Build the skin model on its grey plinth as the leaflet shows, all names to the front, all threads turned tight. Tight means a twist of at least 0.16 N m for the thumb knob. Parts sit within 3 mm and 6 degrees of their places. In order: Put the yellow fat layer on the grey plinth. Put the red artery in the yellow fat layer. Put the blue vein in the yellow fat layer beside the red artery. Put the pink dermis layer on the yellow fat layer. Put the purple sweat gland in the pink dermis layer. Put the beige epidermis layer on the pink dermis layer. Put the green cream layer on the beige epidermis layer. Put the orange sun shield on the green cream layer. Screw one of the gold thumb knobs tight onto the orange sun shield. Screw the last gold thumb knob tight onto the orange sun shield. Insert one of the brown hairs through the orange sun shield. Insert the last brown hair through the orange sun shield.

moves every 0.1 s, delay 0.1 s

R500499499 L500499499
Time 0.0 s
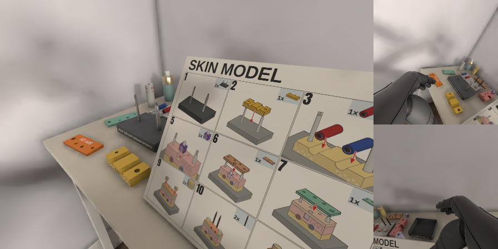C528 R553497292457565563576487564096t515488623i521606624m504606625r487607622l472604602e616516233 L429505278562561549564497423096t515512623i521394624m504394625r487393622l472396602e365526202 E505504

hold
Li501500500r500511501l500502501
Li502500500m501500500r500542494l502524507
Lm502500500r502564467l506554496
Li502500500r503553448l507562468
Lr502525453l504540454
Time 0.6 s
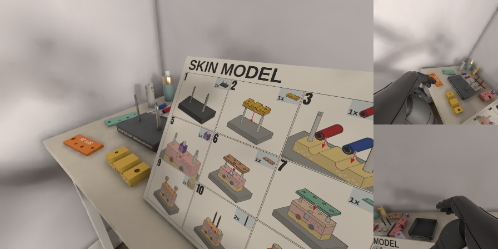C528 R553497292457565563576488564096t515488623i521606624m504606625r487607622l472604602e616516233 L429505278562561549564497423096t515512623i523395624m505394625r488435615l474421609e364526202 E505504

hold
Lr500500492l500500485
Li500502501r500500497l501500494
L501495499t500497501i500503501m500502500r500500498l501500496
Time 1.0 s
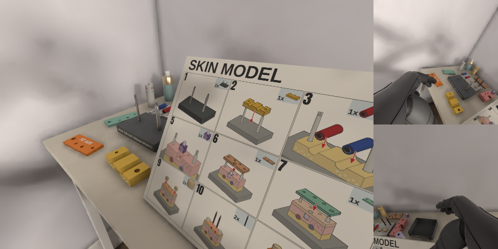C528 R553497292457565563576488564096t515488623i521606624m504606625r487607622l472604602e616516233 L429505278562561549564497423096t515512623i524395624m506394625r490460568l478461563e364526202 E505504

L501490499t500487503i499508502m500507501r500500497
L501479498t500496501i500503501m500502500r500500499
L501468498t500501500i500498500
L501457498r500500501
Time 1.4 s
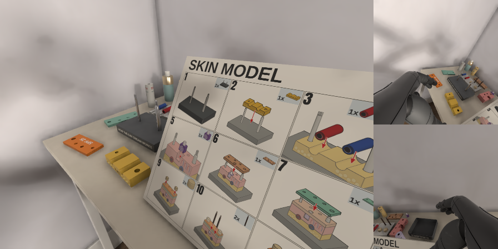C528 R553497292457565563576488564096t515488623i521606624m504606625r487607622l472604602e616516233 L429502278562561549564496423090t515504625i523401626m506398626r490460565l479461560e366523201 E505504

L501449499
L501448499
R501499499 L501452499501500500500
L500463499
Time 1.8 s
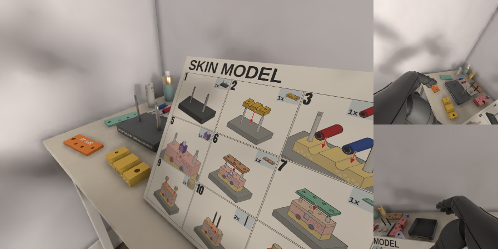C528 R553497292457565563576487564096t515488623i521606624m504606625r487607622l472604602e616516233 L430484278562561549564496423096t515510624i524398626m506396625r490460566l479461560e374510198 E505504

L500474499
L500485499
hold
hold
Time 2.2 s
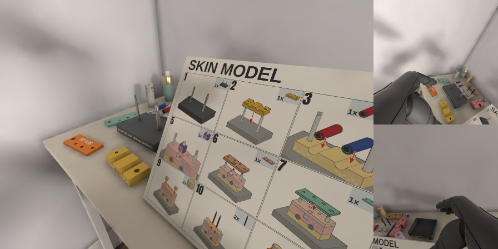C528 R553497292457565563576488564096t515488623i521606624m504606625r487607622l472604602e616516233 L430473278562561549564497423096t515510624i524398626m506396625r490460566l479461560e379502197 E505504

hold
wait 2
L500498498
hold
hold
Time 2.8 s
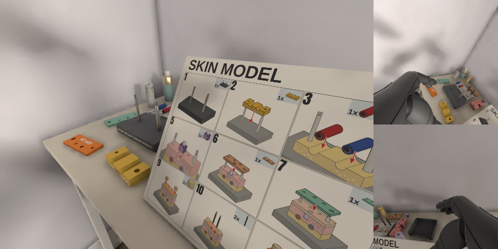C528 R553497292457565563576488564096t515488623i521606624m504606625r487607622l472604602e616516233 L430473278562561550564497423096t515510624i524398626m506396625r490460566l479461560e379502197 E505504

L500499498
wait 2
L500498499
R500496498 L500496498
R500491497501500500500e499495501 L500491496e499492497
R500486496e499490500 L500487495501500500500e499486494
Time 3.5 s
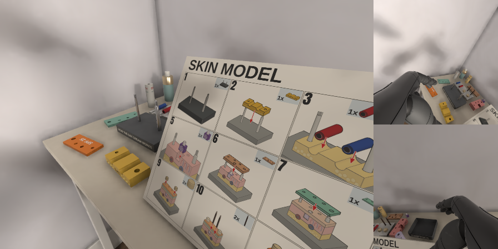C528 R553497292457565563576488564096t515488623i521606624m504606625r487607622l472604602e616516233 L429472278562561550564497423096t515510624i524398626m506396625r490460566l479461560e379502197 E505504

R500482495e499485497 L500482495e498480491
R500481496e499482495 L500481496e498477491
R500476498e499478494 L500477498e499471489
R500473498e498476494 L500474498e500468489
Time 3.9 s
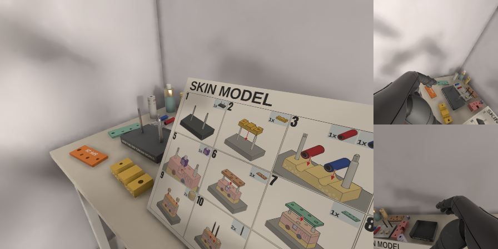C526 R554499296457564564576487564096t515488623i521606624m504606625r487607622l472604602e616520238 L430475282562560550564498423096t515510624i524398626m506396625r490460566l479461560e379504200 E505504

R500470498501500500500e497474494 L500470498e502466489
R500472499e498475493 L500471499501500500500e501467490
R500474499e499475492 L500474499e500469490
R501477500e499476492 L500476499e499470491
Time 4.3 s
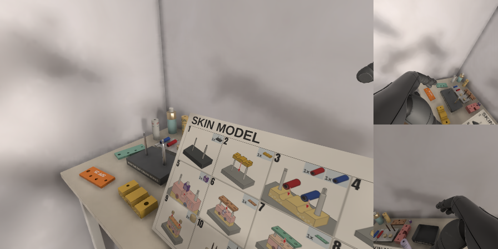C521 R555503305457563565576486564096t515488623i521606624m504606625r487607622l472604602e616525245 L431479292562560550564498423096t515510624i524398626m506396625r490460566l479461560e381506206 E505504

R500475499e498475492 L500474499e500469491
R500475499e498475492 L500475499e501469492
R500476499e499476492 L500477500e500471492
R501477500e499476493 L501477500e500471493
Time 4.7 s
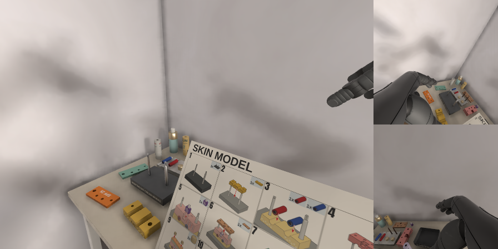C517 R556507314458563565576486563096t515488623i521606624m504606625r487607622l472604602e616529250 L432483301563560550564498423096t515510624i524398626m506396625r490460566l479461560e381508212 E505504

R501476500e498476493 L501476500e501470493
R501477500e498476493 L500476500e501471494
R500478500e499477494 L500477500e500472494
R500477501e498476494 L500477500e501471495
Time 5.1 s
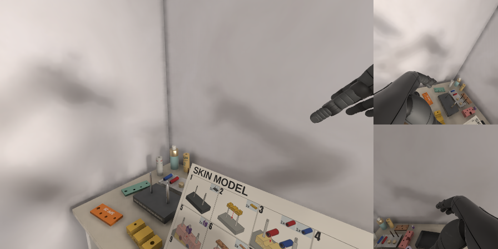C514 R557511322458564565576486563096t515488623i521606624m504606625r487607622l472604602e617532255 L433487309563560550563498423096t515510624i524398626m506396625r490460566l479461560e382509217 E505504

R500477501e498476494 L501477501e501472495
R501478501e498477495 L501477501e501472496
R501477500e498477495 L500476501e501472496
R500476501e498476495 L500476501e501472495
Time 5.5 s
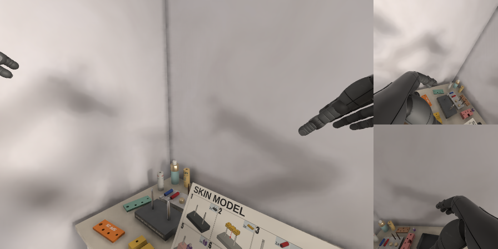C511 R557514329458564565576486563096t515488623i521606624m504606625r487607622l472604602e617535260 L433489316563560550563498423096t515510624i524398626m506396625r490460566l479461560e383510222 E505504

R500476500e498476496 L500476501499500500500e502472496
R500478501499500500500e498477496 L501477501e501473497
R501477501e498477497 L501477502e501473497
R501477502e498477497 L501477502e501473497
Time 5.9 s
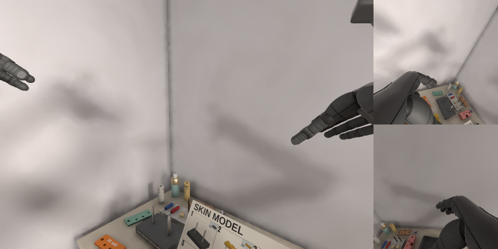C508 R558515335458564565576487563096t515488623i521606624m504606625r487607622l472604602e617537264 L434491322563560549563497423096t515510624i524398626m506396625r490460566l479461560e384510227 E505504

R501477501e499477497 L500477501e501474497
R500477501e499477497 L500477501e500475497
R500478501e499478498 L500478501e500475498
R500476502e498477498 L500476502e501474498
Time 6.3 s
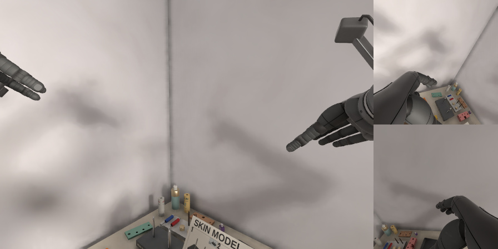C507 R558517340458564564576487563096t515488623i521606624m504606625r487607622l472604602e616538267 L434493327563560549563497423096t515510624i524398626m506396625r490460566l479461560e385510230 E505504

R501478502e499478498 L501477502e501474499
R501478501e499478499 L501477502e501475499
R501478501e499478499 L501478501e500476499
R501478501e499478500 L500478501e501476499
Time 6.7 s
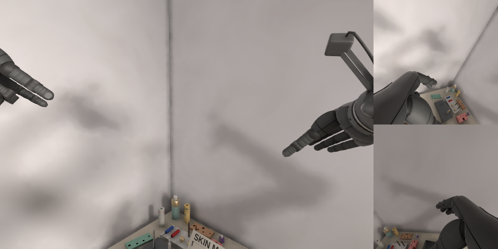C505 R559518344458564564576487563096t515488623i521606624m504606625r487607622l472604602e616539270 L435494331563560549563497423096t515510624i524398626m506396625r490460566l479461560e386510233 E505504

R500478501499500500500e499479500 L500478501e500476500
R500478501e499479501 L500477502e500476500
R500479501e500479500 L501478501e500476500
R501482501e501481500 L501482501499500500500e499478500
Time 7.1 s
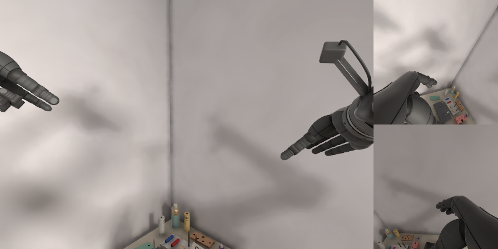C504 R559519346458564564576487563096t515488623i521606624m504606625r487607622l472604602e616540272 L435495333563560549563497423096t515510624i524398626m506396625r490460566l479461560e386510234 E505504

R501485501e501485500 L501486501e498482500
R501489501e500490501 L500489501e498488501
R500494500 L500493500e499494500
R500497500
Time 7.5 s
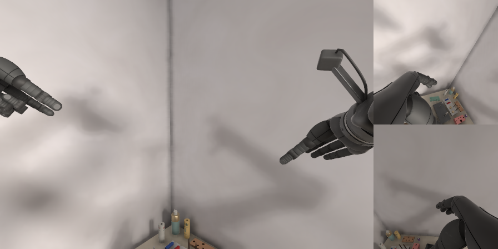C504 R559521347458565564576487563096t515488623i521606624m504606625r487607622l472604602e616542272 L435497334563561549563497423096t515510624i524398626m506396625r490460566l479461560e385511235 E505504

hold
hold
hold
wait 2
B503503495
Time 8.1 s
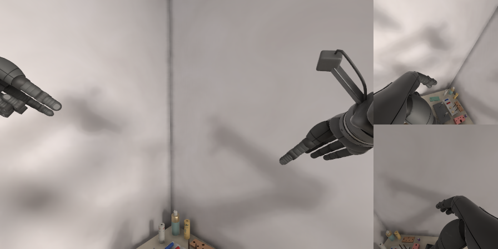C504 R559521347458565564576487563096t515488623i521606624m504606625r487607622l472604602e616542273 L435497334563561549563497423096t515510624i524398626m506396625r490460566l479461560e385511235 E505504

B510509486
B519516473
B528523462
B536529451
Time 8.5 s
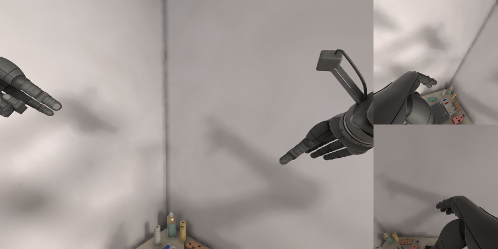C504 R559521347458564564576487563096t515488623i521606624m504606625r487607622l472604602e615542275 L435496334562561549563497423096t515510624i524398626m506396625r490460566l479461560e384511237 E505504

B543534443
B547537436
B551539432
B553540429
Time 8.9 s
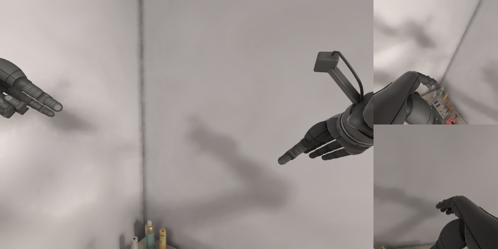C504 R559521347458565564576487563096t515488623i521606624m504606625r487607622l472604602e616542273 L435497335563561549563496423096t515510624i524398626m506396625r490460566l479461560e386511236 E505504

B554541427
B552540429
B549538434
B545536438
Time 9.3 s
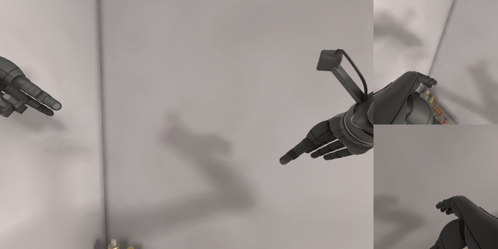C504 R559521347458565564576487563096t515488623i521606624m504606625r487607622l472604602e617542272 L435497334563561549563497423096t515510624i524398626m506396625r490460566l479461560e386511235 E505504

B539531447
B532526456
B524519467
B515513478
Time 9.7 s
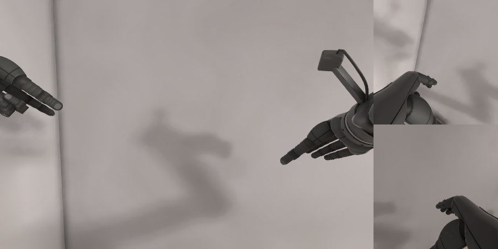C504 R559521347458565563576487563096t515488623i521606624m504606625r487607622l472604602e618542271 L435497334563561549563496423096t515510624i524398626m506396625r490460566l479461560e387510234 E505504

B506506490
hold
L501498496
hold
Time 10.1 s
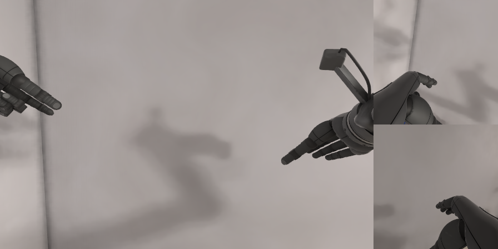C504 R559521346458565564576488563096t515488623i521606624m504606625r487607622l472604602e617542271 L435497333563561549563497423096t515510624i524398626m506396625r490460566l479461560e386511233 E505504

hold
hold
hold
hold
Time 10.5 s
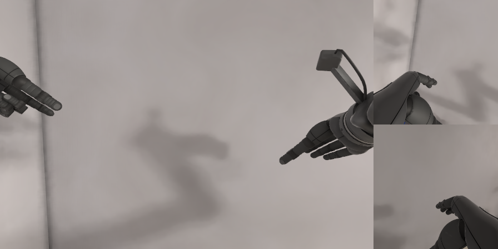C504 R559521347458565564576487563096t515488623i521606624m504606625r487607622l472604602e616542273 L435497334563561549563497423096t515510624i524398626m506396625r490460566l479461560e385511235 E505504

R501499498
hold
hold
E501501
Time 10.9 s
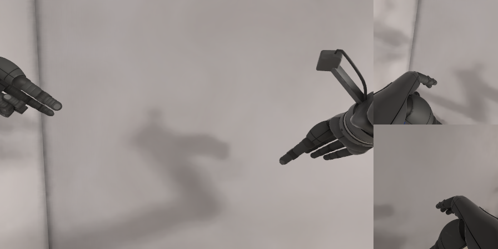C504 R559521347458565564576487563096t515488623i521606624m504606625r487607622l472604602e616542273 L435497334563561549563497423096t515510624i524398626m506396625r490460566l479461560e385511235 E505504

E512515
E533543
E559578
E583609
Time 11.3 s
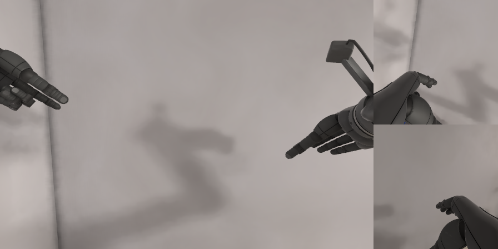C507 R564520344461565565579487560096t515488623i521606624m504606625r487607622l472604602e618541267 L440495336565561546560497420096t515510624i524398626m506396625r490460566l479461560e386509240 E508507

E599629
E603635
E595625
E575599
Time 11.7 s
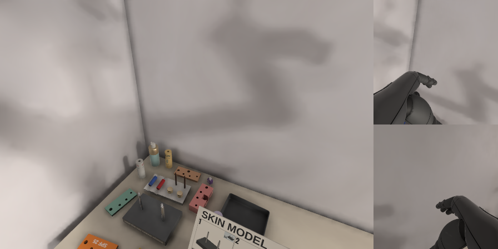C536 R603508313488565575596487527096t515488623i521606624m504606625r487607622l472604602e625529222 L485484352577561519526497404096t515510624i524398626m506396625r490460566l479461560e399498282 E530536

E548562
hold
hold
hold
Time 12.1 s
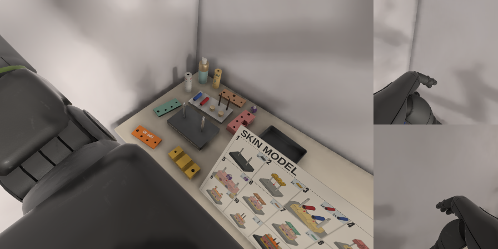C555 R621501287507565576599487501096t515488623i521606624m504606625r487607622l472604602e619522194 L517477356579561498501497400096t515510624i524398626m506396625r490460566l479461560e416491310 E544555

hold
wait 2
L500505500502502501500
L499512499505505501500
L498522497511509502500
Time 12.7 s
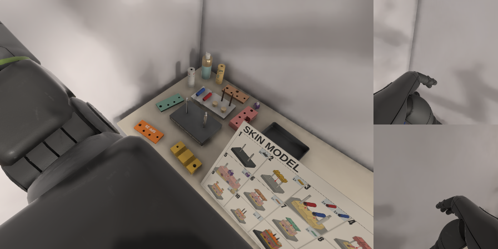C556 R622501286508565576599487500096t515488623i521606624m504606625r487607622l472604602e619522193 L518477356579561497499497400096t515510624i524398626m506396625r490460566l479461560e417491311 E545556

L496530495516513503500
L494539493521517505500
L494545492524520506500
L494548491525522506500
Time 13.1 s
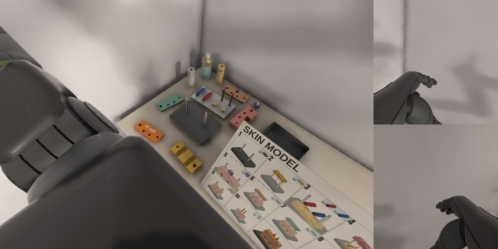C556 R622501286508565576599487500096t515488623i521606624m504606625r487607622l472604602e619522193 L517488354576565497483516403096t515510624i524398626m506396625r490460566l479461560e409502317 E545556

L495549491525523506500
R501500500 L495549491524523506500
L495549491524524506500
L496549490524524507500
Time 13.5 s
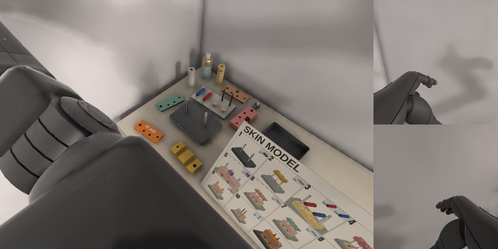C556 R622501286508565576599487500096t515488623i521606624m504606625r487607622l472604602e619522193 L514508351570571498454544423096t515510624i524398626m506396625r490460566l479461560e404529329 E545556

L496549490523525507500e536594528
L496548490522525507500e535583514
L495549491522526507500e529571501
L494550490522527507500e523559493
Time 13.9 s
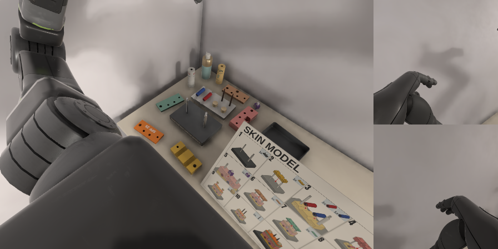C556 R622501286508565576599487500096t515488623i521606624m504606625r487607622l472604602e619522192 L512527347564577500430558458096t515510624i524398626m506396625r490460566l479461560e416565340 E545556

L494549490521527508500e519548490
L494549490520527508500e516540489
L494548490520527508500
L494549490519528508500
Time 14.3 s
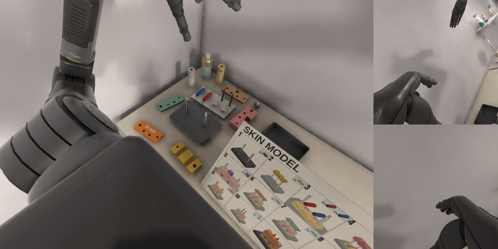C556 R622501286508565576599487500096t515488623i521606624m504606625r487607622l472604602e619522192 L509547344556583501417556503096t515510624i524398626m506396625r490460566l479461560e424586337 E545556

L494548490519528508500
L494548491518529507500
L495548491517529507500
L495549491516529508500
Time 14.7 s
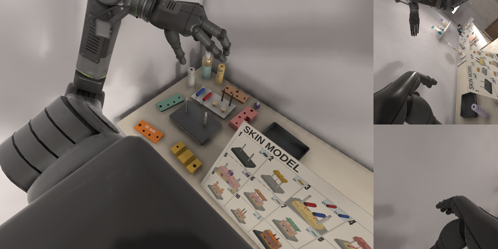C556 R622501286508565576599487500096t515488623i521606624m504606625r487607622l472604602e619522192 L506566340549587503422542546096t515510624i524398626m506396625r490460566l479461560e427596332 E545556

L495549491516529508500e493500495
L494549490515530509500e485490498
L493548490515531509500e480481502
L494548490514531508500e481476506
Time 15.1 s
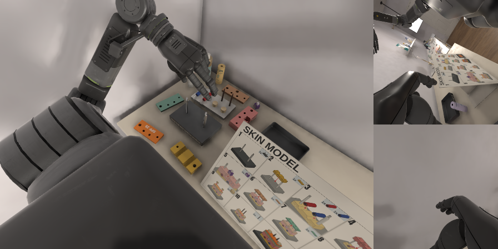C556 R622501286508565576599487500096t515488623i521606624m504606625r487607622l472604602e619522192 L504586337540591504444522580096t515510624i524398626m506396625r490460566l479461560e425597330 E545556

L494549491513531508500e487478508
L494549491512531508500e495480511
L494548491512531508500e502485512
L495548491511531508500e507488513
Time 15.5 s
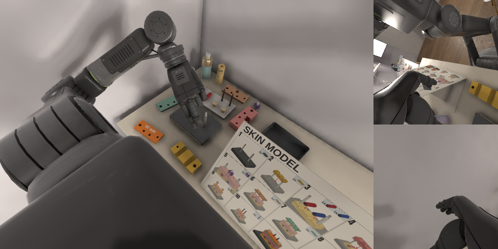C556 R622501286508565576599487500096t515488623i521606624m504606625r487607622l472604602e619522192 L501606333532595505481501598096t515510624i524398626m506396625r490460566l479461560e420589332 E545556

L495547491510531508500e512494512
L494548490509531509500e517500511
L494549490508532509500e520503510
L494549490508532509500e523504510
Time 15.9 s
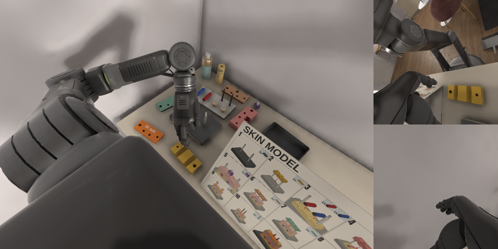C556 R622501286508565576599487500096t515488623i521606624m504606625r487607622l472604602e619522192 L499624330523597507523488597096t515510624i524398626m506396625r490460566l479461560e424586337 E545556

L494547490507531509500e524507508
L494544490506529509500e524507507
L495538491505525508500e522506507
L496527494503519505500e516504504
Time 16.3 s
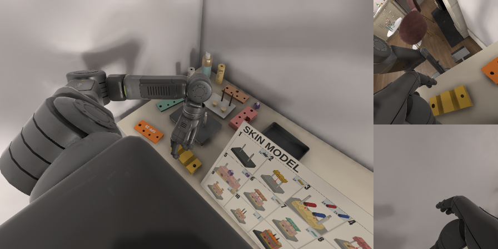C556 R622501286508565576599487500096t515488623i521606624m504606625r487607622l472604602e618522192 L496644327515599508562485577096t515510624i524398626m506396625r490460566l479461560e432588340 E545556

L498518496502512503500
L499507498501506502500
hold
hold
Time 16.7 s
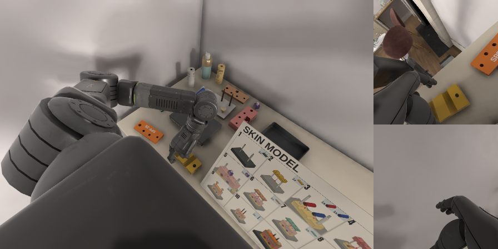C556 R622501286508565576599487500096t515488623i521606624m504606625r487607622l472604602e618522192 L495652325511599509576486563096t515510624i524398626m506396625r490460566l479461560e437590341 E545556

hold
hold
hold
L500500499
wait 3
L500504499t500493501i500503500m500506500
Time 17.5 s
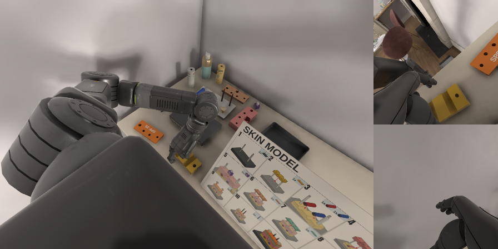C556 R622501286508565576599487500096t515488623i521606624m504606625r487607622l472604602e618522192 L495652325510599509576486563096t515510624i524398626m506396625r490460566l479461560e438590341 E545556

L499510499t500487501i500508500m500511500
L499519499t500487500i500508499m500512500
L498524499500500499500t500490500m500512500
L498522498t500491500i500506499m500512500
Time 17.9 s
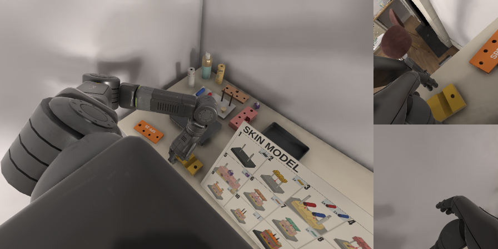C556 R622501286508565576599487500096t515488623i521606624m504606625r487607622l472604602e618522192 L495657325510599509576486563075t515497625i523408626m506407625r490460566l479461560e438592340 E545556

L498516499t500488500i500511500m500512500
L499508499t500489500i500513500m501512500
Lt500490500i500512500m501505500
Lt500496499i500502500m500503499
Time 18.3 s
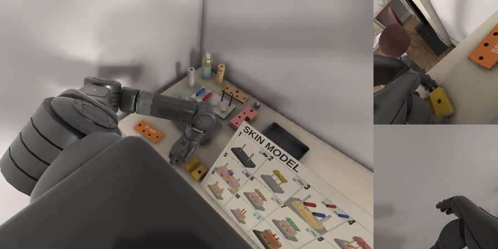C556 R622501286508565576599487500096t515488623i521606624m504606625r487607622l472604602e618522193 L495663325511599509576486563053t515487625i523419625m506420626r490460566l479461560e438594339 E545556

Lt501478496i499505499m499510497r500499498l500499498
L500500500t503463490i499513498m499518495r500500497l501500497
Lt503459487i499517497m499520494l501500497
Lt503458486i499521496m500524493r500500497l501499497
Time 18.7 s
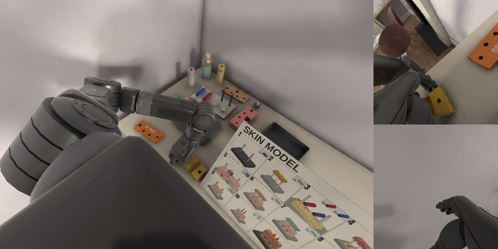C556 R622501286508565576599487500096t515488623i521606624m504606625r487607622l472604602e618522192 L495663325511599509576486563050t516485624i523419625m506420625r490460564l479461558e438594339 E545556

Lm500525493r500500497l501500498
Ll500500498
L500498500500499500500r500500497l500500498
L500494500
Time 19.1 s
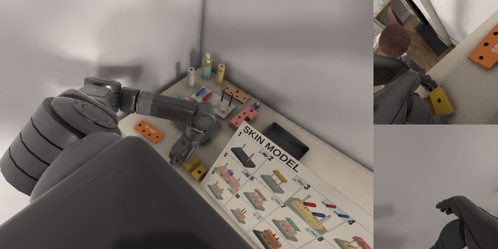C556 R622501286508565576599487500096t515488623i521606624m504606625r487607622l472604602e618522193 L495663325511599509576486563049t516484624i524420625m507420625r490460561l479460555e438594339 E545556

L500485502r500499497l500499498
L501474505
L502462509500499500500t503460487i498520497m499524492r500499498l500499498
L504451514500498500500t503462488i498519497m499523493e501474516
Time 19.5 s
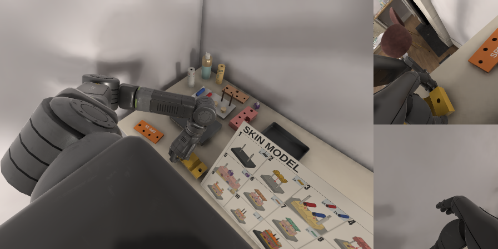C556 R622501286508565576599487500096t515488623i521606624m504606625r487607622l472604602e618522192 L495656326511599509576486564049t516484624i524420625m507420626r490459558l478459553e437592340 E545556

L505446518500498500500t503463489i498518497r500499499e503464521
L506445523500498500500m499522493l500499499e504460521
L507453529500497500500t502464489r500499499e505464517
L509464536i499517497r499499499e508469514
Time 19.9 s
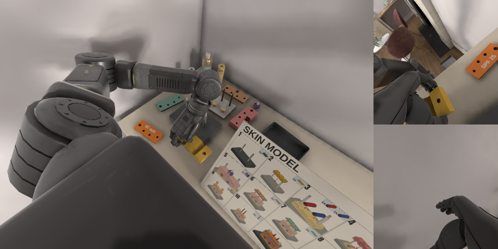C556 R622501286508565576599487500096t515488623i521606624m504606625r487607622l472604602e618522192 L497636334511599509574486566049t516484624i524420625m507420626r490459557l478458551e438580347 E545556

L511477545500497500500e512474512
L513487553e516482510
L513495554500498500500e520486509
L513498550500498500500e521491507
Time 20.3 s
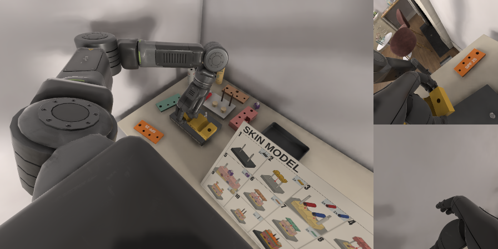C556 R622501286508565576599487500096t515488623i521606624m504606625r487607622l472604602e618522192 L502628352510599510572486569049t516484624i524420625m507420626r490458556l478458551e442570352 E545556

L510499540e520492506
L507498528e514493504
L504499515e509493503
L502498505e505495502
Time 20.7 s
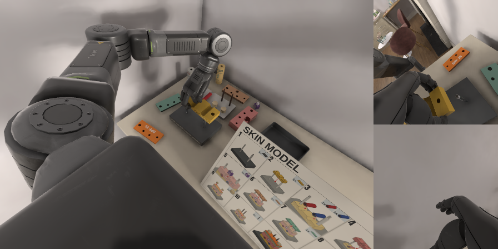C556 R622501286508565576599488500096t515488623i521606624m504606625r487607622l472604602e618522192 L505628367509599509570487570049t516484624i524420625m507420626r489458556l478458551e449566354 E545556

hold
hold
L499499499500499500500
hold
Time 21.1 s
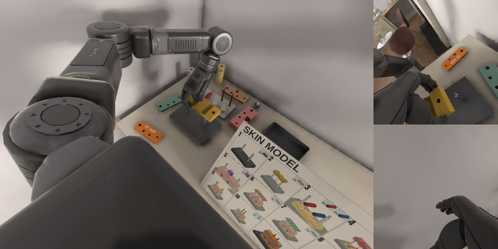C556 R622501286508565576599487500096t515488623i521606624m504606625r487607622l472604602e618522192 L506628368510599510570486570049t516484624i524420625m507420626r489458556l478458551e451565354 E545556

hold
L499497500500500499500
L497496501499500499500
L493495504497501498500
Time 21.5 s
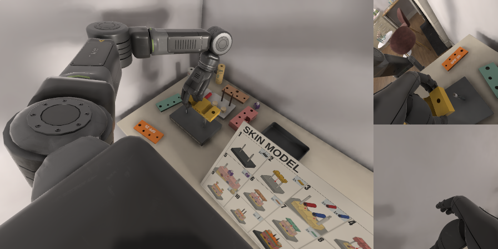C556 R622501286508565576599487500096t515488623i521606624m504606625r487607622l472604602e618522192 L505628368510599510570486570049t516484624i524420625m507420626r489458556l478458551e450565354 E545556

L490496507496501497500
L488497509496501496500
L488499508496500496500
L491499506496500498500
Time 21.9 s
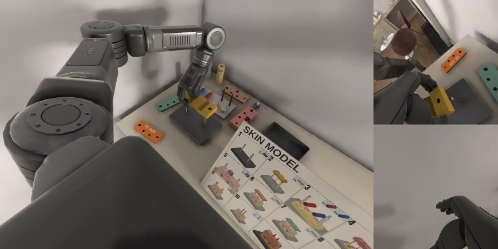C556 R622501286508565576599487500096t515488623i521606624m504606625r487607622l472604602e618522192 L502627371514599505570487570049t516484624i524420625m507420626r489458556l478458551e447564354 E545556

L494500503
Lt503464490r500499500
L499499500500500499500
hold
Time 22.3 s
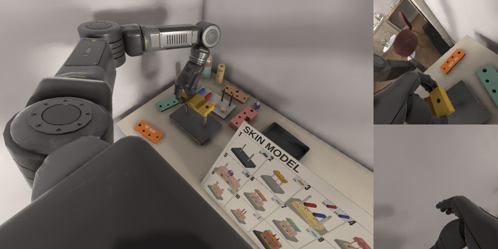C556 R622501286508565576599487500096t515488623i521606624m504606625r487607622l472604602e618522192 L500628372515599502570488571049t516484624i524420625m507420626r490458556l478458551e446564354 E545556

hold
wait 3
L500500498500501500500
L500502498
L500503498500501500500
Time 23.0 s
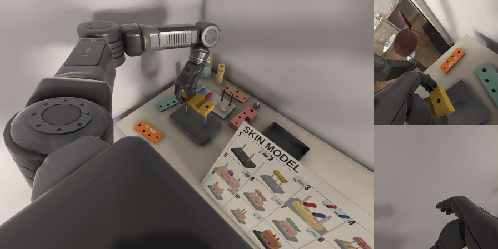C556 R622501286508565576599487500096t515488623i521606624m504606625r487607622l472604602e618522192 L500628372516599502570488570050t516484624i524420625m507420626r490457556l478458551e446564354 E545556

L500504499500501500500
L500504499
L500504499
L500503499
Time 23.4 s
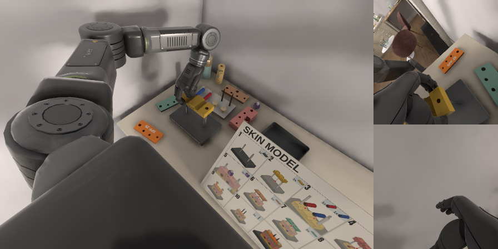C556 R622501286508565576599487500096t515488623i521606624m504606625r487607622l472604602e618522192 L500630372515599502571488569050t516484624i524420625m507420626r490457556l478458551e446565354 E545556

L500502499
hold
hold
hold
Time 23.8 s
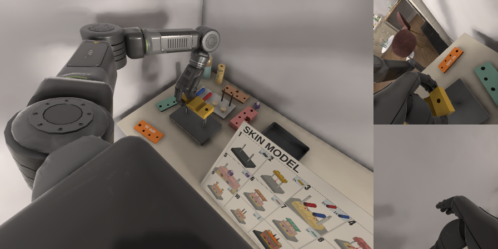C556 R622501286508565576599487500096t515488623i521606624m504606625r487607622l472604602e618522192 L500632372515599502571488569050t516484624i524420625m507420626r490457556l478458551e447566353 E545556

hold
hold
L499497498
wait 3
L500501499
L500505499
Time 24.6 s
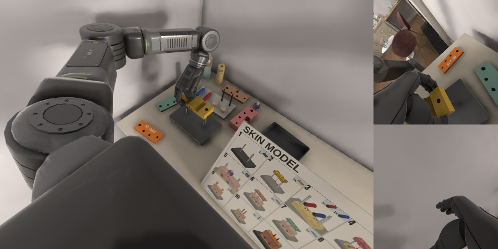C556 R622501286508565576599487500096t515488623i521606624m504606625r487607622l472604602e618522192 L500631372516599502571488569050t516484624i524420625m507420626r490457556l478458551e446566353 E545556

L500512499
L500517499
L500522499t504463489m499523492
L500525499
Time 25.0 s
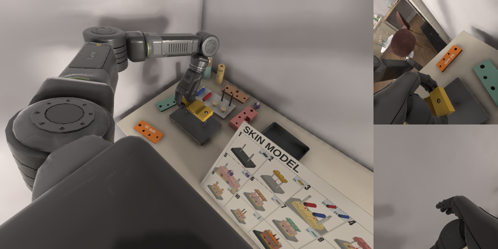C556 R622501286508565576599487500096t515488623i521606624m504606625r487607622l472604602e618522192 L500637372515599502571488569050t516484624i524420625m507420626r490457556l478458551e447567353 E545556

L499526499
L500524499t503462488i498518497
L500520499501499500500
L500515500t503461488i498519497m499523492
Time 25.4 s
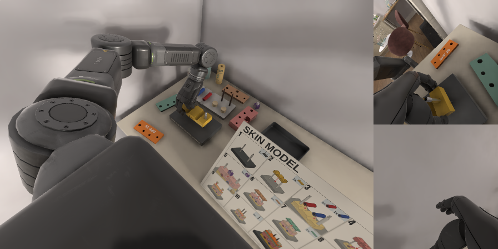C556 R622501286508565576599487500096t515488623i521606624m504606625r487607622l472604602e618522192 L500647372515599502571488569049t516484624i524420625m507420625r490457556l478458551e450572352 E545556

L500509499
L500504499501500500500
hold
hold
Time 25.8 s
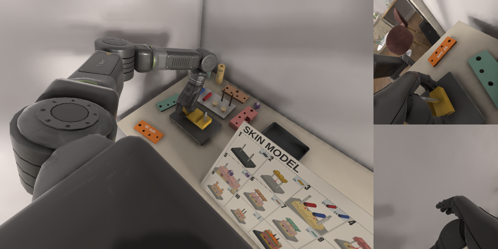C556 R622501286508565576599487500096t515488623i521606624m504606625r487607622l472604602e618522192 L500651372515599503571487569049t516484624i524420625m507420625r490457556l478458551e451574352 E545556

hold
L500499499500499501500t503465490i499516498m499521493
L500500499501499501500t502469492i499515498m499520494
L500502499502499502500t502471493i499513498m499519494
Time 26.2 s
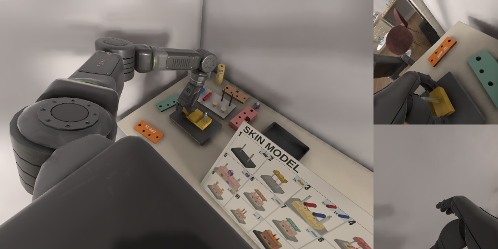C556 R622501286508565576599487500096t515488623i521606624m504606625r487607622l472604602e618522192 L500652372514599503571488570050t516484624i524420625m507420625r490457556l478458551e451574352 E545556

L500503499503499503500t502472494m499518495e505498501
L500504499504499504500t502474494i499512499
L501503499505499505500i499511499m499517495
L501504498507498507500t503475495
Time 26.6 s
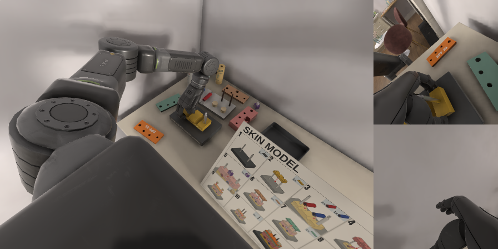C556 R622501286508565576599487500096t515488623i521606624m504606625r487607622l472604602e618522192 L500654372510599507571488570050t515485624i524420625m506420626r490457556l478458551e453574352 E545556

L501503498508498508500
L501503498508498508500t503476495m500517495
L501501498507499506500i499510499m500516495
L501500499505499504500
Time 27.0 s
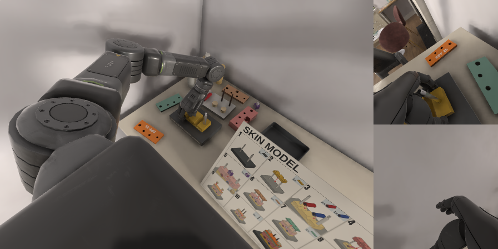C556 R622501286508565576599487500096t515488623i521606624m504606625r487607622l472604602e618522192 L500655372500599517570488570050t515485624i524420625m506420625r490457556l478458551e456575352 E545556

Lm499516496
hold
hold
L500500499t501488499i500505500m500508499
L500501499t501500500i501500500m501500500
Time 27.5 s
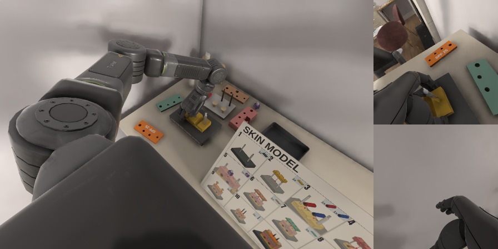C556 R622501286508565576599487500096t515488623i521606624m504606625r487607622l472604602e618522192 L500655372497598520571488570050t515485624i524420626m506420625r490457556l478458551e458575352 E545556

Lt500501500i500499500m500499500
Lt500501500i500498500m500498500
Lt500502500i499498500m500498500
L499499499t500502500i500497500m500497501
L499495499t500505500i500496500m500494501r500502503l501502502
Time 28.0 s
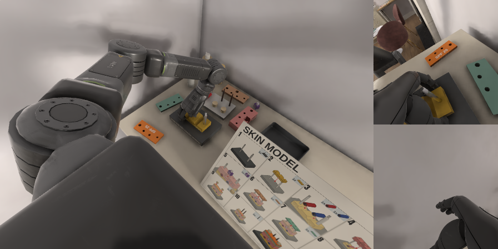C556 R622501286508565576599488500096t515488623i521606624m504606625r487607622l472604602e618522192 L500656372497598520570488570055t516488625i524417626m506418624r490457556l478458551e458576352 E545556

L499489499i500498500m500494501r501503504l500501503
L500479499t500503500m500496500r500500505l501502506
L500471499i500501500m500501500r500500503l500501504
L499463499m500503500r500500502
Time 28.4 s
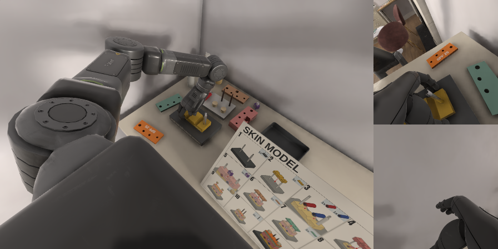C556 R622501286508565576599488500096t515488623i521606624m504606625r487607622l472604602e618522192 L500650372497598520570488570064t515492625i524414626m506412625r490459561l478460555e456574353 E545556

L499459499t500499500r500500502l500500502
L500459500r500500502
L500464499r500500502e495481504
L500473499r500500502l501500502e498482504
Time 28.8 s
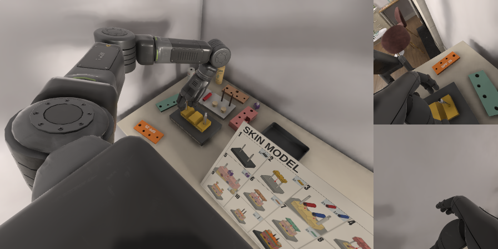C556 R622501286508565576599487500096t515488623i521606624m504606625r487607622l472604602e618522192 L500636372497598520570487570061t515491625i524415626m506415625r490459563l478460558e453568354 E545556

L499482499r500500502e499486503
Le500494501
Lr500501501
L500499499r500501501
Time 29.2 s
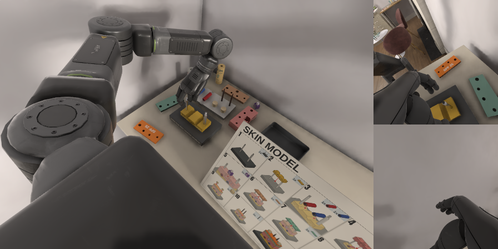C556 R622501286508565576599487500096t515488623i521606624m504606625r487607622l472604602e618522192 L500629372497598520570488570061t516491625i524415626m506415625r490459565l479460559e452563355 E545556

Ll500501500
hold
Lt500501500i500499500m500501500
Lt500505501i498494501m499512496
Lt500513500i495486500m499530481
Lt499518499i493482498m499536463
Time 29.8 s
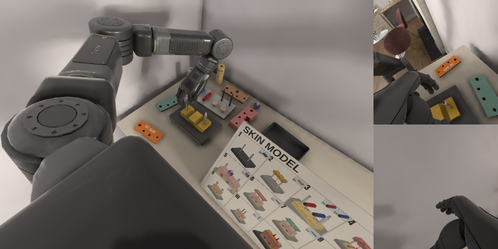C556 R622501286508565576599487500096t515488623i521606624m504606625r487607622l472604602e618522192 L500630372497598520570488570062t515492625i524413626m506418625r490460566l479461559e452563355 E545556

Lt499516498i493486497m500529459
Lt500510498i498492498m501513471
Li498497499m501504484
Lm501500492
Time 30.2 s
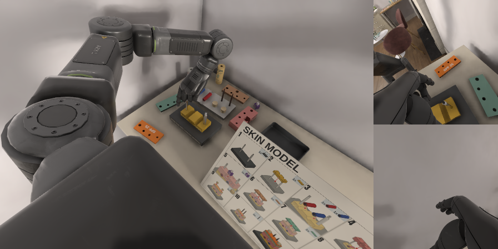C556 R622501286508565576599487500096t515488623i521606624m504606625r487607622l472604602e618522192 L500630372497598520570488570071t515511623i516395624m505456582r490460566l479461559e452563355 E545556

Lm500500496
L500498500500498500500t500498501i499503501
L501499501500495499500t500490503i500510503m500500498r500500499l500499499
L503499504501489499500t500497501i500502501m500499500r500499500l500499500
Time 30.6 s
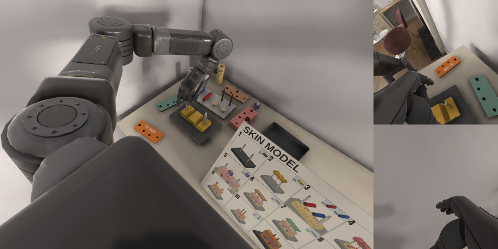C556 R622501286508565576599487500096t515488623i521606624m504606625r487607622l472604602e618522192 L500629372497598520570488570072t515512623i515394624m506457574r490460566l479461559e452563355 E545556

L506499507501483498500t499500500m500500501r500500501
L509499509502476497500t500504499m500500501r500500501l500500501
L511499511502471496500
L511499513503468496500t500501500
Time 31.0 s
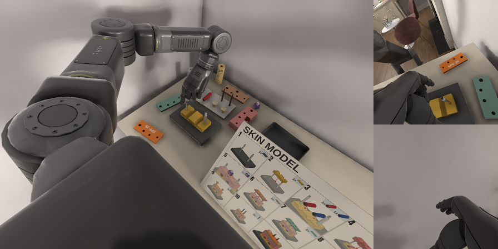C556 R622501286508565576599487500096t515488623i521606624m504606625r487607622l472604602e618522192 L502629375495598520553485583068t515509624i515397625m506456575r490460566l478460559e453564355 E545556

L511499514504467496500
L511499513504467495500e499500500
L512498513504467495500e498498500
L512498513505468495500
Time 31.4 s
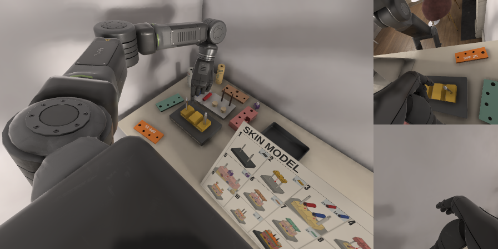C556 R622501286508565576599487500096t515488623i521606624m504606625r487607622l472604602e618522192 L507630380491597521512480597069t515510624i515397625m506456574r490460566l478461560e454565355 E545556

L512499513505468495500
L511499513505468495500
L511499514506467495500
L512499513506467495500
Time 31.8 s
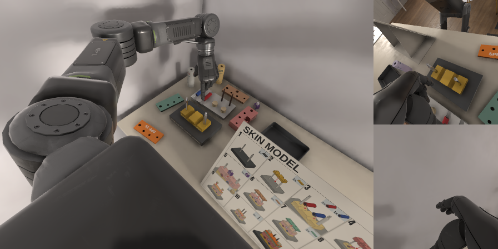C556 R622501286508565576599487500096t515488623i521606624m504606625r487607622l472604602e618522192 L511630386487597523468474591069t515510624i515397625m506456574r490460566l478461560e453565355 E545556

L512499512506467495500
L511500512507468494500e488498499
L510503511507468494500e486498498
L508508509507468494500e485499497
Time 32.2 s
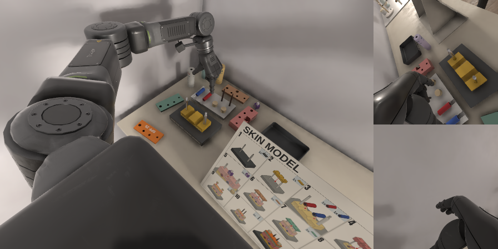C556 R622501286508565576599487500096t515488623i521606624m504606625r487607622l472604602e618522192 L516630391483596524431471566069t515510624i515397625m506456574r490460566l478461560e449565354 E545556

L507511507507468494500
L506514505508468494500
L505515504509468494500
L505516503509468494500
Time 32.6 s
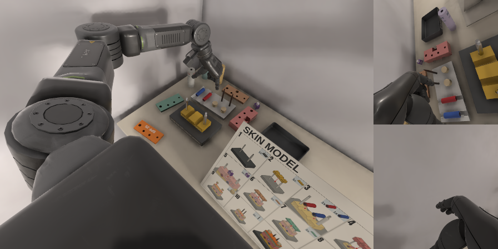C556 R622501286508565576599487500096t515488623i521606624m504606625r487607622l472604602e618522192 L519634395479595525408473528069t515510624i515397625m506456574r490460566l478461560e444565353 E545556

L505515504509468494500
L505516504509468494500
L506516504509468494500
L506516504509468494500
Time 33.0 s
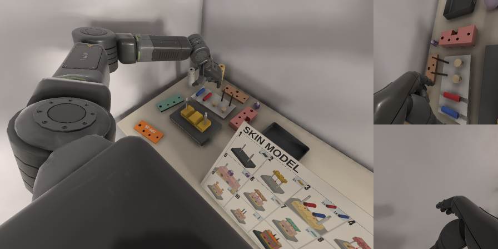C556 R622501286508565576599487500096t515488623i521606624m504606625r487607622l472604602e618522192 L521641397475593526404479484069t515510624i515397625m506456574r490460566l478461560e441567352 E545556

L505516505510468494500
L505514505510470494500
L504513504510473494500
L503510503508478495500
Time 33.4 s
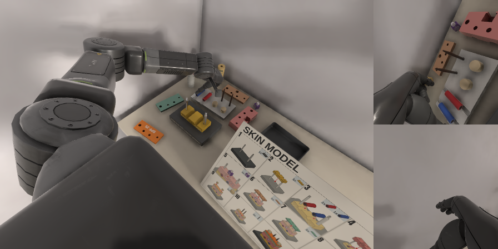C556 R622501286508565576599488500096t515488623i521606624m504606625r487607622l472604602e618522192 L523648399472592526418490444069t515510624i515397625m506456574r490460566l478461560e445574351 E545556

L502507501506484497500
L501503501504491498500
hold
L499499500501499500500
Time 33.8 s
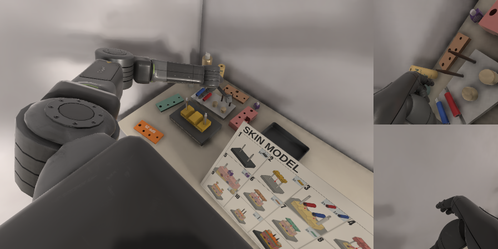C556 R622501286508565576599487500096t515488623i521606624m504606625r487607622l472604602e618522192 L524651400470591527432500426069t515510624i515397625m506456574r490460566l478461560e449580350 E545556

hold
hold
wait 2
L500503499t500493501i500508501e502498501
L500508499t500487501i500513501
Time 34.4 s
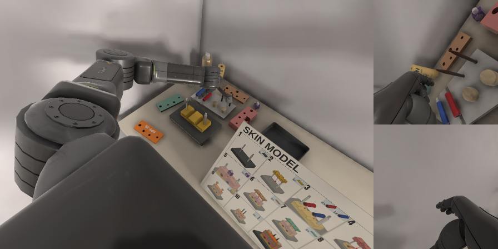C556 R622501286508565576599487500096t515488623i521606624m504606625r487607622l472604602e618522192 L523651401470591528433500426069t515510624i515397625m506456574r490460566l478461560e449580350 E545556

L500515499499500500500i500514500
L500520498i500511499
L499519498t500495499i500511500
L499514498t500492499i500513500
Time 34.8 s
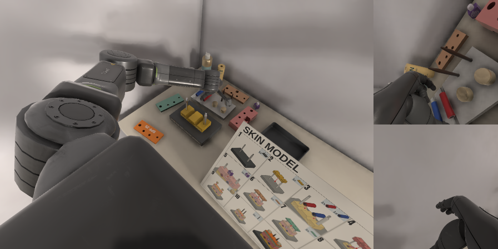C556 R622501286508565576599487500096t515488623i521606624m504606625r487607622l472604602e618522192 L524657401470591527433499426048t515497625i515412625m506456574r490460566l478461560e451581349 E545556

L500506499t500490499i500506500
Lt500490500i500505500
Lt500501500i500501500
Lt500498500i500508499m500500499r500500499l501500499
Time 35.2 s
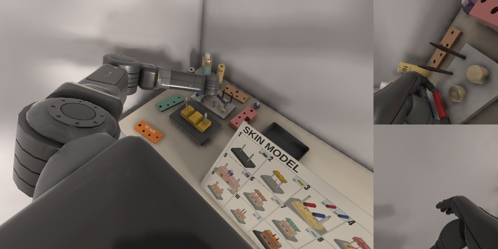C556 R622501286508565576599487500096t515488623i521606624m504606625r487607622l472604602e618522192 L524661400470591527433499426035t515489624i515421625m506456574r490460566l478461560e452583348 E545556

L499499499t500492499i501514498m500500497r500500497l501500497
Lt501486499i502515498
Lt501485499i502512498m500500497r500500497
L499499500t501483499i501514498m500500497r500500497l501500498
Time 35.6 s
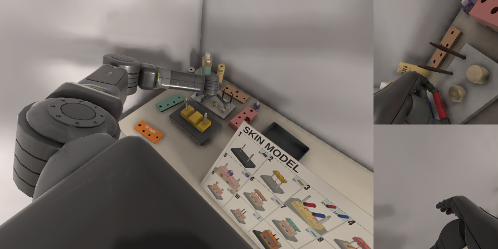C556 R622501286508565576599487500096t515488623i521606624m504606625r487607622l472604602e618522192 L524661400470591527433500426035t515490624i515425625m506456572r490460564l479461557e452583348 E545556

Lm500500497r500500497l501500498
Lm500500497r500500497l500500498
Lt501484498m500500497r500500497l500500498
hold
Li502515497m500500497r500499497l500499498
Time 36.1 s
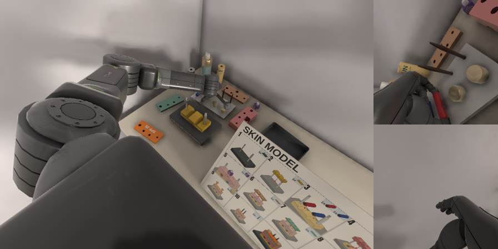C556 R622501286508565576599488500096t515488623i521606624m504606625r487607622l472604602e618522192 L524661400470591527433499426034t515489625i515425625m506456568r490460560l479461555e452583349 E545556

hold
L499497499m500500497l500499498
L499494499501499500500
L499486498m500499498r499499499l500499499
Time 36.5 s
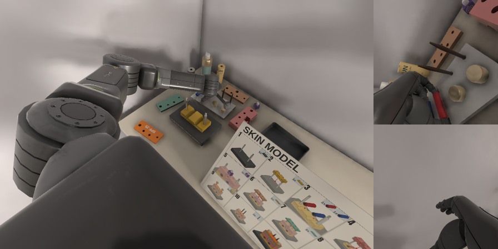C556 R622501286508565576599488500096t515488623i521606624m504606625r487607622l472604602e618522192 L523660400470591527433499426034t515489624i515425625m506456565r490459558l479459552e452583349 E545556

L498477496
L495472489500501500500
L490471481r500499499l500499499
L484476471500502500500
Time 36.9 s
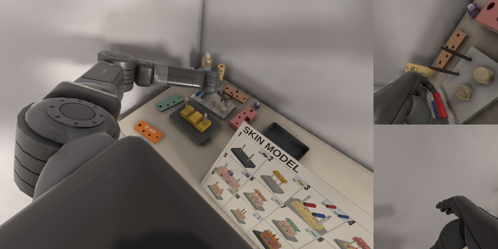C556 R622501286508565576599488500096t515488623i521606624m504606625r487607622l472604602e618522192 L523653399470591527433500425034t515489624i515425625m506455563r490458557l478459551e449580349 E545556

L480483464500502500500
L476492457e472489496
L474496455500502500500
L473499457
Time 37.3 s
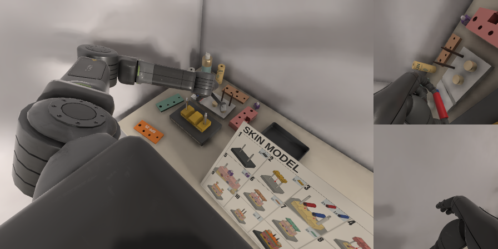C556 R622501286508565576599487500096t515488623i521606624m504606625r487607622l472604602e618522192 L516646386471591529431501427034t515489624i515425625m506455563r490458556l478458551e438576348 E545556

L474499462
L478500472499501501500
L483499482
L490499490
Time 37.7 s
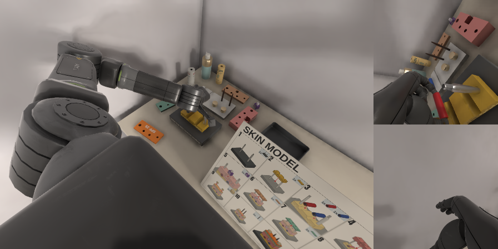C556 R622501286508565576599487500096t515488623i521606624m504606625r487607622l472604602e619522192 L506646372471591529430501428034t515489624i515425625m506455563r490458556l478458551e429573346 E545556

hold
L499500499500500500500
L500499500
hold
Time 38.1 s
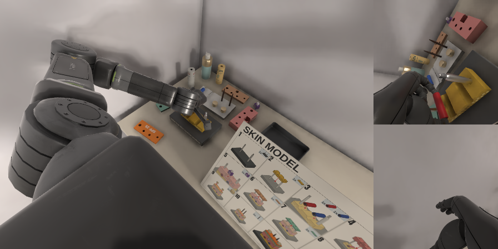C556 R622501286508565576599487500096t515488623i521606624m504606625r487607622l472604602e619522192 L503646369471591529430500429034t515489624i515425625m506455563r490458556l478458551e427572345 E545556

hold
hold
L501499500
hold
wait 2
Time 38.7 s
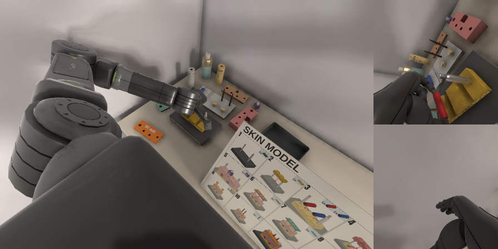C556 R622501286508565576599487500096t515488623i521606624m504606625r487607622l472604602e619522192 L504646370471591529430500429034t515489624i515425625m506455563r490458556l478458551e427572345 E545556

L500500500
L501502500
L501506499500501500500
L501508499
L501509499
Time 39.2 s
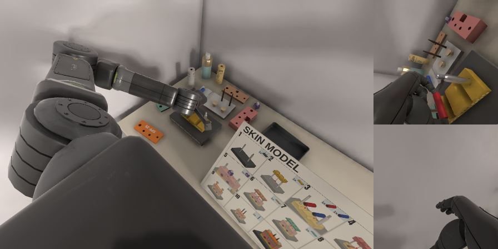C556 R622501286508565576599487500096t515488623i521606624m504606625r487607622l472604602e619522192 L504648370471591529429500429034t515489624i515425625m506455563r490458556l478458551e427572345 E545556

L501509499
L500508499
L500506500
L500503500
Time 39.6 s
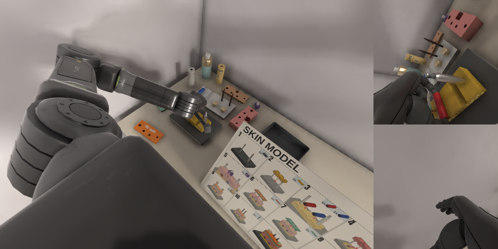C556 R622501286508565576599487500096t515488623i521606624m504606625r487607622l472604602e618522192 L504652370471591529429500429034t515489624i515425625m506455563r490458556l478458551e428574345 E545556

L500502499
L500500499
hold
hold
Lt500492500i501508499
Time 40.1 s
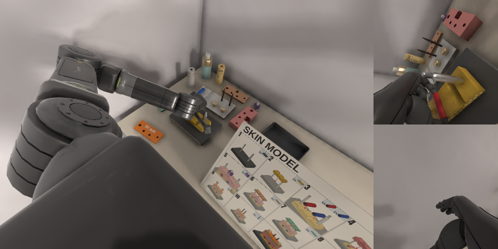C556 R622501286508565576599487500096t515488623i521606624m504606625r487607622l472604602e619522192 L504653370471591529429500429034t515489624i515425625m506455563r490458556l478458551e428575345 E545556

L500500499t499500500i500501500
Lt500501500i500499500
Lt500501500i500498500
Lt501502500i500498500
L499498500t500503500i500497500
L500495500t500507500i500489500m500501504r500500503l500502503
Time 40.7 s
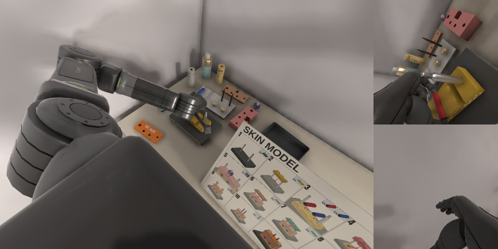C556 R622501286508565576599487500096t515488623i521606624m504606625r487607622l472604602e619522192 L504653370471591529429500429038t515492624i515422625m506455563r490458556l478458551e429575345 E545556

L500490500t500511500i500484500m500501506r500501504l500501503
L500482499t500515500i500481500r500502508l500501503
L500475499500501499500t500514499i500484499m500500506l501502505
L504471500t500508499m500500506l501502505
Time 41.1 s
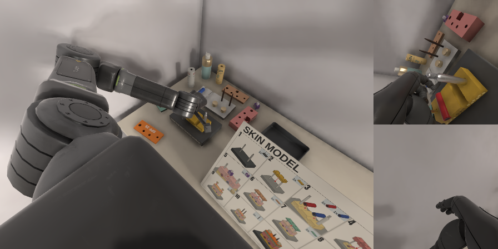C556 R622501286508565576599487500096t515488623i521606624m504606625r487607622l472604602e619522192 L504650370471591529429500429057t515503624i515406626m506456568r490459560l478459554e428574345 E545556

L510472502499500498500t500502500r500500502
L520477508497499496500r500500502e511493507
L529484514495499495500m500500501l500500502e516499508
L535492523493499493500e521504508
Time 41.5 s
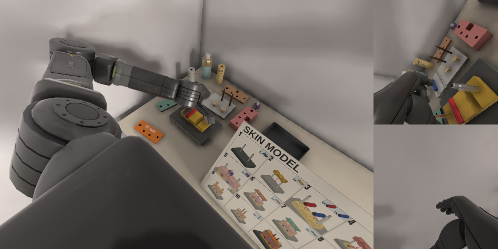C556 R622501286508565576599487500096t515488623i521606624m504606625r487607622l472604602e619522193 L508640371474593527429501430069t515510624i515397624m506456574r490460565l479461558e428570346 E545556

L535499531492499492500e522506507
L525506538491499491500
L512511543491499490500
L497517547492498490500
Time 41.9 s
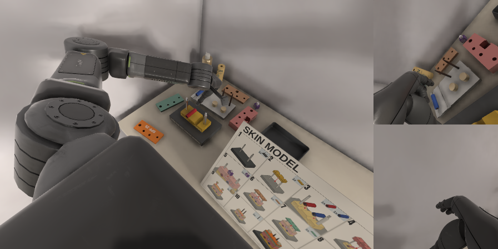C556 R622501286508565576599487500096t515488623i521606624m504606625r487607622l472604602e618522192 L521639382483597517430500429068t515510624i515397624m506456574r490460566l478461560e435572349 E545556

L487520549492498490500
L482520546493499491500
L482518542494499492500
L487513530496499495500
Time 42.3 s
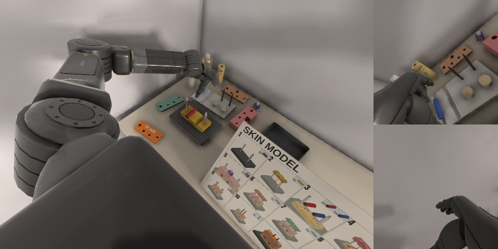C556 R622501286508565576599487500096t515488623i521606624m504606625r487607622l472604602e618522192 L519647400495600505432500427068t515510624i515397624m506456574r490460566l478461560e436572349 E545556

L491508520497499497500
L496502509499500498500
hold
hold
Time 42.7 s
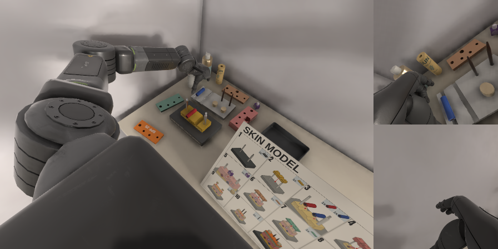C556 R622501286508565576599487500096t515488623i521606624m504606625r487607622l472604602e618522192 L515651409500600500432500427068t515510624i515397624m506456574r490460566l478461560e439574349 E545556

hold
hold
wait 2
L500499498
L500499497
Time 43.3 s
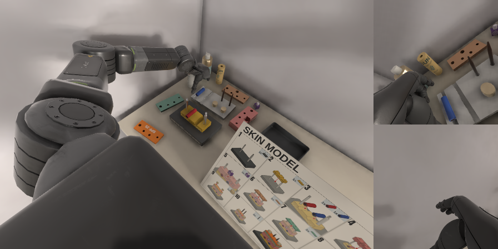C556 R622501286508565576599487500096t515488623i521606624m504606625r487607622l472604602e618522192 L515651409501600501432501427068t515510624i515397624m506456574r490460566l478461560e439574349 E545556

hold
hold
hold
L500503499t500492501i500505501
L500508499t500487501i500511501
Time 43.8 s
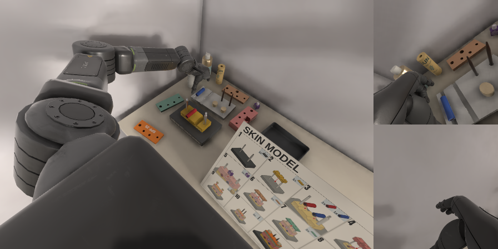C556 R622501286508565576599487500096t515488623i521606624m504606625r487607622l472604602e619522192 L515651409501600501432501427068t515510624i515397624m506456574r490460566l478461560e438574349 E545556

L500516499500499501500t500487500i500513500
L499520499t500490500i500511500
L499518499t500490500i500511500
L500513499500499500500t500487500i500513500
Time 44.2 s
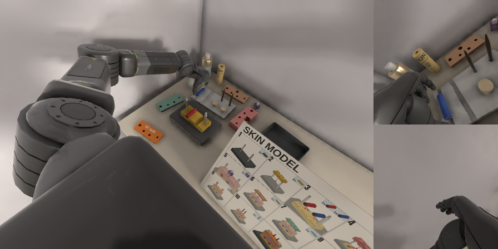C556 R622501286508565576599487500096t515488623i521606624m504606625r487607622l472604602e619522192 L515657409500600500433500426047t515496625i515410625m506456574r490460566l478461560e441576349 E545556

Lt500488500i500512500
L500501499t500500499i500501500
Lt501496500i501504500m500500499r500500499l501500499
Lt501490499i501510499m500500497r500500497l501500497
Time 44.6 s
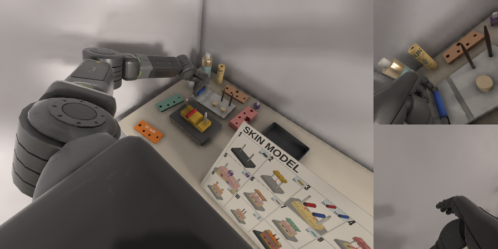C556 R622501286508565576599487500096t515488623i521606624m504606625r487607622l472604602e618522192 L515660409500600500433500425035t515488624i515420626m506456574r490460566l478461560e442578349 E545556

Lt501486498i501513498
Lt501486498m500500497r500500497l501500497
Lt501484498i501515498m500500497r500500497l501500497
L500497499m500500497
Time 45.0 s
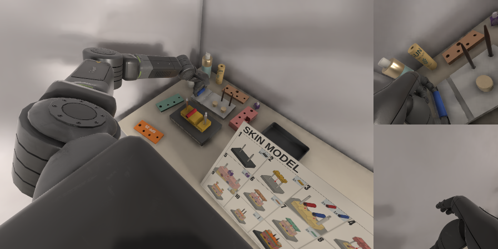C556 R622501286508565576599487500096t515488623i521606624m504606625r487607622l472604602e618522192 L515661409500600500433500425033t515486624i515421625m506456571r490460563l479461557e442578349 E545556

L500494499m500500497r500500497l500500498
L501488496m500500497r500500497l500500498
L503482491500501500500
L506477483m500500497r500499497l500499498e489487502
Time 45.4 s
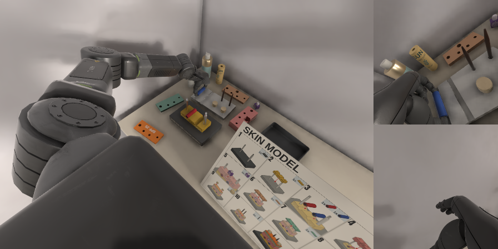C556 R622501286508565576599487500096t515488623i521606624m504606625r487607622l472604602e618522192 L515658408500600500433500425032t515486624i515421625m506456567r490460559l479461554e441578348 E545556

L509473474
L510475465500501500500
L507479457m500499498r499499499l500499499
L501486453499502500500
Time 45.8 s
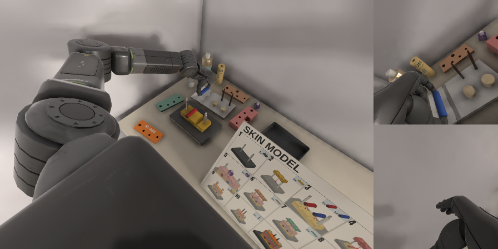C556 R622501286508565576599487500096t515488623i521606624m504606625r487607622l472604602e618522192 L519649398500600500432500426032t515486624i515421625m506456564r490459557l479460552e436573349 E545556

L496491450
L492496448499502500500r500498499l500499499
L489498447
L488499450500502500500
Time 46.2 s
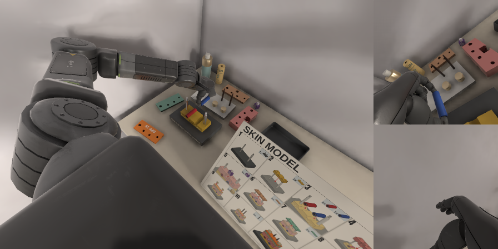C556 R622501286508565576599487500096t515488623i521606624m504606625r487607622l472604602e618522192 L517646379500600500431500428033t515486624i515421625m506455563r490458556l478459551e428570346 E545556

L489499455
L491499465
L494499475
L496499486
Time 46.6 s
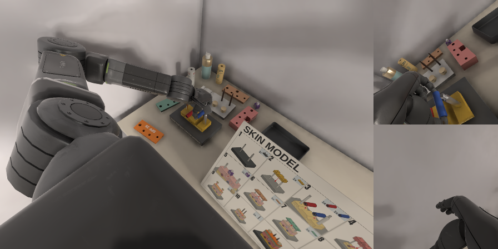C556 R622501286508565576599487500096t515488623i521606624m504606625r487607622l472604602e619522193 L513646363500600500430500429033t515486624i515421625m506455563r490457556l478458551e422569344 E545556

hold
L499500498
hold
hold
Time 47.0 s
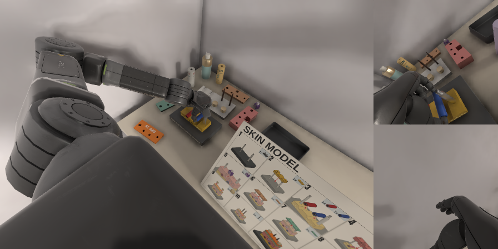C556 R622501286508565576599487500096t515488623i521606624m504606625r487607622l472604602e619522192 L512646361500600500430500429033t515486624i515421625m506455563r490457556l478458551e421568343 E545556

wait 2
L500500499
L500503499500501500500
L500506499
L500508499
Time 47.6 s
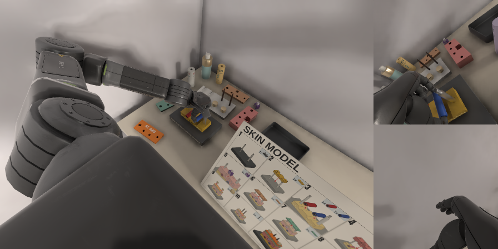C556 R622501286508565576599487500096t515488623i521606624m504606625r487607622l472604602e619522192 L512647361500600500429500429033t515486624i515421625m506455563r490457556l478458551e421569343 E545556

L500509499
L500509499
L500508500
L500506500
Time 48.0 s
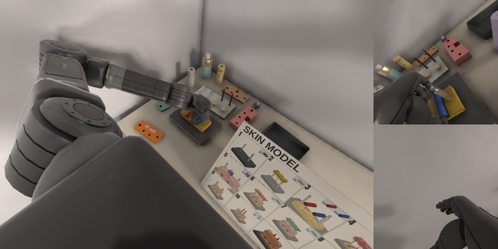C556 R622501286508565576599487500096t515488623i521606624m504606625r487607622l472604602e619522192 L512651361500600500429500429033t515486624i515421625m506455563r490457556l478458551e422570343 E545556

L500504499
L500502499
hold
hold
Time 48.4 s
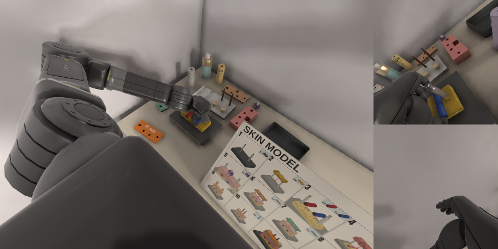C556 R622501286508565576599487500096t515488623i521606624m504606625r487607622l472604602e619522192 L512652361500600500429500430033t515486624i515421625m506455563r490457556l478458551e422572343 E545556

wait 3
L500499500
hold
hold
L500500500t501492499i501508499
Lt500499500i500500501
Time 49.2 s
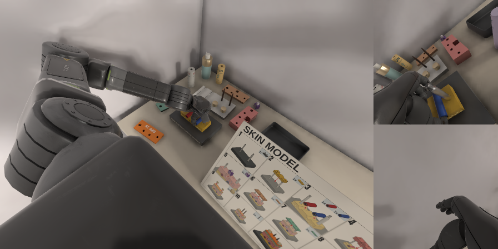C556 R622501286508565576599487500096t515488623i521606624m504606625r487607622l472604602e619522192 L512652361500600500429500429033t515486624i515421625m506455563r490457556l478458551e422572343 E545556

Lt500501500i500499500
Lt500501500i500498500
Lt500502500i500498499
L500498499t500503500i500498500
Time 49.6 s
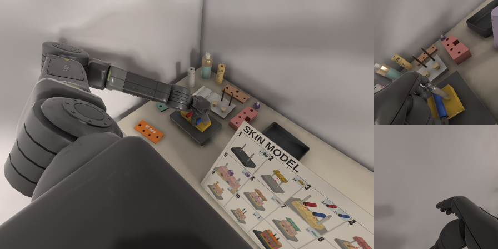C556 R622501286508565576599487500096t515488623i521606624m504606625r487607622l472604602e619522193 L512653361500600500429500429036t515488624i515419626m506455563r490457556l478458551e423572343 E545556

L500493499t500504500i500496500m500501504r500501504l500501503
L500486499t500503500i500497500m500502507
L500475499t500501500m500502508r500502507l501502506
L500466499m500500506l500501504
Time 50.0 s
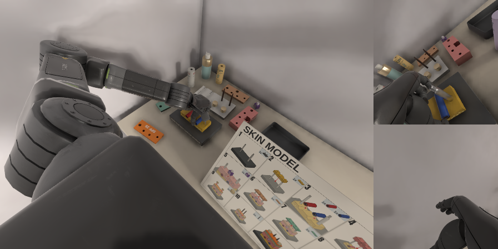C556 R622501286508565576599487500096t515488623i521606624m504606625r487607622l472604602e619522192 L512650361500600500429500429040t515492624i515415625m506457568r490458559l478459553e422571343 E545556

L500460500m500499505r500500503l500500503
L500461499r500500502l500500502
L500468499r500500502
L500479499
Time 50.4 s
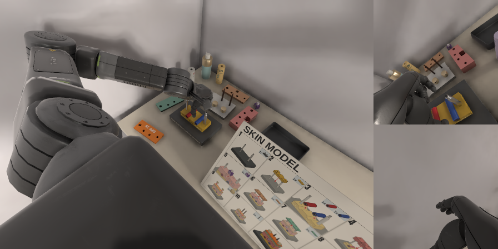C556 R622501286508565576599487500096t515488623i521606624m504606625r487607622l472604602e619522192 L512635361500600500429500429041t515491624i515415625m506456574r490459564l478460557e419565343 E545556

L501489499r500500502l501500501
Lr500501501
hold
Ll500501501
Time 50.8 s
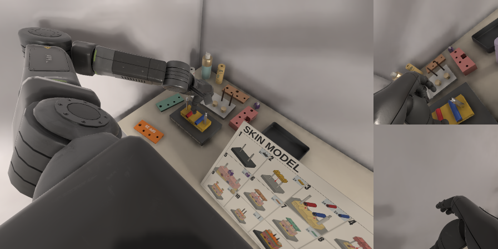C556 R622501286508565576599487500096t515488623i521606624m504606625r487607622l472604602e619522192 L512631361500600500429500429041t515491624i515415625m506456574r490460566l479460559e418563343 E545556

hold
Lt500501500i500499500m500500501
Lt500505501i502494501m499499512
Lt500512500i505486500m499488533
Lt500517499i506482499m499459547
Lt500516498i507486498m501445538
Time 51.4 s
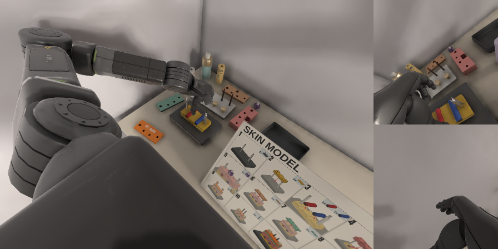C556 R622501286508565576599487500096t515488623i521606624m504606625r487607622l472604602e619522192 L512631361500600500429500429055t515499625i518406626m505453597r490460566l478461560e418563343 E545556

Li504492499m501451519
Lm501471503
Li501499500
hold
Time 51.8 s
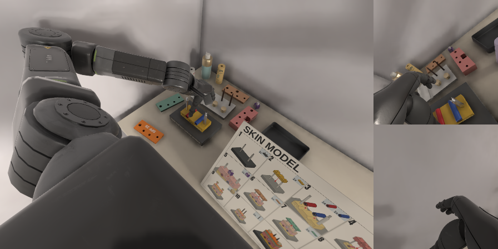C556 R622501286508565576599487500096t515488623i521606624m504606625r487607622l472604602e619522192 L512632361500600500429500429096t515512623i523394624m506397626r490460566l478461560e418563343 E545556

hold
L504497500500497499500t500498501i500502501m500502500e504498503
L510494502499493499500m500502500e511502506
L520489504499486499500e521511510
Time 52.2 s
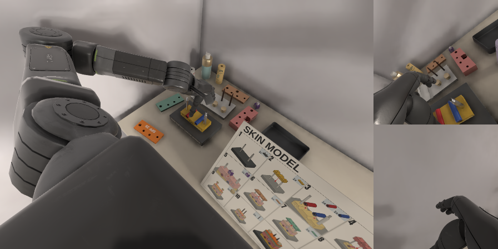C556 R622501286508565576599487500096t515488623i521606624m504606625r487607622l472604602e619522192 L513631361500600500431500428096t515512623i524395625m506395625r490460566l478461560e419562343 E545556

L529487506498480499500
L539487507497475498500
L545488509496471498500
L549491510496468499500
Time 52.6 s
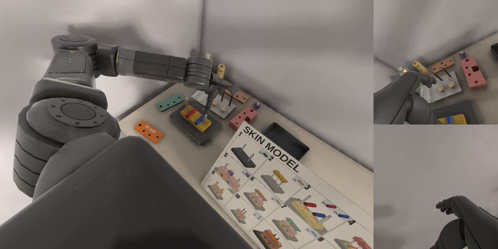C556 R622501286508565576599487500096t515488623i521606624m504606625r487607622l472604602e619522192 L525627364503600496453498412096t515510624i524396625m506396625r490460566l478461560e430569348 E545556

L550495510496468499500
L548501509496468499500
L545507509495468500500e569514498
L540515508495468500500e564513492
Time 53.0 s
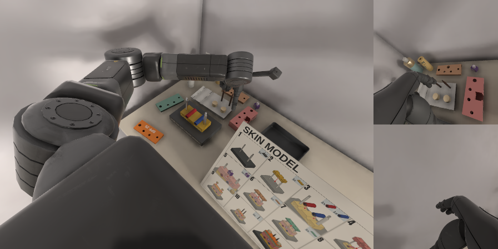C556 R622501286508565576599488500096t515488623i521606624m504606625r487607622l472604602e618522192 L544626368507599492495492400096t515510624i524396625m506396625r490460566l478461560e456579351 E545556

L534523507495469500500
L528534506495469501500
L524540505494469501500
L521540504494472501500
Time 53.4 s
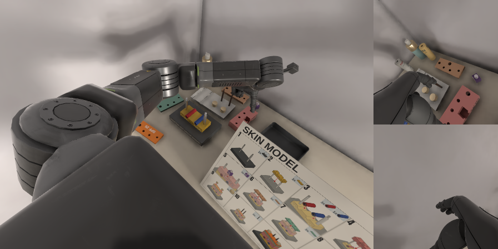C556 R622501286508565576599488500096t515488623i521606624m504606625r487607622l472604602e618522192 L557637370510599488536485408096t515510624i524396625m506396625r490460566l478461560e480585346 E545556

L517535504495476501500
L511525504497482501500
L506516502498488500500
L502507501
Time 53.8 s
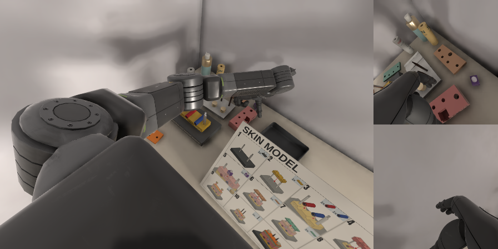C556 R622502286508565576599488500096t515488623i521606624m504606625r487607622l472604602e618522192 L564650372513598484562480424096t515510624i524396625m506396625r490460566l478461560e497588338 E545556

L500502500500498500500
hold
hold
hold
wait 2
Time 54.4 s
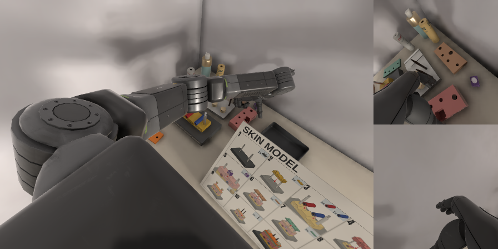C556 R622501286508565576599488500096t515488623i521606624m504606625r487607622l472604602e618522192 L565651372513598485564480426096t515510624i524396625m506396625r490460566l478461560e500588336 E545556

L498498500
hold
hold
hold
L499504500t500496501i500503501m500503500
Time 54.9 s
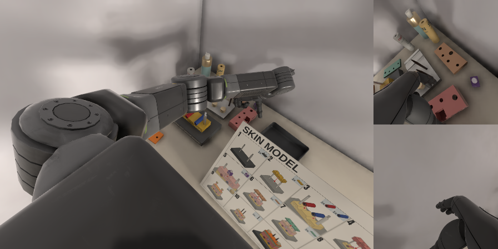C556 R622501286508565576599488500096t515488623i521606624m504606625r487607622l472604602e618522192 L564651372513598485564480426096t515510624i524396625m506396625r490460566l478461560e499588336 E545556

L499509500500500499500t500490501i500509501m500509500
L498518499t500487501i500512500m500512500
L498523499i500510499m500512500
L498521499i500508499m500512500
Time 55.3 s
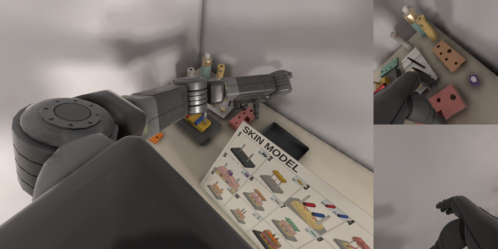C556 R622501286508565576599488500096t515488623i521606624m504606625r487607622l472604602e618522192 L564656372514598484564479426079t515501625i524407626m506406625r490460566l478461560e500589335 E545556

L499515500i500511500m500512500
L499507499t500512498i500513500m500512500
Lt500513499i500513500m500511500
Lt501489500i500503500m500503499l500500499
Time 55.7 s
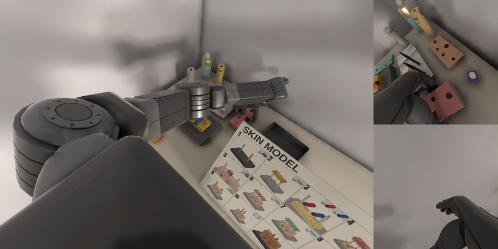C556 R622501286508565576599488500096t515488623i521606624m504606625r487607622l472604602e618522192 L564661372514598485564479426067t515502625i524420625m506420625r490460566l478461560e501591333 E545556

Lt501465498i499508499m500509497r500500498l501499498
Lt503448492i498515497m500515495r500500497l501499497
Lt503454487i498519495m500519493r500500497
Lt503454485i498526493m499526491r500500497l501500498
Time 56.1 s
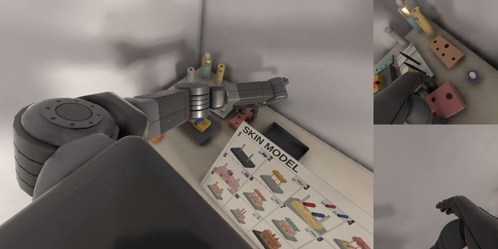C556 R622501286508565576599488500096t515488623i521606624m504606625r487607622l472604602e618522192 L564661372514598485564479426050t516488625i523423625m506423624r490460564l479460557e501592333 E545556

Li498527493m499527491r500500497l500500498
Lt503454485l500500498
Lt503453484r500500497l500500498
Lt503455486i498523494m499523492l500499498
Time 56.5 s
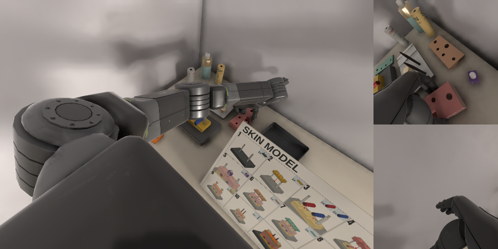C556 R622501286508565576599488500096t515488623i521606624m504606625r487607622l472604602e618522192 L564661372514598485564479426049t516489625i523425625m506425624r490460561l479460555e501592333 E545556

L499498500t502460489i499520495m500520494r500499497l500499498
L499495500t501465492i499518496m500518495l500499498
L497488500499501500500t500469494i499516497m500517495l500499498
L493478500500505500500t500472495i499515497m499516495r500499499e484495514
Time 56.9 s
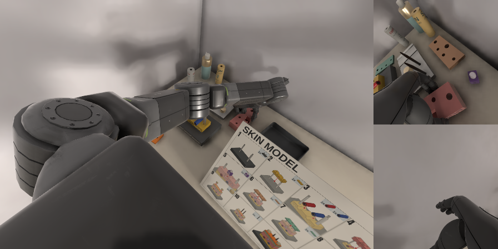C556 R622501286508565576599488500096t515488623i521606624m504606625r487607622l472604602e618522192 L564660371514598485564479426050t516489625i524424625m507424625r490460558l478459552e501591333 E545556

L488469499501511500500t501474495i499514497m499516495l500499499e472493521
L481461497502519500500t501476496i499513497m499515495
L476457495502524500500t502470494i498516496m499517494r499499499
L472455495502528501500t503457489i498521495m499523492
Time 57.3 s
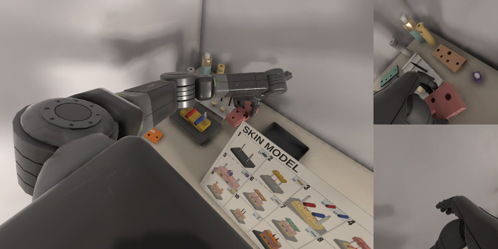C556 R622501286508565576599488500096t515488623i521606624m504606625r487607622l472604602e618522192 L559648371511598484550481416050t515490624i524425625m506424625r490459557l478458551e491589340 E545556

L471455494502530501500t504452486i498523494m499525491r499499499
L471455494502531501500t504449483i498527492m499528489r500499499
L470457494501532501500
L468461493500531502500t504451484i498525493m500526490e453476513
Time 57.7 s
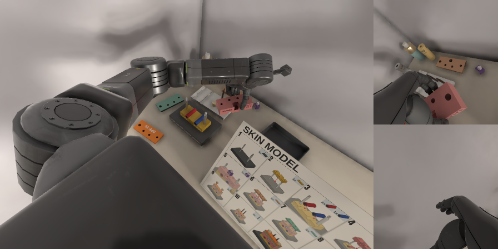C556 R622501286508565576599488500096t515488623i521606624m504606625r487607622l472604602e618522192 L548632369503599485513484402049t515490625i524426625m505426625r490458556l478458551e472584348 E545556

L464469493499531502500t504455487i498522494m501524491r500499500e449476509
L460480492499531501500t503461491i498519496m501521493e444478504
L456492492498531501500t502469494i498515497m500517494e440481498
L453502491498531501500t501477497i499512498m499514496e439481492
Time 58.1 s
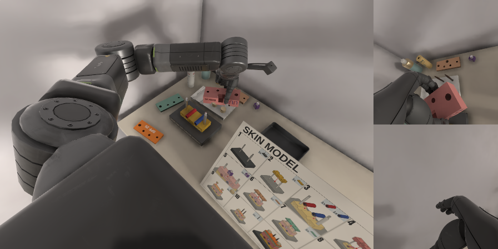C556 R622501286508565576599488500096t515488623i521606624m504606625r487607622l472604602e618522192 L533622366495599485472484405049t515489625i524425625m507425626r490457556l478458551e452575352 E545556

L453507491497530501500t501483499i499509499m499511497e442479488
L457509491497527501500t501485499i499508499e450477487
L465508493497522501500t501479498i499511498m499513496e462481488
L476505495498515501500t502466493i499516496m499518493r500500501l501501501
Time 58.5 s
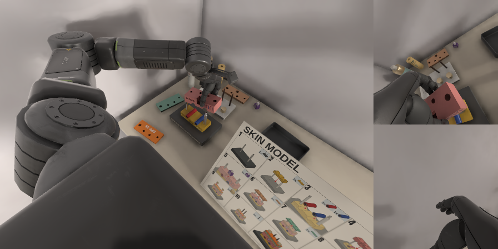C556 R622501286508565576599487500096t515488623i521606624m504606625r487607622l472604602e619522192 L516625363488598485439480423051t515491625i524425626m506426626r490457556l478458551e430567348 E545556

L486502496499509501500t504451485i498524493m499525489
L494499498t505447482i497526492m499527488
Lr500500499l500499500
Lt504449483l500499499
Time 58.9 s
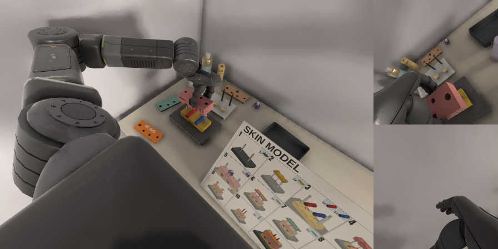C556 R622501286508565576599487500096t515488623i521606624m504606625r487607622l472604602e619522192 L511626362485598485431479431049t516490625i523426625m505426625r490457557l479459552e423563345 E545556

Lt503454487i498523494m500524491
Lt502462491i499519496m501520493
Lt501471495i500515497m501516495r500499499
Lt500480497i500510498m501512496
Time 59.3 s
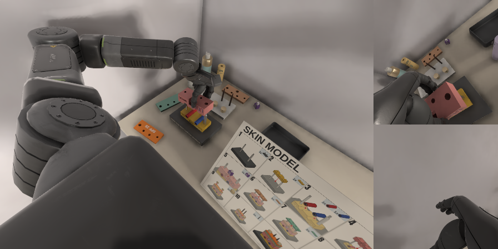C556 R622501286508565576599487500096t515488623i521606624m504606625r487607622l472604602e618522192 L511626362485598485431479431049t516490625i523425626m506426625r490457556l478458551e423563345 E545556

L501499498t500485499i500508499m500510497
Lt500488499i499506499m500509497
Lt500481498i499509498m499511496r500501501
Lt502467494i498515497m499517494r500501502l500501501
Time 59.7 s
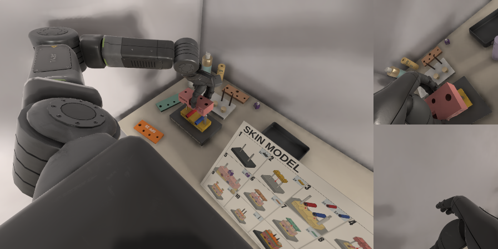C556 R622501286508565576599487500096t515488623i521606624m504606625r487607622l472604602e618522192 L511626362485598485431479431051t515492625i524426626m507426625r490456555l478458551e423563345 E545556

Lt504451486i498523494m499524490
Lt505446482i497525492m499526488r499500500
L500498499502500500500
L501498499504501500500t504448483m499526489l500499499
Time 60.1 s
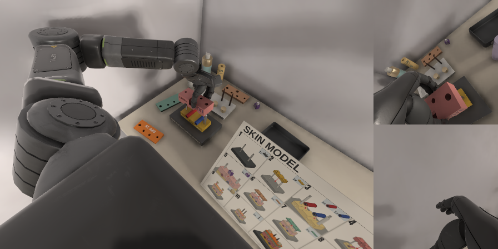C556 R622501286508565576599487500096t515488623i521606624m504606625r487607622l472604602e618522192 L511626362485598485431479431049t515490625i524426625m506426625r490457557l478459552e423563345 E545556

L502498499507501501500t504453486i498523493m500524490
L502498498509501501500t503460490i499519495m500521492r500499499
L503498498509501501500t502468494i499515497m500517494
L502498498507500501500t501477497i500511498m500513496r500499499
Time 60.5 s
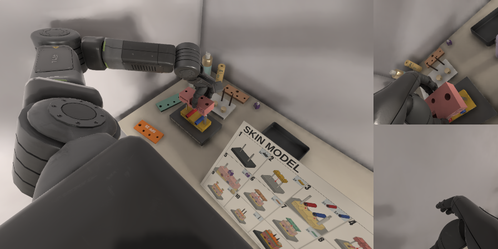C556 R622501286508565576599487500096t515488623i521606624m504606625r487607622l472604602e618522192 L512626362484599494430485430049t516490625i523426625m506426625r490457556l478458551e424564345 E545556

L502498499504500501500t500483499i500508499m500510497r500500499
L500498499t499487499i500506499m500508498
Lt500485499i499507499m500509498
Lt501473496i499512497m500514495r500501502l501501501
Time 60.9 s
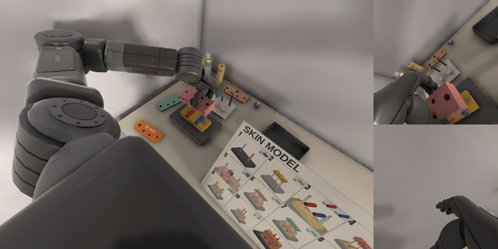C556 R622501286508565576599487500096t515488623i521606624m504606625r487607622l472604602e618522192 L512626363483599499431488429051t515492625i524426626m506426625r490457555l478458551e424565346 E545556

Lt503457490i498520495m499521492l501501502
L500499499502500501500t505446482i497526492m499526488
L501500498505501503500r500500499l501500500
L501502497507502504500m499526488l500499499
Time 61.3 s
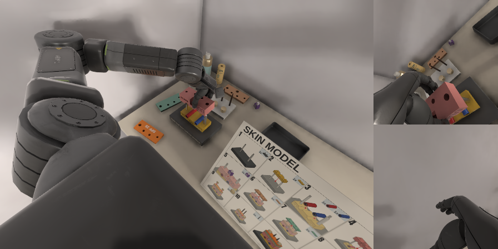C556 R622501286508565576599487500096t515488623i521606624m504606625r487607622l472604602e619522192 L512626363482598501431488429049t515490625i524426625m506427625r490457557l478459552e425565346 E545556

L501503497507502504500t504450484i498524493m499525489
L500504498t503456488i498521494m500522491r500499499
L500504499502500502500t502464492i499517496m501518493l500500499
L500503499t501473496i499513498m500515495r500499499
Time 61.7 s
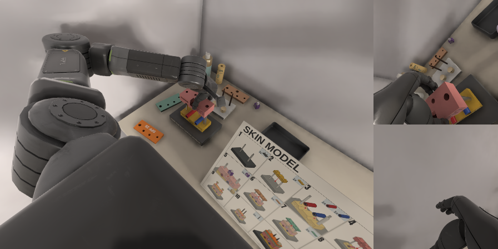C556 R622501286508565576599487500096t515488623i521606624m504606625r487607622l472604602e618522192 L512628362478597508430490430049t516490625i524426625m506427625r490457556l478458551e427567346 E545556

L500502499t500482498i499508498m499511496
Lt500485499i499507499m499509497
L500499499t500488499i499505499m500507498
Lt501480498i499508499m500510497r500501501l501500501
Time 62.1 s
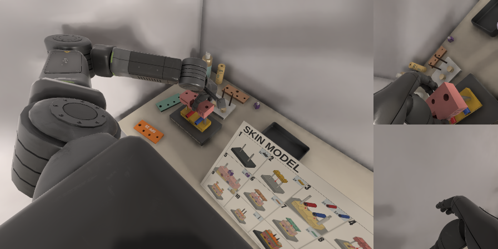C556 R622501286508565576599487500096t515488623i521606624m504606625r487607622l472604602e618522192 L512629363477597508430490429051t515492625i524426625m506427625r490456555l478458550e427568346 E545556

Lt502465493i498515496m499516494r500501502l501501502
Lt504450485i497524493m499524490
Lt505447482i497526492m499526488l500500501
L500497499r500500499l500499500
L500496499t504449484m499526489l500499499
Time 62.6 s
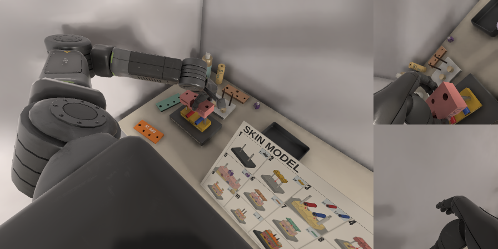C556 R622501286508565576599487500096t515488623i521606624m504606625r487607622l472604602e618522192 L512630363478597508430490429049t516490625i524426625m507427625r490457557l478459552e427568346 E545556

L500493499t503455487i498522494m498523491
L500490498t503462492i498518496m498519493r500499499
L500489498t502471495i498514497m499516494l500500499
L500489499t501480497i499510498m500512496
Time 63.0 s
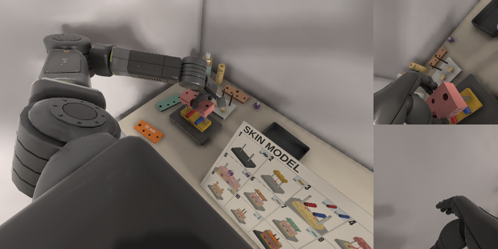C556 R622501286508565576599487500096t515488623i521606624m504606625r487607622l472604602e618522192 L512628362478597508430490429049t516490625i524426625m506426625r490457556l478458551e427568346 E545556

L500491499t501485499i499508499m500510497
L500493499t500487499i499506499m500508498
Lt500479498i499509498m500511496r500501501l501500501
L500497499t502464493i498516496m499517494l501501502
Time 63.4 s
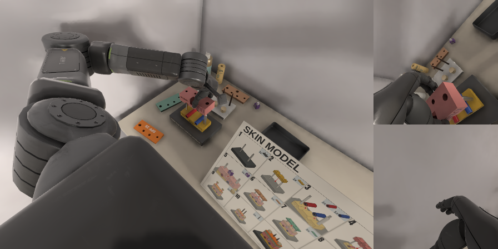C556 R622501286508565576599487500096t515488623i521606624m504606625r487607622l472604602e618522192 L512625362478597508430490429051t516492625i524426625m506427625r490457556l478458550e427567347 E545556

Lt504449485i498524493m499524490
Lt504446482i497525492m499526488
Ll500499499
L500499498501500501500t504449483m498525489r499499499
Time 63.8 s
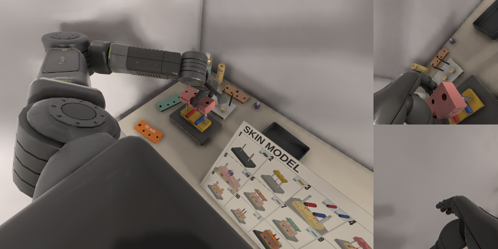C556 R622501286508565576599487500096t515488623i521606624m504606625r487607622l472604602e618522192 L512625362478597508430490429049t516490625i524427625m507427625r490458557l478459552e427567347 E545556

L500501498504501502500t503454487i498522494m498523491
L501503497507502504500t502462491i499518495m498519492
L501504497509502506500t501471495i499514497m499515494r500500499
L501504497509502506500t500479497i499509498m499512496
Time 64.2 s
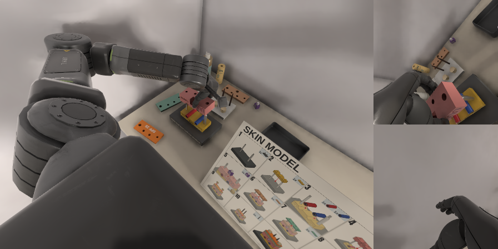C556 R622501286508565576599487500096t515488623i521606624m504606625r487607622l472604602e618522192 L512626362475596513429491430049t516490625i524426625m507427625r489457556l478458551e428568347 E545556

L501504498506502505500t500484499i499507499m500509497
L500504498503501503500t500487499i500506499m500507498
L500504499t500482498i499508499m500509497
L500503499t501467494i499514497m499515494r500501502l501501501
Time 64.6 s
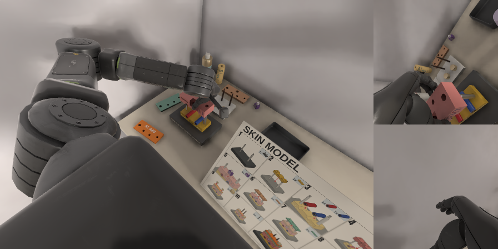C556 R622501286508565576599487500096t515488623i521606624m504606625r487607622l472604602e618522192 L512628362469593521428492431051t516492625i524426625m507427625r490457556l478458551e431571347 E545556

L500502499t503452487i498522494m499523491
L500501499t504447482i497526492m499526488r500500501
Lr500499499
Ll500499499
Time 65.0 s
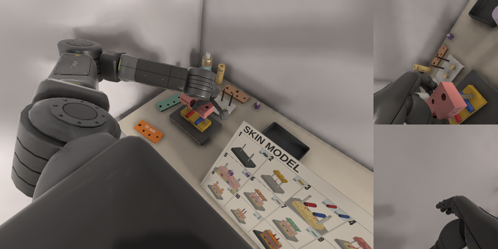C556 R622501286508565576599487500096t515488623i521606624m504606625r487607622l472604602e618522192 L512629362469593521428492431049t516490624i524426625m507427625r490458557l478459552e432572347 E545556

Lt503452486i498523493m498524490
Lt502460490i498519495m498520492r500500499
Lt501468494i498515497m498517494
L500500499t501477497i499511498m499513496r500499498l500500499
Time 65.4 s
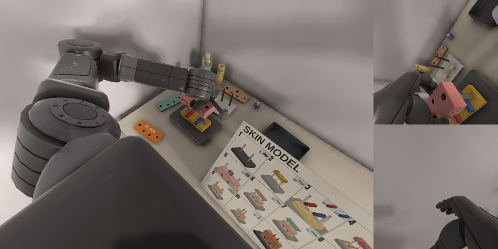C556 R622501286508565576599487500096t515488623i521606624m504606625r487607622l472604602e618522192 L512630362469593521428492431049t516490625i524426625m506427625r490457556l478458551e432572347 E545556

L499502499t500484499i500507499m500509497r500499499
L499508499t500487499i500506499m500507498
L499513499t500485499m500508498r500500501l501500501
L500519499t501474497i499511498m499512496r500501502l501501502
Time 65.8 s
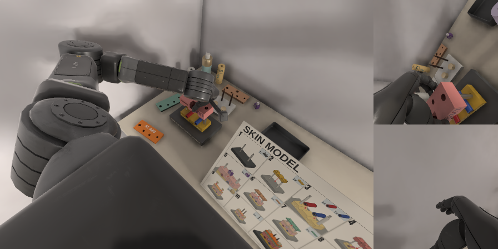C556 R622501286508565576599487500096t515488623i521606624m504606625r487607622l472604602e618522192 L512632362469593521428492431051t516492625i524426625m506427625r490456555l478458550e432572347 E545556

L500523499501500500500t502458490i498519495m499520492
L500524499t504447482i497526492m499526488
L500522499t504447482e504506499
L500518499r500500499l500499500
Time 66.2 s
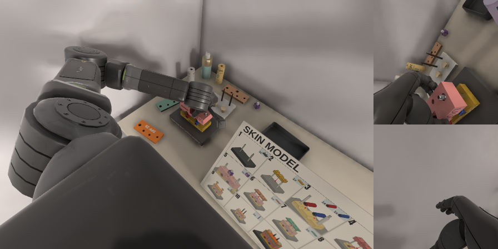C556 R622501286508565576599487500096t515488623i521606624m504606625r487607622l472604602e618522192 L512641362469593522428493431049t516490625i524426625m506427625r490457557l478459552e433576346 E545556

L500514500t504450483i497525492m499525489l500499499
L500509499t503457488i498521494m499522491
L500505500t502465492i498517496m499518493r499499499
Lt501473496i499513497m499514495r499499499
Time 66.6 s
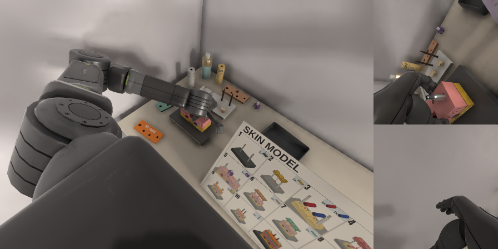C556 R622501286508565576599487500096t515488623i521606624m504606625r487607622l472604602e618522192 L512647362469593522428493431049t516490625i524426625m507427625r490457556l478458551e434578346 E545556

Lt500481498i499509499m499510497
Lt500484499i499507499m499508498
L499499499t500487499i499505499m499507498
Lt500478498i499509498m500510497r500501501l501500501
Lt502463493i499516496m500516494r500501502l501501502
Lt503451486i498522494m499522491r500501501
L500500499t501476497i499511498m499511497l500500499
Lt500501500i499500500m499500500r500499498
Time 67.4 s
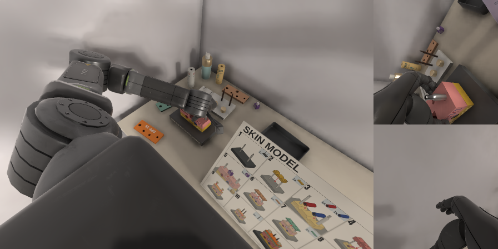C556 R622501286508565576599487500096t515488623i521606624m504606625r487607622l472604602e618522192 L512647362469593522428493431049t516491625i524427625m506427625r490457557l478459552e434578346 E545556

Lt500502500i500499500m500499500
Lt500502500i500498500m500498500r500499499
Lt500502500i500497500m500497500
Lt500503500i500496500m500496500
L499496499t500503500i500491500m500491500r500501502l500500503
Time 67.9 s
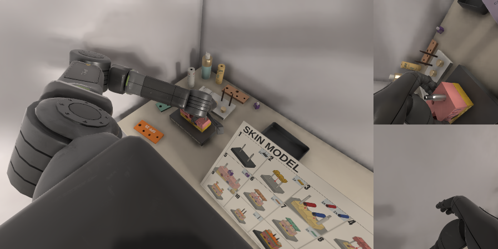C556 R622501286508565576599487500096t515488623i521606624m504606625r487607622l472604602e618522192 L512648362469593522428493431055t516494625i524424625m506425625r490457556l478458551e434578346 E545556

L500491499t499500500r500502506l500501503
L500482500t500497500m501494500r500502504l501502506
L500473500t500495500r500502506l501501503
L499467499t500496500r500501505l501502503
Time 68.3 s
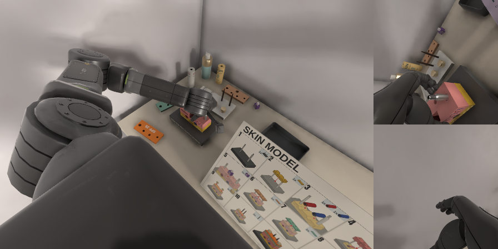C556 R622501286508565576599487500096t515488623i521606624m504606625r487607622l472604602e618522192 L512645362469593522428493431065t515496625i524416625m506416625r490459560l478460554e433577346 E545556

L500465499r500501505l501501503
L500470499r500500502
L500478499r500500501
L499487499l500500501
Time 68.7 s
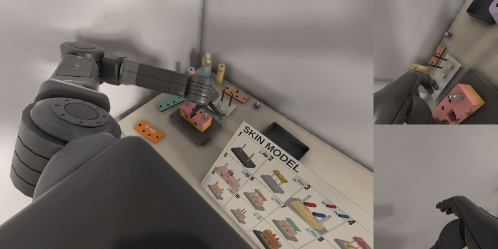C556 R622501286508565576599487500096t515488623i521606624m504606625r487607622l472604602e618522192 L512632362469593522428493431062t515492625i524415625m507416625r490460565l479461558e432573347 E545556

Ll500500501
L500498500
hold
hold
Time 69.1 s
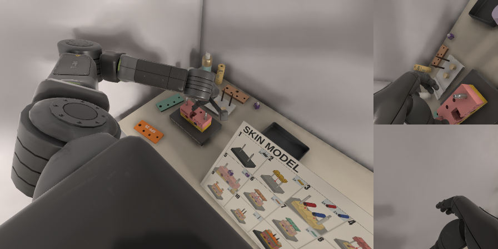C556 R622501286508565576599487500096t515488623i521606624m504606625r487607622l472604602e618522192 L512629362469593522428493431062t515492625i524415625m507416625r490460566l479461559e432572347 E545556

hold
Lt500502500i499496501m499506498
Lt499509501i496489501m498525487
Lt499516500i493483500m499536469
Lt500517498i493484497m500533455
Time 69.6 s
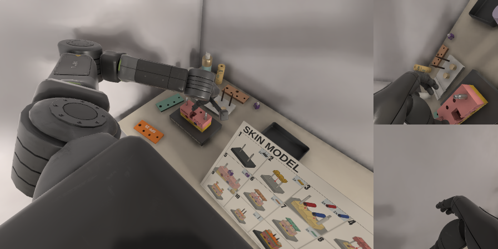C556 R622501286508565576599487500096t515488623i521606624m504606625r487607622l472604602e618522192 L512629362469593522428493431062t515495625i523411626m506424622r490460566l479461559e432572347 E545556

Lt501512498m502517464
hold
Lm500501493
Lt500501500
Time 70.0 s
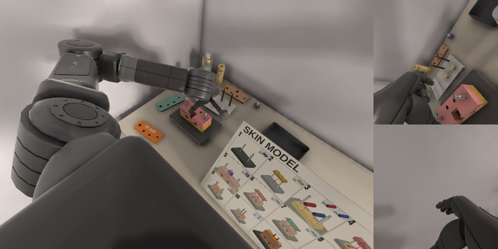C556 R622501286508565576599487500096t515488623i521606624m504606625r487607622l472604602e618522192 L512629362469593522428493431071t515511623i516395623m506456577r490460566l479461559e432572347 E545556

hold
hold
L501494501500501500500t500496501i500511502
L504490503500502500500t500491501i500517502
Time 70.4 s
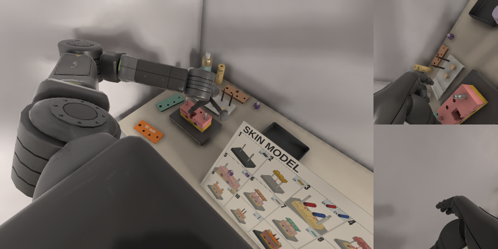C556 R622501286508565576599487500096t515488623i521606624m504606625r487607622l472604602e618522192 L512629362469593522428493431072t515512623i516395623m506457574r490460566l479461559e432572347 E545556

L511486507501504499500t500487501i500518501
L519485512501505499500t499487501i499514500
L528487517502506499500i499513500
L536491521502507500500t500496499i500514500e526504508
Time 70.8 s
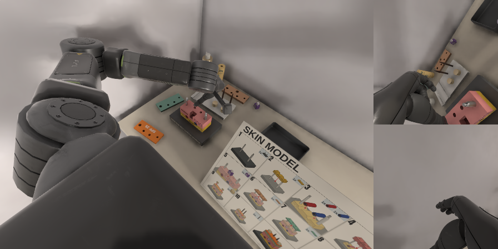C556 R622501286508565576599487500096t515488623i521606624m504606625r487607622l472604602e619522192 L518625366471593525425494435047t515498627i515416625m506457574r490460566l479461559e434571348 E545556

L541495523502508499500t500498498e531504508
L544497525502509499500t500493499i500505500
L544499524502509499500t500489500i500502500
L544499524502508499500t500489500
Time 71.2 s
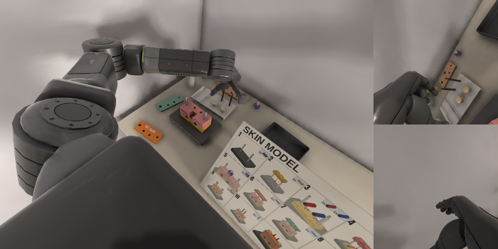C556 R622501286508565576599487500096t515488623i521606624m504606625r487607622l472604602e618522192 L534623376475592530418496443036t515492624i515427625m506457574r490460566l479461559e445573351 E545556

L543502522503508499500t500488500
L542506519503508499500t500496500i500505500
L541514514503509499500t501482497i502521495m500500498r500500498l500499498
L541520510503509499500t500498500i499500500m500499500r500500501l500500501
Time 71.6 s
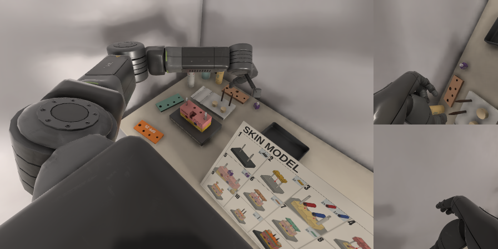C556 R622501286508565576599487500096t515488623i521606624m504606625r487607622l472604602e618522192 L550625384478591535412497452023t515481624i516429625m506457574r490460566l479461559e459576352 E545556

L539527506503509500500t501487498i501508498m500500499r500500499l501500500
L538531503503508500500t500505501i499488502m500500501r500500501l501500501e536511492
L538533501503508500500
L537532501503508499500t499507501
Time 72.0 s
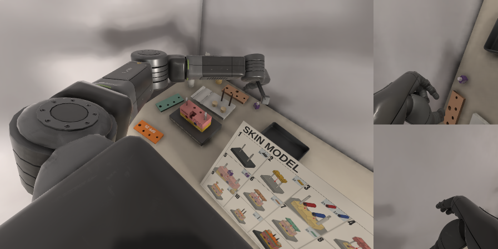C556 R622501286508565576599488500096t515488623i521606624m504606625r487607622l472604602e618522192 L566636387482590540407498462013t516473624i516434624m506457574r490460565l479461559e473580350 E545556

L534530500503508500500
L529527500503506500500
L521519500502505500500
L513513500
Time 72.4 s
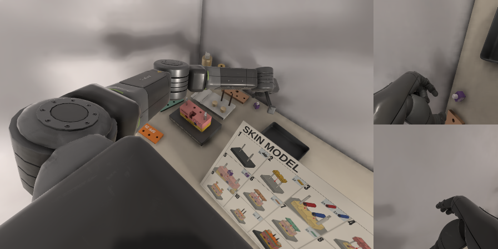C556 R622501286508565576599488500096t515488623i521606624m504606625r487607622l472604602e618522192 L579647388486589544404499471021t515478624i516428625m506457574r490460566l479461559e487584344 E545556

L505505500501502499500
hold
L499499500
hold
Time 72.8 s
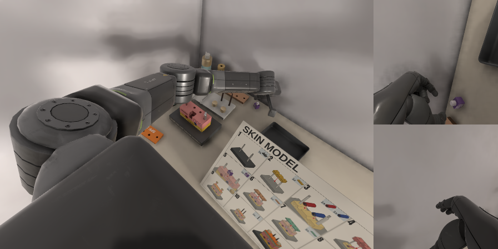C556 R622501286508565576599488500096t515488623i521606624m504606625r487607622l472604602e618522192 L582649388487588545404500473021t515478624i516428625m506457574r490460566l479461559e491585342 E545556

hold
L499503500t500494500i499503500
L499509500500501500500
L498517499500502500500i500503500
L498521499500502500500t500495500i500504500
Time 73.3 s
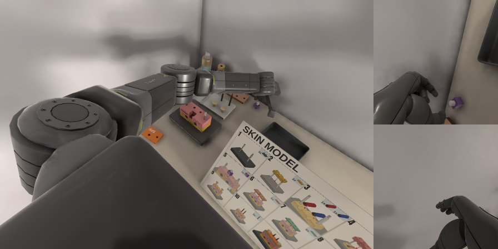C556 R622501286508565576599488500096t515488623i521606624m504606625r487607622l472604602e618522192 L582651388487588545404500474017t515475624i515429625m506457574r490460566l479461559e491586342 E545556

L498519499500502500500t500496500i500504500
L499513500t500496500i500504500
L499506500500501499500t500496500i500504500
L499502499t500496500i500504500
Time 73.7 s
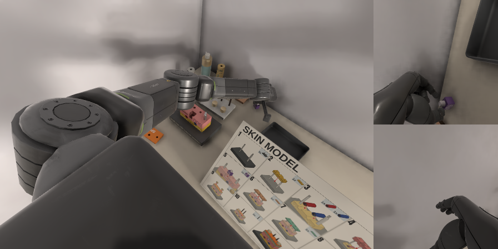C556 R622501286508565576599488500096t515488623i521606624m504606625r487607622l472604602e618522192 L582658388488588546403500476010t515470624i515433625m506457574r490460566l479461559e493589339 E545556

Lt500496500i500504500
Lt500496500i500504500
Lt500496500i500504500
Lt500496500i501505500
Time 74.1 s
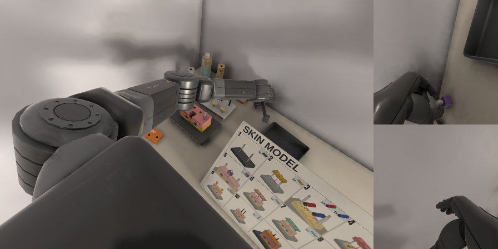C556 R622501286508565576599488500096t515488623i521606624m504606625r487607622l472604602e618522192 L582659388489588546403500476003t515465624i515437625m506457574r490460566l479461559e493589339 E545556

Lt500495500i501505500
L498499500t501495498i501505498
Lt501488496i501511496m500500497r500500497l500500498
Lt502483493i503516493
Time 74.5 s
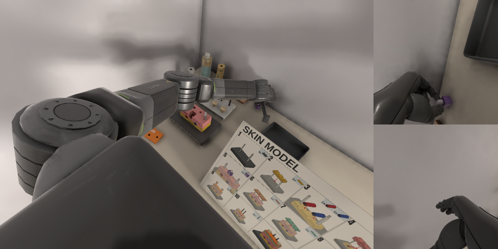C556 R622501286508565576599488500096t515488623i521606624m504606625r487607622l472604602e618522192 L582659388489588546403500476000t515463625i516440626m506457574r490460566l479461559e493589339 E545556

Lr500500497l501500497
Li503516494m500500497r500500497
Lm500500497l501499498
L499497500t501486495i501514495m500500497r500500497l500500498
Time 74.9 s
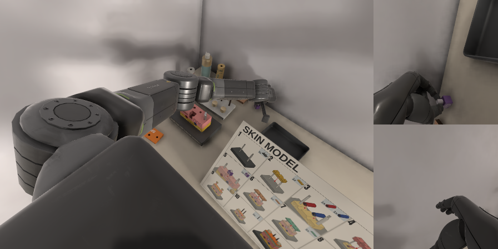C556 R622501286508565576599488500096t515488623i521606624m504606625r487607622l472604602e618522192 L582659388489588546403500476000t516461624i517440625m506457571r490460562l479461556e492589339 E545556

L499493500500500501500t501488496i501513496m500500497r500500497l500500498
L496486500i500512496m500500497l500500498
L490479500500498500500t502489496m500500497r500499497l500499498
L481473502499496499500t501490496i501511496m500500497l500499498e476489516
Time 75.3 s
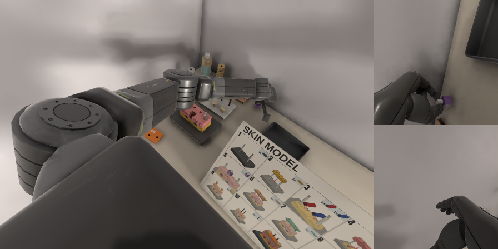C556 R622501286508565576599488500096t515488623i521606624m504606625r487607622l472604602e618522192 L581657388488588546403499477000t515462624i516440625m506457567r490460559l479460554e492588340 E545556

L472467503499495499500i502511497
L464463505499493500500t501490497m500499498r500499499l500499499
L459463505499492500500i501510497l500499499
L456463505499491500500i501510497m500499499
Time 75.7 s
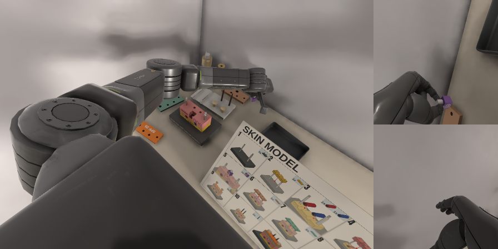C556 R622501286508565576599488500096t515488623i521606624m504606625r487607622l472604602e618522192 L572645389486589544404500470000t515462624i516440625m506456564r490459557l478459552e480584347 E545556

L455463505499491500500r499499499
L455464505499491500500
L455465504499491500500r499499499
L454470501500491501500
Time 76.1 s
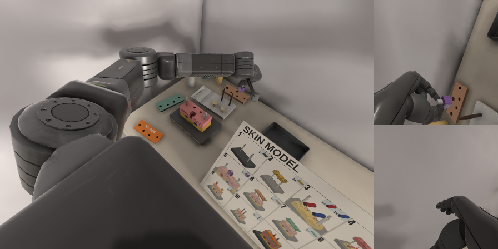C556 R622501286508565576599488500096t515488623i521606624m504606625r487607622l472604602e618522192 L555631391482589542409500459000t515462624i516440626m506455563r490458556l478458551e464578351 E545556

L454477495500491501500e463484502
L455488487500491501500
L456498478500491500500
L457508471500491501500
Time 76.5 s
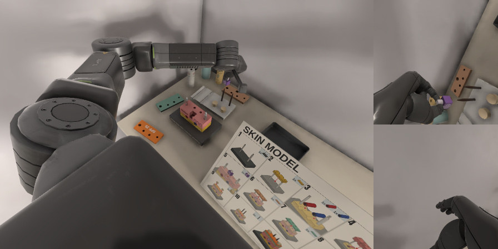C556 R622501286508565576599487500096t515488623i521606624m504606625r487607622l472604602e618522192 L537622390477589539414500449000t515462624i516440626m506455563r489458556l478458551e449573352 E545556

L459513466500491501500
L461517463500491501500
L462518462500491501500
L464517464500492501500
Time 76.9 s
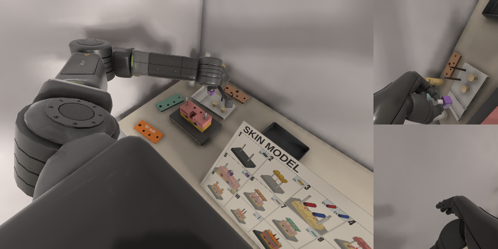C556 R622501286508565576599487500096t515488623i521606624m504606625r487607622l472604602e618522192 L521627377472589536421500439000t515462624i516440626m506455563r489458556l478458551e437573349 E545556

L467515467500493501500e483499493
L474511473500494501500e488499495
L482507482500495500500e493499497
L490504489
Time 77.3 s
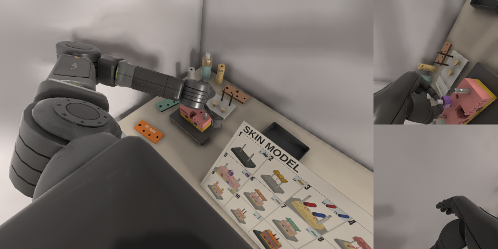C556 R622501286508565576599487500096t515488623i521606624m504606625r487607622l472604602e619522192 L508633365468589534427500431000t515462624i516440626m506455563r489458556l478458551e429573346 E545556

hold
L499500498500500501500
hold
L500499500
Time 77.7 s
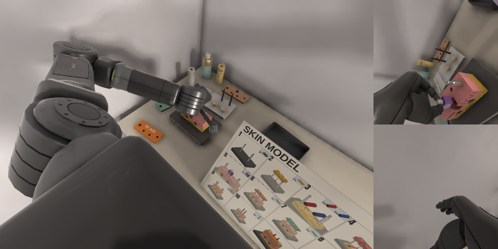C556 R622501286508565576599487500096t515488623i521606624m504606625r487607622l472604602e618522193 L505634362467589533429500430000t515462624i516440626m506455563r489458556l478458551e428573346 E545556

hold
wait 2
L501499500
hold
hold
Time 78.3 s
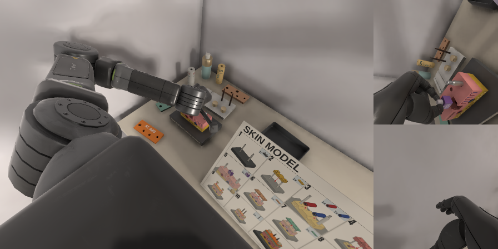C556 R622501286508565576599487500096t515488623i521606624m504606625r487607622l472604602e618522193 L505634362467588533429499430000t515462624i516440626m506455563r489458556l478458551e428573346 E545556

hold
L499499499
L498500498500498499500
L498501497500496498500
L498503497499495498500
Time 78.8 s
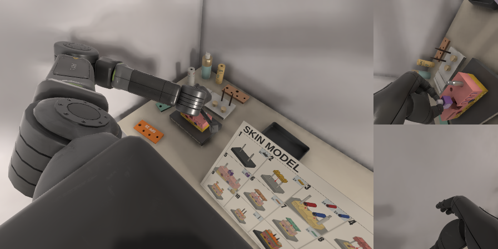C556 R622501286508565576599487500096t515488623i521606624m504606625r487607622l472604602e618522192 L505634362467589532430500429000t515462624i516440626m506455563r489458556l478458551e428573346 E545556

L498504497499496499500
L498505498
L499505499500499500500
L500505499
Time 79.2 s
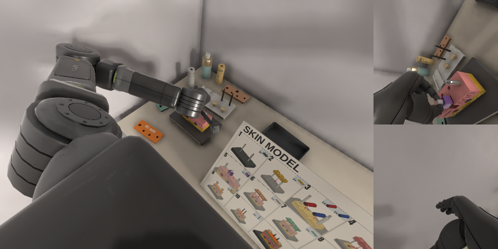C556 R622501286508565576599487500096t515488623i521606624m504606625r487607622l472604602e618522193 L505636362467589530433500426000t515462624i516440626m506455563r489458556l478458551e429574345 E545556

L500505499
L500506499t502491497
L499499499
L499497499
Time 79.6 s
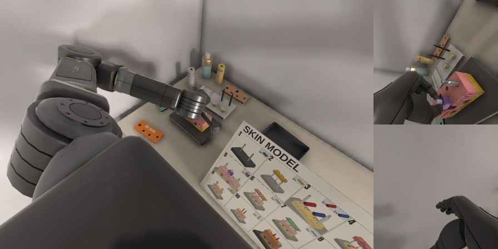C556 R622501286508565576599487500096t515488623i521606624m504606625r487607622l472604602e618522193 L505638362467589530434501425000t515461624i515440626m506455563r489458556l478458551e429575345 E545556

hold
hold
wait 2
L500497499
L500496500
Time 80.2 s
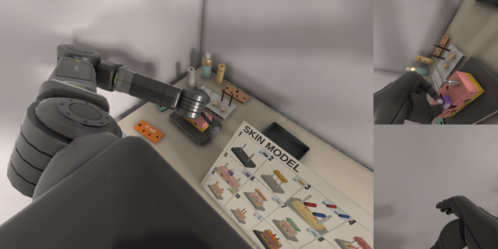C556 R622501286508565576599487500096t515488623i521606624m504606625r487607622l472604602e618522192 L505637361467589530433500425000t516462624i516440626m506455563r489458556l478458551e429575345 E545556

L500494500
L500492499
L499491499
L499491499
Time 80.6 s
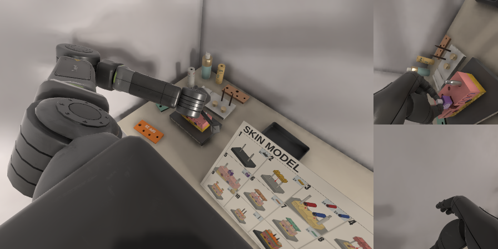C556 R622501286508565576599487500096t515488623i521606624m504606625r487607622l472604602e618522192 L505636361467589530433500425000t516462624i516440626m506455563r489458556l478458551e429574345 E545556

L500493500
L500495499
hold
L500498499
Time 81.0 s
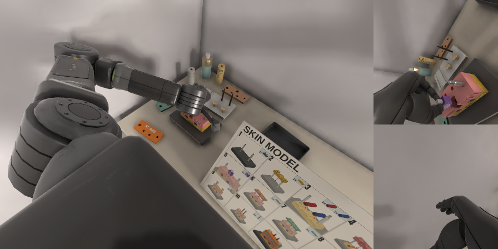C556 R622501286508565576599487500096t515488623i521606624m504606625r487607622l472604602e618522193 L505633362467589530433500425000t516462624i516440626m506455563r489458556l478458551e428573346 E545556

hold
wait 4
Lt500492497i502511496
hold
hold
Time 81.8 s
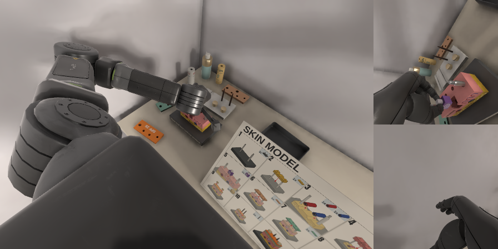C556 R622501286508565576599487500096t515488623i521606624m504606625r487607622l472604602e618522193 L505633361467589530433500425000t516462624i516440625m506455563r489458556l478458551e428573346 E545556

hold
L500500499500500499500
L500501499499500498500t501490497i501508497
L499503499499500498500
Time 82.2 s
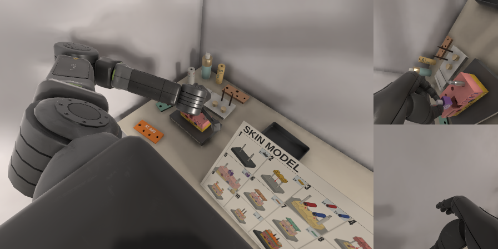C556 R622501286508565576599487500096t515488623i521606624m504606625r487607622l472604602e618522193 L505633361467590530433500425000t515463624i516442625m506455563r489458556l478458551e428573346 E545556

L499504500498500497500
L499505499498500497500
L499505499499501497500
L499505499499501498500
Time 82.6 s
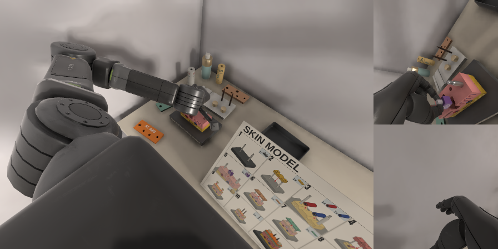C556 R622501286508565576599487500096t515488623i521606624m504606625r487607622l472604602e618522193 L505635361470591528433501425000t515463624i516441625m506455563r489458556l478458551e427572345 E545556

L499505500
L500505500500500499500
L500506500
L500506499
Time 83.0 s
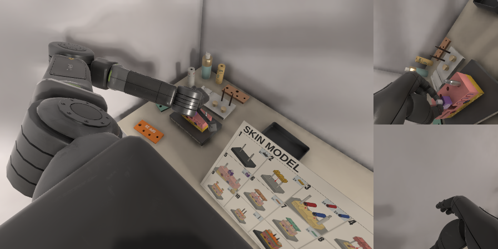C556 R622501286508565576599487500096t515488623i521606624m504606625r487607622l472604602e619522193 L505637361472592527433502426000t515463624i516441625m506455563r489458556l478458551e426572344 E545556

L500506499
L500498499
Lt504491497
hold
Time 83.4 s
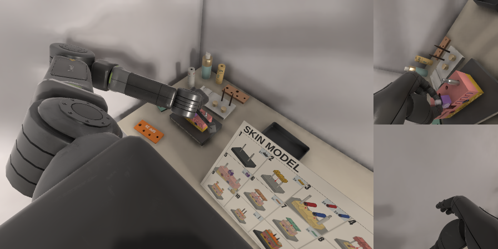C556 R622501286508565576599487500096t515488623i521606624m504606625r487607622l472604602e619522193 L505639362473592528433502426000t514462624i516441625m506455563r489458556l478458551e426573344 E545556

hold
hold
hold
L500497499
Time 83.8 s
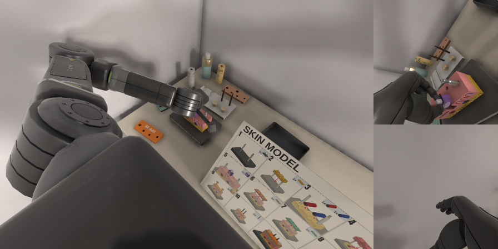C556 R622501286508565576599487500096t515488623i521606624m504606625r487607622l472604602e618522193 L505638362473592527433502426000t516462624i516441625m506455563r489458556l478458551e426573344 E545556

L500496499
L500493499t500491497i501510497
L500492499
L500490499
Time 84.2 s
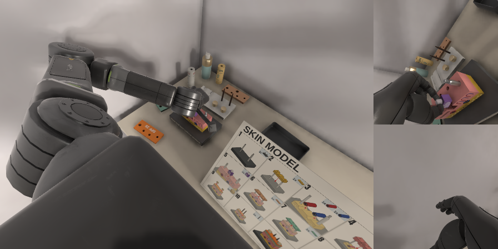C556 R622501286508565576599487500096t515488623i521606624m504606625r487607622l472604602e618522192 L505637361473592527433502426000t516462624i516441625m506455563r489458556l478458551e426572344 E545556

L500490499
L500492499
L500495500
L500497500
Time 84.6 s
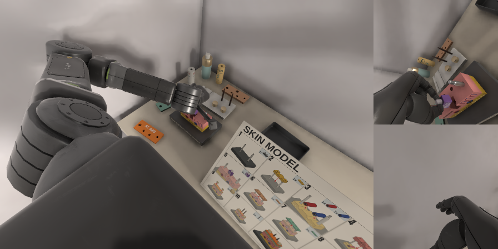C556 R622501286508565576599487500096t515488623i521606624m504606625r487607622l472604602e618522193 L505634361473592528433502426000t516462624i516441625m506455563r489458556l478458551e425571345 E545556

hold
hold
hold
L500501499500500502500
L501503500501501504500
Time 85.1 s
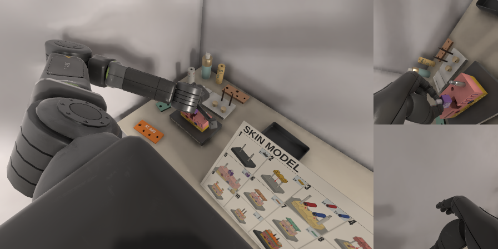C556 R622501286508565576599487500096t515488623i521606624m504606625r487607622l472604602e618522192 L505633361473592527433502426000t516462624i516441625m506455563r489458556l478458551e425571345 E545556

L501505500501502507500
L501505500502502508500
L501505500502502507500
L501506500501501506500
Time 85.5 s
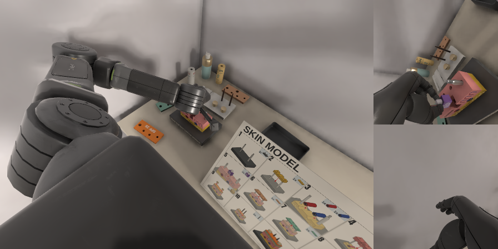C556 R622501286508565576599487500096t515488623i521606624m504606625r487607622l472604602e619522193 L505635362466589529431498427000t516462624i516441625m506455563r489458556l478458551e428573345 E545556

L500506500501501505500
L500506499
L500505499
L500505499
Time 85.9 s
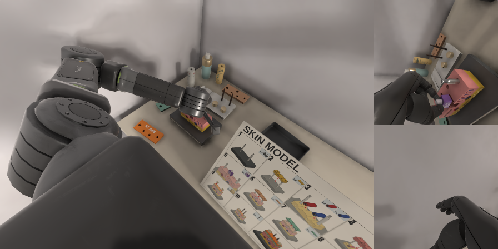C556 R622501286508565576599487500096t515488623i521606624m504606625r487607622l472604602e618522192 L505637362461587531431494428000t516462624i516441625m506455563r489458556l478458551e431576346 E545556

L499505499
L499499499
hold
hold
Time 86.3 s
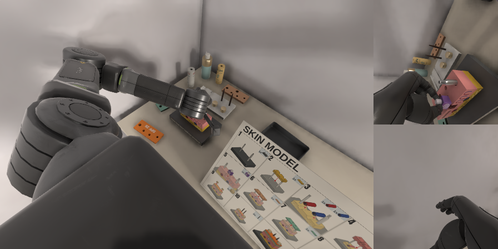C556 R622501286508565576599487500096t515488623i521606624m504606625r487607622l472604602e618522193 L505638362461586531431495428000t514462624i516440625m506455563r489458556l478458551e431576346 E545556

hold
hold
hold
L498498499501504497500t502493498i501509497
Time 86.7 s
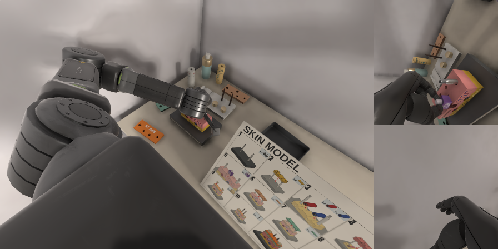C556 R622501286508565576599487500096t515488623i521606624m504606625r487607622l472604602e618522192 L505638362461587531431494428000t515462624i516440625m506455563r489458556l478458551e431576346 E545556

L497497499502508494500t502496499i501506498m500500501
L496496499502510492500t502497500i501504499m500500502r500500502l501501502
L496497498502510492500t501496499m500501503r500501503
L498498499502507495500m500501503l501501503
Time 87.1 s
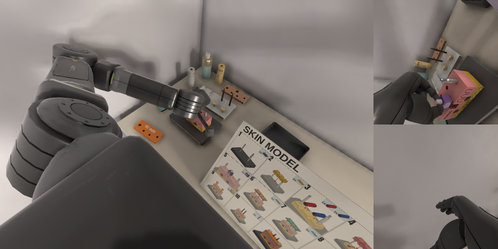C556 R622501286508565576599487500096t515488623i521606624m504606625r487607622l472604602e618522192 L504637362469588536425500434000t516463624i516441625m506455564r489458556l478459551e426573344 E545556

Lm500500503r500500502
hold
L500499499
hold
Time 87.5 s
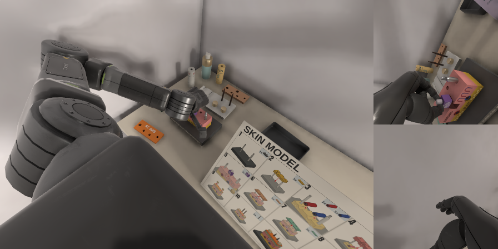C556 R622501286508565576599487500096t515488623i521606624m504606625r487607622l472604602e619522193 L504637362475589539421505439000t516463624i516440625m506456567r490458560l479460554e423571343 E545556

L500499499500500501500
L501499499501500503500
L502499499501499505500
L502499499501499506500
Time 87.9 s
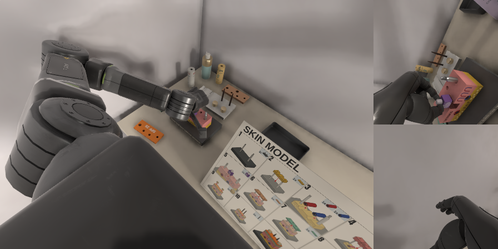C556 R622501286508565576599487500096t515488623i521606624m504606625r487607622l472604602e619522193 L504637362474588539421504439000t516463624i516440625m506456567r490458560l479460554e423571343 E545556

L501500499501499505500
L501502499
L500503500
L500504500
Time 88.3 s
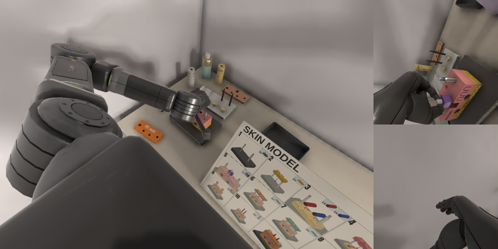C556 R622501286508565576599487500096t515488623i521606624m504606625r487607622l472604602e618522192 L504637362468586540422499438000t516463624i516440625m506456567r490458560l479460554e426573344 E545556

L499505499
L500505499
L500505499
L500505499
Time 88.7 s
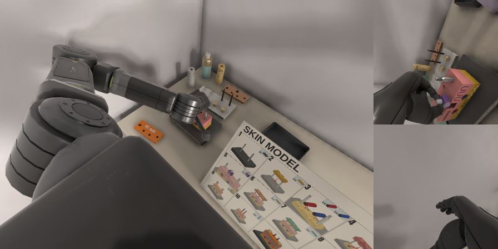C556 R622501286508565576599487500096t515488623i521606624m504606625r487607622l472604602e619522193 L504640362468586540422499438000t516463624i516440625m506456567r490458560l479460554e427574344 E545556

L500505499
L500505499
L500504500
L499503499
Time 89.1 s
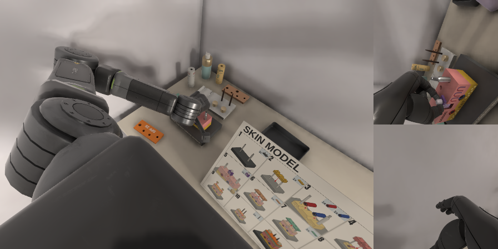C556 R622501286508565576599487500096t515488623i521606624m504606625r487607622l472604602e618522193 L505642362468586540422500438000t516463624i516440625m506456567r490458560l479460554e427576344 E545556

L499499499t500494498i500505498
Lm500500499
Li501506498r500500499l500500499
Lt501495499
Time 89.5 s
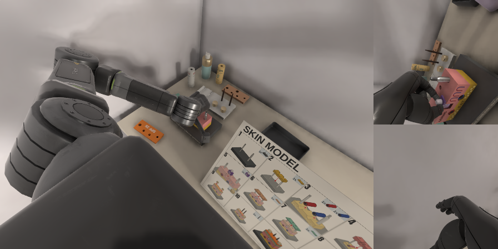C556 R622501286508565576599487500096t515488623i521606624m504606625r487607622l472604602e618522193 L505642362468586540422500438000t515463624i516440625m506456567r490458560l479460554e427576344 E545556

hold
hold
Lt500496499i500503499
L500500500t500499500i500501500
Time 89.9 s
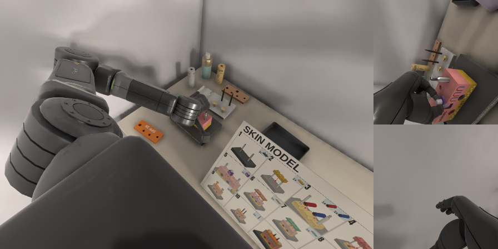C556 R622501286508565576599487500096t515488623i521606624m504606625r487607622l472604602e618522193 L505642362468586540422499438000t516463624i516440625m506456567r490458559l478460553e427576344 E545556

Lt500501500i500499500
L500499500t500502500i500498500
L500496499t500502499i500497500
L500492499t500503499i500497500
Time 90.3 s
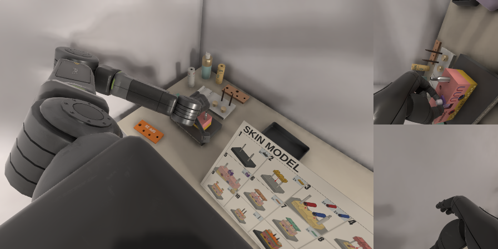C556 R622501286508565576599487500096t515488623i521606624m504606625r487607622l472604602e619522193 L505642362468586540422499438002t516465625i516440625m506456567r490458559l478460553e427576344 E545556

L500485500t500505500i500497500m500500501r500500501l500500501
L500480500t500505500m500500502r500500502l500500503
L500476499i499499500
L500477498m500500502r500500502l500500503
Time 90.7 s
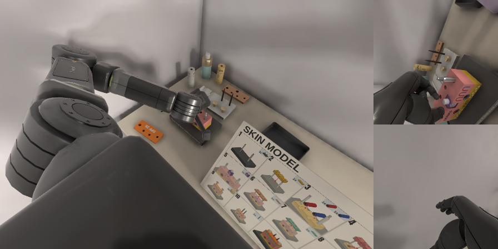C556 R622501286508565576599487500096t515488623i521606624m504606625r487607622l472604602e618522192 L505637362468586540422500438008t515469624i516436625m506456567r490458560l478460554e426574344 E545556

L500481499m500500502r500500502
L500488500i500499500m500500502r500500502
L499494500m500500502r500500502l501500501
Lm500500502r500500502l501500501
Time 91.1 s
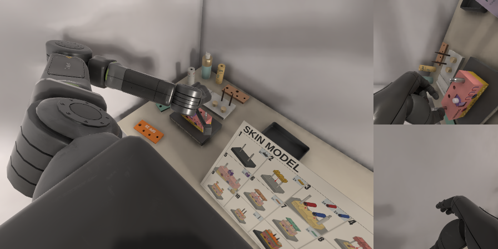C556 R622501286508565576599487500096t515488623i521606624m504606625r487607622l472604602e618522193 L505630362468586540422499438010t515470624i515436625m506456570r490458562l478460557e425571345 E545556

Lm500500502
Lm500500502l500501501
Lm500500502r500501501
Lt500502501i500498501m500500502
Lt499510502i500488502m499499512
Lt499524502i501475502m498489533
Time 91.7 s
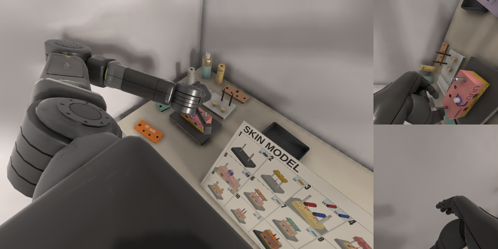C556 R622501286508565576599487500096t515488623i521606624m504606625r487607622l472604602e618522193 L504630362468586540422499438011t515471624i515434625m507456573r490459565l478461559e425571345 E545556

Lt500535500i504467500m498462548r500500501
Lt501532497i508472497m498442539l501500501
Li507483497m501452519
Lm502470503
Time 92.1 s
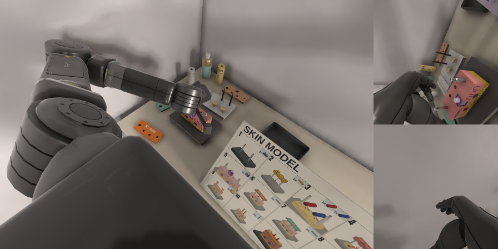C556 R622501286508565576599487500096t515488623i521606624m504606625r487607622l472604602e618522193 L504630362468586540422499438076t515504625i519401626m504425622r490459566l478461559e425571345 E545556

Lm502488500
hold
hold
L501499500t500498501m500501500
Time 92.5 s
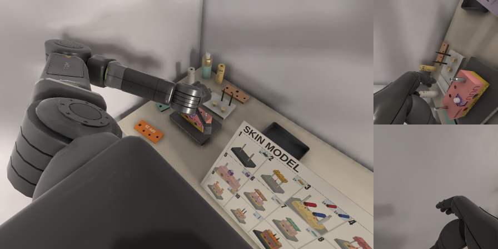C556 R622501286508565576599487500096t515488623i521606624m504606625r487607622l472604602e618522193 L504630362468586540422499438096t515512623i523394624m506394625r490459566l479461560e425571345 E545556

L504499504t500489501i500506501m500507500
L508498511499500498500t500484501i500511501m500512500
L515498521497499497500i500512501m500512500
L522498530496498495500t499496500i501512500m500512500
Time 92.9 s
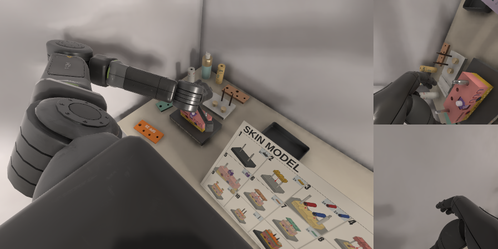C556 R622501286508565576599487500096t515488623i521606624m504606625r487607622l472604602e619522193 L507630365469587539422500438082t516499624i523403626m506403625r490459566l479461560e426571345 E545556

L530499538494498494500t499496500i501504500m500505500
L535498543494498493500i500504500m500505500
L537498546493498493500t500495500i500499500m501500500e527506509
L537498546493497492500t501492500i499502500m500503500r500500498l500500498e531505509
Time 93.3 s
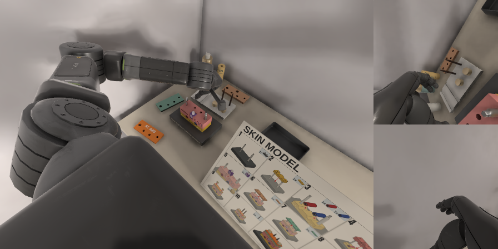C556 R622501286508565576599487500096t515488623i521606624m504606625r487607622l472604602e618522192 L518630379475592531424501436069t515494624i524410626m506411625r490459566l479461560e432573347 E545556

L538498547494497492500t500499500i500499500m500501500r500501500l500500499e534505509
L538498545494497492500t500496500i500503500m500503500r500500499
L537499544494497493500t500504500i500502500m500501500r500500501l500500501
L537501542493497493500
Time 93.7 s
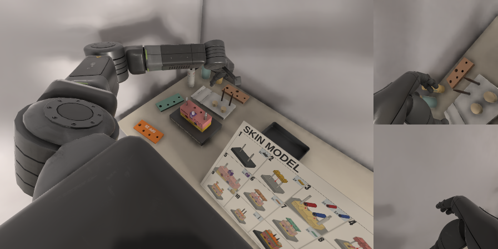C556 R622501286508565576599487500096t515488623i521606624m504606625r487607622l472604602e618522192 L534630397483596521426501432063t515490624i524411626m506413625r490460565l479461559e445575351 E545556

L535509534494498493500m500499500
L533518525494498492500
L529531512494497493500
L527540503493497493500
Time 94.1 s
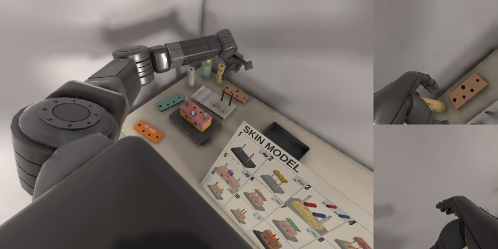C556 R622501286508565576599488500096t515488623i521606624m504606625r487607622l472604602e618521192 L547635409491599511429502430066t515493624i523413626m506413625r490459566l478461560e462578351 E545556

L523544496494497494500
L519540494495498495500
L513530494497498496500
L509519495498499497500
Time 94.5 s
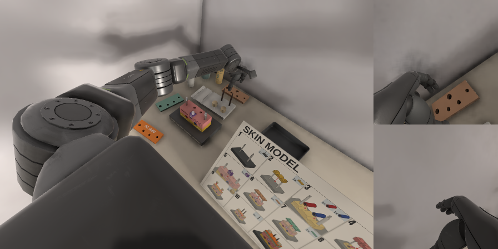C556 R622501286508565576599488500096t515488623i521606624m504606625r487607622l472604602e618521192 L556651408498600502431500427066t515494624i523413626m506412625r490459566l478461560e475585347 E545556

L504509497
hold
hold
hold
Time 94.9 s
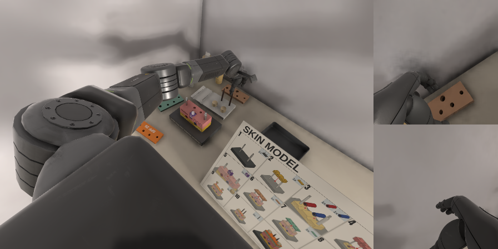C556 R622501286508565576599487500096t515488623i521606624m504606625r487607622l472604602e618521192 L558655408500600501432501427066t515494624i523413626m506412625r490459566l478461560e479587345 E545556

L500503500
L500508501
L501515502499499500500
L502520503
L502518501
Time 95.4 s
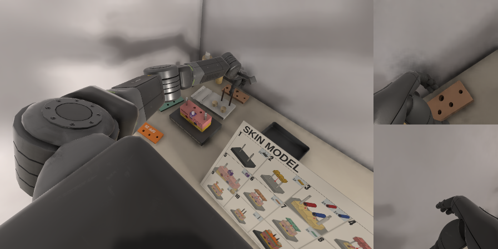C556 R622501286508565576599487500096t515488623i521606624m504606625r487607622l472604602e618521192 L558658408500600501432501426066t515494624i523413626m506412625r490459566l478461560e482588344 E545556

L501513500
L500506500
hold
L499500500
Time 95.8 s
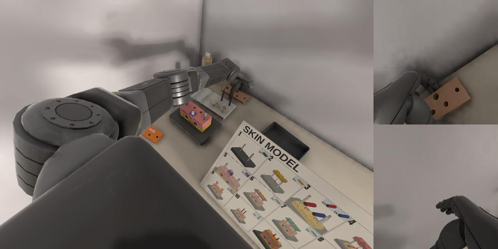C556 R622501286508565576599488500096t515488623i521606624m504606625r487607622l472604602e618521193 L559664409500600500433501426066t515494624i523413626m506414625r490459566l478461560e488589342 E545556

hold
Lm500498500
Lt500494500i500505500m500505500
Lt500489500i500511500m500511500
L500501499t500488500i500511500m500511500
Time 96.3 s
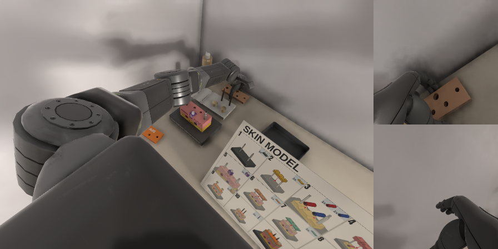C556 R622501286508565576599488500096t515488623i521606624m504606625r487607622l472604602e618522193 L559664409501600501433501426065t515494624i523413626m506414625r490459566l478461560e488589342 E545556

Lt500494500i500502500m500502500
Lt501482498i500505499m500506498r500500498l501500498
Lt502470494i499510498m500511496r500500497
Lt503468493i499514498m499514496l501500497
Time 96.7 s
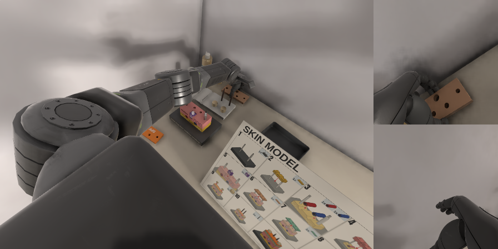C556 R622501286508565576599488500096t515488623i521606624m504606625r487607622l472604602e618522193 L559664409500600500433500426052t515488624i524421626m506421625r490459566l478461559e489589341 E545556

Lt503467492i499516497m499516496r500500497
L499502500m499517496r500500497l501500497
hold
L499503499t503467492r500500497l500500498
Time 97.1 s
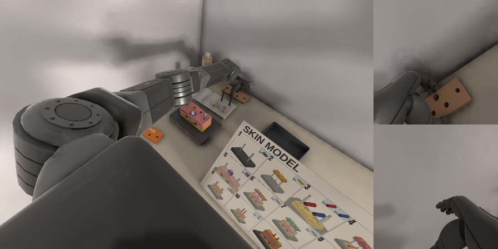C556 R622501286508565576599488500096t515488623i521606624m504606625r487607622l472604602e618521193 L559664409500600500433500426049t515486624i524422625m506422625r490460562l479461556e489589341 E545556

L498502499l500500498
L498498499500501499500
L498492499501502499500r500499497l500499498
L497482498501506499500e480495510
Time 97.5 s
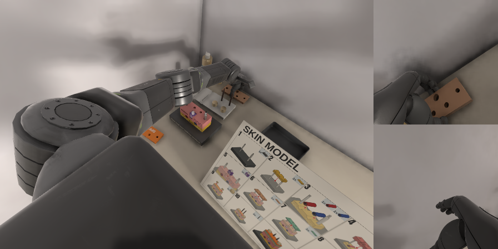C556 R622501286508565576599488500096t515488623i521606624m504606625r487607622l472604602e618522193 L559664409500600500432500426049t515486624i524422625m506422625r490460559l479461553e489589341 E545556

L496473496501511499500
L494467494500518500500
L494464491500524500500r499499499l500499499
L494462490500529500500
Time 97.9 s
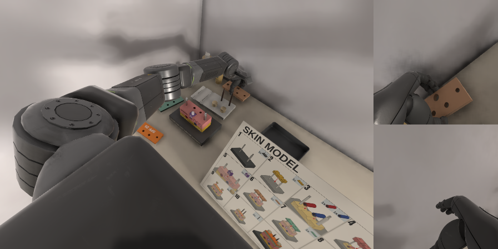C556 R622501286508565576599488500096t515488623i521606624m504606625r487607622l472604602e618522192 L558656408501600501423501436049t515486624i524422625m506422625r490459557l479460552e480587345 E545556

L493462490499532500500
L493462490499533500500
L493463489499533500500
L491466488500534500500
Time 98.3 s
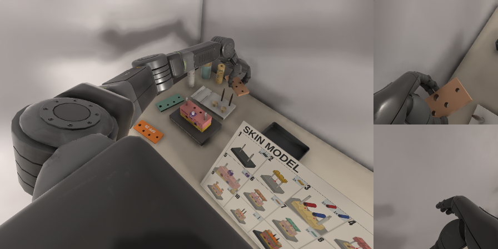C556 R622501286508565576599487500096t515488623i521606624m504606625r487607622l472604602e618522192 L556642404501600500404501472049t515486624i524422625m506422625r490458556l478459551e474582349 E545556

L488470486500534500500r500499499
L483477483500533500500
L479484480499533500500
L475491478499533501500
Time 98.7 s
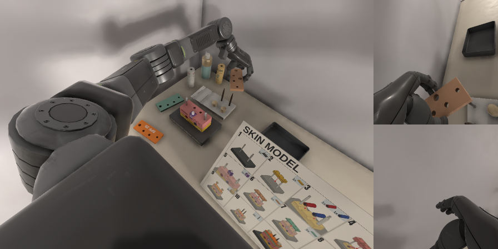C556 R622501286508565576599488500096t515488623i521606624m504606625r487607622l472604602e618522192 L551631399501600501401501516049t515486624i524422625m506422625r490458556l478459551e475577350 E545556

L473496476499533501500
L471498475499534501500
L470499474499534500500e492498502
L471499474499533500500e491498502
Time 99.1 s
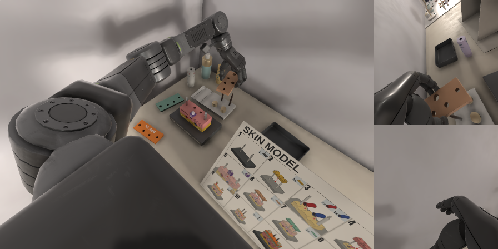C556 R622501286508565576599487500096t515488623i521606624m504606625r487607622l472604602e618522192 L541629391500600500418500558049t515486624i524422625m506422625r490457556l478459551e472577351 E545556

L471500474499533501500e490499501
L471500475500533501500
L471499474500534501500
L470499474499534501500
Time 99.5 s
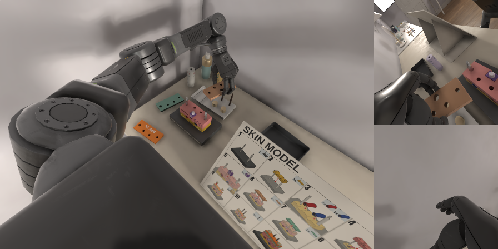C556 R622501286508565576599488500096t515488623i521606624m504606625r487607622l472604602e618522192 L531629381500600500451500587049t515486624i524422625m506422625r490457556l478459551e467576352 E545556

L470499474499533501500
L470499475499533501500e484496501
L471499475500533501500e482488504
L471499475500533501500e482481506
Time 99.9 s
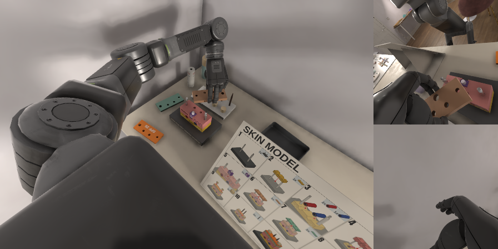C556 R622501286508565576599487500096t515488623i521606624m504606625r487607622l472604602e618521192 L519629372500600500494500600049t515486624i524422625m506422625r490457556l478459551e461577352 E545556

L472499476500533501500e483481505
L476499480499533501500e491480505
L481499487499533501500e498480505
L489499496499530501500e507481505
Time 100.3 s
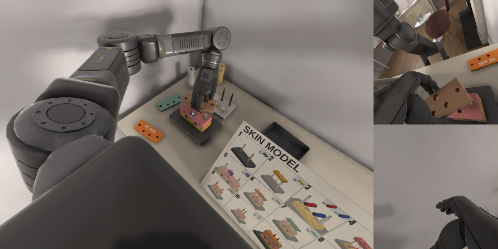C556 R622501286508565576599487500096t515488623i521606624m504606625r487607622l472604602e618521192 L509629363500600500538500593049t515486624i524422625m506422625r490457556l478459551e455570354 E545556

L497499504500525500500e512485504
L502499507500518500500e514489503
L503498507500512500500e512493502
L502498504500507501500e509496501
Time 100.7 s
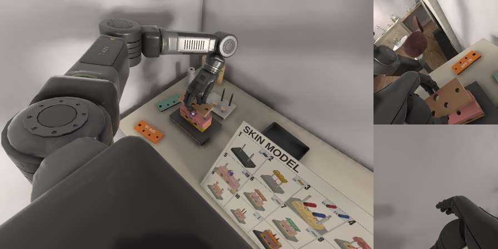C556 R622501286508565576599488500096t515488623i521606624m504606625r487607622l472604602e618522192 L507629364499600499567501574049t515486624i524422625m506422625r490457556l478459551e458564355 E545556

Le506497501
L500499500500500500500
hold
hold
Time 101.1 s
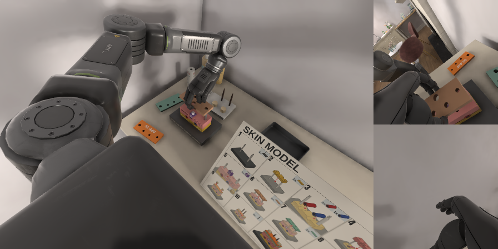C556 R622501286508565576599488500096t515488623i521606624m504606625r487607622l472604602e618522192 L507629365498600499571502570049t515486624i524422625m506422625r490457556l478459551e460562356 E545556

L500500498
L500501497500500499500
L500502497500500498500
L499503497
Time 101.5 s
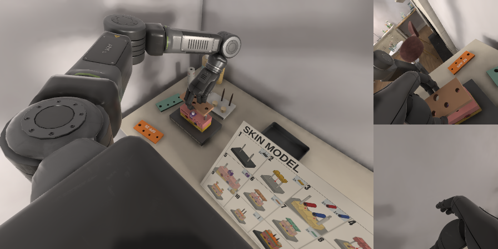C556 R622501286508565576599487500096t515488623i521606624m504606625r487607622l472604602e618522192 L508630365499600499571501570049t515486624i524422625m506422625r490457556l478459551e460562356 E545556

L499504497
L499505498
L500504499
L500503499
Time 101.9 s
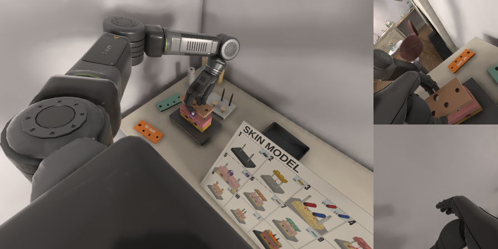C556 R622501286508565576599487500096t515488623i521606624m504606625r487607622l472604602e618522192 L507632364500600499571500570049t515486624i524422625m506422625r490457556l478459551e459563355 E545556

L500501499
L499500499
hold
hold
hold
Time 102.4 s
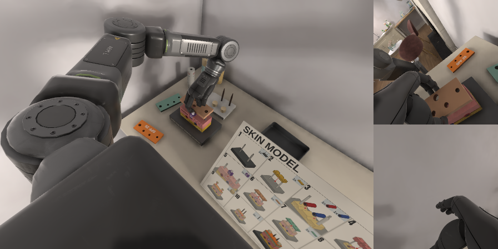C556 R622501286508565576599487500096t515488623i521606624m504606625r487607622l472604602e618522192 L507633364501600499571500570049t515486624i524422625m506422625r490457556l478459551e459564355 E545556

L500501499
L500504499
L500508499
L499511499
L499514499
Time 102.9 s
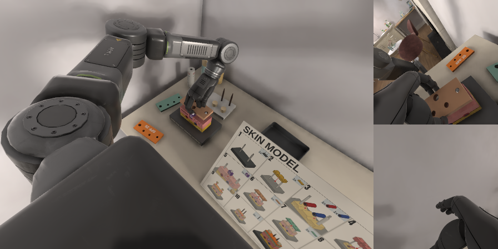C556 R622501286508565576599487500096t515488623i521606624m504606625r487607622l472604602e618522192 L508635364500600499571500570049t515486624i524422625m506422625r490457556l478459551e460565355 E545556

L500514499
L500511499
L499508499
L499504499
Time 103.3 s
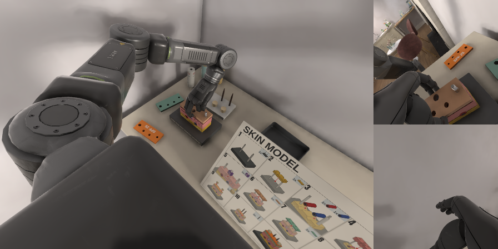C556 R622501286508565576599487500096t515488623i521606624m504606625r487607622l472604602e618522192 L507641364500600499571501570049t515486624i524422625m506422625r490457556l478459551e461567355 E545556

L500502499
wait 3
L499500499t501483497i499508499m500508498
Lt501500500i500501500m500501500
Lt500501500i500499500m500499500
Lt500501500i500498500m500498500
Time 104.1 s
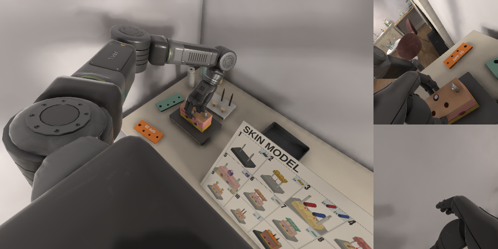C556 R622501286508565576599487500096t515488623i521606624m504606625r487607622l472604602e618522192 L507642364501600499571500570052t515488624i524421625m506421625r490457556l478459551e461568355 E545556

Lt500501500i500497500m500498500
L500498499t500502500i500497500m500497500
L500495499t500508500i500492500m500492500r500500503l500500502
L499491500500499499500t500508500i500491500m500491500r500501503l500501503
L498487501500495499500t500506500i500493500r500502507l501502506
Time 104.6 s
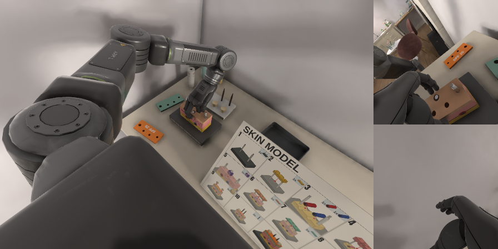C556 R622501286508565576599488500096t515488623i521606624m504606625r487607622l472604602e618522192 L508641364500600499571500570063t515493624i524415625m506415625r490458557l478459552e461568354 E545556

L496485502500489500500t500502500r500501504
L494484505500481500500l500500503
L492485507500475500500r500500502l500500502
L491487509500470500500r500500502
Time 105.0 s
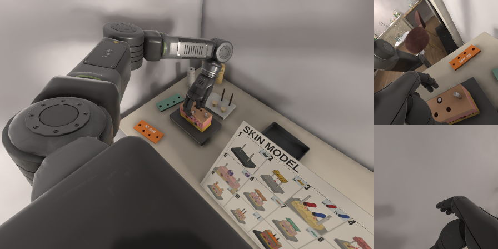C556 R622501286508565576599488500096t515488623i521606624m504606625r487607622l472604602e618522192 L506636366501600499557500582072t515497624i524410625m506410625r490459562l478460557e458566355 E545556

L491489508500469501500l501501502e481494499
L490489509500467501500r500500502e480494499
L490489509500467500500e475493497
L490489509500467500500e474494496
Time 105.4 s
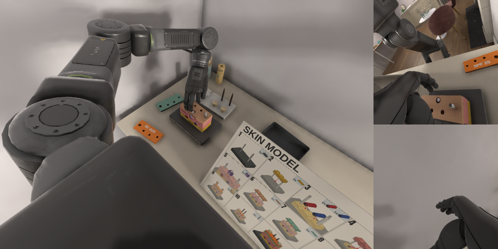C556 R622501286508565576599487500096t515488623i521606624m504606625r487607622l472604602e618522192 L503632369500600499518500598072t515497624i524410625m506410625r490459565l479461559e451564354 E545556

L490490508500468500500r500501501
L490489508500467500500
L490489509500467500500
L490489509500467500500
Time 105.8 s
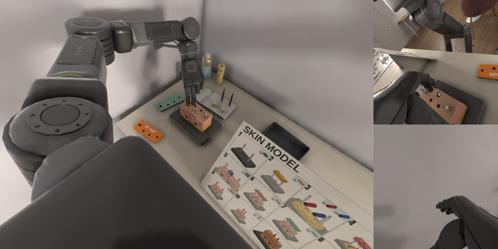C556 R622501286508565576599487500096t515488623i521606624m504606625r487607622l472604602e618522192 L499628373500600500474501597072t515497624i524410625m506410625r490460566l479461559e440562353 E545556

L490490509501467500500
L491490508501468500500
L490491508500468500500
L490493508500468500500
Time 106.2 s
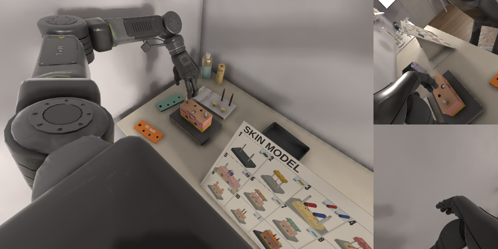C556 R622501286508565576599487500096t515488623i521606624m504606625r487607622l472604602e619522192 L495625377500600500435500576072t515497624i524410625m506410625r490460566l479461559e429559349 E545556

L490496509500467500500
L490500509500467500500
L491504508501467500500
L492508507501467500500
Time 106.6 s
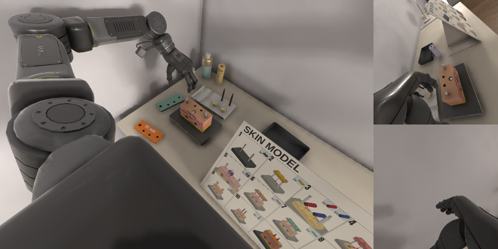C556 R622501286508565576599487500096t515488623i521606624m504606625r487607622l472604602e619522192 L492624381500600500409500541072t515497624i524410625m506410625r490460566l479461559e419556344 E545556

L493510506501467500500
L494512505500467500500
L494512505500467500500
L495512505500468500500
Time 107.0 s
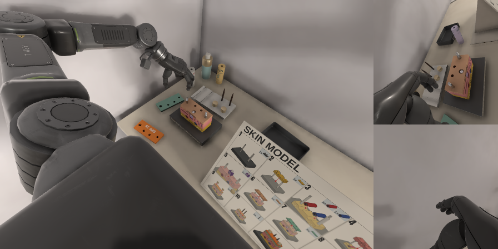C556 R622501286508565576599487500096t515488623i521606624m504606625r487607622l472604602e619522192 L489629384499600500400499498072t515497624i524410625m506410625r490460566l479461559e412553339 E545556

L494513505501468500500
L495512505501469500500
L495511504501470500500
L496511504500471500500
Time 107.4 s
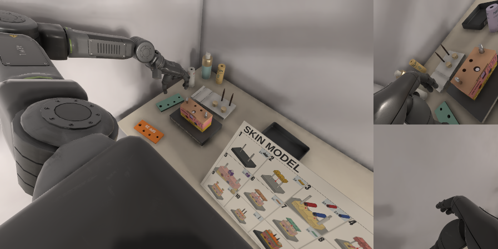C556 R622501286508565576599487500096t515488623i521606624m504606625r487607622l472604602e619522192 L486634386499600500410499457072t515497624i524410625m506410625r490460566l479461559e409551337 E545556

L496511504500471500500
L496511504500470500500
L495511506501468500500
L494512506501467500500
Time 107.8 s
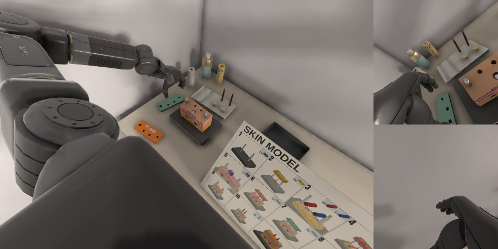C556 R622501286508565576599487500096t515488623i521606624m504606625r487607622l472604602e619522192 L485639388499600499433499426072t515497624i524410625m506410625r490460566l479461559e409552337 E545556

L494512507501467500500
L495513506501466499500
L495513506501466500500e515511511
L495512506501467500500e518511512
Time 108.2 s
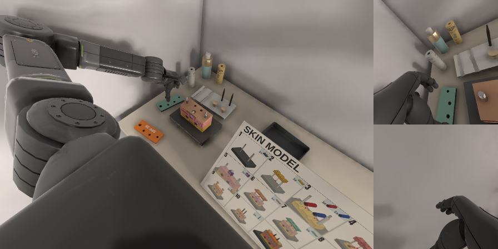C556 R622501286508565576599487500096t515488623i521606624m504606625r487607622l472604602e619522192 L482644391500600500472500404072t515497624i524410625m506410625r490460566l479461559e412555339 E545556

L495512507501467500500
L494513505500467500500
L494513505500467500500
L495512505500468500500
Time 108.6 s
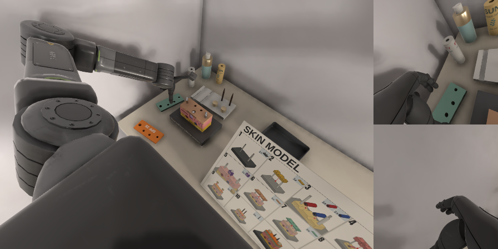C556 R622501286508565576599487500096t515488623i521606624m504606625r487607622l472604602e619522192 L480650393500600500516500401072t515497624i524410625m506410625r490460566l479461559e419560343 E545556

L495511504500472500500
L496508503500477500500
L497506502500484501500
L499503500500490501500
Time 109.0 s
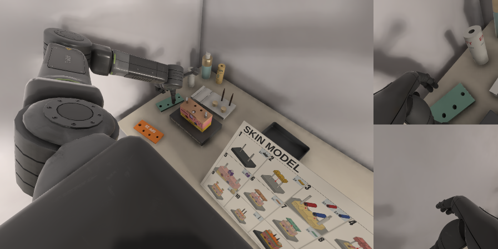C556 R622501286508565576599487500096t515488623i521606624m504606625r487607622l472604602e618522192 L478654395500600500549500413072t515497624i524410625m506410625r490460566l479461559e426566346 E545556

hold
L500499499
hold
hold
L500503499t500498500i500503500m500502500
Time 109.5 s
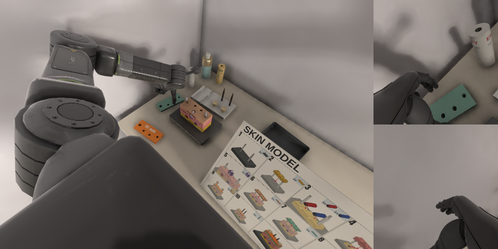C556 R622501286508565576599487500096t515488623i521606624m504606625r487607622l472604602e619522192 L478655395499600500554500416072t515497624i524410625m506410625r490460566l479461559e428567347 E545556

L500508499501500500500t500496500
L500515499t500488500i500507500m500506499r500499498l500499499
L500519499501500499500t500497500i500502500m500502500r500499500l500500501
L501518499t500501500i500499500m500500501r500500501l500500501
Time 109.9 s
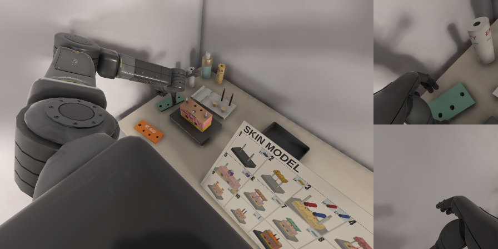C556 R622501286508565576599487500096t515488623i521606624m504606625r487607622l472604602e619522192 L477659396499600500554501416061t515490624i524415625m506414625r490460565l479461559e429569347 E545556

L500514499m500498501e507504502
L500506500m500499500
hold
hold
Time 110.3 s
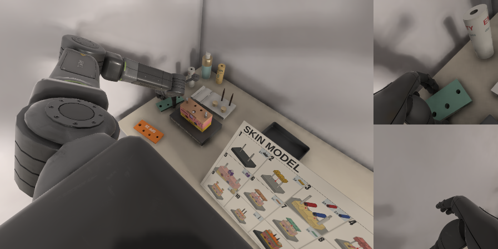C556 R622501286508565576599487500096t515488623i521606624m504606625r487607622l472604602e618522192 L477664396500600501554501416065t515493624i524413625m506414625r490460566l478461560e432571348 E545556

Lm500499500
Lt500501500
Lt500495500i500506500m500505500
L500500499t500489500i500512500m500511500
L500501499t500488500i500512500m500512500
L500501499t500495500i500502500m500502500
Lt501485498i499504499m500503499r500500497l501499498
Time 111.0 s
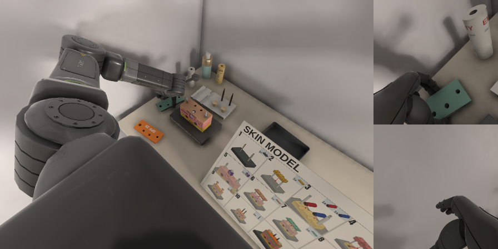C556 R622501286508565576599487500096t515488623i521606624m504606625r487607622l472604602e618522193 L478664396500600501554500416052t515489625i524422625m506421625r490460566l478461560e432571348 E545556

Lt502475496i499509499m500507498
Lt502473495i499512498m500510497r500500497l501500497
Lt502473495i499515498m500513497r500500497l501500497
L499502500r500500497
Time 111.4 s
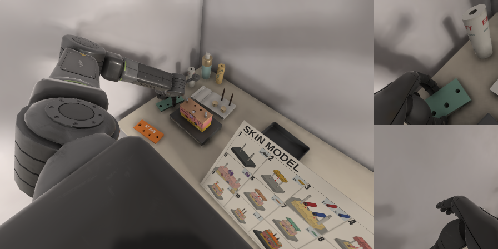C556 R622501286508565576599487500096t515488623i521606624m504606625r487607622l472604602e618522193 L478664396501600500554500416050t515486624i524421625m506421625r490460563l479461557e432571348 E545556

Lr500500497l500500498
Lr500500497l500500498
hold
L499498499r500499497l500499498
L499492500501501502500
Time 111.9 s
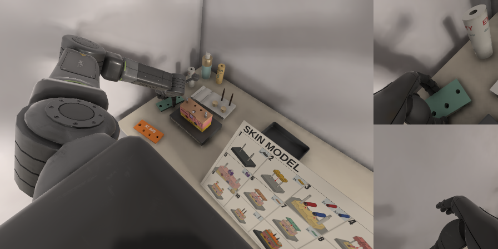C556 R622501286508565576599487500096t515488623i521606624m504606625r487607622l472604602e618522193 L478664396501600500554500416050t515486624i524422625m506422625r490460559l479460554e432571348 E545556

L501485500501504502500
L503479501501510501500r500499498l500499498
L505477500500517500500
L507476500500524500500
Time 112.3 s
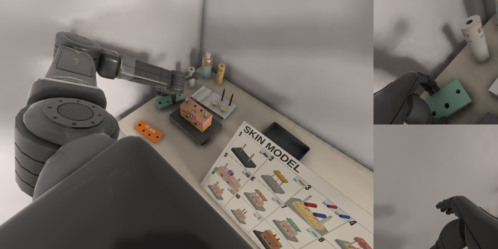C556 R622501286508565576599487500096t515488623i521606624m504606625r487607622l472604602e618521192 L478659396499600501547501412050t515486624i524422625m506422625r490459557l478459552e430569347 E545556

L509478501500529500500r499498499l500499499
L510479502500532500500
L510480502500533500500
L510480501500533500500
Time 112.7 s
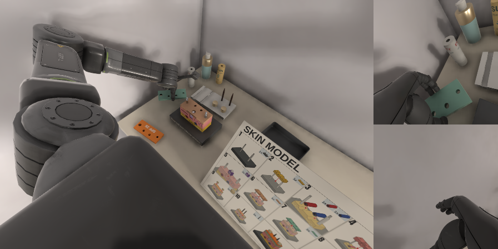C556 R622501286508565576599487500096t515488623i521606624m504606625r487607622l472604602e619521192 L482651397499600501509501400050t515486624i524422625m506422625r490457556l478458551e423563345 E545556

L510480501500532500500
L511480501500533500500
L511480501500533500500
L510480501500533500500
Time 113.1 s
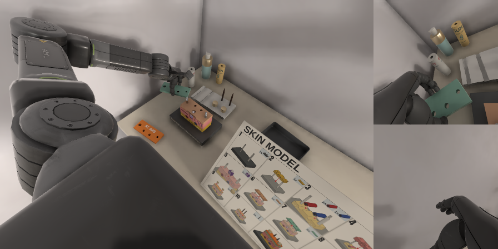C556 R622501286508565576599487500096t515488623i521606624m504606625r487607622l472604602e619521192 L486644398499600501466501406050t515486624i524422625m506422625r490457556l478458551e417558342 E545556

L510480501500532500500
L509481502500531500500
L509482502500530500500
L509482502500529500500
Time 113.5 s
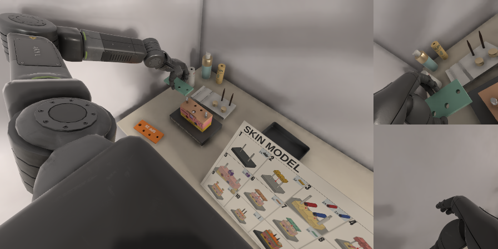C556 R622501286508565576599487500096t515488623i521606624m504606625r487607622l472604602e619521192 L490637398500600501430500428050t515486624i524422625m506422625r490457556l478458551e414555341 E545556

L510482501500530500500
L511481501500532500500t503472495
L511481500500533500500
L512480500500534500500e517501511
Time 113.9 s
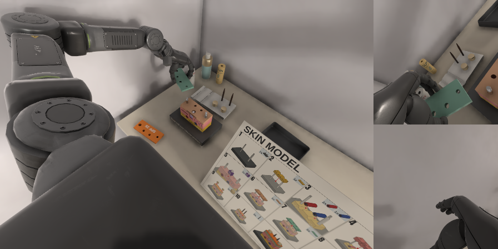C556 R622501286508565576599487500096t515488623i521606624m504606625r487607622l472604602e619521192 L493630400500600501408500462049t515486624i524422625m506422625r490457556l478458551e416555342 E545556

L512482498500534500500
L513484496500534500500
L513489492499533500500
L514492489500533500500
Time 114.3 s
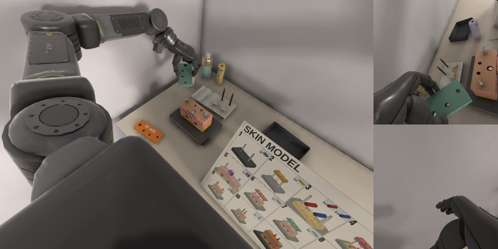C556 R622500286508565576599487500096t515488623i521606624m504606625r487607622l472604602e619521192 L498624399500600500400500506049t515486625i524422625m506422625r490457556l478458551e424556347 E545556

L514495486500533500500
L514498484500533500500
L515499484500533500500
L515499484500533500500
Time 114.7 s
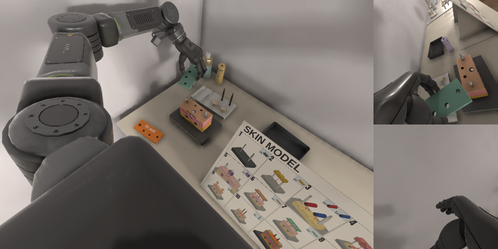C556 R622500286508565576599487500096t515488623i521606624m504606625r487607622l472604602e618521192 L503623394500600500412501548049t515486625i524422625m506422625r490457556l478458551e434559351 E545556

L515498483500533500500
L514498483500533501500e535502508
L513499483500533501500e534500506
L511499483500533500500e530500504
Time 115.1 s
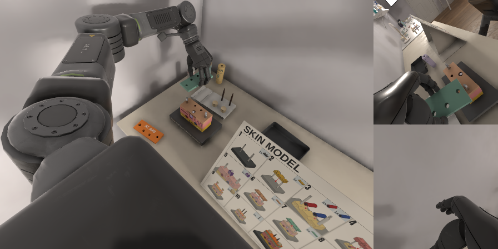C556 R622501286508565576599487500096t515488623i521606624m504606625r487607622l472604602e618522192 L509623388500600500442500581049t515486625i524422625m506422625r490457556l478458551e446561354 E545556

L507501481500533500500e525502503
L502502481500533500500e520501502
L499503480500532500500e516501502
L497505479499533500500e513501501
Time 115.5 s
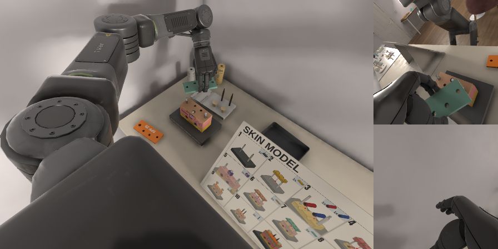C556 R622501286508565576599487500096t515488623i521606624m504606625r487607622l472604602e618522192 L511624381500600499483501599049t515486625i524422625m506422625r490457556l478458551e456562355 E545556

L495505479499533501500
L495505479500533501500
L495504479500532500500
L494505479500532500500
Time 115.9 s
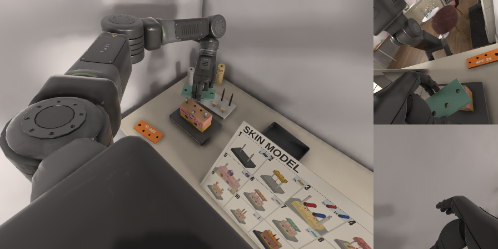C556 R622501286508565576599488500096t515488623i521606624m504606625r487607622l472604602e618522192 L510627374500600499527501596049t515486625i524422625m506422625r490457556l478458551e459562356 E545556

L494505480500531500500
L495504482500528500500e503498501
L496503485499522500500
L498501490499515500500
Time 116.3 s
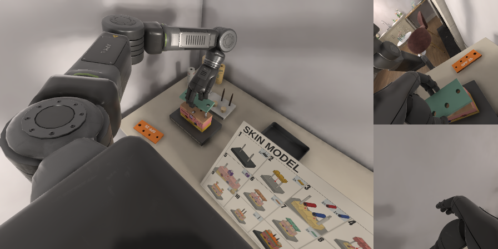C556 R622501286508565576599487500096t515488623i521606624m504606625r487607622l472604602e618522192 L508629367500600499563501578049t515486625i524422625m506422625r490457556l478458551e459562356 E545556

L498500494500508500500
L499499497500504500500
hold
hold
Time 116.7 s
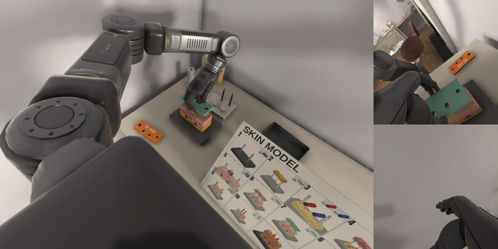C556 R622501286508565576599487500096t515488623i521606624m504606625r487607622l472604602e618522192 L507629365499600499571501571049t515486625i524422625m506422625r490457556l478458551e459562356 E545556

L500499499
L500500498501500501500
L500502498502500501500
L500504497502500501500
L500504498502500501500
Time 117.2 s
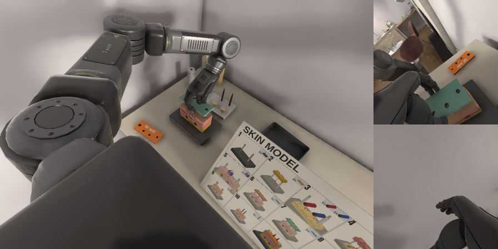C556 R622501286508565576599487500096t515488623i521606624m504606625r487607622l472604602e618522192 L507630365499600500571501570049t515486625i524422625m506422625r490457556l478458551e460562356 E545556

L500505498
L500504499
L500503499
L500502499
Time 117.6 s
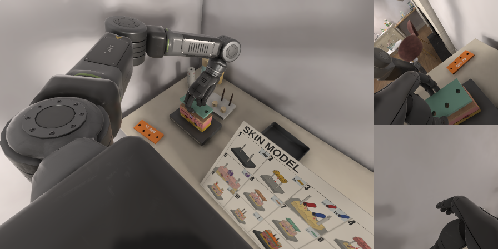C556 R622501286508565576599487500096t515488623i521606624m504606625r487607622l472604602e618522192 L507632364498600501571501570049t515486625i524422625m506422625r490457556l478458551e460563355 E545556

hold
hold
hold
L500501499
L500504499
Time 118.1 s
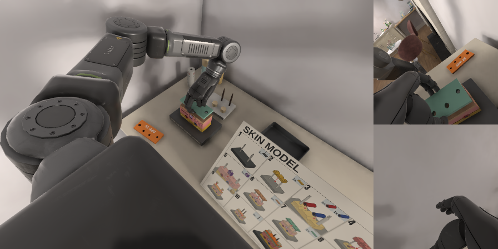C556 R622501286508565576599487500096t515488623i521606624m504606625r487607622l472604602e618522192 L507633364498600501571501570049t515486625i524422625m506422625r490457556l478458551e460564355 E545556

L499508499
L499509499
L499510499500501499500
L499508499t502473494m499512498
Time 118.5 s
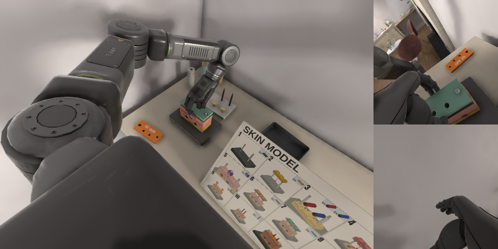C556 R622501286508565576599487500096t515488623i521606624m504606625r487607622l472604602e618522192 L507636364498600501571501570049t515486625i524422625m506422625r490457556l478458551e461565355 E545556

L499505499
L500502499
hold
hold
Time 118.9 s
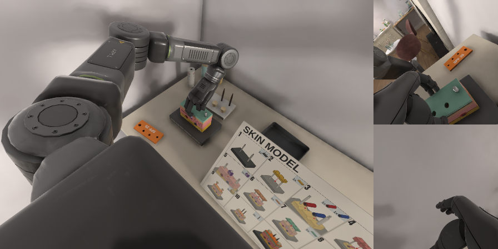C556 R622501286508565576599487500096t515488623i521606624m504606625r487607622l472604602e618522192 L507639364499600501572500570049t515486625i524421625m506421625r490457556l478458551e461566355 E545556

L499499499
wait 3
Lt501480496i499511498m500509498
L500500499t500493500i500504500m500503500
Lt500501500i500499500m500499500
Lt500501500i500498500
Lt500501500i500498500m500498500
L499498500t500501500i500498500m500497500
L497496500t500505500i500495500m500494500r500501501l500501501
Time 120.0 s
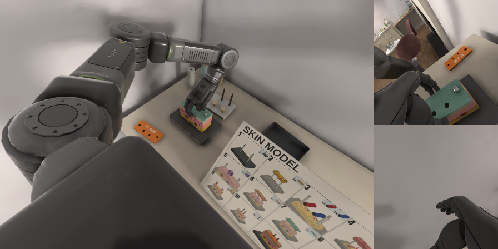C556 R622501286508565576599487500096t515488623i521606624m504606625r487607622l472604602e618522192 L507639364499600501572500570054t515489625i524419625m506419626r490457556l478458551e461566355 E545556

L495492502500499500500t500509500i500491500m500491500r500501502l501503503
L488488506t500507500r500502506l501503506
L480485512500498500500r500501504l501501504
L469484518500498500500r501503504l500500502
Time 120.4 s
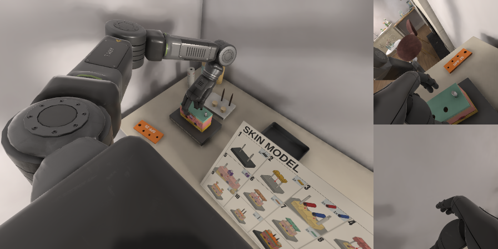C556 R622501286508565576599488500096t515488623i521606624m504606625r487607622l472604602e618522192 L504636366498600501571500570070t515496625i524411625m506411626r490459560l478461555e459565355 E545556

L461485521499497500500r500502503l500500502e471486499
L456489517499497500500r500501503
L455496509500496500500r500500502
L456507496500496500500r500500502l501500502
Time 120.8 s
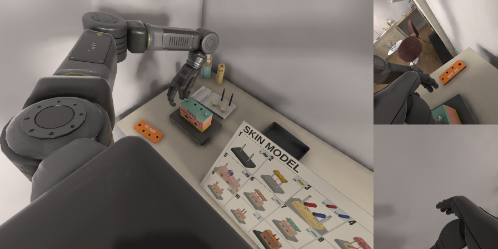C556 R622501286508565576599487500096t515488623i521606624m504606625r487607622l472604602e618522192 L490631373499600500568501573072t515497625i524410625m506410626r490461563l478461557e449560355 E545556

L458516485500496500500r500500502
L461524477500497500500
L463528473500497500500r500499501l500500501
L464530471499497500500
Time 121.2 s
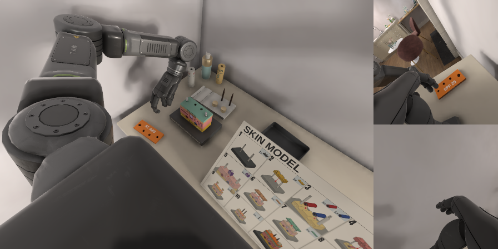C556 R622501286508565576599487500096t515488623i521606624m504606625r487607622l472604602e619522192 L474639368499600500564500576072t515497625i524410625m506410626r490461565l479461559e435560351 E545556

L465530471499496500500
L468528473
L473524476500497500500
L480517482
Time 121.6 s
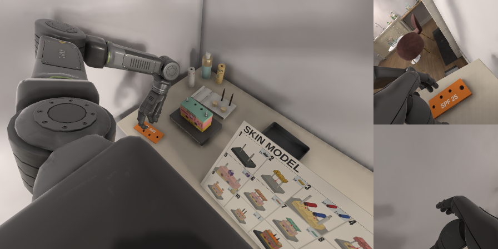C556 R622501286508565576599487500096t515488623i521606624m504606625r487607622l472604602e619522192 L461650357499600499561501579072t515497625i524410625m506410626r490460566l479461559e425561347 E545556

L487511489500498500500
L494505494
hold
hold
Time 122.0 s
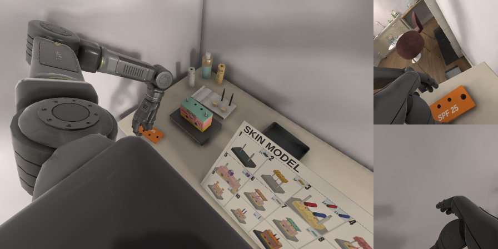C556 R622501286508565576599487500096t515488623i521606624m504606625r487607622l472604602e619522192 L456655353499600499559501580072t515497625i524410625m506410626r490460566l479461559e421561345 E545556

hold
L501502500
L501508500t500493500i500504500m500504499r500500499
L501516500t500498500i500502500m500502500r500499500
L501520499500501499500t500495500i500503500m500503500e510507504
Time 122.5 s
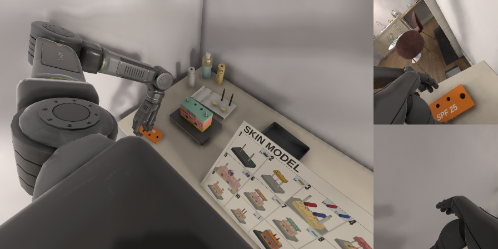C556 R622501286508565576599487500096t515488623i521606624m504606625r487607622l472604602e619522192 L456657354499600499559501581067t515494625i524412625m506412625r490460565l479461559e422562345 E545556

L501518499t500501500i499500500m501500500r500500501
L501513500i499500500
Li500499500
L500502499i501500500
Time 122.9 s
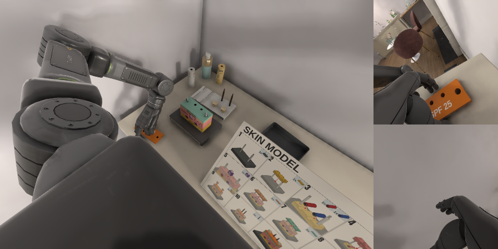C556 R622501286508565576599487500096t515488623i521606624m504606625r487607622l472604602e619522192 L457664354500600499560501580066t515493625i523413625m507413625r490460566l479461559e425565346 E545556

hold
hold
hold
Lt500495500i500505500m500506500
Lt500489500i500511500m500511500
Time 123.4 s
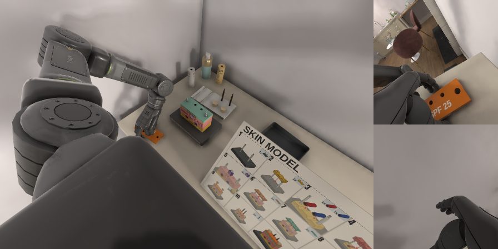C556 R622501286508565576599487500096t515488623i521606624m504606625r487607622l472604602e619522192 L457664354500600499560500580066t515494625i524413625m507413625r490460566l479461559e425565346 E545556

L500500499i500512500m500512500
Lt500489500i500505500m500505500
L500501499t500500499m499500500
Lt500490499i499504499m499504499r500500498l500500499
Lt501481498i499509499m499509498r500500497l501500497
Lt502473496i498513498m500512497
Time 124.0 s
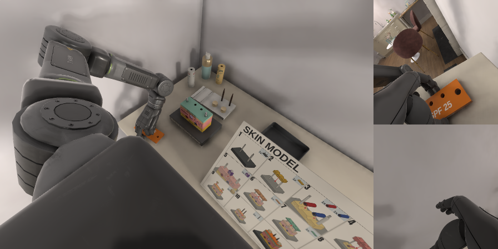C556 R622501286508565576599487500096t515488623i521606624m504606625r487607622l472604602e619522192 L456664354500600499560501580052t515489624i524422625m506422625r490460565l478461559e425565346 E545556

L500502499r500500497
Lt502472495i499514498m500513497r500500497l501500498
Ll501500498
L500500499r500500497l500500498
L499495499499499501500r500500497l500500498
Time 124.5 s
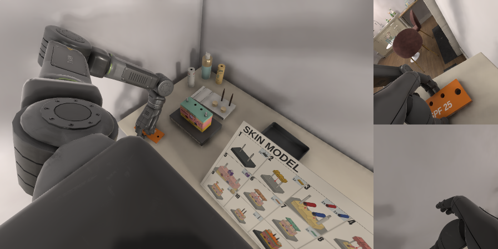C556 R622501286508565576599487500096t515488623i521606624m504606625r487607622l472604602e619522193 L457664354500600500560500580050t515488624i524423625m506424625r490460561l479461555e425565346 E545556

L501488499499496501500
L504481500500492500500r500499497l500499498
L508477501500486500500
L512475501500479500500
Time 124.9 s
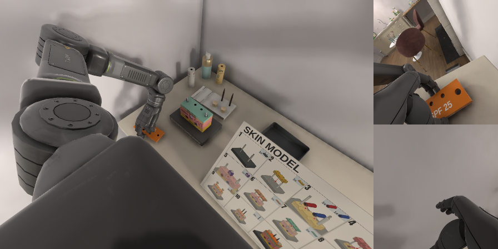C556 R622501286508565576599487500096t515488623i521606624m504606625r487607622l472604602e619522192 L457661354499600499556501583050t515488624i524423625m506424625r491460559l479461553e424563345 E545556

L516474503500472500500
L518475503500469500500t501472495r499499499l500499499
L519477504500467500500
L519478503500467500500
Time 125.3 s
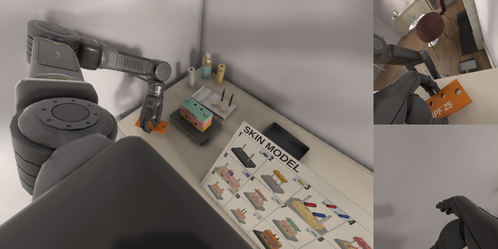C556 R622501286508565576599487500096t515488623i521606624m504606625r487607622l472604602e619522192 L463651355500600499525501597050t515488625i524423625m506424625r490459557l479460552e421560345 E545556

L519478503500467500500
L519477503501467500500r500498499l500499499
L519477503501467500500
L519477503500467500500
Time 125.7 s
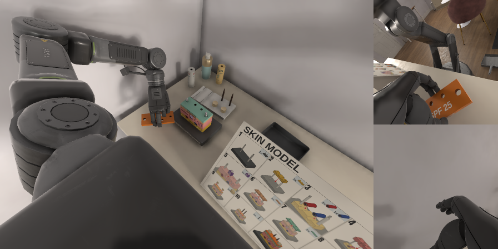C556 R622501286508565576599487500096t515488623i521606624m504606625r487607622l472604602e619522192 L470643356500600499481501598049t514488624i524424625m506423625r490458556l478459551e417557342 E545556

L519477503500467499500
L519477503500467499500
L518477503500466500500
L519477503500466500500
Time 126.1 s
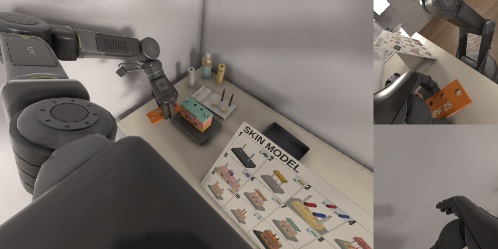C556 R622501286508565576599487500096t515488623i521606624m504606625r487607622l472604602e619522192 L477635358500600499440501580049t514488624i524424625m506423625r490457556l478458550e411553339 E545556

L519478503500467500500
L520479503501467499500
L522482504501467500500
L524486504500466500500
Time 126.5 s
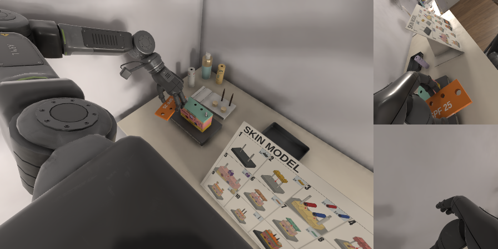C556 R622501286508565576599487500096t515488623i521606624m504606625r487607622l472604602e619522192 L485627360500600500411500546049t514488624i524424625m506423625r490457556l478458550e406549334 E545556

L526491505500466500500
L527496505500466499500
L528498505500467499500
L527499504500468499500t503472494
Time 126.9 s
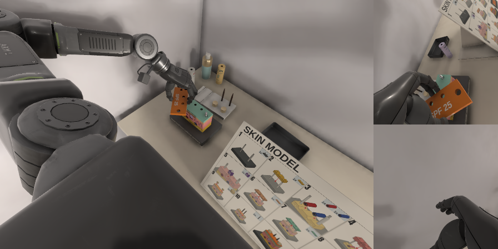C556 R622501286508565576599487500096t515488623i521606624m504606625r487607622l472604602e619522192 L494623362500600500400500503049t514488624i524424625m506423625r490457556l478458550e405548334 E545556

L525500504500469500500
L523503504500468500500
L519506504500468500500
L514510502501470499500
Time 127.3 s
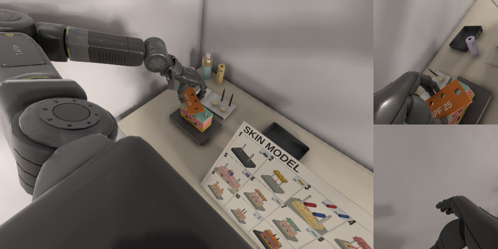C556 R622501286508565576599487500096t515488623i521606624m504606625r487607622l472604602e619522192 L504624364500600500408500462049t515487624i524423626m506423625r490457556l478458550e409551337 E545556

L509511502501475499500e513508511
L504510500501482499500
L502506501501488500500
L500503499500494500500
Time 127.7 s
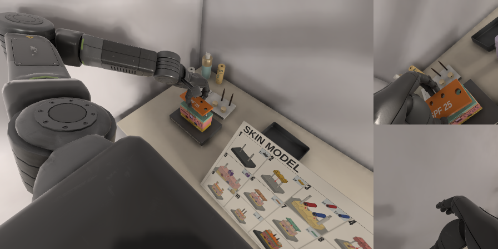C556 R622501286508565576599487500096t515488623i521606624m504606625r487607622l472604602e619522192 L508628365501600501425501433049t515487624i524423626m507423625r490457556l478458550e414554341 E545556

hold
L499499499
hold
hold
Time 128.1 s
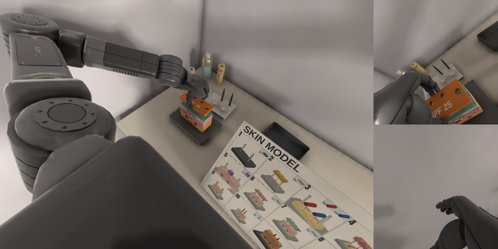C556 R622501286508565576599487500096t515488623i521606624m504606625r487607622l472604602e619522192 L508629365501600501429501429049t515487624i524423626m507423625r490457556l478458550e415555342 E545556

hold
L501499499
L501501500501500501500
L502503500
L502504499
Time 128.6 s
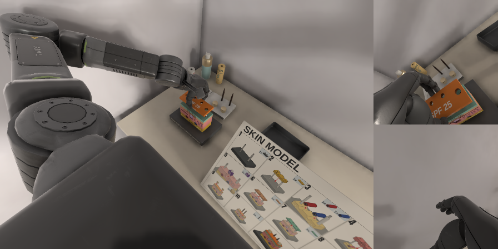C556 R622501286508565576599487500096t515488623i521606624m504606625r487607622l472604602e619522192 L508629365501600501429501430049t515487624i524423626m507423625r490457556l478458550e415555342 E545556

L501505499
L501505499
L500505499
L500505499500501500500
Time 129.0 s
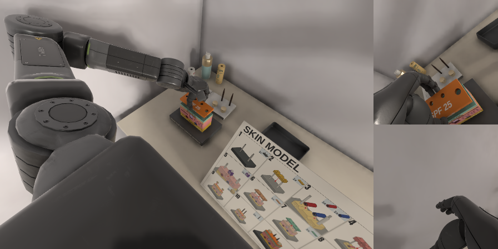C556 R622501286508565576599487500096t515488623i521606624m504606625r487607622l472604602e619522192 L508632365500600502429501430049t515487624i524423626m507423625r490457556l478458550e416556342 E545556

L500505499
L501505500
L500505499
L500505499
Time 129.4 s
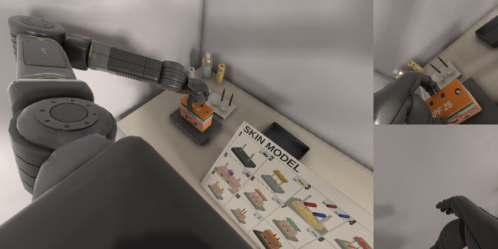C556 R622501286508565576599487500096t515488623i521606624m504606625r487607622l472604602e619522192 L508634365500600501428501430049t515487624i524423626m507423625r490457556l478458550e417557343 E545556

L500505499
L500504499
L500502499
hold
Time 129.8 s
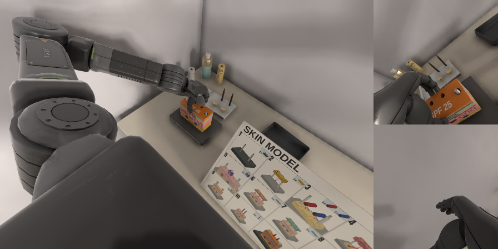C556 R622501286508565576599487500096t515488623i521606624m504606625r487607622l472604602e619522192 L508636365500600501428501430049t515487624i524423626m507423625r490457556l478458550e418558343 E545556

hold
L500501500t501486498i499507499m500507498
Lt500501500i500501500m500501500
Li500499500m500499500
Lt500501500i500498500m500498500
L500500499t500501500i500497500m500497500
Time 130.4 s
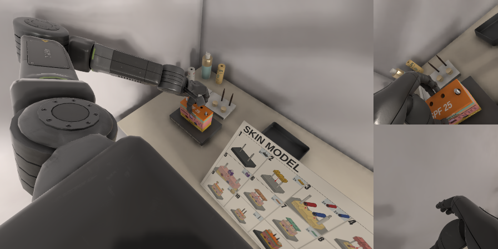C556 R622501286508565576599487500096t515488623i521606624m504606625r487607622l472604602e619522193 L508637365500600502428501430053t515490624i524422626m507422625r490457556l478458550e418558343 E545556

L500498499t500502500i500497500m500497500
L501495500500499500500t500507500i500491500m500492500r500502504l500502503
L502491502501497500500t500507500i500490500m500490500r500501504l500501503
L507486507500493500500t500504500r500502507l501502506
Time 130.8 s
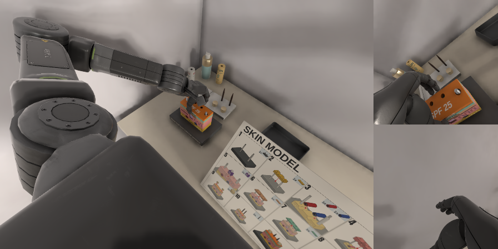C556 R622501286508565576599487500096t515488623i521606624m504606625r487607622l472604602e619522192 L509636365500600501429501430063t515494624i524416626m507416625r490458557l478459552e418558343 E545556

L514482513500488500500r500500504l501501503
L522482521500480500500r500500504l501502503
L528487526500474500500r500500502l501501503
L530498528500470500500r500500502
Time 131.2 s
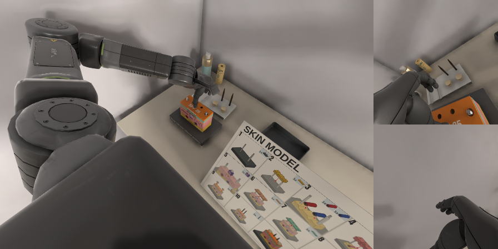C556 R622501286508565576599487500096t515488623i521606624m504606625r487607622l472604602e619522193 L515630372500600501444501417071t515497624i524410626m507410625r490459563l479461556e423559346 E545556

L529510528500468500500r500500502l500500502e552518517
L525526525500467500500
L523535522500468500500r500501501l500500501
L519538517500471500500r500501501
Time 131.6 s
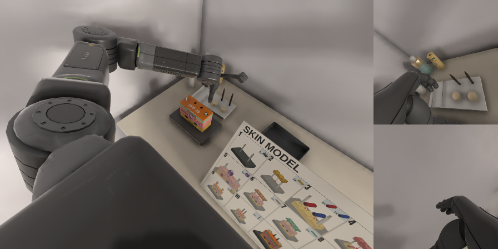C556 R622501286508565576599487500096t515488623i521606624m504606625r487607622l472604602e618522192 L525636382500600500484500401071t515496624i524410626m507410625r490459565l479461559e441567352 E545556

L515534515500475500500
L510525511501481500500
L506516507501488500500
L503507503501494500500
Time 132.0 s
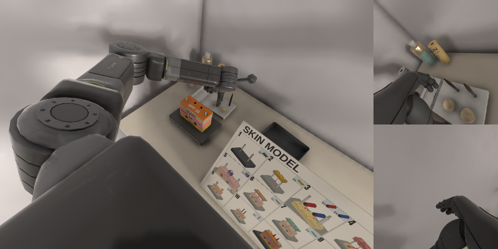C556 R622501286508565576599488500096t515488623i521606624m504606625r487607622l472604602e618522192 L531649388500600500515500401071t515496624i524410626m507410625r490460566l479461559e458576352 E545556

L501502500500498500500
hold
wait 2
L499503500t500493500i500505500m500506500
L499508500t500488500i500510500m500511500
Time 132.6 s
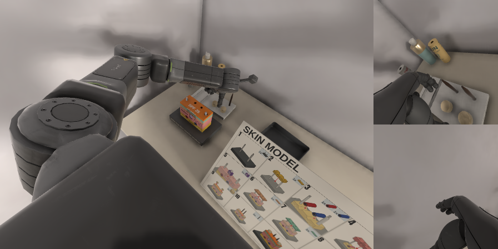C556 R622501286508565576599487500096t515488623i521606624m504606625r487607622l472604602e618522192 L531650388500600500518500402071t515496624i524410626m507410625r490460566l479461559e461578351 E545556

L499516500t500487500i500511500m500512500
L499520499t500488500i500512500m500512500
L499518499t500490500i500512500m500512500e503506497
L499512500t500491500i500513500m500512500e504502499
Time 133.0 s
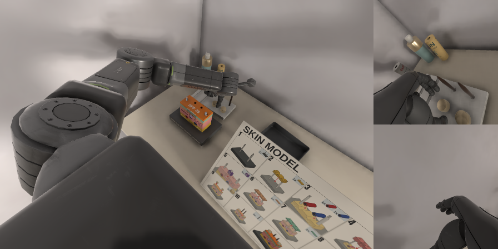C556 R622501286508565576599488500096t515488623i521606624m504606625r487607622l472604602e618522192 L531656389500600500518500402046t515484624i524422626m507423625r490460566l479461559e462581350 E545556

L499506500501501499500t500491500i500513500m500512500
Lt500491500i499506500m500505500
Lt500491500i499506500m500506500
Lt500498499i499503499m500503499
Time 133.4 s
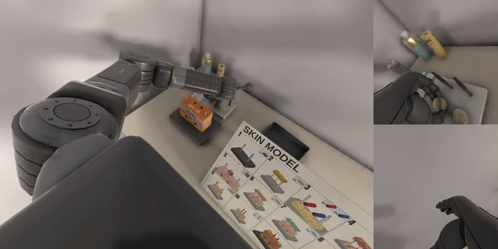C556 R622501286508565576599488500096t515488623i521606624m504606625r487607622l472604602e618522192 L531659389500600500517500402022t515473624i524436626m507436626r490460566l479461559e462581350 E545556

Lt501493497i499507497m499506497r500500497l500499498
Lt502486495i499509497m499509496l501500497
Lm499507497r500500497
Lt501484495m500507497r500500497l501499497
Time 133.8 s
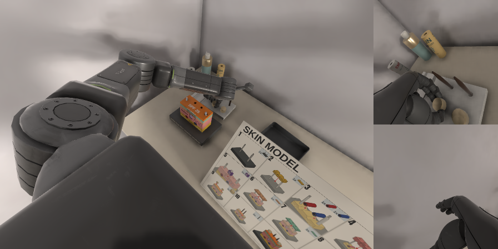C556 R622501286508565576599487500096t515488623i521606624m504606625r487607622l472604602e618522192 L531659389500600500517500402020t515473624i524439625m506438625r490460564l479461558e462581350 E545556

Lt501484496i499508498r500500497l501500497
L500496499t501485496m500508497
L500493499499499500500r500500497l500500498
L497486498499498500500
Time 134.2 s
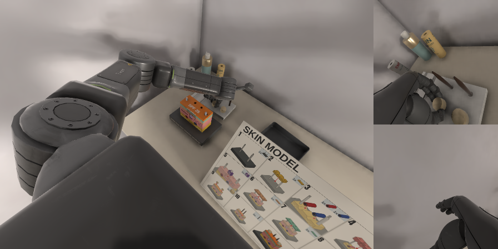C556 R622501286508565576599488500096t515488623i521606624m504606625r487607622l472604602e618522192 L531659389500600500517500402019t515472624i524439625m506438625r490460561l479461554e462581350 E545556

L492478496500497501500
L485468493500496501500r500499498l500499498
L478462490500495500500
L471457487500493500500
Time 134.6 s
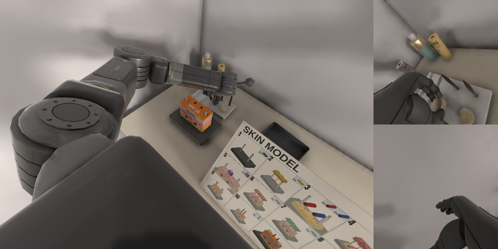C556 R622501286508565576599488500096t515488623i521606624m504606625r487607622l472604602e618522192 L528652387500600500521500402019t515472624i524439625m506438625r490460558l479460553e459578351 E545556

L467456485500492500500r499499499l500499499
L464459483500491500500e468479501
L460465482500491500500e466478499
L459475481499491500500r500499499
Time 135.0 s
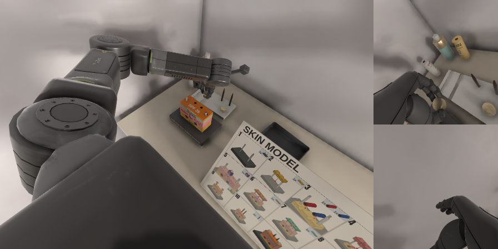C556 R622501286508565576599487500096t515488623i521606624m504606625r487607622l472604602e618522192 L517636382500600500530500405019t515472624i524439625m506438625r490458557l478459551e447571352 E545556

L460484481499492500500
L467492484499494501500
L475496488500496501500
L486498493500497500500
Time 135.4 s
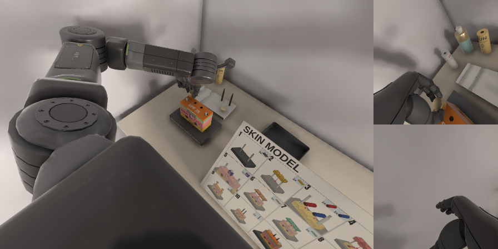C556 R622501286508565576599487500096t515488623i521606624m504606625r487607622l472604602e619522192 L502629375500600500540500408019t515472624i524439625m506438625r490458556l478459551e434565350 E545556

L494499496
hold
L500499499
hold
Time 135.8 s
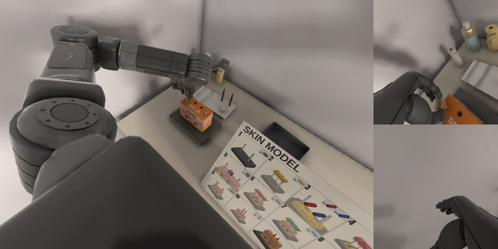C556 R622501286508565576599487500096t515488623i521606624m504606625r487607622l472604602e618522192 L498628374500600500543500410019t515472624i524439625m506438625r490458556l478459551e431565349 E545556

hold
L500501500
L500502500500500501500
L500504500
L499505500501500501500
L499505500
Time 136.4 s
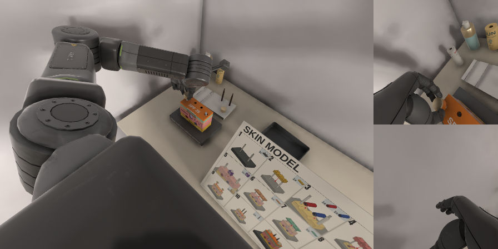C556 R622501286508565576599487500096t515488623i521606624m504606625r487607622l472604602e618522192 L498629374499600500543500410019t515472624i524439625m506438625r490458556l478459551e432565349 E545556

L500505499
L500505499
L500505499
L499504499
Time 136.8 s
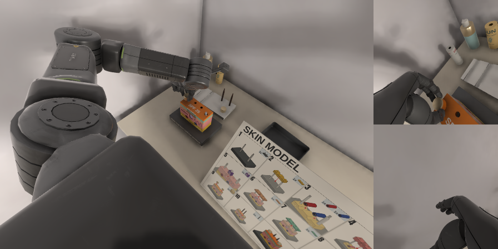C556 R622501286508565576599487500096t515488623i521606624m504606625r487607622l472604602e618522192 L498632374499600500543501410019t515472624i524439625m506438625r490458556l478459551e433566349 E545556

L500503499
hold
hold
hold
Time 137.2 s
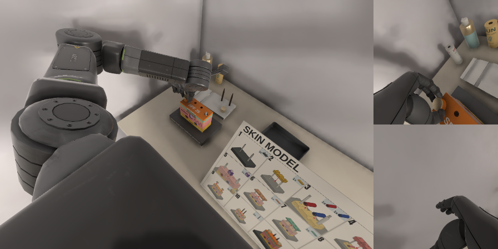C556 R622501286508565576599487500096t515488623i521606624m504606625r487607622l472604602e618522193 L498633374499600501543501410018t515472624i524439625m506439625r490458556l478459551e433567350 E545556

L500501499500510500500t501481495i498509497r500499500
L500501499500522500500t501477492i497511496m500510496
L499501499499539499500t502476492
L499501499499551499500
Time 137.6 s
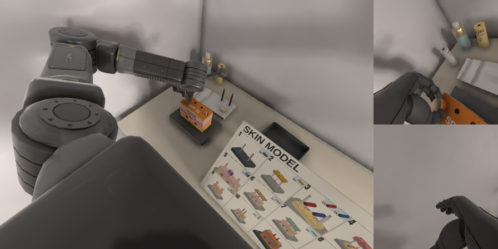C556 R622501286508565576599487500096t515488623i521606624m504606625r487607622l472604602e618522193 L498633374499600501525501403018t514472624i524439625m506438625r490457556l478459551e430565349 E545556

L498501499499559500500
L498501499499560500500
L498501499499553500500
L498501499500544500500
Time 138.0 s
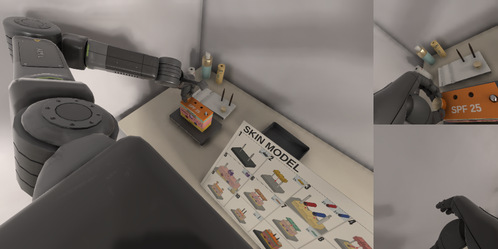C556 R622501286508565576599487500096t515488623i521606624m504606625r487607622l472604602e619522193 L499633374500600499452499412018t516472624i523439625m507439625r490457556l478459551e415557342 E545556

L498502499500538500500
L498502499500535500500
L498501499500533500500
L498501500500531500500t500477492i498513496
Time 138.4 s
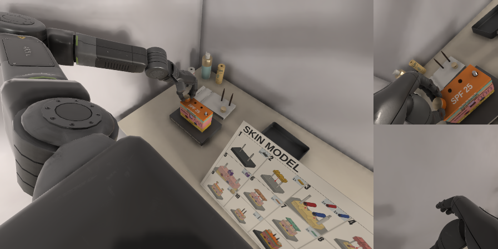C556 R622501286508565576599487500096t515488623i521606624m504606625r487607622l472604602e618522193 L499633374500600500416499446018t516471624i523439625m507438625r490457556l478459551e410553339 E545556

L498501500500530500500
L498502500500531500500
L498502500500534500500
L498502501500536500500
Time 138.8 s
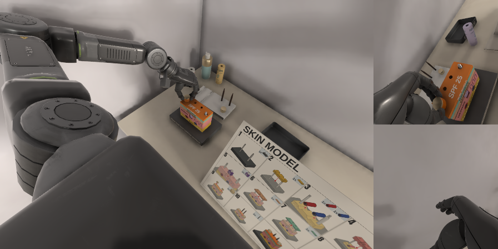C556 R622501286508565576599487500096t515488623i521606624m504606625r487607622l472604602e618522193 L499633374500600500401500484018t516471624i524438626m507438625r490457556l478459551e411554339 E545556

L498501501500538501500e517507512
L498501501500547501500
L499502501500555501500t499478492i498513495m499512495
L499502501499560500500
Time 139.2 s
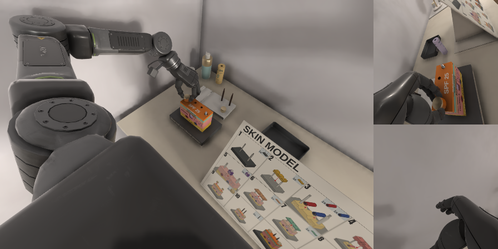C556 R622501286508565576599487500096t515488623i521606624m504606625r487607622l472604602e618522193 L499633374500600500408500539018t516471624i524438626m507438625r490457556l478459551e418557344 E545556

L499501501500561500500
L499501501500563500500
L499501501500562501500e553509516
L500501501500562501500
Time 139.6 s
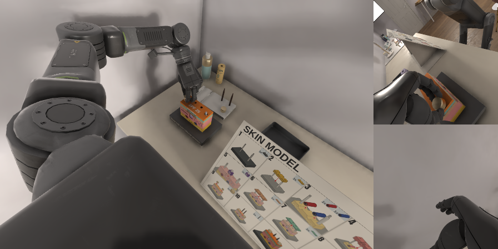C556 R622501286508565576599487500096t515488623i521606624m504606625r487607622l472604602e618522193 L499633374501600500464500593017t514470623i524439625m506438625r490457556l478459551e435564351 E545556

L500501501501562501500
L500501501501562501500e535499506
L500501500501557501500
L500501501500537501500
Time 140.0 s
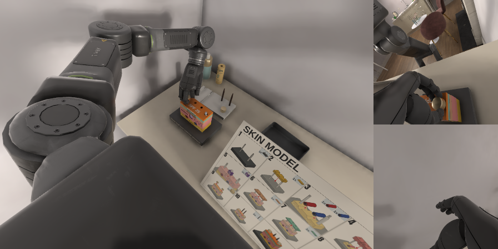C556 R622501286508565576599487500096t515488623i521606624m504606625r487607622l472604602e618522193 L498633374500600500544500590017t513470623i524439625m506438625r490457556l478459551e451565355 E545556

L500501501500516500500
hold
Lt503479493
Lt503480494
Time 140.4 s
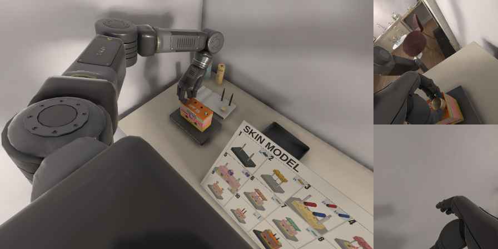C556 R622501286508565576599487500096t515488623i521606624m504606625r487607622l472604602e618521193 L498633374500600500563500578017t513470623i524439625m506437625r490457556l478459551e455564355 E545556

L501500500501499500500t501490497i499506498m500506498
L501500500501497500500t500500499i500499500m500500501
L501500501501493499500t500501500m500499500
L501500501500489499500t500501500i500498500m500499500
L501499500500475499500t500502500i500499500m500499499
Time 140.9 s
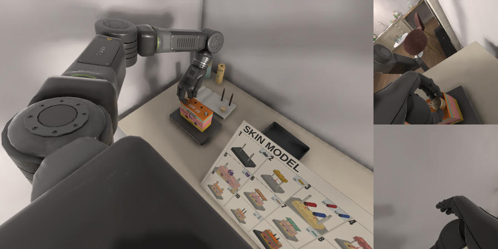C556 R622501286508565576599487500096t515488623i521606624m504606625r487607622l472604602e618521193 L499633374500600500560500580020t513472623i525437625m506436626r490457556l478459551e454564355 E545556

L501499500501458500500t500503500i499498500m500498499
L500499500501446500500t501505500i499493499m500494499r500500503l501502502e472499495
L500499500500442499500t502504501i498493499r500502506l500502505
L499498499500441499500i499494499m500496500r500501504l500501504
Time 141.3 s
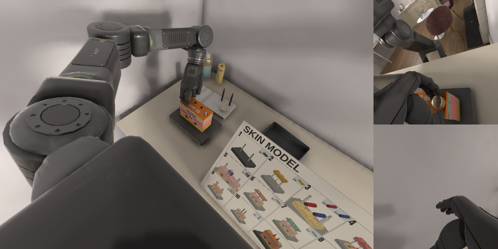C556 R622501286508565576599488500096t515488623i521606624m504606625r487607622l472604602e618521192 L499634374499600501515499599027t513474623i524433626m506433625r490457557l478459551e449565354 E545556

L499498499500440499500i500499501r500502506l500501503
L499498499500440500500l500500502e450487484
L499498498500441499500r500502503
L499498498500441499500m500501500r500500502l501500502
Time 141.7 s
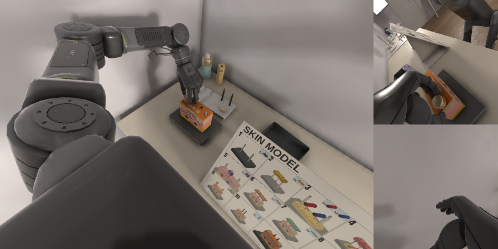C556 R622501286508565576599487500096t515488623i521606624m504606625r487607622l472604602e619522192 L499634375499600500440499580034t514477624i524428626m506429625r490459564l478461556e432563350 E545556

L499498498501441499500l501500502
L499499498501447500500r500500501
L500499498501456499500l500500502
L501498498500464499500
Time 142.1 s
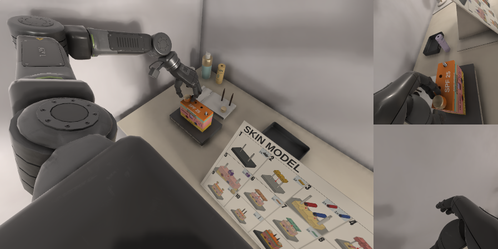C556 R622501286508565576599487500096t515488623i521606624m504606625r487607622l472604602e619521192 L498634375498600500401498516033t514477624i524429626m506429625r490460566l479461558e416556342 E545556

L501499498500467499500
L501499498500468500500
L500499497500469500500
L500498498500470500500
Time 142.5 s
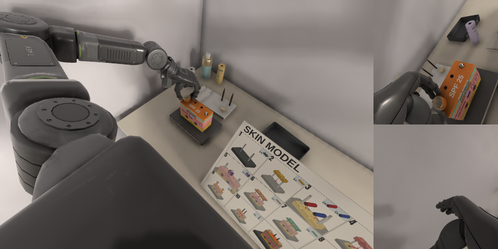C556 R622501286508565576599487500096t515488623i521606624m504606625r487607622l472604602e619521192 L498634375499600500405499470033t514477624i524429626m506430625r490460566l479461560e411553339 E545556

L500499499500469500500
L501499500500465500500
L501499499500462500500
L501498500501459499500
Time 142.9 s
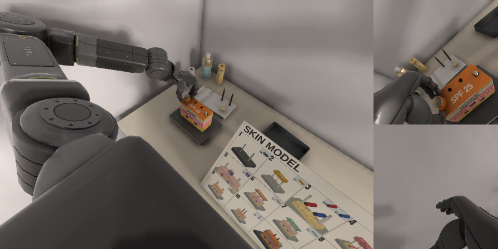C556 R622501286508565576599487500096t515488623i521606624m504606625r487607622l472604602e619521193 L498634374499600499425498434033t514477624i524429626m506430625r490460566l479461560e411553339 E545556

L501498500501452500500e521513514
L501499500501445500500
L502498499501441500500
L501499499500440500500e546525520
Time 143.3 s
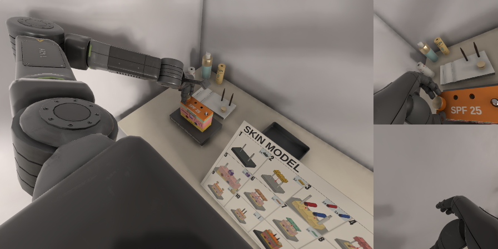C556 R622501286508565576599487500096t515488623i521606624m504606625r487607622l472604602e619521193 L499633374500600499478499403033t514477624i524429626m506430625r490460566l479461560e418558343 E545556

L501499499500440501500
L501499499499440501500e548520515
L501499498499440501500
L500499499499440500500
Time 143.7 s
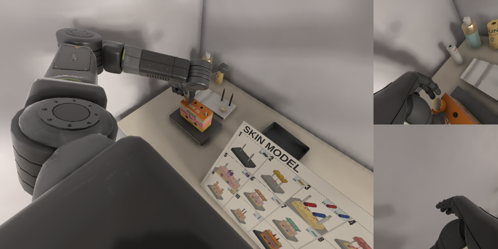C556 R622501286508565576599487500096t515488623i521606624m504606625r487607622l472604602e618522192 L499634374501600500554499416033t514477624i524429626m506430625r490460566l479461560e435568350 E545556

L500500498499441501500e537507507
L500500499500446501500e531494508
L501498499500465501500
L500498499500485500500
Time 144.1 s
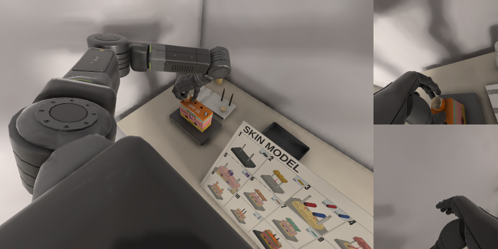C556 R622501286508565576599487500096t515488623i521606624m504606625r487607622l472604602e618522192 L499634374501600500598499478033t514477624i524429626m506430625r490460566l479461560e449570353 E545556

hold
hold
Li500502499
L500500499500502500500t501494500i500508499m500505500
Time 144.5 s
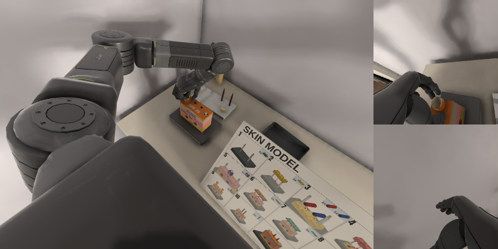C556 R622501286508565576599487500096t515488623i521606624m504606625r487607622l472604602e618522192 L499633374500600500600500491033t514477624i524429626m506430625r490460566l479461560e451570353 E545556

L500500499500504500500t501489500i500512499m500511500
L499500498500509500500t500491500i500508500m500508500
L498499498500515500500t500495499i499501500m500501500l500500499
L499499498500531500500t501487495i498503498m500503497r500500497l500500498e486491500
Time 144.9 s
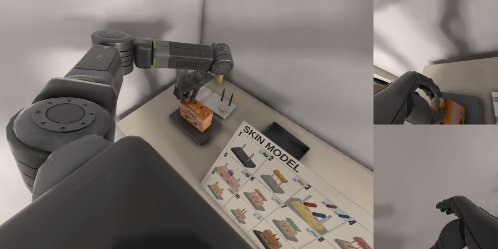C556 R622501286508565576599488500096t515488623i521606624m504606625r487607622l472604602e618522192 L499634374500600500599500486020t515471625i524437625m506436626r490460566l479461560e450570353 E545556

L499500498500546500500t502478491i498508496m500508495l501500497
L498499498500556500500t501478492i499510497m500509496r500500497
L497498499501558500500t500478492i499512496m500511496r500500497l501499497
L497498499501559500500r500500497
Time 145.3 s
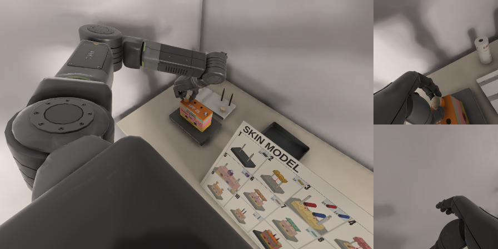C556 R622501286508565576599488500096t515488623i521606624m504606625r487607622l472604602e618521192 L498634374500600499579499438018t517469623i524436625m506436624r490460563l479461557e443566353 E545556

L498498500500558500500r500500497l500500498e454481486
L498498500500558500500i498510497r500500497l500500498
L498498500500558500500
L498498500501558500500r500499497l500499498
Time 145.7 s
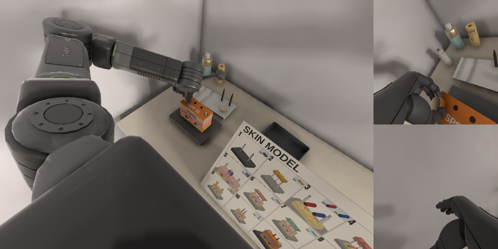C556 R622501286508565576599487500096t515488623i521606624m504606625r487607622l472604602e618522192 L499634374500600499513499401018t516469624i524437624m507436624r490460560l479460554e427560348 E545556

L498498500501557499500
L498498500500550499500
L498498500500542499500i498511497r499499499l500499499
L498499501500537500500
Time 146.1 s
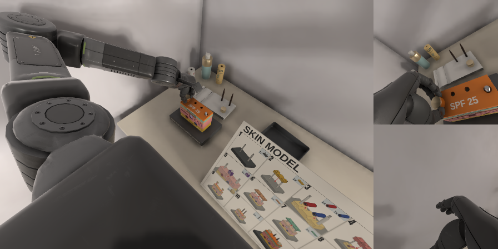C556 R622501286508565576599487500096t515488623i521606624m504606625r487607622l472604602e619522192 L499634374499600499442499418018t517469624i524437625m507436624r491459557l479459552e413554340 E545556

L499498501500534500500
L499498501500531499500t499479492r500498499
L499498501501530499500
L499498501501530499500
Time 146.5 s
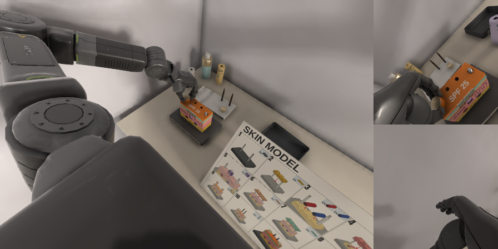C556 R622501286508565576599487500096t515488623i521606624m504606625r487607622l472604602e619522192 L498634374499600499412499453018t516469624i524437625m507436624r490458556l478459552e411552339 E545556

L499498501500531500500
L499498502500533500500
L500498501500534500500
L500498501500540500500e520506514
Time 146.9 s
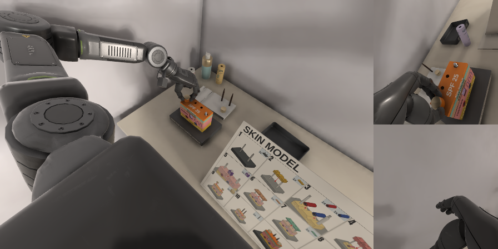C556 R622501286508565576599487500096t515488623i521606624m504606625r487607622l472604602e619522192 L498634374499600500400499492018t516469623i524437625m507436625r490457556l478459551e413553340 E545556

L500498501500548500500
L501498501500555500500
L501498501500558500500
L501498501500559500500e547510520
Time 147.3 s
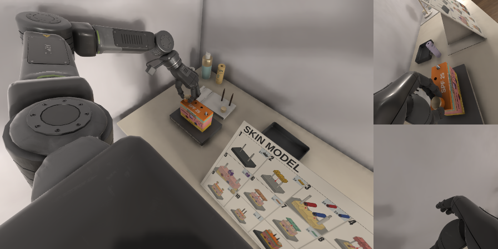C556 R622501286508565576599487500096t515488623i521606624m504606625r487607622l472604602e619522192 L498634374499600500413499550018t515469623i524437625m507436625r490457556l478459551e423557346 E545556

L501498500499559500500
L501497500499546500500
L501497500500526501500
hold
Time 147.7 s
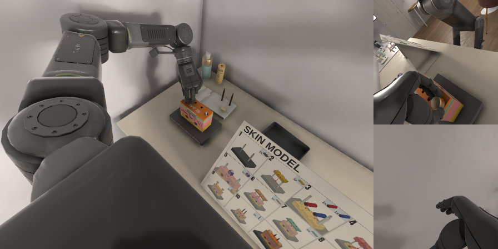C556 R622501286508565576599487500096t515488623i521606624m504606625r487607622l472604602e618521192 L498634374500600500470500595018t515469623i524437625m507436625r490457556l478459551e439560353 E545556

L501497499
L501497499500500500500
Lt500484495i499508497m499508497
L501497499500498499500t500494498i500503499m500503499
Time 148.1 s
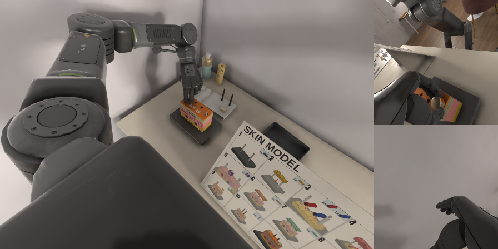C556 R622501286508565576599487500096t515488623i521606624m504606625r487607622l472604602e619521192 L498634374499600500477500597018t515469623i524437625m507436625r490457556l478459551e442561353 E545556

L502497499500496499500t500501500i500499500m500499500
L502496499500491500500t500501500
L502497499500485500500t500502500i499498500m500498500
L501498498501469500500t500502500i499498500m500498500e475493493
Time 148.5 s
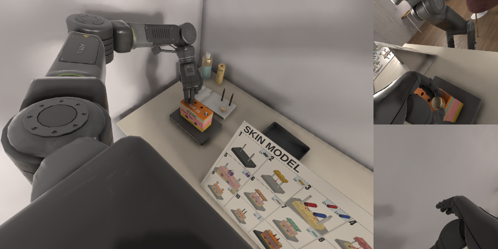C556 R622501286508565576599487500096t515488623i521606624m504606625r487607622l472604602e619521192 L499633374500600500472500596022t516471624i524435625m507434625r490457556l478459551e441561353 E545556

L500499499501454499500t500504500i500495500m500495500r500501501l500501501
L499498499500444499500t499505500i500495500m500497500r500501502l500501504
L498498498500443499500i500496500r500502506l500501503
L499498498500446500500m500499500r500501504l501502504
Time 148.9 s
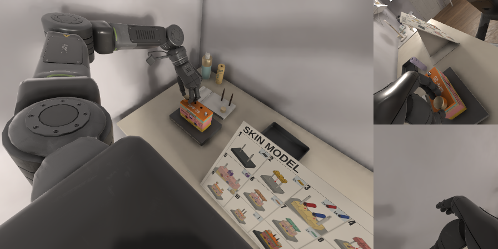C556 R622501286508565576599487500096t515488623i521606624m504606625r487607622l472604602e618522192 L499634374500600500427500568030t515475624i524431625m507430625r490458557l478459552e428558348 E545556

L499499498500449500500r500501507l501501505
L500499498500455499500
L500499498500463499500
L501498498500468499500
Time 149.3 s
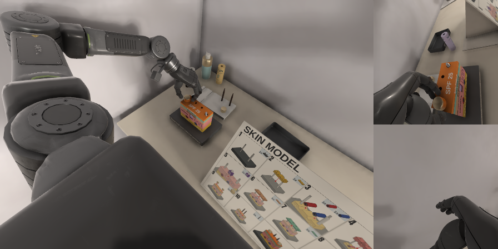C556 R622501286508565576599487500096t515488623i521606624m504606625r487607622l472604602e619522192 L499634374499600500400499507033t515477624i524429625m507429625r490459564l479461558e415554342 E545556

L500498499500470500500
L500499498500470500500
L500499499500470500500
L501499499500470500500
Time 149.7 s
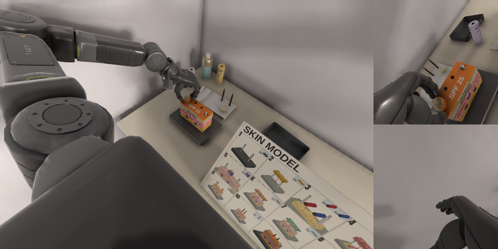C556 R622501286508565576599487500096t515488623i521606624m504606625r487607622l472604602e619522192 L499633374499600500406500466033t515477624i524429625m507429625r490459565l479461559e411552339 E545556

L501498500500470500500
L501499499500465500500
L501498500501460500500
L501498500501455500500e519507514
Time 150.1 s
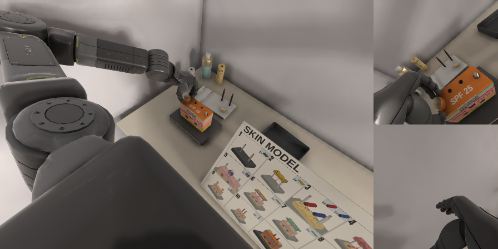C556 R622501286508565576599487500096t515488623i521606624m504606625r487607622l472604602e619522192 L499634374499600499428499431033t515477624i524429625m507429625r490459565l479461559e411553339 E545556

L501498500501449500500
L501498500501445500500
L501499499500443500500
L501499499500442500500
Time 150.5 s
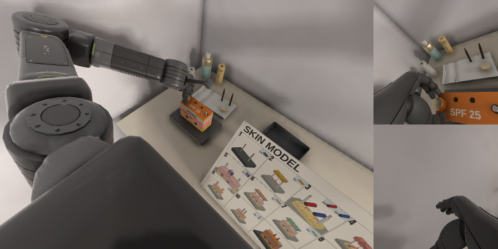C556 R622501286508565576599487500096t515488623i521606624m504606625r487607622l472604602e619522193 L499633374500600500485500401033t515477624i524429625m507429625r490459565l479461559e421556345 E545556

L501499499500442501500e548517518
L501499499499442501500
L501499499499441501500e544513511
L500500498499448501500
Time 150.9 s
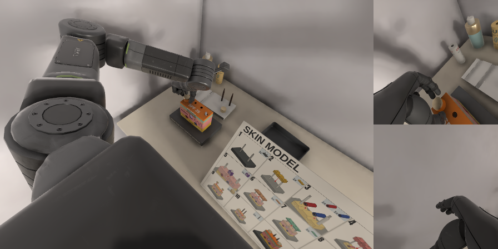C556 R622501286508565576599487500096t515488623i521606624m504606625r487607622l472604602e618522192 L499633374500600500558500418033t515477624i524429625m507429625r490459565l479461559e438563352 E545556

L500499498500467501500
Lr500500501
hold
hold
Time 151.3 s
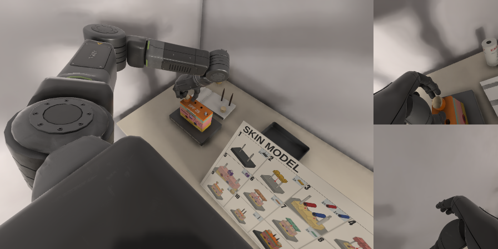C556 R622501286508565576599488500096t515488623i521606624m504606625r487607622l472604602e618522192 L499633374499600500589501455033t515477624i524429625m507429625r490459565l479461559e447566353 E545556

L499499499500502499500i500501500
L499500500500505499500t500495500i500507500m500506500
L499500499500509500500t500489500i500512500m500511500
L499500499500515500500m500511501
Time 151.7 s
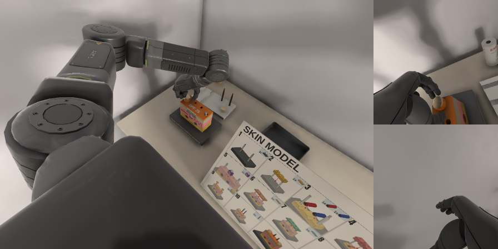C556 R622501286508565576599487500096t515488623i521606624m504606625r487607622l472604602e618522192 L499633374500600500588500453032t515477624i524431625m507430625r490459566l479461559e446566353 E545556

L499499499500531499500t500494501i500501500m499500500
L499499499500547499500t501494498i499504498m499502498r500500499
L499499499500556500500t502484494i498508496m499507495r500500497l500500497e459484490
L498499499500558500500t502478491i498513496m500512495
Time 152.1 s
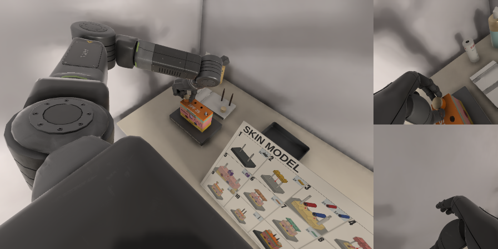C556 R622501286508565576599488500096t515488623i521606624m504606625r487607622l472604602e618522192 L499633374501600499564499423021t515471625i524436626m506435626r490459566l479461559e439564352 E545556

L499499499500559500500i498512496m500510496r500500497l501500497
L499499499500559500500t501477492i498514496m500511496r500500497l501499498
L499499499500559500500l501499498
L499498500500557499500r500500497l500500498
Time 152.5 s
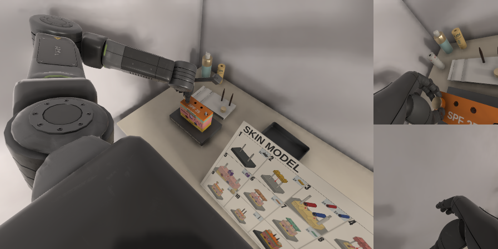C556 R622501286508565576599487500096t515488623i521606624m504606625r487607622l472604602e619522192 L499634374499600499491499400018t516470624i523437625m506437624r490459562l479460556e422558346 E545556

L499499500500550499500t500477492r500500497l500500498
L499499500500542499500
L499499500500536499500r500499497l500499498
L499499500500533499500
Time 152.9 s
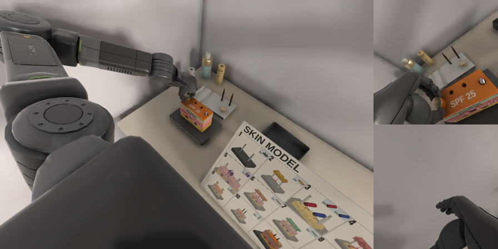C556 R622501286508565576599487500096t515488623i521606624m504606625r487607622l472604602e619522192 L499634374499600499430499428018t515470624i523437625m506437625r490459559l479460553e412553339 E545556

L499499501500531500500
L499499501500529500500r499499499l500499499
L499499501500529500500
L499499501500531500500
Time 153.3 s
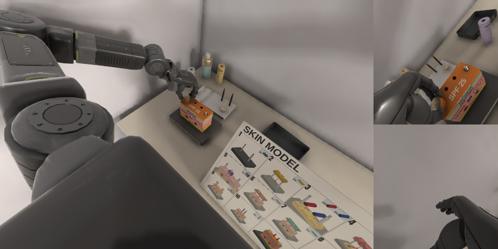C556 R622501286508565576599487500096t515488623i521606624m504606625r487607622l472604602e619522192 L498634374499600500407499463018t515470624i524437625m506437625r490458557l478459552e411552339 E545556

L500499501499534500500r500499499
L500499501499536500500
L500499501499540500500e520504514
L500499501500548500500
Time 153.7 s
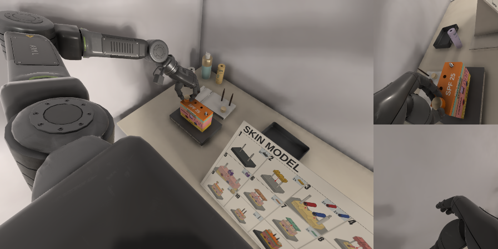C556 R622501286508565576599487500096t515488623i521606624m504606625r487607622l472604602e619522193 L498634374499600500400499506018t515470624i524437625m506437625r490457556l478458551e415554342 E545556

L501499501500555500500
L501499501499559500500
L501499500499560500500
L501499500500559501500e552508519
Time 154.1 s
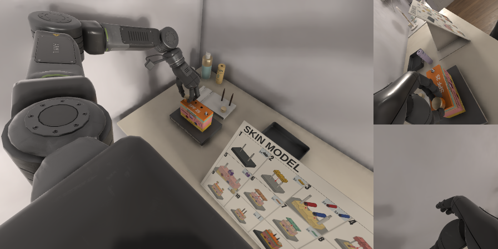C556 R622501286508565576599487500096t515488623i521606624m504606625r487607622l472604602e619522193 L498634374500600501427499569018t515470624i524437625m506437625r490457556l478458551e428558349 E545556

L502499500500559501500
L502499499500559501500
L502499499500549501500
L502499499500528501500
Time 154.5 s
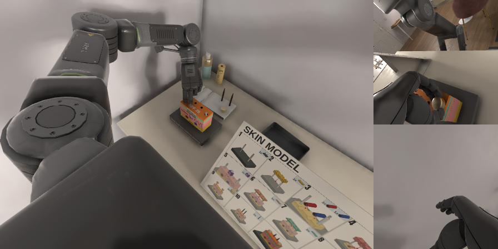C556 R622501286508565576599487500096t515488623i521606624m504606625r487607622l472604602e619522192 L498634374501600501498499600018t515470624i524437625m506437625r490457556l478458551e445560354 E545556

L501499499
hold
L501499499500500500500
Lt500477492
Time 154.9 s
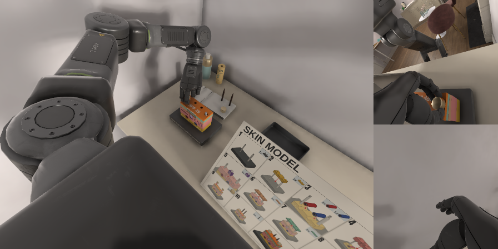C556 R622501286508565576599487500096t515488623i521606624m504606625r487607622l472604602e619522192 L499634374500600500522500598018t515470624i524437625m506437625r490457556l478458551e450561355 E545556

hold
Lt499481494i499510497m500509497
L502498499500498500500t500493498i499504499m500503499
L502498499500496500500t500501500i500499500m500499500
L502498499500491500500
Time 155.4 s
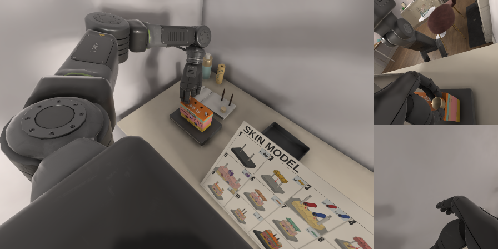C556 R622501286508565576599487500096t515488623i521606624m504606625r487607622l472604602e619522192 L499634374500600500522500598019t515470624i524437626m506436625r490457556l478458551e450561355 E545556

L502498499500486501500t500502500i500498500m500499500e494497499
L501498499500471501500t500502500i499498500m500498500
L501499499500455500500t500505500i499495500m500495500r500500501l500500501
L499499499500445500500i499494499m500495500r500501502l501502503e457495489
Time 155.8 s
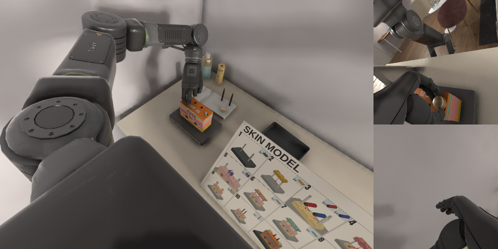C556 R622501286508565576599488500096t515488623i521606624m504606625r487607622l472604602e618521192 L499633374499600500502500600024t515473624i524433626m506434625r490457556l478458551e447560355 E545556

L498499499500442500500r500502506l501503504
L498498499500442499500i500498500r500501504l501502505
L499499498500442499500l500501504
L499498498500443499500i501501500r500500502l500500503
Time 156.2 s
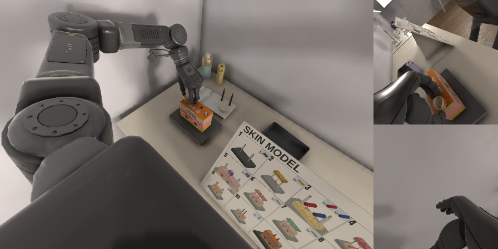C556 R622501286508565576599487500096t515488623i521606624m504606625r487607622l472604602e619522192 L499634374499600500433499574033t515477624i523428625m506429625r490459561l479461555e431558350 E545556

L500498498500445500500r500500502
L500498498500452500500l500500502
L500498498501461499500r500500502
L500499499501467499500r500500502
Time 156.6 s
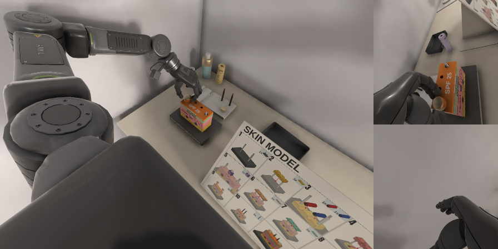C556 R622501286508565576599487500096t515488623i521606624m504606625r487607622l472604602e619522192 L499634374499600499401499511033t515477624i524429625m506429625r490459563l478461558e416554342 E545556

L500499498500469500500
L501499498500469500500r500500502
L501499498500470500500r500501501
L501499499500470499500r500501501
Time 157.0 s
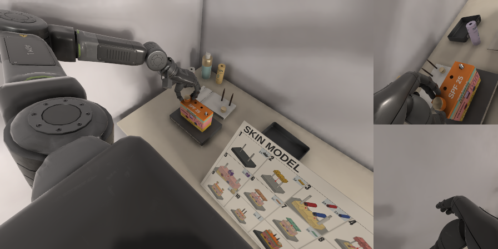C556 R622501286508565576599487500096t515488623i521606624m504606625r487607622l472604602e619522192 L499634374499600500405499468033t515477624i524429625m506429625r490459565l478461559e411552339 E545556

L500499499500469500500
L500499500500465500500
L501498500501462500500
L501498500501458500500e515505512
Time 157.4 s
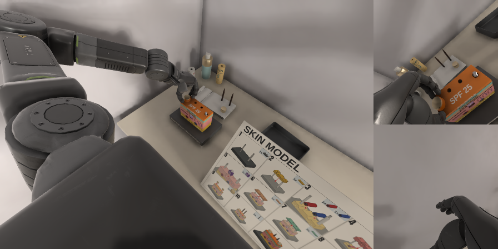C556 R622501286508565576599487500096t515488623i521606624m504606625r487607622l472604602e619522193 L499634374500600499426499433033t515477624i524429625m506429625r490460566l478461559e411553339 E545556

L501498500501451500500
L501498500500445500500
L501499499500442500500
L501500499500442500500e547516522
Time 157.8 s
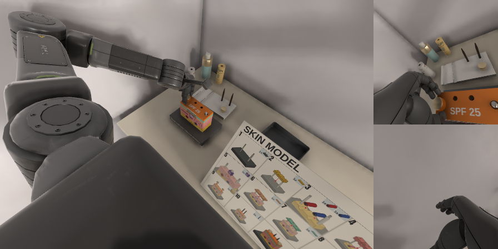C556 R622501286508565576599487500096t515488623i521606624m504606625r487607622l472604602e619522193 L499633374500600500480500402033t515477624i524429625m506429625r490460566l478461559e420556345 E545556

L501500499500442501500
L501499499500450501500
L501499498500469501500
hold
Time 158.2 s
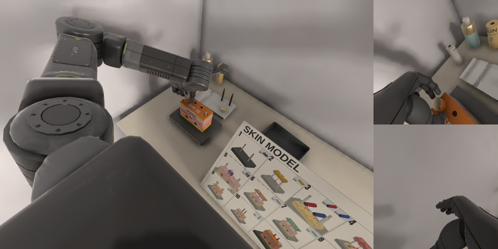C556 R622501286508565576599487500096t515488623i521606624m504606625r487607622l472604602e618522192 L499633374501600500552500414033t515477624i524429625m506429625r490460566l478461559e436562351 E545556

hold
hold
L498499499499502500500t500499500i500501500m500502500
L499500500499504500500t500494500i500507500m500507500
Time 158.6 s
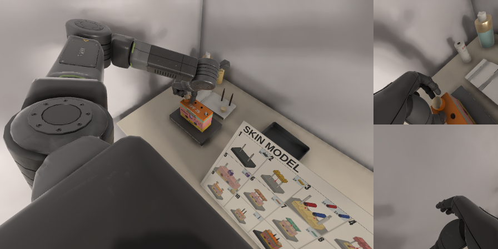C556 R622501286508565576599487500096t515488623i521606624m504606625r487607622l472604602e618521192 L499633374500600501560500420033t515477624i524429625m506429625r490460566l478461559e439563352 E545556

L499500500500509500500t500489500i500512500m500511500
L499500499500516500500t500492500i500508500m500504500
L498499499500531500500t501495499i499501499m500502499r500500499l501500500
L497500499499546500500t501486495i498503497m500506496r500500497l501499498
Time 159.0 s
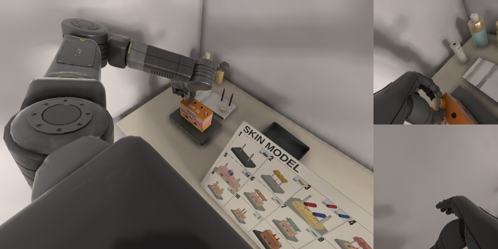C556 R622501286508565576599488500096t515488623i521606624m504606625r487607622l472604602e618522192 L499634374500600500551500414020t515472625i525437626m506436626r490460566l478461559e436562351 E545556

L497499499500556500500t502477492i498508497m500511495
L498499500500559500500t501477492i499510497r500500497l501500497
L498499500501558500500t499477492i499511497m499511496r500500497l501500498
L498499500501556500500l500500498
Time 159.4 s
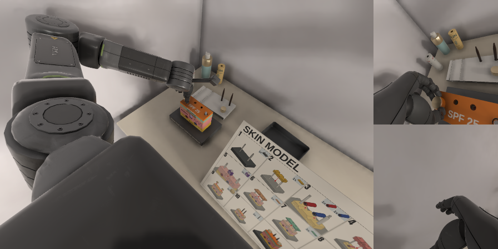C556 R622501286508565576599488500096t515488623i521606624m504606625r487607622l472604602e618522193 L498634374499600499486499401019t517470624i524436625m506436625r490460563l479460557e421557345 E545556

L498499500500548499500r500500497l500500498
L498499501500540499500m500512495r500500497l500500498
L499499501500534499500
L499499501500532500500t499478492r500499497l500499498
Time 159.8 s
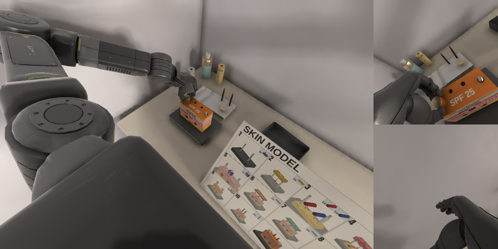C556 R622501286508565576599487500096t515488623i521606624m504606625r487607622l472604602e618522193 L498634374499600499428499430018t517469624i524436625m506436625r490460560l479460554e411553339 E545556

L499499501500531500500
L499499501500529500500
L499499501500529500500t499478492r499499499l500499498
L499499501500530500500
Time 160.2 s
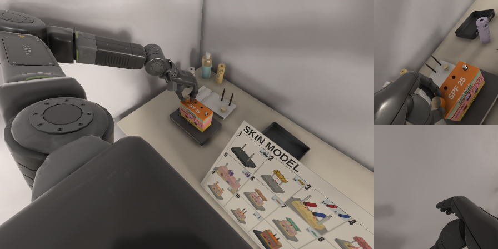C556 R622501286508565576599487500096t515488623i521606624m504606625r487607622l472604602e618522193 L498634374499600500406499465018t516469624i524436625m506436625r490459557l479459552e411552339 E545556

L499499501500534500500e511501510
L500499501500537499500r500498499
L500499501500542499500
L500499501499548500500
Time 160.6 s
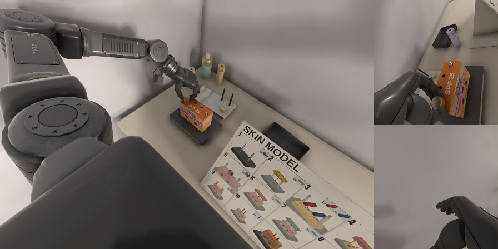C556 R622501286508565576599487500096t515488623i521606624m504606625r487607622l472604602e618522193 L498634374499600501400499508018t516469624i524436625m506436625r490458556l478459551e415553342 E545556

L501499501499555500500
L501499501499558500500
L501499500500559500500e550509521
L501499500500560500500
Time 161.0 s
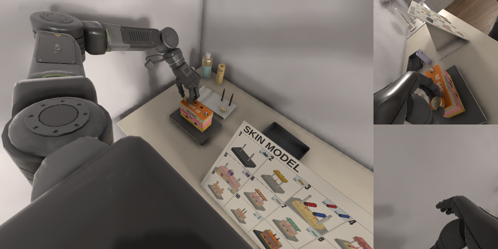C556 R622501286508565576599487500096t515488623i521606624m504606625r487607622l472604602e619522193 L498634374500600501428500570018t516469624i524436625m506436625r490457556l478459551e428558349 E545556

L501498499500560501500
L501499499500559501500
L501498499500559501500e541501508
L501498498500560501500
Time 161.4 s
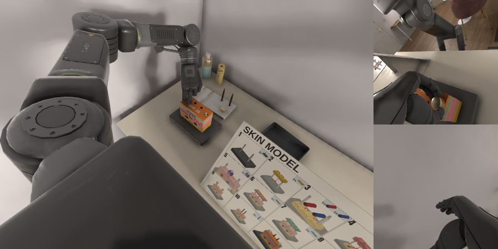C556 R622501286508565576599487500096t515488623i521606624m504606625r487607622l472604602e618522192 L498634374501600501498499600018t515469624i524437625m506436625r490457556l478459551e445561354 E545556

L501498498500553501500
L501498498500533501500
L501498498500514500500
hold
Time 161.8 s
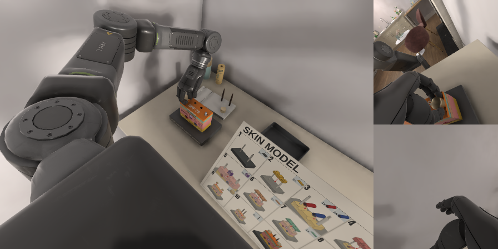C556 R622501286508565576599488500096t515488623i521606624m504606625r487607622l472604602e618522192 L498634374501600500560499580018t515469624i524437625m506436625r490457556l478459551e455560355 E545556

hold
L501498498500498501500t499480493i498508498m500511496
L501497498500495501500t499491497i499504499m500505498e503497501
L501497498500491501500t500501500i500499500m499500500
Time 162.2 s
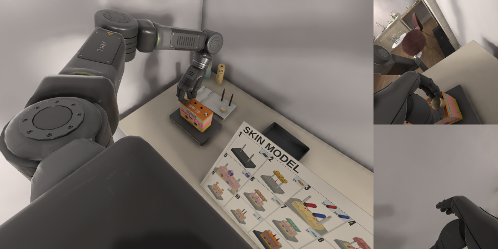C556 R622501286508565576599487500096t515488623i521606624m504606625r487607622l472604602e618522192 L498634374501600500562499578018t515469624i524437625m506436625r490457556l478459551e455560355 E545556

L501497498500485500500m500499500
L501498498500469500500t501501500i500498500m500499500
L500498498500453500500t500501500i500498500m500498500
L499499499500444500500t500503500i500497500m500496500e470500496
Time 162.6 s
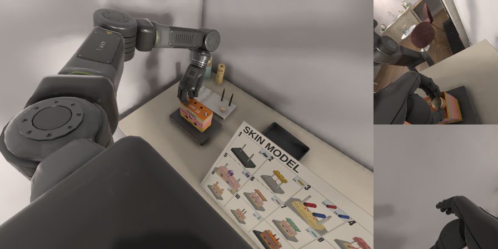C556 R622501286508565576599487500096t515488623i521606624m504606625r487607622l472604602e618522192 L499634374500600500544500590022t515472624i524435625m506434625r490457556l478459551e454560356 E545556

L499499500500442500500t500506500i500495500m500495500r500502503l500500503
L499499500500441499500i500496500r500503504l500501503
L499498499500440499500t500503500r500501505l501502506
L498498498500441499500r500501503l500501503
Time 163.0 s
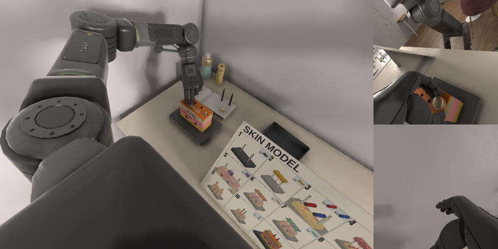C556 R622501286508565576599487500096t515488623i521606624m504606625r487607622l472604602e618521192 L499634374499600500470500595032t515477624i524430625m506430625r490459558l478459553e441560353 E545556

L499498498500441499500r500500502l501502503e451487480
L499498499501441499500r500500502l501501503
L500499499501443500500r500500502
L499499498500452500500r500500502
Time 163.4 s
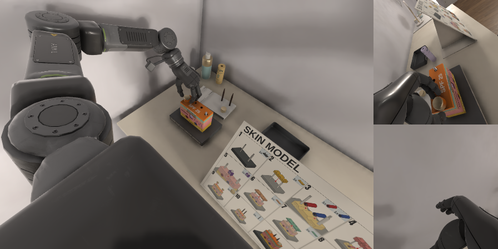C556 R622501286508565576599487500096t515488623i521606624m504606625r487607622l472604602e619522192 L499634374500600500411500545033t514478624i524430625m506429625r490459562l479461557e422556346 E545556

L500499497500461499500r500500502l500500501
L500498498501466499500r500500502
L501499498501469499500r500500502
L501498498500470499500
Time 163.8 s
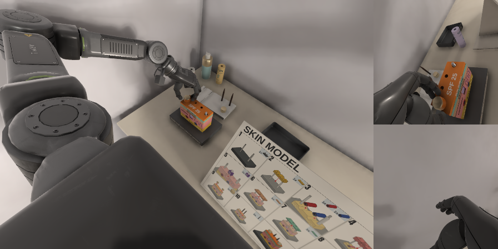C556 R622501286508565576599487500096t515488623i521606624m504606625r487607622l472604602e619522192 L498634374500600500401500489033t514478624i524430625m506429625r490459565l479461559e413553340 E545556

L500499498499471500500
L500499498500471500500
L501499499500470500500
L501498500500467500500
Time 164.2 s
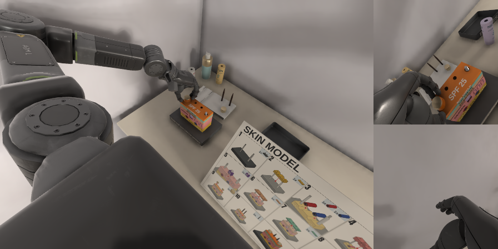C556 R622501286508565576599487500096t515488623i521606624m504606625r487607622l472604602e619522192 L498634374500600500412500452033t514478624i524430625m506429625r490459566l479461559e411552338 E545556

L501498500500464500500
L501498500501460500500
L501499500501453500500e522508516
L501499500501446500500
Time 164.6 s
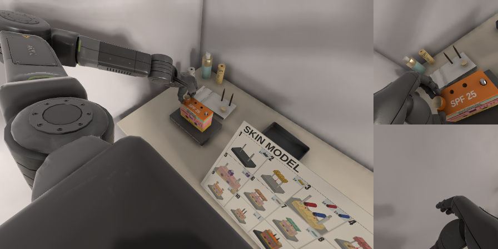C556 R622501286508565576599487500096t515488623i521606624m504606625r487607622l472604602e619522192 L498634373500600499443500418033t514478624i524430625m506429625r490459566l479461559e413553340 E545556

L502498500501442500500
L501499499500441500500
L501499499500441500500e550514521
L500500499499441501500
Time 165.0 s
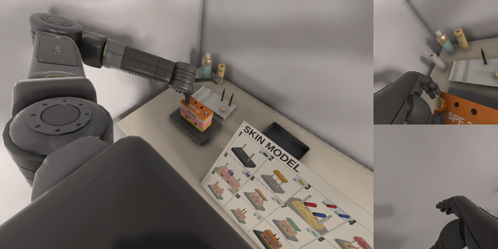C556 R622501286508565576599487500096t515488623i521606624m504606625r487607622l472604602e619522192 L499633374501600501513501401033t514478624i524430625m506429625r490459566l479461559e427559348 E545556

L501499499499440501500
L500499498499446501500
L500499498499465501500
L500499498
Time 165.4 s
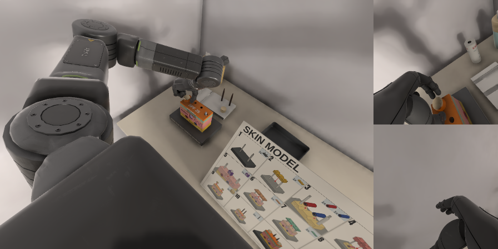C556 R622501286508565576599487500096t515488623i521606624m504606625r487607622l472604602e618522192 L499633374500600501579500438033t514478624i524430625m506429625r490459566l479461559e443564353 E545556

hold
hold
Li500499500m500501500
L500500500500502500500t501494500i500505500m500506500
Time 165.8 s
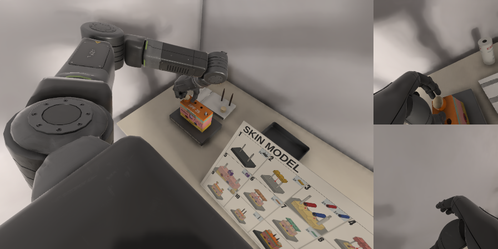C556 R622501286508565576599487500096t515488623i521606624m504606625r487607622l472604602e618522192 L499633373500600500586500449033t514478624i524430625m506429625r490459566l479461559e446565353 E545556

L500500500500504500500t501489500i500511500m500512500
L499500500500509500500t500489500
L499499499500515500500t500498500i499500500m500501499
L499499499500531499500t501490497i498501499m500504497r500500498l500499499
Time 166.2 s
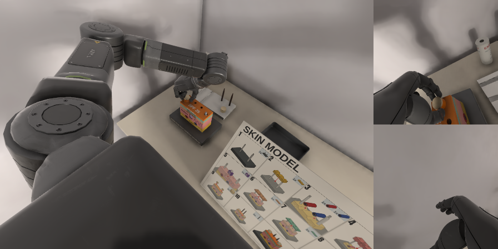C556 R622501286508565576599488500096t515488623i521606624m504606625r487607622l472604602e618522192 L499634374499600500583501445020t515471625i525437626m506436626r490459566l479461559e445565353 E545556

L499500499500546499500t502480492i498505497m499508495r500500497l501500497e468487493
L498499499500554500500t501477491i499510496m499511495
L498499500500556500500t501476491i499511496m499512495r500500497l501499497
L498499500500557500500t500478492i499511497r500500497l501499497
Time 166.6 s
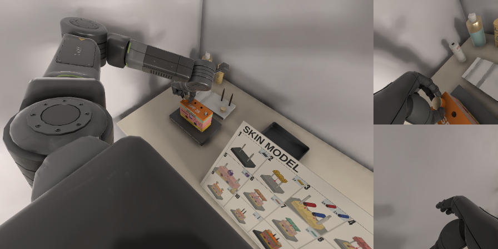C556 R622501286508565576599488500096t515488623i521606624m504606625r487607622l472604602e618522192 L499634374500600500544500410018t517469624i523436624m506436625r490459563l479461557e434561351 E545556

L498498500501558499500m500512496
L498499500501557499500t499477492r500500497l500500498
L498499501500556499500
L498499501500548500500r500499497l500500498
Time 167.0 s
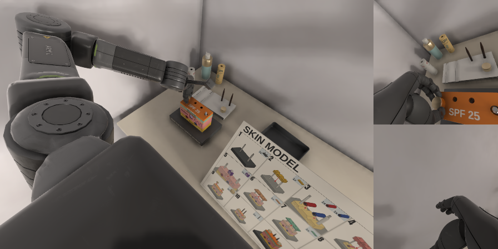C556 R622501286508565576599487500096t515488623i521606624m504606625r487607622l472604602e619522192 L499634374500600500470500405018t517469624i524437625m505437625r490460560l479460554e418556343 E545556

L498499501500540500500
L499499501500534499500
L499499501500532499500t499478492r499499498l500499499
L499499501500531499500
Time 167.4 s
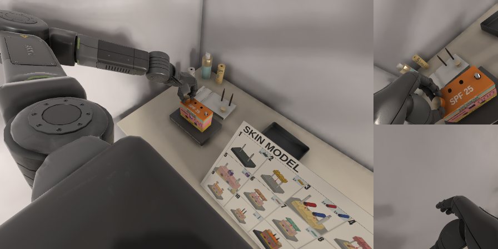C556 R622501286508565576599487500096t515488623i521606624m504606625r487607622l472604602e619522192 L498634374499600499423499437018t517469624i524437625m506436625r490459558l479460552e411553339 E545556

L499499501500530500500
L499499502500529500500
L499499502500531500500t498478492r500499499l500499500
L500499502500533500500
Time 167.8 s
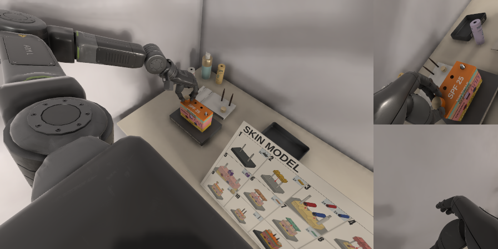C556 R622501286508565576599487500096t515488623i521606624m504606625r487607622l472604602e619522193 L498634374499600500404499472018t517469624i524437625m506436625r490458556l479459551e411552339 E545556

L500499501500535500500
L500499501499540500500e523505516
L500499501499548500500
L501499501499554500500
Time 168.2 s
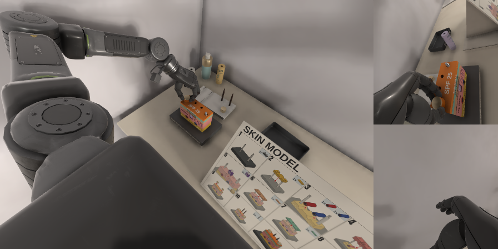C556 R622501286508565576599487500096t515488623i521606624m504606625r487607622l472604602e619522193 L498634374499600500402499519018t517469624i524437625m505436625r490457556l478458551e417554343 E545556

L501499501500557500500t496478491
L501499500500558500500
L500499499499558500500t495478492i498513496m501509496e550507518
L499499498499546501500
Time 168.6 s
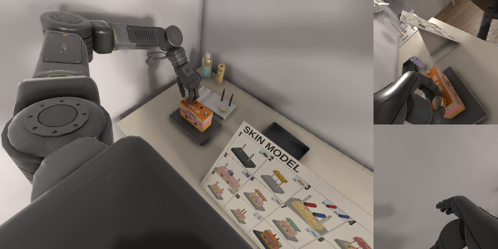C556 R622501286508565576599487500096t515488623i521606624m504606625r487607622l472604602e618522192 L499634374500600501440500580017t517468623i524435625m505439625r490457556l478458551e432559350 E545556

L499498497500526501500
L498498497500509501500
Lt493479492i497515495m501506497
hold
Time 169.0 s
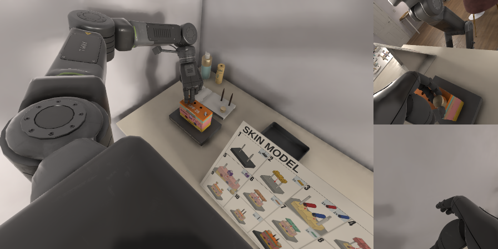C556 R622501286508565576599488500096t515488623i521606624m504606625r487607622l472604602e618521192 L499634374500600500476500597016t518468624i524434625m505440624r490457556l478458551e441559353 E545556

Lt494484494i498511497m501505498
Lt498494498i500504499m500502499
Lt500501500i501500500m500499500
L497498498t500501500i500499500m500498500
Lt500501500i500498500m500497500
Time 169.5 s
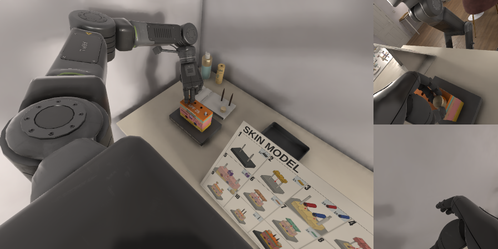C556 R622501286508565576599487500096t515488623i521606624m504606625r487607622l472604602e618521192 L499634374500600500477500597019t519470624i525433626m505439625r490457556l478458551e442559353 E545556

Lt500502500i500497500m500498500
Lt499505500i500494500m501493500r500501501l500501501
Lt498507500i499496500m501492500r500501502l500500503
Lt497505500i499498500m502492500r500502506l500501503
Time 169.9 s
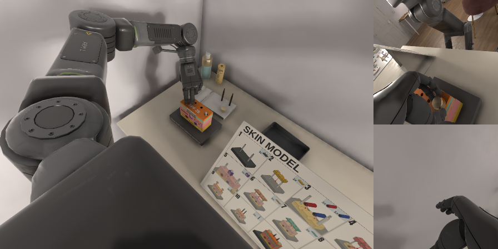C556 R622501286508565576599487500096t515488623i521606624m504606625r487607622l472604602e618522192 L498634374500600499477500597028t518474624i525429626m505433625r490458556l478459551e442559354 E545556

Lm501497500r500501504l501502506
Li500501500r500502504
L501498498r500502503l500500503
Lr500501503l500500502
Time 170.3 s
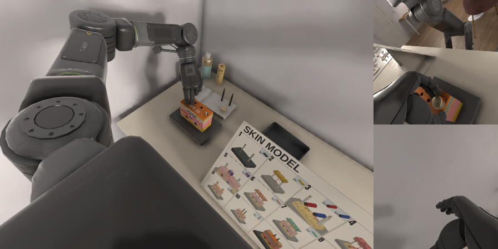C556 R622501286508565576599487500096t515488623i521606624m504606625r487607622l472604602e618522192 L498634374500600499477500597034t516477624i524428626m506428625r490460562l478461557e442559354 E545556

L501498498
Lr500500502
Lr500499502l501500501
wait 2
L500495499t500506500i500494500m500494500
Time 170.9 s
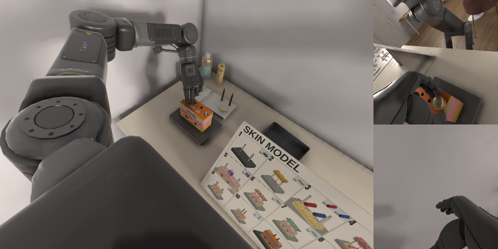C556 R622501286508565576599487500096t515488623i521606624m504606625r487607622l472604602e618522192 L499634374500600500477500597034t515478624i524429626m506428625r490460566l479461559e443559354 E545556

L501492499500498500500t500512500i500488500m500489500
L505490499500493500500t500517500i500483500m500484500
L508490500501488500500t500514500i500487500m500487500
L512491500501481500500
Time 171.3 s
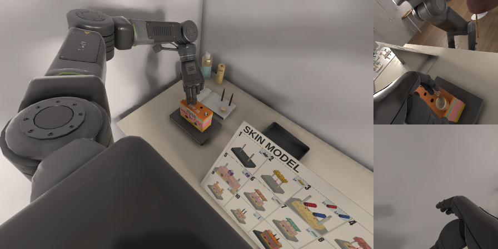C556 R622501286508565576599487500096t515488623i521606624m504606625r487607622l472604602e618522192 L500631374500600499472500596060t515490624i524415626m506415625r490460566l479461559e442559354 E545556

L515494501500474500500
L517497501500470500500
L517498501500468500500
L517498501501467499500e485495496
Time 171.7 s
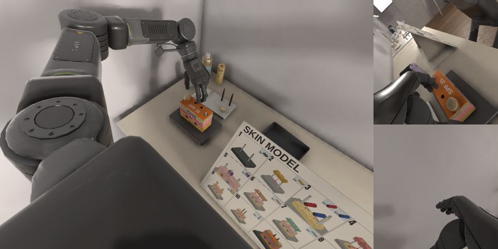C556 R622501286508565576599487500096t515488623i521606624m504606625r487607622l472604602e618522192 L506630375499600500441500581071t515496624i524411626m506410625r490460566l479461559e438558353 E545556

L517499501501466499500
L517498501500467499500
L517498501500467500500
L517498501500467500500
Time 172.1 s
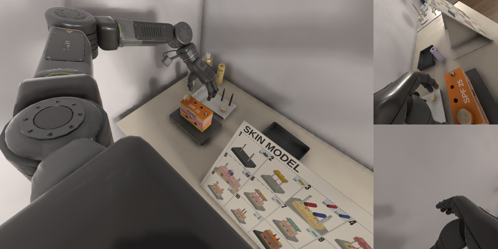C556 R622501286508565576599487500096t515488623i521606624m504606625r487607622l472604602e618521192 L513630376500600500412500547071t515496624i524411626m506410625r490460566l479461559e433556351 E545556

L517499501501467500500
L518499500501467500500
L518499500500467500500e501492501
L517498501500468499500e503490502
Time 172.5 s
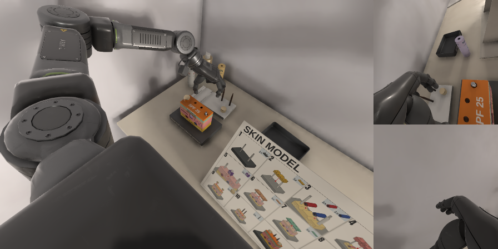C556 R622501286508565576599487500096t515488623i521606624m504606625r487607622l472604602e618521192 L520630377499600500400499505071t515496624i524411626m506410625r490460566l479461559e430555350 E545556

L516498501500469499500
L516499500500469500500e508501503
L516499500500468500500e512507504
L515502501500467500500
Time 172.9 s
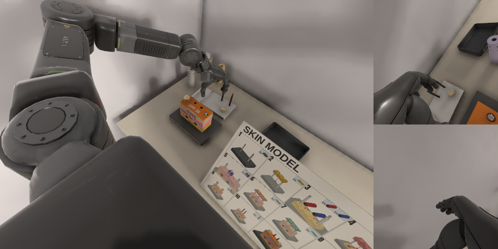C556 R622501286508565576599487500096t515488623i521606624m504606625r487607622l472604602e618522192 L526630377499600499407499464071t515496624i524411626m506410625r490460566l479461559e432553351 E545556

L514504502501466499500
L513507502501466500500
L511510501501466500500
L509513501501467500500
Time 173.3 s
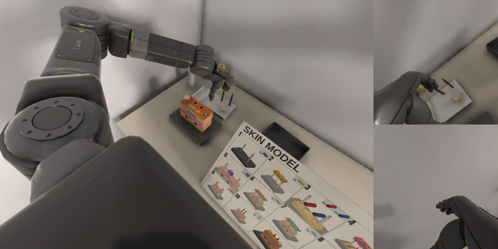C556 R622501286508565576599487500096t515488623i521606624m504606625r487607622l472604602e618522192 L531632378499600499432499427071t515496624i524411626m506410625r490460566l479461559e439557353 E545556

L508514501501467500500
L508514500500467500500
L508514500500467500500e535515502
L508515500500466500500e538513501
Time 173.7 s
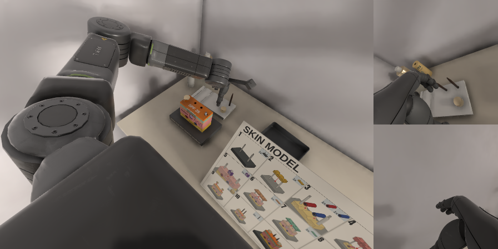C556 R622501286508565576599487500096t515488623i521606624m504606625r487607622l472604602e618522192 L534638379499600499470499405071t515496624i524411626m506410625r490460566l479461559e450563355 E545556

L508514500501467500500
L508514500501467500500
L507514500500467500500
L507514500500469500500
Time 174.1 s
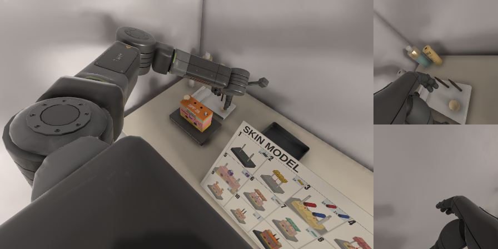C556 R622501286508565576599487500096t515488623i521606624m504606625r487607622l472604602e618522192 L538644379500600500514500401071t515496624i524411626m506410625r490460566l479461559e464569354 E545556

L506512500500473500500
L504509499500479500500e526507494
L503505500501485500500e518504495
L501502500501492500500
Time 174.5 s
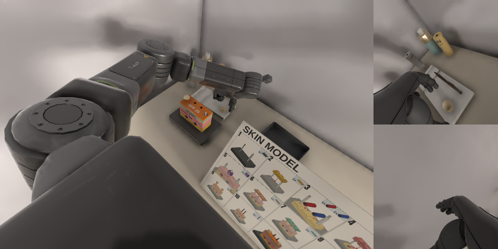C556 R622501286508565576599488500096t515488623i521606624m504606625r487607622l472604602e618521192 L540649379500600499546499411071t515496624i524411626m506410625r490460566l479461559e476575351 E545556

hold
hold
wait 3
L499499500
L498499501
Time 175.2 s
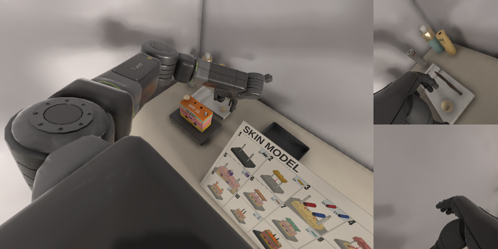C556 R622501286508565576599488500096t515488623i521606624m504606625r487607622l472604602e618522192 L540650379500600500550500414071t515496624i524411626m506410625r490460566l479461559e478576351 E545556

hold
hold
hold
L499503499t500494500i500503500m500504500
L499508499t500488500i500509500m500510500
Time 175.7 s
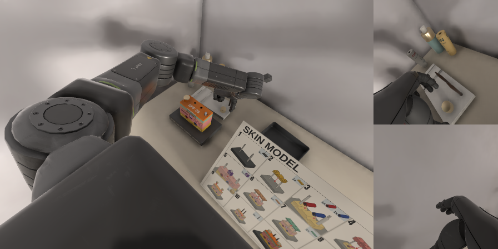C556 R622501286508565576599488500096t515488623i521606624m504606625r487607622l472604602e618522192 L540650380500600500550500414071t515496624i524411626m506410625r490460566l479461559e478576351 E545556

L500516499t500486500i500511500m500512500
L500521499t500488500i500511500m500512500
L500520500t500490500i500512500m500512500
L499514500t500491500i500513500m500512500
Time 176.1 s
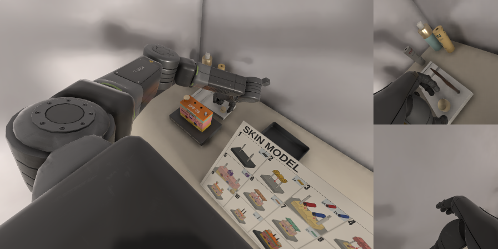C556 R622501286508565576599488500096t515488623i521606624m504606625r487607622l472604602e618522192 L540655380500600500550500414046t515483624i524421626m506422625r490460566l479461559e479578349 E545556

Lt500491500i500513500m500512500
Lt500491500i500506500m500510500
L500499500t500492500i500507500m500505500
Lt500501500i500502500m500501500
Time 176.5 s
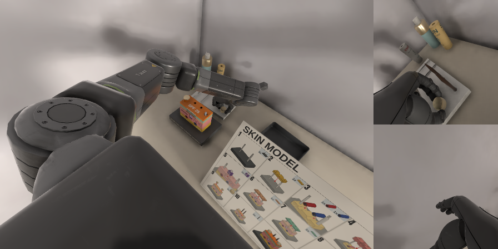C556 R622501286508565576599488500096t515488623i521606624m504606625r487607622l472604602e618522192 L540659380500600500550500414022t515473624i524436626m506436625r490460566l479461559e480580348 E545556

Lt500496498i499506498m500503498r500500499l500500499
Lt501489496i498507497m500506497r500500497l500500497
Li499505498m500505498
L499497499t501488497i499505498m500505498r500500497
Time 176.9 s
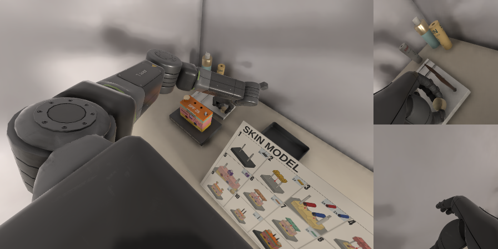C556 R622501286508565576599488500096t515488623i521606624m504606625r487607622l472604602e618522192 L540659380500600500550500414020t515473624i524438625m506438625r490460565l479461558e480580348 E545556

L499494499i499506499r500500497l501499498
L497486498500502500500l501499498
L494478495500506500500r500500497l501499498
L489469489500511500500r500500497l500500498e476481512
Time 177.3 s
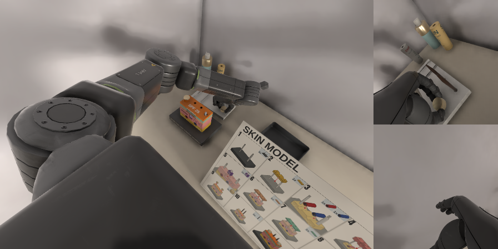C556 R622501286508565576599488500096t515488623i521606624m504606625r487607622l472604602e618522192 L540657380500600500550500413020t515472624i524438626m507438625r490460561l479460555e479580349 E545556

L483463484500517500500e466475514
L479459479500522500500r500499497l500500498
L476457476500526500500t501487497i499507498m499506498l500499498
L474459473500527500500t501486496i499508497m499507497
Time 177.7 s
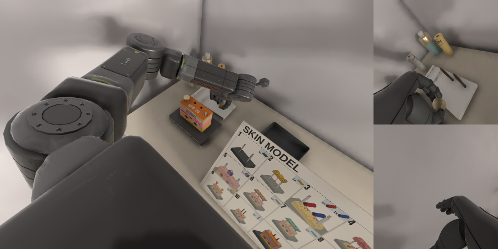C556 R622501286508565576599488500096t515488623i521606624m504606625r487607622l472604602e618522192 L534644374500600500531500405020t515472624i524438626m507438625r490460558l479460553e467571354 E545556

L471465470500528501500t502484496m499508497r500499499l500499499
L471474469500527501500i499508497r500498499l500499499
L471484470499524500500
L476491474499519500500
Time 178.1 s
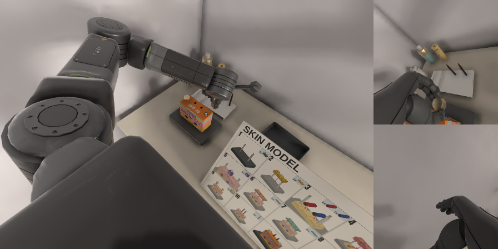C556 R622501286508565576599487500096t515488623i521606624m504606625r487607622l472604602e618522192 L524631364500600501494501400019t515472624i524438625m506438625r490458556l478458551e448563354 E545556

L482496480499513500500t501489497i499505498m500505498
L490498488500508500500r499499500
hold
L499499498i499506499
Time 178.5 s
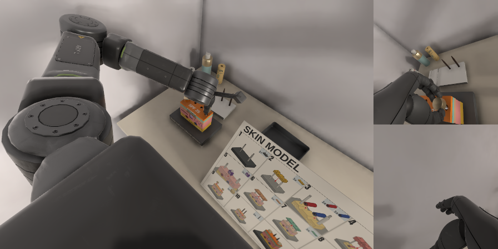C556 R622501286508565576599487500096t515488623i521606624m504606625r487607622l472604602e619522193 L517628356500600500475500403019t515472624i524438625m506438625r490457556l478458551e436561352 E545556

hold
hold
Le501497501
L500501500
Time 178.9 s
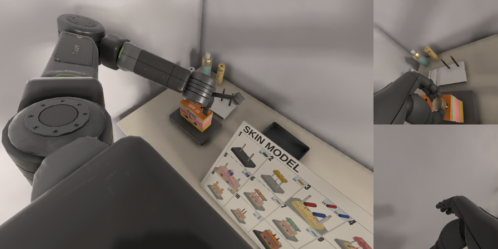C556 R622501286508565576599488500096t515488623i521606624m504606625r487607622l472604602e618522192 L516628355500600500474500404019t515472624i524438626m506438625r490457556l478458551e436560352 E545556

L500503500
L500504500500500501500
L500505500
L500505500
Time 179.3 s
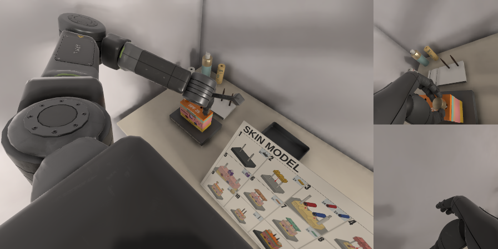C556 R622501286508565576599487500096t515488623i521606624m504606625r487607622l472604602e618522193 L517630356500600500474500403019t515472624i524438626m506438625r490457556l478458551e436560352 E545556

L500505500
L500505499
L499505499
L499504499
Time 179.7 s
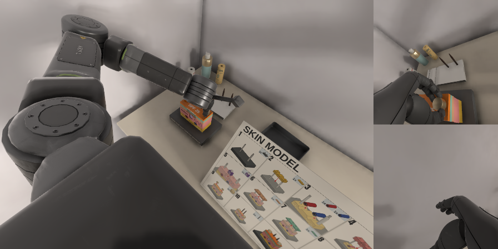C556 R622501286508565576599487500096t515488623i521606624m504606625r487607622l472604602e618522193 L517632356499600500474500403019t515472624i524438626m506438625r490457556l478458551e437561352 E545556

L500502500
L500501500t500487497i499507498
Lt500485496m500506498
Lt501483495i498508497
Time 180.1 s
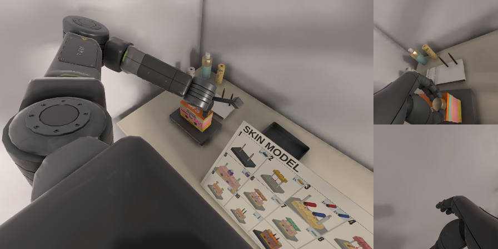C556 R622501286508565576599487500096t515488623i521606624m504606625r487607622l472604602e618522193 L517633356499600500474500403019t515472624i524439626m506438625r490457556l478458551e437562352 E545556

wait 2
L499501500500510500500t501481494i499509497m500508497
L498501500499521500500t502476492i498511496m500510496
L498501500499537500500
L498501500499548500500
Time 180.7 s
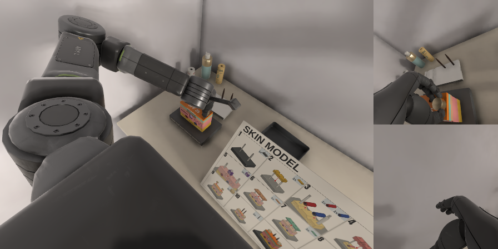C556 R622501286508565576599488500096t515488623i521606624m504606625r487607622l472604602e618522193 L517633356499600500462500407018t515472624i524439625m506438625r490457556l478458551e434561351 E545556

L497501500500550499500e469483487
L497501500500546499500
L497501500500541500500
L498501500499536500500
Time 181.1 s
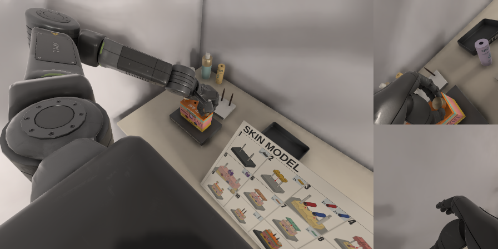C556 R622501286508565576599487500096t515488623i521606624m504606625r487607622l472604602e619522193 L517633356499600500416499446018t516471624i524438625m506438625r490457556l478458551e423555347 E545556

L498501500499533500500t500477492i498513496
L498501501500531500500
L498501501500531500500
L498501501500532500500e510496506
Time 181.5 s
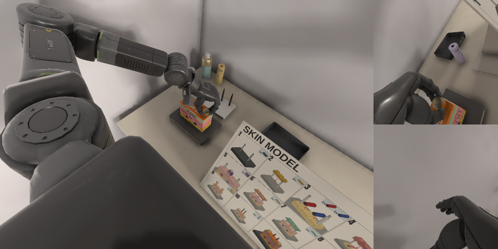C556 R622501286508565576599488500096t515488623i521606624m504606625r487607622l472604602e618522193 L517633356499600500401499489018t516471624i524438625m506438625r490457556l478458551e422553347 E545556

L498501501500533500500
L498501501500534500500
L498501501500541500500
L499501501500550500500t499478492i498514495m499512495e534505514
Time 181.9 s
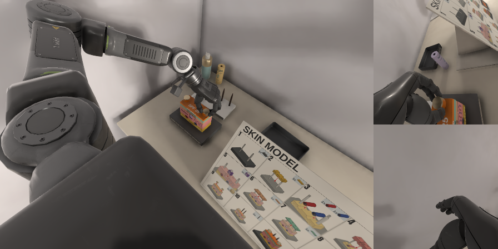C556 R622501286508565576599488500096t515488623i521606624m504606625r487607622l472604602e618522193 L517633356499600500405499531018t517470624i524437626m506437625r490457556l478458551e427553349 E545556

L499501501500556500500
L499501501500559500500
L499501501500559501500
L499501501500559501500e552504509
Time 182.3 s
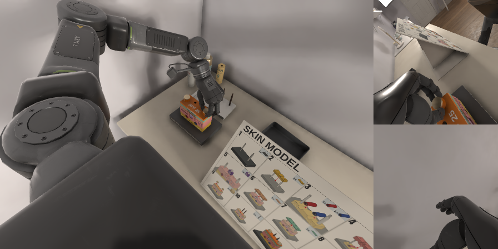C556 R622501286508565576599487500096t515488623i521606624m504606625r487607622l472604602e618521193 L517633356500600500447500585017t516470624i524438625m505437625r490457556l478458551e441555354 E545556

L500501501500558501500
L500500500500559500500e549499504
L500501500501558500500
L499500500501559500500
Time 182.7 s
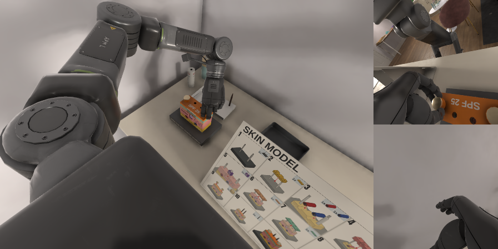C556 R622501286508565576599488500096t515488623i521606624m504606625r487607622l472604602e618522193 L517633356500600500522500598017t515470624i524438625m505437625r490457556l478458551e459556357 E545556

L499500500501559501500e532494498
L500500500500558501500
L500500500500541501500
L500500500500520500500t500480493i498511496m501510496
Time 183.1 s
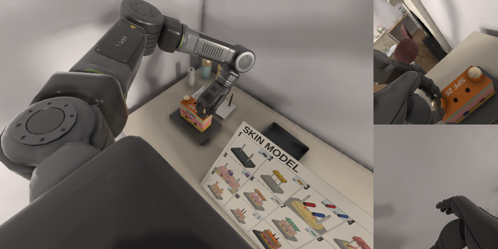C556 R622502286508564576599487500096t515488623i521606624m504606625r487607622l472604602e618522192 L516634356500600500584500554017t515470624i524439625m505438625r490457556l478458551e471555356 E545556

Lt501478492i498512496m501512496
hold
hold
R499496500 L500497500501498500500t501486496i498507498m499507497
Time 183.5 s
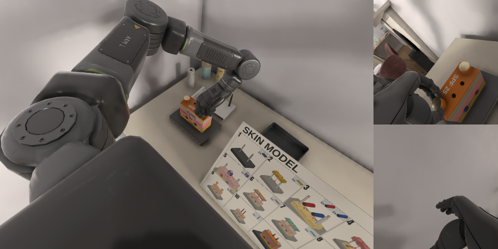C556 R622502286508565576599487500096t515488623i521606624m504606625r487607622l472604602e618522192 L517634356500600500592500538018t514471624i524439625m507437625r490457556l478458551e473555356 E545556

L500497499501495500500t500498500i499501500m500502500
L500497499501490499500t500501500i500499500m500499500
L500497499500484499500t500501500i500499500m500499500
L501498499500468499500t501502499i500498499m500499499
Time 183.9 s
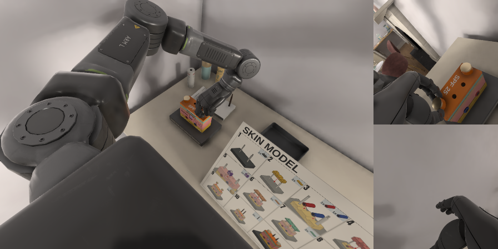C556 R622501286508565576599488500096t515488623i521606624m504606625r487607622l472604602e618522192 L516634355500600500590500544021t514472624i524438626m507436626r490457556l478458551e472555356 E545556

L501499499500452500500i500498499m500499499e483505501
L500499500500442500500t501505500i499493499m500495499r500502502l500501502
L499499500500440500500i499493500r500501503l500501503
L498499500500440500500t500503501r500502507l501502506e458501499
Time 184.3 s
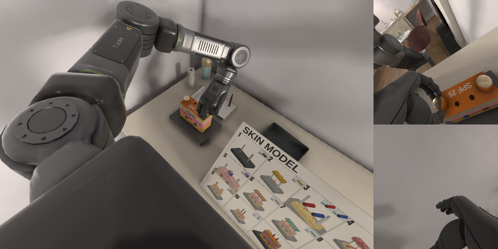C556 R622501286508565576599488500096t515488623i521606624m504606625r487607622l472604602e618522192 L517634355500600501553499585026t514474623i525433625m507433625r490457556l478458551e466557356 E545556

L498499499500440500500i500498501r500500505l501501503
R499499498 L499498499500440499500i500501500r500501503l501502504
L499499499500440499500r500500502l501501503e447495490
L498499499500440499500r500500502
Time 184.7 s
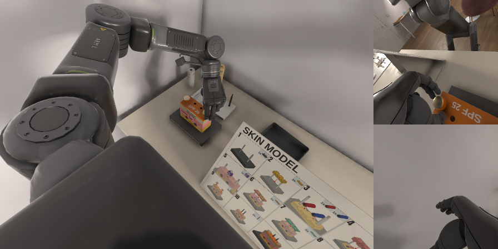C556 R622501286508565576599487500096t515488623i521606624m504606625r487607622l472604602e618522192 L517634356499600501475499597034t514477624i524428626m507429625r490459562l478460556e449557355 E545556

L498499499500440499500r500500502l500500502
L499499498500447499500r500500502e461490486
L499499498501456500500
L500498498501461500500r500501501
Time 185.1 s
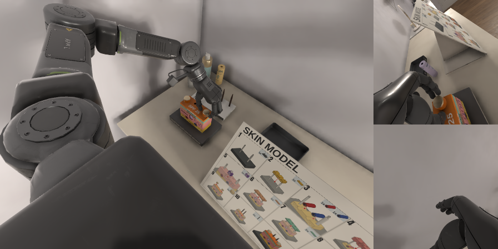C556 R622501286508565576599487500096t515488623i521606624m504606625r487607622l472604602e619522192 L517634356499600500414499551033t514477624i524429625m507429625r490459565l478461559e431554350 E545556

L500499498500465499500
L500499498500468499500
L500499498500470500500e493494497
L500498497500471500500
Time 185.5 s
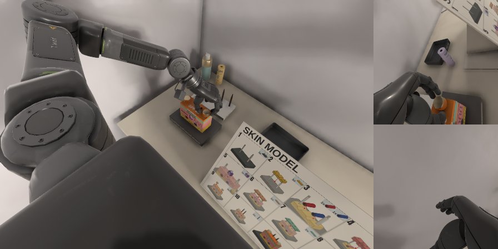C556 R622501286508565576599487500096t515488623i521606624m504606625r487607622l472604602e619522192 L516634356499600500400499505033t514477624i524429625m507429625r490460566l478461559e424552347 E545556

L500498498500470500500
L499499499500468500500
L500499500500466500500
L501499500500464500500
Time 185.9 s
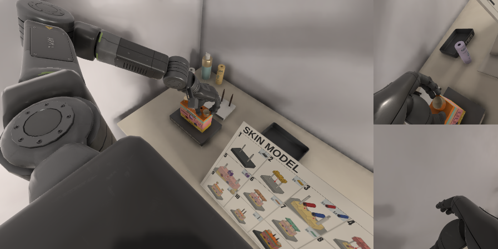C556 R622501286508565576599487500096t515488623i521606624m504606625r487607622l472604602e619522192 L516634355499600499406499466033t514477624i524429625m507429625r490460566l478461559e423552347 E545556

L501499500501456500500
L501499500501448499500e531510513
L501498499501442499500
L501498499500440500500
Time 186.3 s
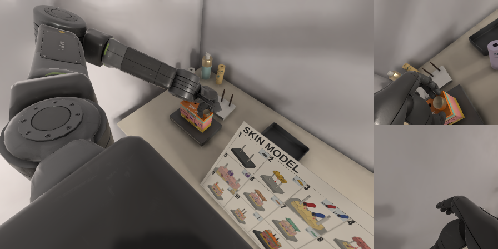C556 R622501286508565576599487500096t515488623i521606624m504606625r487607622l472604602e619522192 L516634356500600499439499420033t514477624i524429625m507429625r490460566l478461559e429556349 E545556

L501499499500439501500e557516514
L500500499500439501500
L500499499500439501500e552515506
L500499498500439501500
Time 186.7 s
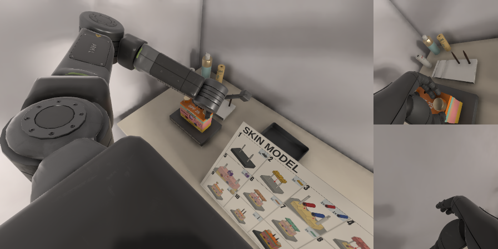C556 R622501286508565576599487500096t515488623i521606624m504606625r487607622l472604602e618522192 L517634356501600500515499401033t514477624i524429625m507429625r490460566l478461559e448562355 E545556

L500499498500439501500
L500500498499443501500e532508498
L500499498499462501500
L500498500500483500500
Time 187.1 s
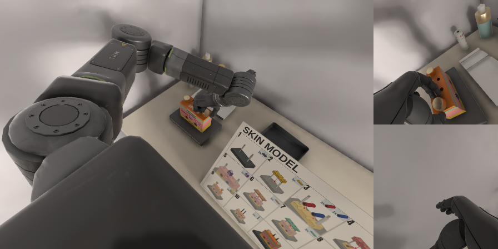C556 R622501286508565576599488500096t515488623i521606624m504606625r487607622l472604602e618522192 L517634355501600500581499442033t514477624i524429625m507429625r490460566l478461559e463568355 E545556

hold
hold
L499499499
hold
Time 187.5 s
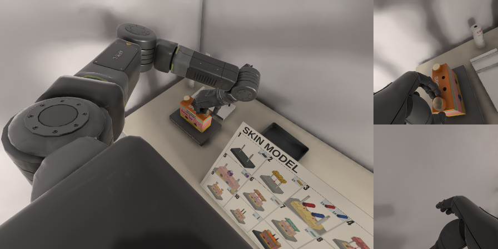C556 R622501286508565576599488500096t515488623i521606624m504606625r487607622l472604602e618522192 L517634355501600500589499455033t514477624i524429625m507429625r490460566l478461559e465567355 E545556

hold
L500501499
hold
L499501499
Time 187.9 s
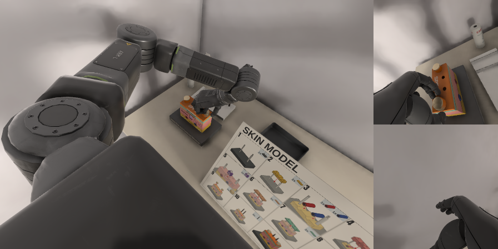C556 R622501286508565576599488500096t515488623i521606624m504606625r487607622l472604602e618522192 L517634355501600500589499455033t514477624i524429625m507429625r490460566l478461559e465567355 E545556

hold
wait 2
L499500499500502500500t501494500i500505500m500505500
L499500499500504500500t501488500i500511500m500511500
L499500499500509501500i500511500m500511500
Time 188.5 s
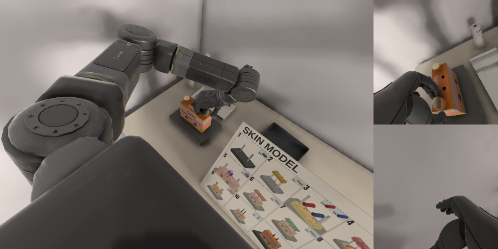C556 R622501286508565576599488500096t515488623i521606624m504606625r487607622l472604602e618522192 L517634355501600500589499454032t515477624i524430625m507430625r490460566l478461559e465567355 E545556

L499499499500515501500t500494499i499502500m499502500e496493502
L499499499500531500500t501486495i499504498m499504497r500500497l501500498
L499500500500547500500t502477491i498509496m499508495
L498499500500556500500t501476491i498511496m500510495r500500497l501499497e468483502
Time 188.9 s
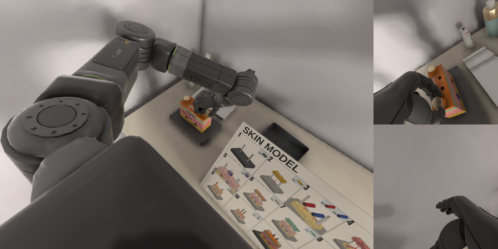C556 R622501286508565576599488500096t515488623i521606624m504606625r487607622l472604602e618522192 L517634355500600500576500435020t516470625i524435626m506436625r490460565l478461559e464565355 E545556

L498498500500558500500t501476491i498513496m500511496r500500497l501500497
L498498501500559500500
L499498501500559499500r500500497l500500498e447484492
L499498501500560499500r500500497l500500498
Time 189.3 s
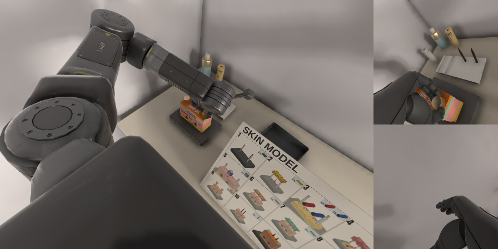C556 R622501286508565576599488500096t515488623i521606624m504606625r487607622l472604602e618522192 L516635355499600499511499401018t516469624i523436625m506437624r490460561l479461556e449560355 E545556

L499498500501559499500
L499498500501558499500r500499497l500499498
L499499500500557499500e464484485
L500498500499548499500
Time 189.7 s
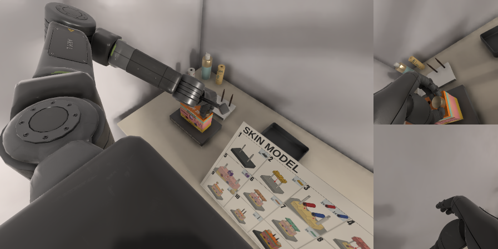C556 R622501286508565576599487500096t515488623i521606624m504606625r487607622l472604602e619522192 L516635355499600500437499422018t516469624i523436625m506437625r490460559l479460553e430554350 E545556

L500498500499538499500t500477492r500499499l500499499
L500498500500531499500
L500498499500530499500
L500498500500528500500t500476491r500499499l500499499
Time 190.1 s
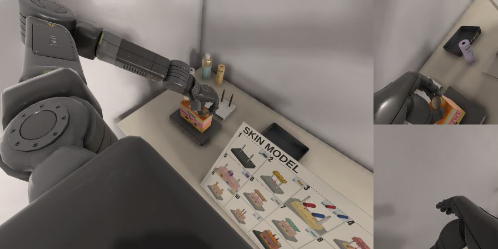C556 R622501286508565576599487500096t515488623i521606624m504606625r487607622l472604602e619522192 L516635355500600499405499468018t516469624i523436625m506437625r490459557l478459552e424550347 E545556

L500498500501526500500t500483494i499510497m500508497
L500498500501525500500t499484495i499509497m500507497r499499499
Re501500500 L500498500500525500500t499483494r499499499e504507502
L500498500500527500500t500480493i498511496m499509496
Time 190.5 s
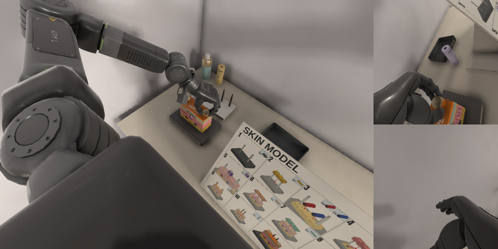C556 R622501286508565576599487500096t515488623i521606624m504606625r487607622l472604602e618522192 L516635356500600500400500503019t515469624i524436625m506436625r490458556l478458551e426547349 E545556

L500499499500534500500t501483494i498510497m500507497e509518503
L501498499500541500500e516518506
L500498499500548500500t501480493i498512496m500509496
L500498499500554500500t502477492i498514496m499510496
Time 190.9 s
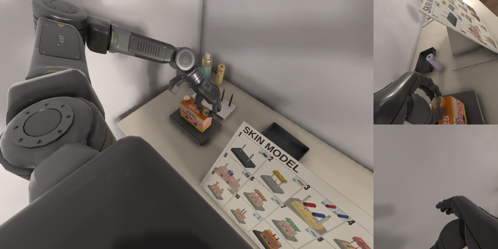C556 R622501286508565576599487500096t515488623i521606624m504606625r487607622l472604602e619522193 L517634356499600500410499544018t514469624i523435625m506436625r490457556l478458551e430552350 E545556

L501498498500557500500t501484495i499510497m499507497
L501498498500559500500t501485495e550505512
L500498498500560500500t501484495m500507497
L500498498500560500500t502481494i498511497m500508497
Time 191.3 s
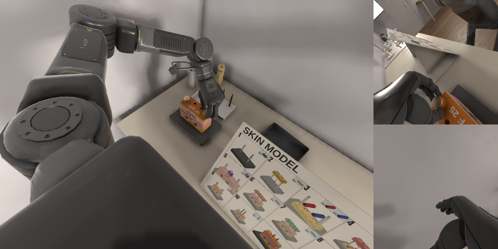C556 R622501286508565576599487500096t515488623i521606624m504606625r487607622l472604602e618522192 L517635356500600500464500593018t514469624i524436625m506437624r490457556l478458551e445557354 E545556

L500498498500547501500t502478492i498513496m500510496
L499498498500526501500t502477492
hold
hold
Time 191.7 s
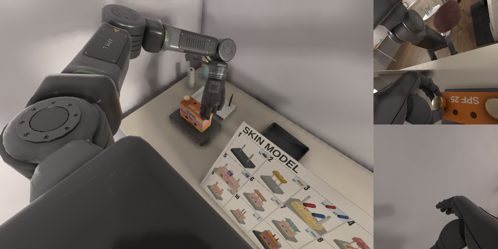C556 R622501286508565576599488500096t515488623i521606624m504606625r487607622l472604602e618522192 L517634355500600499524501597018t514469624i524436625m506437624r490457556l478458551e460558356 E545556

L499498499
Lt502482494i499509497m500507497
L499497499501498500500t501494498i500503499m500502499
L499497499501496500500t500501500i500499500m500499500e498495500
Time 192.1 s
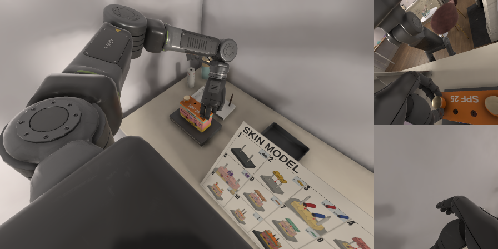C556 R622501286508565576599487500096t515488623i521606624m504606625r487607622l472604602e618522192 L517634355500600499526501597018t514469624i524436625m506437624r490457556l478458551e460558356 E545556

L499497499501491500500t500501500i500499500m500499500
L499497499501485500500t500501500i500498500m500498500
L499498499501469500500t500502500i500497500m500498500
L499499499501454500500t501505500i500495500m500495500r500501501l500501501
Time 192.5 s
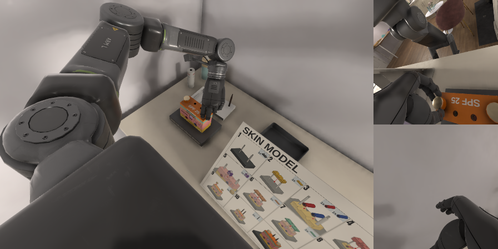C556 R622501286508565576599488500096t515488623i521606624m504606625r487607622l472604602e618522192 L517634355500600500515500599022t513472624i524434625m506435625r490457556l478458551e458557356 E545556

L498499500500444500500t501506500r500501502l500500503e453496493
L498499500500442500500t501504500m500496500r500500505l500501504
L498498499500442499500r500501504l501502506
L499499499500443499500r500501507l501502504e455492485
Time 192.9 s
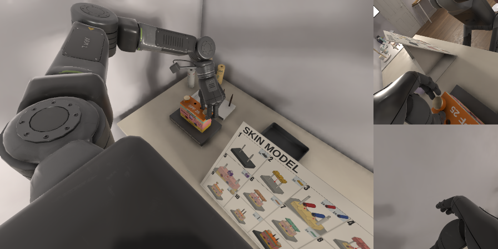C556 R622501286508565576599487500096t515488623i521606624m504606625r487607622l472604602e618522192 L517634356498600501450499587032t514477624i524430625m506430625r490458558l478458553e442556354 E545556

L500499499500449499500l501501502
L500499499500456499500r500501505l500500502
L500498498500461499500r500500502
L500498498500464500500
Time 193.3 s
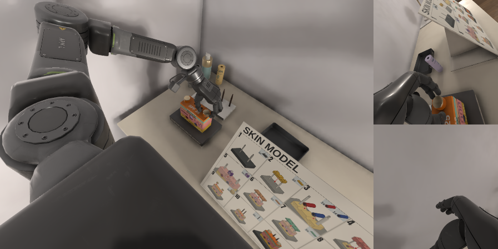C556 R622501286508565576599487500096t515488623i521606624m504606625r487607622l472604602e619522192 L517634356498600500406499535033t514478624i524429625m506430625r490459565l478460557e428553349 E545556

L500498498500467500500l501500501
L500499498500469500500
L500499499500469500500
L500499499500468500500l500501501
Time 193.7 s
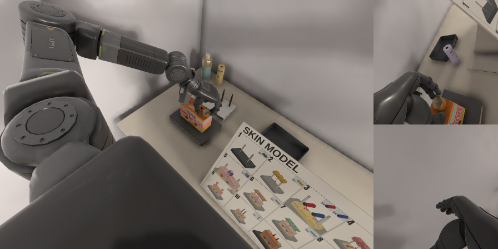C556 R622501286508565576599487500096t515488623i521606624m504606625r487607622l472604602e619522192 L516634355499600499400499490033t514478624i524429625m506430625r490459566l478460559e423552347 E545556

L500499499500466500500
L500499499501464500500
L501498500501458500500
L501498500501450499500l501500500e525511511
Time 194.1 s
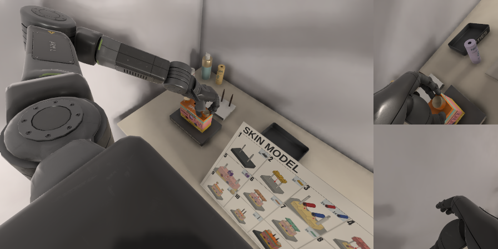C556 R622501286508565576599487500096t515488623i521606624m504606625r487607622l472604602e619522192 L516634355499600499414498449033t514478624i524429625m506430625r490459566l478461560e423555347 E545556

L501498500501445499500
L501499500500443500500
L501499499500442500500e554516515
L500500499500441501500
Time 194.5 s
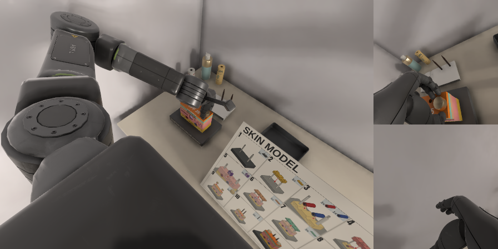C556 R622501286508565576599487500096t515488623i521606624m504606625r487607622l472604602e619522192 L517634355501600499467499406033t514478624i524429625m506430625r490459566l479461560e435560351 E545556

L500499499500441501500
L500499498500442501500
L499499498500457501500
L499499498499478501500
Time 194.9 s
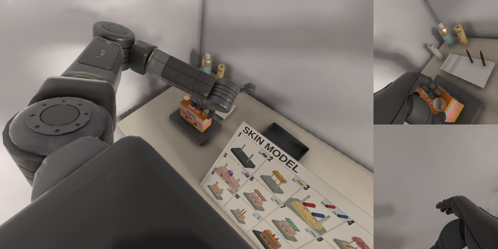C556 R622501286508565576599488500096t515488623i521606624m504606625r487607622l472604602e618522192 L517633355502600500543499410033t514478624i524429625m506430625r490459566l479461560e454567354 E545556

hold
hold
hold
L500500499500502501500t501496500i500504500m500503500
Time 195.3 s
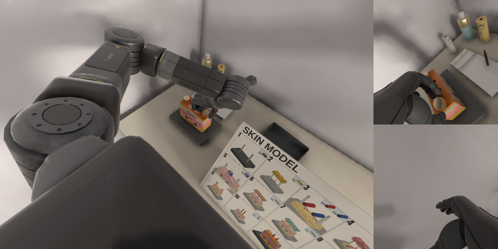C556 R622501286508565576599487500096t515488623i521606624m504606625r487607622l472604602e618522192 L516633355501600499560499420033t514478624i524429625m506430625r490459566l479461560e457569354 E545556

L500501500501504501500t501491500i500510500m500509500
L500500500501509501500t500488500i500511500m500511500e497495501
L499500500500516500500t500497500i499502500m500501500
L499499499500531500500t501489497i499504498m500502498r500500498l500499498
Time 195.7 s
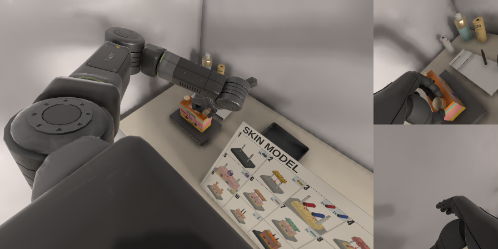C556 R622501286508565576599488500096t515488623i521606624m504606625r487607622l472604602e618522192 L517634355500600500555500417021t515472625i524436626m506436625r490459566l479461560e457569354 E545556

L499500499500547500500t502480492i498508496m500506496r500500497l501500497e465484499
L498499500501557500500t502476491i498512496m500510496
L498499500501559500500i498512496r500500497l501500497
L499498500500559500500t501477492i498513496m500510497r500500497
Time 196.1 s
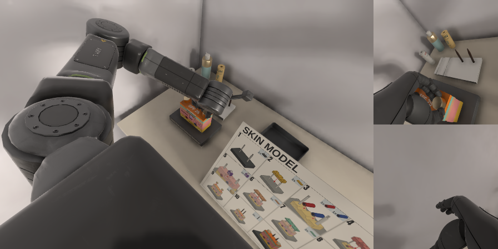C556 R622501286508565576599488500096t515488623i521606624m504606625r487607622l472604602e618522192 L516634355499600500504500400019t516470624i524436625m506437624r490459563l479461557e446563354 E545556

L499498500500558500500l500500498
L499498500500555499500r500500497l500500498e458481484
L499499500500551499500
L499499500499545499500r500499497l500499498
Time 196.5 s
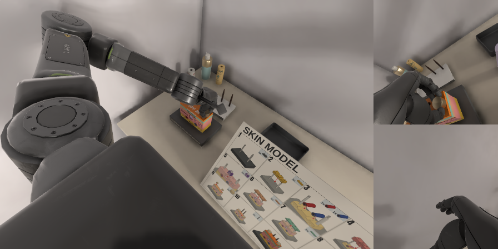C556 R622501286508565576599487500096t515488623i521606624m504606625r487607622l472604602e619522192 L517634355499600501433500426018t516469624i524436625m506437625r490460560l479461555e427557349 E545556

L499499500499537499500e491488496
L499499500500532499500
L500499500500529500500m499510496r500499498l500499498
L500499500500529500500t501479492m499509496
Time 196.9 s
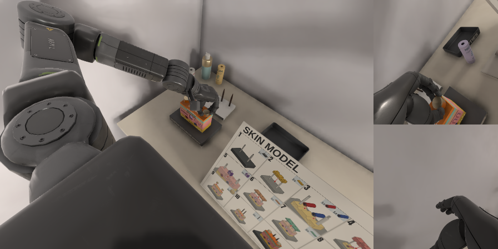C556 R622501286508565576599487500096t515488623i521606624m504606625r487607622l472604602e618522192 L516634355500600500405500470018t516469624i524436625m506437625r490459558l478460553e422552346 E545556

L500499500500528500500t501478492m499510496
L500499501500528500500t500484495i499510497m500507497r500499499l500499499e507502503
L500499500500528500500
L500499500500531500500t501481493i498512496m500508496e509513503
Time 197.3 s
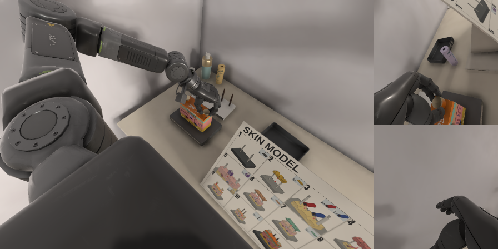C556 R622501286508565576599487500096t515488623i521606624m504606625r487607622l472604602e618522193 L516634356500600500400500507018t516469624i524436625m505437624r490458556l478459551e424550348 E545556

L500499500500539500500t501478492i498513496m500509496e516520506
L500499500500547500500t501477492
L500499500500554500500t501478492
L500499499500558500500
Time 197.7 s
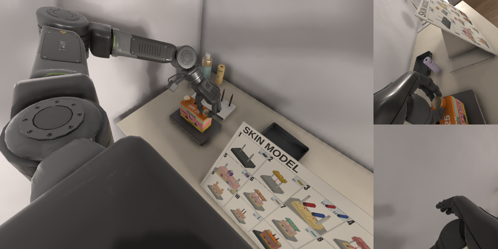C556 R622501286508565576599487500096t515488623i521606624m504606625r487607622l472604602e619522192 L517634356500600500416500554018t515469624i524436625m506437624r490457556l478458551e430556350 E545556

L501499499500559500500t501481493i498512496r499499500
L501499499500559500500t501478492i498513496m500510496e552505510
L500499499501559500500
L500499498501560500500e550498505
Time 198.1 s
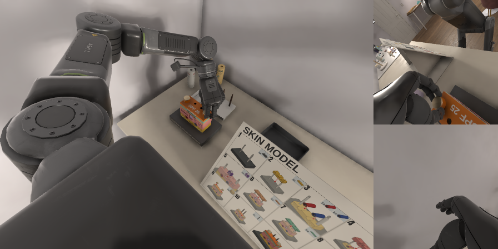C556 R622501286508565576599487500096t515488623i521606624m504606625r487607622l472604602e618522192 L517634356501600499477501597018t515469624i524436625m506437624r490457556l478458550e448561355 E545556

L500500498501560501500e547494503
L500499498501557501500
L500499499501539501500
L499499499501519500500
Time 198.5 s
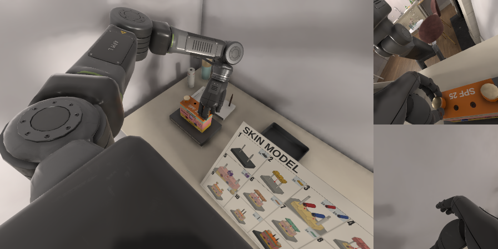C556 R622501286508565576599488500096t515488623i521606624m504606625r487607622l472604602e618522192 L517634355500600499553501585018t515469624i524436625m506437624r489457556l478458550e465559356 E545556

hold
Lt501484495i498510497m500506498
Lt501485495i498509497
L499499499500499500500t501491498i499505499m500503499
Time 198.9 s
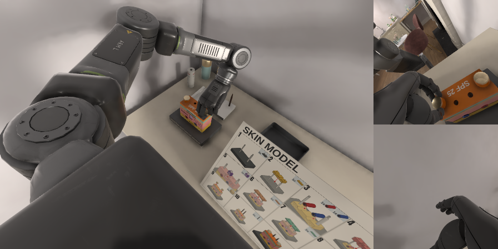C556 R622501286508565576599487500096t515488623i521606624m504606625r487607622l472604602e618522192 L517634355500600499566500575018t515470624i524436625m506437624r489457556l478458550e467559356 E545556

L499499499500497500500t500499500i500501500m500501500
L499498499500493500500t500501500i500499500m500499500
L499499499501489500500i500498500m500499500
L499499499501479500500t500501500i500498500m500498500
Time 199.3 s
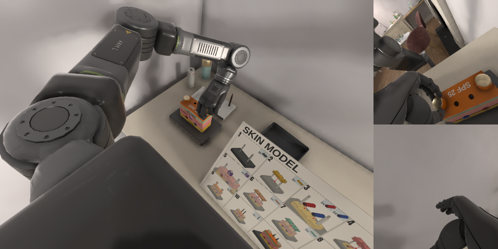C556 R622501286508565576599488500096t515488623i521606624m504606625r487607622l472604602e618522192 L517634355500600499562500579022t514472624i524435625m506436625r489457556l478458550e467559356 E545556

L499499499500463500500t500502500i500497500m500497500e479500500
L499499500500449500500t501505500i500495500m500495500r500501502l500501501
L498499500500443500500t501505500r500502506l501502505
L498499500500441500500t501503500m500497500r500501504l501502504e452498495
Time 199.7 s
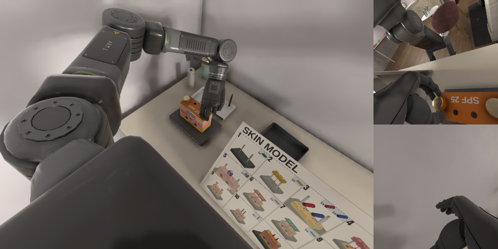C556 R622501286508565576599488500096t515488623i521606624m504606625r487607622l472604602e618522192 L517635355499600500514500599029t514475624i524431625m506432625r490457557l478459551e459560356 E545556

L499498500500441499500r501503504l501502506
L499498499500442499500r501502504
L499498499500442499500l500500504e451491486
L499498499500444499500r500500502l500500502
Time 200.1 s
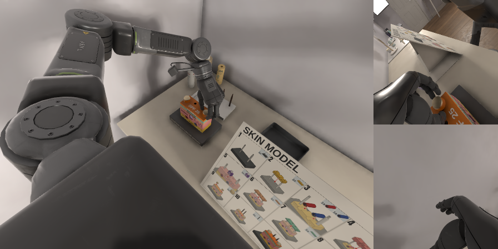C556 R622501286508565576599487500096t515488623i521606624m504606625r487607622l472604602e619522192 L516634356499600500440500580033t515477624i524429625m506430625r491460563l479461557e441559353 E545556

L500498499500450499500r500500502l500500502
L500499498500455500500
L500499498501461500500
L500499498501465499500r499499501
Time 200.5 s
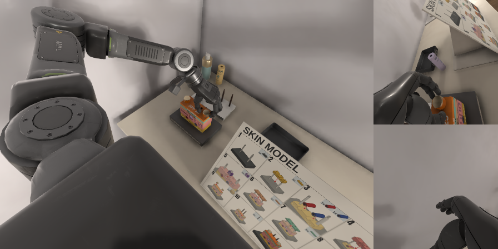C556 R622501286508565576599487500096t515488623i521606624m504606625r487607622l472604602e619522192 L516635356499600500404499527033t515477624i524429625m506430625r491461565l478461560e427555348 E545556

L500498498500468499500
L500498498499469499500
L500499498500469500500
L500499499500468500500
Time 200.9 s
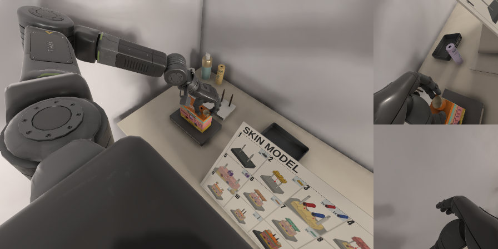C556 R622501286508565576599487500096t515488623i521606624m504606625r487607622l472604602e619522192 L516634355500600499401500484033t515477624i524429625m506430625r490460566l478461560e422554346 E545556

L500499500500467500500
L500499500500465500500
L501499500501458500500
L501498500501451500500
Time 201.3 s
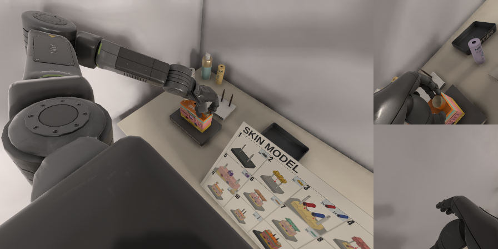C556 R622501286508565576599487500096t515488623i521606624m504606625r487607622l472604602e619522192 L516635355500600499418499443033t515477624i524429625m506430625r490460566l478461560e422556346 E545556

L501498500501445500500e537516515
L501498499500442500500
L501499499501442500500
L501500499500445501500e551521510
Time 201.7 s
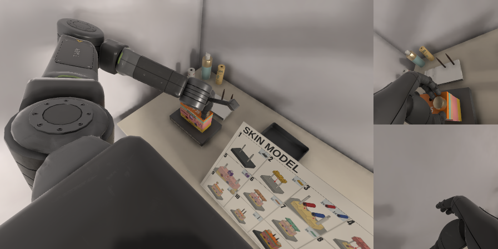C556 R622501286508565576599487500096t515488623i521606624m504606625r487607622l472604602e619522192 L516634355501600499477500403033t515477624i524429625m506430625r490460566l478461560e434562351 E545556

L500499498500463501500
L500499499500483501500
L499499499
hold
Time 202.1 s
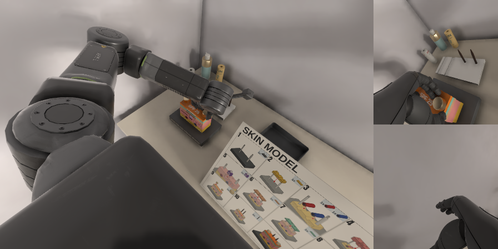C556 R622501286508565576599488500096t515488623i521606624m504606625r487607622l472604602e618522192 L516634355501600500519500402033t515477624i524429625m506430625r490460566l478461560e447568353 E545556

hold
L499500500500502500500t500495500i499506500m500505500
L499500500500505500500t500489500i499511500m500510500
L499500499500509501500t500497500i500502500m500501500
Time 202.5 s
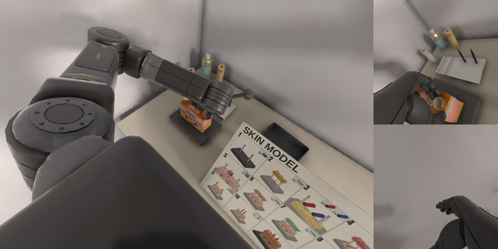C556 R622501286508565576599487500096t515488623i521606624m504606625r487607622l472604602e618522192 L516634355500600500518500402028t515475624i524432625m506432625r490460566l478461560e448568353 E545556

L499500499500515500500t501490498i500504499m500504499r500500498l501500498
L499500499500531500500t502482494i499507497m500506497r500500497
L499499500500547500500t503476491i498512496m499511496l501499497
L499499500500557500500t502478492m499509496r500500497e451476488
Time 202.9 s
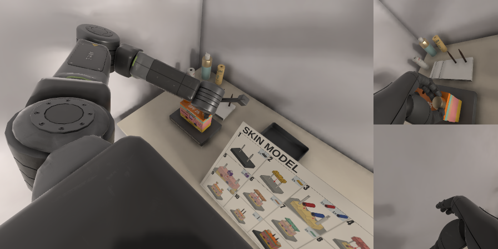C556 R622501286508565576599488500096t515488623i521606624m504606625r487607622l472604602e618522192 L516635355500600500489500401019t516469624i524435625m506437624r490460564l479461558e442566353 E545556

L499498500500559500500t502477492i498513496m499509496r500500497l501500497
L499498500500554499500t501478492l501500498
L499499500500549499500r500500497l500500498
L499499500500543499500l500500498e484485493
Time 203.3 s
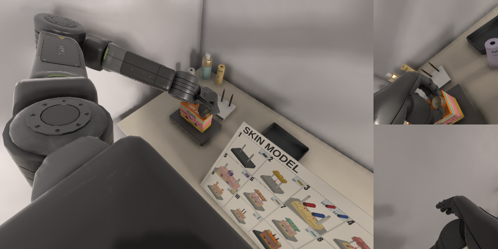C556 R622501286508565576599487500096t515488623i521606624m504606625r487607622l472604602e619522192 L516635355499600500424499434017t516468624i523435625m505438624r490460561l479460555e426558348 E545556

L499498499500537500500
L499498499500533500500i498514496r500499497l500499498
L500499499500530500500
L500499500500530500500
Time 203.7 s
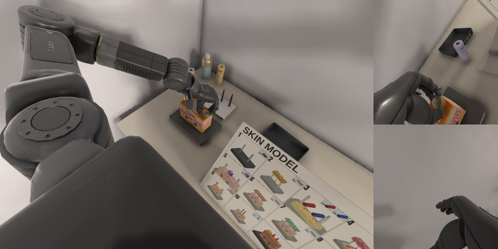C556 R622501286508565576599488500096t515488623i521606624m504606625r487607622l472604602e618522192 L516635355499600501402499478017t516468623i523435625m505437624r490460558l478460553e422554346 E545556

L499499500500530500500t501479492r500499499l500499498
L499499500500530500500
L500499499500530500500
L500499499500535500500t500479492r500499499e518502508
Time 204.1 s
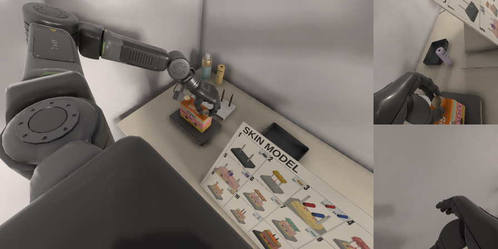C556 R622501286508565576599487500096t515488623i521606624m504606625r487607622l472604602e618522192 L516635356500600501401500517017t516468623i523435625m505437624r490458557l478459551e424553347 E545556

L500499499499544500500
L500498499500551500500
L500499499500556500500
L500499499500558500500e549507514
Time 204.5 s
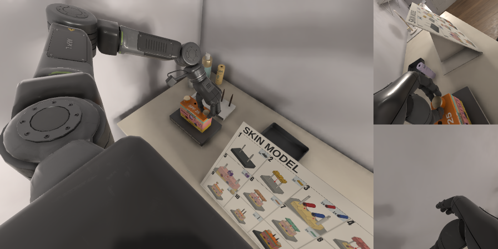C556 R622501286508565576599487500096t515488623i521606624m504606625r487607622l472604602e618522192 L516635356500600500428500569017t514468623i523435625m505437624r490458556l478459551e433555351 E545556

L500498498500560500500
L499498498501560500500
L499498498501560500500e550501506
L499498498501559501500
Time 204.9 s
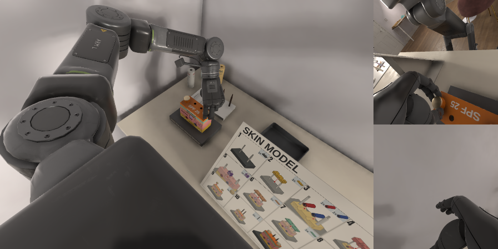C556 R622501286508565576599488500096t515488623i521606624m504606625r487607622l472604602e618522192 L516635355501600500499500600017t513468623i523436625m505437624r490458556l478459551e451558355 E545556

L499498498500559501500e543496501
L499498498500559501500
L499498498500560500500e530493498
L499498498501553500500
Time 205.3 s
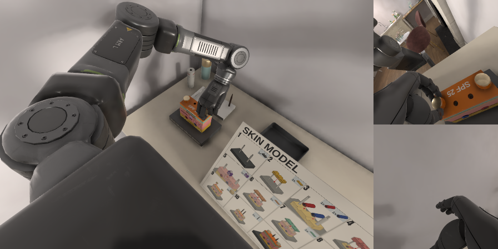C556 R622501286508565576599488500096t515488623i521606624m504606625r487607622l472604602e618522192 L516635355500600499571500571017t513469623i523436625m505437624r490458556l478459551e467557356 E545556

L498498498501533500500
hold
L498498499
Lt503477492m501508497r500499500
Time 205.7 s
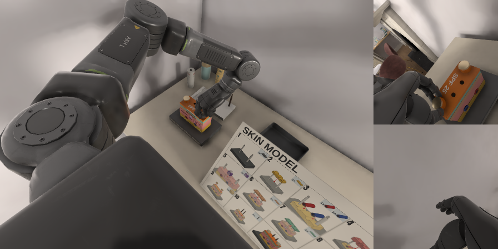C556 R622501286508565576599488500096t515488623i521606624m504606625r487607622l472604602e618522192 L516635355500600500592500538017t514469624i523436625m505438624r490458556l478459551e472555356 E545556

L498498499500499500500t503479493i499511496m501507497
L498498499500498500500t501490498i500505499m500503499
L498497499500496500500t499500500i500499500m499500500r500501500
L498497500500491500500t500501500m499499500r500501500
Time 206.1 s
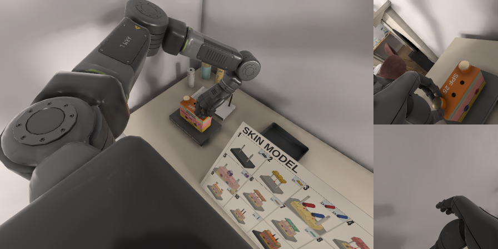C556 R622501286508565576599488500096t515488623i521606624m504606625r487607622l472604602e618522192 L516635355500600500592500539019t514470624i524436625m506437624r490457556l478459551e472555356 E545556

L499498500500487500500t500501500i499498500m500498500
L499499500500473500500t500501499i500497500m500498499
L499499500500457499500t501502499i500496500m500496500e484504501
L499499500500445499500t502504500i500495500m500495501r500501504l500501503
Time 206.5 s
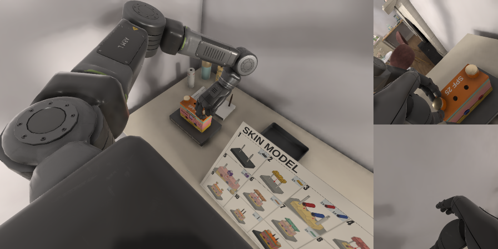C556 R622501286508565576599488500096t515488623i521606624m504606625r487607622l472604602e618522192 L516635355500600500579501561024t513473624i523434625m505435624r490458556l478459551e471556356 E545556

L499499500500441500500t502504500m501495501
L498499500500441500500i500498500r500501507l501502506e462502500
L498499500500441500500l501501503
L499499500500441499500r500501504
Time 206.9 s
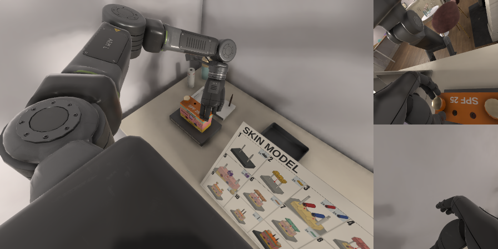C556 R622501286508565576599488500096t515488623i521606624m504606625r487607622l472604602e618522192 L516634355500600500514500599033t515477624i523430625m506430625r490459562l478460555e460558356 E545556

L499498499500441499500l500500502e449496492
L499498499500440499500r500500502
L499498499501441499500
L499499499500445499500r500500502l500500502
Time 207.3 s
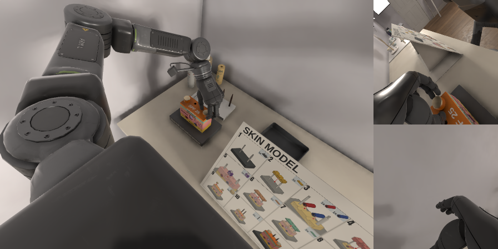C556 R622501286508565576599487500096t515488623i521606624m504606625r487607622l472604602e618522192 L516635356499600500439500579033t515478624i523430625m506430625r490460565l478461558e441556354 E545556

L500499498500451499500e467488487
L500499498500456500500
L501498498501463500500
L500498498500468499500
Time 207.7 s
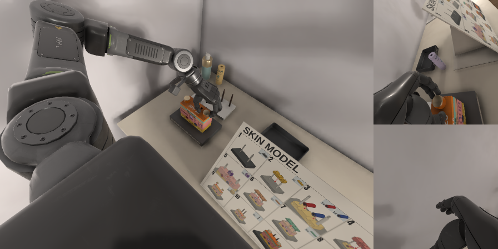C556 R622501286508565576599487500096t515488623i521606624m504606625r487607622l472604602e619522192 L516635356499600500403499526033t515478624i523430625m506430625r491460566l478461559e427553349 E545556

L500498498500471499500
L499499498500472500500e494496497
L500499499500472500500
L500499499500471500500
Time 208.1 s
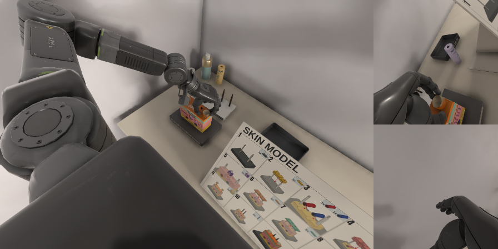C556 R622501286508565576599487500096t515488623i521606624m504606625r487607622l472604602e619522192 L516635356499600500401499488033t515478624i523430625m506430625r491460566l478461559e423551347 E545556

L500499499500470500500
L500498499500469500500
L501498500501463500500
L501498500501455500500
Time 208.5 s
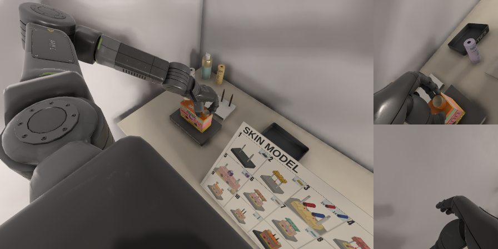C556 R622501286508565576599487500096t515488623i521606624m504606625r487607622l472604602e619522192 L516634355499600499413499450033t515478624i523430625m506430625r491460566l478461559e423553347 E545556

L501499500501448499500e532511514
L501499499500444499500
L501499499500441500500
L501499499500441501500e556516514
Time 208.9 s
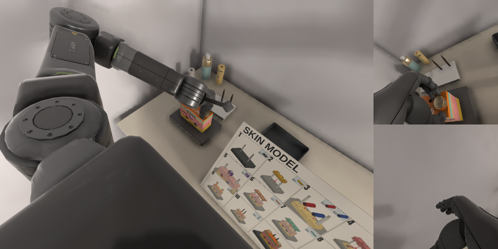C556 R622501286508565576599487500096t515488623i521606624m504606625r487607622l472604602e619522193 L516634356501600500465500406033t515478624i523430625m506430625r491460566l478461559e433557351 E545556

L501499499500440501500
L500499499500441501500
L500499498500452501500e539514502
L499499498500473502500
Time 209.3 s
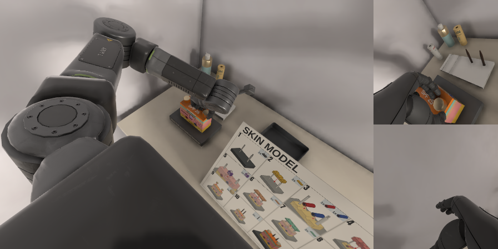C556 R622501286508565576599488500096t515488623i521606624m504606625r487607622l472604602e618522192 L516634356501600500541500409033t515478624i523430625m506430625r491460566l478461559e452564355 E545556

hold
hold
hold
L499500499499502500500t500499500i500502500m500502500
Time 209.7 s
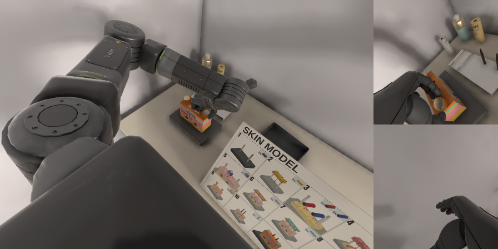C556 R622501286508565576599487500096t515488623i521606624m504606625r487607622l472604602e618522192 L516634355499600500554501416033t515478624i523430625m506430625r491460566l478461559e458566355 E545556

L500501500499504499500t500493500i500508500m500508500
L500501500500509499500t500489500i500511500m500511500
L500500499500515500500t500490501i500505500m500506501
L499499499500531500500t500503500i500503500m500501500
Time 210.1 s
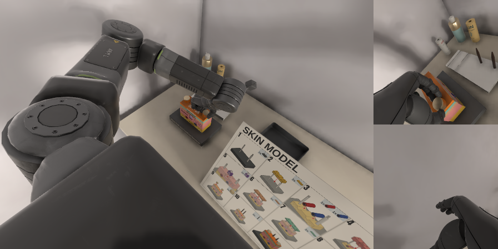C556 R622501286508565576599488500096t515488623i521606624m504606625r487607622l472604602e618522192 L516635355500600500547500412021t515473624i524437626m506437625r491460566l478461559e457565355 E545556

L499499500499546500500t501493498i499505498m500503498r500500499
L499499500500555499500t502484494i499510497m500508496r500500497l501500497e453482494
L499499499500557499500t502475491i498513495m499511495
L499499499500557499500m499509496r500500497
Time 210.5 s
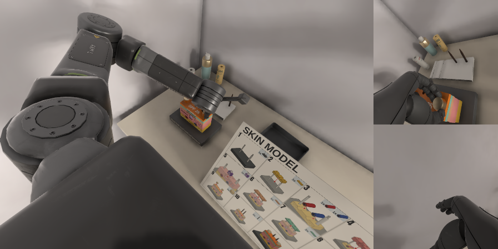C556 R622501286508565576599487500096t515488623i521606624m504606625r487607622l472604602e618522192 L516635356500600499489499401019t515472624i524437625m506439624r491460565l479461558e445561354 E545556

L499498499500556500500t502476492i498515495m499510496r500500497l501499498
L499498499500553500500l500500498
L499499499500549500500r499500497l500500498e474485489
L499499499499543499500t501477492r499500497l500500498
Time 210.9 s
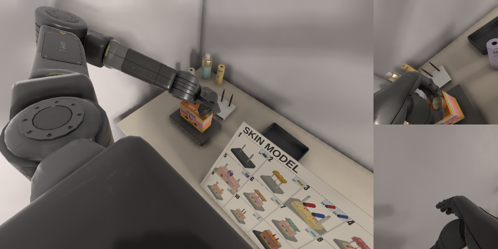C556 R622501286508565576599487500096t515488623i521606624m504606625r487607622l472604602e619522192 L516635356499600500425499434017t516470624i524436626m505439624r491460561l479460555e427556349 E545556

L499499499499536499500
L499499499499531500500t501478492r500499497l500499498
L499499499500528500500
R499499498 L499499499500527500500
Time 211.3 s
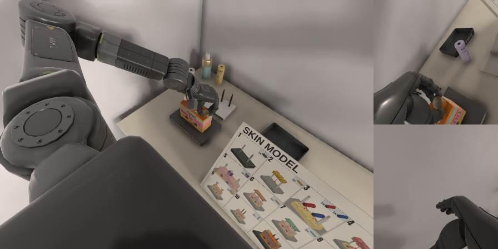C556 R622501286508565576599488500096t515488623i521606624m504606625r487607622l472604602e618522192 L516635356499600500403499476017t515470624i525436626m505439625r490460558l478460553e423552347 E545556

L499499500500527500500i497516494r500499499l500499499
L499499500499528501500
L499499500499528501500e508507503
L499499500499532501500r500499499e510514504
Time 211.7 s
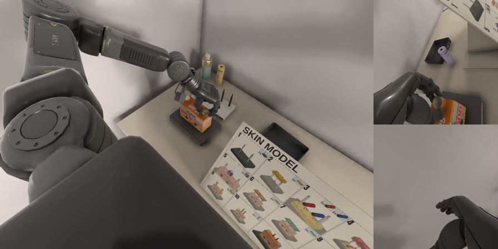C556 R622501286508565576599488500096t515488623i521606624m504606625r487607622l472604602e618522192 L516635356500600501401499513017t515470624i525436625m505439625r490459557l478458552e425550348 E545556

L498499499500540501500
L499499499499549501500
L499499499499554501500
L499499499499557501500
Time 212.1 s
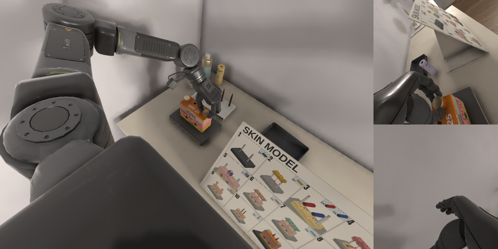C556 R622501286508565576599488500096t515488623i521606624m504606625r487607622l472604602e618522193 L517635356500600501423499563017t515469624i525436625m505439625r490458556l478458551e431555351 E545556

L498499499499557501500
L498499499499558501500
L498499499500558501500e550503507
L498499499500551501500
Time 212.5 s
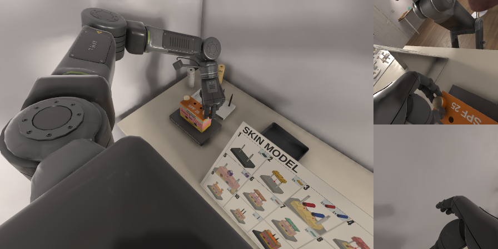C556 R622501286508565576599488500096t515488623i521606624m504606625r487607622l472604602e618522192 L517635356501600501488499599016t517469624i525436625m505440624r490458556l478458551e448559355 E545556

L497498500500533502500t497479492i497517494m501509496r499499499l500500499
L497498500
hold
Lt493479492i496518494m501507497
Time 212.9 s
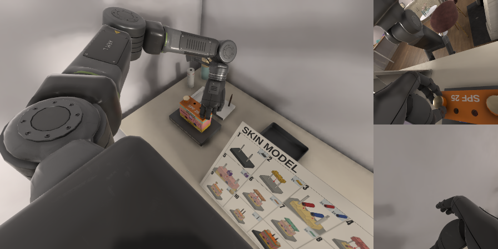C556 R622501286508565576599488500096t515488623i521606624m504606625r487607622l472604602e618522192 L517635356501600501525499597015t520469624i525436625m504441624r490457556l478458551e459559356 E545556

Lt494481493i497516495
Lt497491498i499507498m501503499
Lt500501500i501500500m500500499
L496498500i500499500m500499500
Lt500502500i500499500m500498500
Lt500502500i500498500m500498500
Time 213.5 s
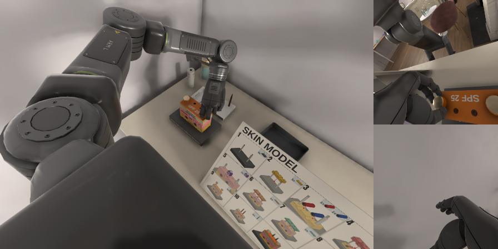C556 R622501286508565576599488500096t515488623i521606624m504606625r487607622l472604602e618522192 L517635356501600501525499597019t520471624i525434626m504440625r489457556l478458550e459559356 E545556

L497498500t500504500i500496500m500496500
Lt498506500i499495499m501490500r500502504l501501504
Lt496505500m501489500r500501503l500501503
Lm503491500r500502507l501502506
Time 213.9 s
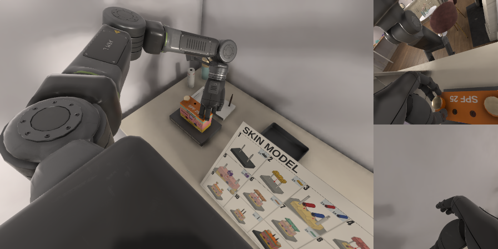C556 R622501286508565576599487500096t515488623i521606624m504606625r487607622l472604602e618522192 L516635356500600501526499597030t519475624i525430625m504432625r490458557l478459552e459559356 E545556

Lt497501500m502498500r500501504l500501503
hold
L501498498m500503500r500500502l501500502
Ll501500502
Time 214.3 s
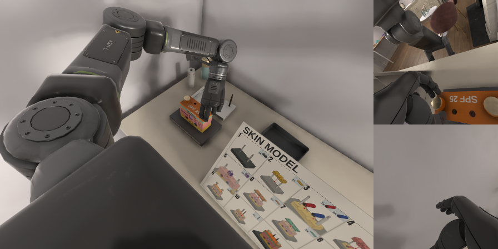C556 R622501286508565576599488500096t515488623i521606624m504606625r487607622l472604602e618522192 L517635356500600501525500597034t516477624i524429625m507428625r490460562l478460556e460559356 E545556

Lr500500502
Lr500500502l500500502
Lr500500502
hold
L500498499t499501500i500499500m500499500
L500496499
L500494499
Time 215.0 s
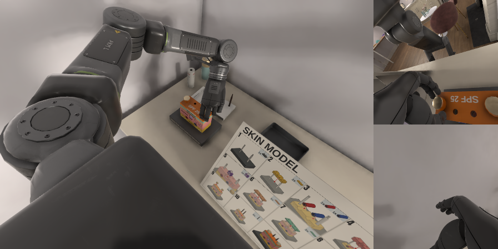C556 R622501286508565576599487500096t515488623i521606624m504606625r487607622l472604602e618522192 L517635356500600501525500597034t516477624i524429625m506429625r490460566l478461559e460559356 E545556

L499492499
L499491499
L499491499
L500493499
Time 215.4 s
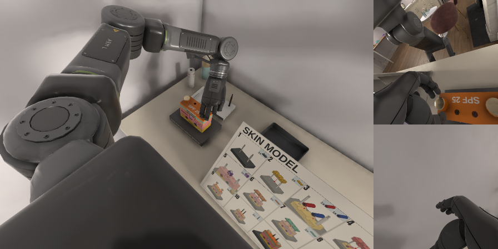C556 R622501286508565576599487500096t515488623i521606624m504606625r487607622l472604602e618522192 L517632356500600501525499597035t515478624i524428625m506428625r490459566l478461559e459558356 E545556

hold
hold
hold
L499499499
hold
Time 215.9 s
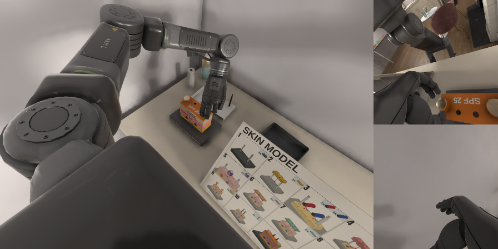C556 R622501286508565576599488500096t515488623i521606624m504606625r487607622l472604602e618522192 L517631356500600501525500597035t515478624i524428625m506428625r490459566l478461559e459558356 E545556

L498499499
L498499499
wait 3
Lt500502501i499497501m500501500
Lt500511502i498488502m499513492
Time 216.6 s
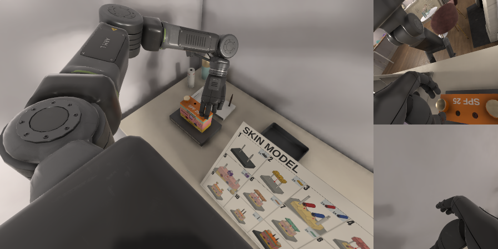C556 R622501286508565576599487500096t515488623i521606624m504606625r487607622l472604602e618522192 L516631356500600501525500597035t515478624i524428625m506428625r490459566l478461559e459558356 E545556

Lt500522501i495476501m499525475
Lt500529499i494472498m499524461
Lt500524497i493479496m501515463
Li495489497m501506477
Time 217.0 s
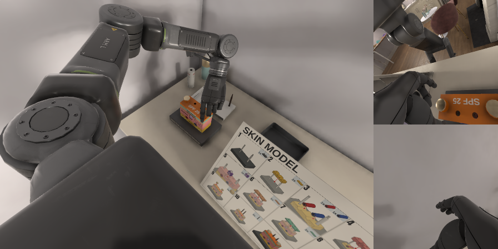C556 R622501286508565576599487500096t515488623i521606624m504606625r487607622l472604602e618522192 L516631356500600501525500597061t515503625i519401626m506454593r490459566l478461559e459558356 E545556

Lm500501488
Lm500501494
Lm500500496
hold
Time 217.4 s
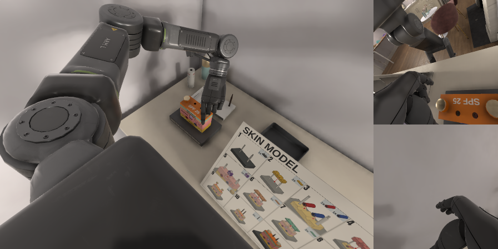C556 R622501286508565576599487500096t515488623i521606624m504606625r487607622l472604602e618522192 L516631356500600501525500597071t515512623i515394623m506457575r490459566l478461559e459558356 E545556

L499499499500500499500t500492502i500508502
L499497500501499498500t500486502i500514502
L500493502501497498500t500483501i500517501
L501489506502495496500t500488500i500513500
L503486509503492494500t500490500i500511500
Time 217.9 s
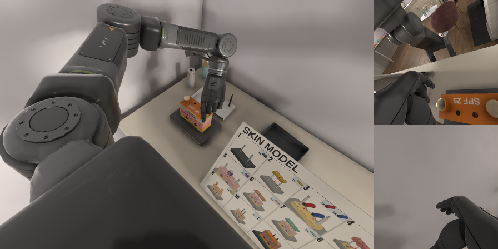C556 R622501286508565576599488500096t515488623i521606624m504606625r487607622l472604602e618522192 L517630356501600501524498597052t515499625i515408626m506457574r490459566l478461559e457557356 E545556

L505487513504490491500t500488500i500513500
L507490517505488490500t500486500i500512500
L509497520504488489500t500489500i500512500e489496499
L512502522504487489500t500491500i500505500
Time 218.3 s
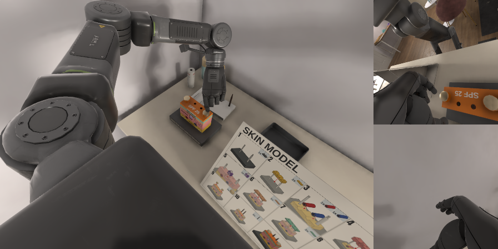C556 R622501286508565576599487500096t515488623i521606624m504606625r487607622l472604602e618522192 L519626361511599507511492599030t515485625i515423625m506457574r490459566l478461559e452555356 E545556

L513507522504488488500t500499500i500505500
L513509522503488488500t500498500
L513510522503488488500i500504499
L513509522502488488500t501490498i501511498m500499498r500500499l501500499
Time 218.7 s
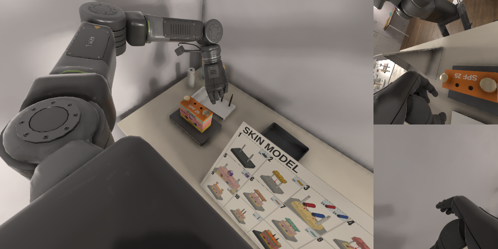C556 R622501286508565576599488500096t515488623i521606624m504606625r487607622l472604602e618522192 L524628370524596514493487599021t515479625i515429625m506457574r490459566l478461559e449556355 E545556

L513510521502488487500t500498500i500502500m500499500r500500501l501500500
L512510521502488487500t501490498i501509498m500500499r500500499l501500499
L513510522502488487500t500503501i499494501m500500501r500500501l500500501
L513510522501489487500m500500501
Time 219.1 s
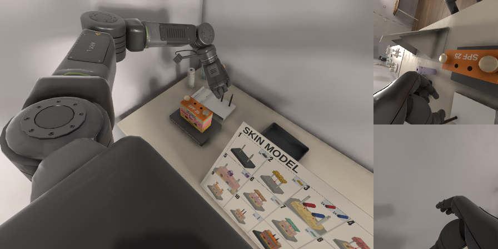C556 R622501286508565576599487500096t515488623i521606624m504606625r487607622l472604602e618522192 L530632379537591521475488596013t515473624i516435625m506456573r490460566l479461559e448561355 E545556

L514510522500489486500
L513510522500489486500e505514498
L511509520500490487500
L510508517500492489500
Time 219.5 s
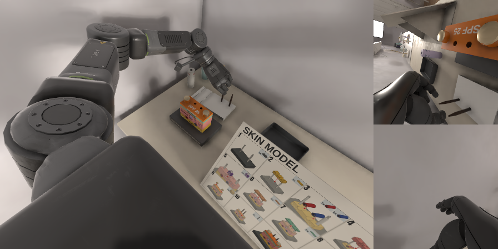C556 R622501286508565576599487500096t515488623i521606624m504606625r487607622l472604602e618522192 L536636389548583528459494591017t515476625i515430625m506456574r490460566l478461560e449567354 E545556

L508505512500494492500
L505503508500496494500e503514496
hold
hold
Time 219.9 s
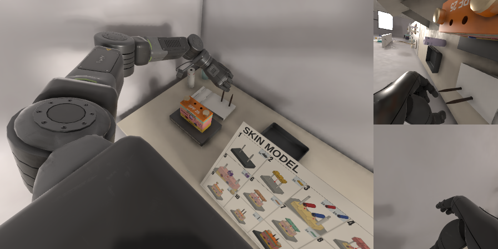C556 R622501286508565576599487500096t515488623i521606624m504606625r487607622l472604602e618522192 L540638395555577532451499587018t515476625i515430625m506456574r490459566l478461560e452572353 E545556

L500498499
L500499499
hold
L500501499t500494500i500505500
L500506499
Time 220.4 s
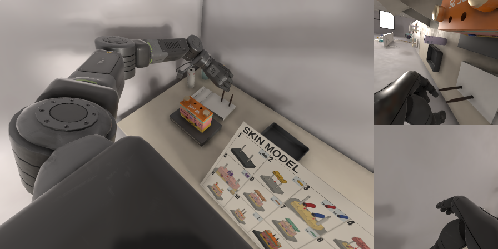C556 R622501286508565576599487500096t515488623i521606624m504606625r487607622l472604602e618522192 L540639395556576532450500587018t515476625i515430625m506456574r490460566l478461560e452573352 E545556

L500514498t500494500i500505500e505513496
L500523498t500495500i500505500
L500526498t500496500i500505500
L500522499t499495500i500505500
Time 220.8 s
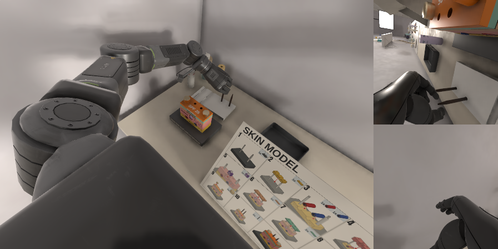C556 R622501286508565576599487500096t515488623i521606624m504606625r487607622l472604602e618522192 L540645395556576532450500587007t515469625i515436626m506456574r490460566l478461560e453577351 E545556

L500513499t500495500i501505500
L500505499500500501500t500495500i501505500
L499500499t500495500i500505500
Lt500495500i500505500
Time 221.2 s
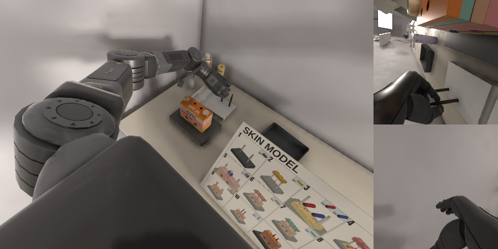C556 R622501286508565576599488500096t515488623i521606624m504606625r487607622l472604602e618522192 L540651395556577532450500587000t515463625i516442626m506456574r490459566l478461560e457581350 E545556

Lt500495498i500505498l501500499
Lt501491496i502510496m500500497r500500497l501500498
Lt501488495i502512495l501500497
Lt501490496i502510496m500500497r500500497
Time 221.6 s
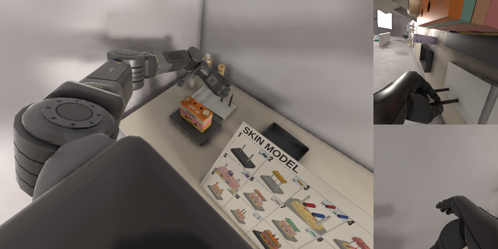C556 R622501286508565576599487500096t515488623i521606624m504606625r487607622l472604602e618522192 L540651395555577532450500587000t515462624i516444625m506456573r490459565l479461559e457580350 E545556

Lt501491497i501508497m500500497r500500497l501500497
L500498499t501492497i501507497m500500497r500500497
L499495499t501492498m500500497l500500498
L498491498t501493498i501507498m500500497r500500497l500500498
L493484495500502500500m500500497l500500498
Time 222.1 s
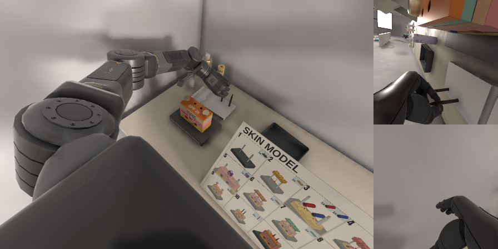C556 R622501286508565576599487500096t515488623i521606624m504606625r487607622l472604602e618522192 L540650395555577532450500587000t515462624i516444625m506456569r490460561l479461555e456580350 E545556

L488478490500504500500m500500497r500499497l500499498
L479472484500508500500i501507498m500500497
L470469478499511501500l500499499
L463468474499513501500r500499499l500499499e461476498
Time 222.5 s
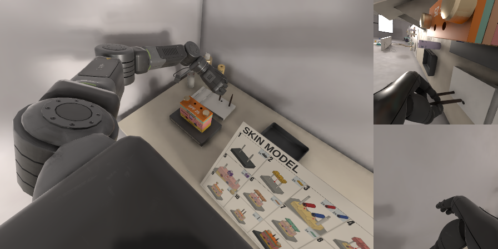C556 R622501286508565576599488500096t515488623i521606624m504606625r487607622l472604602e618522192 L535643392557577529455499589000t515462624i516444625m506456565r490459558l478460553e449576351 E545556

L460468471499515500500r500498499
L458468469499516500500
L458468469499516500500
L462471472500514499500
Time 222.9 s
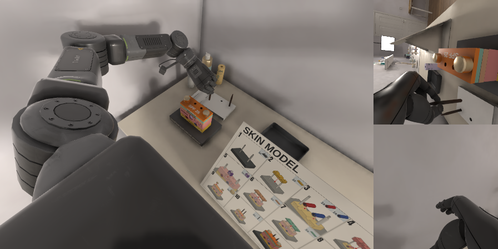C556 R622501286508565576599487500096t515488623i521606624m504606625r487607622l472604602e619522192 L521631381561577518472500596000t515462624i516444626m506456564r490457557l478459552e433567349 E545556

L468475475500513499500
L476481481500510499500
L484487487499507499500
L492493493
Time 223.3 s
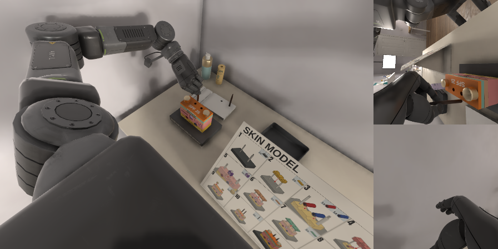C556 R622501286508565576599487500096t515488623i521606624m504606625r487607622l472604602e619522192 L508621371564577508488499599000t515461624i516445625m506456564r490457557l478459552e422561345 E545556

hold
hold
hold
hold
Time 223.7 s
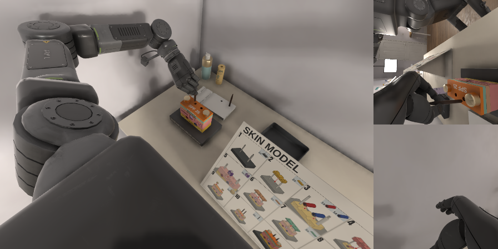C556 R622501286508565576599487500096t515488623i521606624m504606625r487607622l472604602e619522192 L506620370564576505491500600000t515462624i516444626m506456564r490457557l478459552e421560344 E545556

hold
L501499498
hold
hold
hold
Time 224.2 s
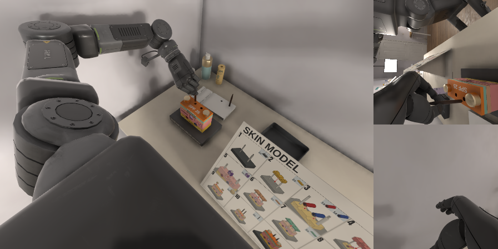C556 R622501286508565576599487500096t515488623i521606624m504606625r487607622l472604602e619522192 L506620369564576505491500600000t515462624i516444626m506456564r490457557l478459552e421560345 E545556

L501499499499500501500
L502500500497500502500
L502502501495500502500
L502504501495500502500
L502505500496500502500
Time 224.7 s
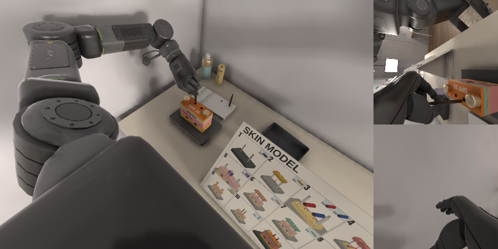C556 R622501286508565576599487500096t515488623i521606624m504606625r487607622l472604602e619522192 L507620370563578503491504600000t515462624i516444626m506456564r490457557l478459552e422561345 E545556

L501505500
L500505499499500501500
L500504498
L500502498
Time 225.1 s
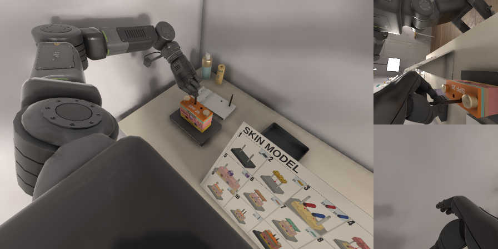C556 R622501286508565576599487500096t515488623i521606624m504606625r487607622l472604602e619522192 L507623370562579499491508599000t515462624i516444626m506456564r490457557l478459552e425563346 E545556

L500501499
hold
L500499499
hold
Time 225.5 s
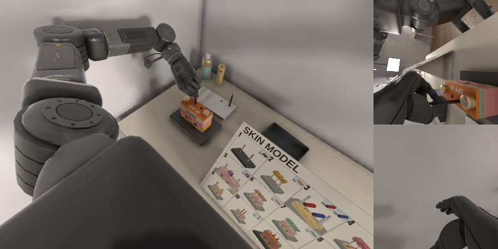C556 R622501286508565576599487500096t515488623i521606624m504606625r487607622l472604602e619522192 L507624370561579499491508599000t515462624i516444626m506456564r490457557l478459552e425563346 E545556

hold
L500501499
L500504499t500494498
L500509499e503500501
L500513499
L500515499499499499500t501494498
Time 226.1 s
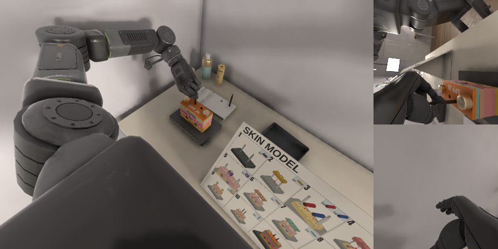C556 R622501286508565576599487500096t515488623i521606624m504606625r487607622l472604602e619522192 L507627370561579499491508599000t515461624i516445625m506456564r490457557l478459552e426564347 E545556

L500517498t501495499i501505499
L499514499t501496499i501503499m500500501r500501502l501500501
L500511499m500500502l501501502
L500506499m500500503r500501503
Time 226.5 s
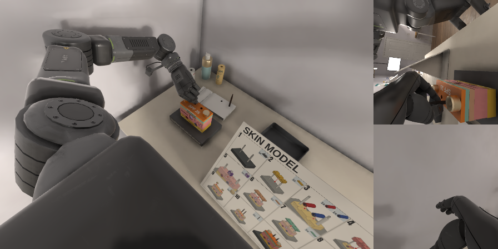C556 R622501286508565576599487500096t515488623i521606624m504606625r487607622l472604602e619522192 L507633370562578499491509599000t515462624i516444626m506456565r490458558l479459552e427566347 E545556

L500503499l500501502
hold
hold
hold
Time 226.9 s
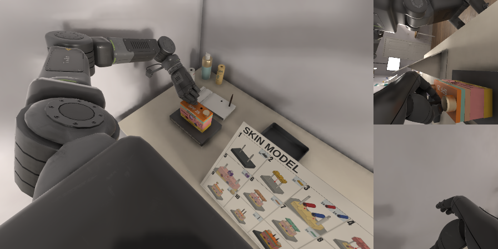C556 R622501286508565576599487500096t515488623i521606624m504606625r487607622l472604602e619522192 L507635370562578499491509599000t515462624i517444626m506456567r490458560l479460555e428567347 E545556

L500499498t500498499i500502499
Lt500499500i500501500
Lt500501500i500499500
L500498499t500502500i500498500
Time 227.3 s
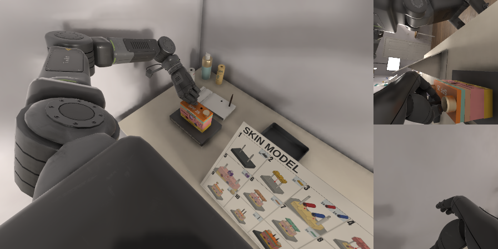C556 R622501286508565576599487500096t515488623i521606624m504606625r487607622l472604602e619522192 L507635370562578499491509599000t515462624i516443626m506456567r490458560l479460555e428567347 E545556

L500495499t500503500i500497500
L500491499t500503500i500497500
L502485499t500508500i499492500m500500502r500500502l500500502
L504481500500499501500t500511500i499489500m500501504r500502503
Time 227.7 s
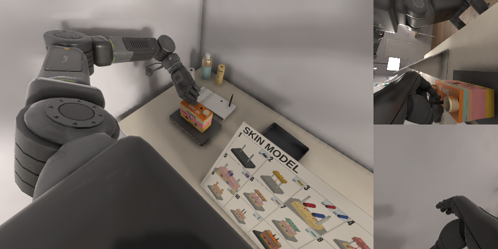C556 R622501286508565576599487500096t515488623i521606624m504606625r487607622l472604602e619522192 L507633370562578499491509599002t515465624i517440626m506456567r490458560l479460555e427566347 E545556

L511481503500497502500t500510500r500502503
L519486507500495503500i499495500m500501504r500501503l500500502
L531496511501492505500m500500502
L540505514501489506500m500500502r500500502l500500502e530507511
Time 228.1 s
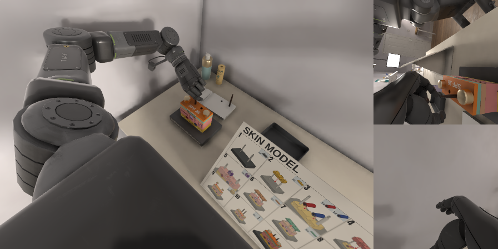C556 R622501286508565576599487500096t515488623i521606624m504606625r487607622l472604602e619522192 L512627372560580502486509599017t515476624i515430626m506457572r490460564l478460557e428565348 E545556

L547511516501487507500m500499502r500500502e537508511
L549513518501486507500e541509510
L549514518502486506500l500501501e543510508
L548514517502486506500
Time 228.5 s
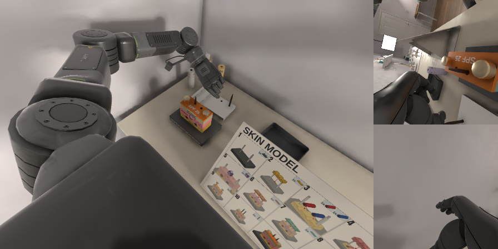C556 R622501286508565576599487500096t515488623i521606624m504606625r487607622l472604602e618522192 L529632379551585512469506595018t515476624i515430626m506456574r490460566l478460559e441568352 E545556

L543512515502487505500
L538510513502489504500l501500500
L528507510503492503500
L518505506502494502500
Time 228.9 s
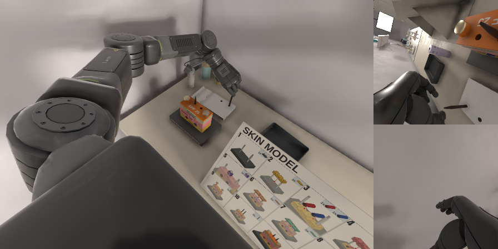C556 R622501286508565576599487500096t515488623i521606624m504606625r487607622l472604602e618522192 L545637386542588521454501589018t515476624i515430626m506456574r490460566l479461559e457572353 E545556

L508502503
hold
hold
hold
hold
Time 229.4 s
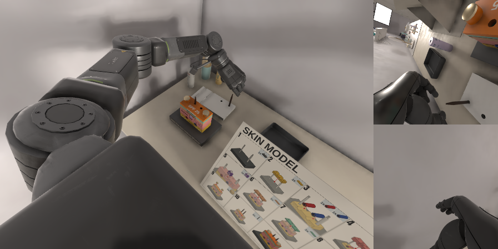C556 R622501286508565576599487500096t515488623i521606624m504606625r487607622l472604602e618522192 L549638387540588523450500587018t515476624i515430626m506456574r490460566l479461559e463573353 E545556

hold
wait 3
L498504499t500495500i500506500
L498511500
L499521500i500506500
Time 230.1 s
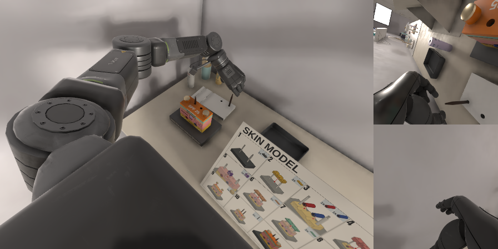C556 R622501286508565576599487500096t515488623i521606624m504606625r487607622l472604602e618522192 L548639387540588523450500587015t515474624i515433626m506456574r490460566l479461559e462573353 E545556

L500526499t500496500i500506500
L499524499t500496500i500506500e510510496
L499517499i501506500
L499508499t500496500i501506500
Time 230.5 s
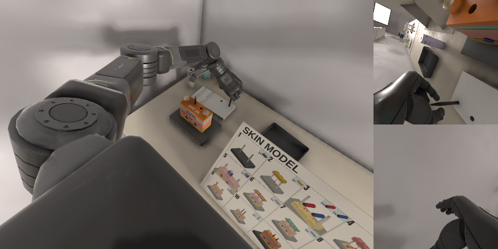C556 R622501286508565576599488500096t515488623i521606624m504606625r487607622l472604602e618522192 L548649387540588523450500587006t515469624i515440626m506456574r490460566l479461559e466577351 E545556

Lt500496500i501506500
L499499499t500496500i501506500
Lt500496500i501505499
Lt500498499
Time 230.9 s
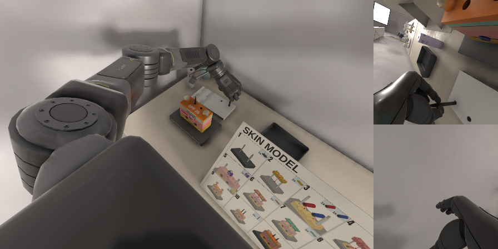C556 R622501286508565576599487500096t515488623i521606624m504606625r487607622l472604602e618522192 L548650388540588523450500587000t515466625i516445626m506456574r490460566l479461559e467578351 E545556

Lt501493498i501508497m500500498r500500498l500500499
Lt501492497i501508497m500500497r500500497l500500497
hold
Lm500500497r500500497
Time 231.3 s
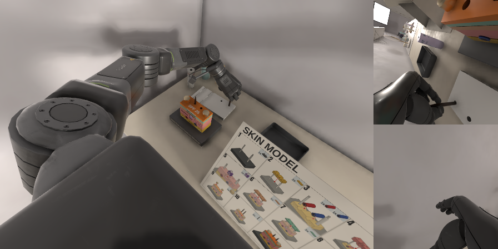C556 R622501286508565576599487500096t515488623i521606624m504606625r487607622l472604602e618522192 L548650388540588523450500587000t515465624i517447626m506456572r490460564l479461558e467578351 E545556

L500497499500499499500t501493498m500500497r500500497l501499498
L500493499m500500497l501499498
L496487497499497500500i501507498m500500497r500500497l500499498
L491480493499493501500m500500497r500499498l500500498
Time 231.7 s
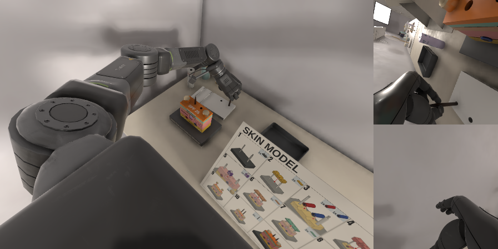C556 R622501286508565576599488500096t515488623i521606624m504606625r487607622l472604602e618522192 L548649387541588524450500586000t515465624i517447626m506456569r490460561l479460555e466578351 E545556

L482475487499486502500m500500497l500500498
L474470480498479502500
L467469475498475502500r499499499l500499499e438467498
L465470472498473502500e443462495
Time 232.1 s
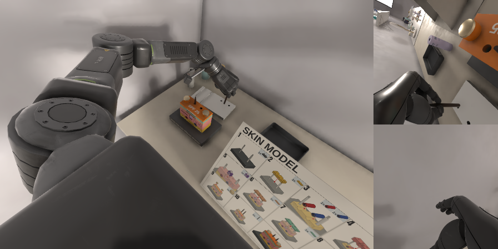C556 R622501286508565576599488500096t515488623i521606624m504606625r487607622l472604602e618522192 L540640383533590530433500574000t515465624i517447626m506456566r491459559l479460553e450571353 E545556

L466473472499473501500e449463491
L469476473499474500500i501508497m500499499r500499499
L472478475500476499500
L474479476500478499500
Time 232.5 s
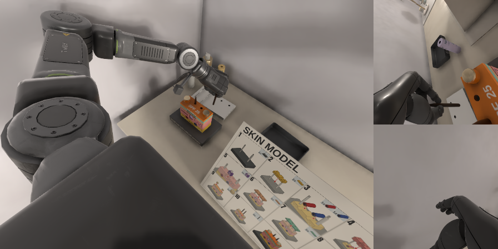C556 R622501286508565576599487500096t515488623i521606624m504606625r487607622l472604602e619522192 L527630373519590539411499546000t515465624i517447626m506455565r490458558l478459553e430558350 E545556

L472478477502477499500
L472478478503477499500
L478481483503481499500
L486487488502487499500
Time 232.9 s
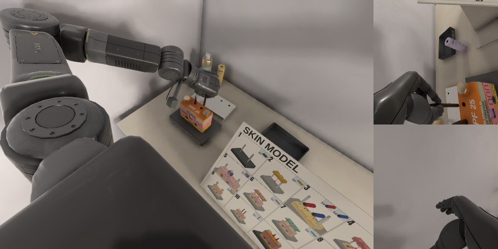C556 R622501286508565576599487500096t515488623i521606624m504606625r487607622l472604602e619522192 L516622365508589545402500518000t515464624i517449625m506455565r490458558l479459553e416553343 E545556

L493493494501493499500
Lt501495499i501503499
Lt501496499m500501502r500500501l500501501
Lt501495499r500501502
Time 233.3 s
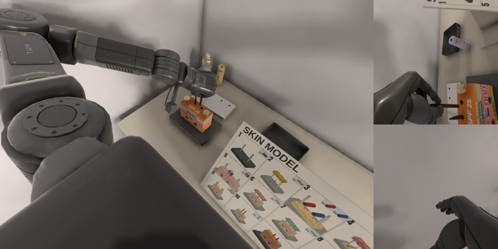C556 R622501286508565576599487500096t515488623i521606624m504606625r487607622l472604602e619522193 L513619363505588547400501509000t515465624i517447626m506455565r490458558l479459553e413552340 E545556

Li500504499m500501503l500501502
L500500499499500500500
L501501499497500498500
L501503499496500497500
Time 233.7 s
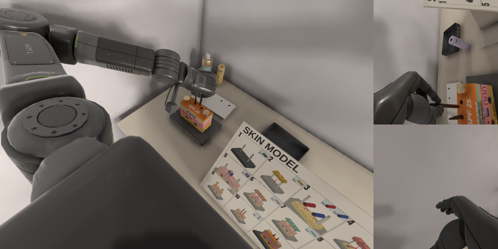C556 R622501286508565576599487500096t515488623i521606624m504606625r487607622l472604602e619522192 L513620363505589546400501509000t515464624i516446626m506456568r490459560l478460554e413552340 E545556

L501504499496500496500
L500505498497500497500
L500505498
L500505499
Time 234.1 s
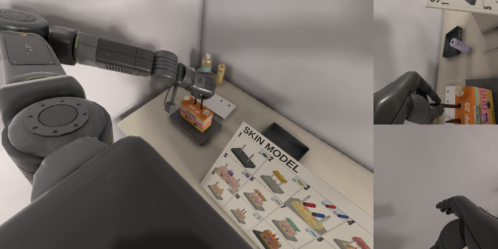C556 R622501286508565576599487500096t515488623i521606624m504606625r487607622l472604602e619522192 L513622363509590542401506509000t515464624i516446626m506456568r490459560l478460555e412552340 E545556

L501504499t500496499i501506498r500500501
hold
L500500499
hold
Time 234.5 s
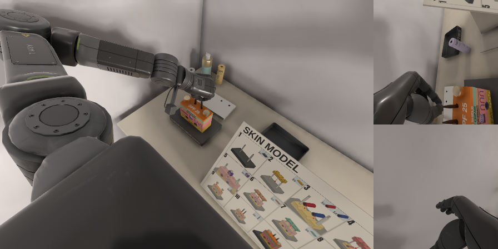C556 R622501286508565576599487500096t515488623i521606624m504606625r487607622l472604602e619522192 L513623363509590542401506509000t515462624i517450625m506456568r490459561l478460555e413553340 E545556

hold
Lt500497499i501504499r500500499
Lt500496499m500500499l501500499
Lt500495499i501506498r500499498
L500497500t500498499i500502499r500500499
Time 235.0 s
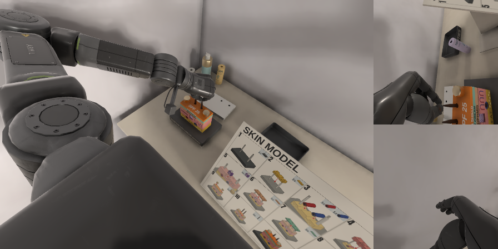C556 R622501286508565576599487500096t515488623i521606624m504606625r487607622l472604602e619522192 L513623363509590542401506509000t515462624i517450625m506456568r490459560l478460555e413553340 E545556

L500494501t500507500i499490501m500500503r500500502l500500502
L498489506t500517501i498477501m500500506l500501504
L496486514t500520501i498474500m500500506r500503504l500501503
L493484524m500500502r500502504
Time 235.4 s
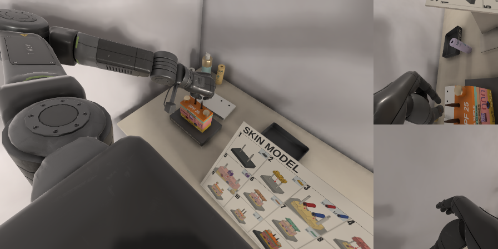C556 R622501286508565576599487500096t515488623i521606624m504606625r487607622l472604602e619522192 L513622364509590542401506509003t515468624i516442626m506456570r490459561l479460556e412552340 E545556

L492482533t500508500m500500502l500500502
L489482540
L489482544r500499501
L488483543r500499501l500500501
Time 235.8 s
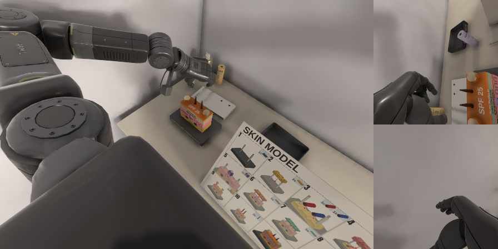C556 R622501286508565576599487500096t515488623i521606624m504606625r487607622l472604602e619522193 L510615375509590542401506509028t515483625i515423625m506456573r490461565l478461558e410551338 E545556

L490484538
L492488530
L495491521
L497495511
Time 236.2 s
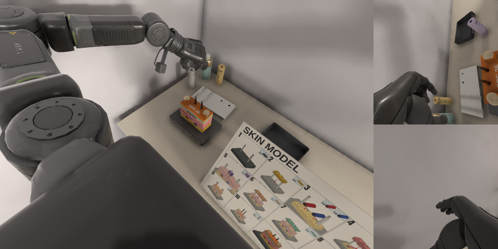C556 R622501286508565576599487500096t515488623i521606624m504606625r487607622l472604602e619522192 L506610391509591541401506509029t515483625i515423625m506456574r490460566l478461559e411550339 E545556

L499496504
hold
hold
hold
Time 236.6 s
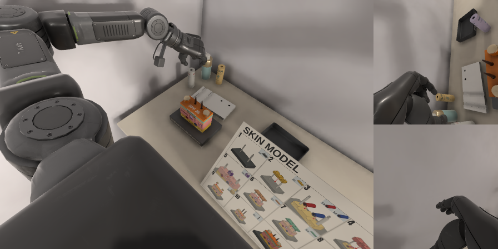C556 R622501286508565576599487500096t515488623i521606624m504606625r487607622l472604602e619522192 L505609394509590542401506509029t515483625i515423625m506456574r490460566l478461559e412550339 E545556

hold
hold
hold
hold
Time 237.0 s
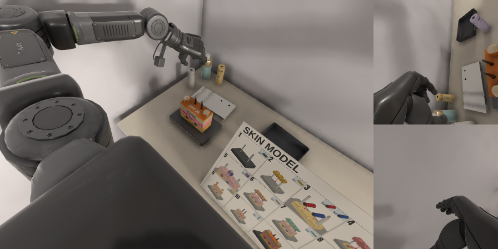C556 R622501286508565576599487500096t515488623i521606624m504606625r487607622l472604602e619522192 L505609394509590542401506509029t515483625i515423625m506456574r490460566l478461559e412550339 E545556

hold
hold
hold
hold
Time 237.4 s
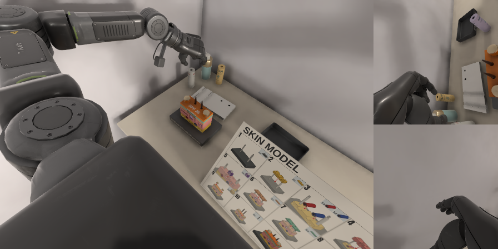C556 R622501286508565576599487500096t515488623i521606624m504606625r487607622l472604602e619522192 L505609394509590542401506509029t515483625i515423625m506456574r490460566l478461559e412550339 E545556

done
